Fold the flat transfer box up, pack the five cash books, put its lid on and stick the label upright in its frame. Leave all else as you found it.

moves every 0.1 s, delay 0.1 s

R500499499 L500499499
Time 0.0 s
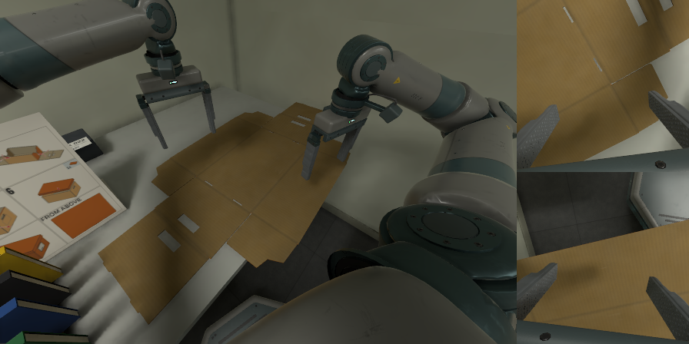C546 R550596339500600500415500448128e628560337 L455582355500600500415500448128e401527290 E469546

R500497499 L500497499
R500492499e500494500 L500492499e501494501
R499484498e499486501 L499484498e501486501
R499476498e499478501 L499476498e501479501
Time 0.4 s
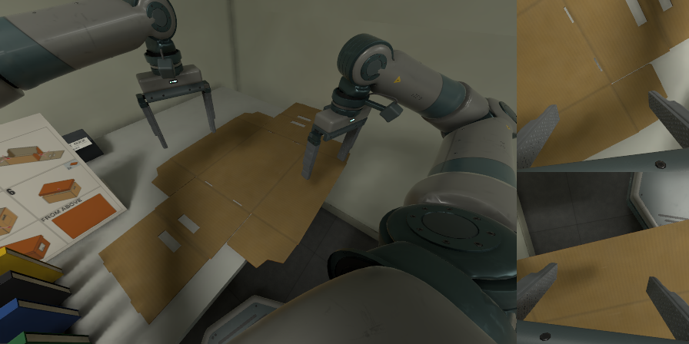C546 R550596339500600500415500448128e628561336 L455582355500600500415500448128e401528290 E469546

R499470498e498475502 L499470498e502475501
R500467499e498474502 L500468499e503472501
R500468499e498474502 L500469499e503472501
R500472499e499475501 L500472498e502474501
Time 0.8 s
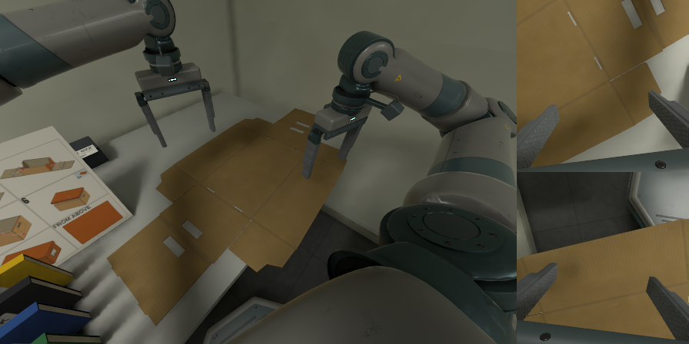C546 R550594339500600500415500448128e628561337 L455580355500600500415500448128e401528290 E469546

R499474499e499475501 L500473498e501476501
R499473499e500475500 L500473498e501476501
R499472498e500474500 L499473499e502475501
R500474498e500476500 L499474499e502476501
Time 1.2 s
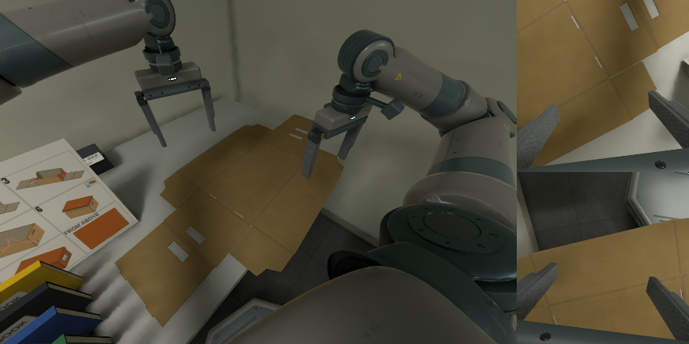C546 R550594339500600500415500448128e627561337 L455580355500600500415500448128e401527290 E469546

R500476498e500477500 L500476499e502478501
R500477499e500478500 L500477498e501479501
R499477499e500478500 L500477498e501479501
R499481499e502478498 L499481498e500480502
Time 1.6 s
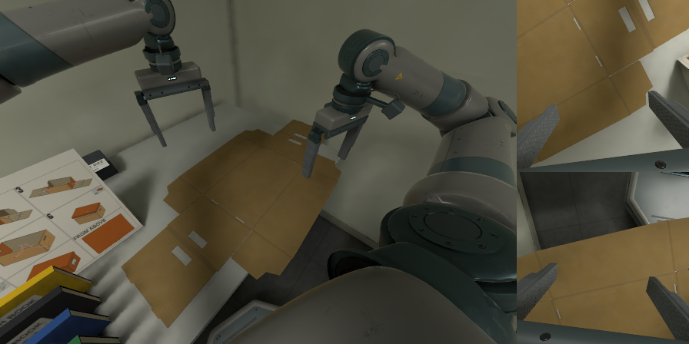C546 R550594339500600500415500448128e628561337 L455580355500600500415500448128e401527290 E469546

R499487498e502483498 L500487498e500486501
hold
L500498499
hold
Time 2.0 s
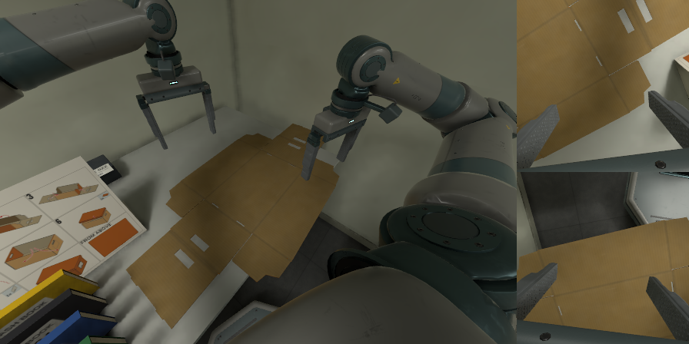C546 R550596339500600500415500448128e628560337 L455582355500600500415500448128e401527290 E469546

R500498499
hold
hold
B500496500
B500486500
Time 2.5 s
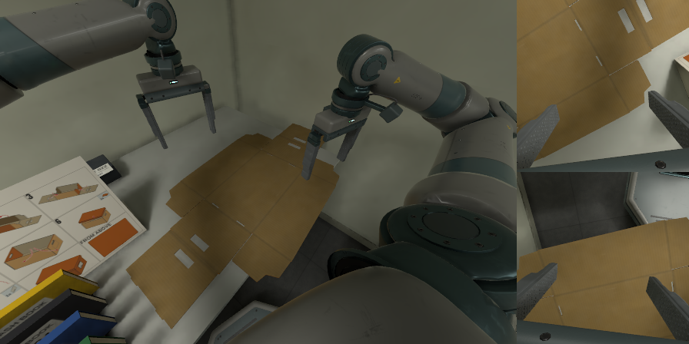C546 R550596339500600500415500448128e628560336 L455582355500600500415500448128e401527290 E469546

B499472501
B498460501
R504501501 B498451501
B498447501
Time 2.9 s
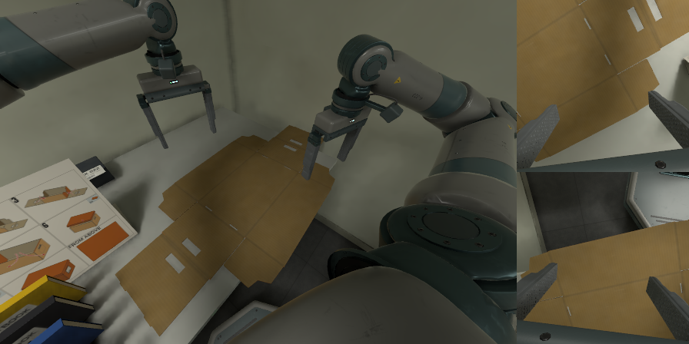C546 R551595340500600500415500448128e630560337 L455582356500600500415500448128e403527291 E469546

B499447501
B499452501
B499459501
B499470501
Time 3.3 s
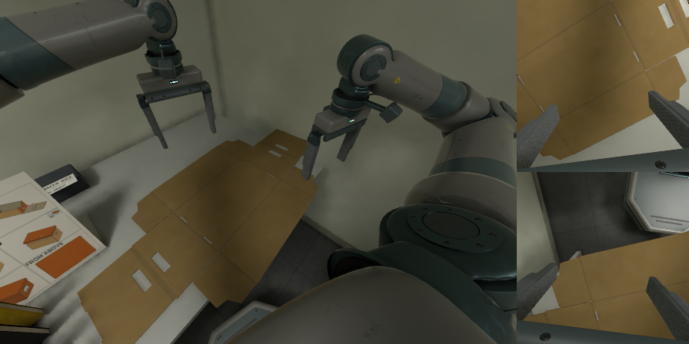C546 R550596339500600500414500448128e627560336 L455582355500600500415499448128e400527290 E468546

B499484501
hold
hold
hold
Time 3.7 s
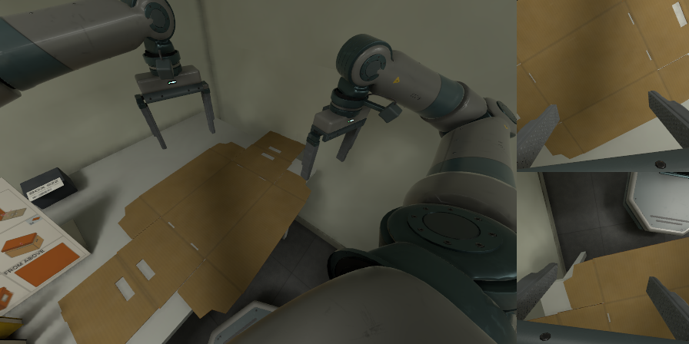C546 R549596339500600500415500448128e626560336 L454582355500600500415499448128e399527289 E468546

hold
hold
hold
hold
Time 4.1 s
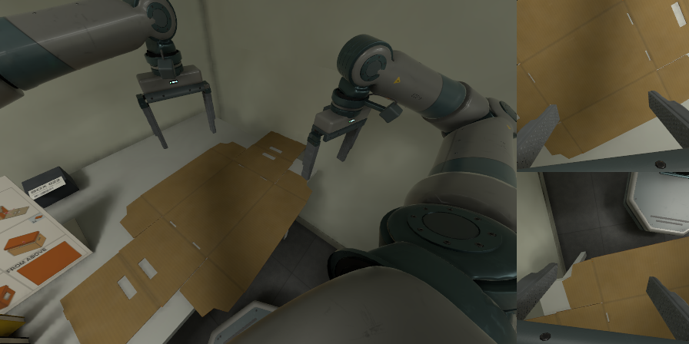C546 R550596339500600500415500448128e628560336 L455582355500600500415500448128e401527290 E469546

hold
hold
hold
hold
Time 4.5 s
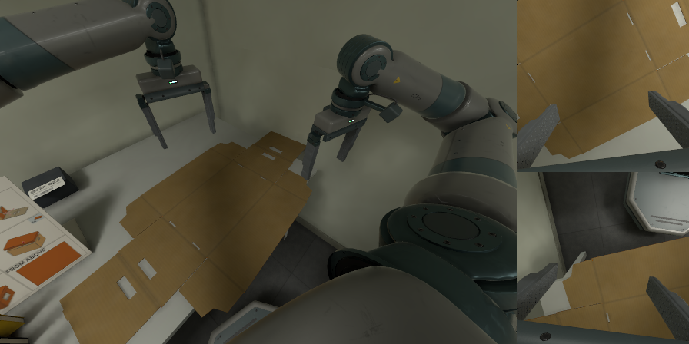C546 R550596339500600500415500448128e628560337 L455582355500600500415500448128e401527290 E469546

R493501500500499500496 L494502501500504500500
R485503502500497500473e485505514 L487506504500510499493
R471509507499495501500e475507522 L475514510500519499500
R459515511499493501460e467506528 L465522516499526498495
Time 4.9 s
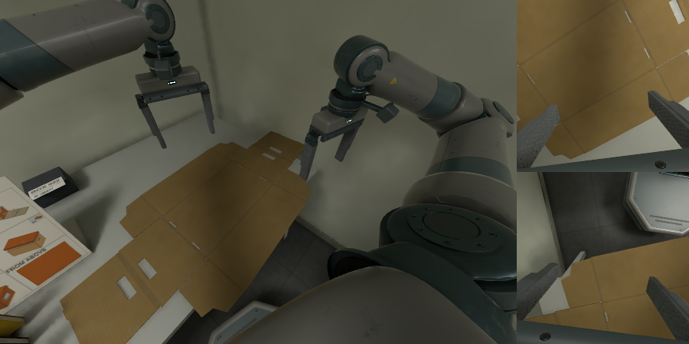C546 R548596340500600500415500447128e626561339 L453583356500600500412500452121e400528290 E469546

R449522513499491501460e458508533 L458531520499533498500
R444528514499490501460e453511533 L454539522500536498494
R443534515499490502463e453515529 L452545522501538498500
R442540515500490502460e456516525 L451550522501538498495
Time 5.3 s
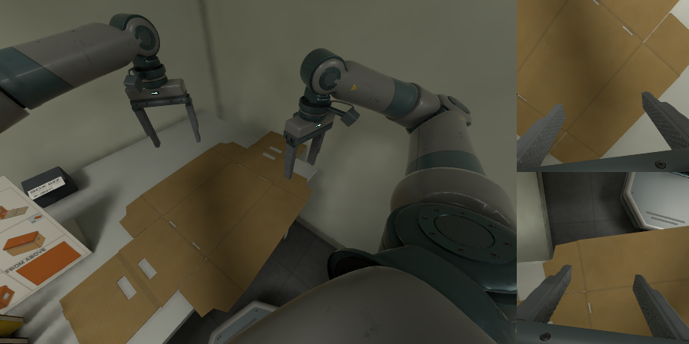C546 R532603345499600498421498439088e612564350 L440593363503600498401502487110e397536290 E469546

R442546515500490503477e454521521 L451558522501538498500
R442551515500490503466 L453562522501537498495
R443558515500490503500 L456567520501534498500
R444563514500490503486 L462568517501530498500
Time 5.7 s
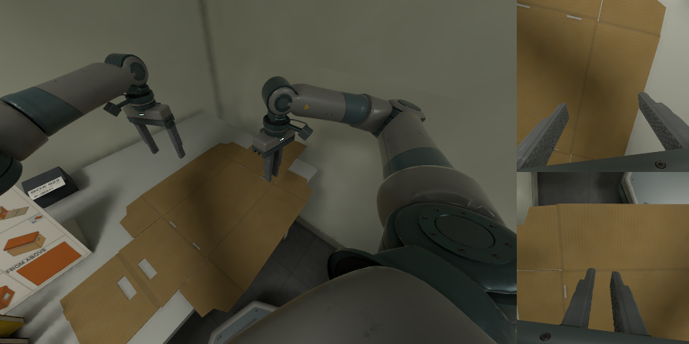C546 R512620350498600496429495429014e595571358 L423613372505600496406506533100e396549292 E469546

R451565512500491502500 L474565511502521499500
R460563510500493502500 L484560506502513500500
R475554506 L493554502e516529505
R487543503501498502500 L498548500
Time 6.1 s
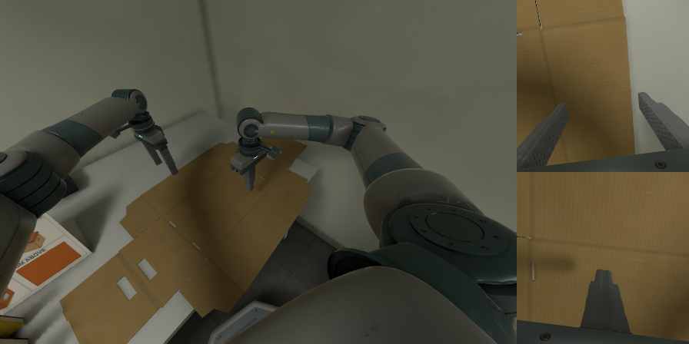C546 R494642355497600494438493422000e580584360 L412636376507600495420508559100e402563294 E469546

R496530500 L500536499
R499520499 L501524498
R499511499 L500512498
R499508499
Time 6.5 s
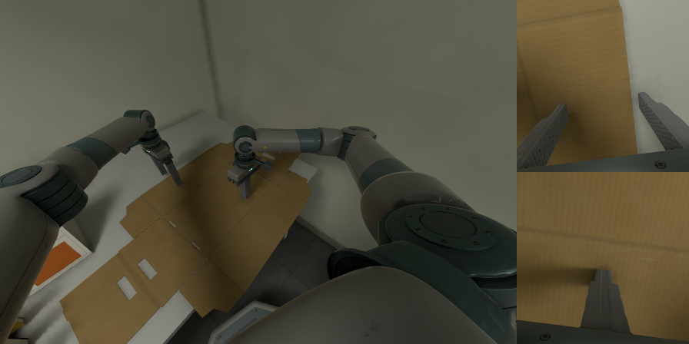C546 R491655356496600494439493421000e578591359 L411651377506600495421508561100e405571295 E469546

hold
hold
hold
hold
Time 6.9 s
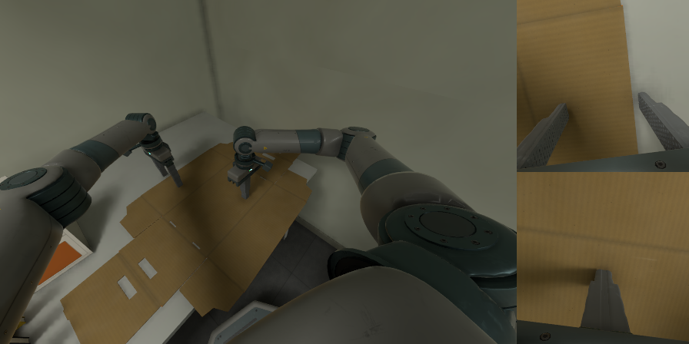C546 R490655357496600495439493421000e578591360 L411652377506600496421507561100e406572296 E469546

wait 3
L499498498
hold
R499509499
hold
L500500499
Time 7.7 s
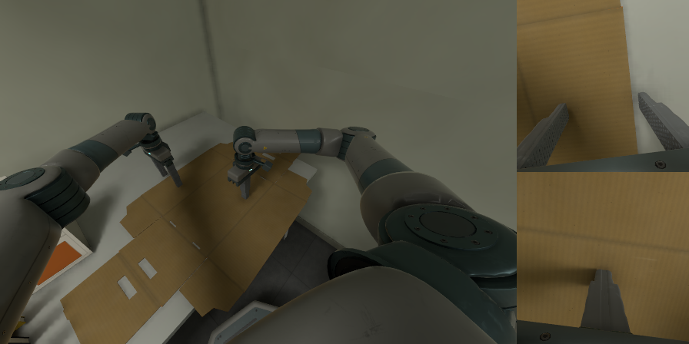C546 R490655357496600495439493421000e578591360 L411652377506600496421507561100e405572296 E469546

L500501499
L501505498
L502509497
L504509496
L506505494
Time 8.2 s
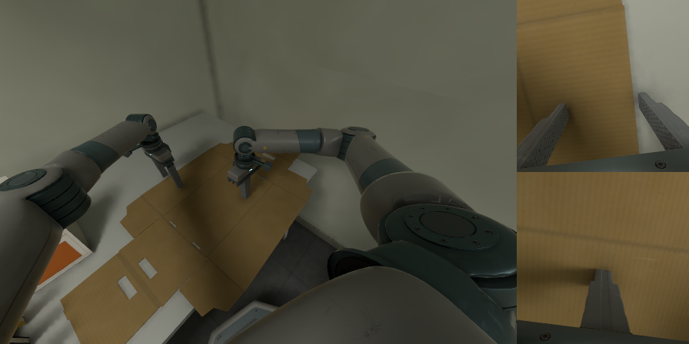C546 R490655357496600495439493421000e578591360 L411654377506600496421507561100e405573296 E469546

R498509500 L507501493
R496509501 L508500493
R495509502 L507499494
R494509503 L507496495
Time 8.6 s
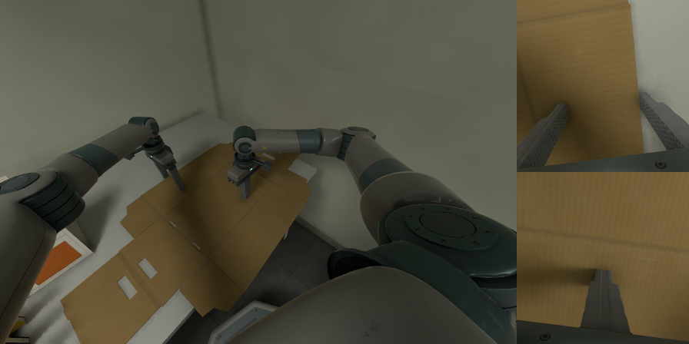C546 R490655357496600494439493421000e578591360 L413655376504600497421505561103e402574294 E469546

L507491496
L507485497
L508481496499501498506
L509476495
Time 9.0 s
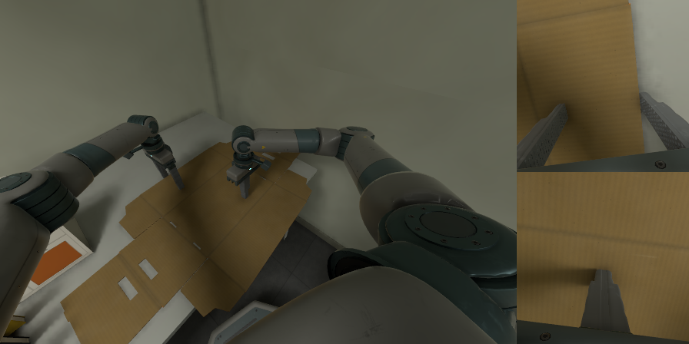C546 R490655358497600494439493421000e577591360 L413652375504600497420505560103e401572294 E469546

L511473494
L513470493e495483500
L515470491e493482498
R497509501 L514474492
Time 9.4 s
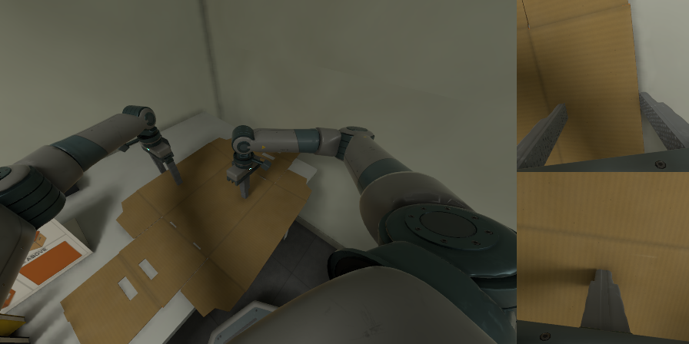C546 R490655358497600494439493421000e577591360 L414643374503600497420504560103e398567293 E469546

R499509499 L502490501
R500509498 L489508511
R501509498 L485531513
R502509497 L487546509
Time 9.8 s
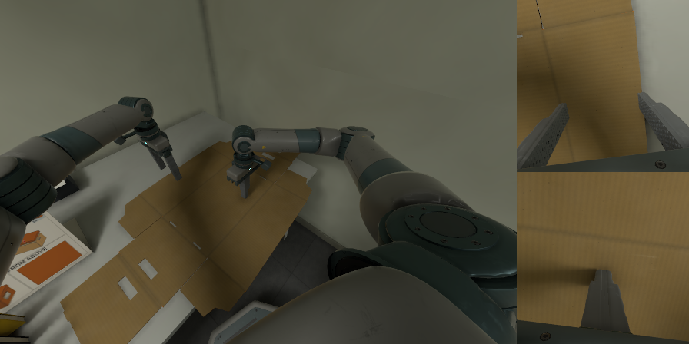C546 R490654358496600495439493421000e577591360 L415638375506600496421507561100e398564294 E469546

L495544502
L500530499
R499509499 L505513495
R497509501 L509504493
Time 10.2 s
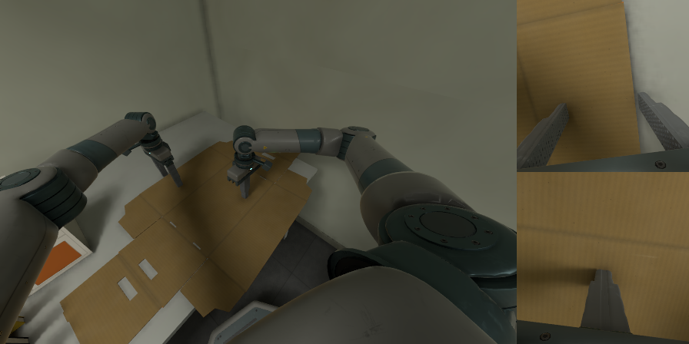C546 R490654357495600495439493421000e578591359 L412652376506600495421508561100e404572295 E469546

L507500494
hold
hold
hold
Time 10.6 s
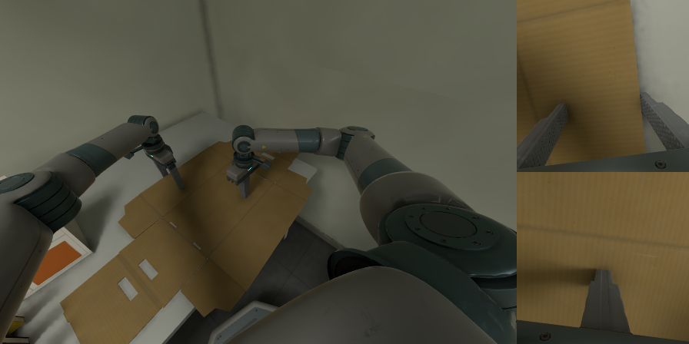C546 R490654358496600494439493421000e577591360 L413653375505600497421506561102e402573294 E469546

L505493496
L507484495e497490500
L509475493e493483499
L511469491e491481498
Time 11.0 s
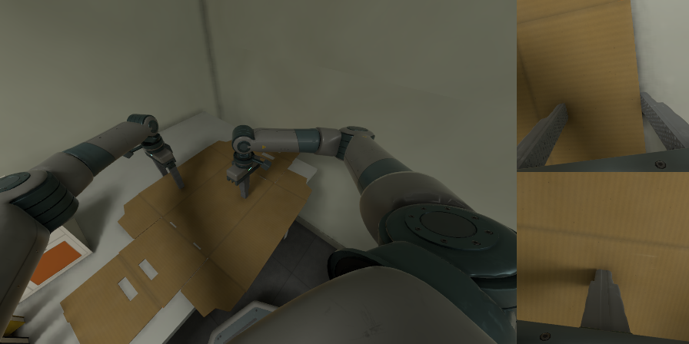C546 R490654358496600494439493421000e577591360 L414651375504600497421505561103e400572293 E469546

L516464488498500498507
R498509500 L520461485
R499509499 L523460483
R500509499 L525461481498501498490
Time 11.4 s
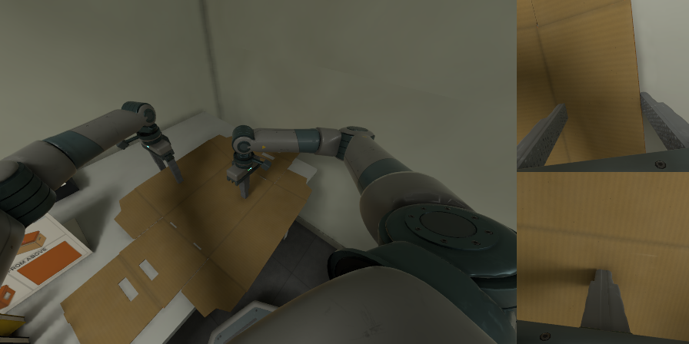C546 R490655358496600494439493421000e577591360 L417639373504600497420505560103e396564292 E469546

R501509498 L529463478
R502509497 L534468475498501497472
R502507497 L539474471e492487496
R502506497 L542481468499501498484e494489497
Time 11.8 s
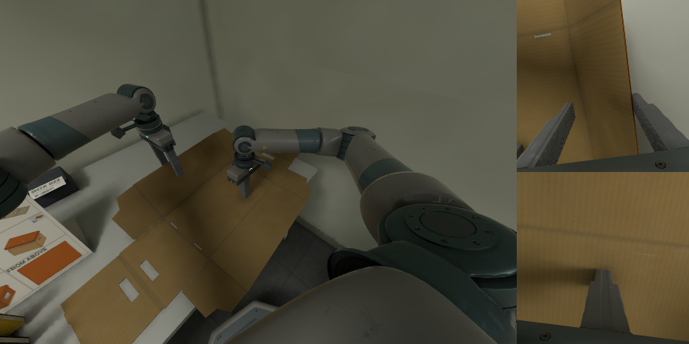C546 R490655358496600495439493421000e578591360 L425625366504600497420505560071e391557289 E469546

L546487464
L549495462499501499494
L550506461
L549516462
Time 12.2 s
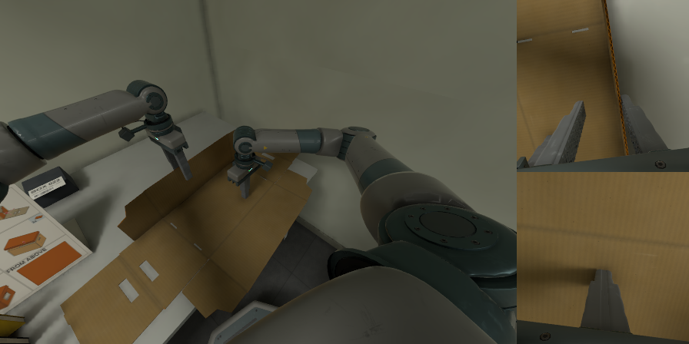C546 R490655357495600495440493421000e578591359 L441620354505600497421505561051e388554287 E469546

L546527464e506516504
L542536467
L535545471
L529551476
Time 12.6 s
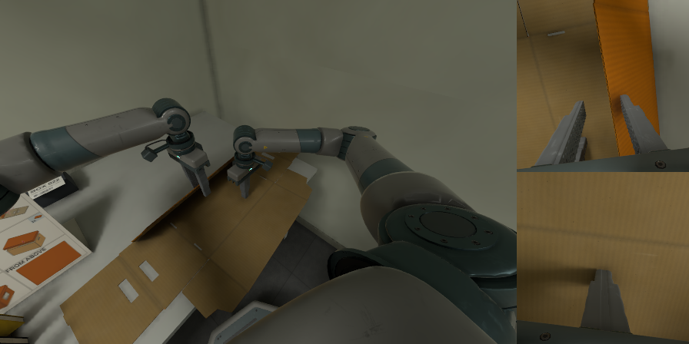C546 R490654357495600495440493421000e578590360 L457628342505600497421506561050e390558288 E469546

L521554481
L517558485
L511552489
L505539492
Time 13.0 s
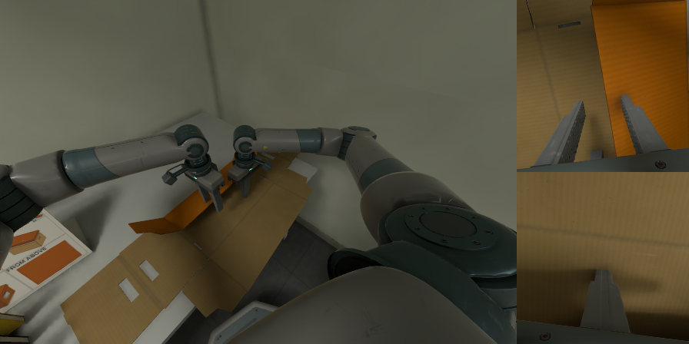C546 R490654358495600496440493421000e578591360 L465641337503600499421503561051e393566291 E469546

L501516496
L498502498
L493483502
L486467507e492481497
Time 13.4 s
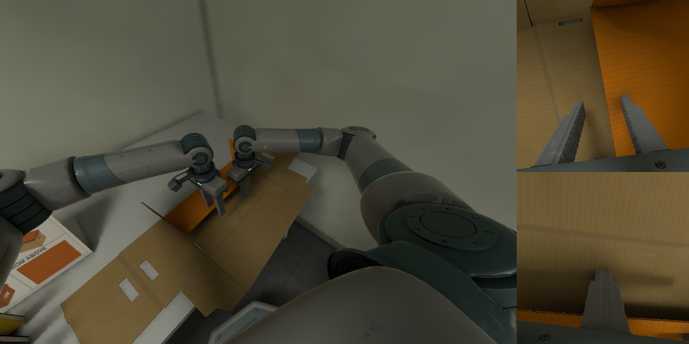C546 R490654358495600495440493421000e578591360 L466644336502600499421502561051e394568291 E469546

L477453515e490471496
L468448522
L461453528
L456460532
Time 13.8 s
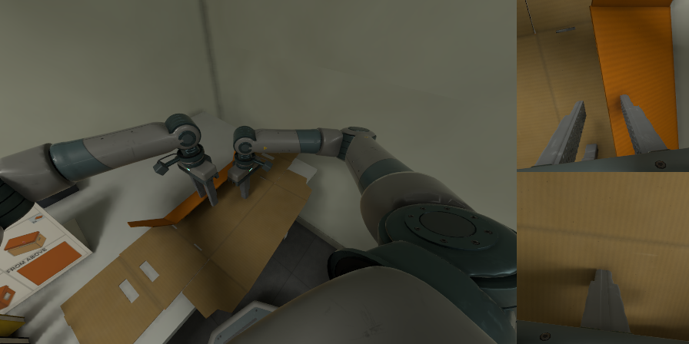C546 R490655357495600495440493421000e578591359 L460632340505600496421506561050e391561289 E469546

R502504497 L459464530
R502499497 L464466526
R502481497 L469466522
R501464497 L472468519
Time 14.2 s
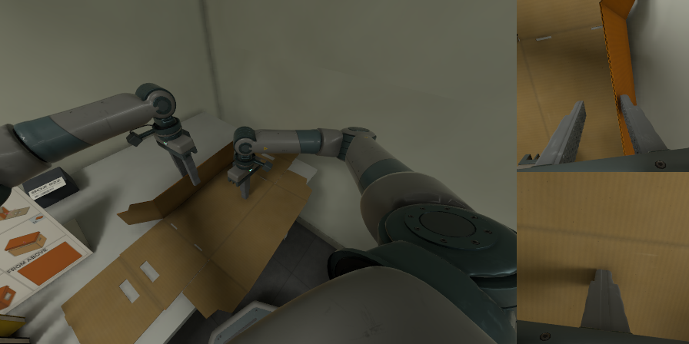C546 R490655357495600495440493421000e578591359 L446619351506600495421508561050e389554287 E469546

R500465498 L481477512
R500480499
R500494499 L497497501
hold
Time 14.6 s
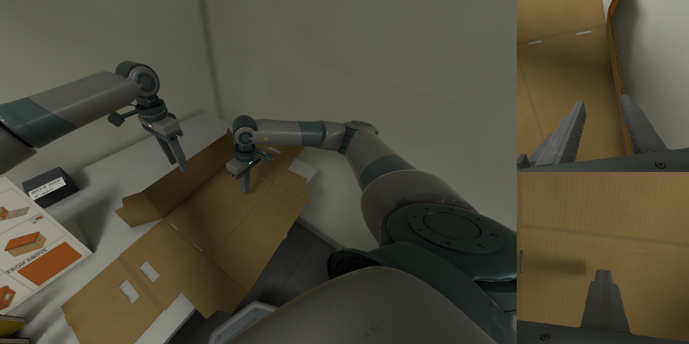C546 R491645356495600495439493421000e578587361 L438610356506600496421507561050e389549287 E469546

hold
hold
hold
R500499498 L500500498
R499499498
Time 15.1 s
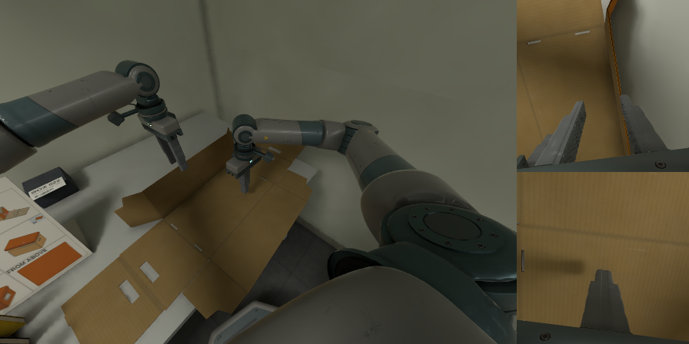C546 R491645356495600494439493421000e578586360 L438610356506600496421507561050e389549287 E469546

hold
L500500498
R500499498
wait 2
R494496504 L506498494
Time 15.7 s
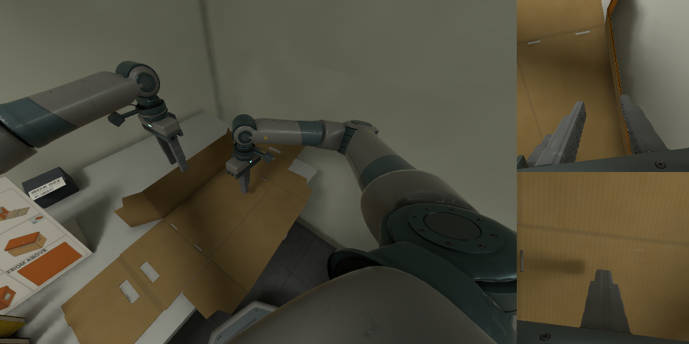C546 R490645356495600494439493421000e578586361 L438610356506600496421507561050e389549287 E469546

R486493509 L514497488e500497499
R473489519 L527495478e501495500
R462489527 L538494469501500501508
R453494535 L547492462501500502500
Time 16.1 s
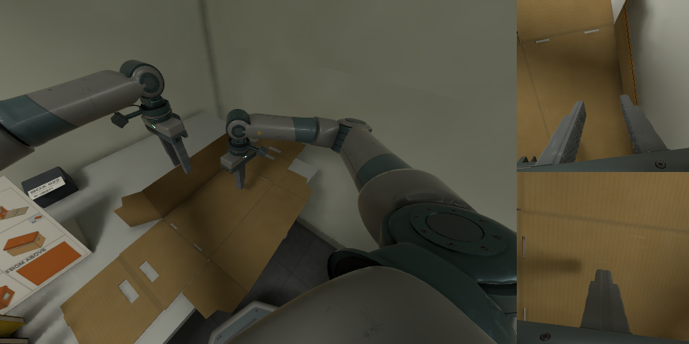C546 R485642361495600494439493421000e573585362 L444609352505600496421506561050e389547287 E469546

R450504536 L552492459502500502509
R456517531501499500500 L554494458502500503500
R466527523 L555498457503500504510e521489512
R480531513502498500500 L555504457503500504500
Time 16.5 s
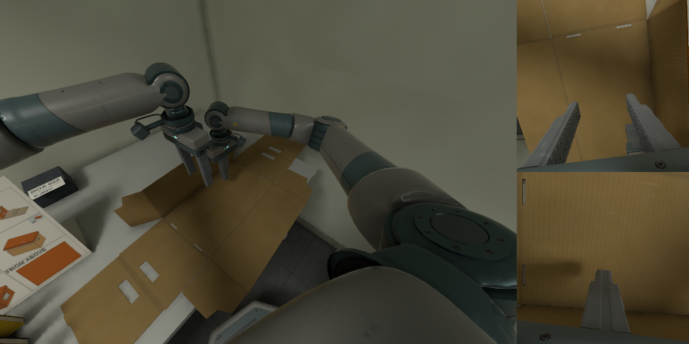C546 R468645373496600493440492421000e556585364 L463607338502600499421502561076e392545288 E469546

R490529505 L555511456503500504508
R496523500 L555518457503500504500
R499517499 L555525457503500504510
R500510499 L554532457503500504500
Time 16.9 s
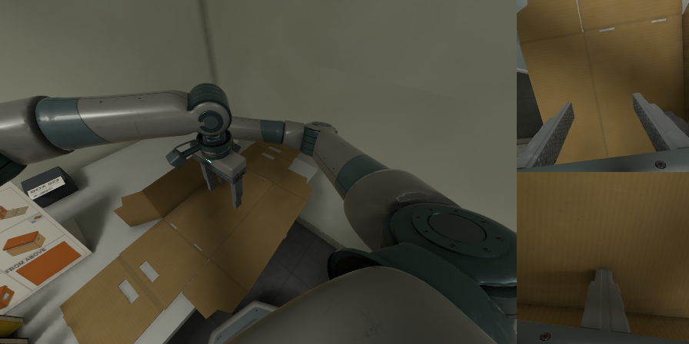C546 R464654375496600494441493420000e550589363 L482611323496600504421494561094e402542294 E469546

R500508499 L552538458503500504505
L546544464502500504500
L538548471502500503500
L527550481
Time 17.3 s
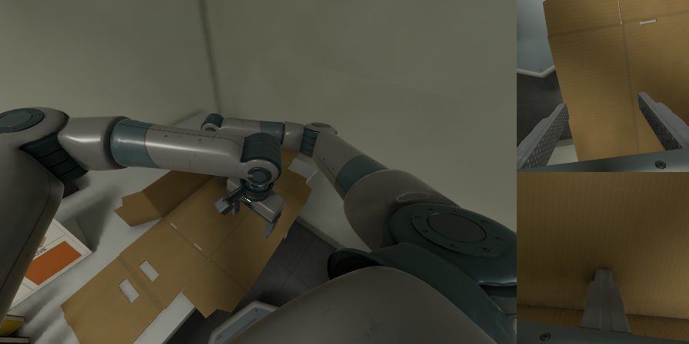C546 R464655376496600495441494420000e550590363 L500625309490599508421487560100e420547303 E469546

L516550489501499500500
L508548495
L504543498500499499500
L502533499500499500500
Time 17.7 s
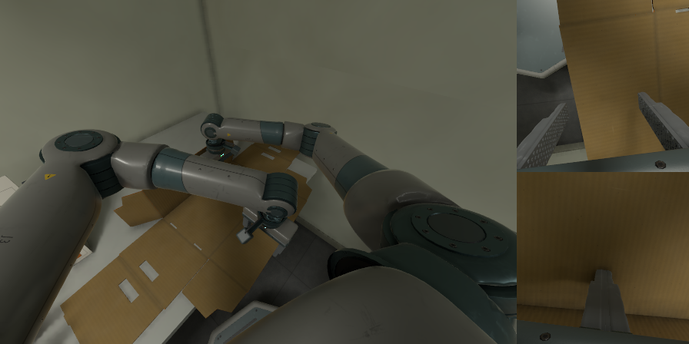C546 R464654376496600495441494420000e550590363 L506643306489599509421486559100e430559305 E469546

L501523500
L501512499
hold
hold
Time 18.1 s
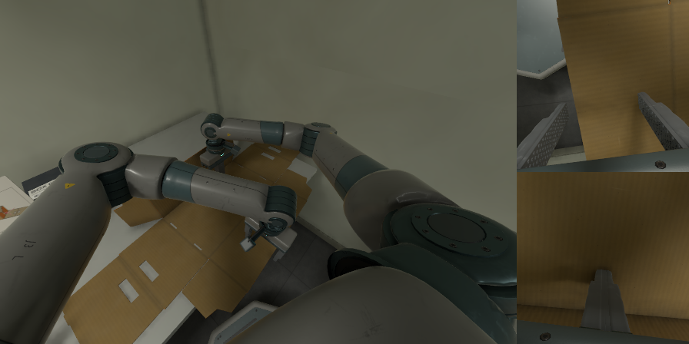C546 R464654376496600495441494420000e549590363 L506651305488599508420486558100e432565305 E469546

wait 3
L499499501
hold
L499499501
hold
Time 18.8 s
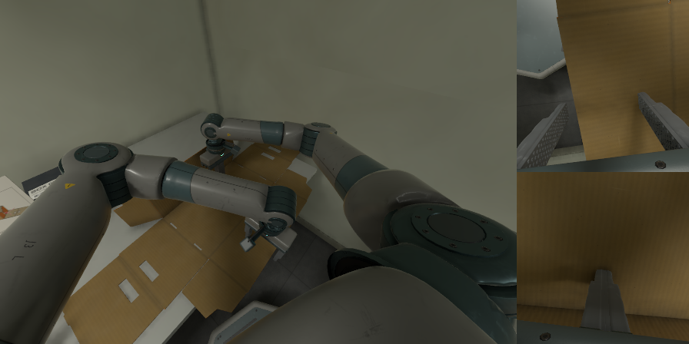C546 R464654376496600495441494420000e549590363 L506651306488599508420486559100e432565305 E469546

hold
L499508501
L498515501
L496515502
L495508503e495502499
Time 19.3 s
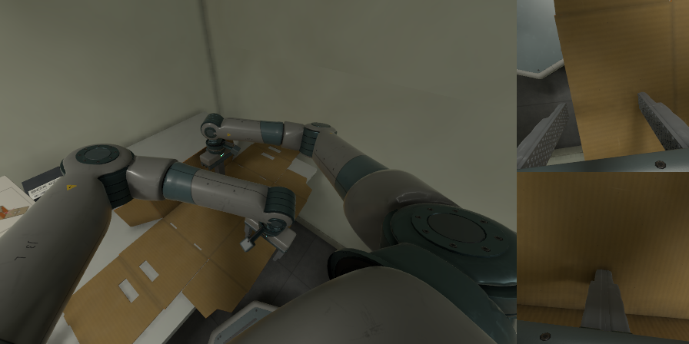C546 R464654376496600495441494420000e549590363 L506653306488599508420486559100e432567305 E469546

R502508497 L492502505e492497499
R504508496 L491500506
R505508495 L492499504
R505508495499499500500
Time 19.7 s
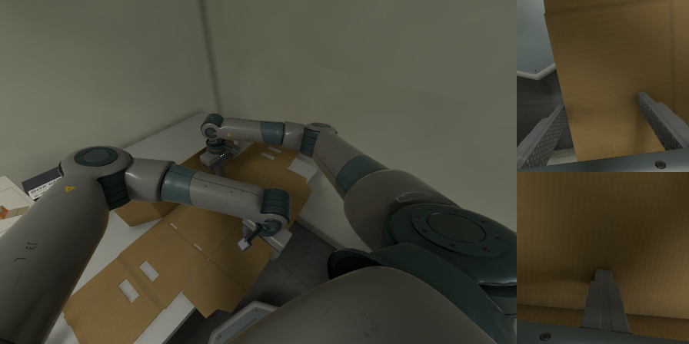C546 R464654376496600495441494420000e550590363 L504656308489599508420486559101e430567304 E469546

hold
hold
hold
L496486503
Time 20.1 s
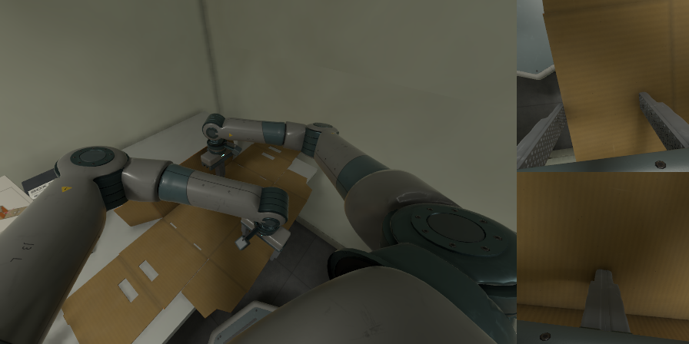C546 R464654376494600496442493419000e551590363 L504655308490599508420487559102e429567304 E469546

L494473504501499501500
L492464506
L489463508
R504508496 L485461511
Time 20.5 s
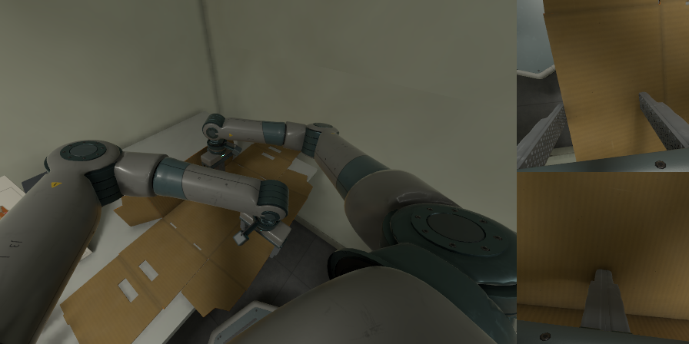C546 R464654376494600496442493419000e551590363 L503648308490599507420487559102e428563304 E469546

L481459514
R503508497 L478458516502499501507
R502508498 L475460518502499501490
R501508498 L472463521
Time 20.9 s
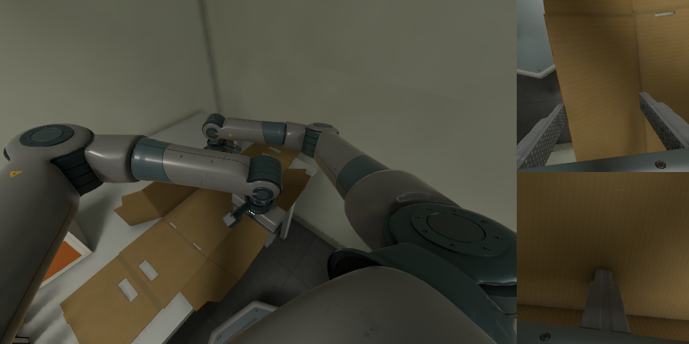C546 R464654376494600495442493419000e551590363 L498634311490599507420488559102e422554303 E469546

R500508498 L467468524502499502475
R500507499 L462474528
R500506498 L457480531501499502484e470485487
R500505498 L453488534e466491485
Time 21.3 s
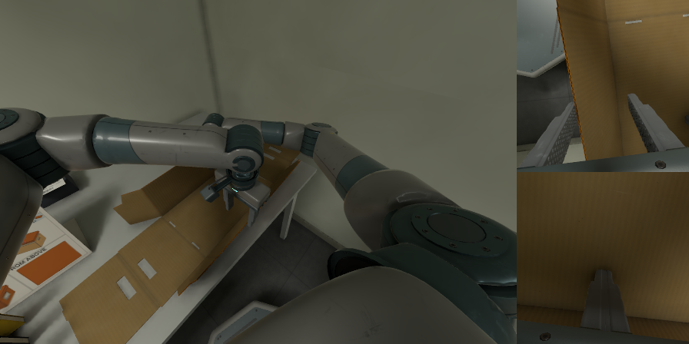C546 R464654376495600495442493419000e550590364 L488622319490599508420487559071e412546300 E469546

L449496535501499501494e468496485
L448506536
L449516535
L452527532
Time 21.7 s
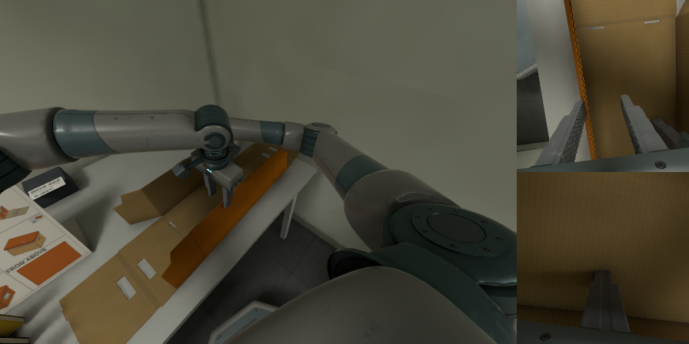C546 R464655376496600495442493419000e550590363 L472620331489599508420487558051e401544294 E469546

L456537529
L463545525
L469552521
L477554515e496532497
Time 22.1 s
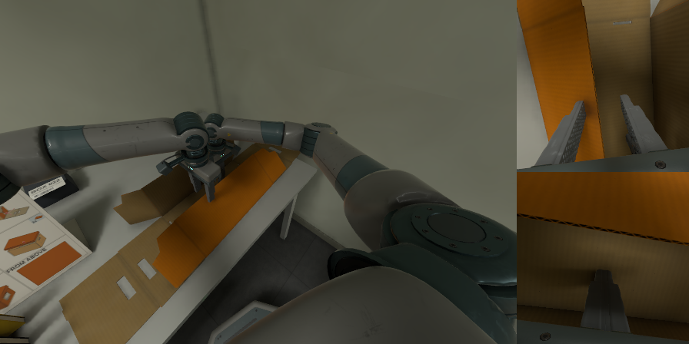C546 R464655376496600495442493419000e550590363 L456632342490599508420487558050e394552291 E469546

L482558511e502533500
L487552507
L492540503
L497516499
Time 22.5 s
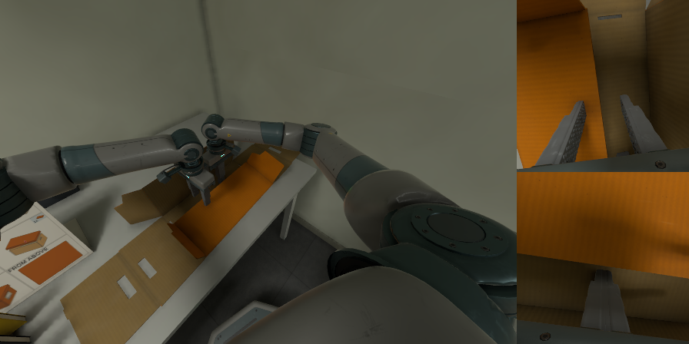C546 R464655377496600495442493419000e550590364 L450645348491599507420489558050e392561291 E469546

L500502497
L505484493
L512467489
L523453481e508468505
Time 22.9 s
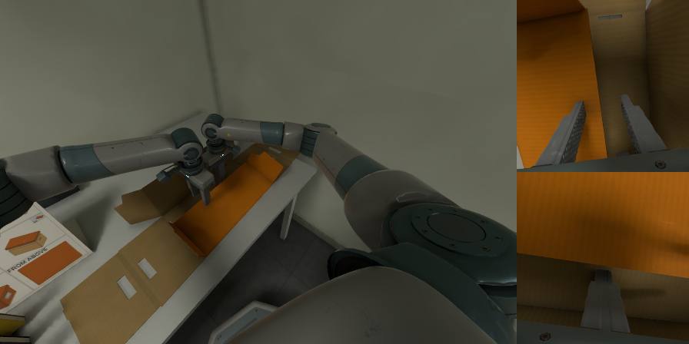C546 R464655376496600495442493419000e550590364 L451643347491599507419488558050e392560290 E469546

L533447475e511464506
L541453470e518467509
L545459467
R500503498 L542464468
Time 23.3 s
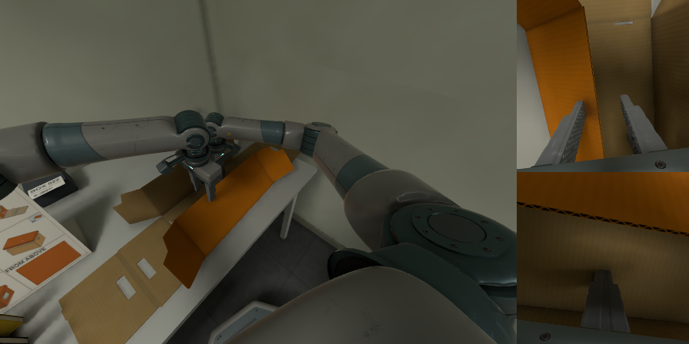C546 R464654376496600495442493419000e550589363 L461626339489599509420486558050e395548291 E469546

R500498498 L537466472
R500480498 L532466475
R500463498 L529468478
R500464499 L520477483
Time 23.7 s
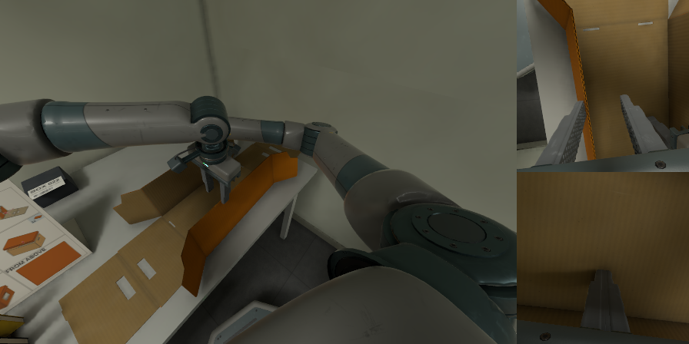C546 R464653375496600494442493419000e550589363 L474614329489599509420486558050e403540294 E469546

R501480498
hold
hold
hold
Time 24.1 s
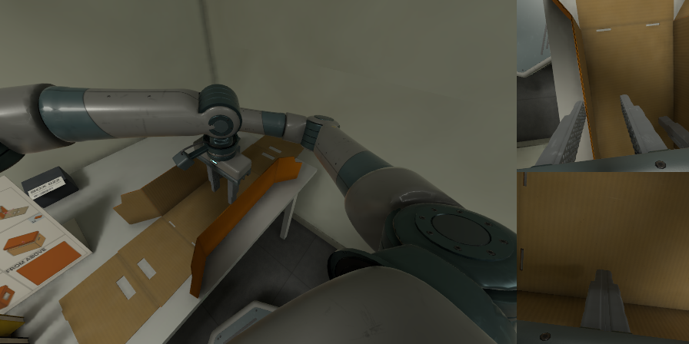C546 R464644375496600494442493419000e550584365 L479609325488599508420486558050e406536295 E469546

hold
hold
L501499497
hold
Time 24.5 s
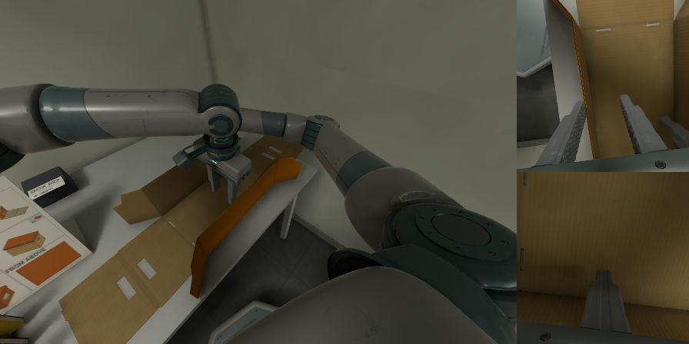C546 R464644375496600494442493419000e551584364 L479609325489599508420486558050e406536295 E469546

hold
hold
R500491498 L491495499499502500500
R500481498 L480490499498504500500
R500463499 L461482500497508500500
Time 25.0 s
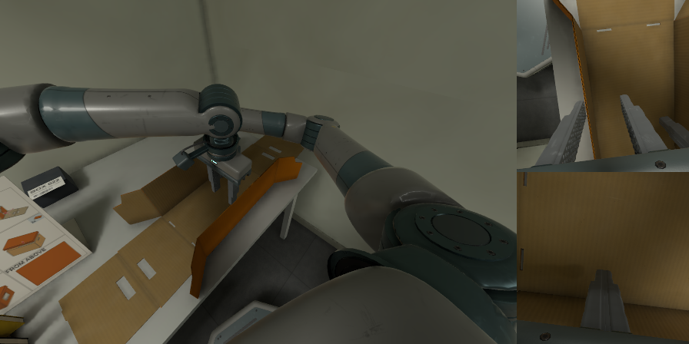C546 R464644375496600494442493419000e551584364 L479608325489599508420486559050e406536295 E469546

R499449499 L445477500496512501503
R499436499e496459508 L432475501495514501500
R500431500500501499510e496450508 L426478501495515501500
R502432509501505499507e497442507 L423484502494515501500
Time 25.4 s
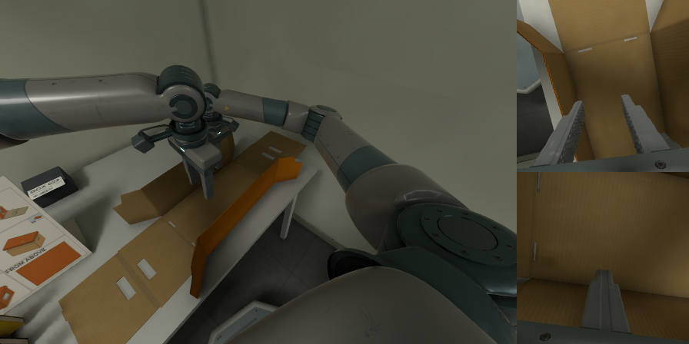C546 R464628375495600494442493419000e550575366 L462601326489599505428489569053e392534287 E469546

R503439521502511499517e494449504 L422490501494516501503e472502477
R504452539503519498500 L422496502494516501500e461505465
R506465553504525497531e487468500 L422503502495516501500e475504476
R507478565505530497500e484475499 L421510501495516500500e466514466
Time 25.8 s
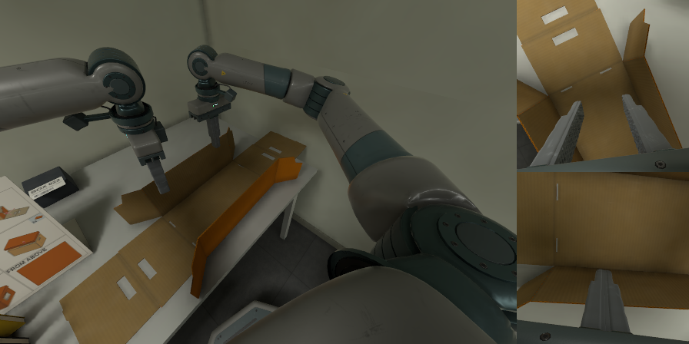C546 R465606382496600497432495426000e549557369 L435597327488599499443494582056e377534274 E469546

R508488570507533497526 L423516501495516500503
R508499573508535498500 L425522501495515500500
R508508573509535499514 L432524501495514500500
R509516571509533500500 L446522501496511500500
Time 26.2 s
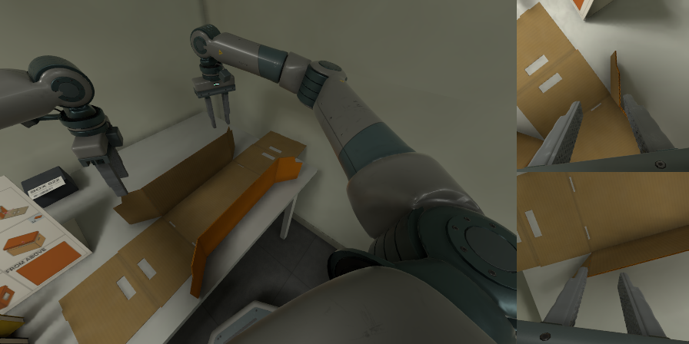C546 R468601407500600504409502458044e544550368 L407602328489599495460500592059e365539263 E469546

R509520564509530500500 L463516501497508501500
R507519550507523500500 L481509500499505501500
R505515534506516500500
R503509518504509500500
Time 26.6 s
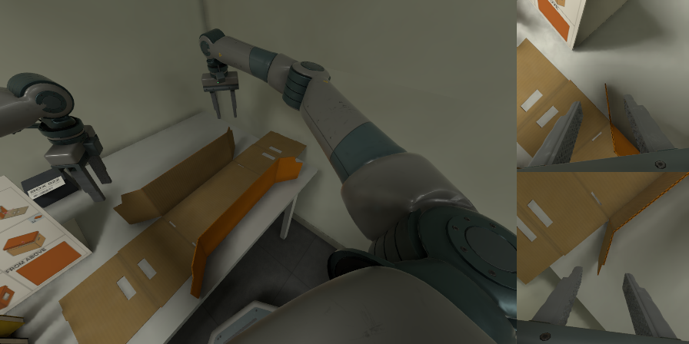C546 R471607429503599511400504494058e533550366 L392609329488599491471505596059e362544258 E469546

hold
hold
hold
hold
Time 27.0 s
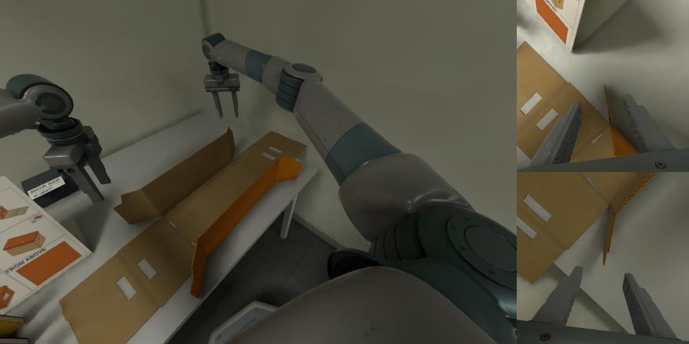C546 R471609434504599514400504502058e530551366 L391609329488599492471504596059e361544258 E469546

hold
hold
hold
L501499500
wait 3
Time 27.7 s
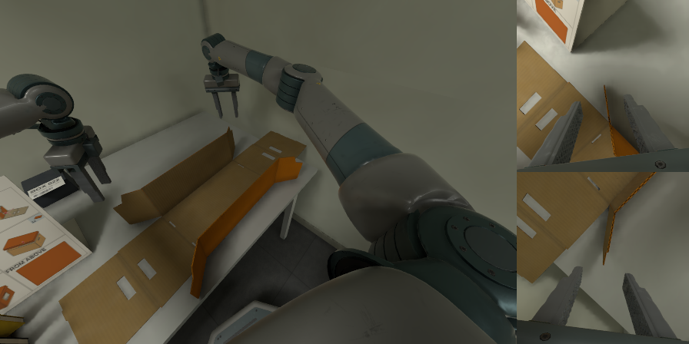C546 R471609434504599514400504502058e530551366 L391609329488599492471504596059e361544258 E469546

R503519500502499502482 L499519496502501502481
R505539501503498504500 L498539493503502504500e495518495
R506555504503499504500 L496554492503502504500
R503554506502499503485 L494554495502501502485
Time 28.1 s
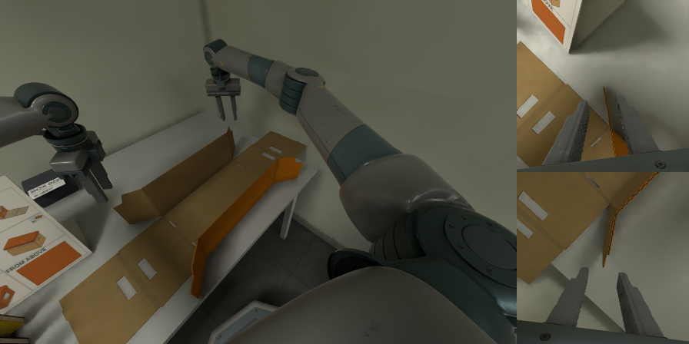C546 R472615435503599516400502501040e534555367 L391615328486599494472502596040e361547257 E469546

R501545506 L493546496501500501500
R500532504500500500475 L494533497500500500475
R500517501 L497518497
R502509499500500500500 L500509497500500500500
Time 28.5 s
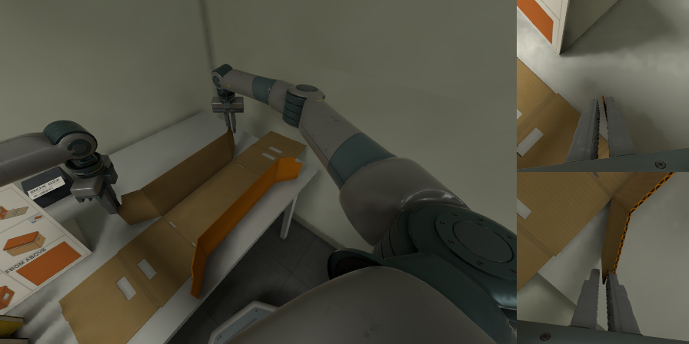C546 R472632437500599517400500500004e535564366 L389632327483598495473500596004e359556256 E469546

L499509498
R503509500500500500500 L499509497500499500500
R509509499500507500500 L502509491499493500500
R519509498500517499500 L506509482499483500500
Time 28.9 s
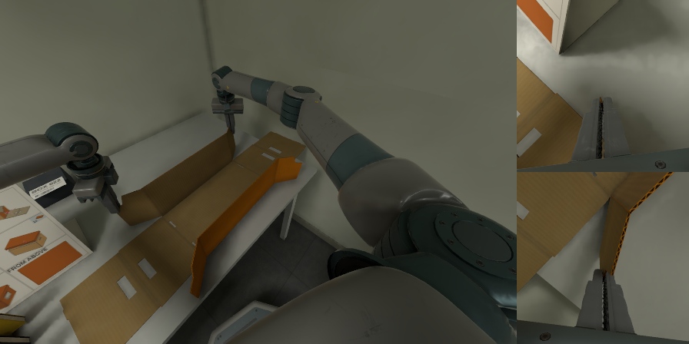C546 R472632438500598518400500502003e533564367 L388632328483599496471500596004e359557257 E469546

R535509493499533499500 L515509468498468499500e496507493
R550509485498548498500e530509503 L524509458498454499500e494508489
R552508476499556498500e534513502 L535509457498446499500e495510494
R549509468499557498500 L542509461497443499500e498513496
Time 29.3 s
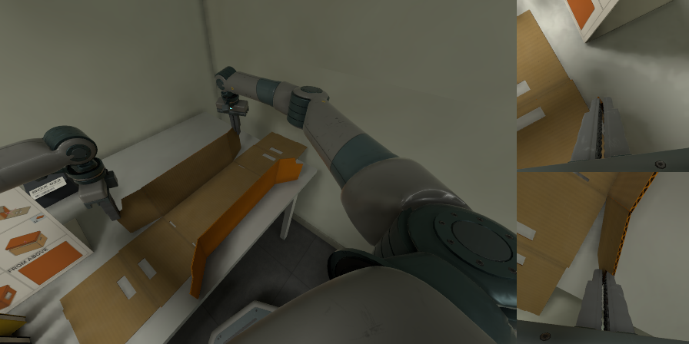C546 R481633436506598517407500536004e540565368 L393632320487599491440499580005e358557254 E469546

R542511462499558498500 L546510469496443499500e503513504
R533511457499558499500 L549510479497443499500
R525511452499558499500 L551509488497443499500
R514510449498558499500 L551508499497443499500
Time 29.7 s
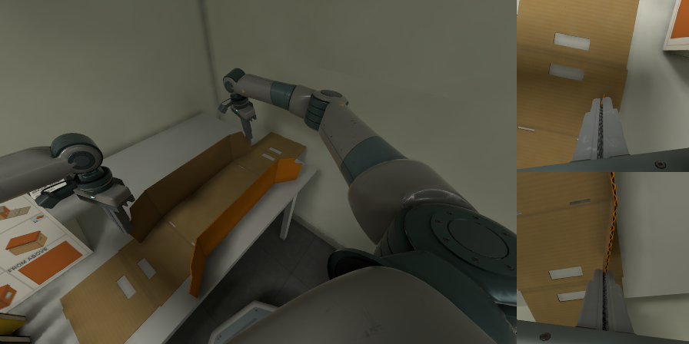C546 R495632424516598509451500587003e553568369 L408632310497599484403501523003e357560255 E469546

R504508445497558499500 L554507509498443498500
R495507445498557499500 L550505518498443499500e516509523
R487505446498557500500 L546504526499443499500e517507523
R479505449498557500500 L541503533500443499500e517506522
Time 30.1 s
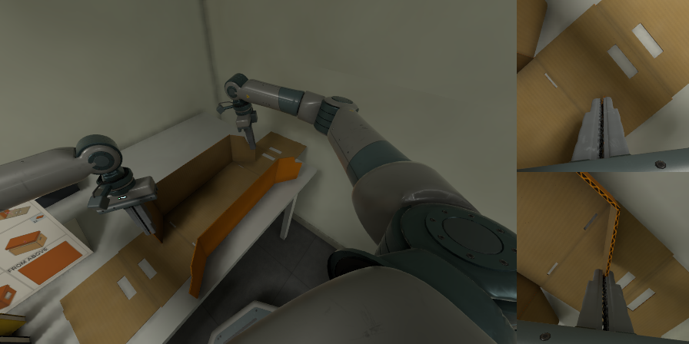C546 R498633407519598498518499598003e560572368 L426633311508598484410500456003e362563261 E469546

R470504453499557499500 L535502540500442499500e518503523
R463504458499558499500 L528501545499442500500e519503523
R455503465500559499500 L519501551499441500500e519502522
R449502473500560499500 L510500555499440500500
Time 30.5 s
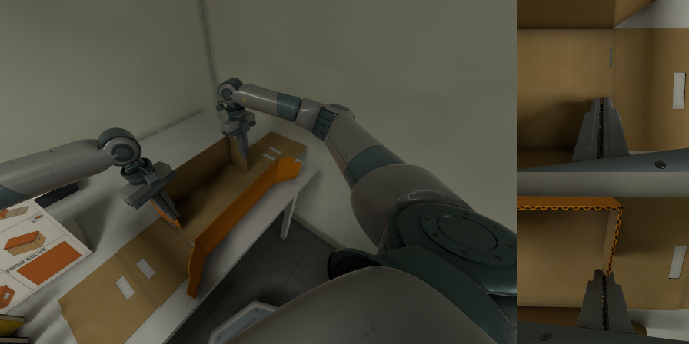C546 R489633390512598486578500563003e558577367 L438633324517598492460500408003e368563268 E469546

R443503482500561499500e467501500 L499501556500439500500
R441503492500561500500e467493501 L489501555500440500500
R452503498500548499500 L486501543500452500500
R469503500500530499500 L489501527500469500500
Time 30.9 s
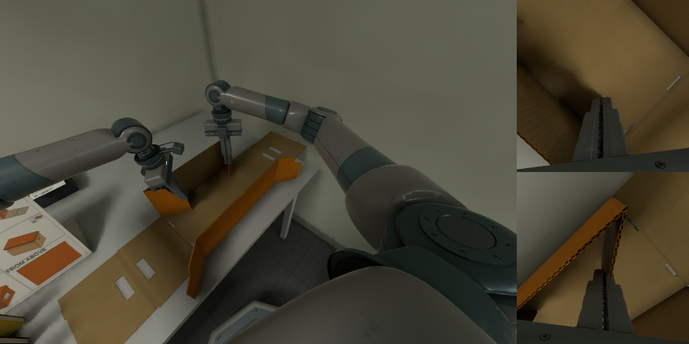C546 R470633384500598482600499493003e549578366 L439634343517598505533499406003e374563274 E469546

R482503499500515500500 L494501514500484500500
R489504497500508500500 L497502508499491500500
R490504496499507499500 L499502506499494500500
R490504496499507499500 L500502506499494499500e506516504
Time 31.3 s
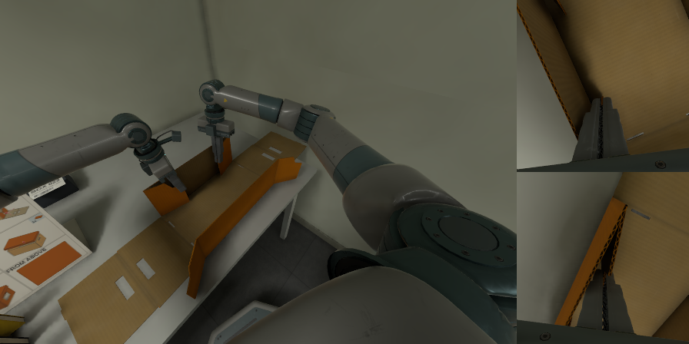C546 R463633386494598484593499463002e545577366 L435633351514598510561499421002e375563276 E469546

R489504496499507499500 L499502507499493499500e507534501
R489505496499507500500 L502502509500494499500e515556503
R488505496499507500500 L502501510501494500500e525576502
R488505496499508500500 L499503508501492499500e531579501
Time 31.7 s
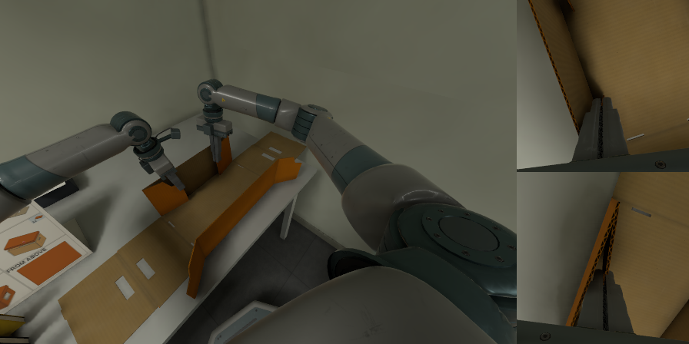C546 R461633388494599484589499455002e543577366 L434633352513599510566499425002e377572276 E469546

R488505496499508500500 L498503508501491499500e525557500
R489505496499507501500 L499504507502492499500e515530500
hold
R494505493499500502500 L503504503502500499500
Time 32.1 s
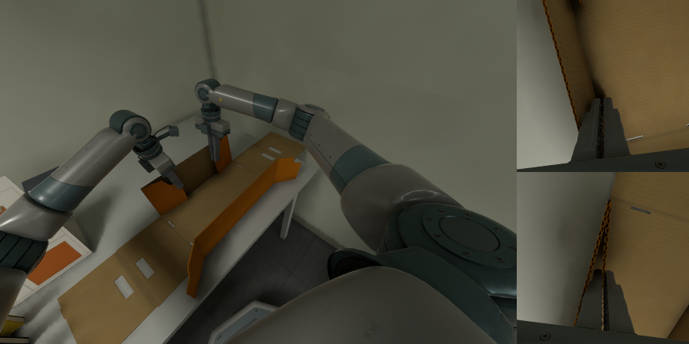C546 R459633389494599485586497448004e541577366 L432633354512599510573498431004e384591276 E469546

R499505490499494502500 L508504499503506499500
R509505486499482502500 L514504490503518499500
R527505482499464502500 L523504474503536499500
R543504482498449501500e528494503 L527503458501552498500
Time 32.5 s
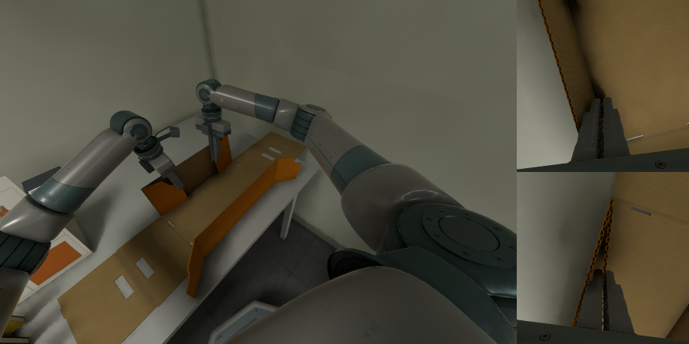C546 R460633388494599485589499455003e543577366 L433633353512599510568499426003e384592276 E469546

R556504489497438500500e533487503 L524502445501562498500e482493487
R560503500497435499500 L514501440500565498500e473480483
R557502511497436498500 L502500440499563497500e472480481
R548502518498443498500 L493500446498557498500e477486482
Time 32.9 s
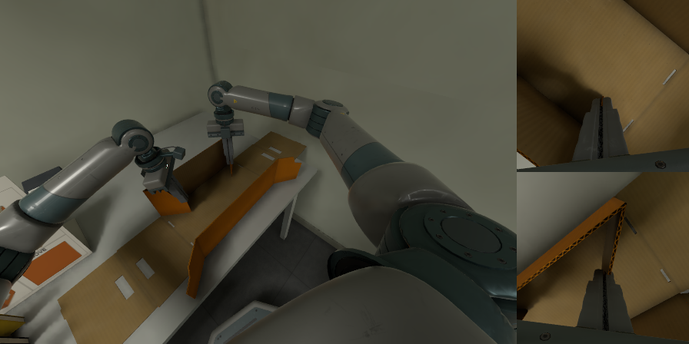C546 R477634385503599484598501521002e556573367 L441634336516599502506501400002e378590271 E469546

R537502520499454498500 L488500457498546499500e481486485
R525502517500467498500 L488500470499533499500e484482489
R515501510500482499500 L492500483499519499500e489486493
R507501503500492499538 L497500492499508499538e496493498
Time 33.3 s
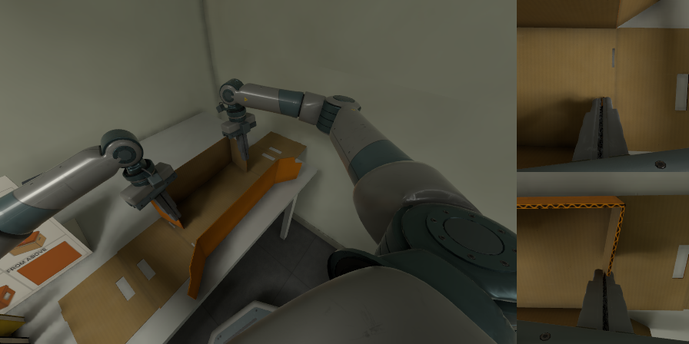C546 R491634391512598487570500572002e562570367 L438634321515598492450500414002e371584266 E469546

hold
hold
hold
R500492499 L500492498
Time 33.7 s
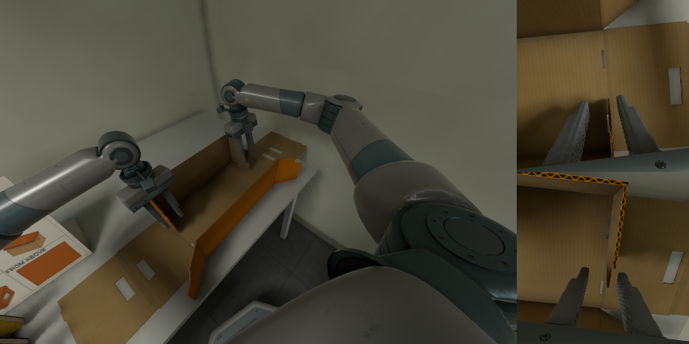C546 R493634392514598488564500576040e562570367 L437634319515598490444500417040e370582265 E469546

R500477499e498484502 L500477499
R500468499e498474503 L500468499
R500474499 L500475499
R500487498
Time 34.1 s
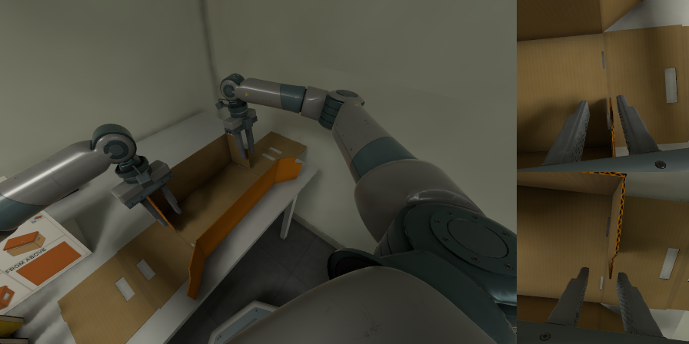C546 R493628392514598488564500577040e563565367 L437628319515598490444500417040e369578265 E469546

hold
L500499499
L500499499
R500496499 L500496498
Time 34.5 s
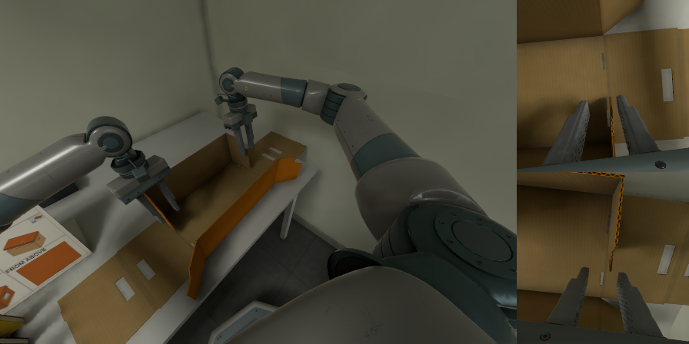C546 R493625392514598488564500577040e563563368 L437625319515598490444500417040e369577266 E469546

R500489499e497488501 L500489499e497484501
R501479499500501500500e498479501 L500477498e496470503
R502465498501503500500e500470502 L502462495501503501500e496462504
R506456497502507499500e503465500 L507452487501507501504e498459505
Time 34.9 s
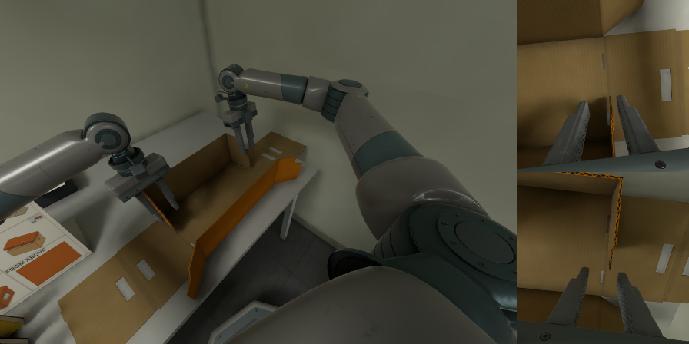C546 R493622392514598488565500576040e563559368 L437622319515598490444500417040e368572266 E469546

R512455495503514498500e510466498 L515451474501515501500e500457506
R520461493505523498504e518470496 L523458460501524502506e501454505
R528472491507533497500e528479494 L530471447502532502500e505465506
R533480489509539497503 L535483439501537503505
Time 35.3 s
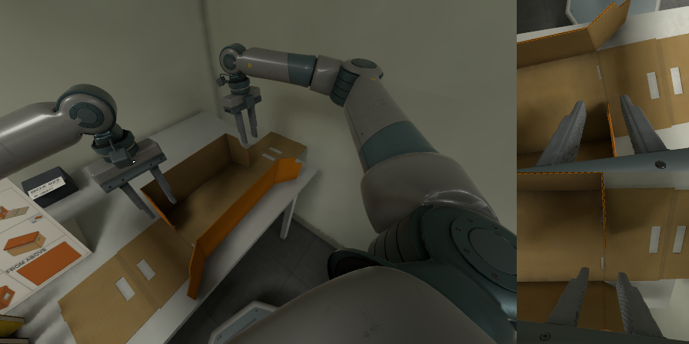C546 R497608391514599490576496565044e567547367 L442606311512599489431500427050e368556268 E469546

R536487489509542497500 L537496435500540503500
R536490489510543497503 L536505436499540502504e522493522
R536493489509543498500 L534514438498538502500e524500525
R536496488509543498500 L530518445498533501500e526504525
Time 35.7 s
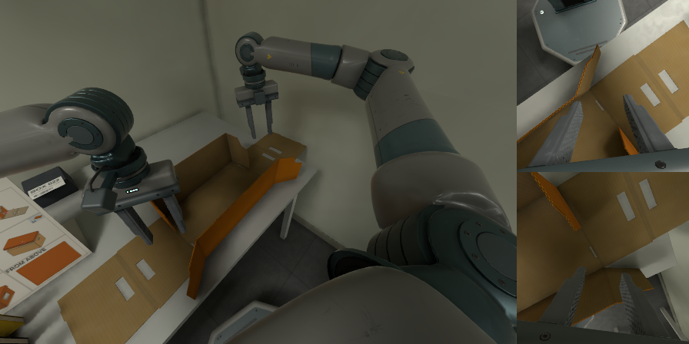C546 R509602388513599495597488520050e580543364 L454602290502599488406498466059e373549273 E469546

R536498488509544499500 L523517458498525501500e525511523
R536501488509544499505 L515513472498517500500e517510515
R535504488509544500500 L508507485
R535506488509543500500
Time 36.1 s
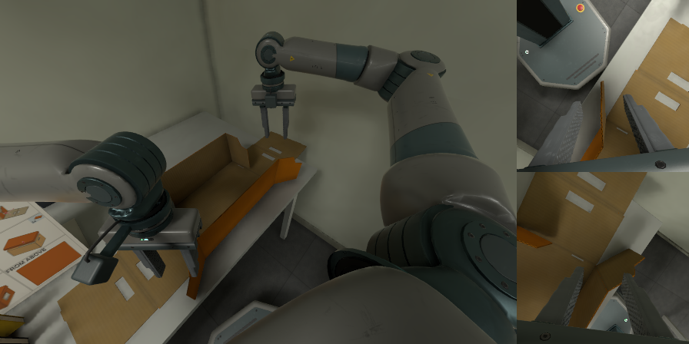C546 R522602384512599499593488466055e594543359 L462608274496599487400496500059e381550282 E469546

R535508489510543501500
R535511489509542501505
R534513489509540502500e532506481
R529512490507535502500
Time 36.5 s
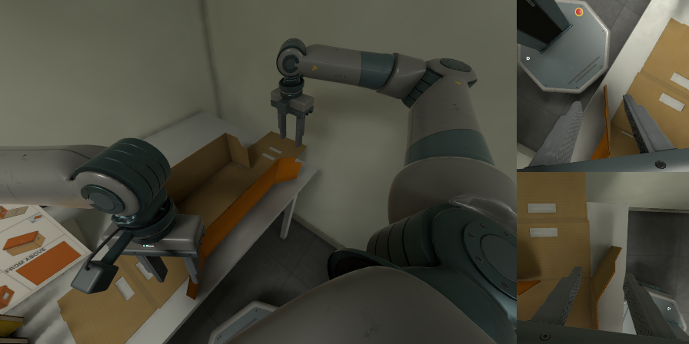C546 R535604381512599505563496422060e607546353 L463609273496599486400496502059e382551282 E469546

R522509492505526502500
R514506495503517501500
R506503497502509500500
hold
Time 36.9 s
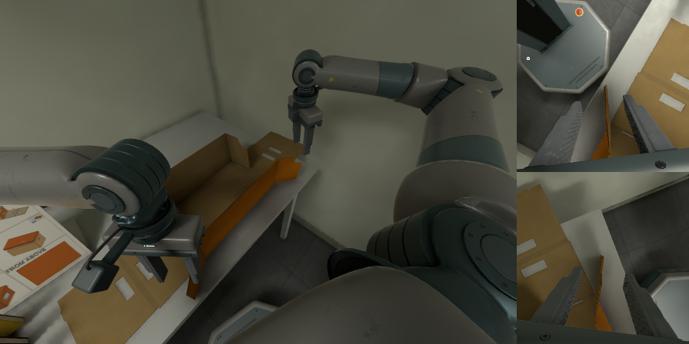C546 R543609378512599508531504405060e616548347 L463609273496599486400496502059e382551282 E469546

hold
hold
R504521501501496502480 L498522493501504502481
R508543503502494503500 L497544489502507504500
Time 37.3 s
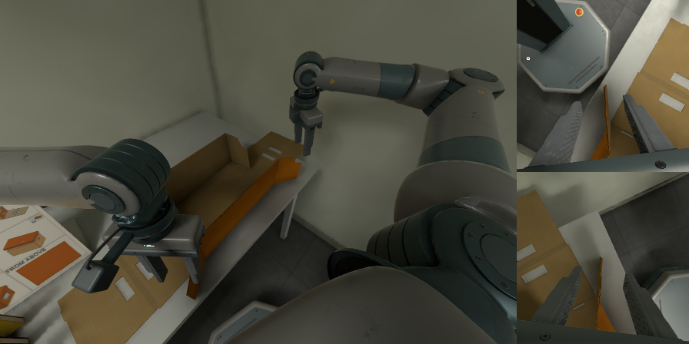C546 R544609378513599508528504404060e616548347 L463609273496599486400496502059e382551282 E469546

R511558505502494502500 L496559487
R508557505502497501485 L496557490501503502485
R505546504 L495546492
R502532502501500501475 L496533494501500500475
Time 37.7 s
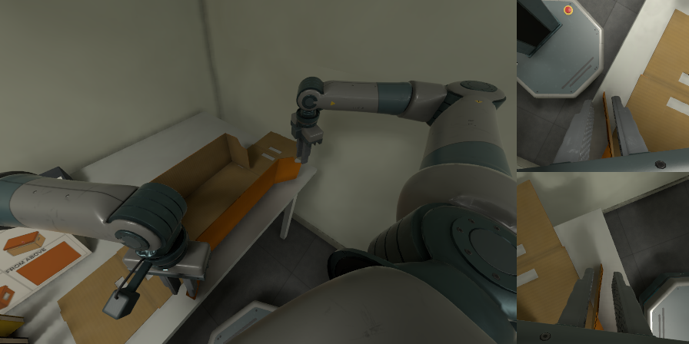C546 R546627380510599510534507406025e619554344 L462626270491599487401492508025e383564283 E469546

R502517501 L498518496
Le498513496
R501508500
R500508501499498499500 L496508498499502500500
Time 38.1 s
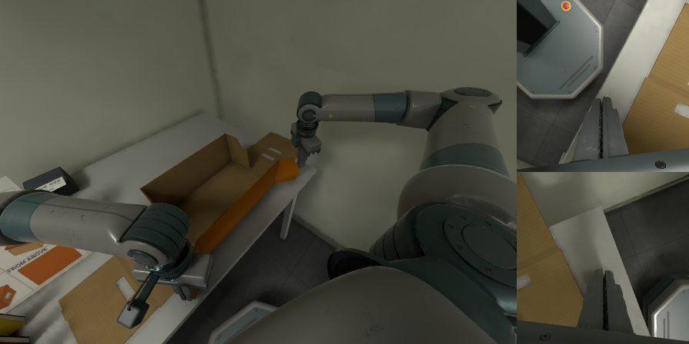C546 R547634382508599512534508406002e620556345 L461634270491599489401492508002e383570283 E469546

R497507508500492498500 L490508500498509499500
R492506516500482497500 L481506502497518500500e485495489
R483505526501469496500e481498514 L468505507495531500500e477475484
R474503533500458495500 L457503515495542500500e472470478
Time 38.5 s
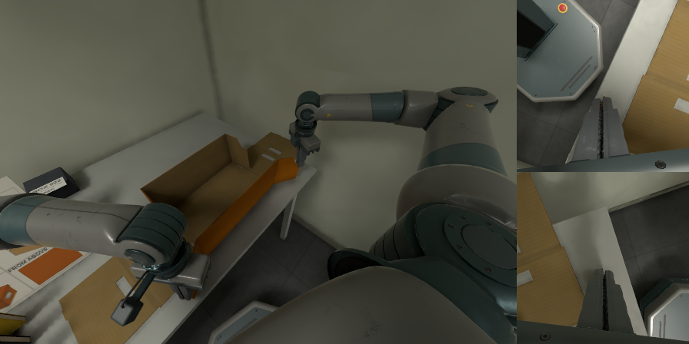C546 R546634384508599512542508409002e618556346 L459634270492599489402494517003e380571281 E469546

R465503533499452495500 L455502524495547498500e470475473
R459504529499450495500 L458503531496549497500
R455506524499450496500 L463505536497550498500
R451507515499447497500 L470506542498553499500e489487488
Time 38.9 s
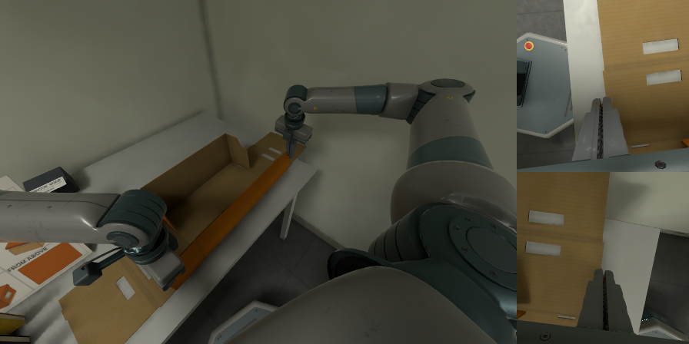C546 R536632396507598517583504444002e609554353 L445633277486598489425497566002e371560273 E469546

R447507507500443499500 L476506548499556500500e495484495
R445506496500440500500 L486505553500560500500e503484503
R445505486500439500500 L497504556501561500500
R445503476500438501500 L507502558502562501500
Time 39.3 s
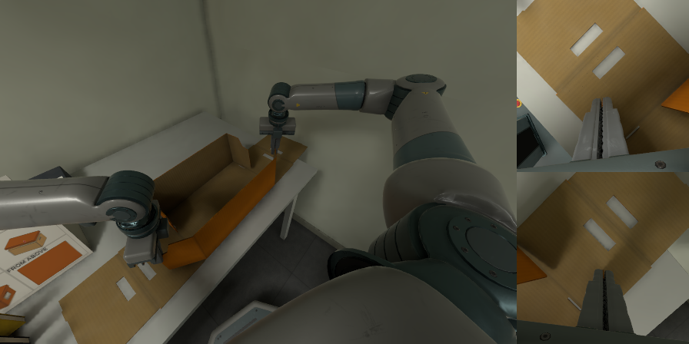C546 R519633400499598519600500508003e599554358 L436633292482598495482501598003e368554269 E469546

R448503466500436501500 L517501558502564500500
R454503456499435501500 L528501554501565500500
R462502446500434500500 L539501549501567500500
R473502440501433499500 L548501540501567500500
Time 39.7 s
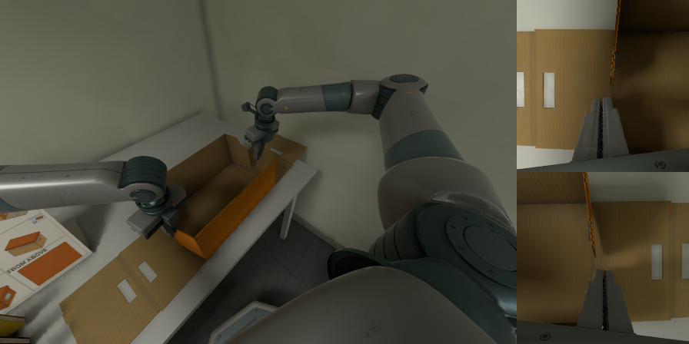C546 R501634391486598513566500575003e592555361 L440634312484598509556501583003e374552275 E469546

R485502437501432500500 L555500529500567501500
R497502436500434500500 L559500518500566501500
R509502439500437500500 L558500506500563501500
R517502447501443500500e508495498 L553500496500557501500
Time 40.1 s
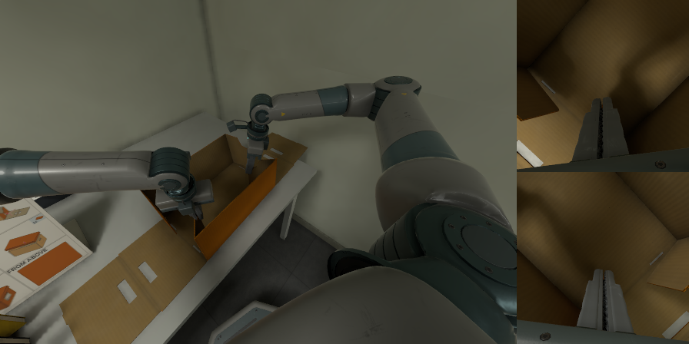C546 R494634370482598499490499599002e590557362 L459635323496598517599501515002e383551283 E469546

R521502458501452499500e509493497 L543501489500547501500
R519503470501464499500e506495497 L532501488500536501500e512500509
R513503481501477499500 L519502491499522501500e511498507
R506504489500487500500 L510503495499512500500
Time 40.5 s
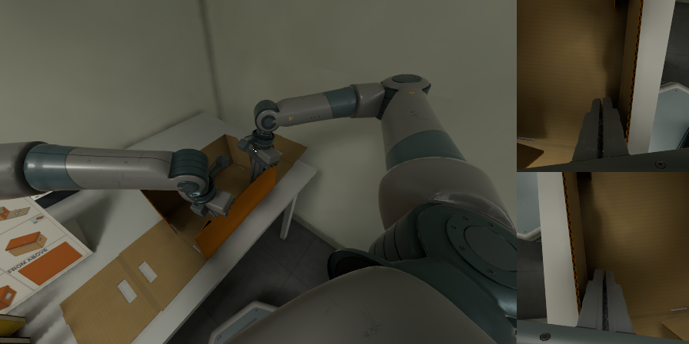C546 R500634355485598490434498576003e594554361 L475634321506598517590502456003e390550289 E469546

hold
R499504496498499499500 L501503500499500499500
R495504500498506499500 L496503503499493498500
R488504510498519499500 L484503507499480498500
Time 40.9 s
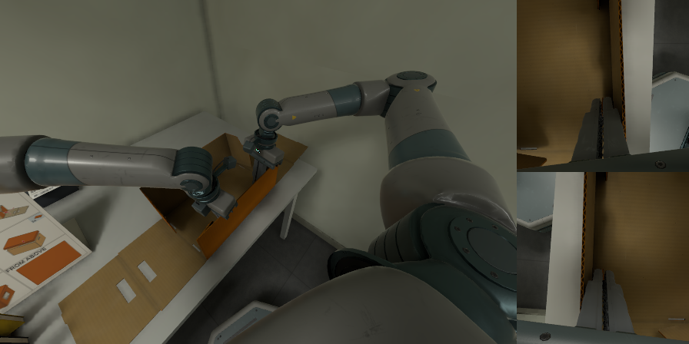C546 R502633354486599490428497569003e595553360 L477633320507598516585503447003e392548289 E469546

R479504526498537500500 L467503512500462499500
R475503542499552501500 L450502511501447500500
R480503554500562501500e487502505 L440501504501437500500
R490502558501565501500e492501503 L438501493502435501500
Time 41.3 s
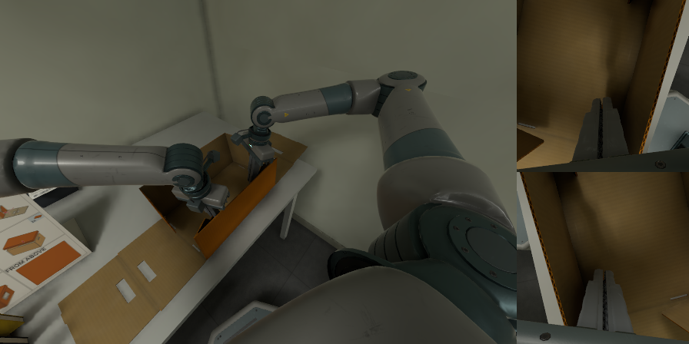C546 R496633361485599493458500591002e590554362 L467633324503599516599500483002e387549286 E469546

R501501557501563501500e497498501 L443500483502437502500
R509501550501555501500 L453499477501445502500
R513501539501544501500 L465499476500456501500
R512501526501531501500 L477499481500469501500
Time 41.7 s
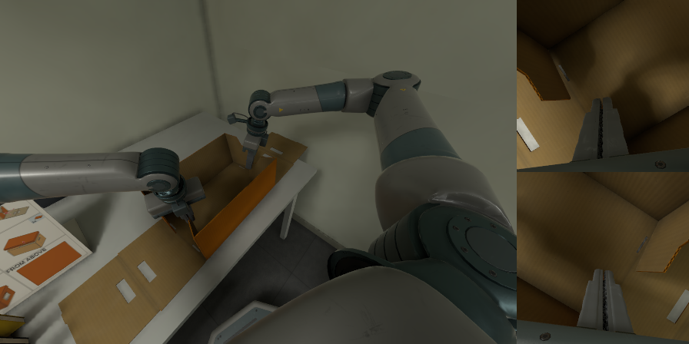C546 R495634381484599505532501595002e589554362 L448634320491598515583500555002e377550278 E469546

R507500514501517500500 L488499489500483501500
R503500505501507500538 L495499495500493501538
hold
hold
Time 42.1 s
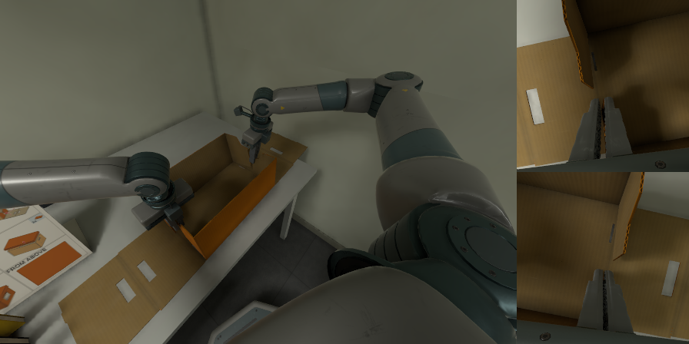C546 R498634388485598509556500583004e589554362 L442634315487598512565500576023e374551275 E469546

hold
R499491499 L499492498
R499475499 L499476498
R500467499 L500468499
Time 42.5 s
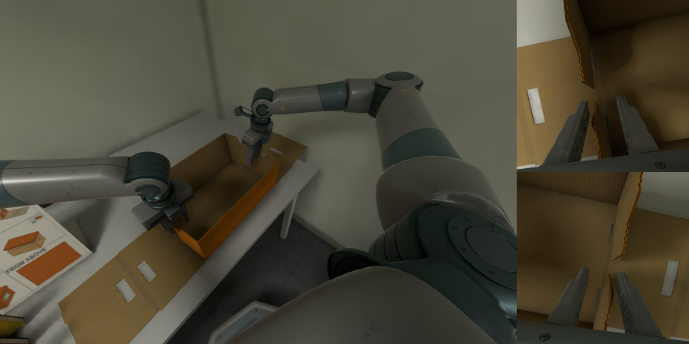C546 R498634388485598510557500582040e590554362 L442634315486598511565500576040e374550275 E469546

R500475498 L500476498
R500489498
hold
hold
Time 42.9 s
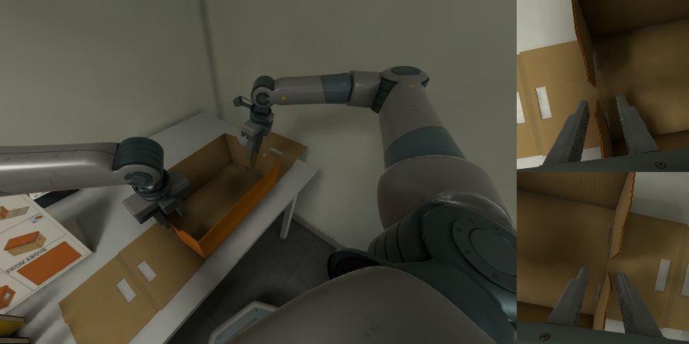C546 R498626388485598510557500583040e590551362 L442625315486598512565500576040e374545274 E469546

hold
hold
hold
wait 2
R500491499 L499492499
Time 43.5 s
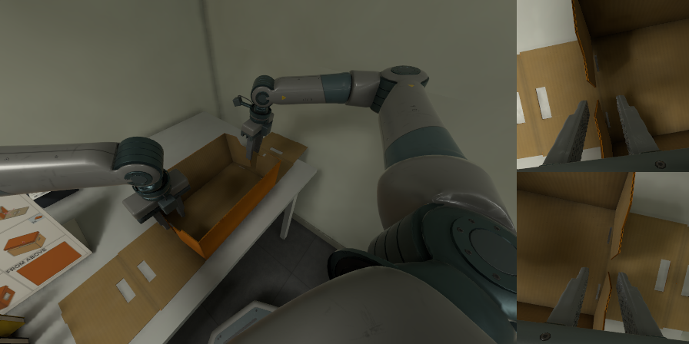C546 R498626388485598510557500583040e590551361 L442625315486598511565500576040e374545274 E469546

R500481498 L499482498
R500467498 L500467498
R500458498e499482499 L500458498
R500459499e498481499 L500460499
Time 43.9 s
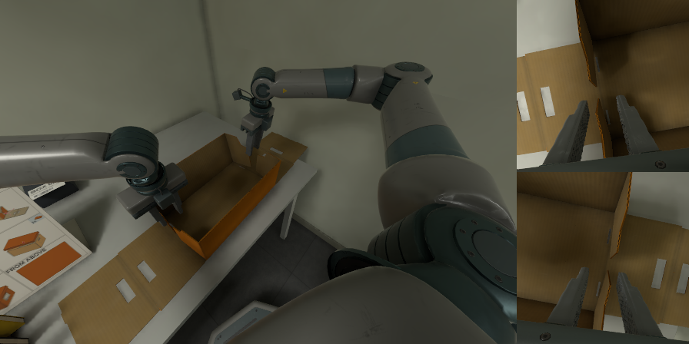C546 R498618388485598510557500582040e591549361 L442618314486598512565500576040e374541273 E469546

R500468499 L500469499
R499482499500500500500 L500482499
hold
hold
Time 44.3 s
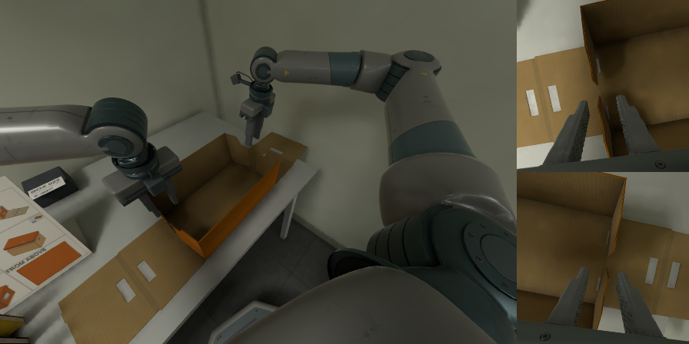C546 R498608388485598510557500582040e591543361 L442608315486598512565500576040e374534272 E469546

hold
hold
B497502502
B489509508
L499499497 B478518516
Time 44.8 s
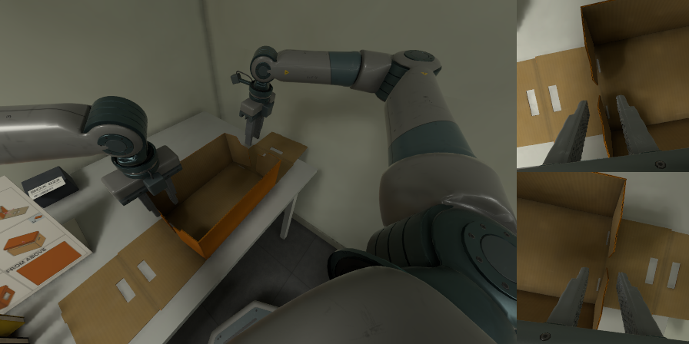C546 R498608388485598510557500582040e590543360 L442608315486598511565500576040e374533271 E469546

B467527524
B459533529
B454536532
B454535533
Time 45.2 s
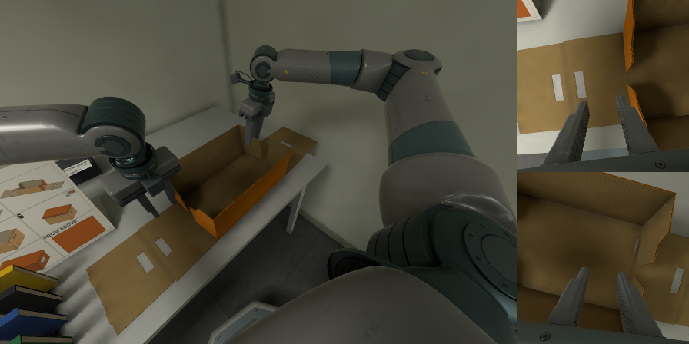C546 R498608387485598510557500582040e591542360 L441608314486598511565500576040e374533271 E469546

R502501501 B458532531
B466527525
B475520518
B486511511
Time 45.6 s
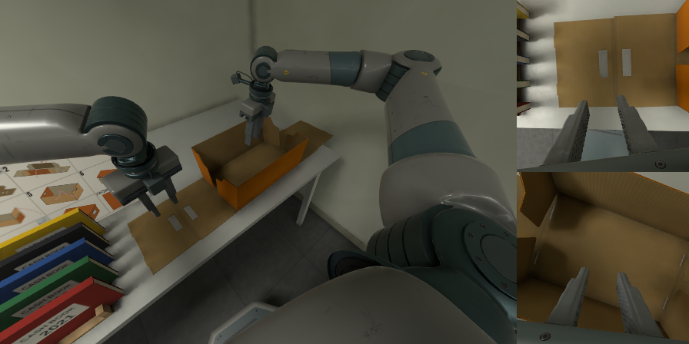C546 R498608388485598510557500582040e591543362 L442608315486598512565500576040e374534273 E469546

hold
hold
hold
hold
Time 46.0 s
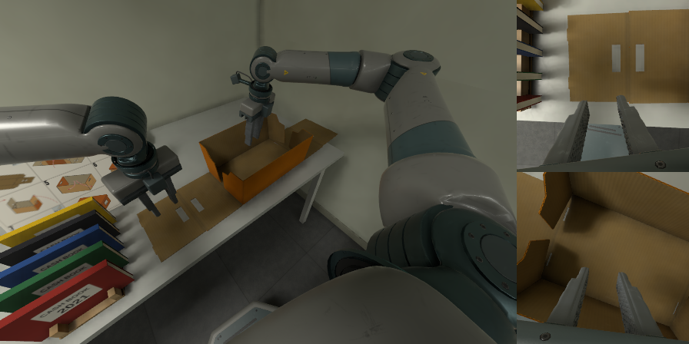C546 R498608388485598510557500582040e590543361 L441608315486598512565500576040e374534272 E469546

hold
hold
hold
hold
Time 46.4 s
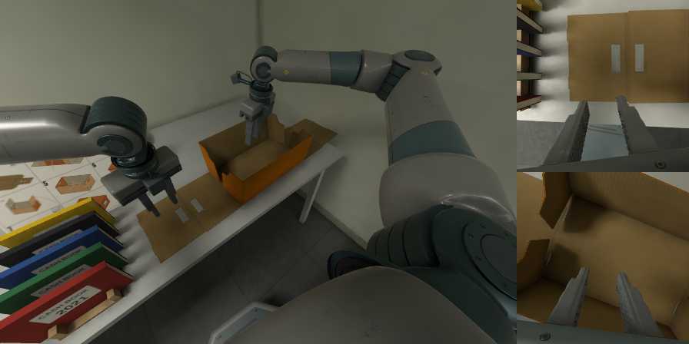C546 R498608388485598510557500582040e591543361 L442608315486598512565500576040e374533272 E469546

hold
hold
hold
R503496499499505500500 L508495501501503500497
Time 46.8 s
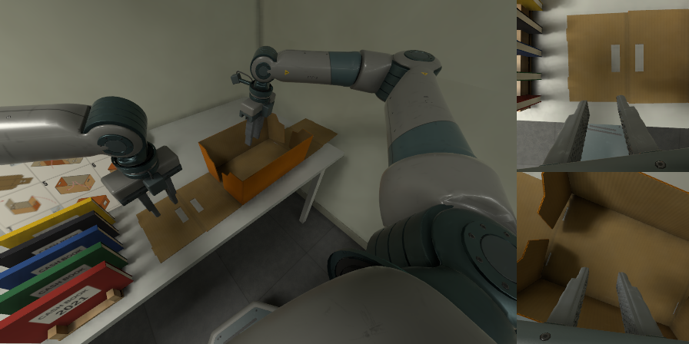C546 R498608388485598510557500582040e591543361 L442608315486598511565500576040e374533272 E469546

R508494499497511501511 L518491504503507500500
R517490500495522501500 L536486510506514500484
R524487501492531502510 L551484514509521500471
R530486501490538501500 L561489517511525501500
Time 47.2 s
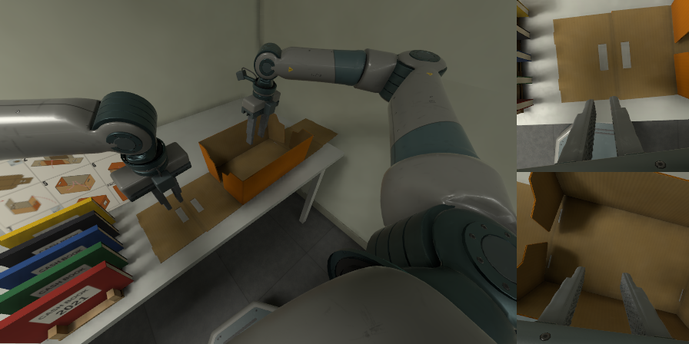C546 R502606388486599509570504571059e593543360 L450605317488598517573497568008e378532275 E469546

R532487501489542501510 L563499517513526502494
R533490500489544500500e518497491 L552515514515523504500
R533491501490545500510e519497490 L537529508518519504500
R533494501490545499500e518497490 L518541501522514505500
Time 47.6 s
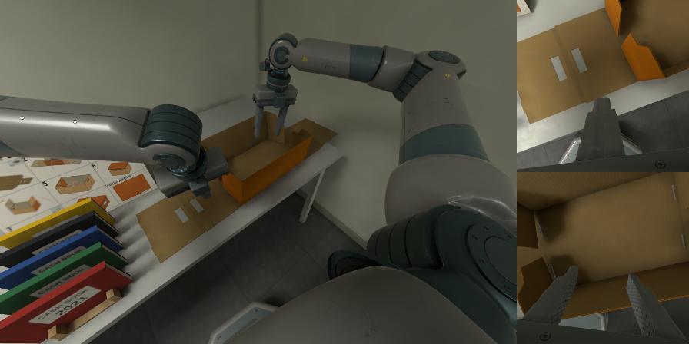C546 R513602389487599502596512526079e599542356 L470606323492593536590492543000e391531285 E469546

R533497501490544498509e517502491 L503548496525511505500
R533500501489544497500e516502491 L495551492526508505500
R533503501489544497509 L493551491526507505500
R532506501490543496500 L493551491526506505500
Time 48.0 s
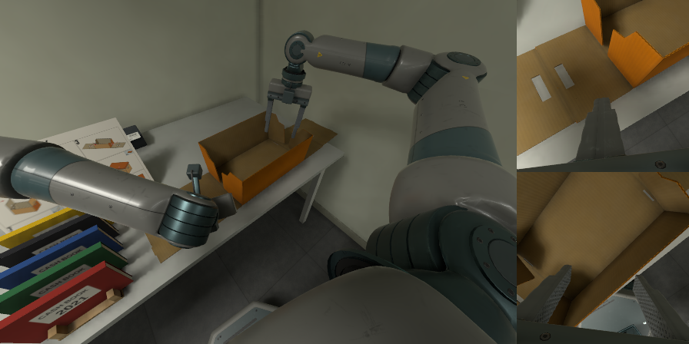C546 R525601390488599496595510470098e607542353 L471623323492578562595488527000e396544291 E469546

R530507500492539496500 L493550491526505506500
R523506500494531496500 L493547490526504506500
R515504500496521497500 L494542490524504506500e518570498
R508502499497511498500 L495532491519503505500e507561491
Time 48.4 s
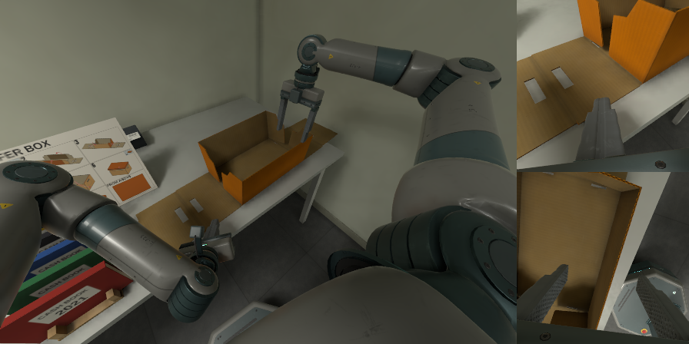C546 R535604390489599491572502431098e612544349 L469641320492554584598488517000e402568295 E469546

R503501499499505499503 L496522493513502504500e498549486
L497511496507501502500e496529489
L499505498
hold
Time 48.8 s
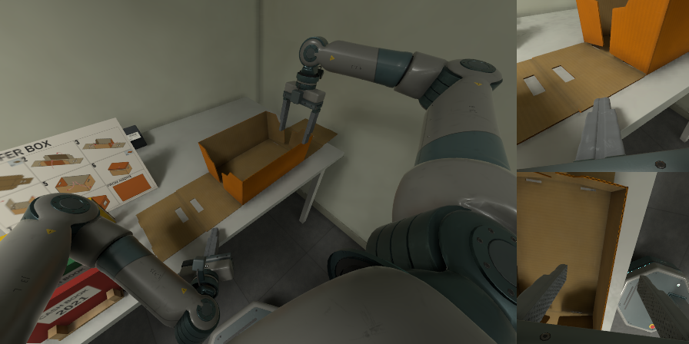C546 R536605391490599490567500426101e613544349 L468649318492541591599489513000e404587291 E469546

hold
L500499499
hold
R500498498
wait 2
R500513499
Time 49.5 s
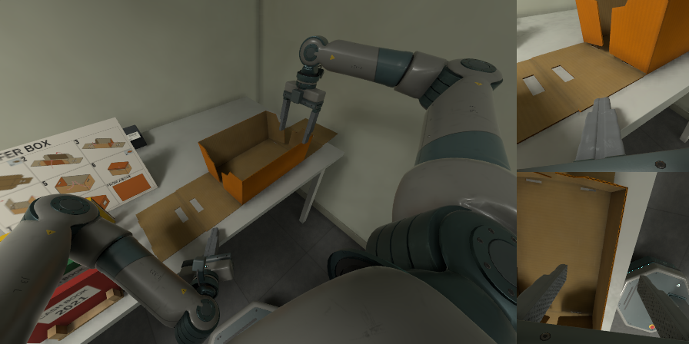C546 R536605391490599491567500426101e613544349 L468649318493541591599489513000e404587291 E469546

R499529499
R500544498
R500548499500500500460
R500544498500500500460
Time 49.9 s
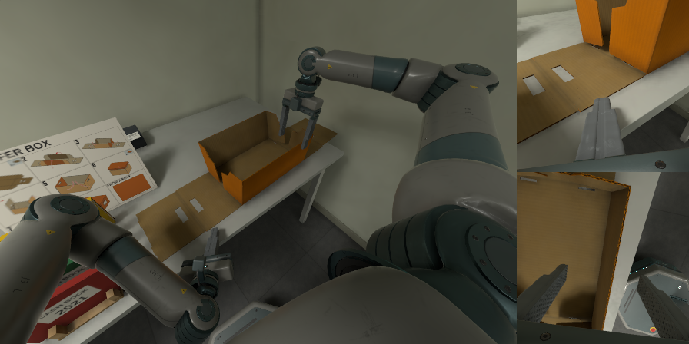C546 R536613391490599490567500426101e613547349 L468649318493541591599489513000e404587291 E469546

R499536498500500500460e498509502
R499525498501500500460e499505501
R499516499501500500460
R500507499501500501472
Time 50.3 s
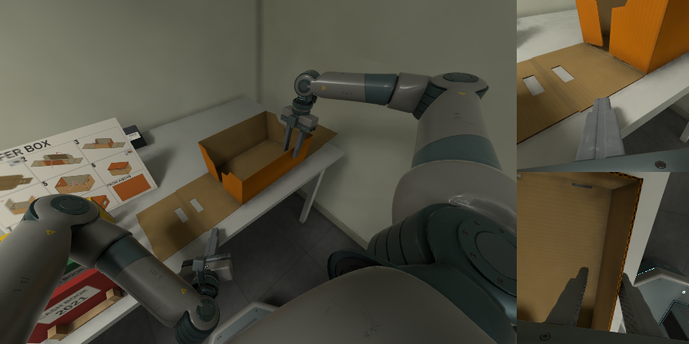C546 R536628390490599490567499426028e613551349 L468649318493541591599489513000e404587291 E469546

R500502499
R500500499500500500500
R500499499
R500491499
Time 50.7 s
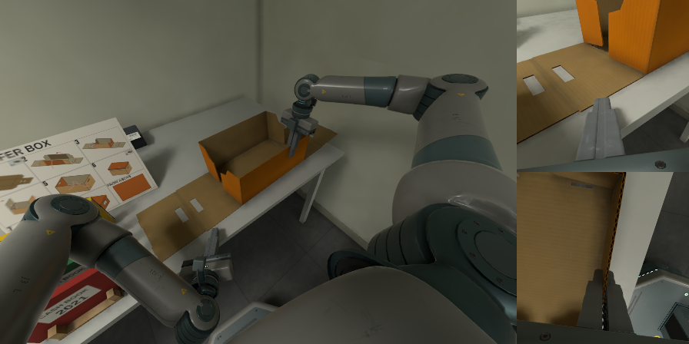C546 R536629391490599491567500426003e613551350 L468649318493541591599489513000e404587291 E469546

R500480499
R500467499
R499460498
R500462498
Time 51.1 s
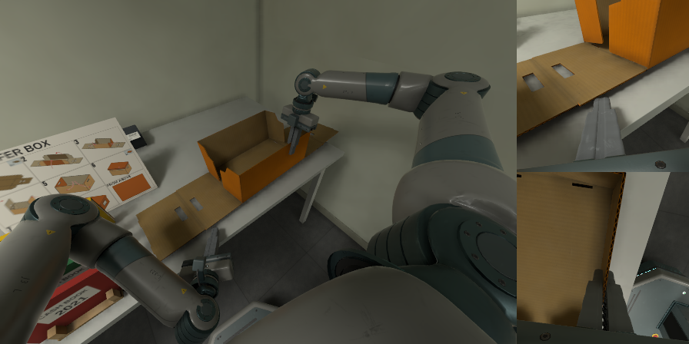C546 R536624391490599491567500426003e613550349 L468649318493541591599489513000e404587290 E469546

R500468498
R500479499
hold
hold
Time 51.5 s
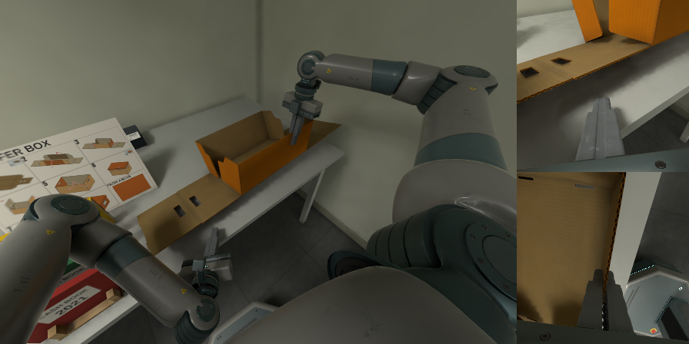C546 R536613391490599491567500426003e613547349 L468649318493541591599489513000e404587291 E469546

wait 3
R499498499
hold
hold
L490499510e480499489
L480499521e462499478
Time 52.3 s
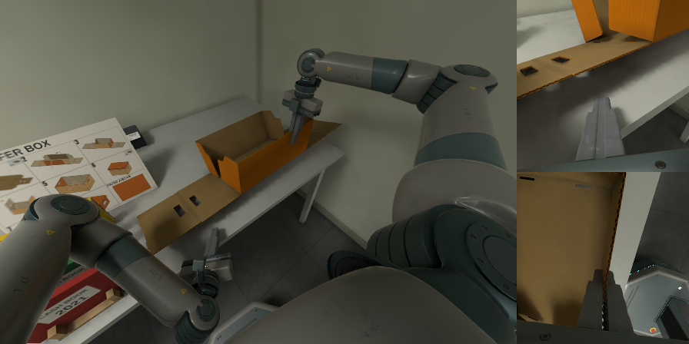C546 R536612391490599491567499426003e613547349 L468649318493541591599489513000e404587291 E469546

L470499530e450499469
L469498531500500499500e451500466
L479491523500499494500e458504467
R500499498 L492483514498497487500e467507470
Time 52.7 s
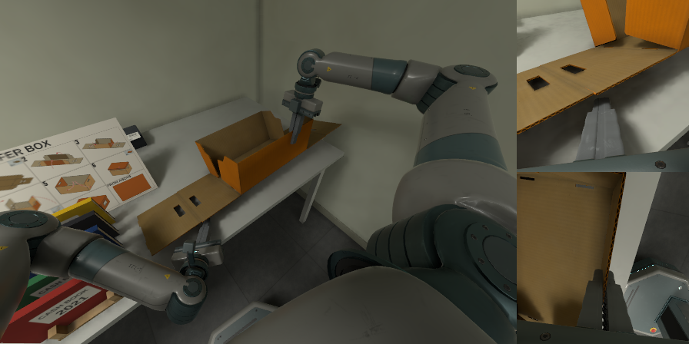C546 R536612391490599491567500426003e613547349 L458649328492541591598489514000e390588282 E469546

R500503498 L504474508495494474500
R500509498 L510467508493491462500
R500519499 L515461513492490455500
R500527499500499500500 L519457518493491455500
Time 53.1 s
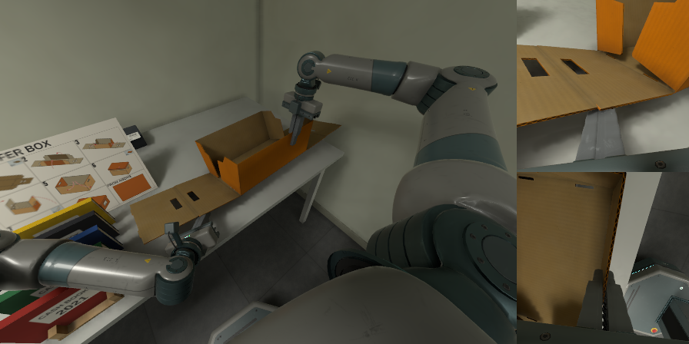C546 R536614391489599491567500426003e613547349 L460641332500549587588458524000e378589272 E469546

R500532499 L522459521494494460500
R501532499e496506503 L523464521494496466520
R501526498 L521471519495498474500
R501520498 L518477516495500480540
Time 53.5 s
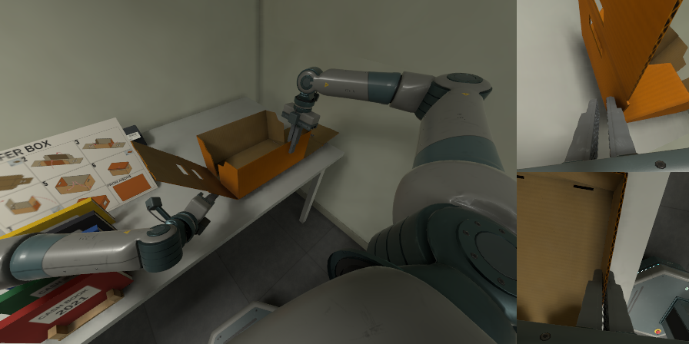C546 R536625391487599490566501425003e614551349 L467627340517553583557426535019e373587267 E469546

R500513498 L512482510494502487536
R500508499 L508484506492504492536
L504484504490507496500e492460505
R500504499 L505483504488509499500
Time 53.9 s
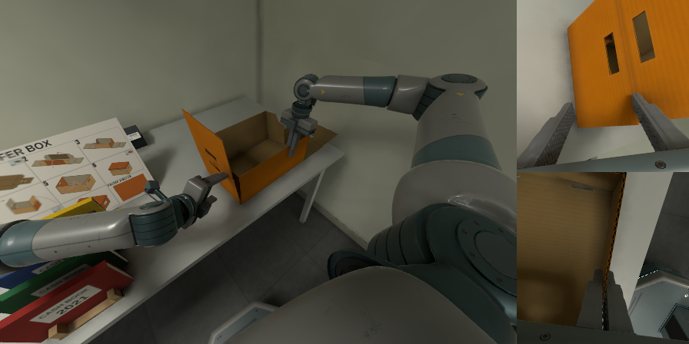C546 R536629391491599492567500426003e613551350 L472621344528557578546421541084e372583268 E469546

L513484511486510502500
L522485519483510504500
L527491524481509507500
L526496523481507509500
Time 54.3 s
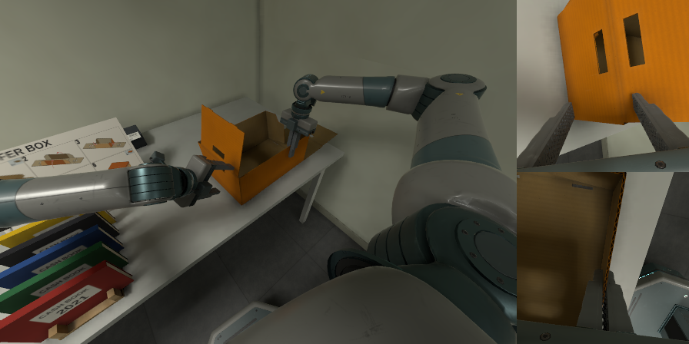C546 R536629391491599492567500426003e613551350 L477616349534571562553431549084e374563275 E469546

L520501516485505508500
R499503497499500501540 L513503509489502506500
R499503497499500501540 L505504503494501504500
R499503498499500501540
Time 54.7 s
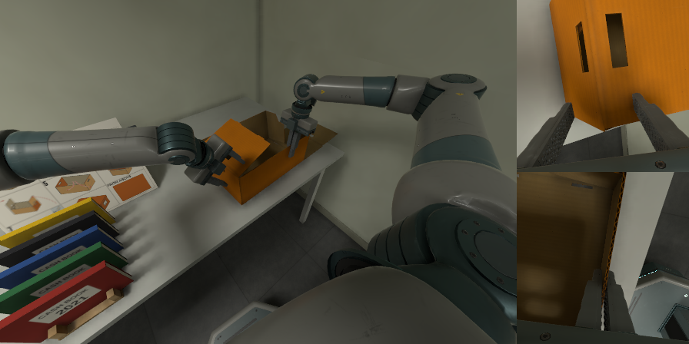C546 R536630391491599491567500426020e613551350 L483616354530583547562446557085e386548286 E469546

R499498499499500501515
R499497498500500500500
hold
R500497499500500500510
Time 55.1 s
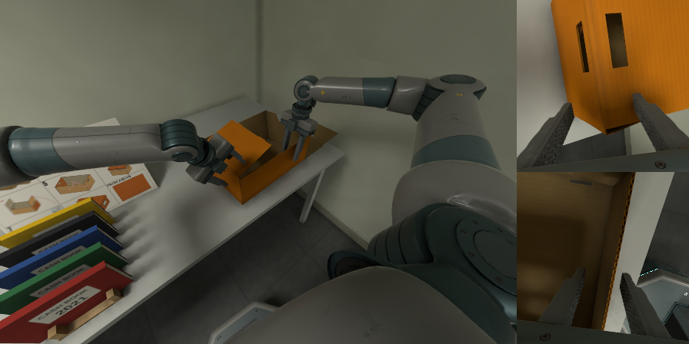C546 R536630390490599490567500426050e613552349 L483617354530584546563447557085e388547286 E469546

R500489499 L500500499
R500478500
R498461501
R494448504500500500511
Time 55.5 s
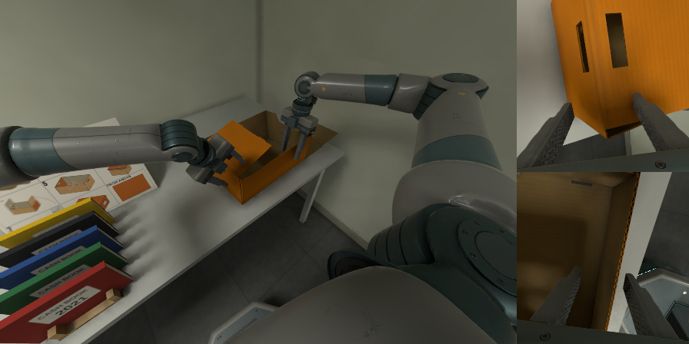C546 R536626391490599490567500426060e613551349 L483617354530584546563447557085e388547286 E469546

R484449515
R472458528500500500514e463481521
R458475545e443483530
R447489556500500499516e426488534
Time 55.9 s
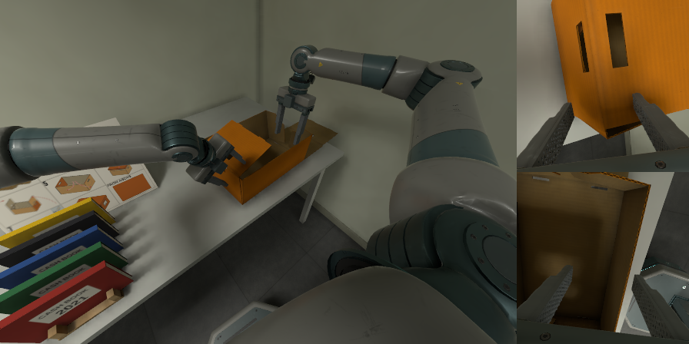C546 R530610398489599490567500426085e607546353 L483617354529584546563447557085e388547287 E469546

R442498561e415494533
R443501560501500500515
R450501553502500500500
R457500545
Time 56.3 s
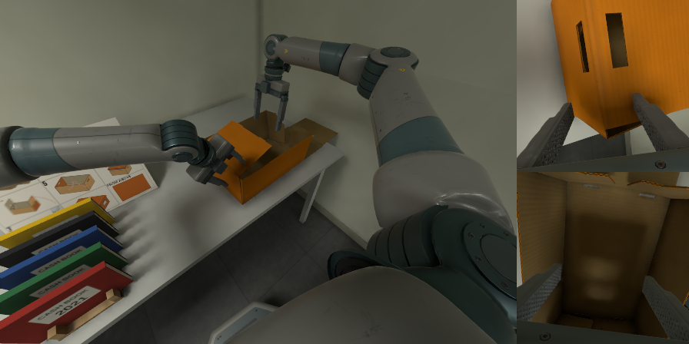C546 R510608419490599489567498426116e580542364 L484617354530584546563447557085e388547286 E469546

R462501540502500500504
R468501534
R475501526
R485500516
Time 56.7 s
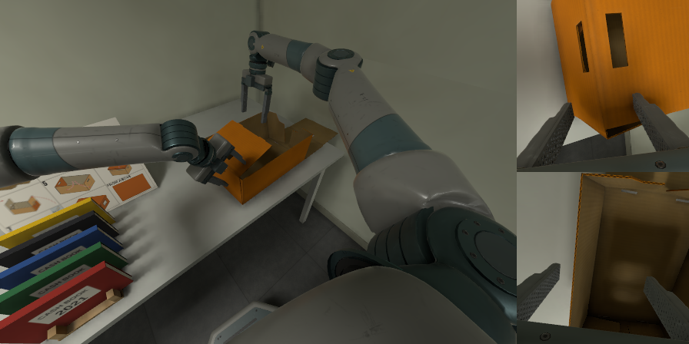C546 R497609433490599489568499426120e552544368 L484617354530584546563447557085e388547286 E469546

hold
R499500501
hold
hold
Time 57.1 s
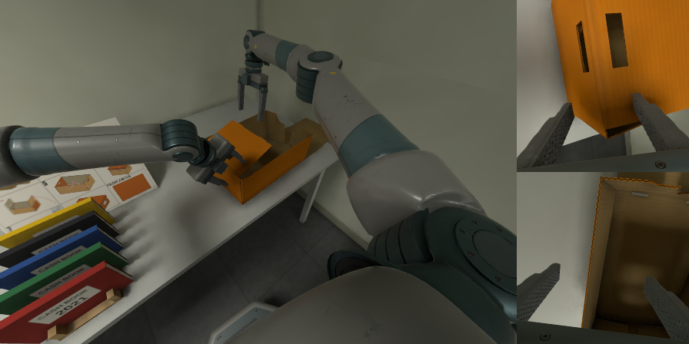C546 R494609437490599490568499426120e541545367 L484617354529584546563447557085e389547286 E469546

hold
hold
R501499497
R501499496
hold
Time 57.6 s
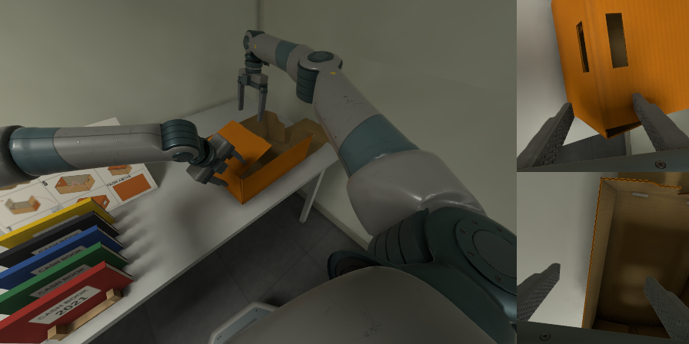C546 R494609437490599490567500426120e541545367 L484617354529584546563447557085e389547286 E469546

hold
hold
R503519495
R505538492500500500480
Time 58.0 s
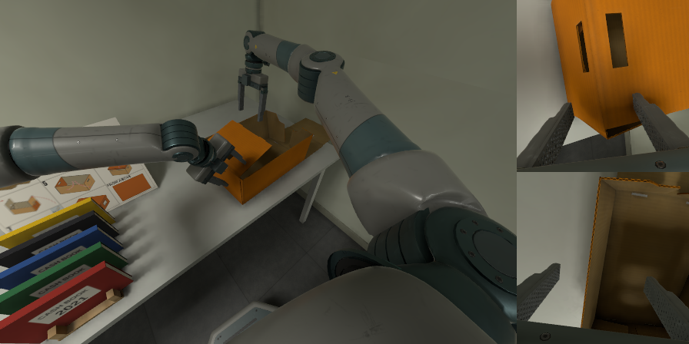C546 R495609436490599490567500426120e542545367 L484617354529584546563447557085e388547286 E469546

R506546493
R503538495500500500460
R500524497501500500460
R499513497501500500460
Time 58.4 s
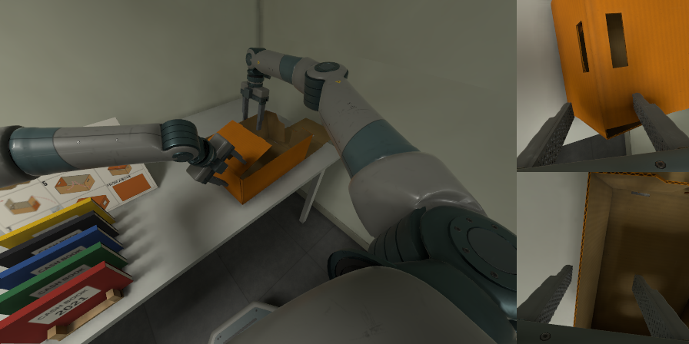C546 R496623435490599490568499426079e547551368 L484617354529584546563447557085e388547286 E469546

R500504498500500500460
R501501498500500500461 L500500499499500501495
L504504503494501504500
L507509507488502508492
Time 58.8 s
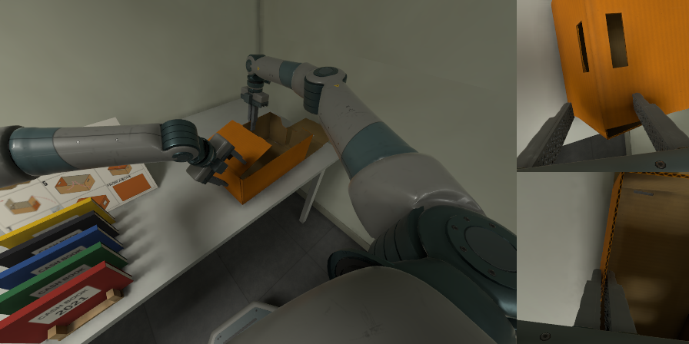C546 R496626435490599490568500426003e547553368 L484617354529584546563447557083e389547286 E469546

L508515509482502512500
L506521508478502514495
L502525506478502514500
R500499497 L497527504480502513494
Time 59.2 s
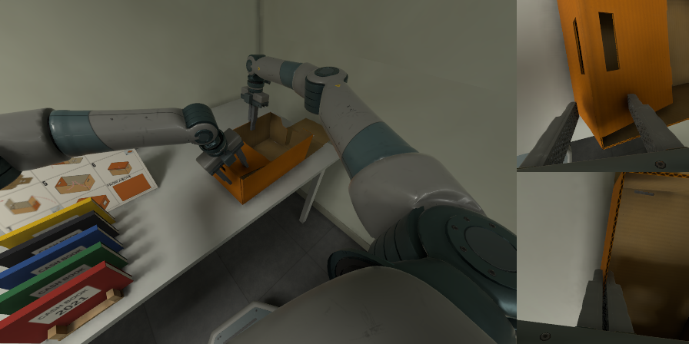C546 R496626435490599491567500426003e548553368 L486622357519594528570467564071e402544294 E469546

L493529502483501512500
L490531501487500510491e534517513
L490533502491500508500e528519510
L491533504495500506496e523519508
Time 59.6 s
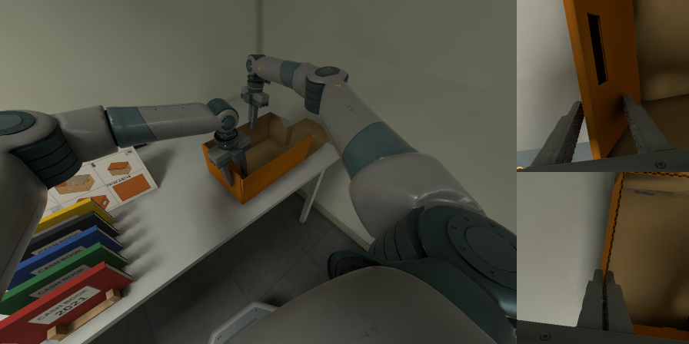C546 R496626435489599491567500426003e548553368 L484632359505600505574493567056e417548300 E469546

L493531504e516522506
L495526503
L497517501
L498508499
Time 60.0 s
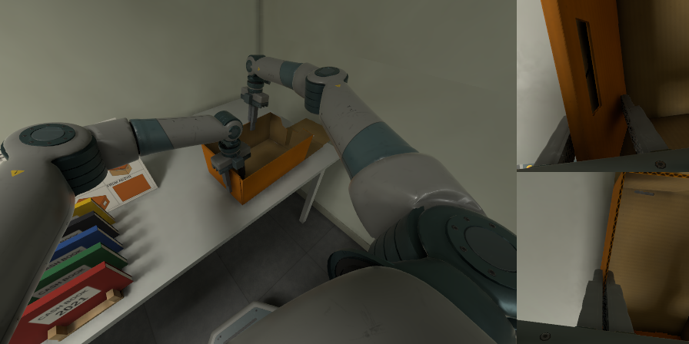C546 R496627435490599491567500426003e548553368 L482644360500600500574500567052e422555302 E469546

L496502496
L493500492500500500460
L490500490500500500460
L489500489499500501466
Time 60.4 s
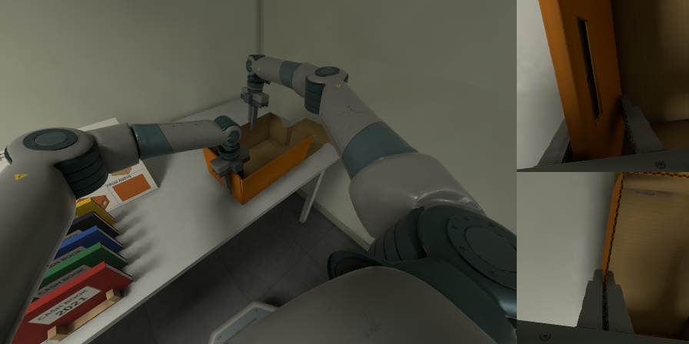C546 R495627434490599490567500426003e548553368 L481646360500600501574499567034e421556302 E469546

L492500492
hold
hold
hold
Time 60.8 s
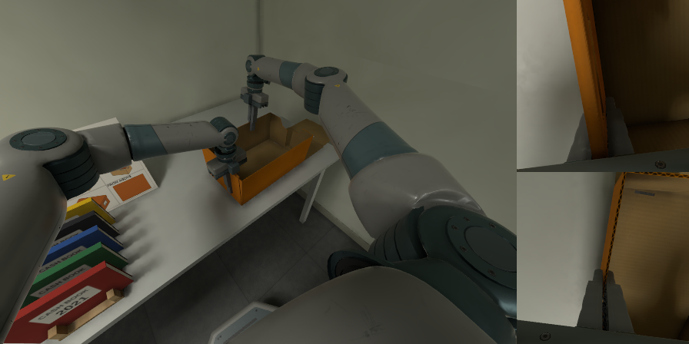C546 R496627434490599490567500426003e548553368 L478646358500600500574500567009e418556301 E469546

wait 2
L499503498500499500506
L499506498
L499508498
L499510498
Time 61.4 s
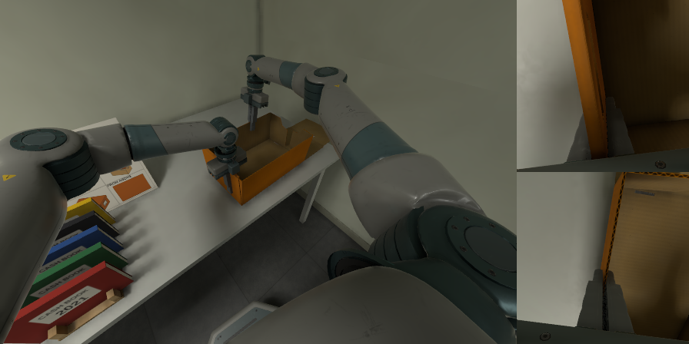C546 R496627434490599490567500426003e547553368 L478646358500600500574500567009e418556301 E469546

L499511498
L499511498499499500506
hold
hold
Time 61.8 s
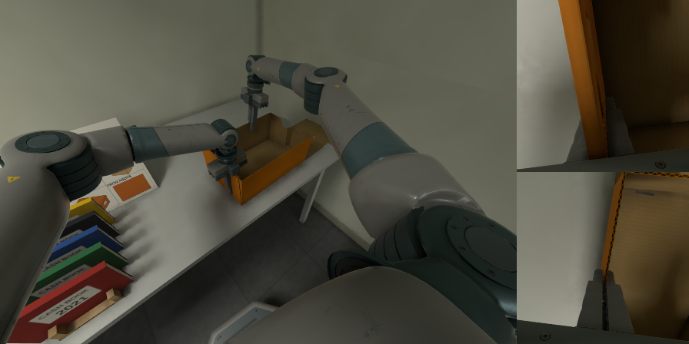C546 R496627435490599490567500426003e547554368 L478648358499600500574500567010e419557302 E469546

L498507498500499500500
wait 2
R501499499500499500537 L498502498500499500490
R501498499 L498498498
R500491499
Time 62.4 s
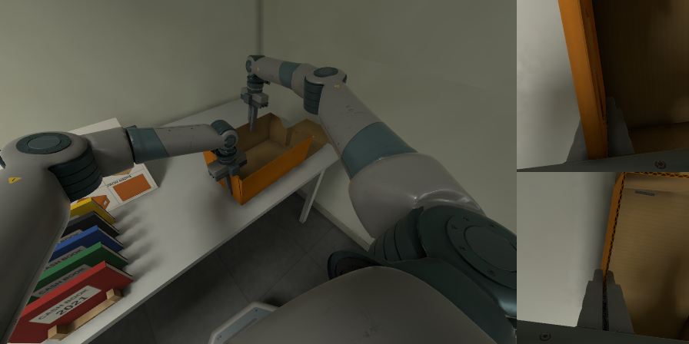C546 R496627435490599490567500426011e547554368 L478648358500600500574500567010e418558302 E469546

R499480498 L499497498
R500462497
R502450496501498500460
R507448493502492502500
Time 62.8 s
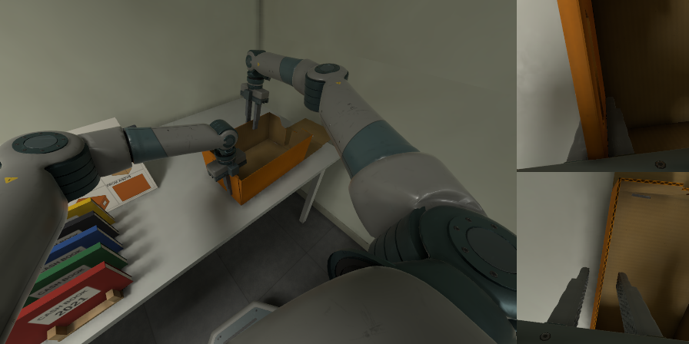C546 R496621435490599490568500426040e548550368 L478648357500600500574500567009e418557301 E469546

R513456489504484503500
R523471485506473506500 L496499497e499499500
R530484481507464507500 L490499494e491497497
R534494478509459508500 L480498489
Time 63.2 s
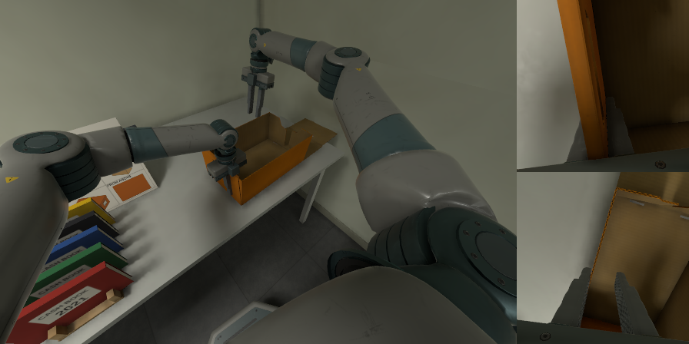C546 R500606432488599493579505439019e558542367 L478648357500600500574500567009e418557301 E469546

R535498476510457508500 L472498484500499500500
R535498476511456508500 L465497481500498500500
R536498476512455508500 L462498479
R536499476513455507500e556508480 L461498479500498500500e464495482
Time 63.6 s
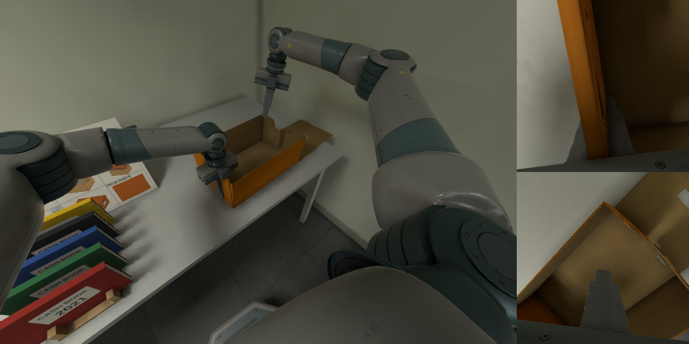C546 R512604425481598497598518488000e582544363 L469647353500600500573500568009e408555297 E469546

R537499476514456506500 L461498479500498500500e464494481
R536499476514457505500 L461498479e465495480
R536499476515457505500 L462499479500498499500e467497480
R535500477516457505500 L463499479500498499500
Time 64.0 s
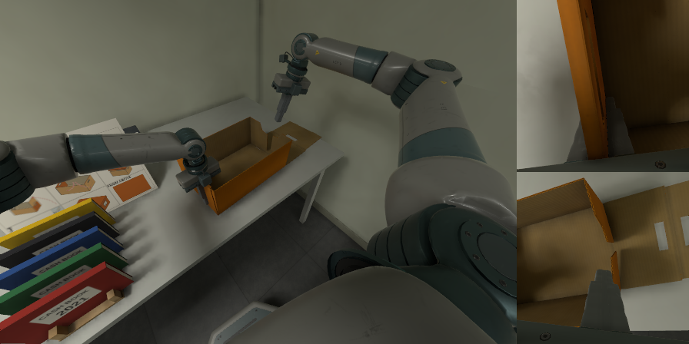C546 R525605417474597502587522544000e603547355 L455648346499600500572501569009e395553291 E469546

R534503479517459506500 L465498481
R530510484516465508500 L473497485500498500500
R524521489514472512500 L481498489
R516534496511481518500 L490499494
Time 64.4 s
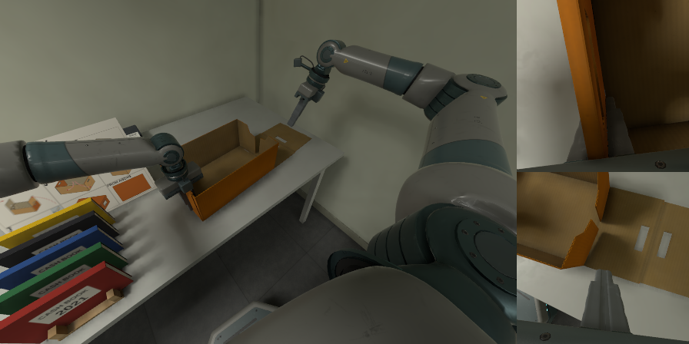C546 R538606410465593507553513584000e620551344 L443647339500600500571500571009e384552284 E469546

R511545501508488523500 L496498497
R509550505507492525500 L499494499
R508551507507494526500 L500489499
R508548507507495525500 L500481499
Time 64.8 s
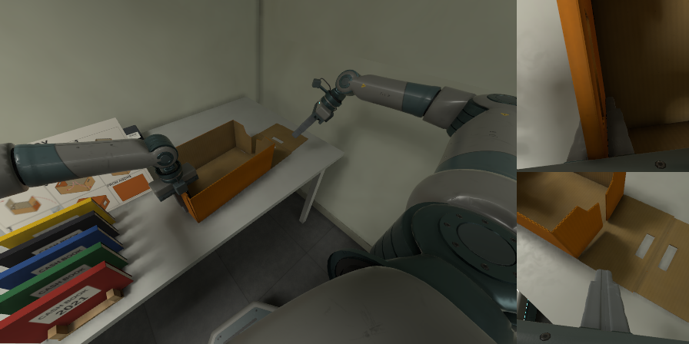C546 R542620410442581508532514594000e630557334 L440647338500600499570501571009e382551282 E469546

R508546507507496524500 L500475499
R508545507508497523500 L500470499502500499500e498483497
R508544507508497523500 L499468500e498480496
R508536507508498520500 L500471499
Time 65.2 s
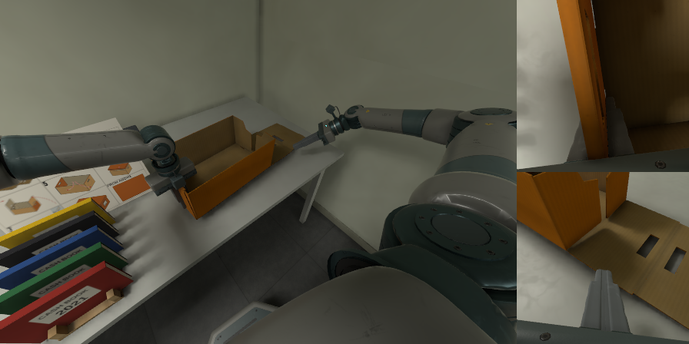C546 R545638412420559509521514597000e630564334 L440639338499600499570501571009e382547282 E469546

R506526505506499515500e482528512 L500476500
R503513503504500509500 L501484499
L500490499
hold
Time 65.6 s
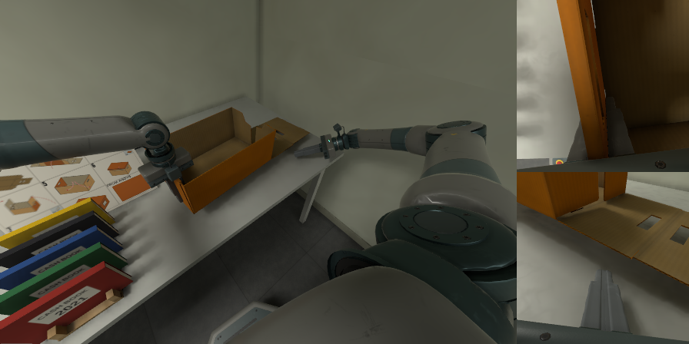C546 R547649414409541511517511598000e625574337 L440631338499600499570501571009e381541280 E469546

L500498499502500499500
L500499499
hold
hold
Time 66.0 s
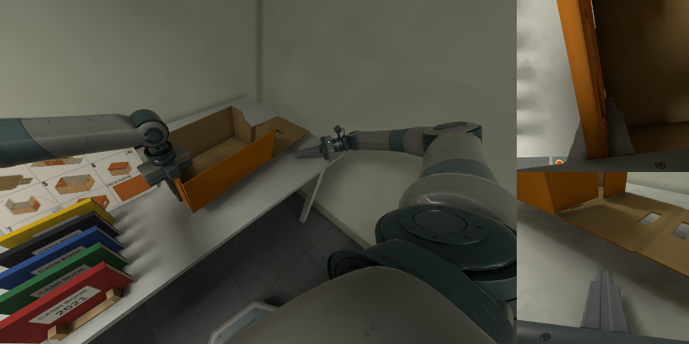C546 R547649414409540511517511598000e625574338 L440630338500600500570501571009e381541280 E469546

hold
L500499499502500499500
R499498499
hold
hold
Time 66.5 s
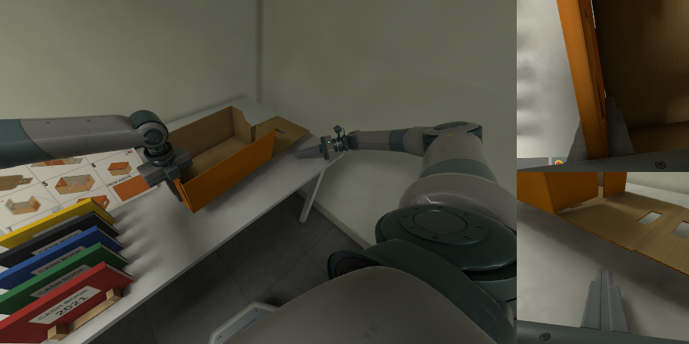C546 R547649414409540511517511598000e625574338 L440630338500600500570500571009e381541280 E469546

R499498499
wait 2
R489499509
R478499520
R469499528 L500498500
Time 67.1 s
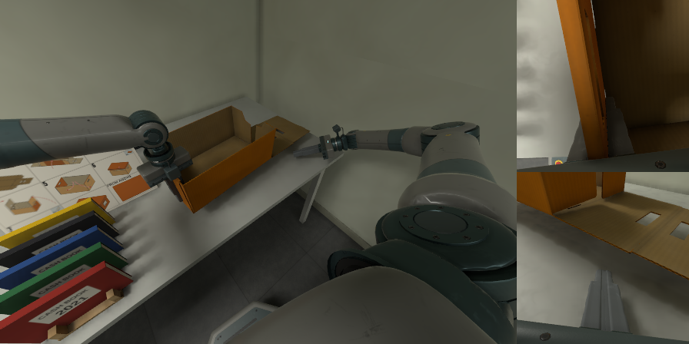C546 R545649417409540511517511598000e624574338 L440630338500600500570500571009e381541280 E469546

R468497529499500499500
R476490519495502499500
R486482507487504498500 L500499499
R492474496475507495500 L500502498
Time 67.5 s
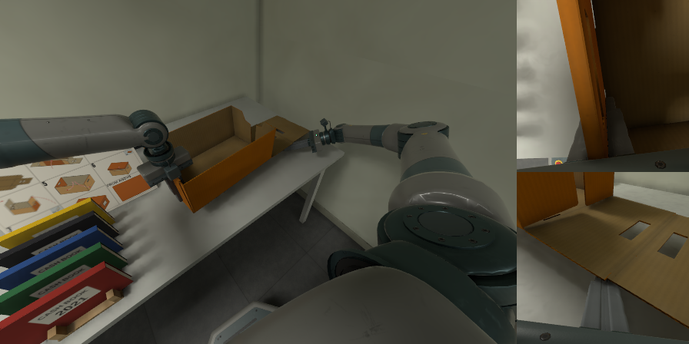C546 R535648425409541510517515597000e614578345 L440630338500600500570500571009e381541280 E469546

R491467490464509493500 L500508498
R485462484457510492500 L500518498
R480458480455509493500e489472512 L500527499
R477459476459507494500e488474511 L500531498
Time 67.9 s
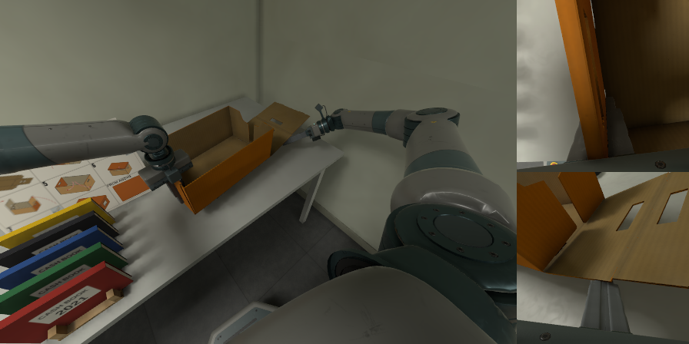C546 R532637422413550500530552580000e614570347 L440634338502600502569498573009e380543280 E469546

R476463475465504494520 L500531498
R478471477473502494500 L499526497
R481476481480500494540 L498521497
R487481486486498493536 L498514498
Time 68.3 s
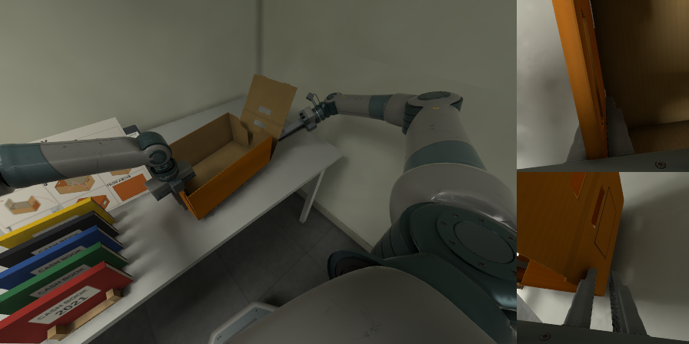C546 R524625414417553483539577551034e611561350 L441644338504600503569495572010e379550280 E469546

R491482490491496492536 L499509499e513502511
R495483493495493491500 Le508501507
R495482493498491489500
R488482487501490486500
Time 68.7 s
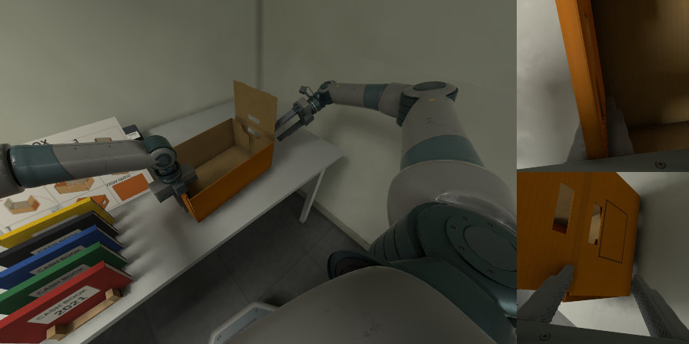C546 R521619411424559473544578545084e606557353 L440648338501600501570499571009e381551281 E469546

R479485477504490483500
R474490473507491481500
R475498472509493480496
R476506475511494478500
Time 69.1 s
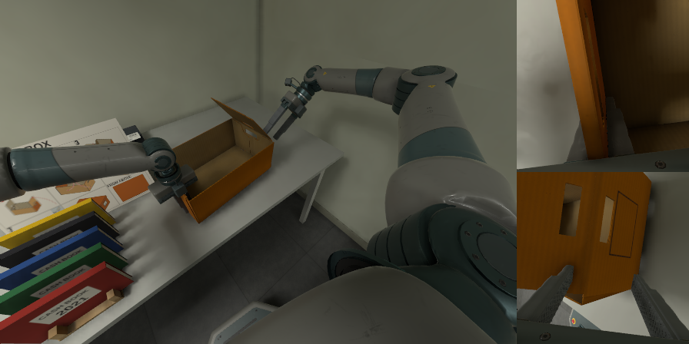C546 R515616405441575469554565554084e601549356 L440648338502600502570497571009e381552281 E469546

R479513478513495476493 L502500500
R484519485514496475500e468472510
R488522490515496475496e464477511
R492525497515497477500e462486512
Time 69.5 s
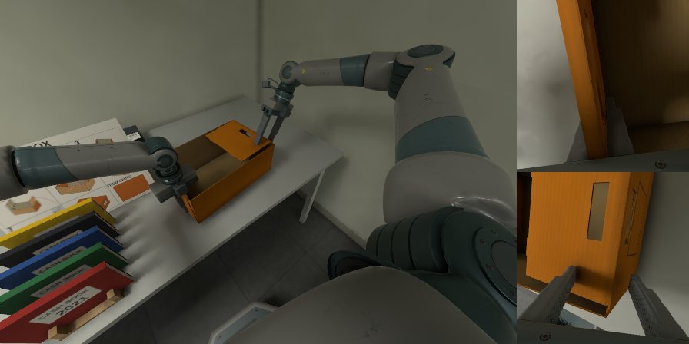C546 R508621398467592479565538565071e595540358 L440648338500600500570500571009e382552282 E469546

R495527502514498479494e462498513
R497529507512499482500e465505512
R497531509510500486491e466506511
R495532508508500490500e469510510
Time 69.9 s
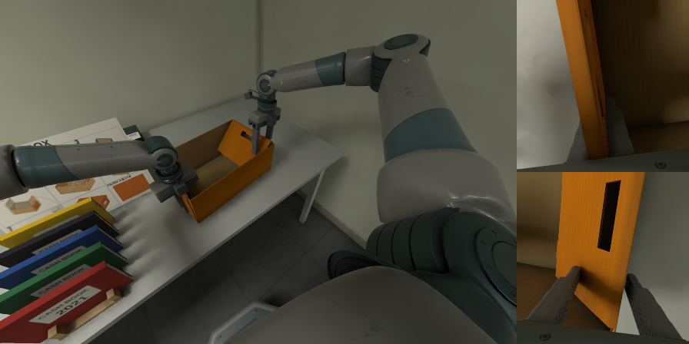C546 R506630400492599493570510571057e583536362 L440648338500600500570500571009e382552282 E469546

R494533506506500493496e473511508
R495530505
R497526504e488518505
R498518502e492516504
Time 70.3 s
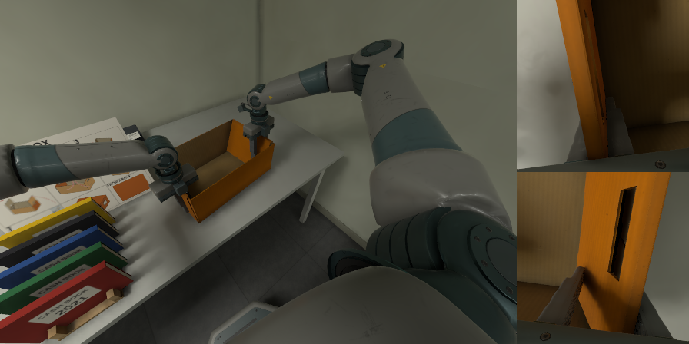C546 R504641402500600499570500571052e574539365 L440648338500600500570500571009e382552282 E469546

R500510501e497511502
R502503503
R506500505501500500460
R508499507501500500460
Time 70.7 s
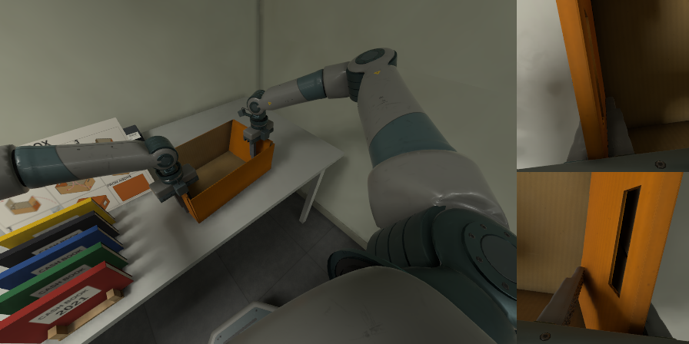C546 R505646403500600500570500571050e573543366 L440648338500600500570500571009e382552282 E469546

R508498507500500500464
R507499506
hold
hold
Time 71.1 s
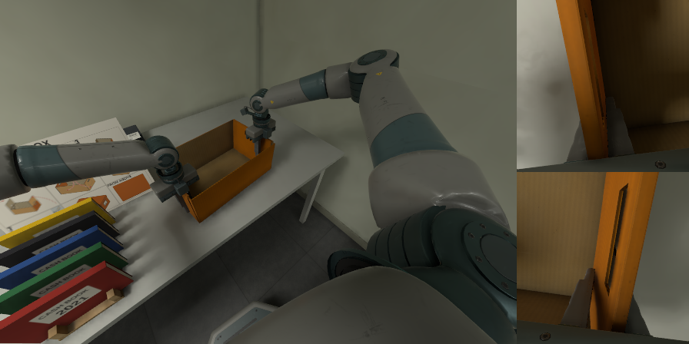C546 R507645406499600499570501571020e574544366 L441648338500600500570500571009e383552283 E469546

hold
R499500498
hold
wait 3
R499502498500500500506
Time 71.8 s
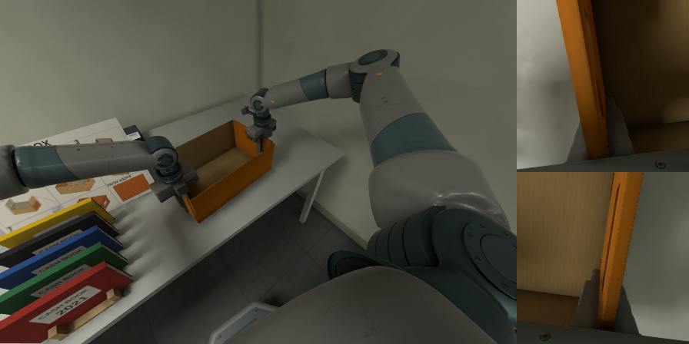C546 R507645406500600500570500571009e575544366 L440648338500600500570500571009e382552282 E469546

R499505499
R500507498
R500509499
R500511499
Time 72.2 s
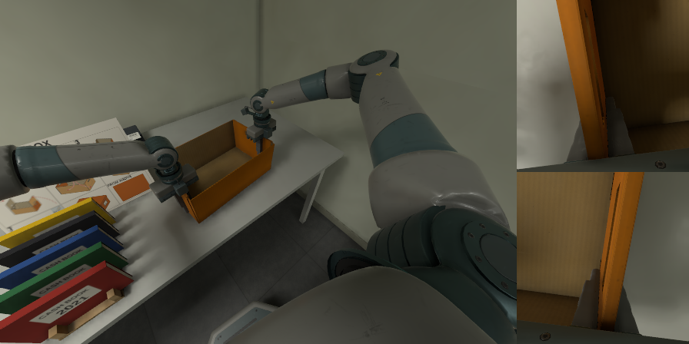C546 R507646407500600500570500571009e574544366 L440648338500600500570500571009e382552283 E469546

R500513499
R500510498
hold
hold
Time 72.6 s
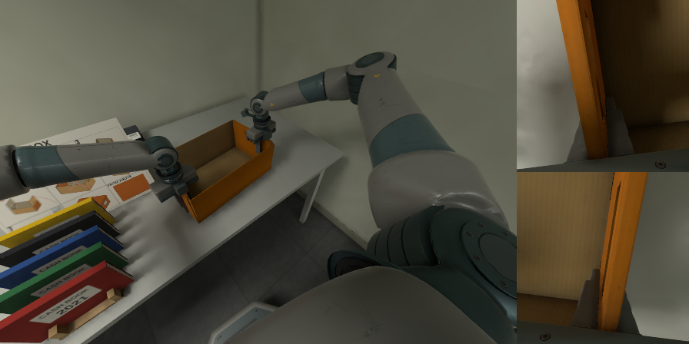C546 R507648407500600500570500571010e574545366 L440648338500600500570500571009e382552283 E469546

R501506498
R500499499500500500500 L500499499
hold
hold
hold
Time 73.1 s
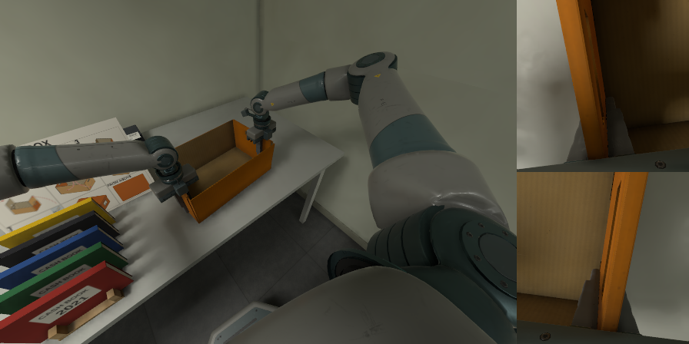C546 R507648406500600500570500571010e574545366 L440648338500600500570500571009e382552282 E469546

L500498498
hold
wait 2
R500498499500500500530 L499499499500500500531
hold
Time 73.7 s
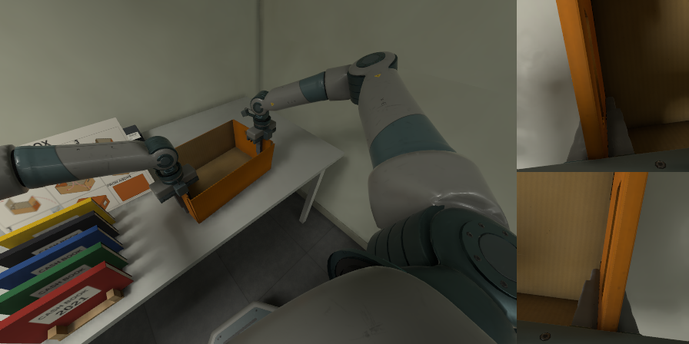C546 R507648406500600500570500572010e574545365 L441648338500600500570500571009e382552282 E469546

hold
hold
R499497498 L500498499
R500491498 L500489500
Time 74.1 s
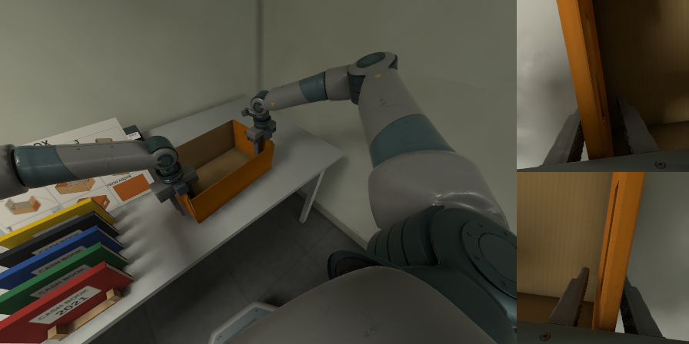C546 R507648406500600500570500572040e574545366 L440648338500600500570500571040e382552282 E469546

R500481497 L500476500
R500461498 L500456500
R500442498500501499500 L500441499e499465495
R500429498 L500430498
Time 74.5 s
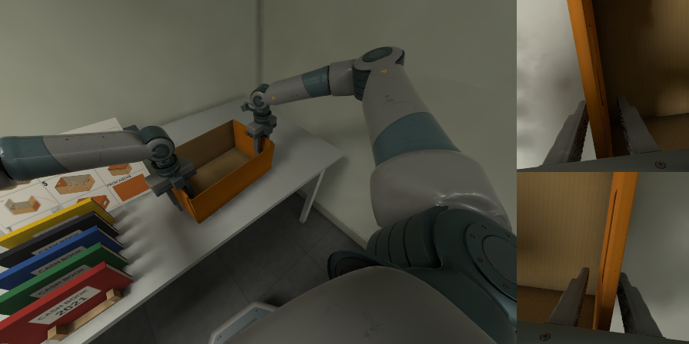C546 R507639406500600500570500572040e576542365 L440638338500600500570500572040e382548281 E469546

R499427498500500500500 L502429498
R493432500501500501500e498470494 L506435500500501501500
R482442502502500502510 L514445502501501501510
R461460505504500504500 L528464505502500502500e524476512
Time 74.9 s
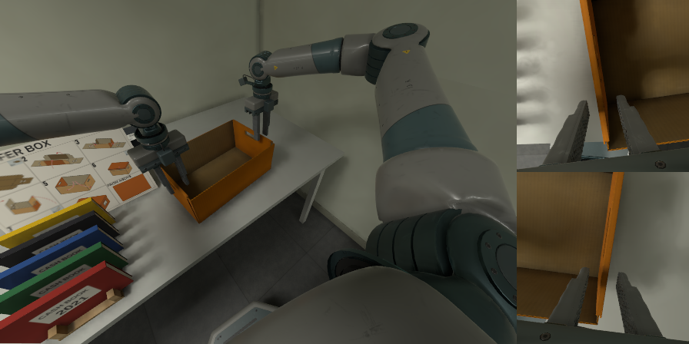C546 R506614406499600501570500571040e579532362 L442614339499600501570500571040e382533279 E469546

R441477508506500506511 L540481508503500503509e534482520
R426490511508500507500 L549494510503500504500
R420496512509500509509 L553499511504500504508
R418498512510500510500 L555500511504500504500
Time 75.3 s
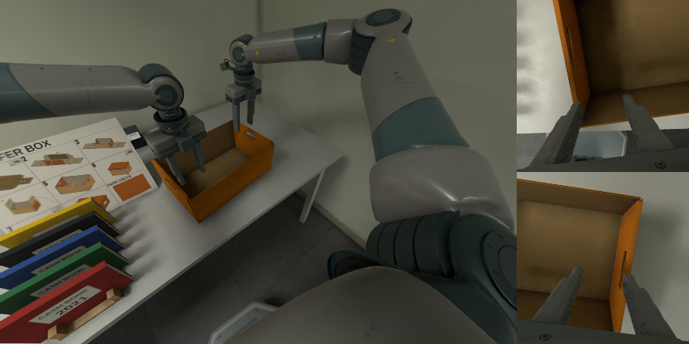C546 R485606410492599508570500571067e567526363 L456607342496600504570500571066e392525284 E469546

R418498512510500510508 L555500511505500504509
R417497512510500510500e440507501 L555500511505500504500e553496523
R420500512510500510505e441509499 L553502510505500504505
R431507509509500509500 L544509509504500503500
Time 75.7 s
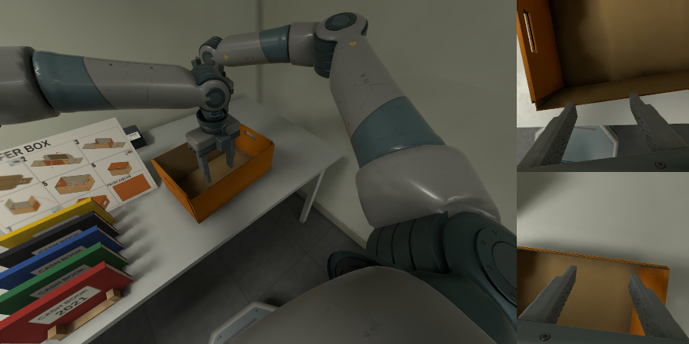C546 R456606415481596519570500571080e548528365 L476607346490599509570500571080e410524293 E469546

R447516506507500507500 L533518507503500502500
R470526503 L517528506
R488531498 L505531505
R502525494 L495524506
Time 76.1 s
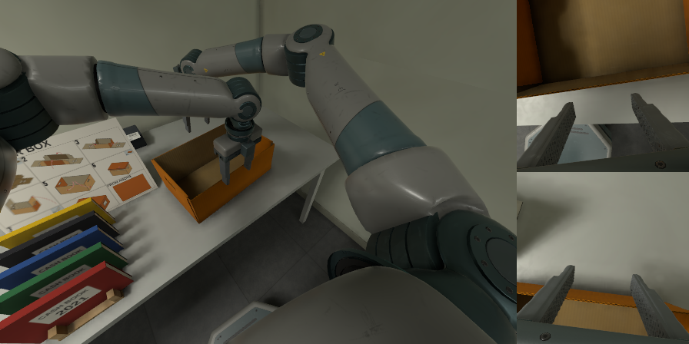C546 R439612417474593525570500571080e533532364 L486615349488599512570500571080e423526299 E469546

R509515489501500501500 L491514507
R512505488 L489505509
R511500487 L489501509
R508499490 L491499507
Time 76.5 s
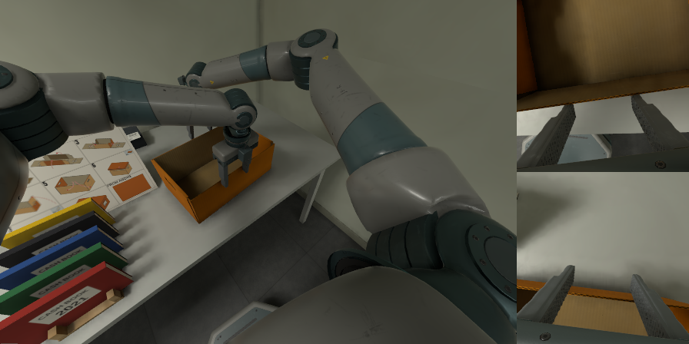C546 R442618414474593526570500571080e536535365 L484620352488599512570500571080e423531300 E469546

R505497494 L494496504
R501491498 L498490500e502493499
R499481500 L501480497
R499463499 L501464497
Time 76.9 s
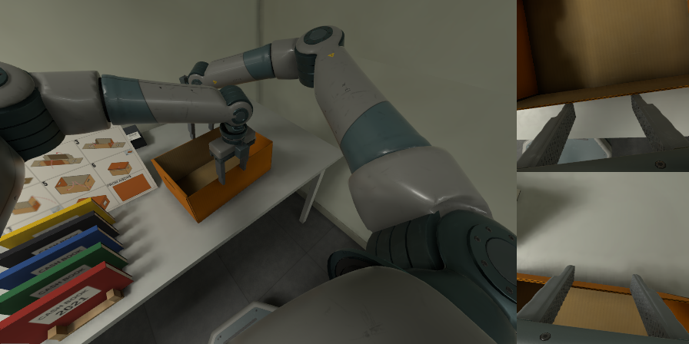C546 R444617412474593526570500571080e539533365 L482618354488599512570500571080e422531299 E469546

R500452497 L500452498
R502452496e502477494 L498453500
R502463497 L498464500
R501479498 L498480500
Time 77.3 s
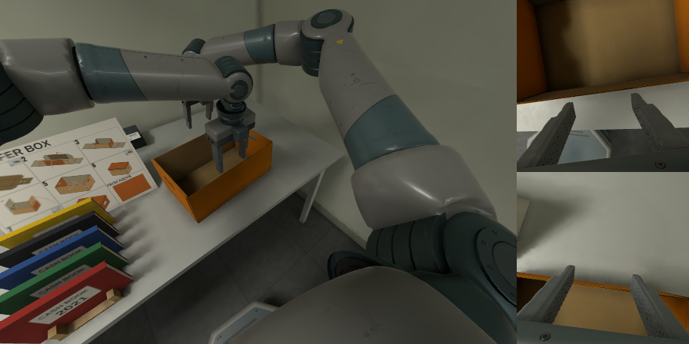C546 R444602412473593526570500571080e540527364 L482603354488598512570500571080e421523297 E469546

L499490500
hold
R500498498
hold
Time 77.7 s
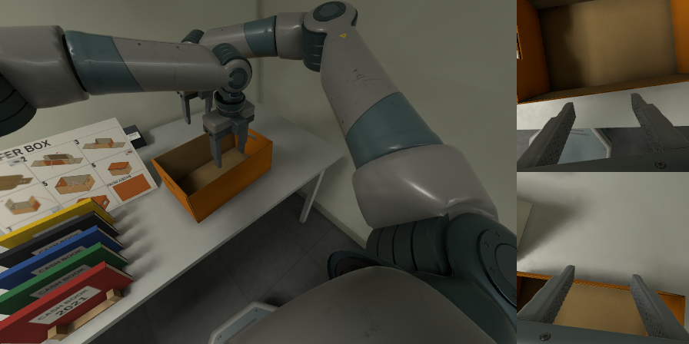C546 R444598412474593526570500571080e540524363 L482600354488599512570500571080e422521296 E469546

E503500
E521500
E551499
E584499
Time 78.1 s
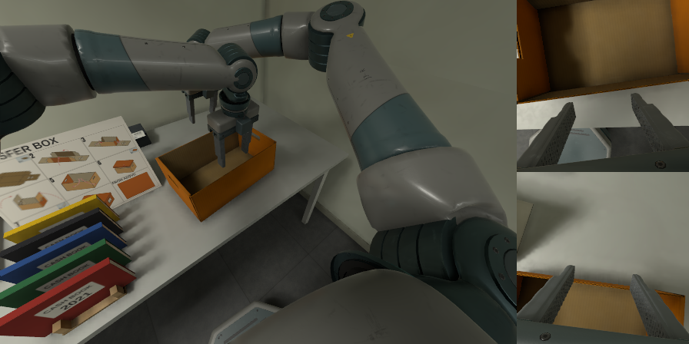C546 R452598415475593527574500568080e546523361 L487600355488599513573500568080e425521300 E471546

E609499
E618499
E609499
E582499
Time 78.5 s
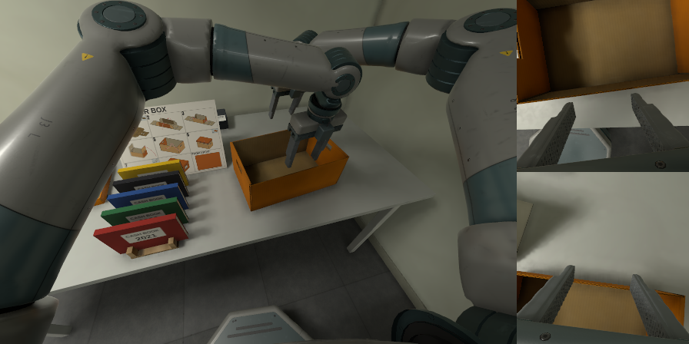C546 R539598418489593536596500529080e600524329 L545600349495599517596500529080e464521327 E497546

hold
hold
hold
hold
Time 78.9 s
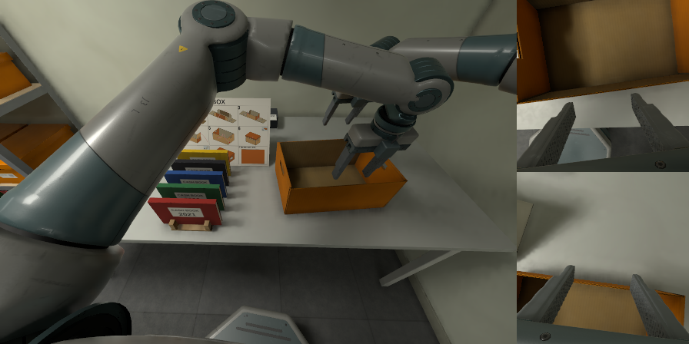C546 R580598406497593537600500507080e620524305 L570600337499599517600500508080e487521333 E509546

hold
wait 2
B501498501
B504490503
B510477505
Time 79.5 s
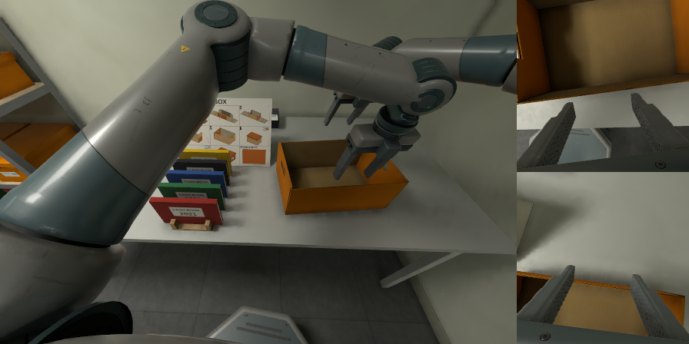C546 R580598405498593537600500507080e621524305 L571600337499598517600500508080e488521333 E510546

B516464508
B520454511
B523448513
B524446513
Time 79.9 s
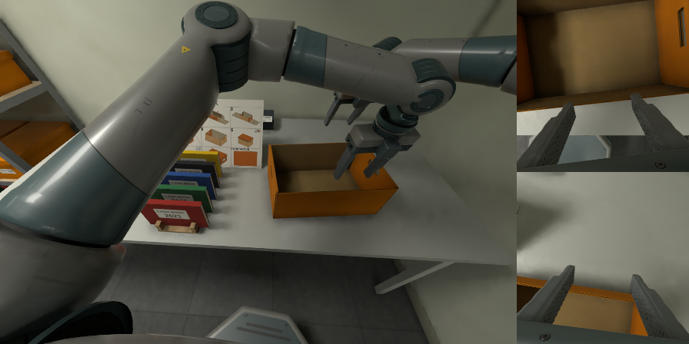C546 R581599406498593537600500507080e618524304 L571600337499599517600500508080e485521332 E510546

B523449513
B520455511
B516464509
B510476506
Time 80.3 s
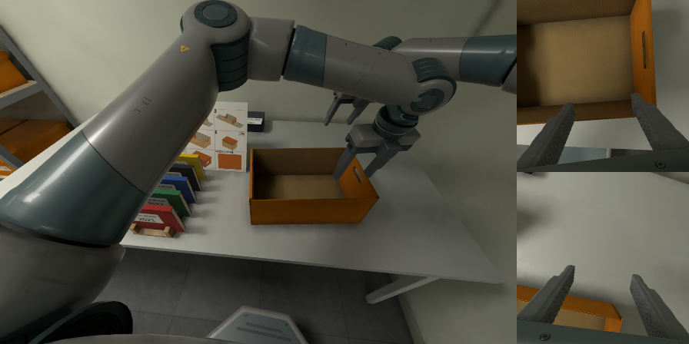C546 R580599405497593537600500507080e617524304 L570600337499599517600500508080e484521332 E510546

B504490503
hold
hold
hold
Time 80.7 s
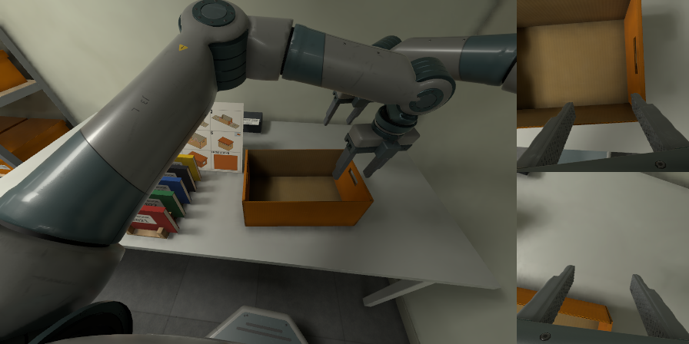C546 R579598405497593537600500507080e620523305 L570600337499598517600500508080e487521333 E510546

hold
hold
hold
hold
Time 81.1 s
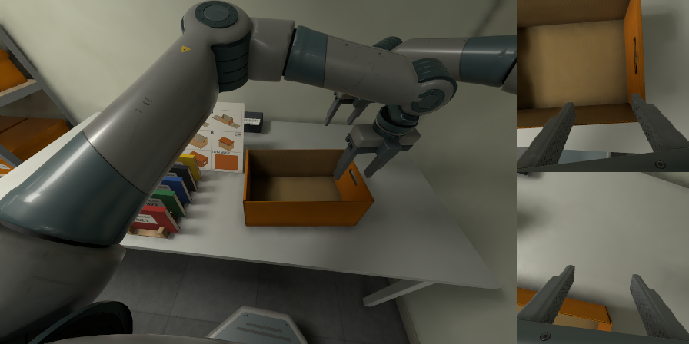C546 R580599405497593537600500507080e620524305 L570600337499599517600500508080e487521333 E510546

hold
hold
hold
hold
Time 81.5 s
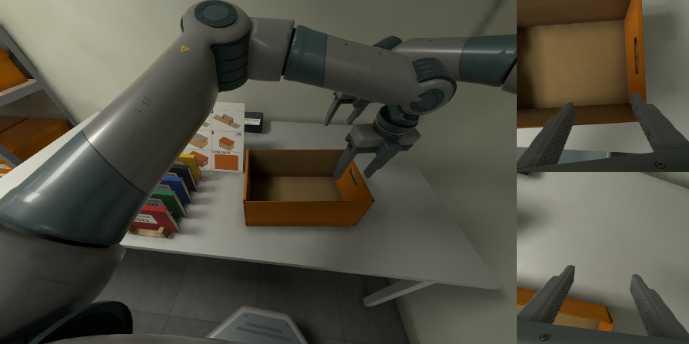C546 R580598405497593537600500507080e621524305 L570600337499599517600500508080e487521333 E510546

R501495491 L491497501500498500500
R503489482499500500500 L481493504500496500497
R507480465497500500500 L464488510500491500500
R510475451495500500500 L450484514499488501496e459488511
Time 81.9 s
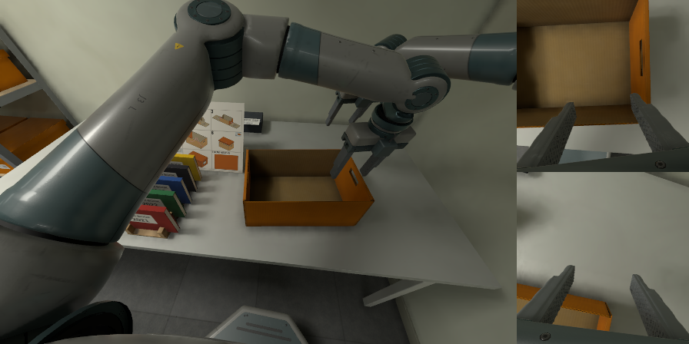C546 R581596402497593537600500507080e622522303 L567599338498598517599500511077e485520333 E510546

R514471438494500499500 L438483517499484501500e449486511
R516471432493500499500 L431482519499483502500e444487510
R517473428492500499500 L428484520499482502500e442489508
R517476427492500500500 L427485521499482503495e442490505
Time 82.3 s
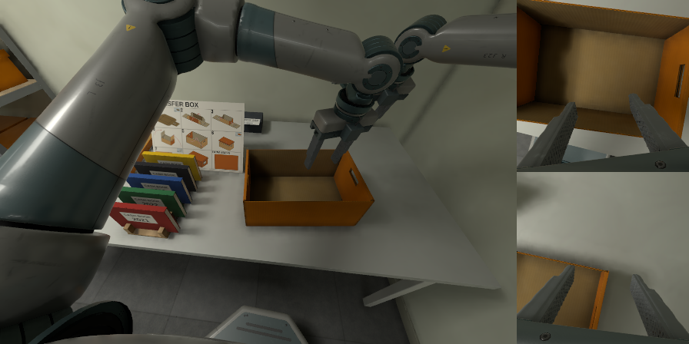C546 R586587381498595531600500507080e633515291 L545593345494599516596501529074e468515338 E510546

R517480427492500500500 L428488521500482503500e442493503
R517484427492500500500 L428490520500482503500e443494500
R518488427492500499500 L427492520500482503500e443496498
R517491426492500499500 L427494520500482502496e444498496
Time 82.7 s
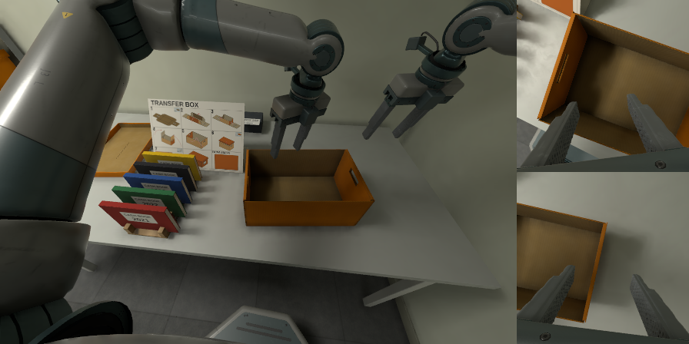C546 R593580355498597523600500507080e644511274 L520589353489598514587503550069e446511339 E510546

R517495426492500499500 L427497520501481503500e445501494
R517499427492500500500 L428499521501482503497e446502492
R517504427491500500500 L428501521501482503500e449505491
R517507427491500500500 L428503521501482503500e451507490
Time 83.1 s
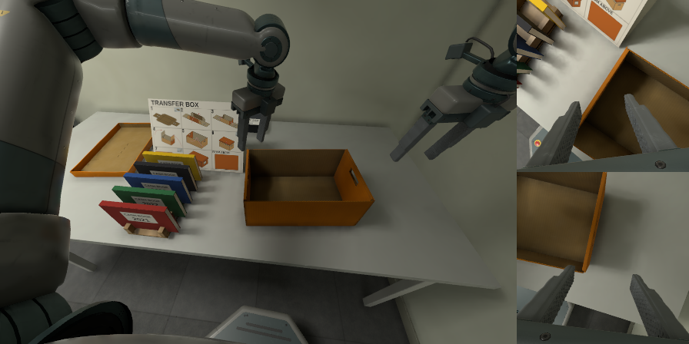C546 R600579330499599515600500507080e654513257 L495589360483598511573505568062e425511337 E510546

R517511427491500499500 L427506520502482503500e453509489
R517514427492500499500 L427508520503482503495e455510488
R517517431492500499500 L427510520503482504500e457512487
R515518437493500499500 L428512521503482504500e460514487
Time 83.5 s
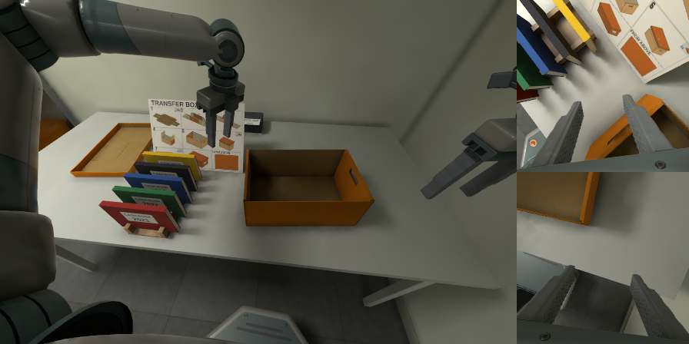C546 R606583305499600507600500507080e663521240 L469591368478597509556505583057e407514332 E510546

R511515451494500499500 L428514521503482504500e463515487
R507511466 L428517521503483504495e465516487
R503506481497500500500 L427519521503483504500e467517487
R501502491 L428521520504483504500e470518487
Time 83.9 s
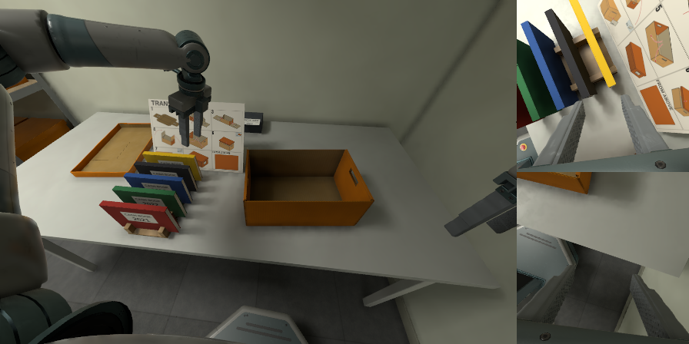C546 R610589289500600502600500507080e667532227 L444597376472596506536504593052e392519328 E510546

L432522519504483503500e474517488
L438521517504485503500
L452517513503488503500
L467511509503492503497
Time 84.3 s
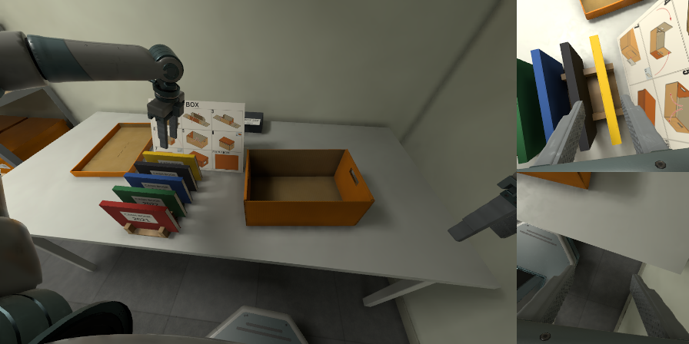C546 R610589287500600500600500507080e668533226 L420604383468595504517502599052e382525323 E510546

L483506504
L493502502
hold
L500499499500500500500
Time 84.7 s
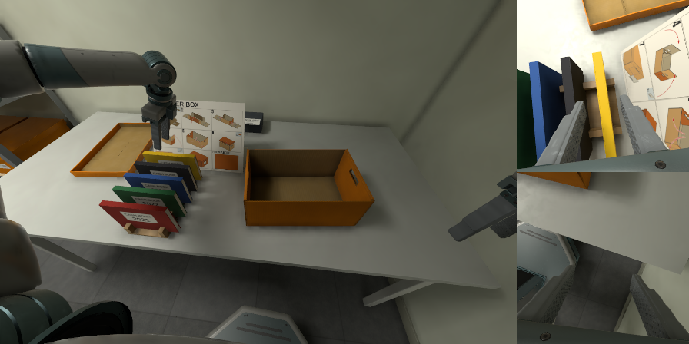C546 R610589287500600500600500507080e668533226 L414607385466594504512500599049e379527321 E510546

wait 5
R501500499
L500499499
hold
hold
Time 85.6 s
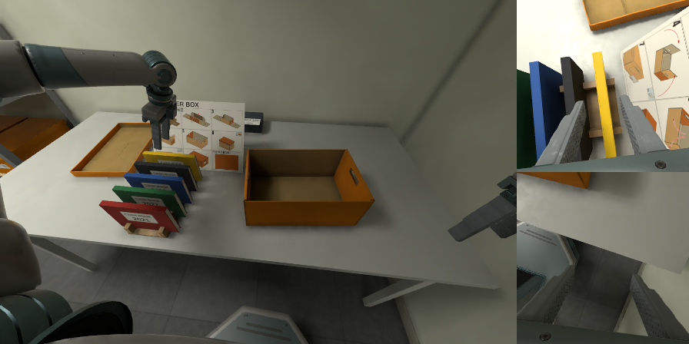C546 R610589287500600500600500507080e668533226 L414607385466594504512500599049e379527321 E510546

L500499499
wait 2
L499503499
L499508499
L498518499
L497527499
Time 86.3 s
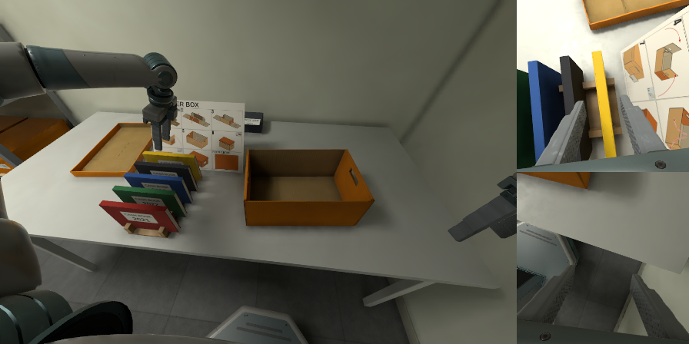C546 R610589287500600500600500507080e668533226 L414609385466594504512500599049e379528322 E510546

L497535499e502514506
L497540499e503516507
L498540499e503517507
L499537499e503518507
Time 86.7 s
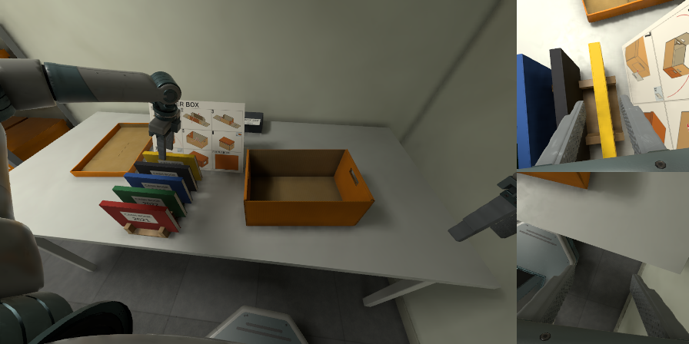C546 R611589287500600500600500507080e668533226 L413621385466594504512500599049e379533323 E510546

L500527499e504512506
L500518499e503508504
L500509499
hold
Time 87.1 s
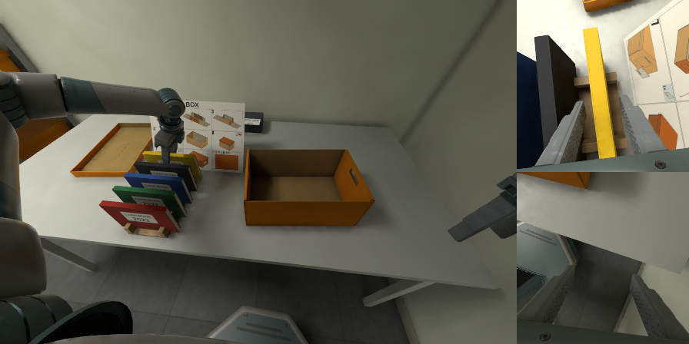C546 R610589287500600500600500507080e668533225 L413631385466594504512500599049e380537325 E510546

hold
L499499499500500500460
L499499499500500500460
L499499499500500500462
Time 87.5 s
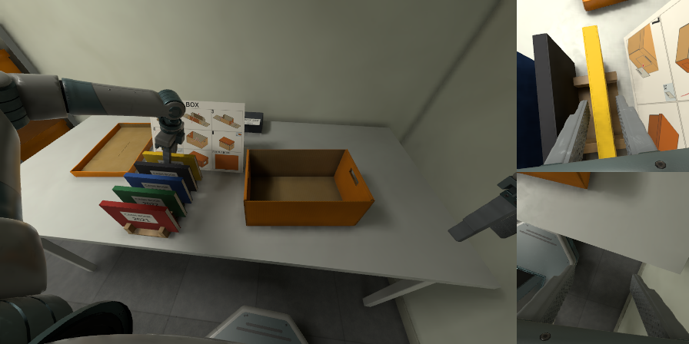C546 R610589287500600500600500507080e668533226 L413632385466594504512500599023e380538325 E510546

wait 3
L500492499
L500483499
L500466500
R500499498 L501451499
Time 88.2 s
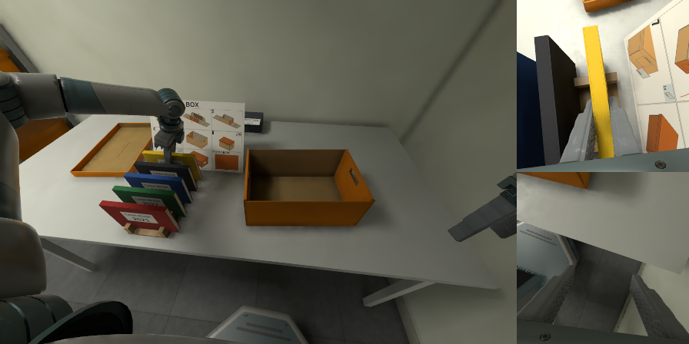C546 R611589287500600500600500507080e668533225 L413630385466594504512500599018e380537325 E510546

L506440499e501475494
L513436498e507471497
L526436498500499500500e517469503
R500500499 L539438498e526469508
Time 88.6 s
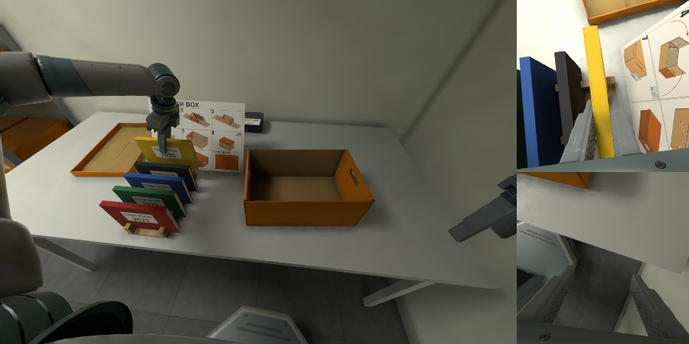C546 R611589287500600500600500507080e668534225 L415611385466594504512500599018e380529322 E510546

L551442497500499500500e536468513
L559447496500499500500e542470516
L566457495500498500500e548474518
L571469494500498500500e554480521
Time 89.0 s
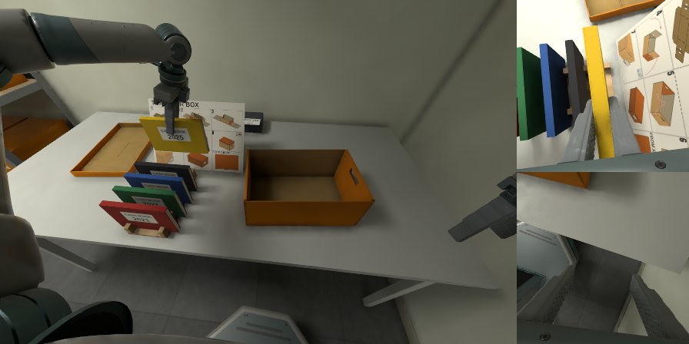C546 R611589287500600500600500507080e668534225 L431591384466594503510500599018e390518325 E510546

L575483495500498500500e560486522
L579492495501498500500e564491522
L581497495501498500500e568495521
L582498494501498500500e571498519
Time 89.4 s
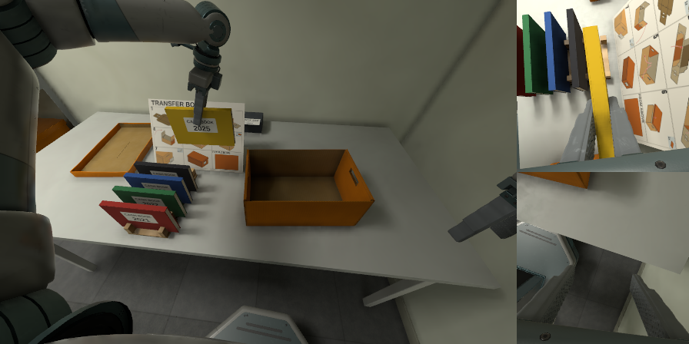C546 R610589287500600500600500507080e668533225 L457583383466594502508500600018e410512333 E510546

L582498494500498499500e573500515
L581499494500498499500e575502511
L581498494500498499500e578506508
L581498494501498500500e579509503
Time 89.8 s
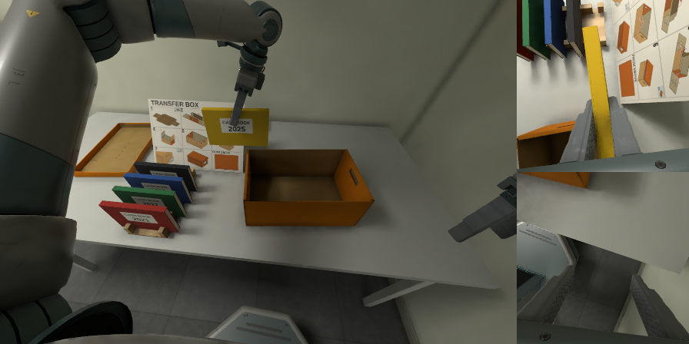C546 R610589287500600500600500507080e667534225 L487583381466594501505500600018e436511338 E510546

L581498494501498500500e582512498
L580500494e584515493
L576502495501499500500e583520489
L569508495501498499500e578523486
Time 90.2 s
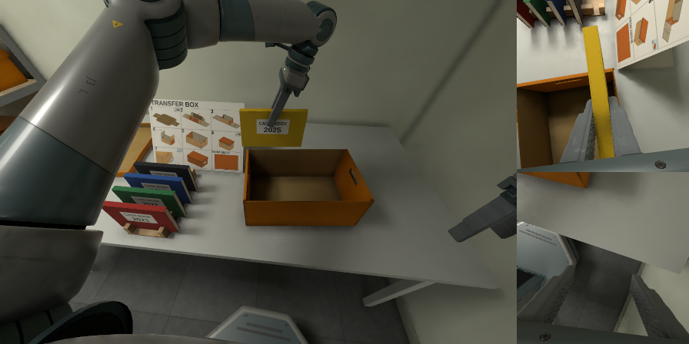C546 R610589287500600500600500507080e667533225 L516583379465594500502501600018e464514338 E510546

L553522496
L535536497
L516551499
L504561500e509535507
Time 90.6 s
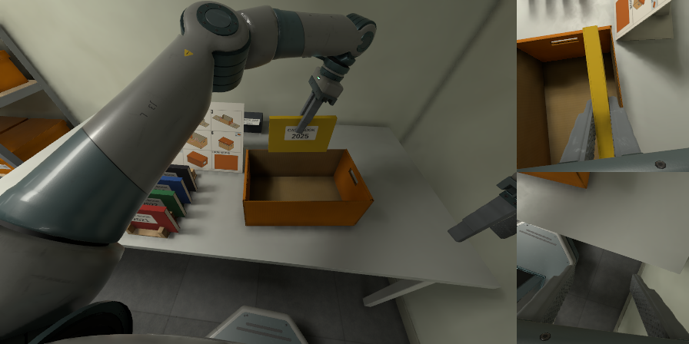C546 R610589287500600500600500507080e667533226 L537590378466594500500500600018e486523335 E510546

L499566500e505537508
L499566499e506539507
L499561498e507539506
L499554498e507536504
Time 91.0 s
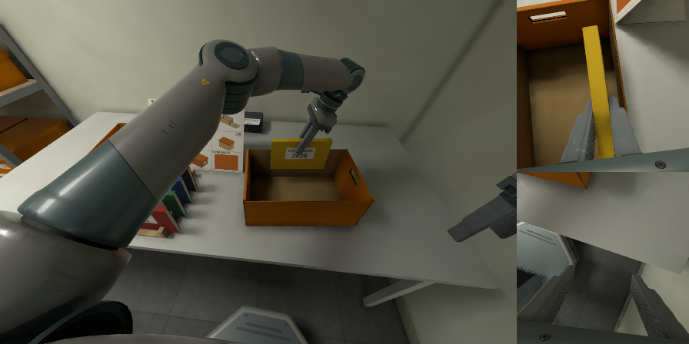C546 R610589287500600500600500507080e667533226 L539613378466594500500500600018e488536337 E510546

L499542499e505528501
L498529499e507522501
L498516499e506514500
L499508498500500500500e505508498
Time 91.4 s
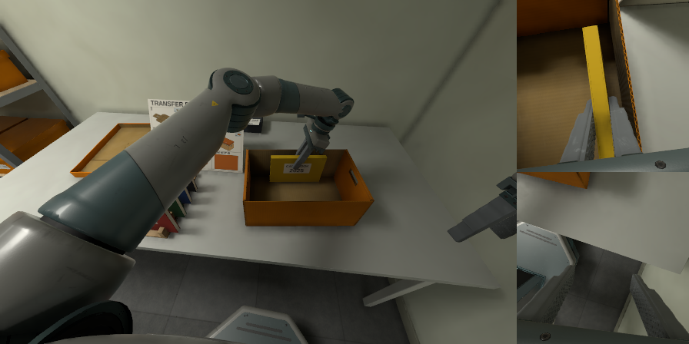C546 R610589287500600500600500507080e667533225 L539630378466594500500500600018e489546338 E510546

L499502499
hold
hold
hold
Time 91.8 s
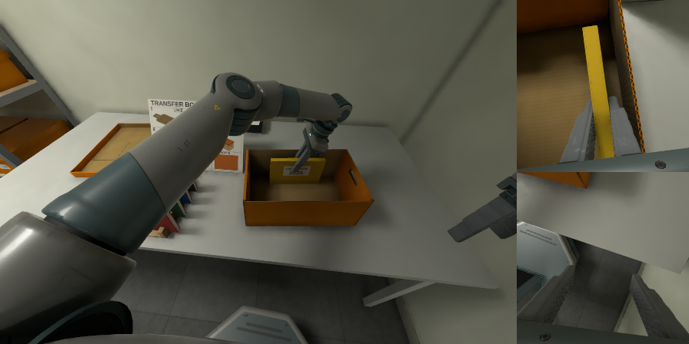C546 R610589287500600500600500507080e667533226 L539633378465594500500500600018e489547338 E510546

hold
L498500499500500500510
hold
hold
L499499499
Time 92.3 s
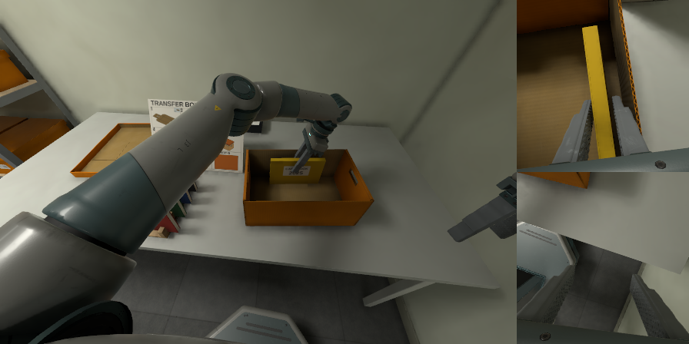C546 R610589287500600500600500507080e667533226 L539633378465594500500500600028e489547338 E510546

L499495499
L499487499
L499472499
L499456499
L497443498
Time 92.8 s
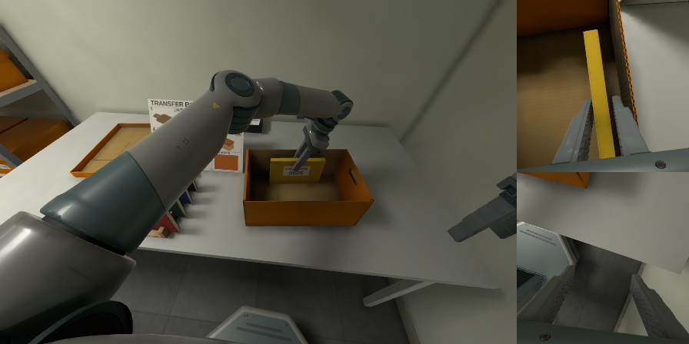C546 R610589287500600500600500507080e667533226 L539629378465594500500500600028e489545338 E510546

L494437498e493464495
L483443497e483462498
L467456497500501500500
L448474496500501500522
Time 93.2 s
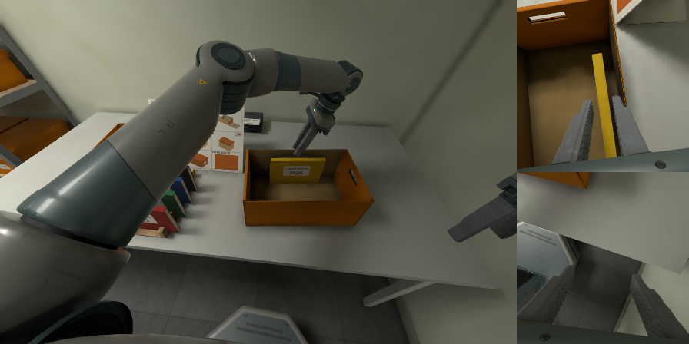C546 R610589287500600500600500507080e667533226 L537609378466594500500500600028e485532338 E510546

L433488496500502500500e432478513
L423498495e425482511
L419501494499502500500e423488508
L418502493e423491503
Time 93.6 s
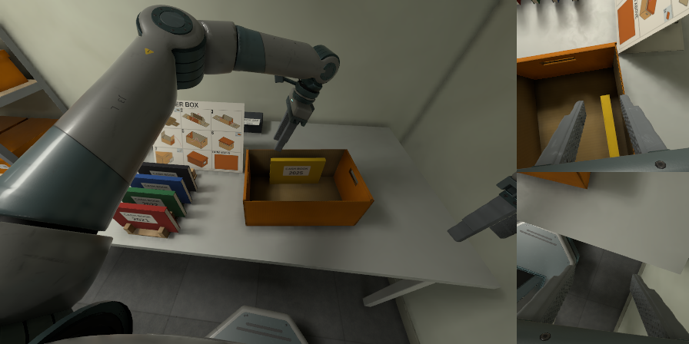C546 R610589287500600500600500507080e667533226 L516603377466594502503499600050e462522342 E510546

L418503493499502500500e424494499
L418503493e426496494
L418503493499502500500e427498490
L418503493e429500486
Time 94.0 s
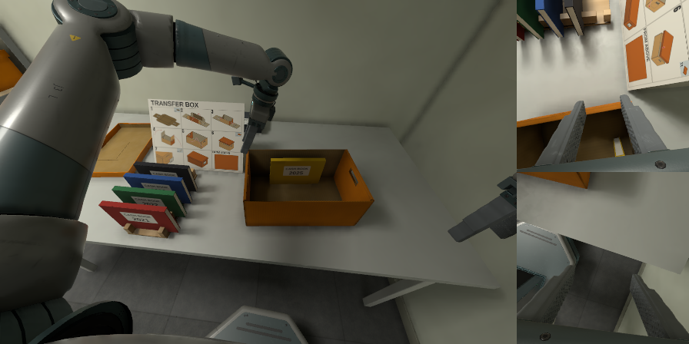C546 R610589287500600500600500507080e667534225 L488604375466594503505499600050e434519341 E510546

L419503494499502501500e431502482
L419503493499502501500e432505478
L419503494e433506474
L419502494500502500500e435508471
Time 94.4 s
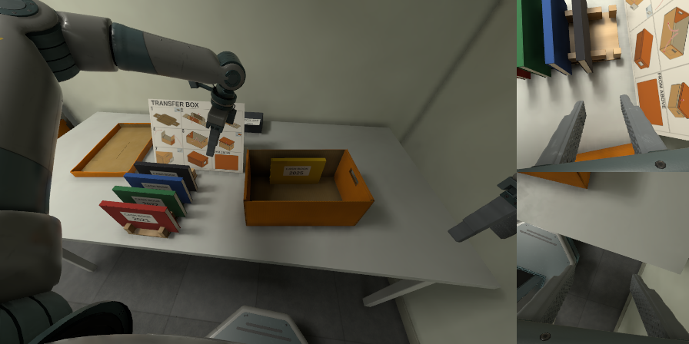C546 R610589287500600500600500507080e668534225 L459605373466594503508500600050e408519335 E510546

L419502494e437510467
L422502494500502501500e441512465
L425503494500502501500e447514465
L437502495e459511470
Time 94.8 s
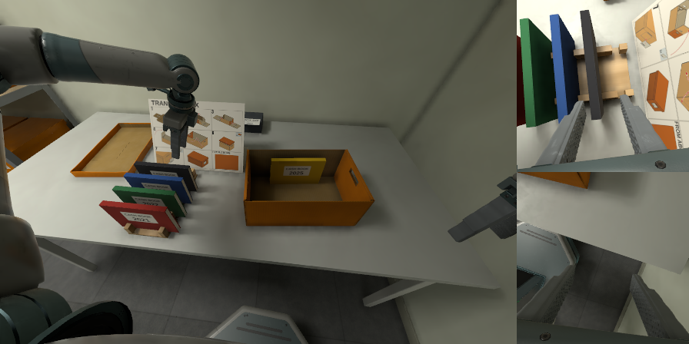C546 R611589287500600500600500507080e668534225 L431606371467594504510499600050e384522323 E510546

L453501496e471511478
L472500497e484506487
hold
hold
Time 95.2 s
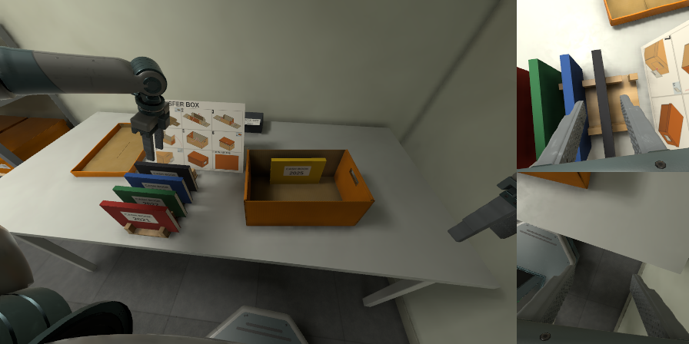C546 R611589287500600500600500507080e668534226 L413607370467594504511500599050e371526314 E510546

L500499499
hold
L499499499500501500500
hold
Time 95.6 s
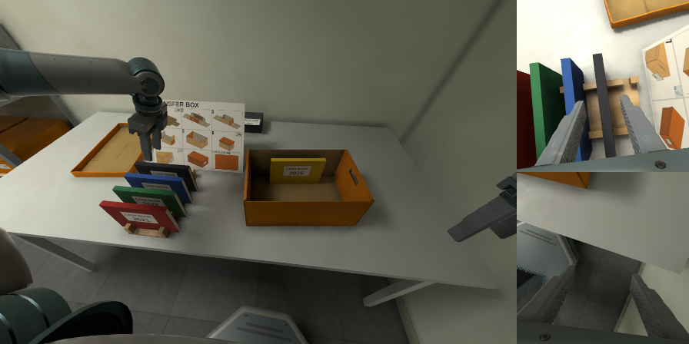C546 R611589287500600500600500507080e668534226 L411607370466594504511500599050e371526313 E510546

L500499499
hold
L500501499
L500505499
L500513499
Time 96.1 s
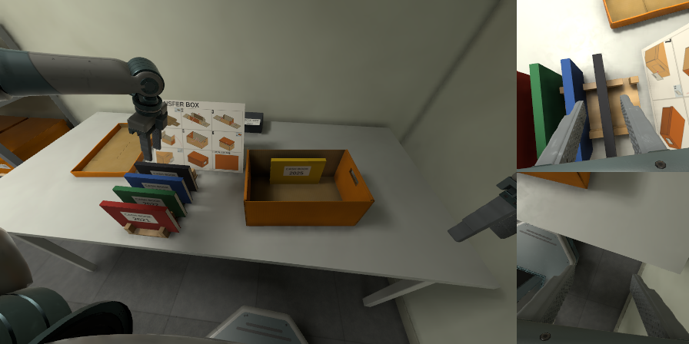C546 R611589287500600500600500507080e668534226 L411607370466594504512500599050e371526313 E510546

L499522499
L499531499e500524508
L499538499
L499541499
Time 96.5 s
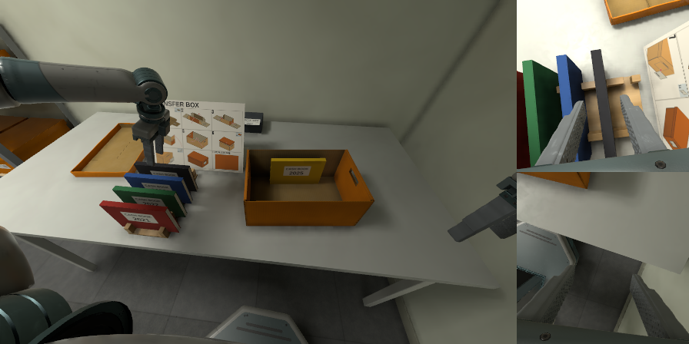C546 R611589287500600500600500507080e668534226 L411614370466594504512500599050e371530315 E510546

L499539499
L500533499
L500524499
L500514499
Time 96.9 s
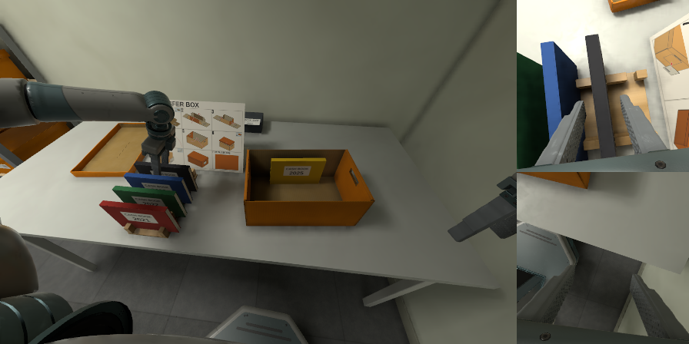C546 R611589287500600500600500507080e668534226 L411628370466594504512500599050e371538317 E510546

hold
L500501499
hold
L500499499500500500460
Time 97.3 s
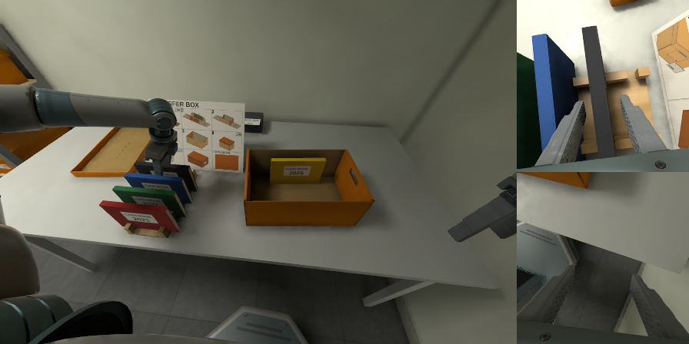C546 R611589287500600500600500507080e668534226 L411632370466594504512500599050e371540318 E510546

L500499499500500500460
L500499499500500500461
hold
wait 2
L500492499
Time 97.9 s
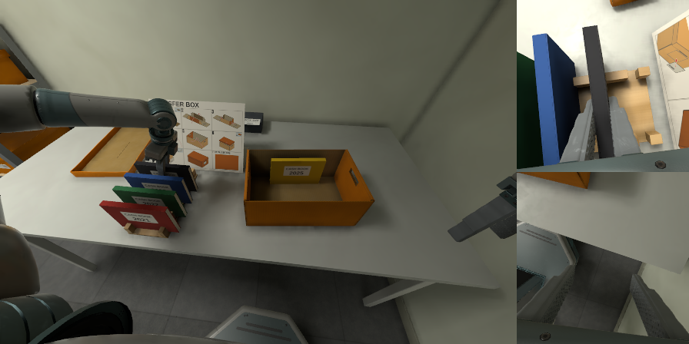C546 R611589287500600500600500507080e668534226 L411632370466594504512500599018e371540318 E510546

L500482499
L500465499
L501451499e500478494
L505440499e503473495
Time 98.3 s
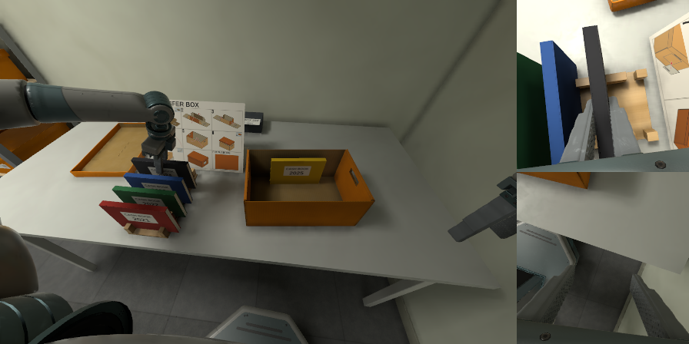C546 R611589287500600500600500507080e668534225 L411625370466594504512500599018e371538316 E510546

L512435499e508469498
L526436499500499500500
L540438499
L552442498500498501500
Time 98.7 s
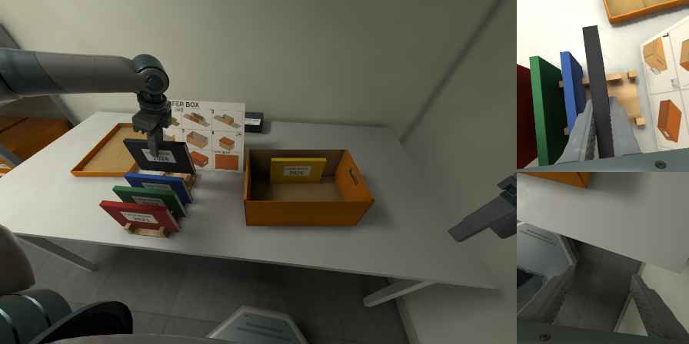C546 R611589287500600500600500507080e668534226 L417603370466594504511500599018e372528315 E510546

L560447498e546466523
L567458498500498500500e552468525
L572470497500498500500e558474527
L577483497500498500500e563481528
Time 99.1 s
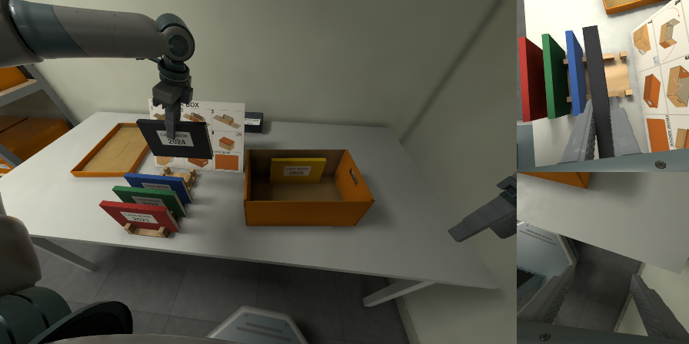C546 R611589287500600500600500507080e668534226 L439586370466594503509500600018e387516322 E510546

L580492498500498500500e568487528
L582497498e571491526
L582498497501498499500e573494523
L582499497501498499500e575497519
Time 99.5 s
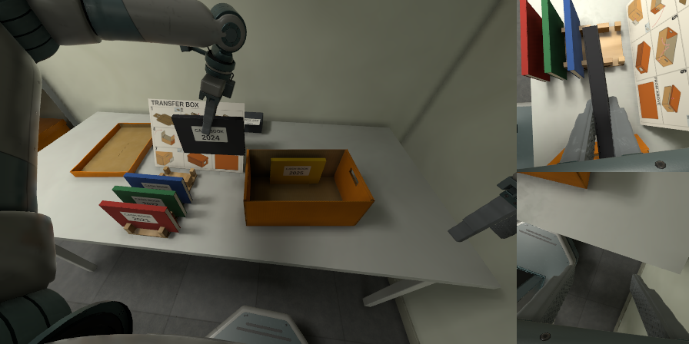C546 R610589287500600500600500507080e668533225 L467583369465594502507501600018e410510332 E510546

L582499497501498499500e577500515
L582499497500498499500e579503511
L582498497500498499500e581506507
L581498498501498500500e582509502
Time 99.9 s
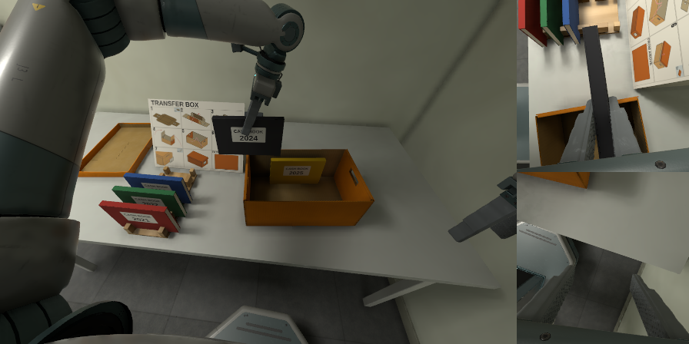C546 R610589287500600500600500507080e667533225 L497583368465594501504501600018e437509338 E510546

L581499498501498500500e583513497
L577502498e581515492
L571507498501498499500e576519489
L554521498e558524492
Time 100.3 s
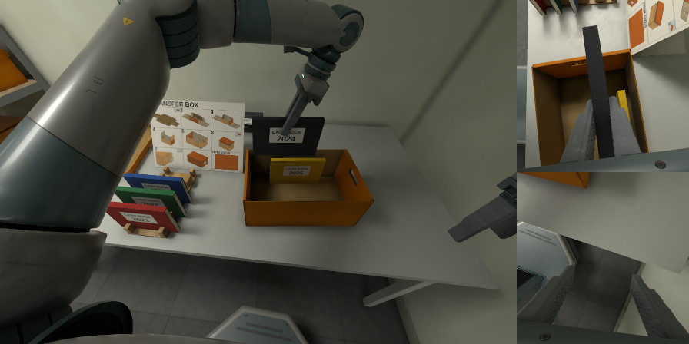C546 R610589287500600500600500507080e667533226 L526584367465594500501501600018e466513337 E510546

L537535499e541530497
L517551500e522533504
L505561501e511536508
L499566501e505539510
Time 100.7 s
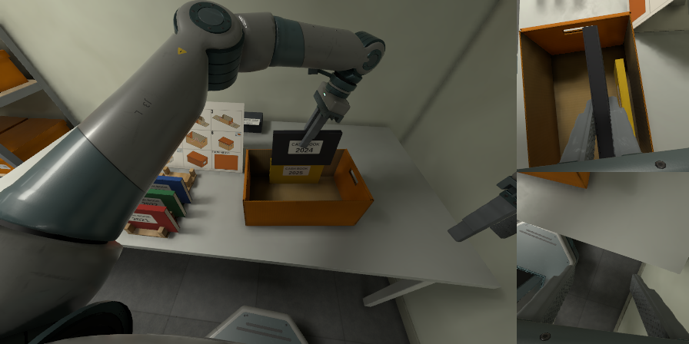C546 R610589287500600500600500507080e667533226 L539597367466594500500500600018e482522335 E510546

L498567500e505540509
L499562499e506539507
L499555499e506534504
L499542499
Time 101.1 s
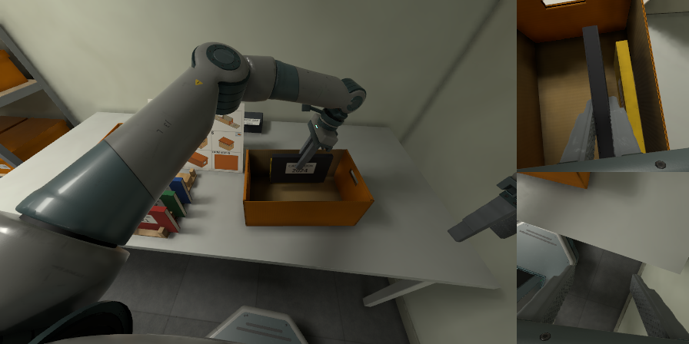C546 R610589287500600500600500507080e667533225 L539621367466594500500500600018e484535339 E510546

L498530499
L498517499
L498509498
L499502499
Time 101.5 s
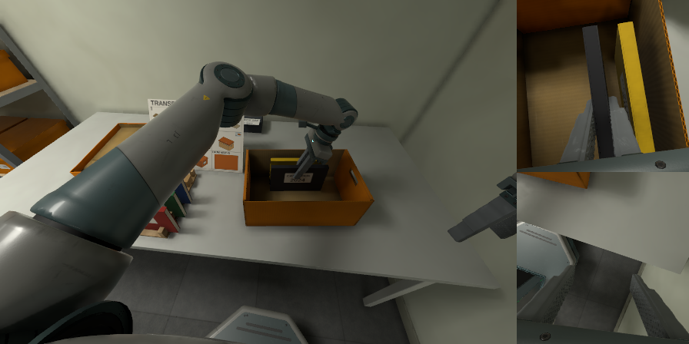C546 R610589287500600500600500507080e667533225 L539632367466594500500500600018e485543340 E510546

hold
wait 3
L498498499
hold
hold
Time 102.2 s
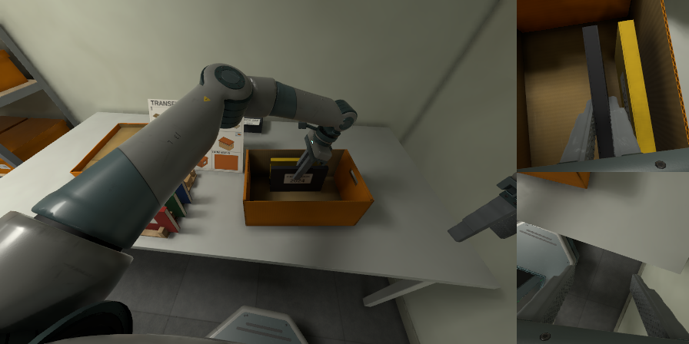C546 R610589287500600500600500507080e667533226 L539633367466594500500500600018e485544340 E510546

hold
L498499499500500500510
hold
L499498499
L499492499
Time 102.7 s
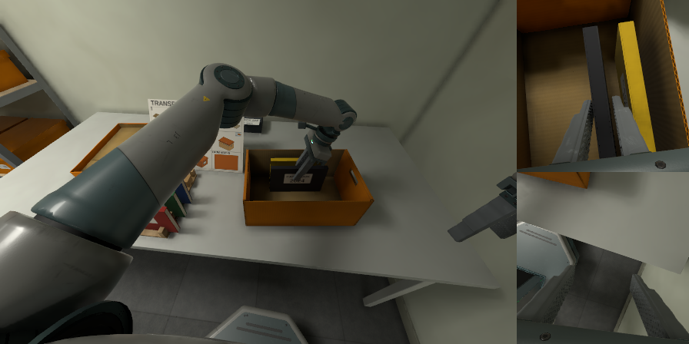C546 R610589287500600500600500507080e667533226 L538633367466594500500500600028e485544340 E510546

L499482499
L499464499
L498448499e499471496
L495438499e496464495
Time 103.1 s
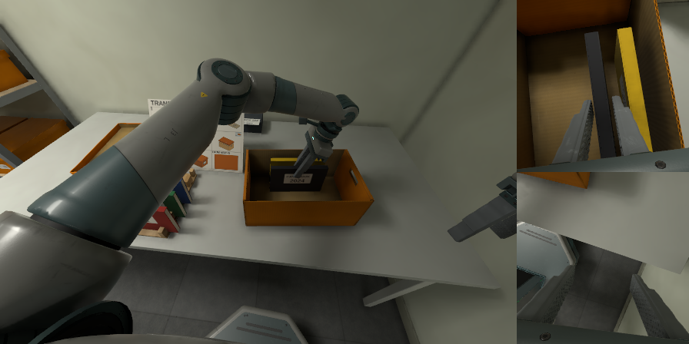C546 R610589287500600500600500507080e667533226 L538627367466594500500500600028e484540340 E510546

L489438498e490463495
L474450496e474467500
L457466495500501500522e458472505
L438482494e440479510
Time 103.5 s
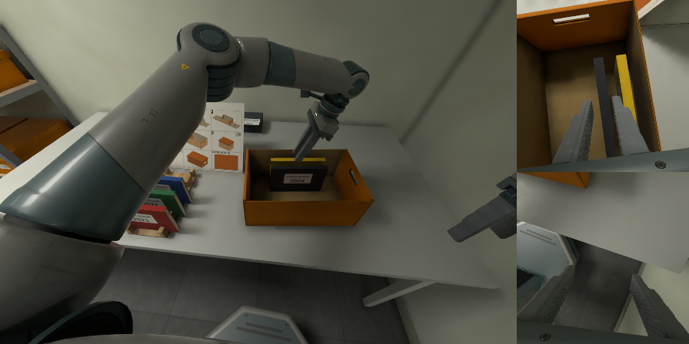C546 R610589287500600500600500507080e667533226 L535607367466594501500499600028e479527339 E510546

L426494493499502500500e430485510
L420500492499502500500e425488507
L418503491499502501500e424491502
L418503490499502501500e424494498
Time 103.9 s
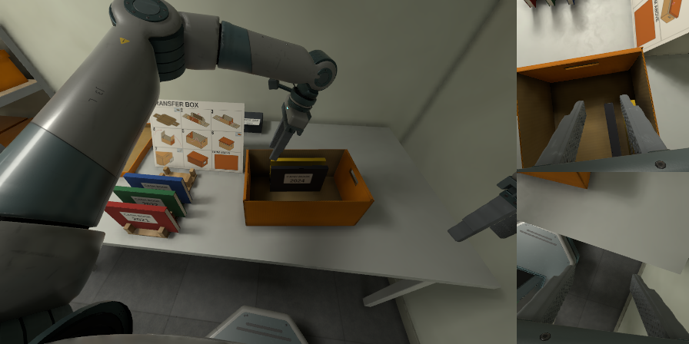C546 R610589287500600500600500507080e667533226 L512603365466594502503499600050e454519342 E510546

L417503490499502501500e424497494
L417503491e424498489
L417503491499502500500e425500484
L417503491
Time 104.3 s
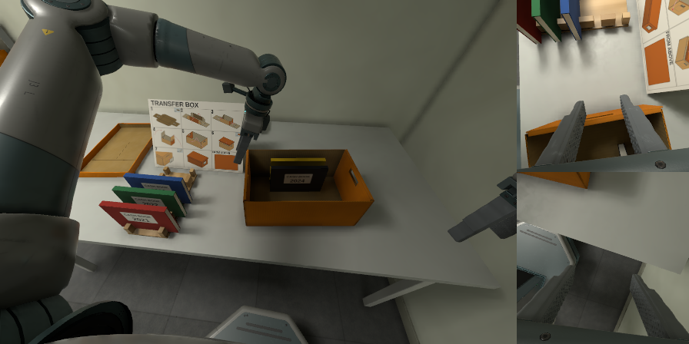C546 R610589287500600500600500507080e667534225 L483604362466594502505499600050e426517340 E510546

L418503491499502501500
L418503491500502501500e428509471
L418503491500502501500e429510466
L418503491e430512461
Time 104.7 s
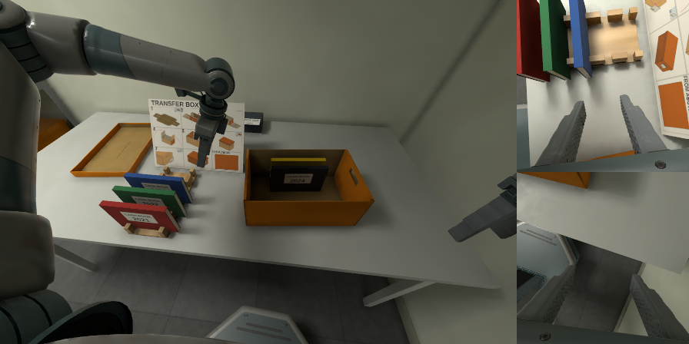C546 R610589287500600500600500507080e668534225 L454605360466594503508500600050e399518331 E510546

L419503491500502501500e434516458
L422503491e441518457
L429502491499502501500e448519458
L444501493e462515466
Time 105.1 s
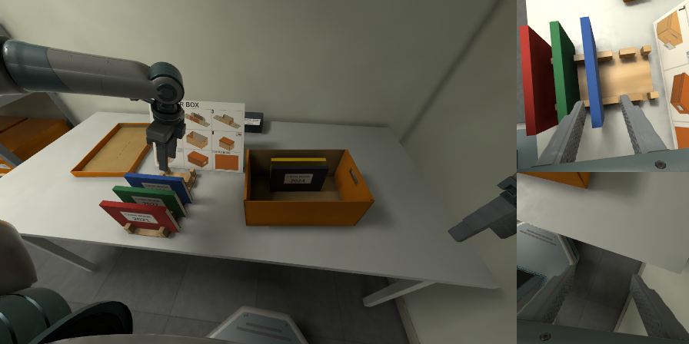C546 R611589287500600500600500507080e668534226 L426606357466594504510499599050e375523316 E510546

L462501495
L480500498
L492499499
hold
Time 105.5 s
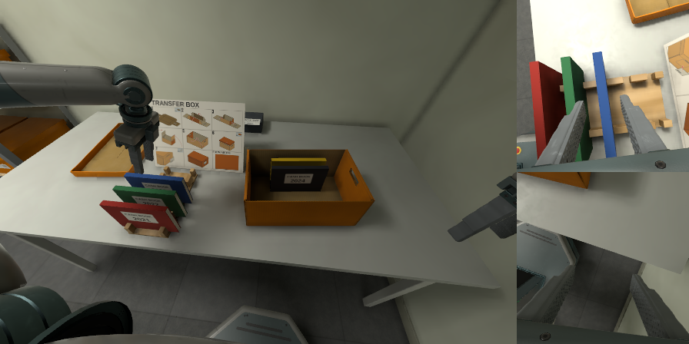C546 R611589288500600500600500507080e668534226 L410607355466594503511500599050e364528306 E510546

L499499499501500500500
hold
hold
L500503499
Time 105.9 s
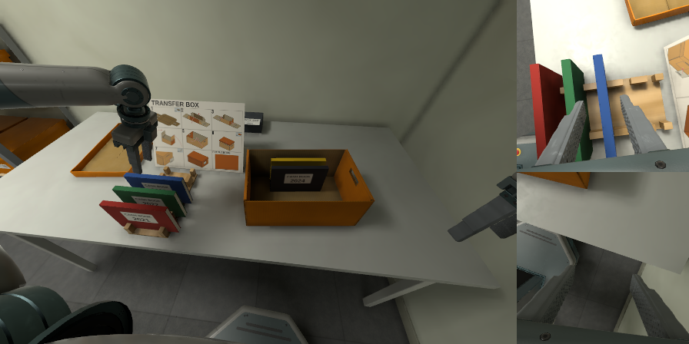C546 R611589287500600500600500507080e668534226 L409607355466594504511500599050e363528305 E510546

L500508499
L500518499
L500527499
L499536499
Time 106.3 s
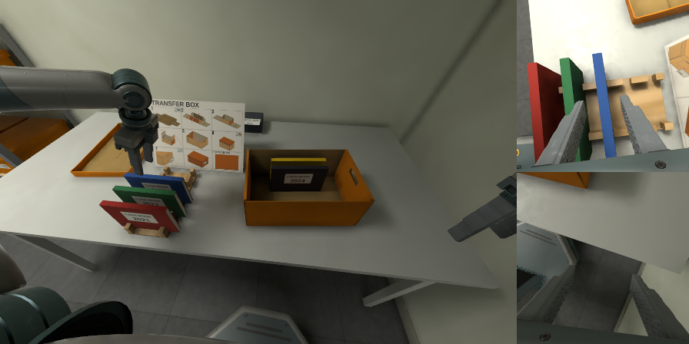C546 R611589288500600500600500507080e668534226 L409610355466594504511500599050e363530306 E510546

L500540499e501524509
L499540499
L500536499
L499528499
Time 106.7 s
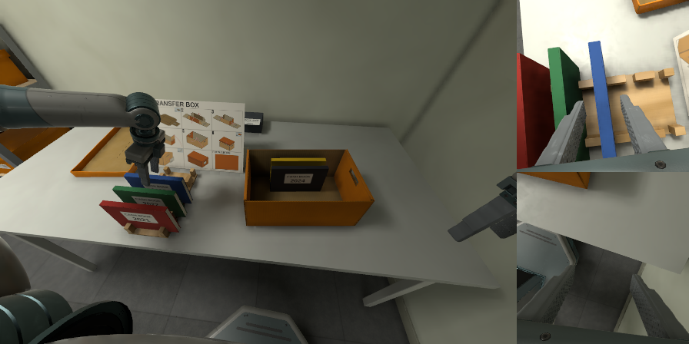C546 R611589287500600500600500507080e668534226 L409623355466594504511500599050e363537309 E510546

L500519499
hold
L500503499
hold
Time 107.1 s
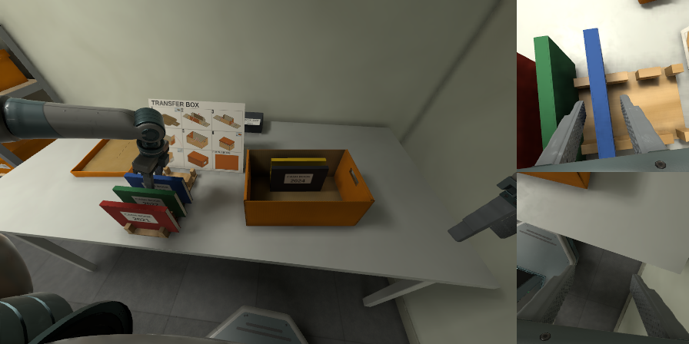C546 R611589287500600500600500507080e668534226 L409631355466594504511500599050e364540310 E510546

L500500499500500500460
L500499499500500500460
L500499499500500500461
hold
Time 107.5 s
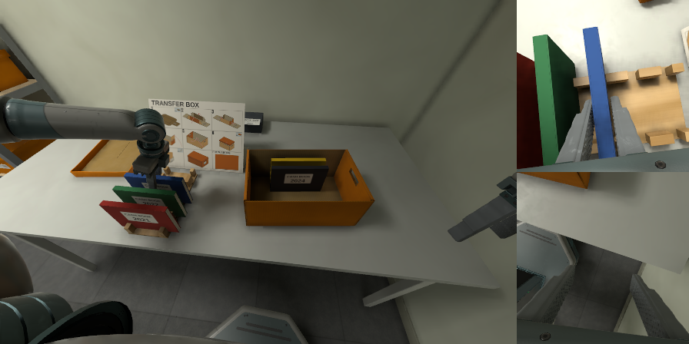C546 R611589287500600500600500507080e668534226 L409632355466594504511500599018e364541310 E510546

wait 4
L501499499
hold
hold
L501491499
L501482499
L500465499
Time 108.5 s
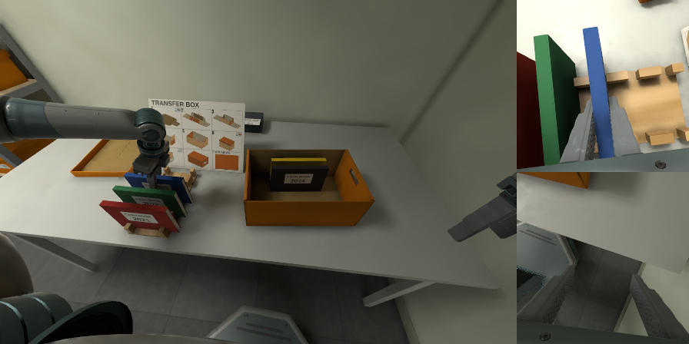C546 R611589287500600500600500507080e668534226 L410631355466594504511500599018e364540310 E510546

L500450499
L506439500e502475495
L513436500e509470501
L528436500e520466511
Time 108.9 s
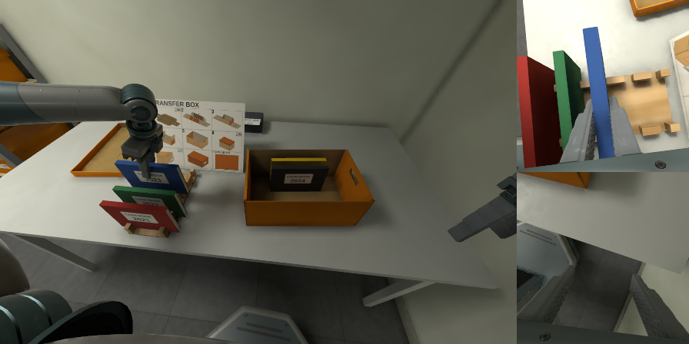C546 R611589287500600500600500507080e668534226 L411614355466594504511500599018e363535307 E510546

L541438500500499501500e529464519
L553442500e540461526
L560447500500498500500e547460528
L567458500500498500500e554464531
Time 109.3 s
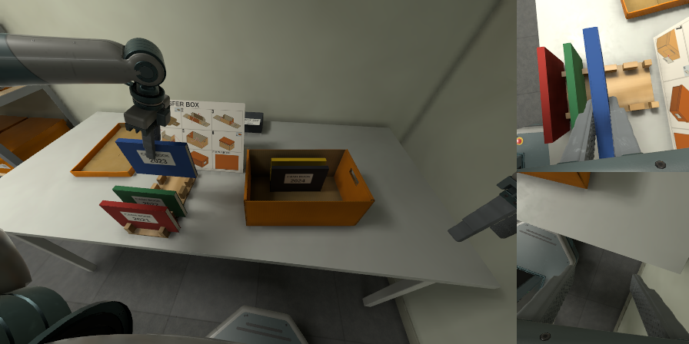C546 R611589287500600500600500507080e668534226 L425593355466594504511500599018e371523312 E510546

L573470500500498500500e561469533
L578484500500498500500e569476535
L581493500e572482533
L583498500500498499500e575487531
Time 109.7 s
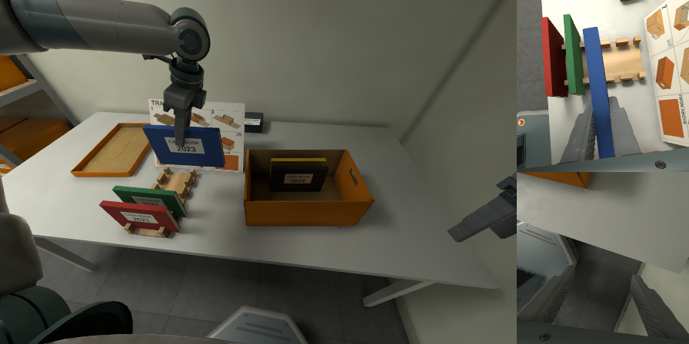C546 R611589287500600500600500507080e668533226 L451583356465594502508500600018e392511323 E510546

L583499500501498499500e577491527
L583499500501498499500e579494523
L584499500501498499500e580497518
L583499501500498499500e582501514
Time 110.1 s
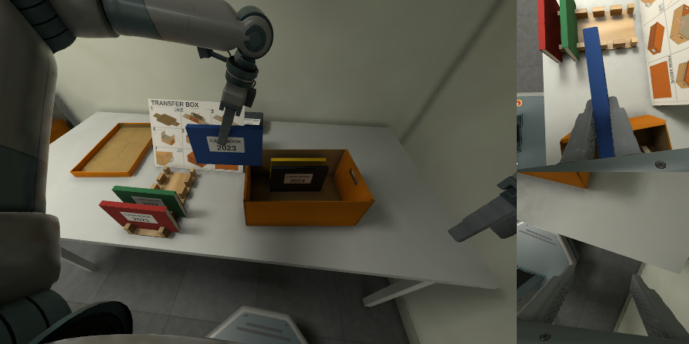C546 R610589287500600500600500507080e668533225 L481583356465594502505500600018e419506333 E510546

L583499501500498499500e582504509
L583499501501498499500e583507504
L582500501501498499500e583510500
L579502501e581513495
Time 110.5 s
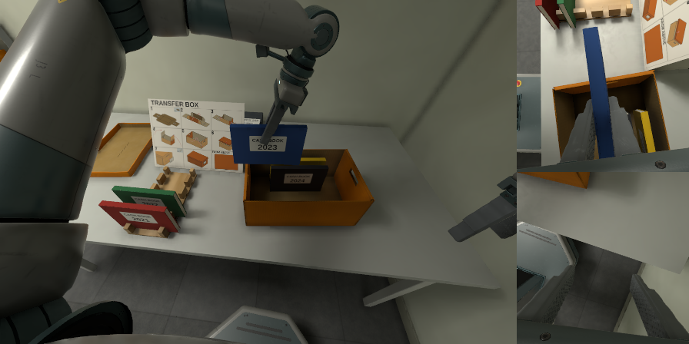C546 R610589287500600500600500507080e667533225 L511583356465594500502501600018e448507337 E510546

L573507501501499499500e576518493
L557520500501499499500e560524495
L539535500e543529499
L519551501e524534505
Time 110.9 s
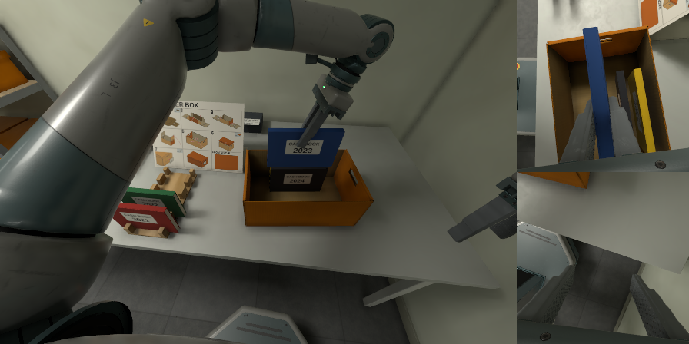C546 R610590287500600500600500507080e667533226 L535588356465594499500501600018e474513335 E510546

L506561502e513537509
L499567501e507539511
L498567500e507540510
L498563499501500500500e508539508
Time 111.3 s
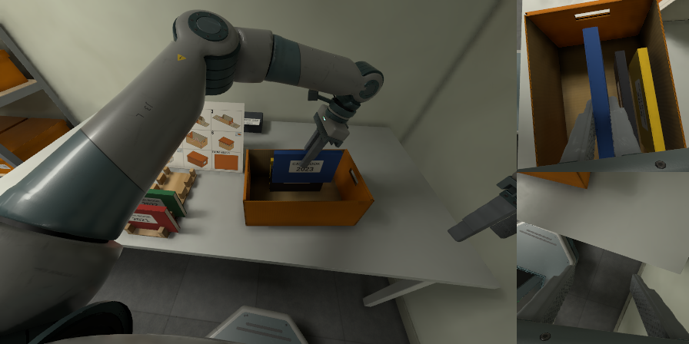C546 R610589287500600500600500507080e667533226 L539609357466594500500500600018e481524337 E510546

L499556499e507537506
L499543499e507530504
L498530499e506521502
L499517499e504514501
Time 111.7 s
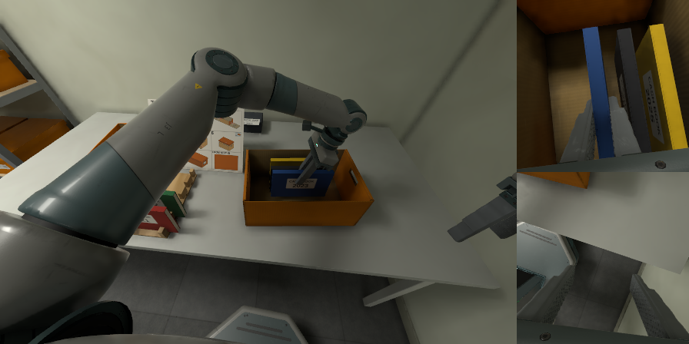C546 R610589287500600500600500507080e667533226 L539629357465594500500500600018e483537340 E510546

L499509499e504508500
Le504503499
hold
hold
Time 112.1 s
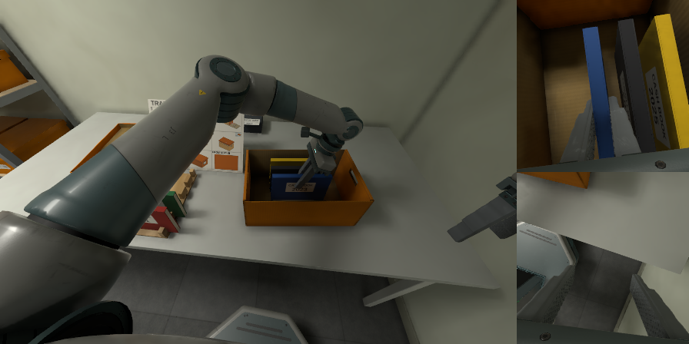C546 R610589287500600500600500507080e667533226 L539633357466594500500500600018e483540340 E510546

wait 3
L498498499
L497498499
hold
hold
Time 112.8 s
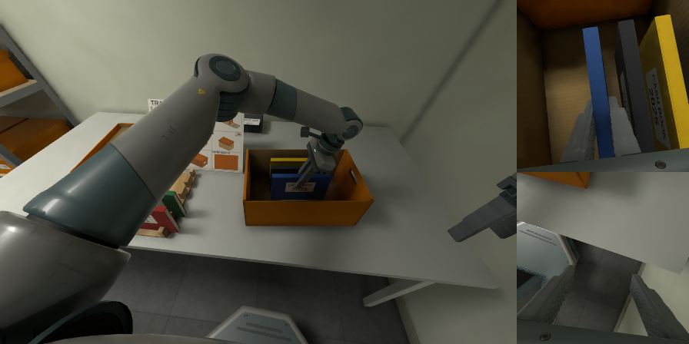C546 R610589287500600500600500507080e667533226 L538633357466594500500500600018e483540340 E510546

hold
hold
L499499499500500500510
hold
hold
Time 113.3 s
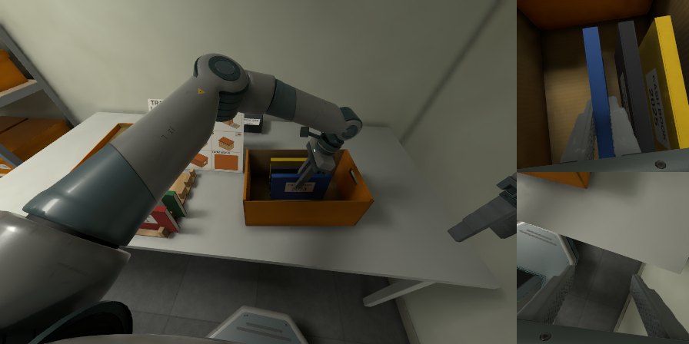C546 R610589287500600500600500507080e667533226 L538633357466594500500500600027e483540340 E510546

hold
L499495499
L499487499
L499472499
L499455499
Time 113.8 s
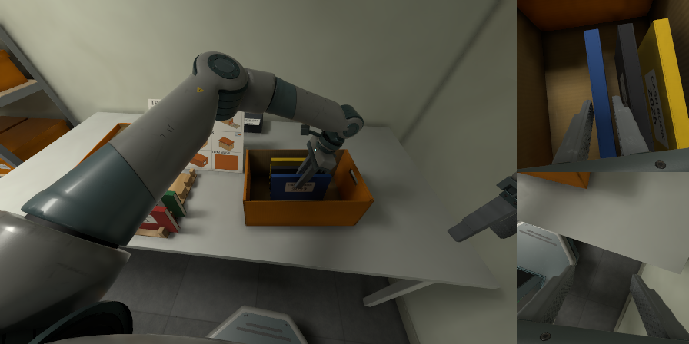C546 R610589287500600500600500507080e667533226 L538630357466594500500500600028e483539340 E510546

L497442499e494468495
L493436498e491461493
L480443497
L463458495
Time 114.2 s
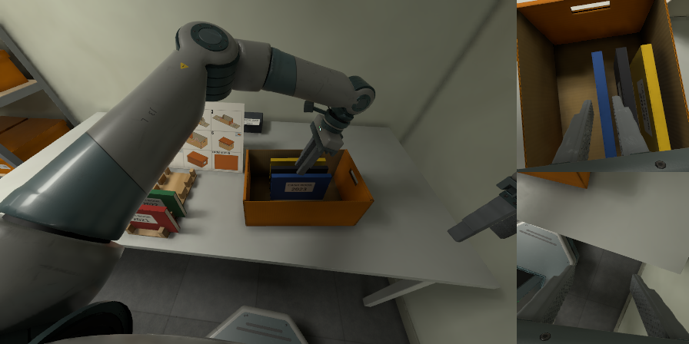C546 R610589287500600500600500507080e667533226 L537611357466594501500499600028e480528339 E510546

L445475493499501500522
L430489491499502500500e435483508
L421498489e428486506
L418502488499502500500e425489502
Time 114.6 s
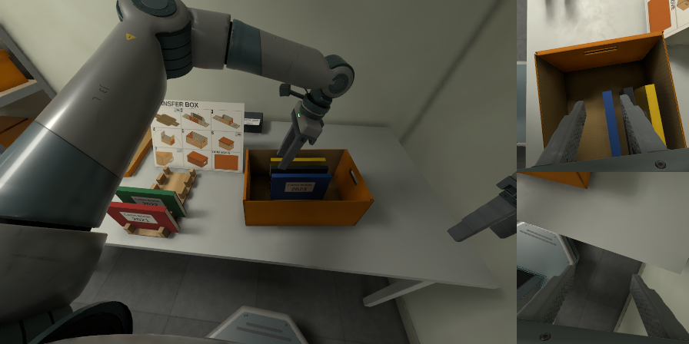C546 R610589287500600500600500507080e667533226 L518602354466594501502499600050e462518340 E510546

L417503488e424493498
L417503488499502501500
L417503488499502501500
L417503488500502501500
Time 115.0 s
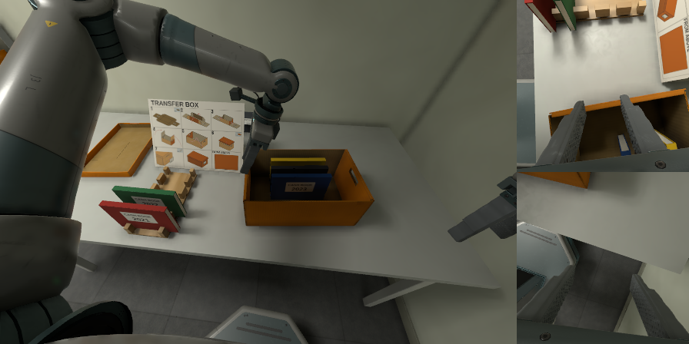C546 R610589287500600500600500507080e667534226 L489603351466594502505500600050e434514340 E510546

L417504488500502501500e423503480
L416503488e423505474
L417503488499502501500e423508469
L417503488e422512463
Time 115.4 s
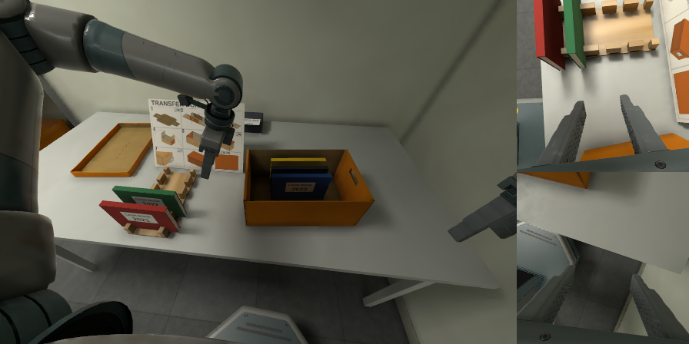C546 R610589287500600500600500507080e668534225 L460604347466594503507499600050e406515333 E510546

L417503488499502501500e424517458
L417503488500502501500e426521452
L419503489500502501500e431525448
L422503489500502501500e437528445
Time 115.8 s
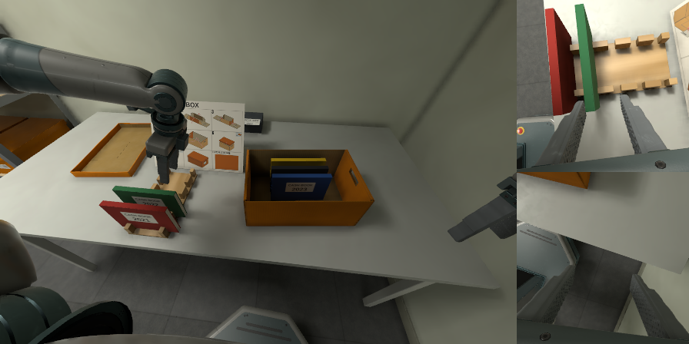C546 R611589287500600500600500507080e668534225 L431606343466594504510500600050e378521318 E510546

L434503491e449528451
L451502493e465521463
L470501495
L486500498
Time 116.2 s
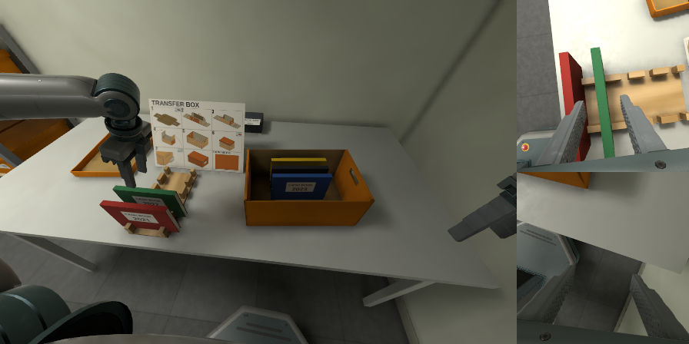C546 R611589288500600500600500507080e668534226 L410607341467594504511500599050e359530300 E510546

hold
hold
L499499499
hold
L499502499
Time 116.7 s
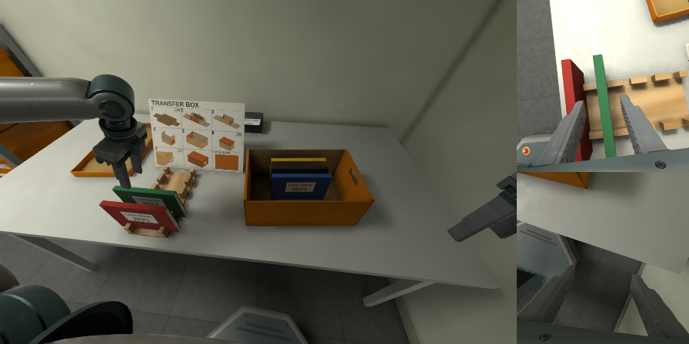C546 R611589288500600500600500507080e668534226 L407607340466594504511500599050e357531297 E510546

L500506499
L500513499
L500522499
L499531499
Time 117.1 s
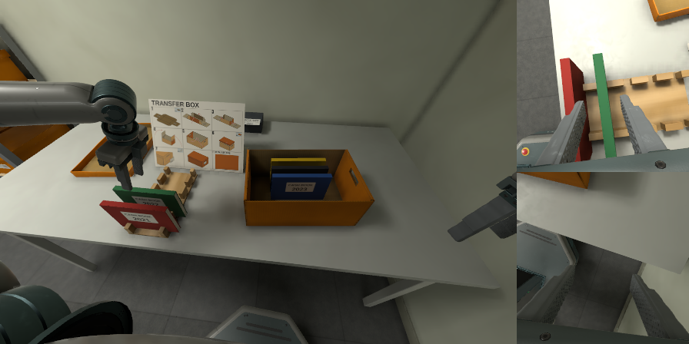C546 R611589288500600500600500507080e668534226 L407610341466594504511500599050e357532298 E510546

L500538499
L499540499e501522508
L500539499
L500533499
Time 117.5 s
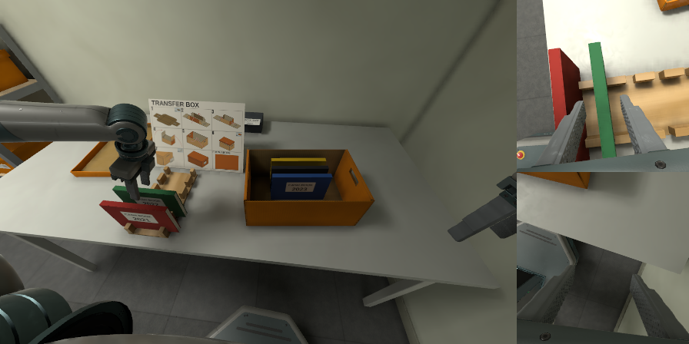C546 R611589288500600500600500507080e668533226 L407623340465594504511500599050e357537301 E510546

L500523499
L500513499e499510502
L500506499
hold
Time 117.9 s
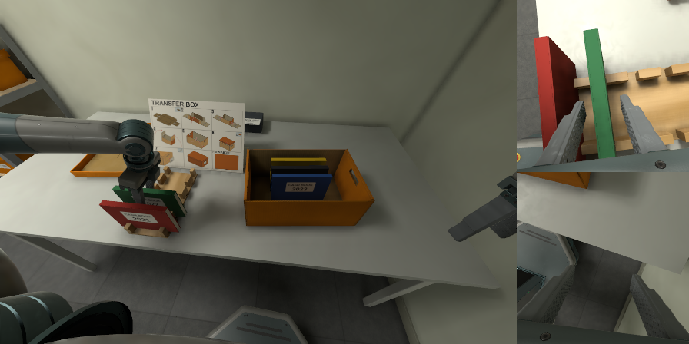C546 R611589288500600500600500507080e668534226 L407631340466594504511500599050e357543302 E510546

hold
L500499499500500500460
L500499499500500500460
L500499499500500500471
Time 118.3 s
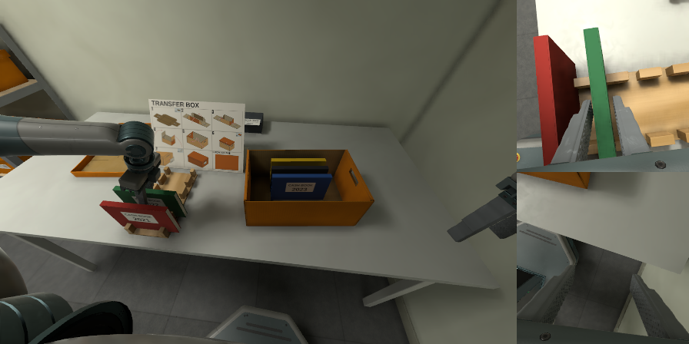C546 R611589288500600500600500507080e668534226 L407632340466594504511500599018e357544302 E510546

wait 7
L501499499
hold
hold
L501492499
L501483499
L500468499
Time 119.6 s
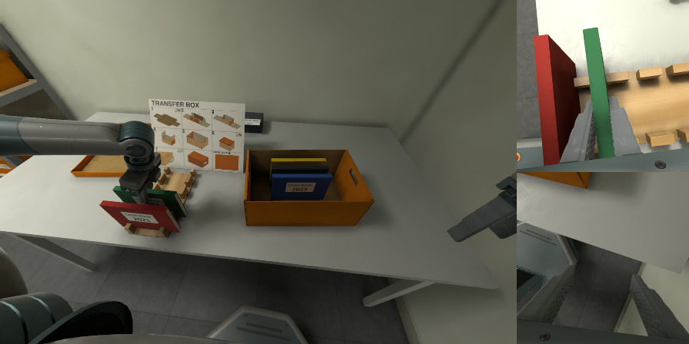C546 R611589288500600500600500507080e668534226 L408632340466594504511500599018e357544302 E510546

L501454499
L504443499e501478495
L510438500e505473500
L523438501e514469511
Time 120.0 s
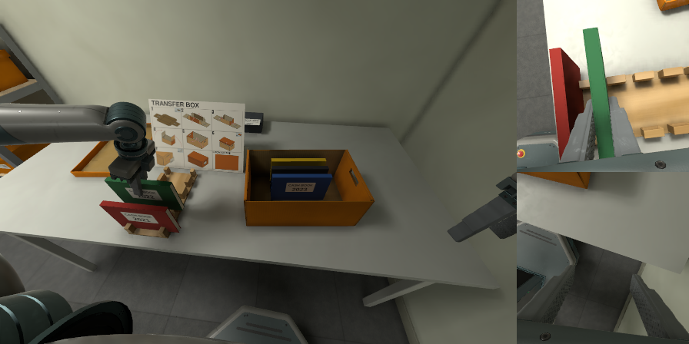C546 R611589287500600500600500507080e668534226 L408618340466594504511500599018e356539300 E510546

L536440502500499500500e526463522
L547443502e536457529
L555446502e546454533
L562455502500498500500e552456535
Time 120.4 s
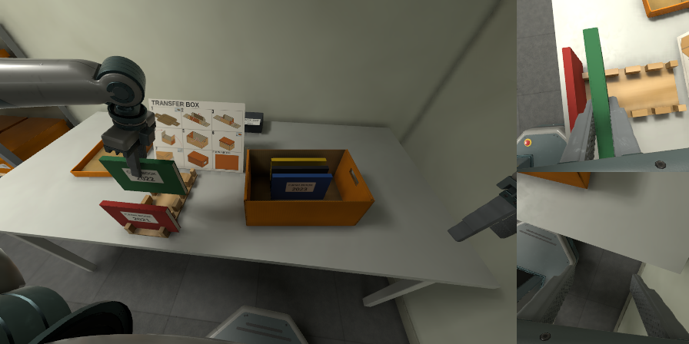C546 R611589288500600500600500507080e668533226 L419597341466594503510500599018e364527305 E510546

L568466502e559461537
L573479502500498500500e565468539
L577489503501498500500e571474539
L579496503e574480537
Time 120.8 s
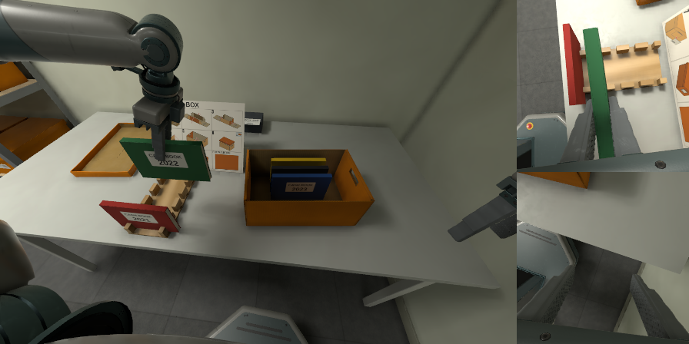C546 R611589287500600500600500507080e668533226 L442584342466594503508500600018e383512318 E510546

L579498503500498499500e575484532
L579499503500498499500e577489528
L579499503e579492524
L580500503501498499500e580496520
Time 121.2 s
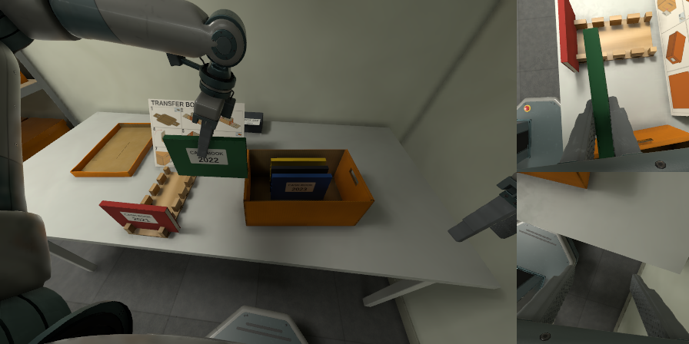C546 R610589287500600500600500507080e668533226 L470583343465594502506501600018e410505330 E510546

L580500503e580499515
L580500503501498499500e579502510
L579499503500498499500e579505506
L578499503e579507501
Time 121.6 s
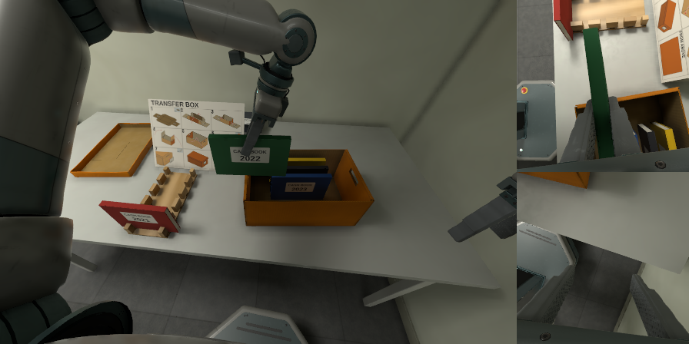C546 R610589287500600500600500507080e667533226 L498583344465594501504500600018e438504335 E510546

L577500503501498499500e578510497
L572505503e573515495
L563513503501498499500e565520495
L545527502e549524498
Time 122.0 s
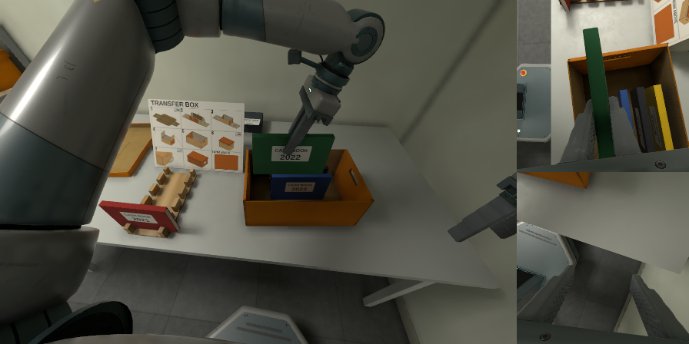C546 R610589287500600500600500507080e667533226 L526583345465594500501501600018e465507335 E510546

L528542502e533530503
L512555501e519534508
L503562501e512538511
L500565500e509539511
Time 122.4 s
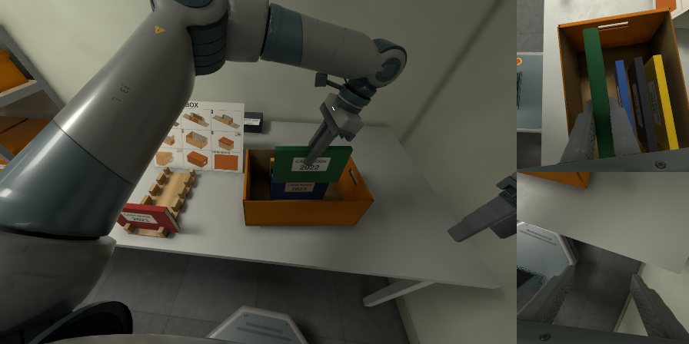C546 R610589287500600500600500507080e667533226 L538596346465594500500500600018e478516335 E510546

L499564499e509540510
L499559499e509538508
L499552499e509532505
L499539499
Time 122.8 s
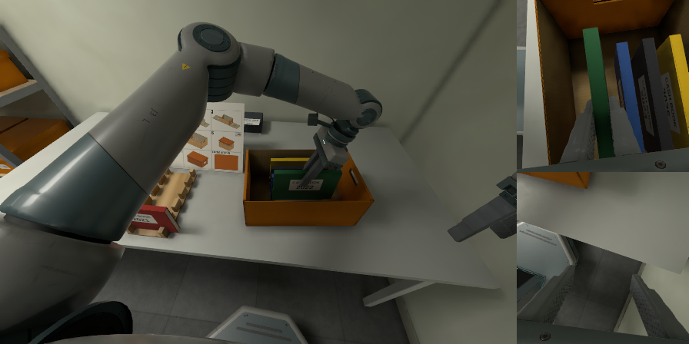C546 R610589287500600500600500507080e667533226 L539620346465594500500500600018e481530339 E510546

L499527499
L499515499
L499508499
L499502499
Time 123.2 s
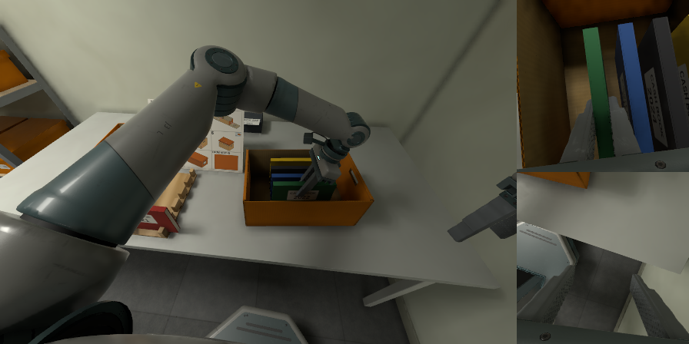C546 R610589287500600500600500507080e667533226 L539632346466594500500500600018e482537340 E510546

hold
hold
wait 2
L498498499
hold
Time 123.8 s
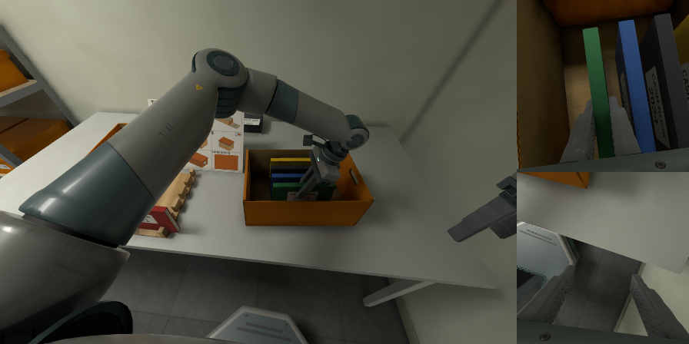C546 R610589287500600500600500507080e667533226 L539633346466594500500500600018e483538340 E510546

hold
hold
L499499499500500500510
hold
hold
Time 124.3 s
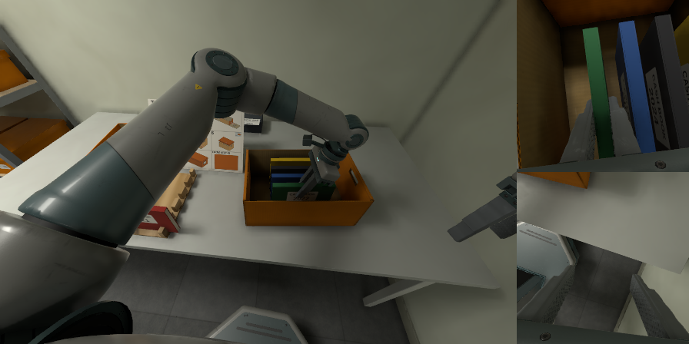C546 R610589287500600500600500507080e667533226 L538633346466594500500500600027e482537340 E510546

hold
L499498500
L499491500
L499481499
L498463499
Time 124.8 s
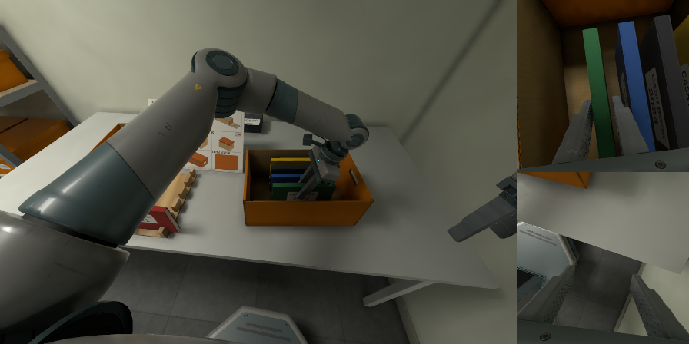C546 R610589287500600500600500507080e667533226 L538632346466594500500500600028e482537340 E510546

L498447499e494470495
L494438498e491462493
L487438497e486461493
L471451494500501500500
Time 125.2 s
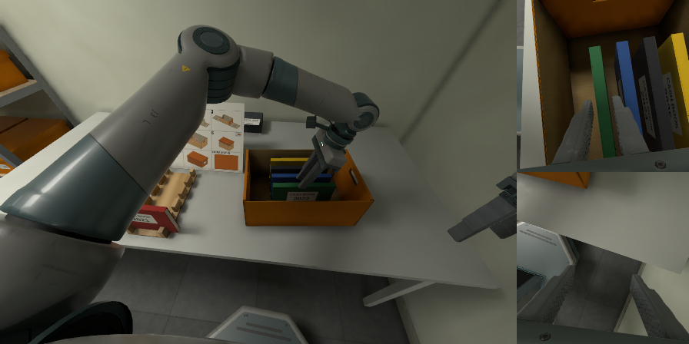C546 R610589287500600500600500507080e667533226 L538616346466594500500500600028e480527338 E510546

L454467492500501500522
L435484489
L424495488499501501500e432486507
L418501486499502501500e427489504
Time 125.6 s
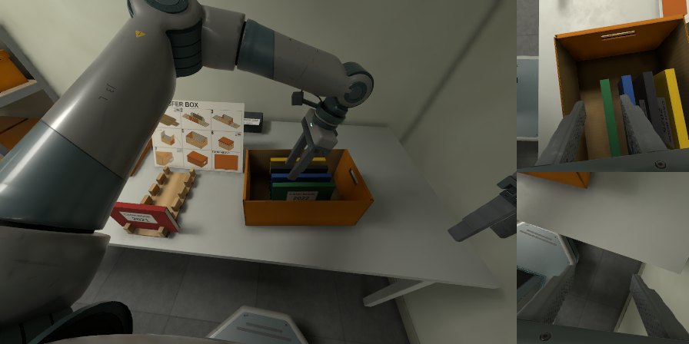C546 R610589287500600500600500507080e667533226 L524603344466594501501499600050e464516339 E510546

L417502486499502501500e425492500
L416503485499502501500e423496496
L416503485499502500500e422498491
L416503486500502501500
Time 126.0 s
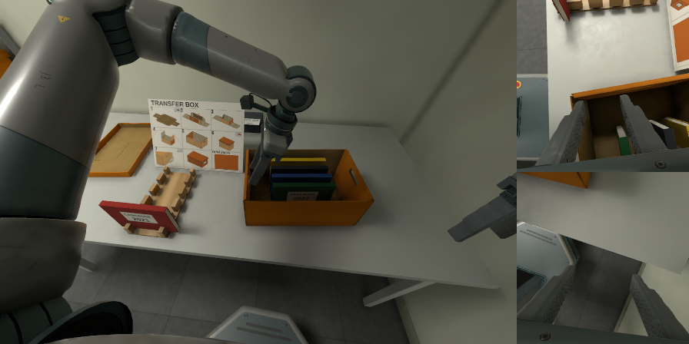C546 R610589287500600500600500507080e667533226 L496603340466594502504499600050e438512339 E510546

L416503486500502501500
L416503485
L416504485499502501500e418511470
L416503486e417513462
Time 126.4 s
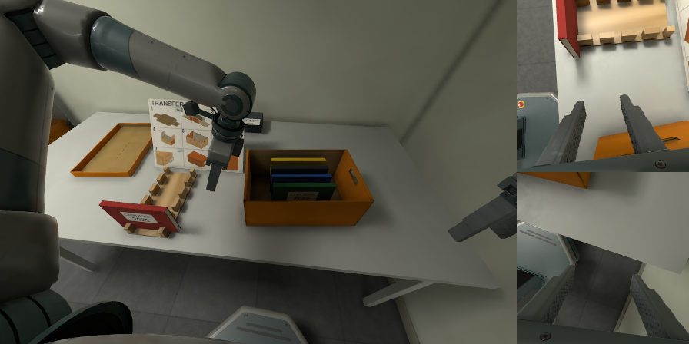C546 R610589287500600500600500507080e668534226 L466604335466594503506499600050e408513333 E510546

L416503486499502501500e418518455
L416503486e418524448
L416504485500502501500e420530440
L419504486500502501500
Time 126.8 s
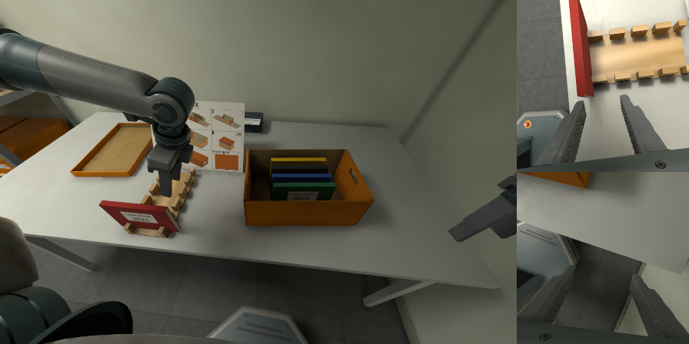C546 R610589287500600500600500507080e668534226 L437605331467594503509500600050e378519317 E510546

L426503487
L442502490500501501500
L459502492
L477501496
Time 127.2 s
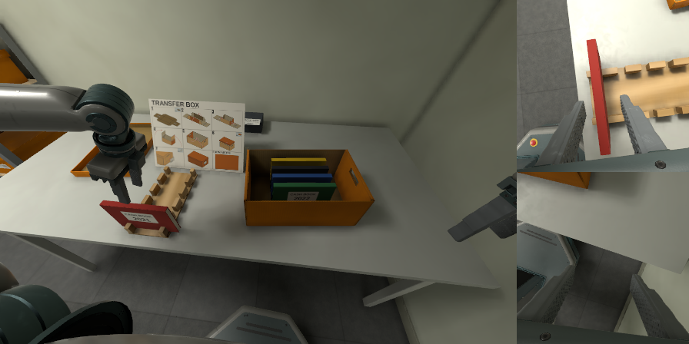C546 R611589288500600500600500507080e668534226 L412606327467594504511500599050e355533295 E510546

L490500498
hold
hold
hold
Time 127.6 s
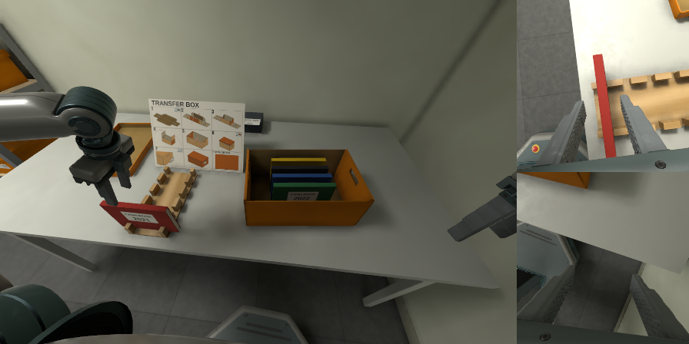C546 R611589288500600500600500507080e668534226 L406607326467594504511500599050e351537289 E510546

hold
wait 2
L501499499
hold
hold
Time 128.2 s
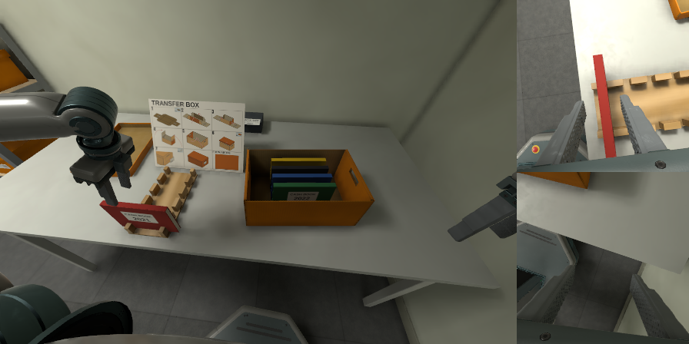C546 R611589288500600500600500507080e668534226 L406607326466594504511500599050e351536290 E510546

hold
L500504499
L500509499
L500518499
L499526499
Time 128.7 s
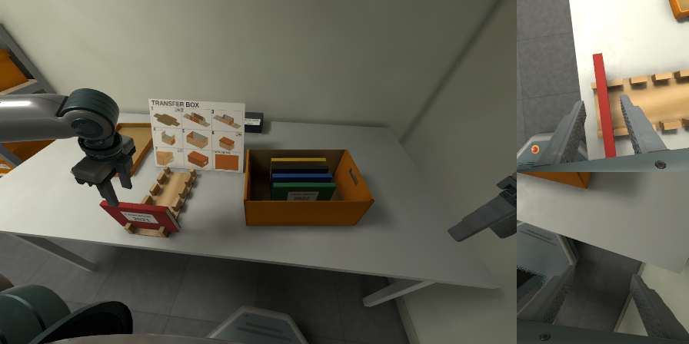C546 R611589288500600500600500507080e668534226 L406608326466594504511500599050e351537290 E510546

L499535499e503507507
L500540499e502513508
L500540499e503517509
L500537499e502519508
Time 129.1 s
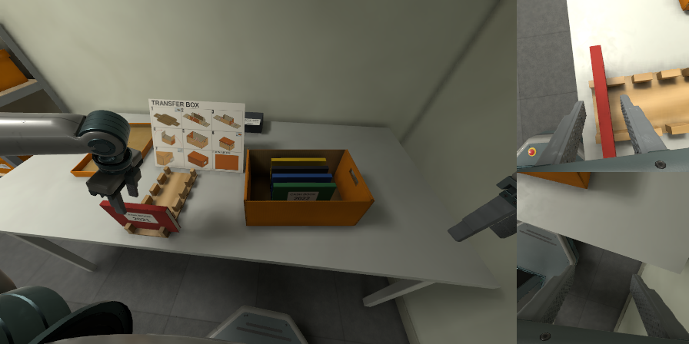C546 R611589288500600500600500507080e668534226 L406620326466594504511500599050e352540292 E510546

L500528499e502515506
L500518499e502511504
L500509499
hold
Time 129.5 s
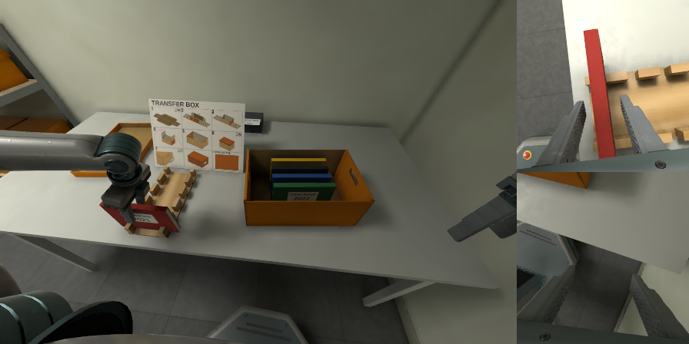C546 R611589288500600500600500507080e668534226 L406631326466594504511500599050e352546295 E510546

hold
L500500499500501500460
L500500499500501500460
L500499499500500500460
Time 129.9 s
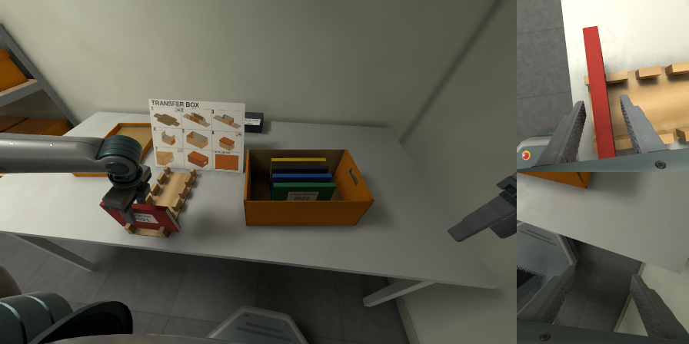C546 R611589288500600500600500507080e668534226 L406632326466594504511500599050e352546294 E510546

L499499499500500500480
hold
hold
hold
hold
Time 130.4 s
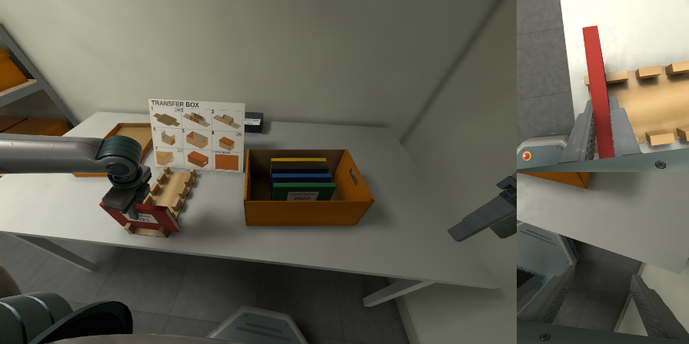C546 R611589288500600500600500507080e668534226 L406632326466594504512500599018e352546294 E510546

L500492499
L500483499
L500467500
L501453499
L505443499
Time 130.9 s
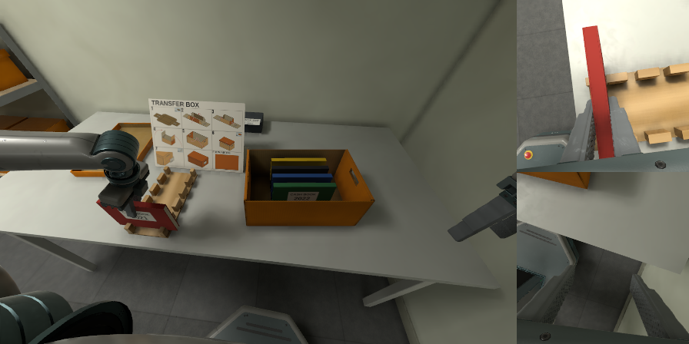C546 R611589288500600500600500507080e668534226 L406627326466594504512500599018e351545293 E510546

L511439500e507473505
L523439501500499501500e518463519
L536440503e528455530
L548442504500498501500e539449538
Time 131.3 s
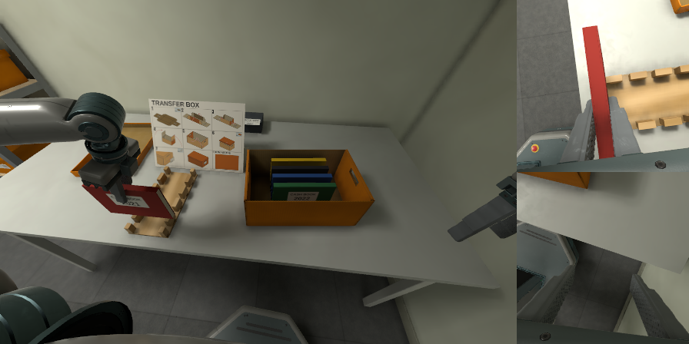C546 R611589288500600500600500507080e668534226 L410607326466594504511500599018e353537294 E510546

L556446504e547447540
L563455504500498500500e556448542
L569466504e563453543
L574480505500498500500e571460545
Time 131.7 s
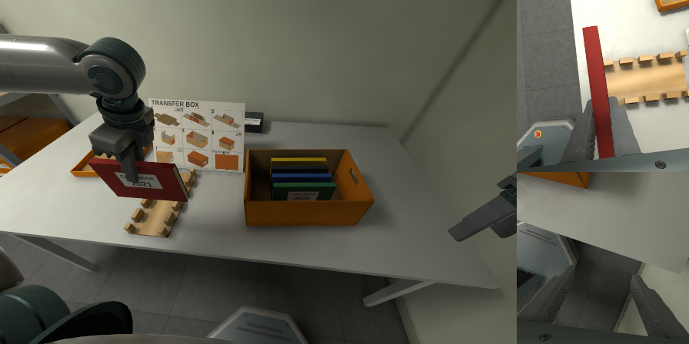C546 R611589288500600500600500507080e668533226 L428588327465594503509500600018e368519307 E510546

L578490505e576467544
L580497505500498499500e580474540
L582499505e582480536
L582500505501498499500e583486531
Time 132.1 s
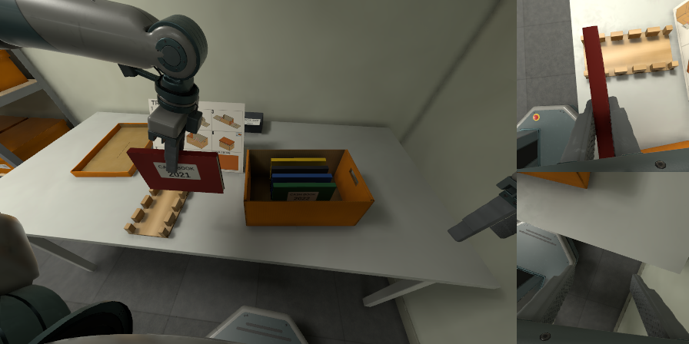C546 R611589287500600500600500507080e668533226 L454583329465594502507500600018e394506322 E510546

L581500505500498499500e583490526
L581500506500498499500e582494520
L581499506500498499500e581498515
L581500505501498499500e581502511
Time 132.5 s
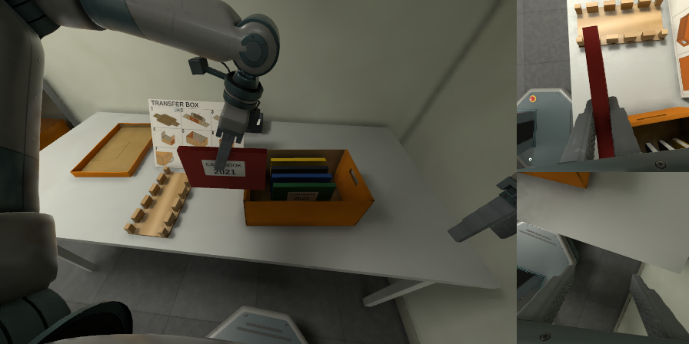C546 R610589287500600500600500507080e667534226 L483583332465594501505501600018e423501331 E510546

L580500505501498499500e580505507
L580500505501498499500e580507502
L579501506e578510498
L574505505501499499500e573515496
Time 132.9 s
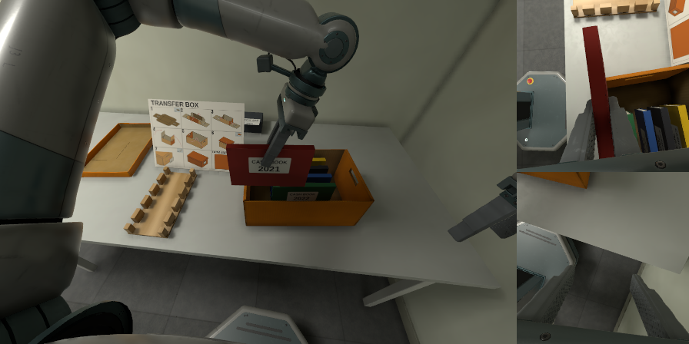C546 R610589287500600500600500507080e667533226 L511583334465594500502501600018e451502334 E510546

L565513504501499499500e566519495
L548527503e550524498
L530542502501499499500e535529503
L514555501e522534509
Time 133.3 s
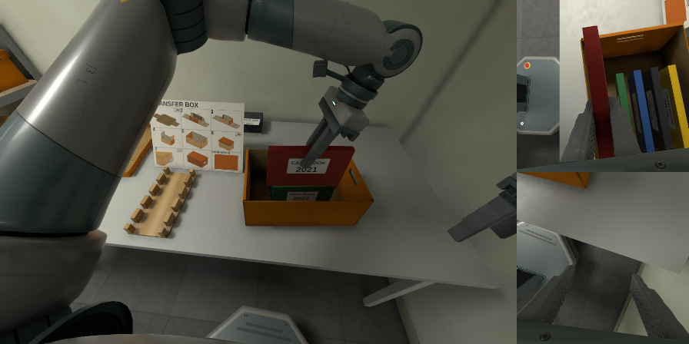C546 R610589287500600500600500507080e667533226 L535587336465594500501500600018e474507332 E510546

L505562500e515537511
L501566499e512538511
L499565499e511539510
L499560499e510539509
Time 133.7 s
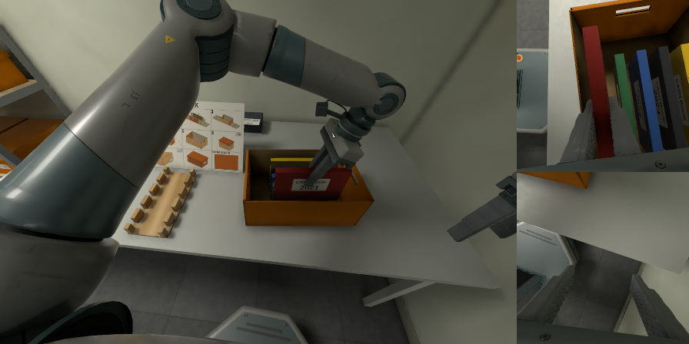C546 R610589287500600500600500507080e667533226 L539608336465594500500500600018e480519335 E510546

L499553499e510536507
L499540499e508527504
L499527499e506518502
L499515499
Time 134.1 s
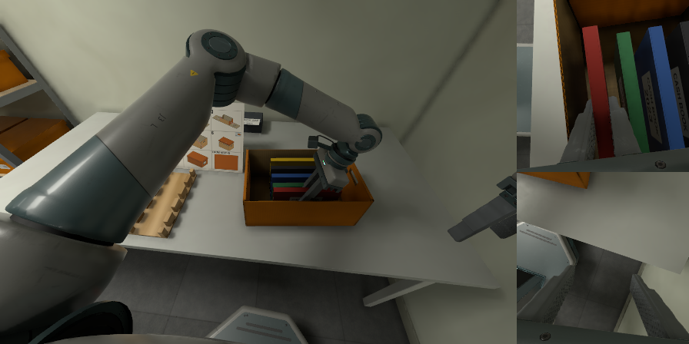C546 R610589287500600500600500507080e667533226 L539628336465594500500500600018e483531338 E510546

L499507499
L499502499
hold
hold
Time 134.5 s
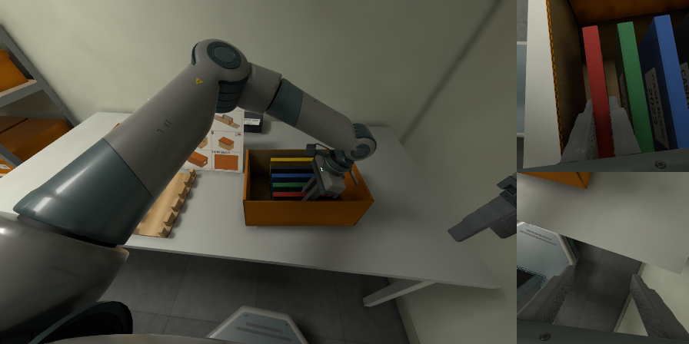C546 R610589287500600500600500507080e667533226 L539633336466594500500500600018e484534339 E510546

hold
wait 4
L498499499500500500510
hold
hold
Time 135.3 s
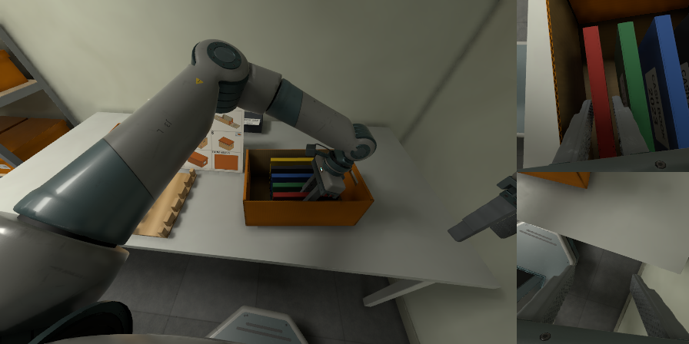C546 R610589287500600500600500507080e667533226 L538633336466594500500500600028e484534339 E510546

hold
L499498500
L499496500
L499486499
L499472499
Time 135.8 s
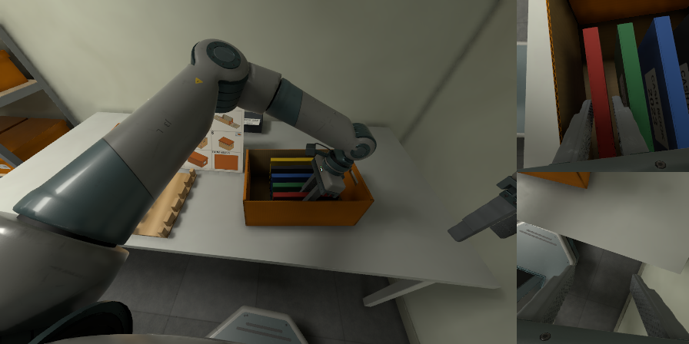C546 R610589287500600500600500507080e667533226 L538632336466594500500500600028e484534339 E510546

L499455499e495473495
L499441499e493466493
L492435501e487462493
L482439503e479465495
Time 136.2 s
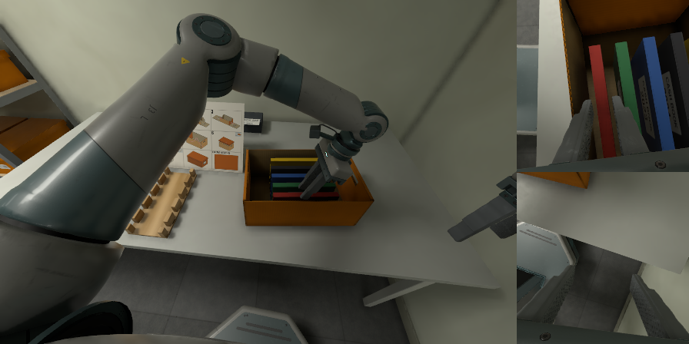C546 R610589287500600500600500507080e667533226 L538616336466594501500499600028e481525337 E510546

L466450508499500501503e466470499
L449465512e453477504
L435476516e441482506
L428484518500500501500
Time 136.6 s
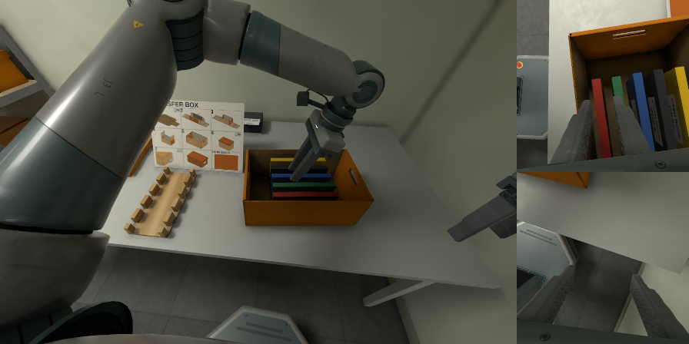C546 R610589287500600500600500507080e667533226 L525600340465594500500500600031e469513337 E510546

L425488519500500501504
L425490518500500502500e433495501
L424491518500500502503e434496497
L424493518e435498493
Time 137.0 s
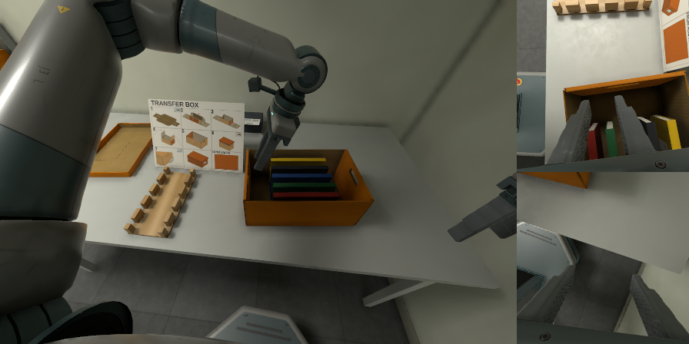C546 R610589287500600500600500507080e667533226 L500596347465594500500500600038e445510338 E510546

L424495519500499502500e435502491
L424496519e436504488
L425498519500500502504e438507486
L424500518e440510484
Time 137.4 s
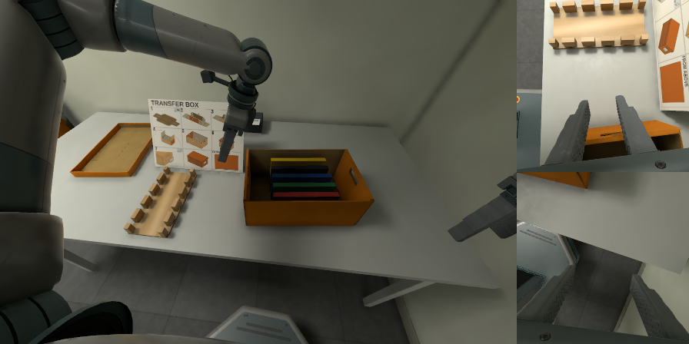C546 R610589287500600500600500507080e667534226 L473594354464593500500500600042e420509335 E510546

L424501519e442513482
L424502519e444513479
L425504519500500502505e448515478
L424506518e451516477
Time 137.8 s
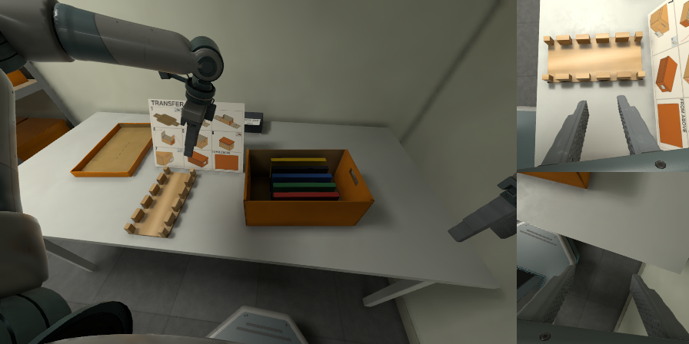C546 R610589287500600500600500507080e668534225 L447595361463593500500500600047e398513328 E510546

L425508518e455518477
L425509519e458518476
L425511519501500502504e461520476
L425512519e465520477
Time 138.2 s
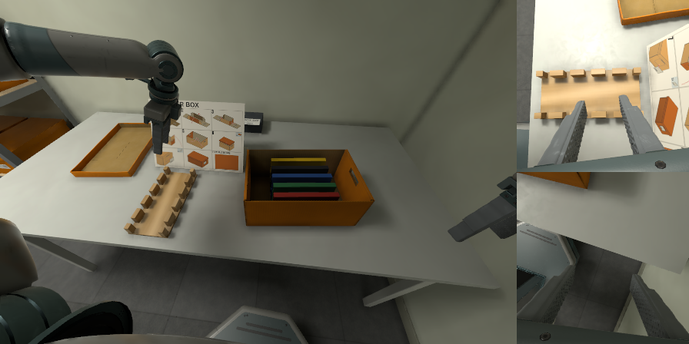C546 R611589287500600500600500507080e668534225 L420598368462592499500501600051e380519319 E510546

L425513519e469520478
L424515520501500502500e473519480
L424517520501500502504
L425518520e479525485
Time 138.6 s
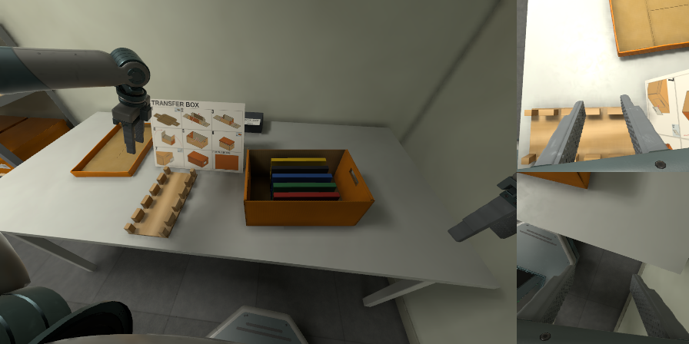C546 R611589287500600500600500507080e668534226 L393603375460592500500500600055e368526311 E510546

L425520519501500502500e483527489
L425521519
L427522519501500502505e490525494
L430522519e494522498
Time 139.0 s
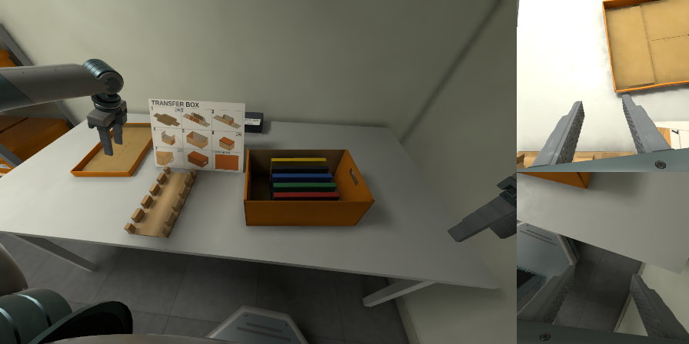C546 R611589287500600500600500507080e668534226 L367611382459591499500501600060e361535305 E510546

L441519516e498519503
L456514512e500512503
L473508507501501502500
L488503504
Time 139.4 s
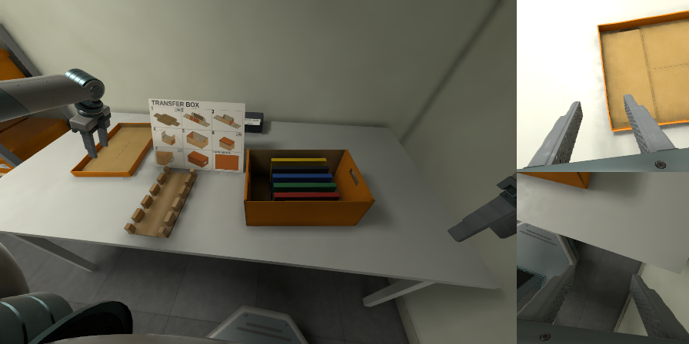C546 R611589287500600500600500507080e668534225 L347618387459591499499501600060e360542305 E510546

hold
hold
hold
hold
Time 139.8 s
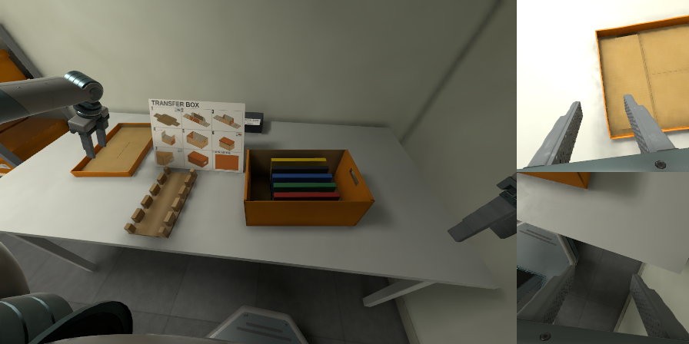C546 R611589287500600500600500507080e668534226 L345618388458591500500500600060e360543305 E510546

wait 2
L501498500
L502498499
hold
L501499499
hold
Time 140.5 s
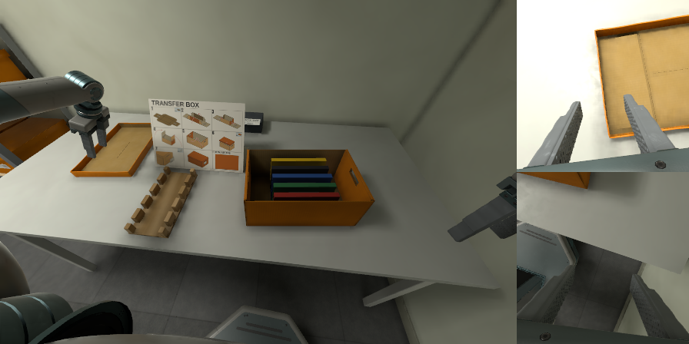C546 R611589287500600500600500507080e668534226 L345618388458591500500500600060e360543305 E510546

hold
L497505499500500500480
L493513498
L486527498
L480538498
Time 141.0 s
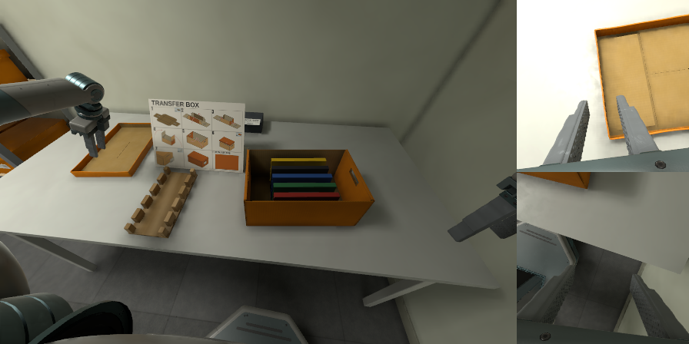C546 R611589287500600500600500507080e668534226 L344620388458591500500500600040e360543305 E510546

L475547498
L474551498e504518506
L475549498501500500500
L478543498
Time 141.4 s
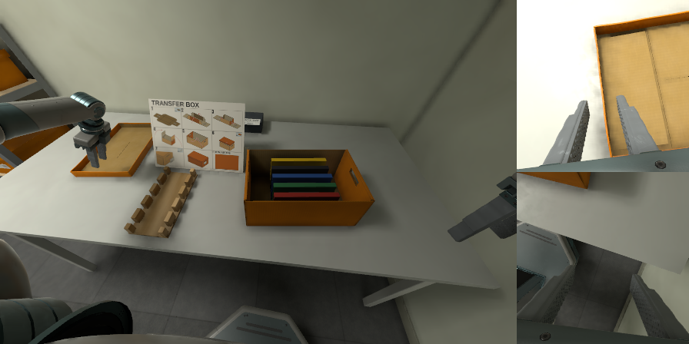C546 R611589287500600500600500507080e668534226 L336636388458591499500501600040e360550307 E510546

L483534499
L488525499
L493515499
L496508499
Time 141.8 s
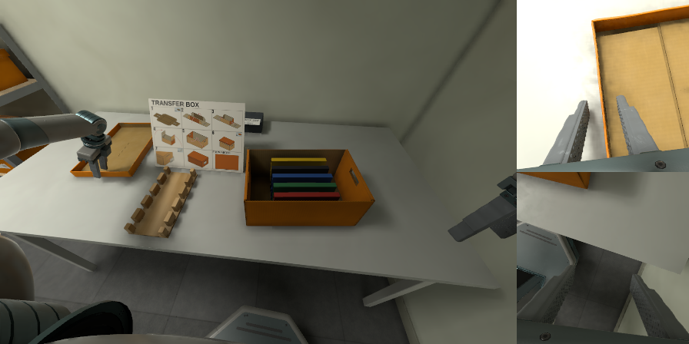C546 R611589287500600500600500507080e668534226 L330650388458591500500500600040e362556309 E510546

hold
hold
hold
L500498499500500500460
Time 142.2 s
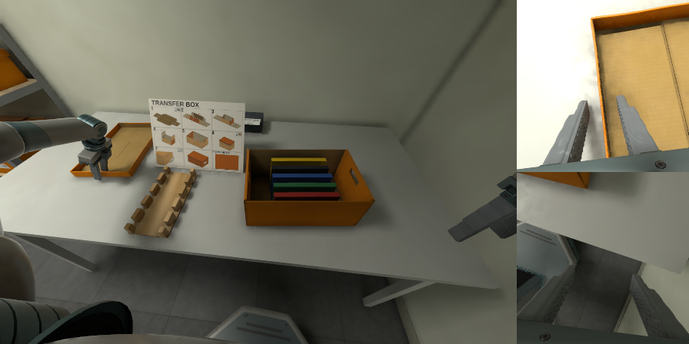C546 R611589287500600500600500507080e668534226 L329652388458591500500500600040e362557309 E510546

hold
hold
hold
hold
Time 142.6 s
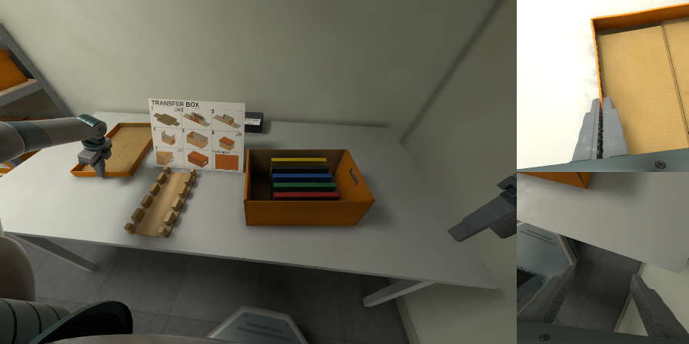C546 R611589287500600500600500507080e668534226 L329652388458591500500500600003e362557309 E510546

hold
R500497502500504502500 L500496499
R499494506499510505500 L500491499
R499489513498519509500 L501480499
R498485519497527513497 L501467499
R498482523496533516500 L501451499
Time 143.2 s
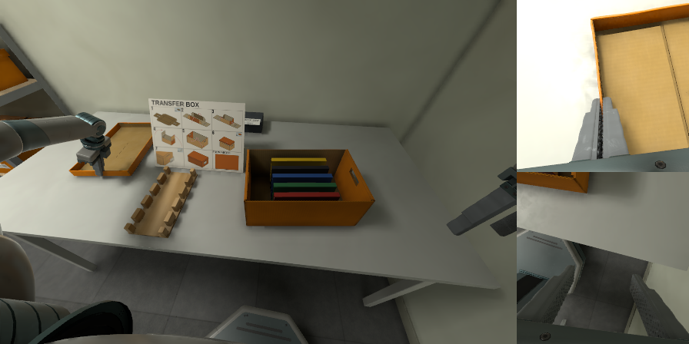C546 R610587290495600499600505496080e668533226 L329650388458591499500501600003e362556309 E510546

R497481526494536517500e499496503 L501437499e492474489
R497481527492537518500e498493506 L500428499
R497482528490537518497 L500424499
R497483528488536518500 L500423500
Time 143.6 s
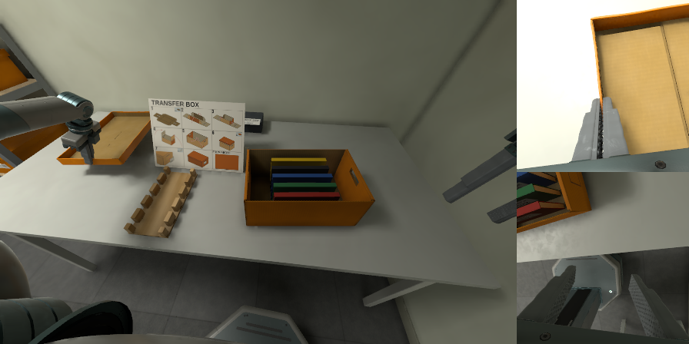C546 R609581299474597499586523454077e668532227 L329630388458591500500500600003e359548305 E510546

R497484528486535518500 L501423500
R498484528483534518500 L501422499
R498485528481534518497 L501422499e507471501
R498486527479533518500 L502423498
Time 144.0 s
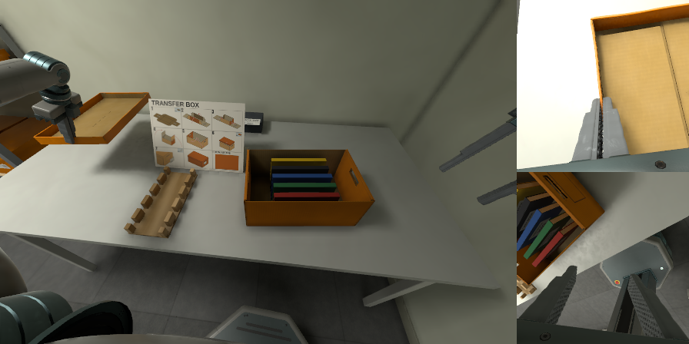C546 R608575309452588499552527419074e667531231 L329603388458591500500500600003e358539302 E510546

R497487527478531518500 L507426498501502500500
R498488527476529519500e498505521 L520435495500505499500
R498489528475528519497 L536445493499510498500
R498490528473527518500 L554458490499514497500
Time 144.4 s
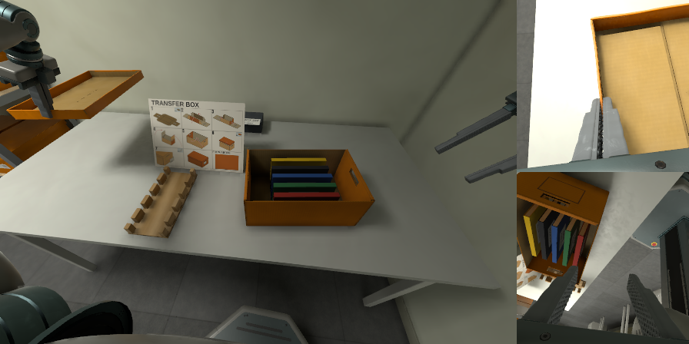C546 R607570319433574499511508401071e666530237 L331577387459591501503500600003e361529302 E510546

R499491528471525518500 L567467487499518496500e497487489
R498492527469523518500 L574474485499520496500e497489490
R499493527468521518497 L576478484498521495500e500489494
R499494528467519518500 L578481484498521495500e503490499
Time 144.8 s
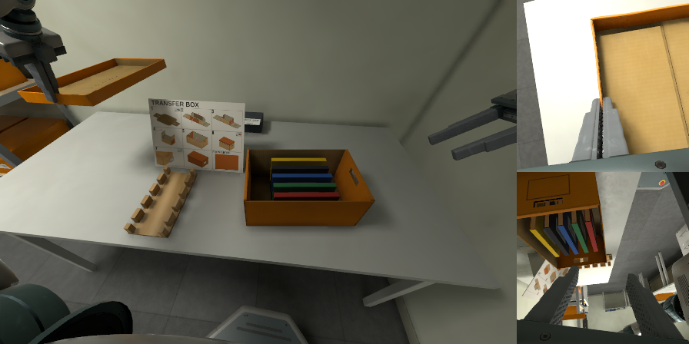C546 R606567330418557499482471406068e665531245 L352564383462592507523502597003e359524298 E510546

R499495528467518518500 L578484484498521495500e506489502
R499497528465516518500e491513533 L579487485499521496500e508489505
R500497528465514519497e492521534 L578488484500521496500e510488507
R500498527464511519500e490523536 L578491484500521496500e512488510
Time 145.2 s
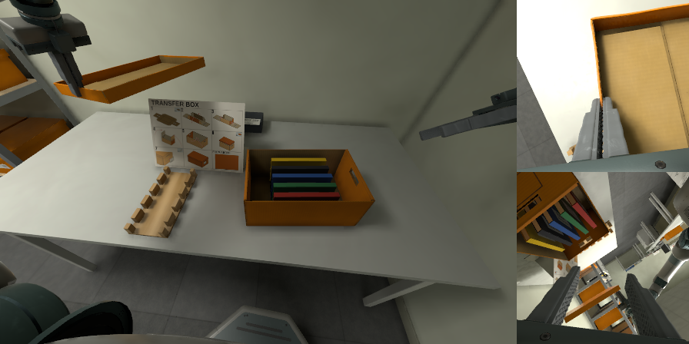C546 R606566340407536499474431432065e662533256 L380558378469594514548502588003e361520297 E510546

R500499527463509519500 L578493484500521497500e514486511
R500500526464507518500 L578496485500521497500e517486514
R500501525467505516500 L579498485501521497500e519485515
R500501519474503513500 L578500484501521497500e521486517
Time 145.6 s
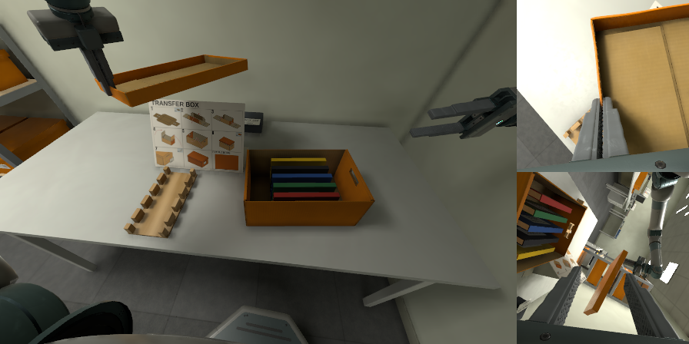C546 R606566350401513499487405473062e658540268 L407555373476595522569501573003e365515301 E510546

R500500512482501509500 L579502484502522498500e524486519
R500500505490501505500 L579505484502522498500e528486522
L579508484502522499500e531486523
L578510484503521499500e535487525
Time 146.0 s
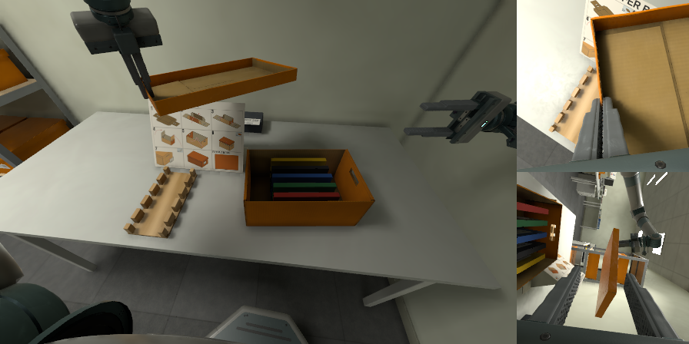C546 R607566356400501500499400499062e654544275 L434555368483594529586499552003e373510307 E510546

R499499499 L578512484503521499500e538488526
L578514484503521499500e542489527
L578517484503521500500e546490528
L575518484504521500500e548493528
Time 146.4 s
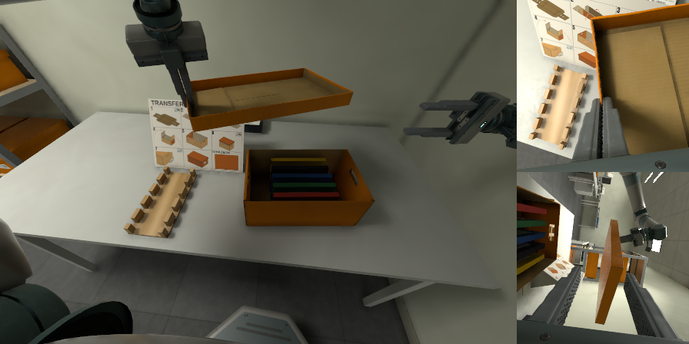C546 R606566356400500500500400500062e654544275 L462559362490593536596499528003e386504315 E510546

L569519485504519500500e547495525
L554515488503515500500
L538512491502511499500
L521506494
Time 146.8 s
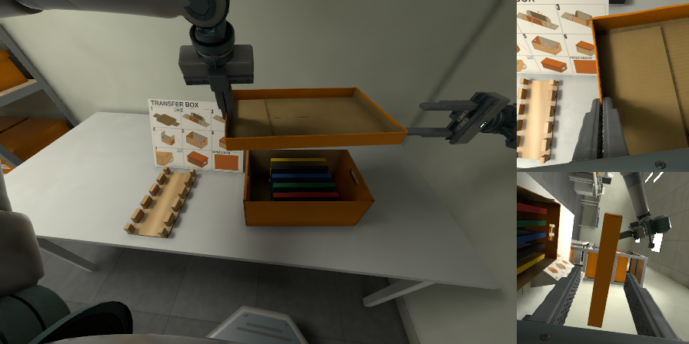C546 R606566356400500500500400500062e654544275 L486565358497591542600501506003e403501323 E510546

L508503497
hold
hold
hold
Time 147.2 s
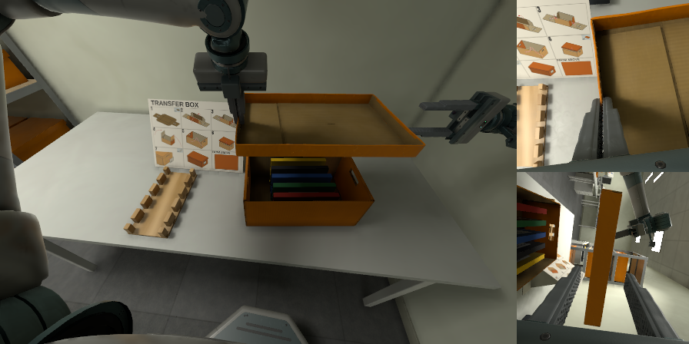C546 R606566356400500500500400500062e654544275 L491567357500591542600500500003e406501325 E510546

hold
hold
L498499499
R497498499 L497500499
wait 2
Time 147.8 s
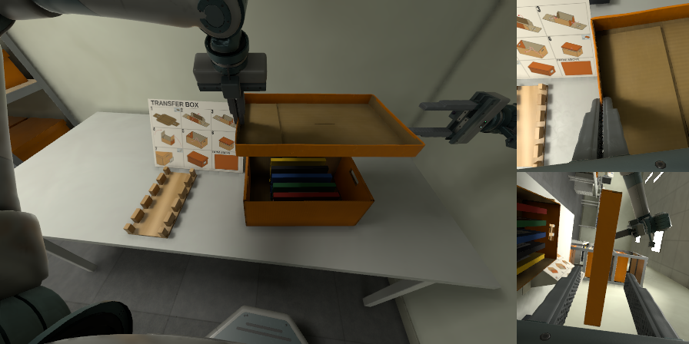C546 R606566356400500500500400500062e654544275 L491567357500591542600500500003e406501325 E510546

hold
hold
R495499498
R491500498500500500493
R483500498
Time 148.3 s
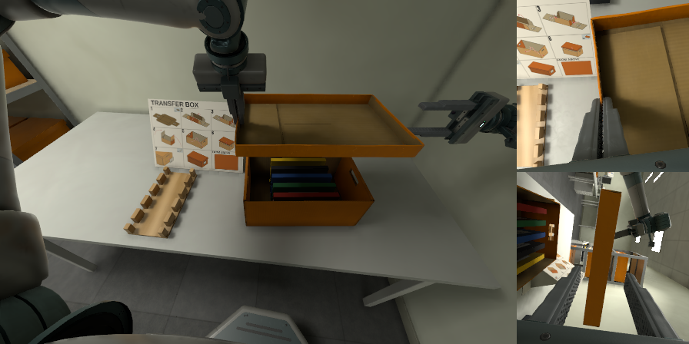C546 R605566356400500500500400500062e654544275 L491567357500591542600500500003e406501325 E510546

R476500499
R471500499500500501500
R471500498
R475500498
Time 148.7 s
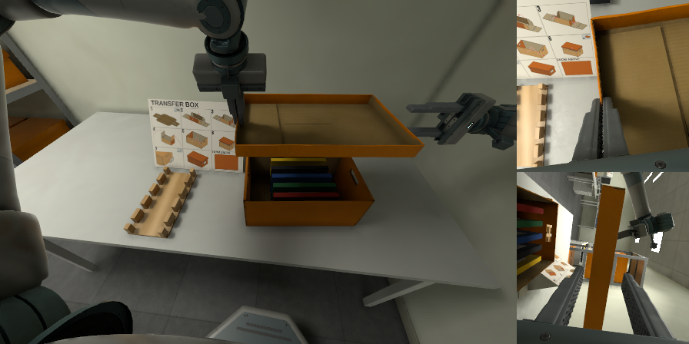C546 R597567356400499500501400500055e655544274 L491567357500591542600500500003e406501325 E510546

R480500498
R486499499
R491499499
hold
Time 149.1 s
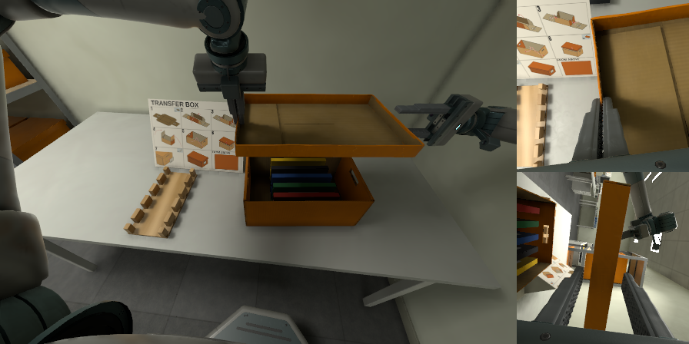C546 R591567356400499500501400500055e655543274 L491567357500591542600500500003e406501325 E510546

hold
hold
R499499499500500500493
hold
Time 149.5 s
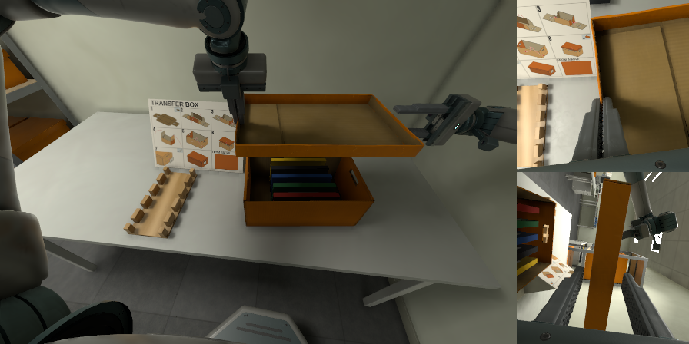C546 R591567356400499500501400500053e655543274 L491567357500591542600500500003e406501325 E510546

hold
hold
R498498499500500500460
R498498499500500500460
R498498499500500500490
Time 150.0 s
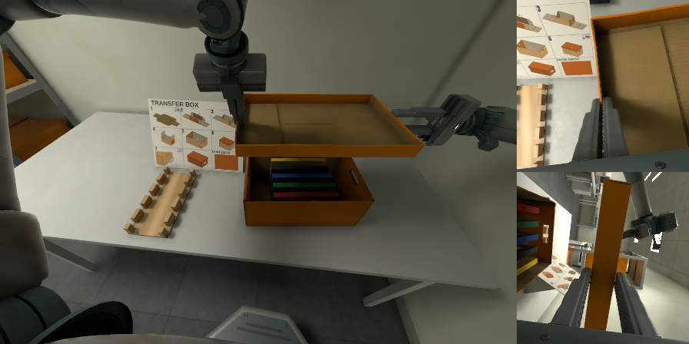C546 R591567356400499500501400500033e655543274 L491567357500591542600500500003e406501325 E510546

R499499499500500500490
R499499498500500500490
hold
hold
hold
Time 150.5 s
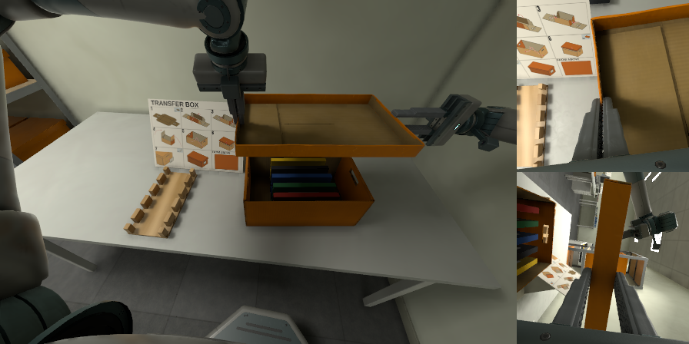C546 R591567356400499500501400500033e655543274 L491567357500591542600500500003e406501325 E510546

hold
hold
L499499499500500500527
hold
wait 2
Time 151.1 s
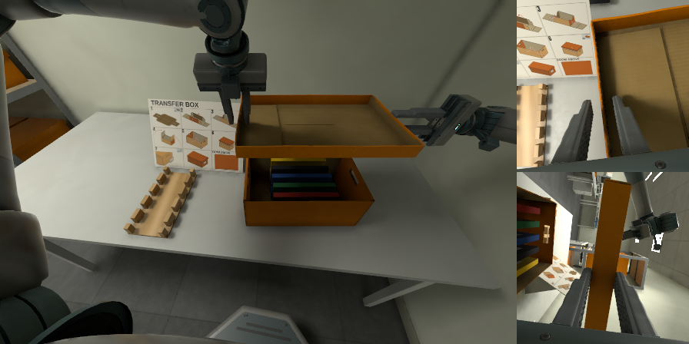C546 R591567356400500500500400501033e655543274 L491567357500591542600500500030e406501325 E510546

L498496497
L498491495
R498498499 L496483491
L491475487
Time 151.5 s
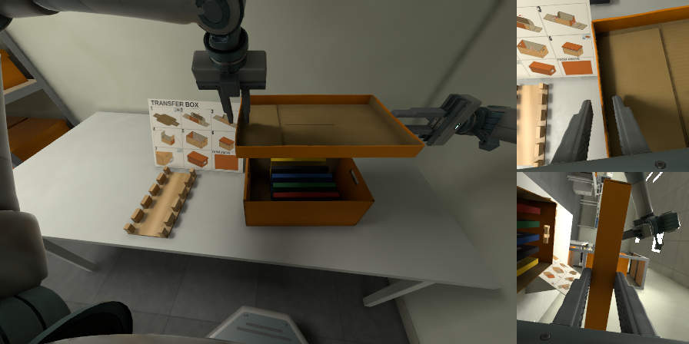C546 R591567356400500500500400500033e655543274 L491565356500591542600500500030e406501325 E510546

L478473487
L462478489500499499500e465499480
R498498499501500500500 L452489494498495498540e457508480
R498498499502500500500 L451499498496489495540e458514482
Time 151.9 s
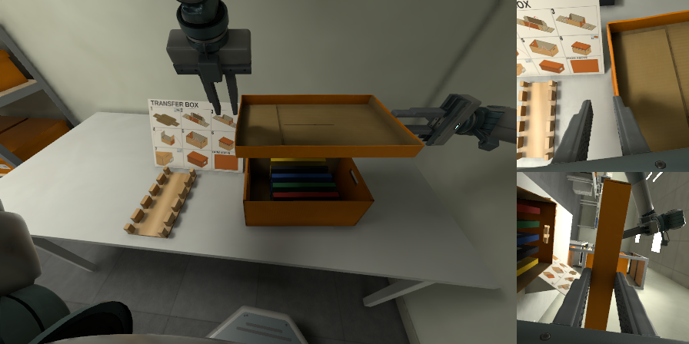C546 R590567356400499500501400500033e655543274 L482557352500591542600500501030e399498320 E510546

R499499500507500500500 L461508501494480492540
R500500500515500501500 L475513503491470489540
R500502499526500501500 L486516503489463487540
R501503499538500501500e501513500 L491517503488459487522
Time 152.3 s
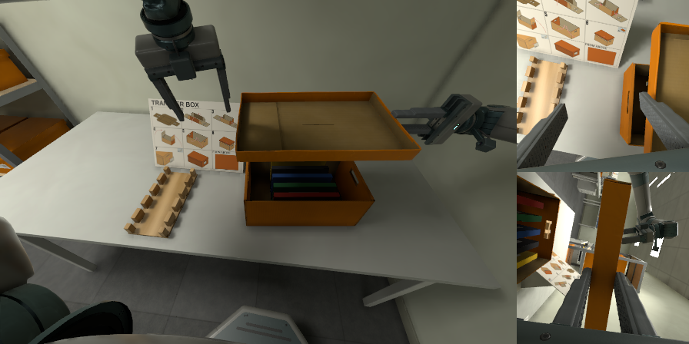C546 R591567356400500500500401488033e655544274 L470560353500594534596490528114e387503315 E510546

R500504499546500501500 L492517503488458488500
R499503499550500501500 L492517504489457490500e502505505
R499504498552500501500e501515501 L492518504489457491500e503505505
R500504498552500501500e501514500 L492517504488456493500e504504505
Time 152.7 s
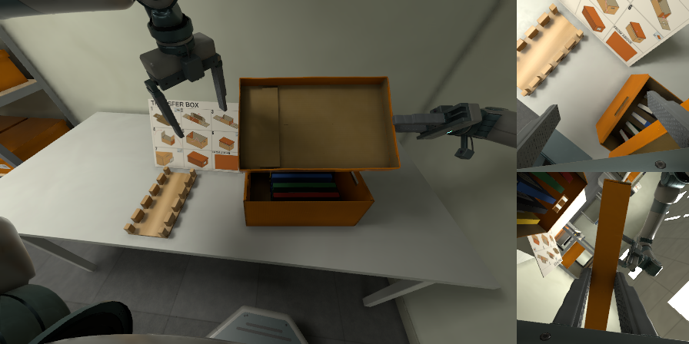C546 R591569356400500500500422437033e656548273 L467567354500598520566485574125e386507316 E510546

R500504499552500501500e500515501 L492516503488457494500e504505506
R500504499552500501500e500517501 L493516503489459496500
R500505499552500501500e500516501 L494513503491465498500
R500506499552500501500 L495509502493474499500
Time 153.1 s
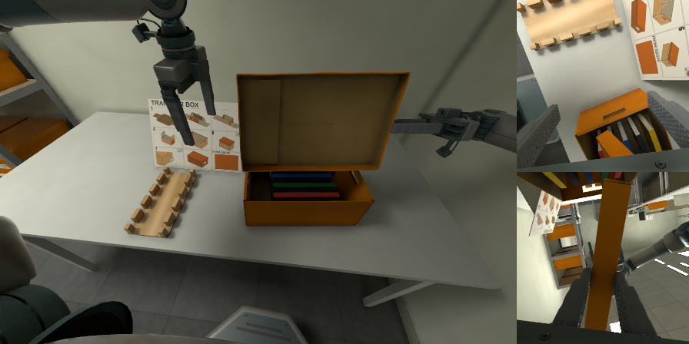C546 R591571356400500499500476403033e657553272 L465573356500600505519495598125e387508318 E510546

R499509499552500501500 L497505501496484499500
R499512499553500501500
R499516499553500501500
R499519499552500501500
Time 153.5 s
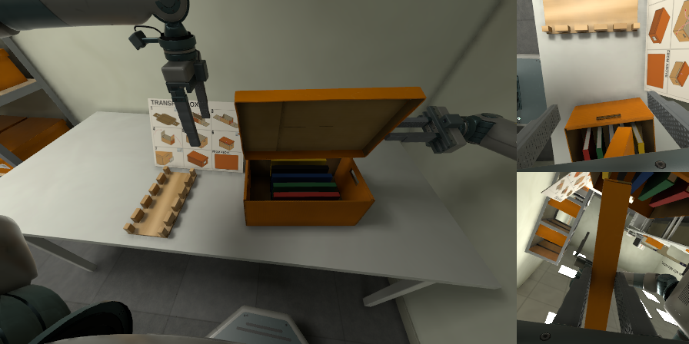C546 R591575356400501499501540408033e657559272 L464574357500600500500500600125e387508318 E510546

R501522499552500500500e496522504
R503526500552500499500e496520503
R507530501550499498500e493520507
R509534501547499497500
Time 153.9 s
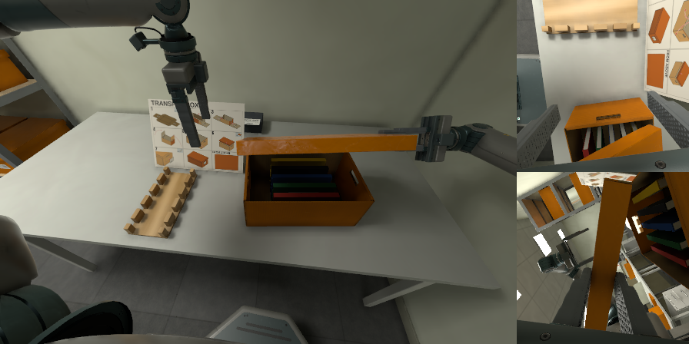C546 R592584356400502500502587451033e656566272 L464575357500600500500500600125e387508319 E510546

R510531502540499496500
R507525501530499497500
R504514500518499498500
hold
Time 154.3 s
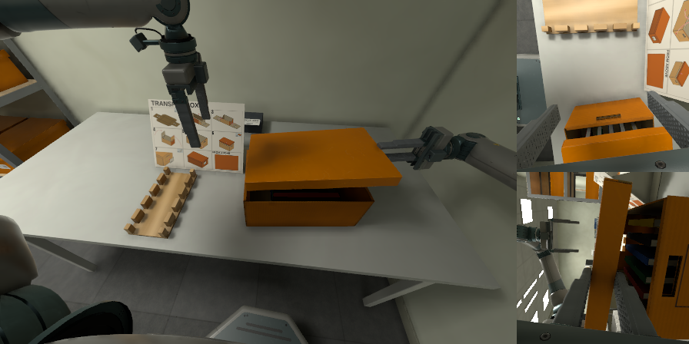C546 R595595357400508500508600495033e654573273 L464575357500600500500500600125e387509319 E510546

R500501499503500500500
hold
hold
hold
R495500499499499501500
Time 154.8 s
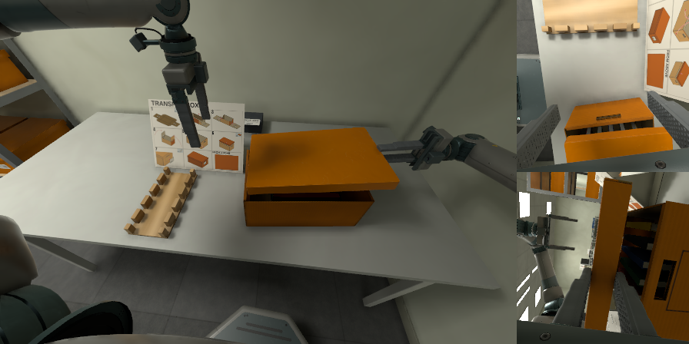C546 R596597357400509500509600500033e654574273 L464575357500600500500500600125e387509319 E510546

R490502500498499502500
R483505500497498502500
R480507501496498502500
R483508500497498501500
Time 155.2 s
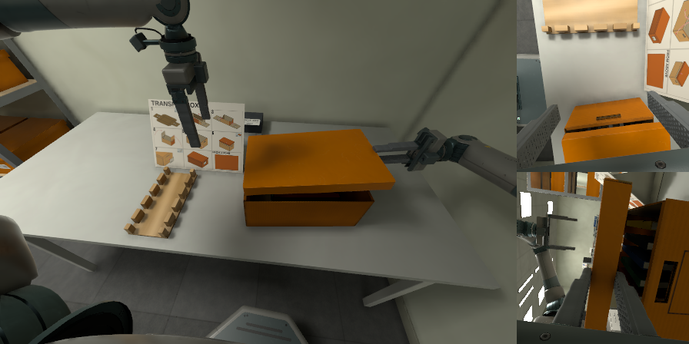C546 R592598358400507499507600497033e653575275 L464575357500600500500500600125e387509319 E510546

R489509500
R495509499
R498508498
R500506497
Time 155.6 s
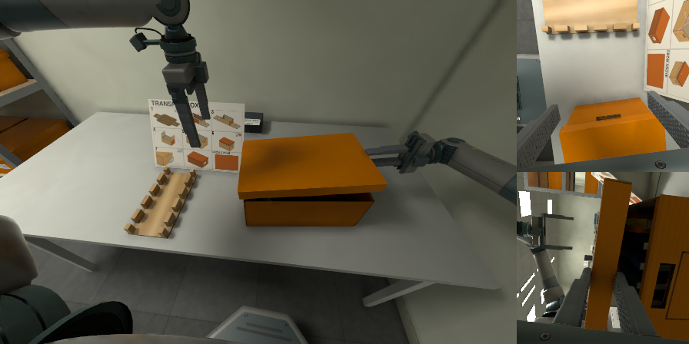C546 R589602358400507497507600495033e652577276 L464575357500600500500500600125e387509319 E510546

R502503496
R503501495
R503500494
R502501495
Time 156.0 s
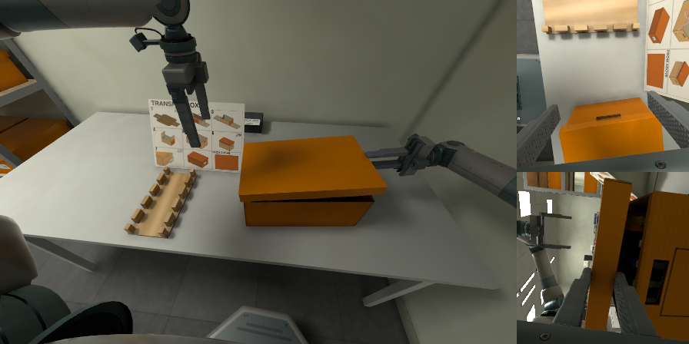C546 R590604357400507497507600495033e652578276 L464575357500600500500500600125e387509319 E510546

R502503496501499501500
R501506497502499501500
R500508498503499501500
R499510498503500501500
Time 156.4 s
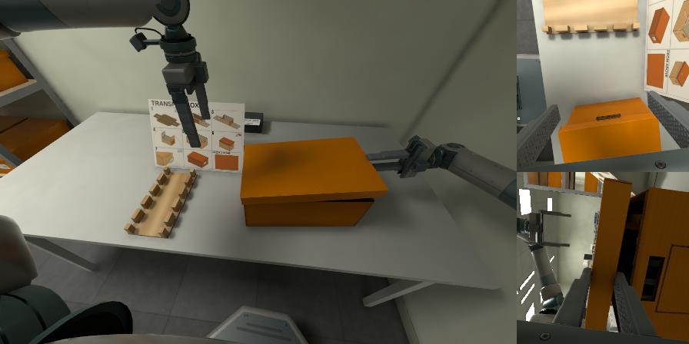C546 R591606356400507497507600497033e652579275 L464575357500600500500500600125e387509319 E510546

R499510498503500501500
R499511499502500502500
R500512500501500503500
R500514500500500504500e491510510
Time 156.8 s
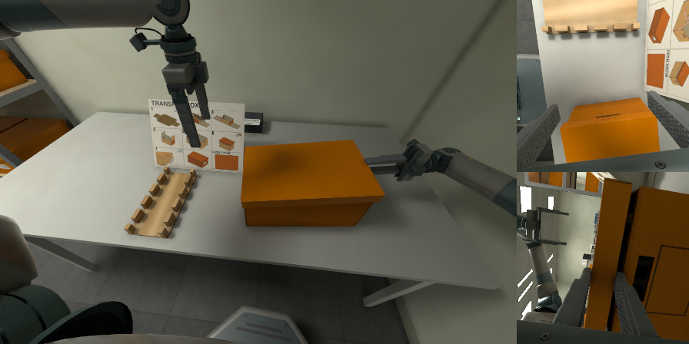C546 R591610356400506497506600500033e651581276 L464575357500600500500500600125e387509319 E510546

R500515500500500504500e490512510
R500514500500500504500
R500513499500500504500
R500511500500500504500
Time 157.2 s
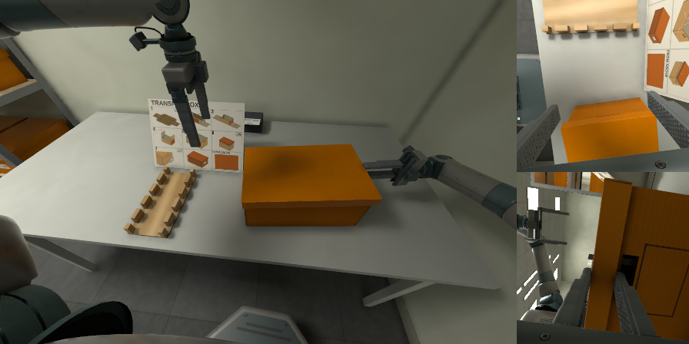C546 R591615356400502497502600500033e648585278 L464575357500600500500500600125e387509319 E510546

R500509499
hold
hold
R499499499
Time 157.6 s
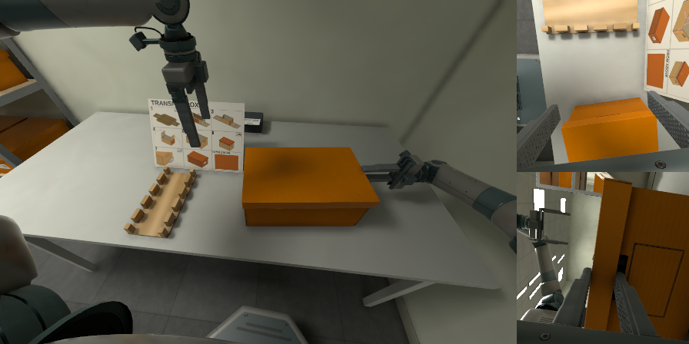C546 R591618356400498496498600500033e646588280 L464575357500600500500500600125e387509318 E510546

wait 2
R499499499500500500517 L506502499500500500460
R500499499 L516505499500500500460
R503499499 L533510499500500500460
R509499499 L548515499500500500460e542497524
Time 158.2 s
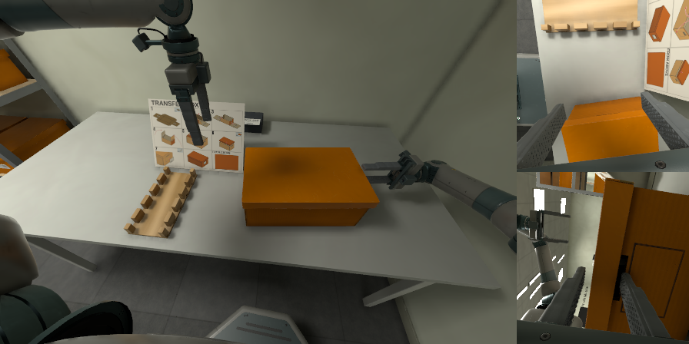C546 R591618356400498496498600500050e646589280 L466576357500600500500500600093e389509320 E510546

R518499500 L560519499500500500460e553496527
R525498500 L567521499500500500460e560498528
R528491500 L569521499500500500460e563502527
R526483500 L569521499501500499483e565505525
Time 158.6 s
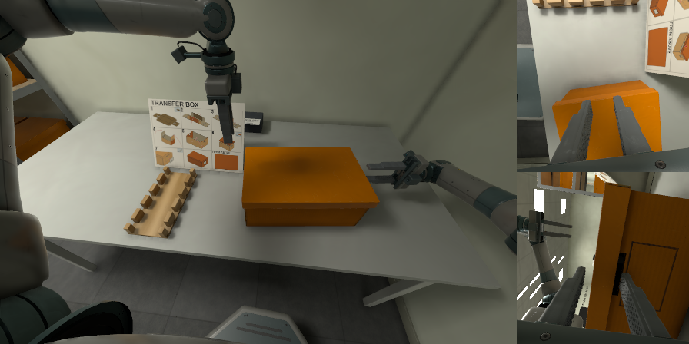C546 R597618357400498497498600500050e645589281 L486582357499600500500500600017e406507328 E510546

R519470500 L569522499501500499500e566508522
R513459499 L569522499e567510519
R509451498 L569522499e569513516
R508448499 L569522499e568517513
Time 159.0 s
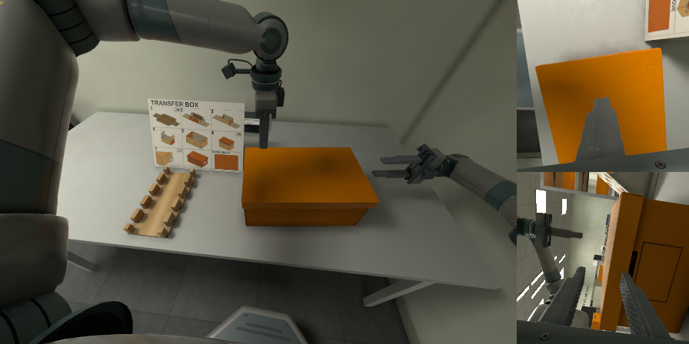C546 R605610357400498497498600500050e646584282 L510590357499600500500500600000e429508336 E510546

R506450499 L564524499e564519509
R505454499 L556527500e558522507
R503464499 L541533500e543524506
R502474499 L525536500e529525507
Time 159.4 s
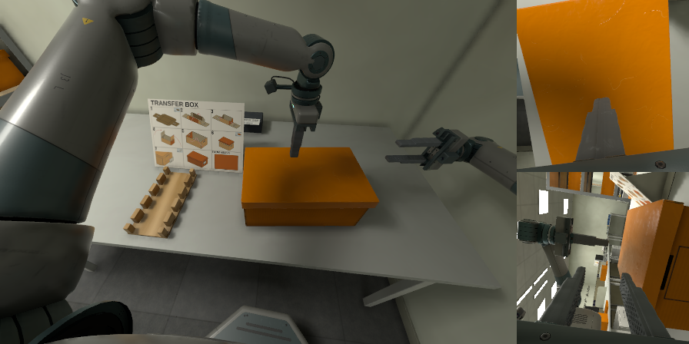C546 R607592357400499496499600500050e650576279 L534599356499600500500500600000e452514340 E510546

R500486499 L511536500e516524507
L503532500e508520506
L500524500
L499516499
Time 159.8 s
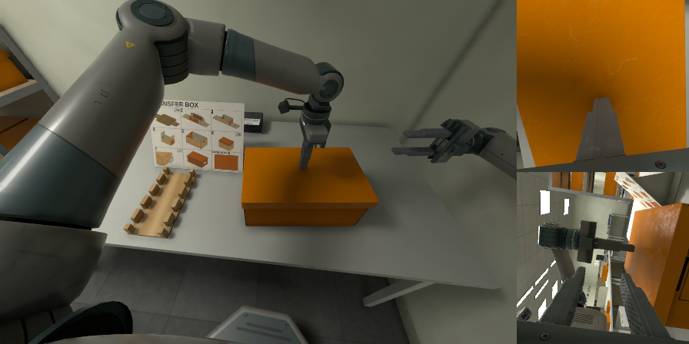C546 R608586357400499497499600500050e651573278 L540612357499600500500500600000e459522342 E510546

L499509499
L499510499
hold
hold
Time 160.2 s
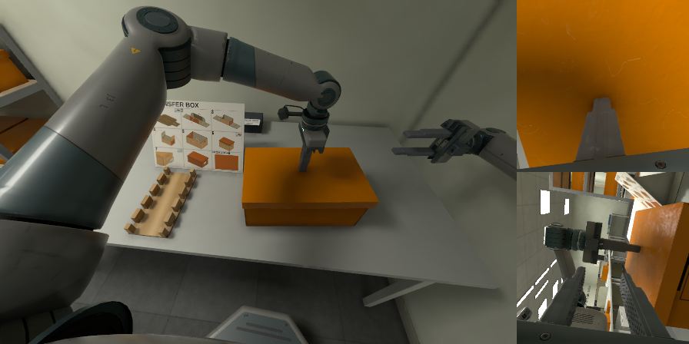C546 R609586357400498497498600500050e651573279 L541615357500600501500499600000e460524343 E510546

hold
hold
hold
hold
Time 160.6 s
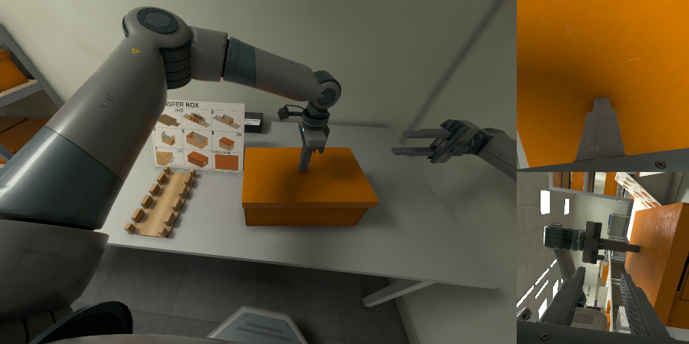C546 R609586357400498497498600500050e651573280 L541615357500600500500500600000e460524343 E510546

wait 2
R500499501 L499504499
L499497499
R499499500 L499482499
L499466499e499482494
L498454499
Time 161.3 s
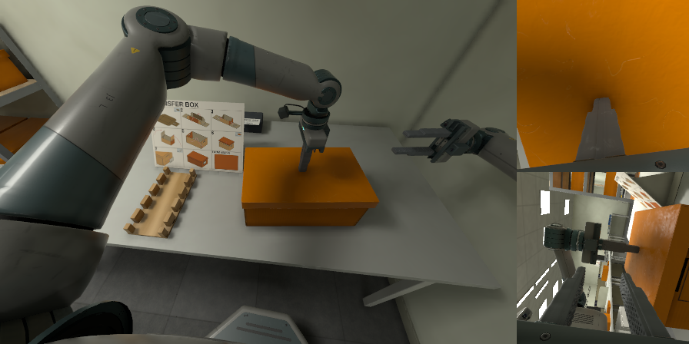C546 R609586357400498496498600499050e650573279 L541613357500600500500500600000e459523342 E510546

L498454498
L498463499
L499475499
L499487499
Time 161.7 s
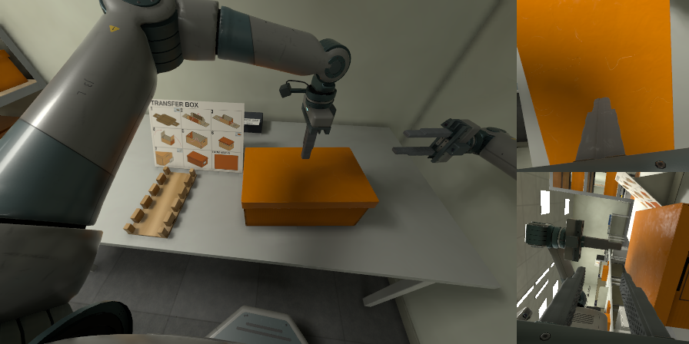C546 R609586357400498497498600500050e651573279 L541598357500600500500500600000e458515339 E510546

L499494499
hold
hold
hold
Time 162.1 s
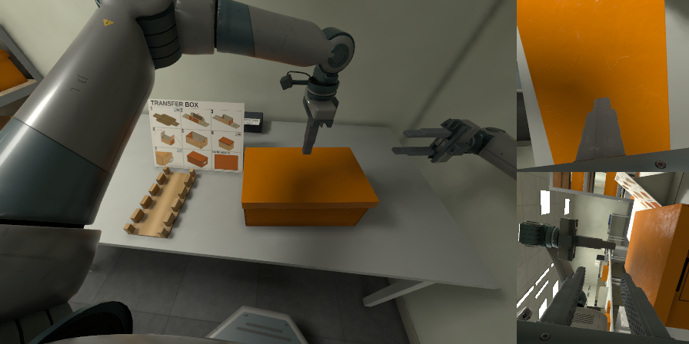C546 R609586357400498497498600500050e651573279 L541595357500600500500500600000e458513339 E510546

hold
B504500502
B512500504
B521500507
B529500510
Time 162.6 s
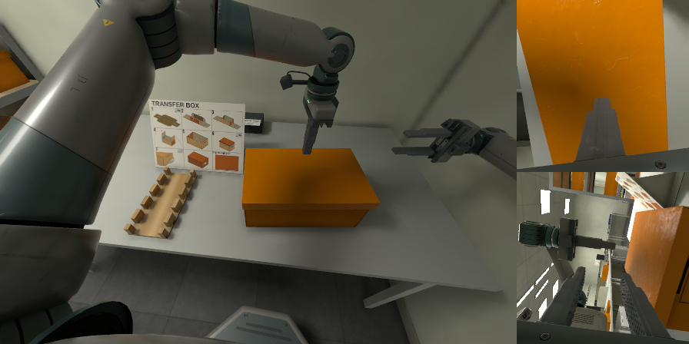C546 R609586358400498497498600500050e651573280 L541594357500600501500499600000e458514340 E510546

B535500513
B541500514
B546500516
B549500517
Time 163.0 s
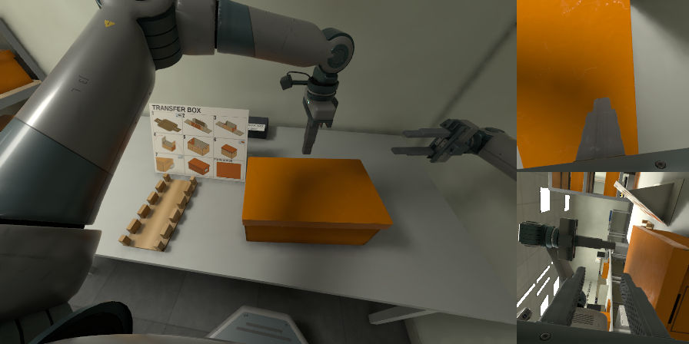C546 R608586358400498497498600500050e650573279 L541595357500600500500500600000e458514339 E510546

B550500518
B551500519
B550500518
B548500517
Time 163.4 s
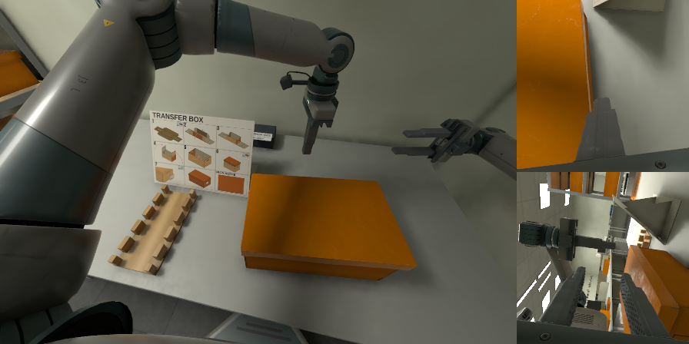C546 R608586357400498497498600500050e650573279 L540595357500600500500500600000e458514339 E510546

B544500516
B539499514
B532499511
B525500509
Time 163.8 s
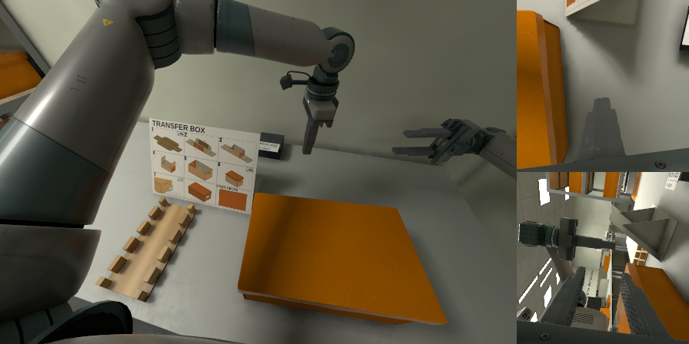C546 R608586357400498496498600500050e651573278 L541595356500600500500500600000e458513338 E510546

B517500506
B509500503
hold
hold
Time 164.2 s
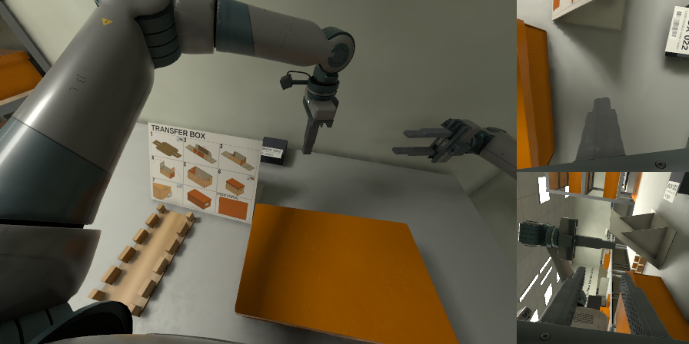C546 R608586357400498496498600500050e651573277 L540595356500600500500500600000e458513338 E510546

hold
hold
R497499501 L499500501500501500500
R492497504503501498500 L498500501501505500500
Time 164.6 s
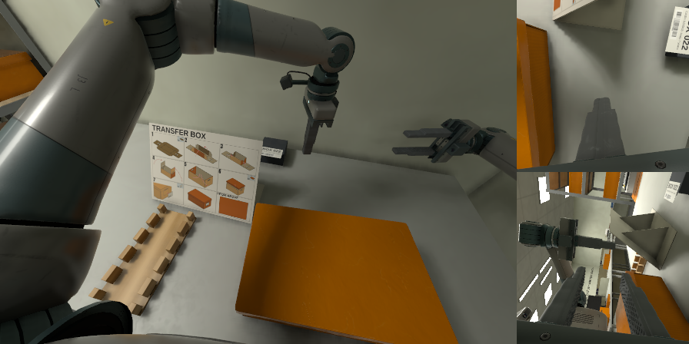C546 R609586357400498497498600500050e651573279 L541595357500600500500500600000e458513339 E510546

R484494509508501496492 L497500502503510501510
R471492518515502491500 L495501505506519502507
R458491528522503488486 L494503508508528503507
R448492536527503484500 L493505511510536505500e503501500
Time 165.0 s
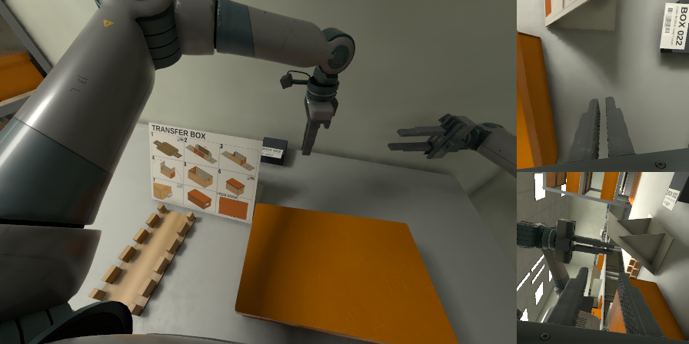C546 R604585361400503498503600508042e650571280 L540595358499600503512497599006e458514339 E510546

R444496541530503482494 L493506512510540507504
R442500543531501481500 L493506513511541509500
R442505543531500480493e479485529 L493506512511541510504
R441511543530498480500e475485530 L493506512510540512500
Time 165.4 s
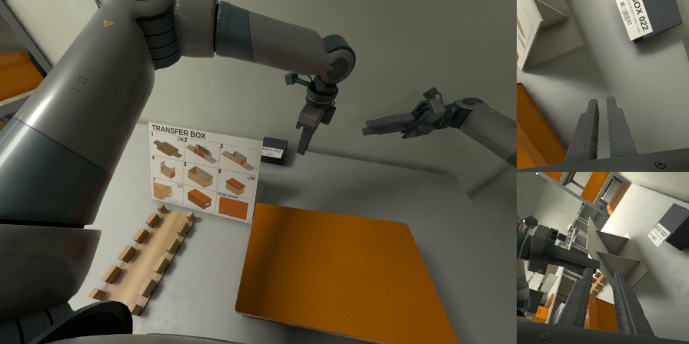C546 R585584374403523505523588541029e647566286 L538597362496599517556488582013e458514339 E510546

R442516543530497479493 L493506513510540513504e506499499
R442523543529495478500 L493507513510540515500
R443527543529494477494 L493507513509540516504
R442534543528492476500 L493508512509539518500
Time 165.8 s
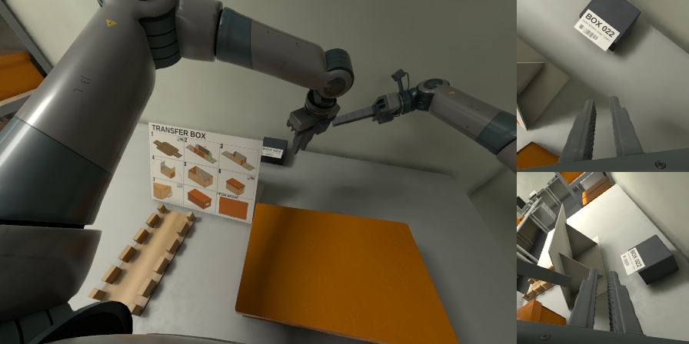C546 R565589390411543513539560570015e637561297 L536600367493595532590492544021e459513338 E510546

R443538543526490476493 L493509512509538519504e509500499
R446542541524490477500 L494509512508537521500e511499498
R451541538522490479500 L493509512508536522504e512499497
R462534529517492483500 L493509512508536524500e513500497
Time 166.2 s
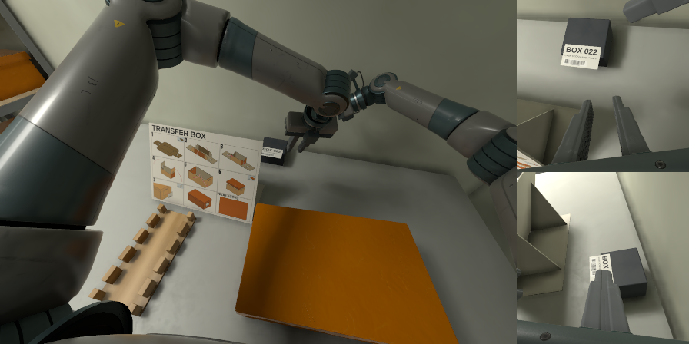C546 R545602406424562520541522588000e621560310 L534604372490588546599513497029e461513338 E510546

R473524520511494487500 L494509512508535525505e513500497
R486513510506497492500 L494510512507534526500e515500497
R494505503 L494510511506533527503
L493511511506532529500
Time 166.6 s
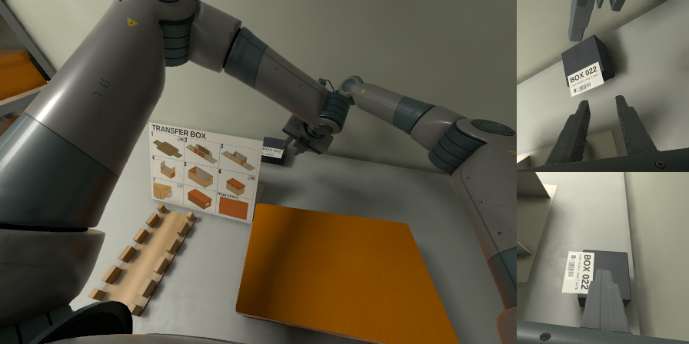C546 R535612414433570524535501594000e608560317 L532607376487580559581543459038e467512336 E510546

L494511511506531530505
L493512512506530531500
L493512512506528532503e517514501
L493512511505526531500e510523507
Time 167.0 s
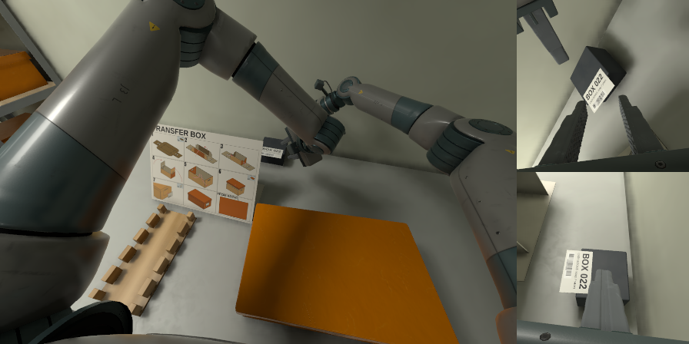C546 R534613414434571524535500594000e608560317 L530612381485570570539569439046e473512334 E510546

L494512509505523529500e506526509
L495509507504518523500e507518505
L497506505503512516500
L498501502502506509500
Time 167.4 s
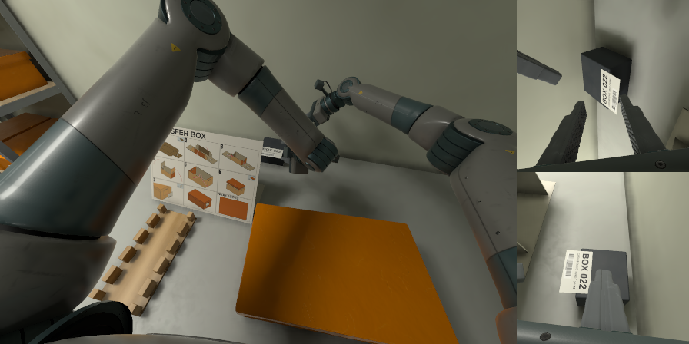C546 R534613414434571524535500594000e608560317 L528617384483559579493579439049e477519336 E510546

L499500500
hold
hold
hold
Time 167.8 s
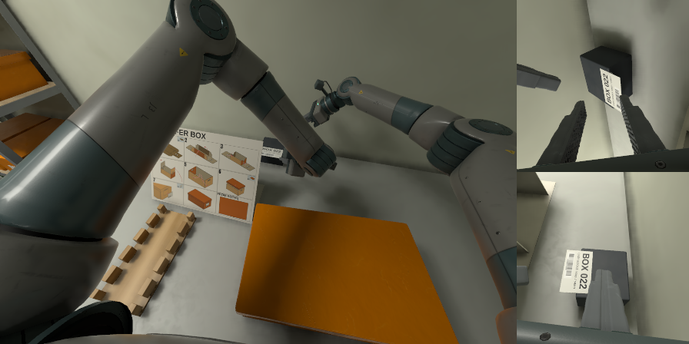C546 R534613414434571524535500594000e608560317 L528617385483557581483579441049e479519336 E510546

hold
R498499498
hold
hold
R499499498
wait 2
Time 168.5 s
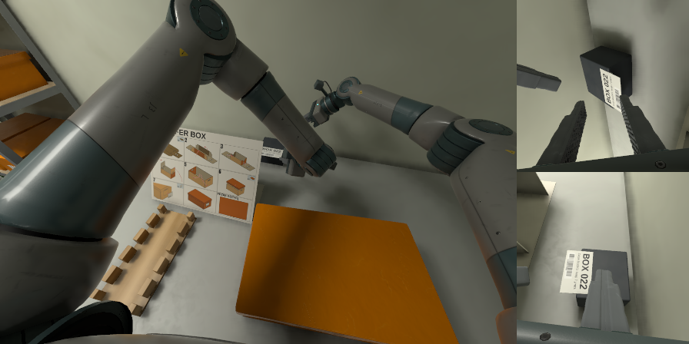C546 R534613414434571524535500594000e608560317 L528617385483557581484579441049e479519336 E510546

R496502500 L498503502500500500489
R492507501 L497508505
R486516504 L496517510
R480523507500501500500 L495524515500501500500
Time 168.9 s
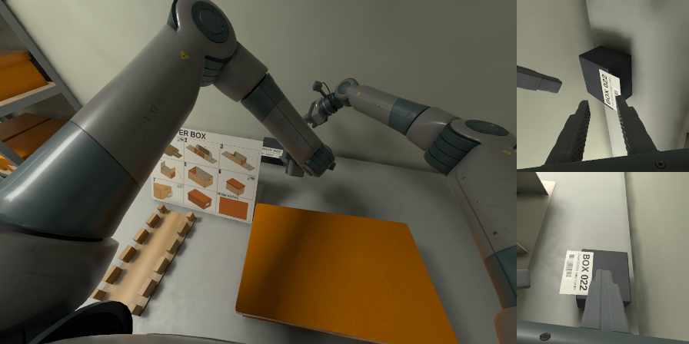C546 R533615415434571524535500594000e607561318 L528619387483557581484579441038e478520336 E510546

R475530508 L494529519e489536514
R472532509 L494529521e485538515
R474532508 L493525521e488533512
R478529507 L494520520e492525508
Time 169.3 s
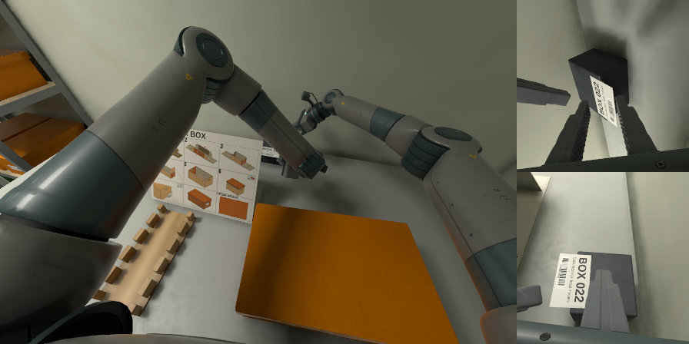C546 R524625418434571524535501594000e599567320 L526629394483557580483579441038e476530340 E510546

R485525504 L495515517e495518505
R491520502 L497511515
R495516500 L498507511
R498513499 L498505507
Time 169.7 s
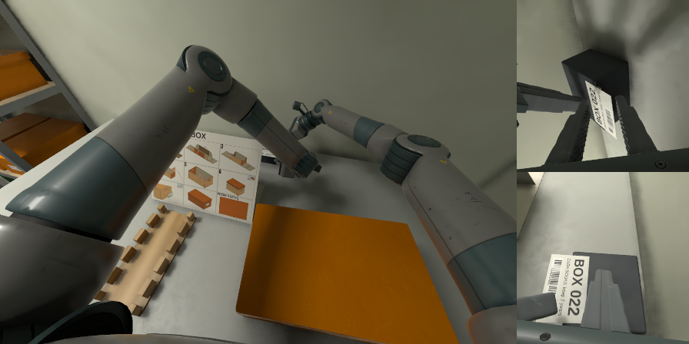C546 R519634420434571524535501594000e590573322 L525635400483557581483579441038e474537342 E510546

R499510499
R499512499 L499501502
hold
hold
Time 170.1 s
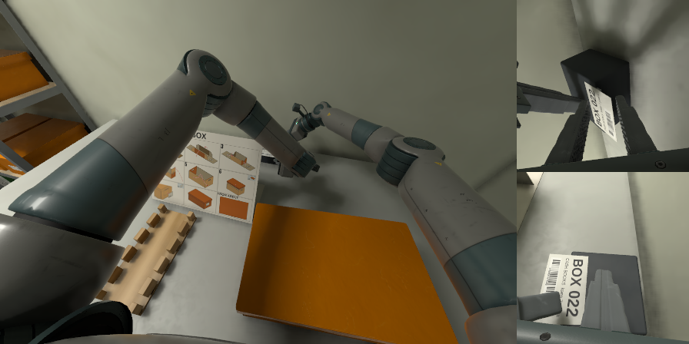C546 R519635421433570526536500593000e589574323 L524636402483557581483579441038e474539343 E510546

hold
R500512497499500498500 L499500500500500500462
hold
hold
L500501504
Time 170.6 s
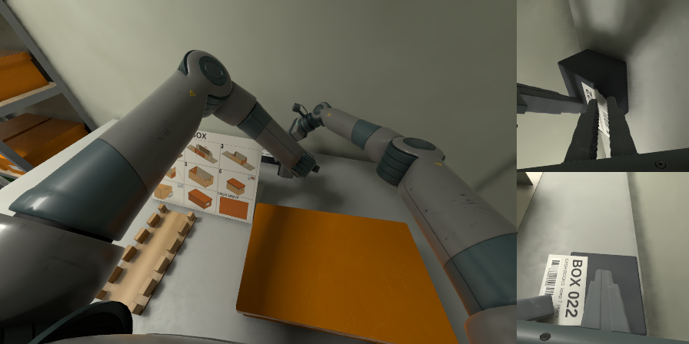C546 R519635422433569526536499593000e589575324 L524636402483556581483579441001e474539344 E510546

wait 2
R500514497
R500516497 L500501503
L500499503
L500495503
L500490503
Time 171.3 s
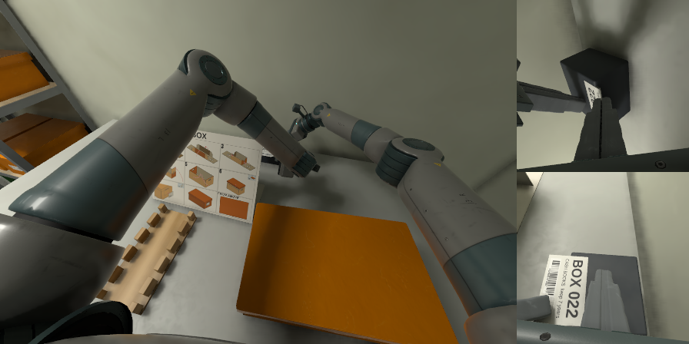C546 R519635422433569526536499593000e589575324 L524636402483557581483579441000e474539344 E510546

L500484503
L500478503
L500474503
L501476502
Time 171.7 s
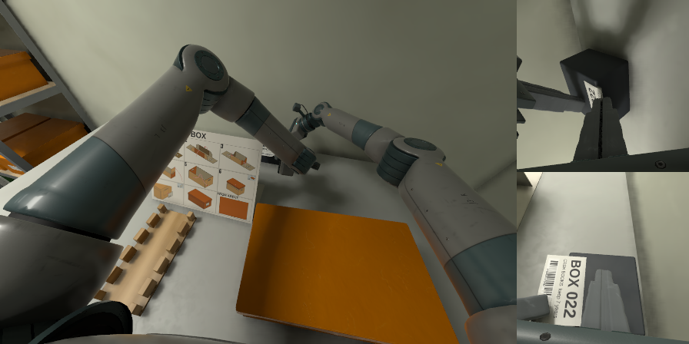C546 R519635421432569526536499593000e589575323 L524634401484559579483577439003e473536343 E510546

L501481500
hold
hold
hold
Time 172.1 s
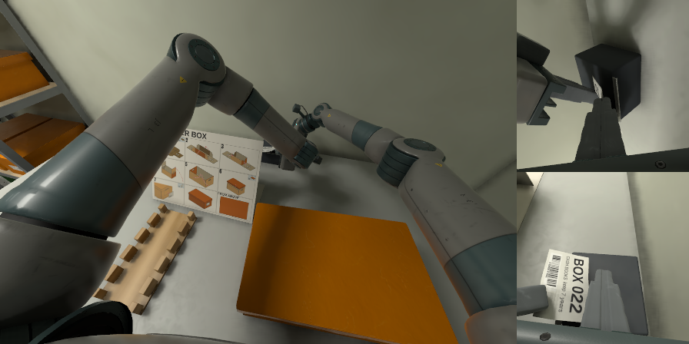C546 R519635422433569526536499593000e589575324 L525628403484557580483579441000e472533343 E510546

hold
hold
hold
L499501501
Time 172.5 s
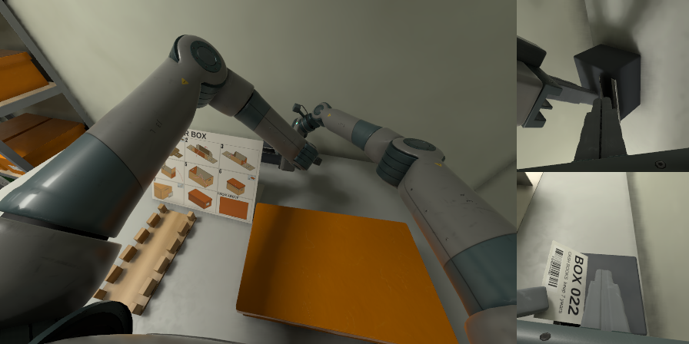C546 R519635422432569526536499593000e589575323 L525628403483557581483579441000e473533343 E510546

hold
hold
hold
R501512496 L501498498
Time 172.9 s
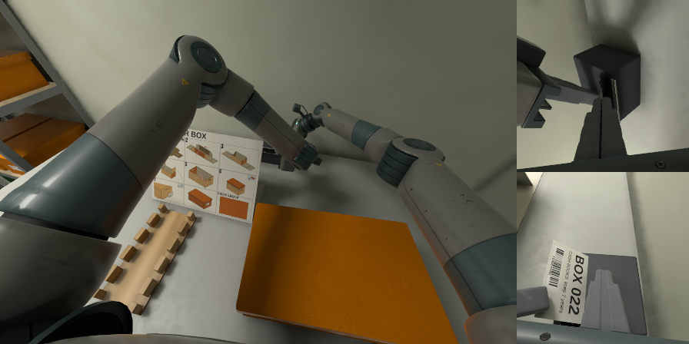C546 R519635422432569526536499593000e589575323 L524629403483557581483579441000e473534343 E510546

R502506496 L503496496
R507496495 L507493492
R513484493 L509488489
R523467490 L510477487
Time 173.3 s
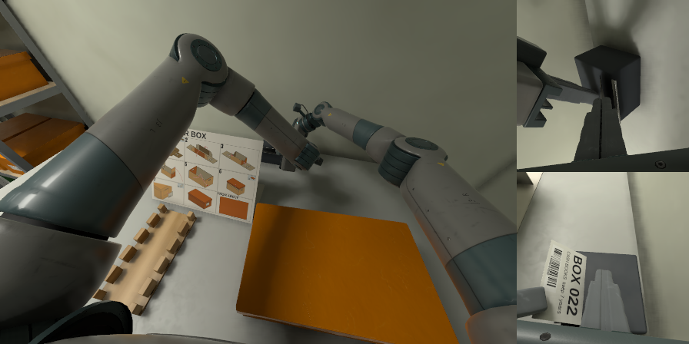C546 R520635421433570526536500593000e590574323 L526628401484557581483579441000e473533342 E510546

R530451488 L509465486
R533441486 L507453488
R531436487 L505446491
R529434489 L503443494
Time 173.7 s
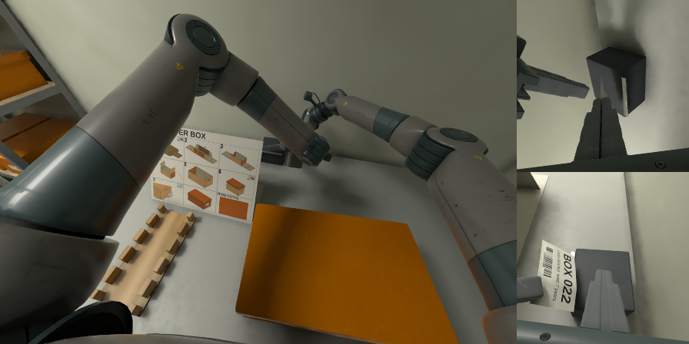C546 R529621417434571526536500593000e603565319 L529617396484557581483579441000e474525339 E510546

R526437490 L502446495
R520450491 L501457496
R513465493e506482496 L501469497
R506482496e500488499 L500484498
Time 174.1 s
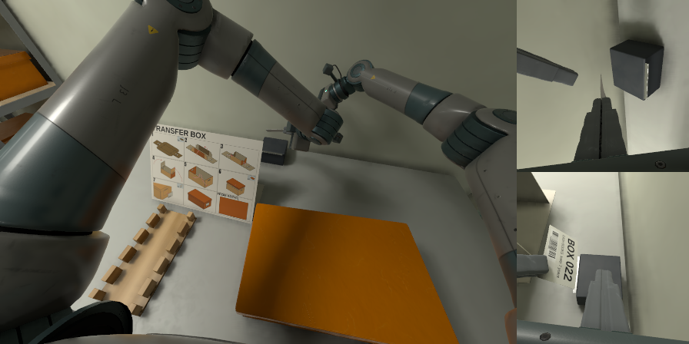C546 R539599414434571526536500593000e612553316 L530598395484557581483579441000e471512335 E510546

Re497495501 L499493500
R500498499
hold
hold
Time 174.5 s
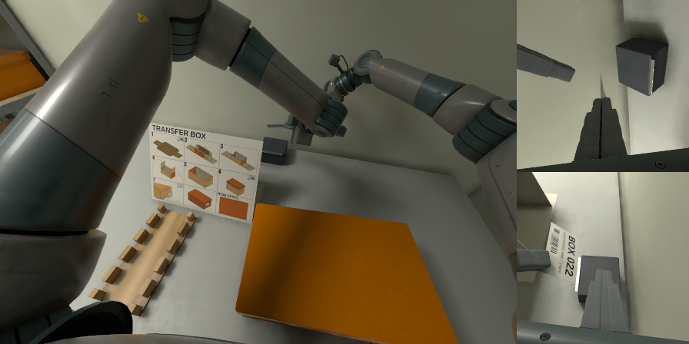C546 R541595413434571525536500593000e613550315 L530594395483557581483579441000e470510334 E510546

hold
hold
L499499498
L499498498
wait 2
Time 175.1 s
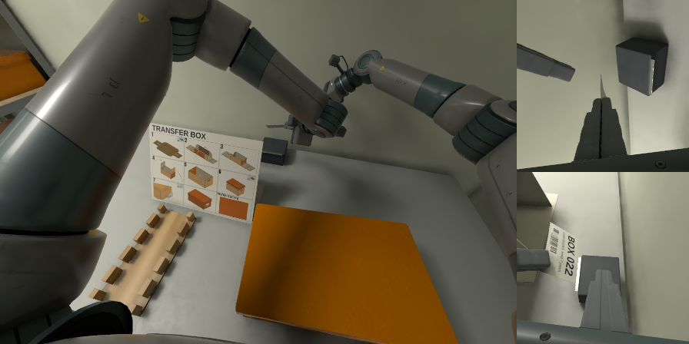C546 R541595413434571525536500593000e613550315 L530594394483557581483579441000e470510334 E510546

hold
B500500499
B499500492
B498499480
B497498466
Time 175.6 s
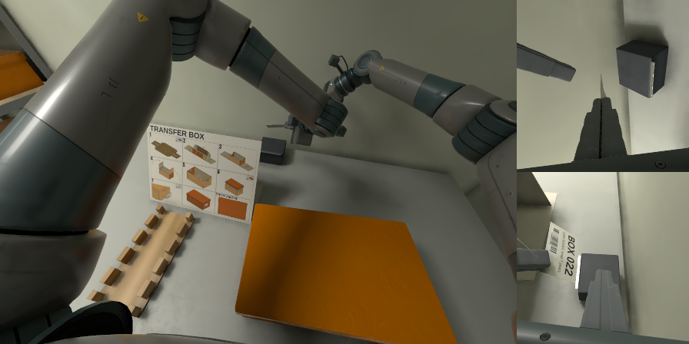C546 R541595413434571525536500593000e613550315 L530594394484557581483579441000e469509334 E510546

L501498498500500500500 B496497453
L501499498 B494497441
B493496434
B493496429
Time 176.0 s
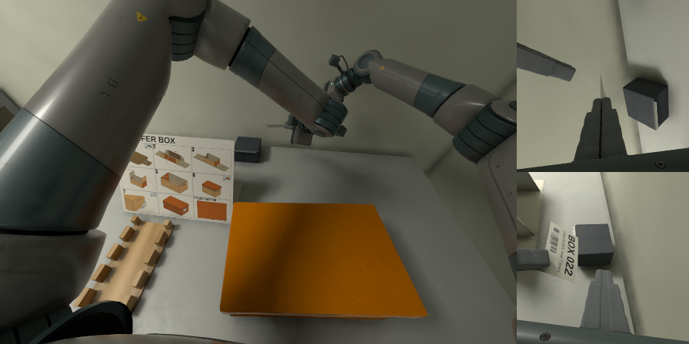C546 R541595413434571525536500593000e610550318 L530594394484557580483579441000e467509333 E510546

B494496428
B494497429
R498499499 B494497434
B494497442
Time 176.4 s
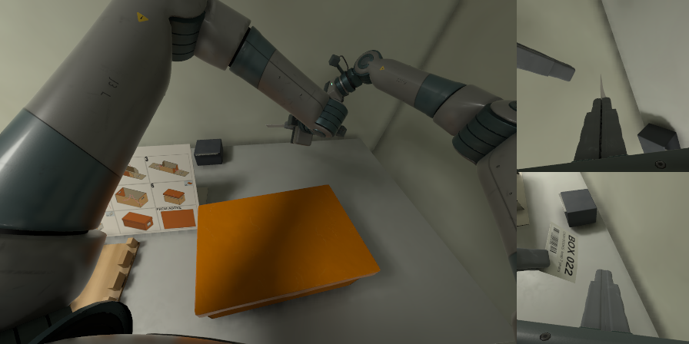C546 R541595413434571525536500593000e610550318 L530594394483557580483579441000e466509334 E510546

B495497453
B497498465
B499499479
hold
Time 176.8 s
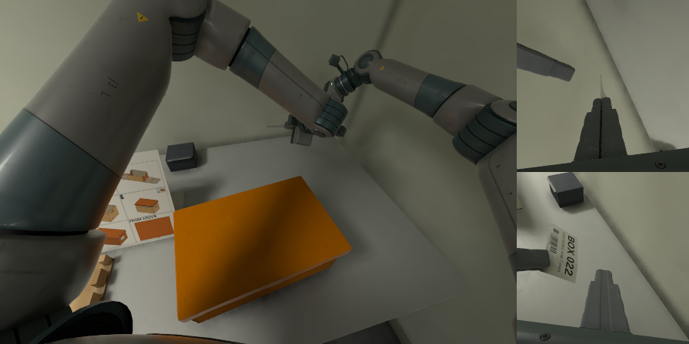C546 R541594413434570525536500593000e612550316 L530594395483557581483579441000e468510335 E510546

hold
hold
hold
hold
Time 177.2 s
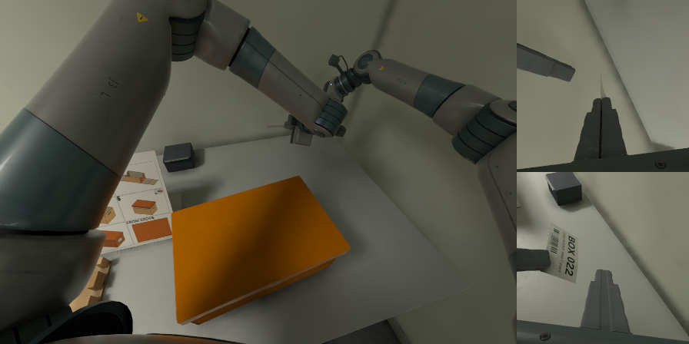C546 R541595413434571525536500593000e613550315 L530594394484557580483579441000e470509334 E510546

hold
hold
hold
R497495492500497502500 L497496496499502497500
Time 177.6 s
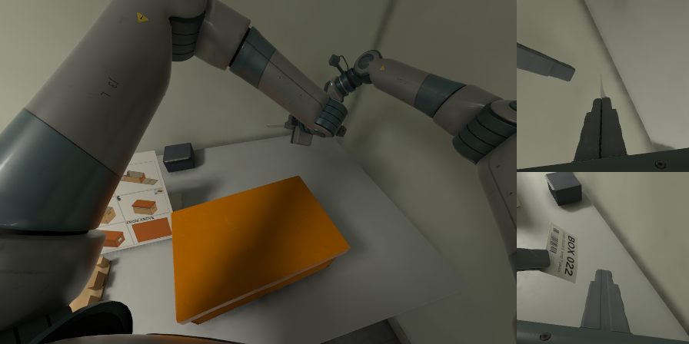C546 R541595413434571525536500593000e613550315 L530594394484557581483579441000e470509334 E510546

R495491484499494506513 L496492491498503493500
R492485471498489511500 L492485483495506486500
R489481460497484516524 L490481476493509479500
R487478451497480520500 L488477471491512475500
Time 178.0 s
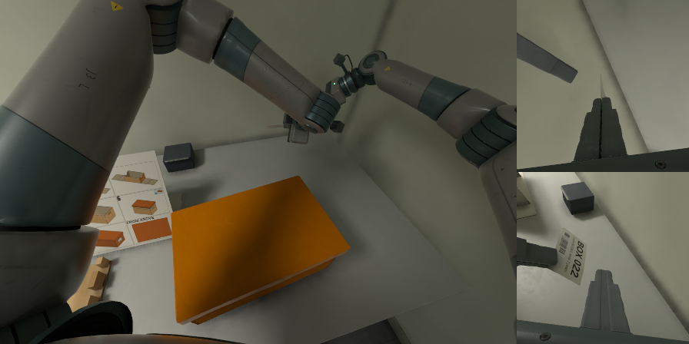C546 R539591407426565518527504596000e615552314 L529591391494561579489578439000e463507335 E510546

R487478447497478522535 L487477467489513473500
R487481444496477524500 L487478466487513472500
R488484443496477525528 L487479464485513472500
R489488443497478525500 L487481464484513472500
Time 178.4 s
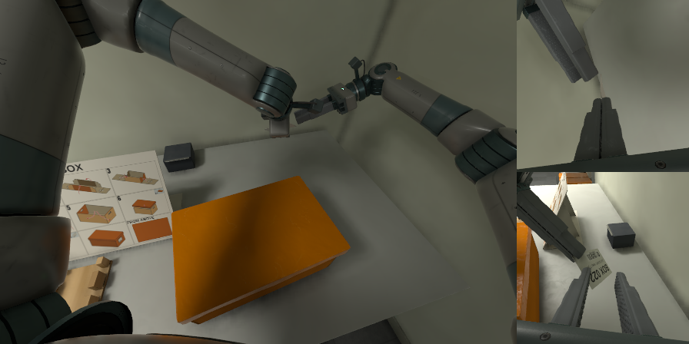C546 R536584388410543495500511599046e620562311 L525584380526568569503570429000e432505335 E510546

R490491443497479526511e498540495 L487483463483513473500
R491496443497479527500 L486486462482513474500
R493500446497481526511 L487487463482513476500
R495502457498485521500 L489490470485511481500
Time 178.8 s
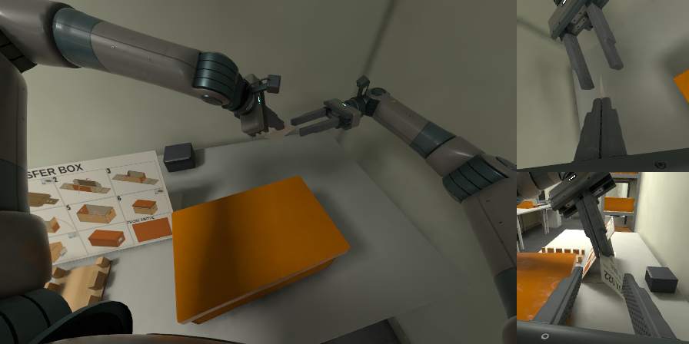C546 R532582369406514470471510595068e622576308 L520578367557567548511552415000e402513330 E510546

R497502469498489516500 L492493479489508486500
R499502478499492511500 L495495483492506490500
R499503481499494509500 L497497484492505491500e486502490
R499503482499494509500 L498498483492506492500e495474484
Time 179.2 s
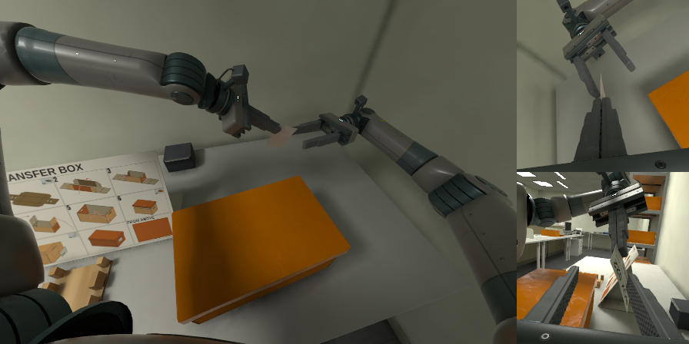C546 R531583358409496458458505591068e620587306 L517576359572561533510538408000e387520324 E510546

R498502483499495508500 L499496487493505492500e509446478
R499501487499496506500 L500495491495503492500e527426475
R500501491500497504500 L495496491495503494500e538421472
R500501494500498503500 L492498487494504495500e528445479
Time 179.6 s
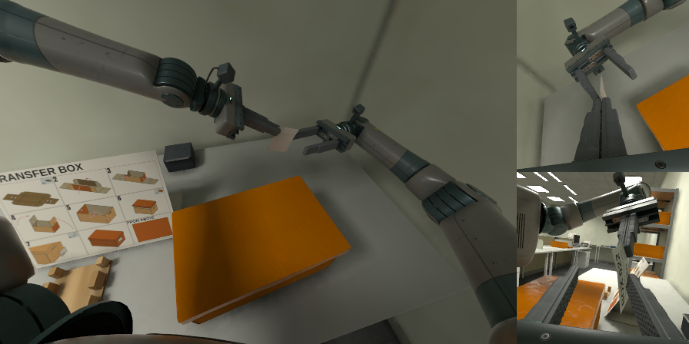C546 R531584353413487453453502588068e619593304 L517575356580555524509529405000e388506317 E510546

R500501494500498502500 L491499485493505496500e509477488
R499501494500498502500 L492500486493505495500e496501497
R498501495500498502500 L494500488493504495500e492508501
R499501495499499503500 L494499487493505494500e491511502
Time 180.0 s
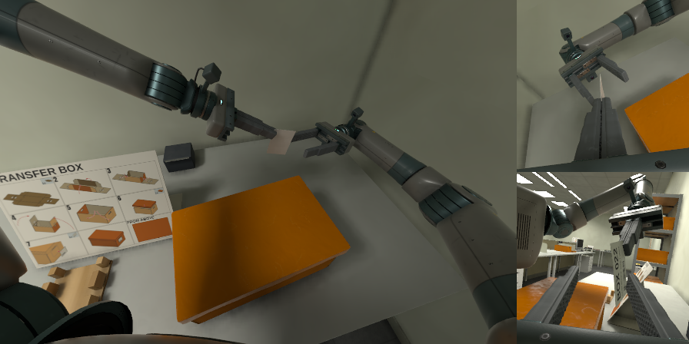C546 R531585352414485451450500587068e617594304 L514574351584551515505521402000e392494311 E510546

L493499481489507491500e484519504
L489499474485510488500e478528504
R500498498 L488500475486510489500e481528505
L490500481489508492500e487522505
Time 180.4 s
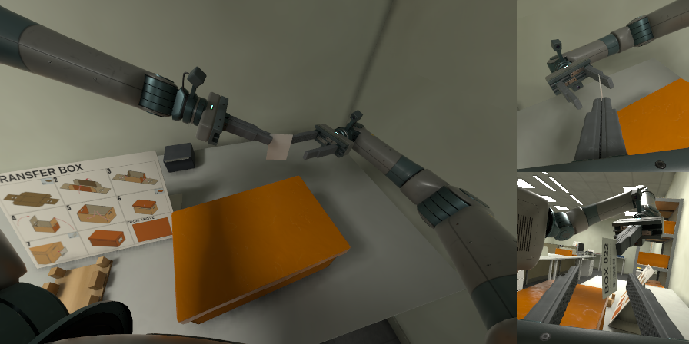C546 R530585351415482451450500587068e617596304 L511575345590543501497507400000e385500311 E510546

L496499489494505496500e495513505
Le499506504
L501499497
hold
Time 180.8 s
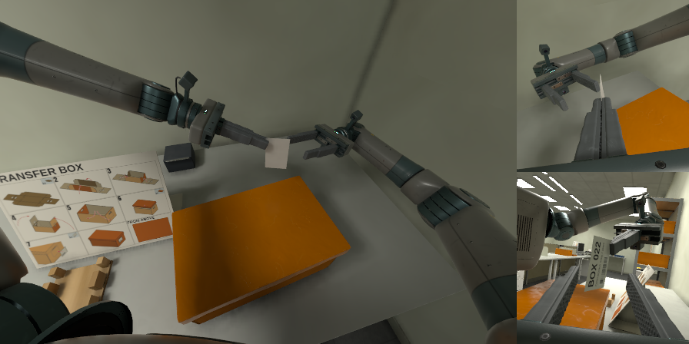C546 R530585351415482451450500587068e617596304 L509575341592538492492500400000e382506312 E510546

hold
R500499499
hold
R501499499 L501499499
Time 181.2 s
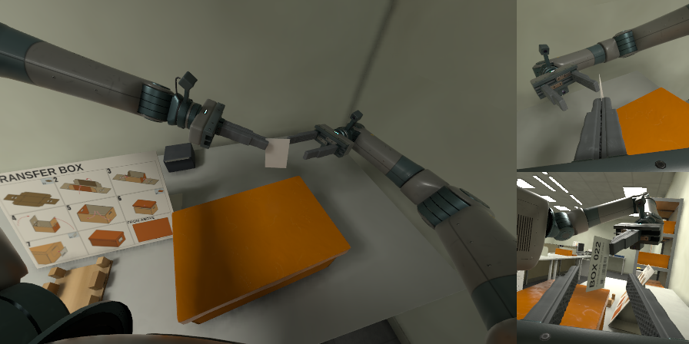C546 R530585351415482451450500587068e617596304 L509575341592538492492500400000e382506312 E510546

R502499499 L502499499
hold
hold
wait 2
R500499497501503500500
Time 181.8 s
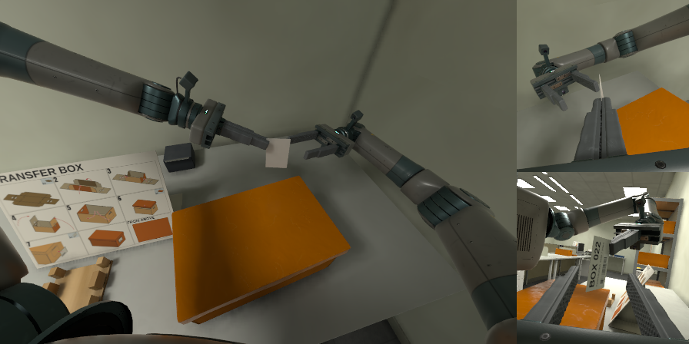C546 R531585351415482451450500587068e617596304 L510575341592538492492500400000e382506312 E510546

R500498494500507500487
R501498489500514500500 L501499499
R502497484500520500487
R503497481500525500500
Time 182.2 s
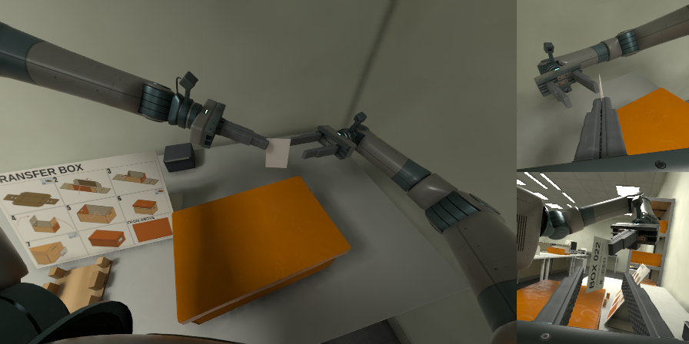C546 R531585349411482457457500590055e623598299 L510575341592538492492500400000e382506312 E510546

R503497480500528500488e553508439
R502497480500528499500e548505439
R500497482500526499500e538502447
R493497487500520499500
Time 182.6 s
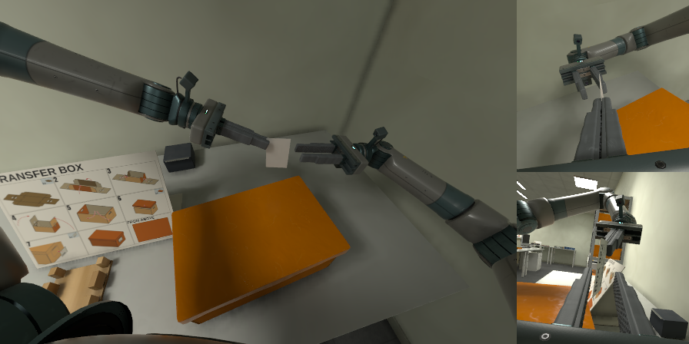C546 R531584343402483488487500599031e641601279 L510575341592538492492500400000e382506312 E510546

R486496492500513500500
R479495496500507500500
R477496499
R480496500
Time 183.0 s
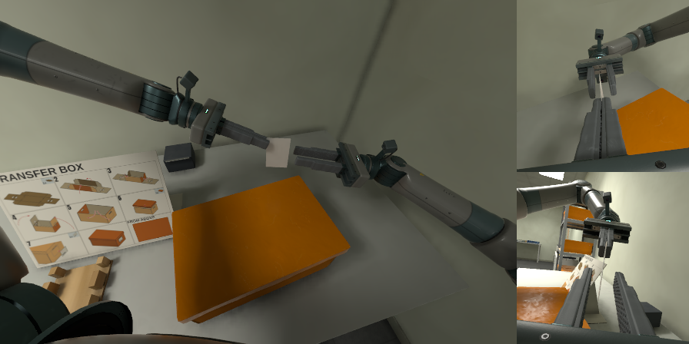C546 R527583340402484507507500600031e647601270 L510575341592538492492500400000e382506313 E510546

R486497500
R492497499
R497498498500500500469
hold
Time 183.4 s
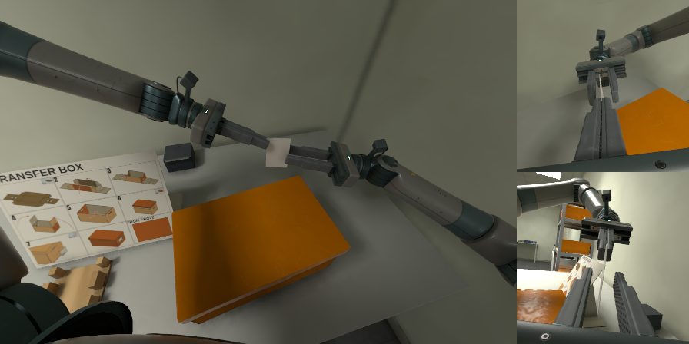C546 R521582340402484508508500600031e645602272 L510575341592538492492500400000e382506313 E510546

hold
hold
hold
hold
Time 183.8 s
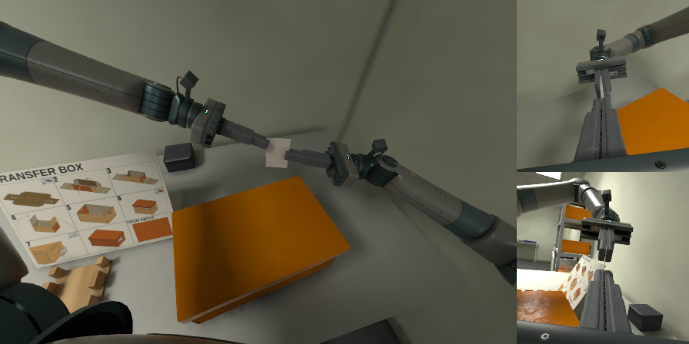C546 R521582340402484508508500600000e644602273 L510575341592538492492500400000e382506313 E510546

L500499499500500499525
hold
hold
L499499499500500500500
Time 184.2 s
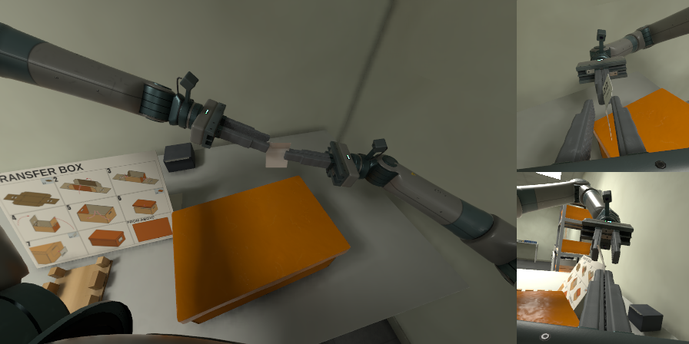C546 R521582340402484507508500600000e644602273 L510575341593537492492500400025e382507313 E510546

L497498498
L494497499
R500499499 L488495499e492500493
R501499499 L482493499501500501500e485503488
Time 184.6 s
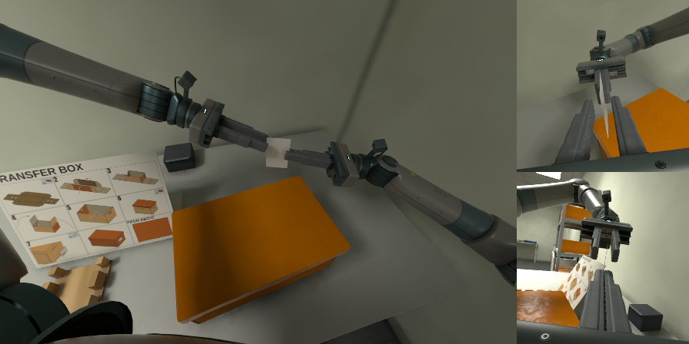C546 R521582340402484508508500600000e644602273 L508574341592537492492500400025e381506312 E510546

R505500499 L481494496504502504497e485501486
R511501498 L485499491509504509500e492494487
R519503497499499499500 L493506485514507514497e505481491
R526505496496499497500 L502513480518510519500e521468496
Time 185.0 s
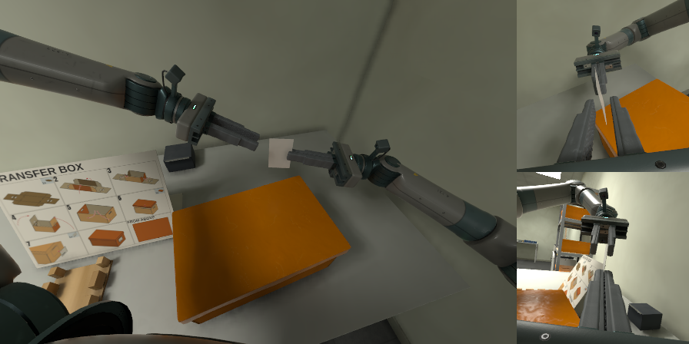C546 R524582340402484508508500600000e646602271 L503573340590544492489506401019e376506307 E510546

R529507494490498494500 L508517476520513522496e536458500
R529509492482497489500 L511519474521515524500e548451500
R527510491476496485500 L510519474520516524497e558448499
R525511489471497482500 L509519474519518524500e567447496
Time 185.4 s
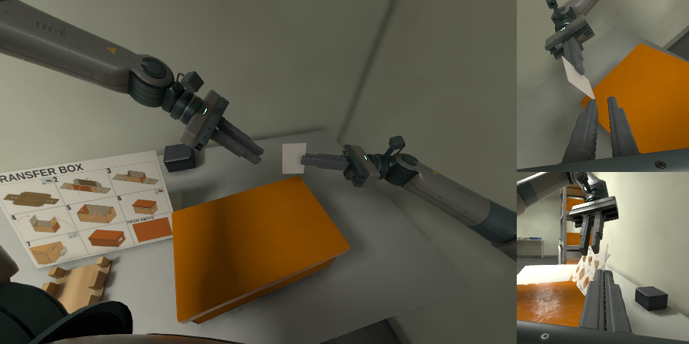C546 R533585338400494506505515599000e651595267 L505580332574567493469524408012e386493306 E510546

R524511489469499480500 L508519474518519524497e572450494
R524512488468500478500 L508519473516520525500e574458494
R524512488468502478500 L508518473514521525500e572468496
R524512488468504477500 L507517474512522525500e568478499
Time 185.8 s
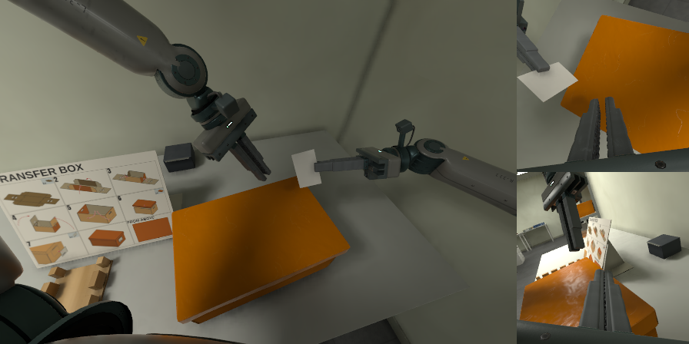C546 R542590335402520502512549587000e658576265 L508587323549587495441529425009e410475303 E510546

R524511489469507477500 L506517475511523524491e564488505
R524511489470509477500 L506516475509524524500e559498512
R525511489471511476500 L505518477507522523500e558504515
R526511489472512476500 L505521479505519520500
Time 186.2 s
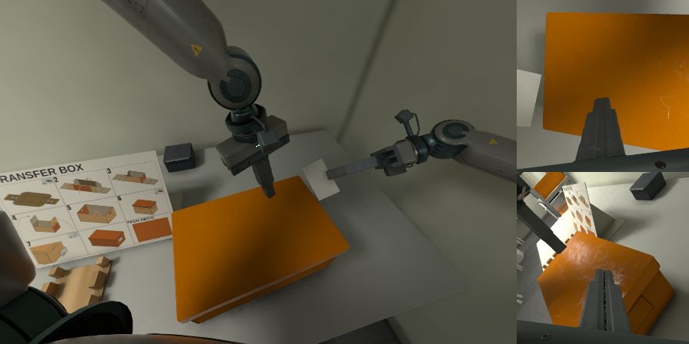C546 R551594331411545498535571561000e661561264 L510593314519598498416515449000e433469304 E510546

R524513490475512477500 L503529484503515515500
R521519491479512480500 L502536489502510510500
R514528493484509485500 L500540494
R508537495490506491500 L499539497500502502500e539514508
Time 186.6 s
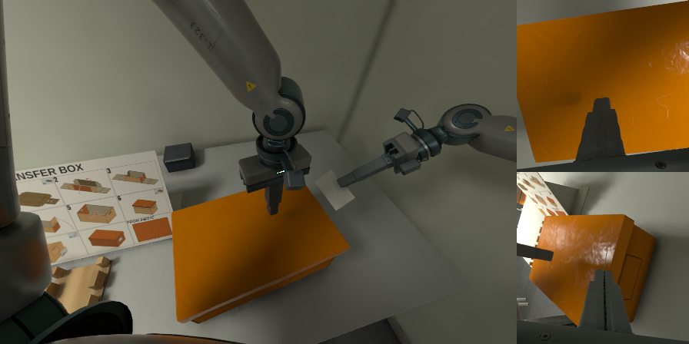C546 R559600328425565493561573531000e661550264 L512604309501600500407501464000e454471307 E510546

R503544497495503495500 L498532498e530512507
R501549498 L499523499e523509505
R500549498 L499514499
R499547499 L499508499
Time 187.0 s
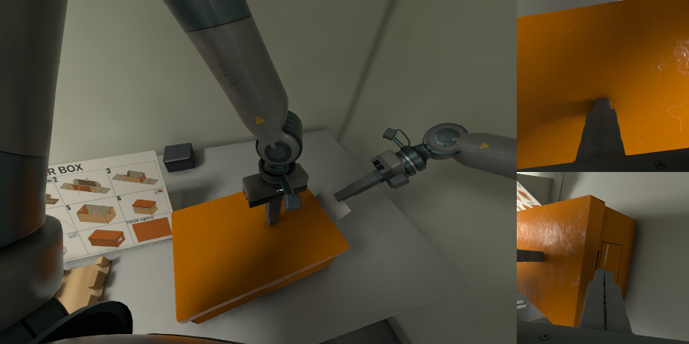C546 R561616327428569492566571524000e660553265 L512615308499600500406499465000e466475309 E510546

R499540499 L499507499
R499530500
R499518500e498505504
Re499502502
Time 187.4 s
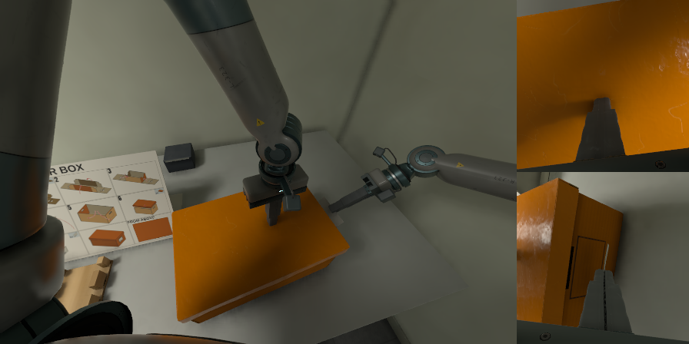C546 R561630327428569492566571524000e659560267 L512615309500600500406500465000e467475309 E510546

hold
hold
R500499500
hold
hold
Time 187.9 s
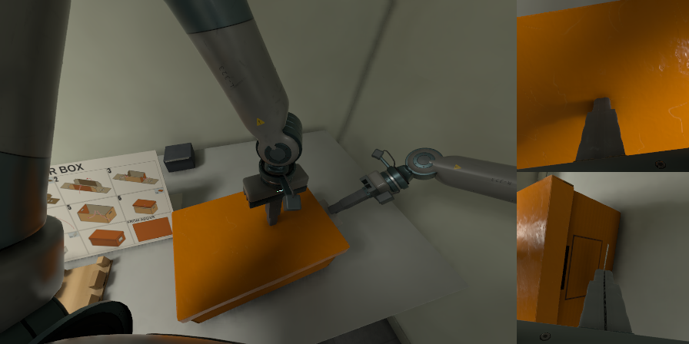C546 R561631327429569492566571524000e659560268 L512615309500600500406500465000e467475309 E510546

R499499500
R498499501
hold
hold
hold
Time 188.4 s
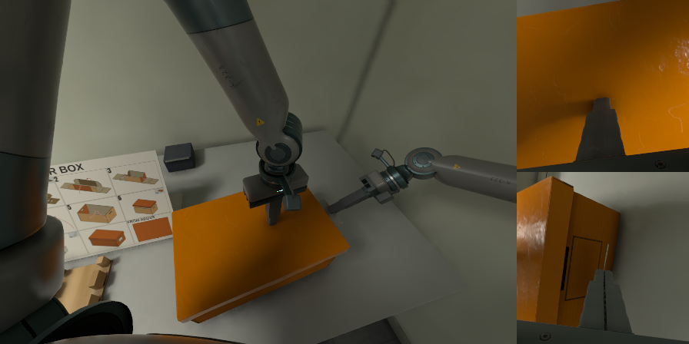C546 R561631327429569492566571524000e659560268 L512615309500600500406500465000e467475309 E510546

R495501498
R491502496
R485504494
R481505493499500502500
R481504493497500508500
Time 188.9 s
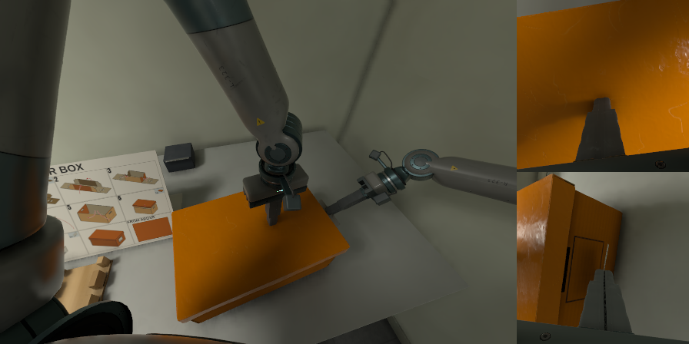C546 R559632326429570492566571524000e658560269 L512615309500600500406500465000e467475309 E510546

R484501495495500514500
R489499496493500519500
R491498497492500522500
R492498497492500524500
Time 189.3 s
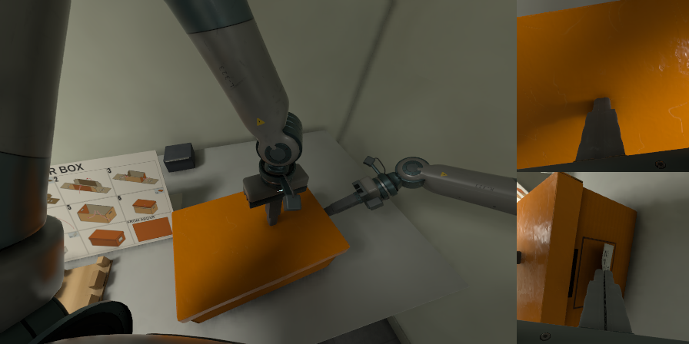C546 R553633324420558488556581520000e658567269 L512615309500600500406500465000e467475309 E510546

R492498497491500525500
R492499497491501525500
R492500497491501524500e489538500
R492500497493500520500e489531502
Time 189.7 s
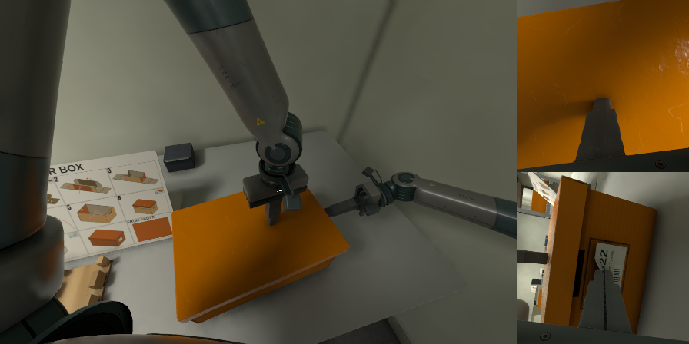C546 R550632323406531483529595511000e656581268 L512615309500600500406500465000e467475309 E510546

R493500498495500515500e490524503
R494500498497500509500e493515503
R494500498
R495499498
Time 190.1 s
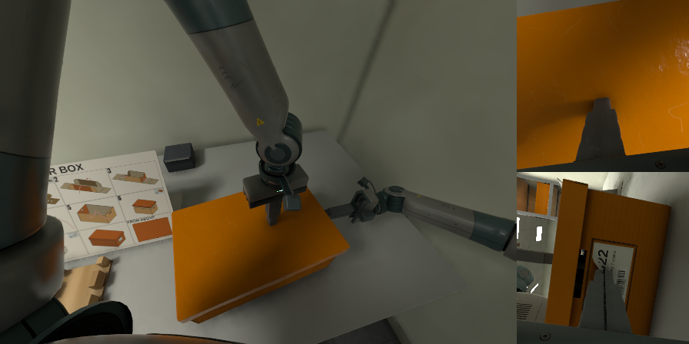C546 R549633323402509482509600504000e653590268 L512615309500600500406500465000e467475309 E510546

L499507499
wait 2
R498499499
R501499500
hold
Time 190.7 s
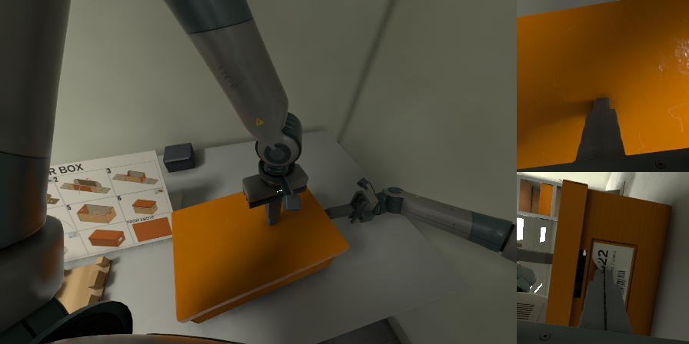C546 R548633323402508482508600503000e652590268 L512615309500600500406500465000e467475309 E510546

hold
hold
R501499500500500500512
R500499500
hold
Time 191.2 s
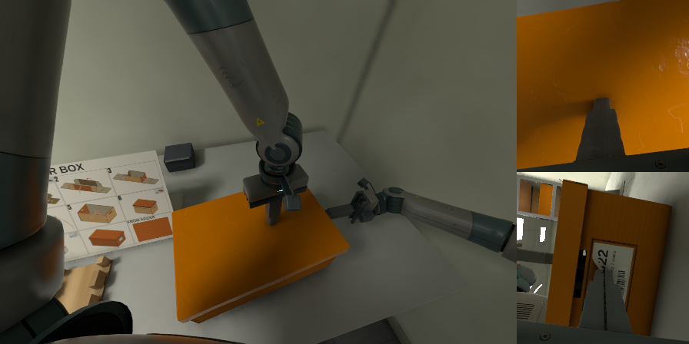C546 R549633323402509482508600503002e653590268 L512615309500600500406500465000e467475309 E510546

hold
R503499501
R505499501
R509499503
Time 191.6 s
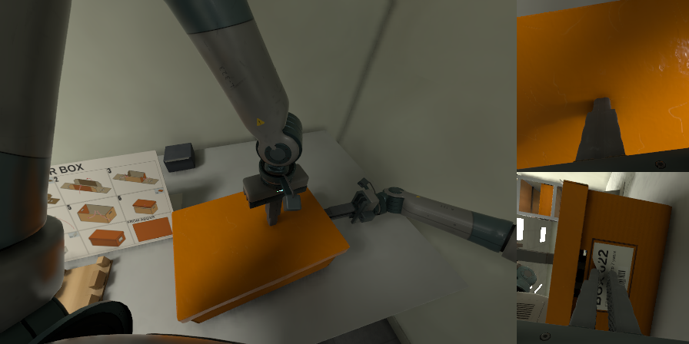C546 R549633323402508482508600503012e653590268 L512615309500600500406500465000e467475309 E510546

R512498504
R511500504501500497500
R505503502503500493500
R498508498504500489488
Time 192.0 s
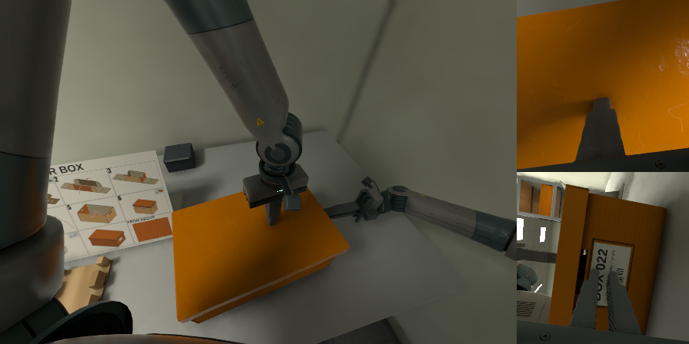C546 R553632324402509482509600503012e653589267 L512615309500600500406500465000e467475309 E510546

R491511493504500487500
R488512490504500489500
R485510488
R486506489
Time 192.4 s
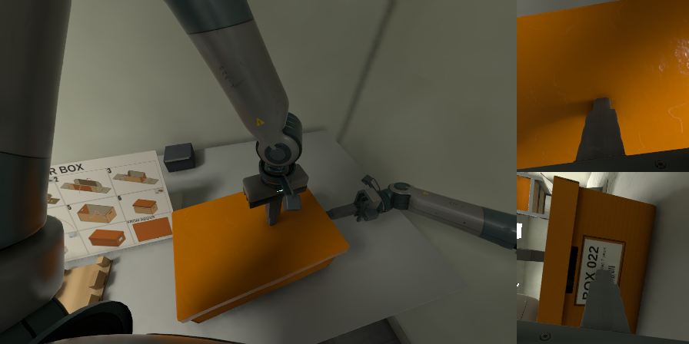C546 R551636323404523483522597508000e655585267 L512615309500600500406500465000e467475309 E510546

R489503492
R492500496
hold
hold
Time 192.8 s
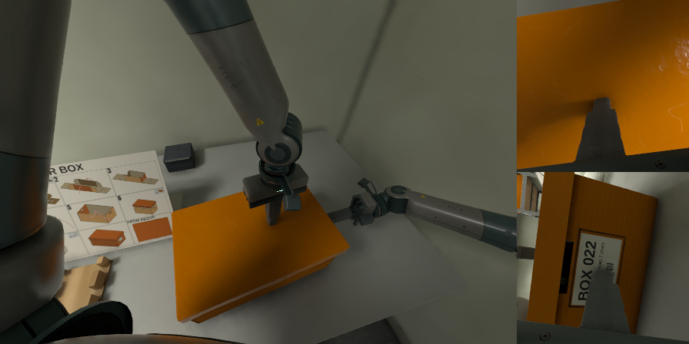C546 R548638320405525484524597509000e655586267 L512615309500600500406500465000e467475309 E510546

hold
R495500499
R494500502
R492500510
R489500518
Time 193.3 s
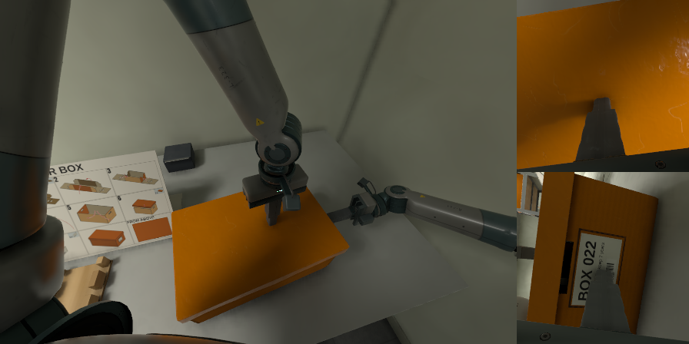C546 R547638320405525483524597509000e654586267 L512615309500600500406500465000e466475310 E510546

R485499526
R485499527
R486499526
R487497524
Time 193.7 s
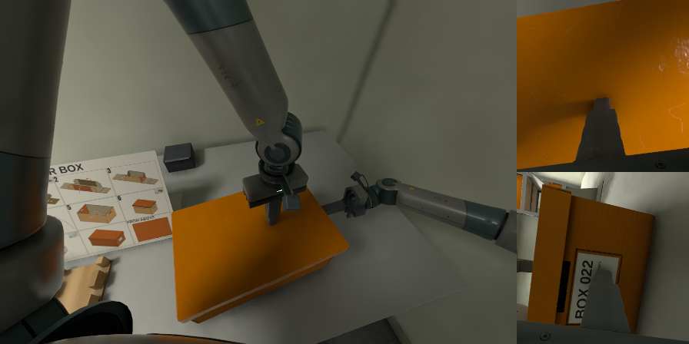C546 R544638328405525482524597509000e651587273 L512615309500600500406500465000e466475309 E510546

R489491518e491496516
R492485511
R496484499
R500486488
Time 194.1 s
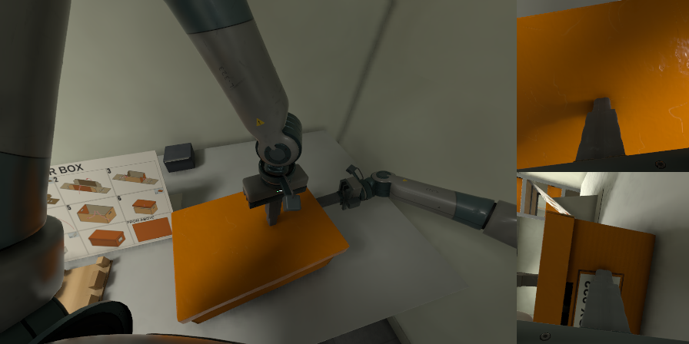C546 R542635334405526483524597509000e648586278 L512615309500600500406500465000e467475309 E510546

R503491479
R505494474
R506497470
R507499469
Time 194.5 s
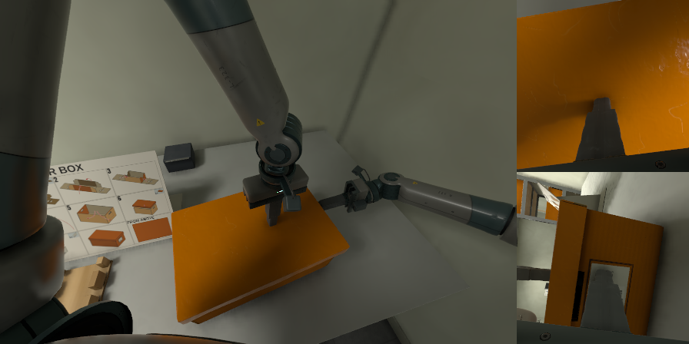C546 R544632328405526485525596509000e651584273 L512615308500600500406500465000e467475309 E510546

R507500469
R506501469
R506502471
R505505474
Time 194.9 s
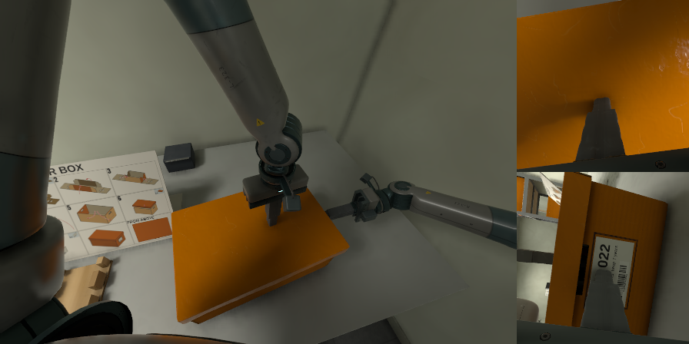C546 R547632320404526485524597509000e656583266 L512615309500600500406500465000e467475309 E510546

R502513480
R499520487
R497526493
R495527497
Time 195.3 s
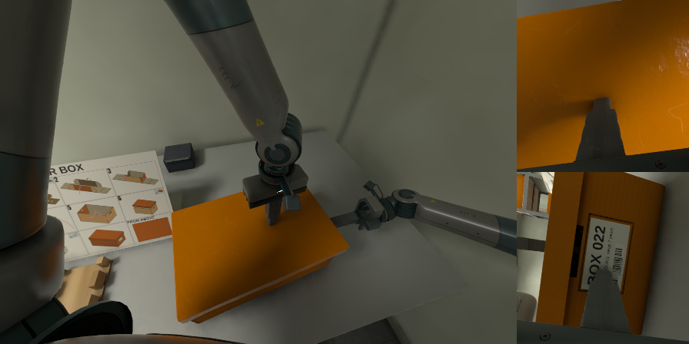C546 R549636315404525484523597509000e657584262 L512615309500600500406500465000e467475309 E510546

R493521505e491510513
R490514513
R487508520
R485503524
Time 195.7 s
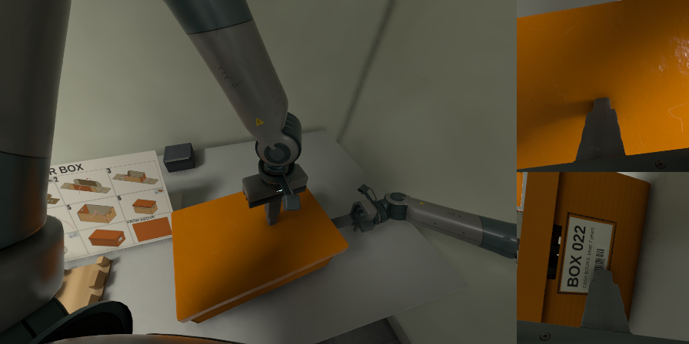C546 R548642317405524482523597509000e655588265 L512615309500600500406500465000e466475310 E510546

R485501526
R484500527
R485499526
R486499526
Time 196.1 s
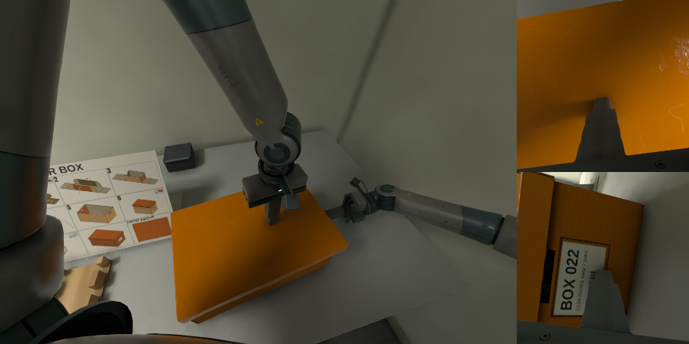C546 R545643326405525482524597509000e650589272 L512615309500600500406500465000e466475309 E510546

R487499524 L499502498
R490499520 L499496498
R499497515 L499484498
R511493509 L499471499
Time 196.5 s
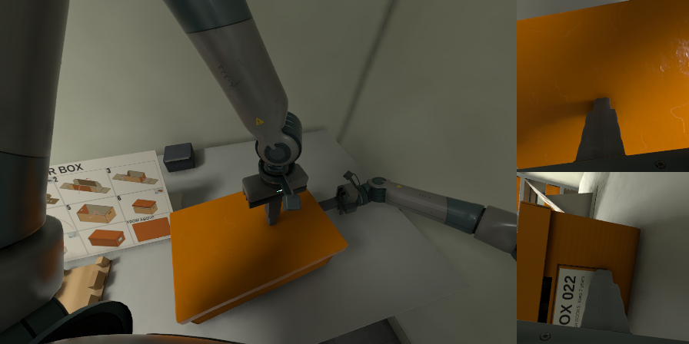C546 R542643333405525482524597509000e646591278 L512614308500600500406499465000e466475309 E510546

R524487505 L499459499
R533481503500500500510 L499455499e465488493
R535474501 L500456499e468489491
R532468499500500500540e514478489 L500461499500500500540e473491492
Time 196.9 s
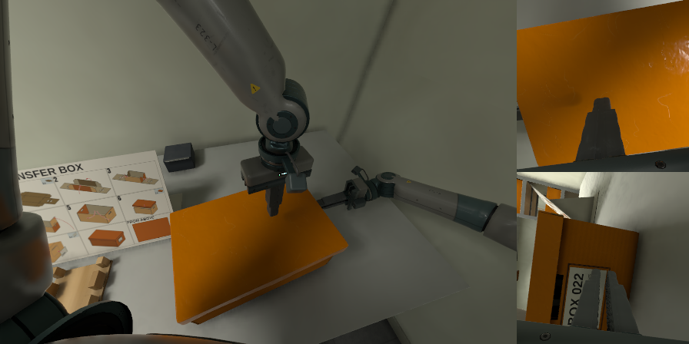C546 R550638336405525483524597509010e648588277 L512600309500600500406500465000e455471307 E510546

R527467497 L499470499500500500540e480495495
R521471497 L499480499500500500540e487497498
R513482498 L499489500500500500516e494500500
R506491498 Le498501501
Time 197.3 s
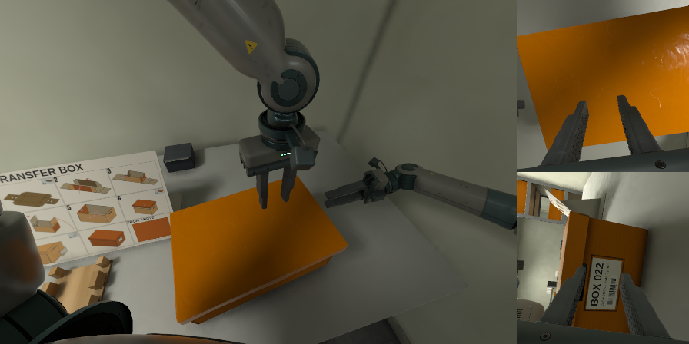C546 R560628335405525483524597509049e653581273 L512590309500600500406500465049e447468304 E510546

hold
R499499499
hold
hold
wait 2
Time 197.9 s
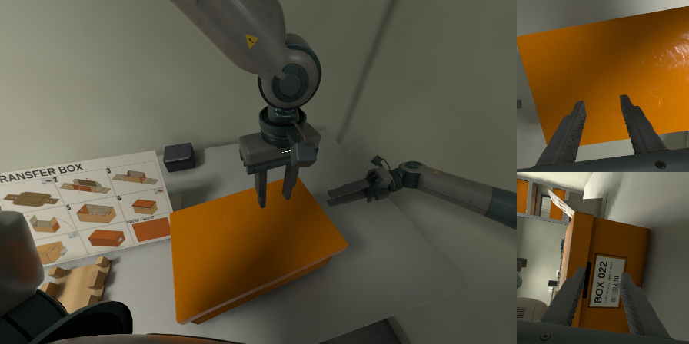C546 R561626335405525483524597509049e654579272 L512590309500600500406500465050e447468303 E510546

hold
L498500499
R499500499 L497500499
hold
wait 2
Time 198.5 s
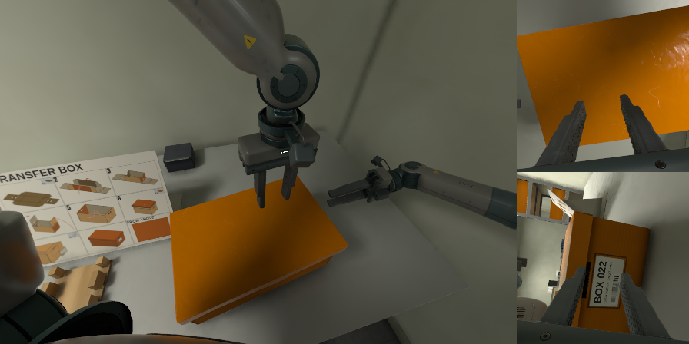C546 R561626335405525483524597509049e654580272 L512590309500600500406500465050e446468303 E510546

hold
hold
hold
hold
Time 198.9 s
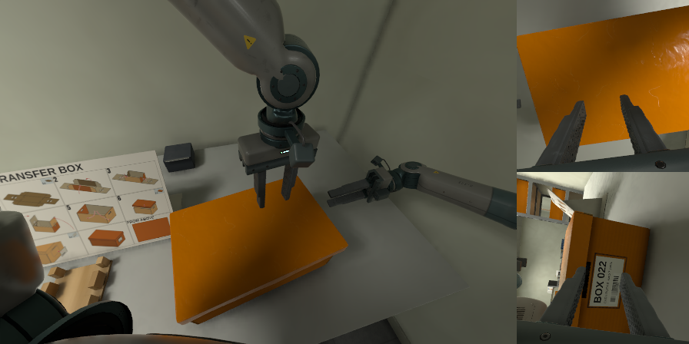C546 R561627335405525483524597509049e654580272 L512590309500600500406500465050e446468303 E510546

hold
hold
hold
hold
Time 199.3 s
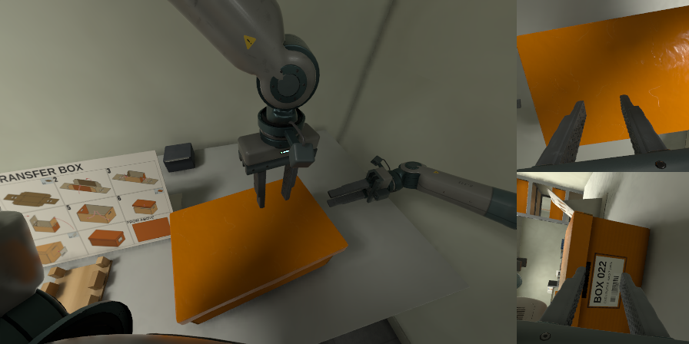C546 R561627335405525483524597509049e654580272 L512590309500600500406500465050e446468303 E510546

done
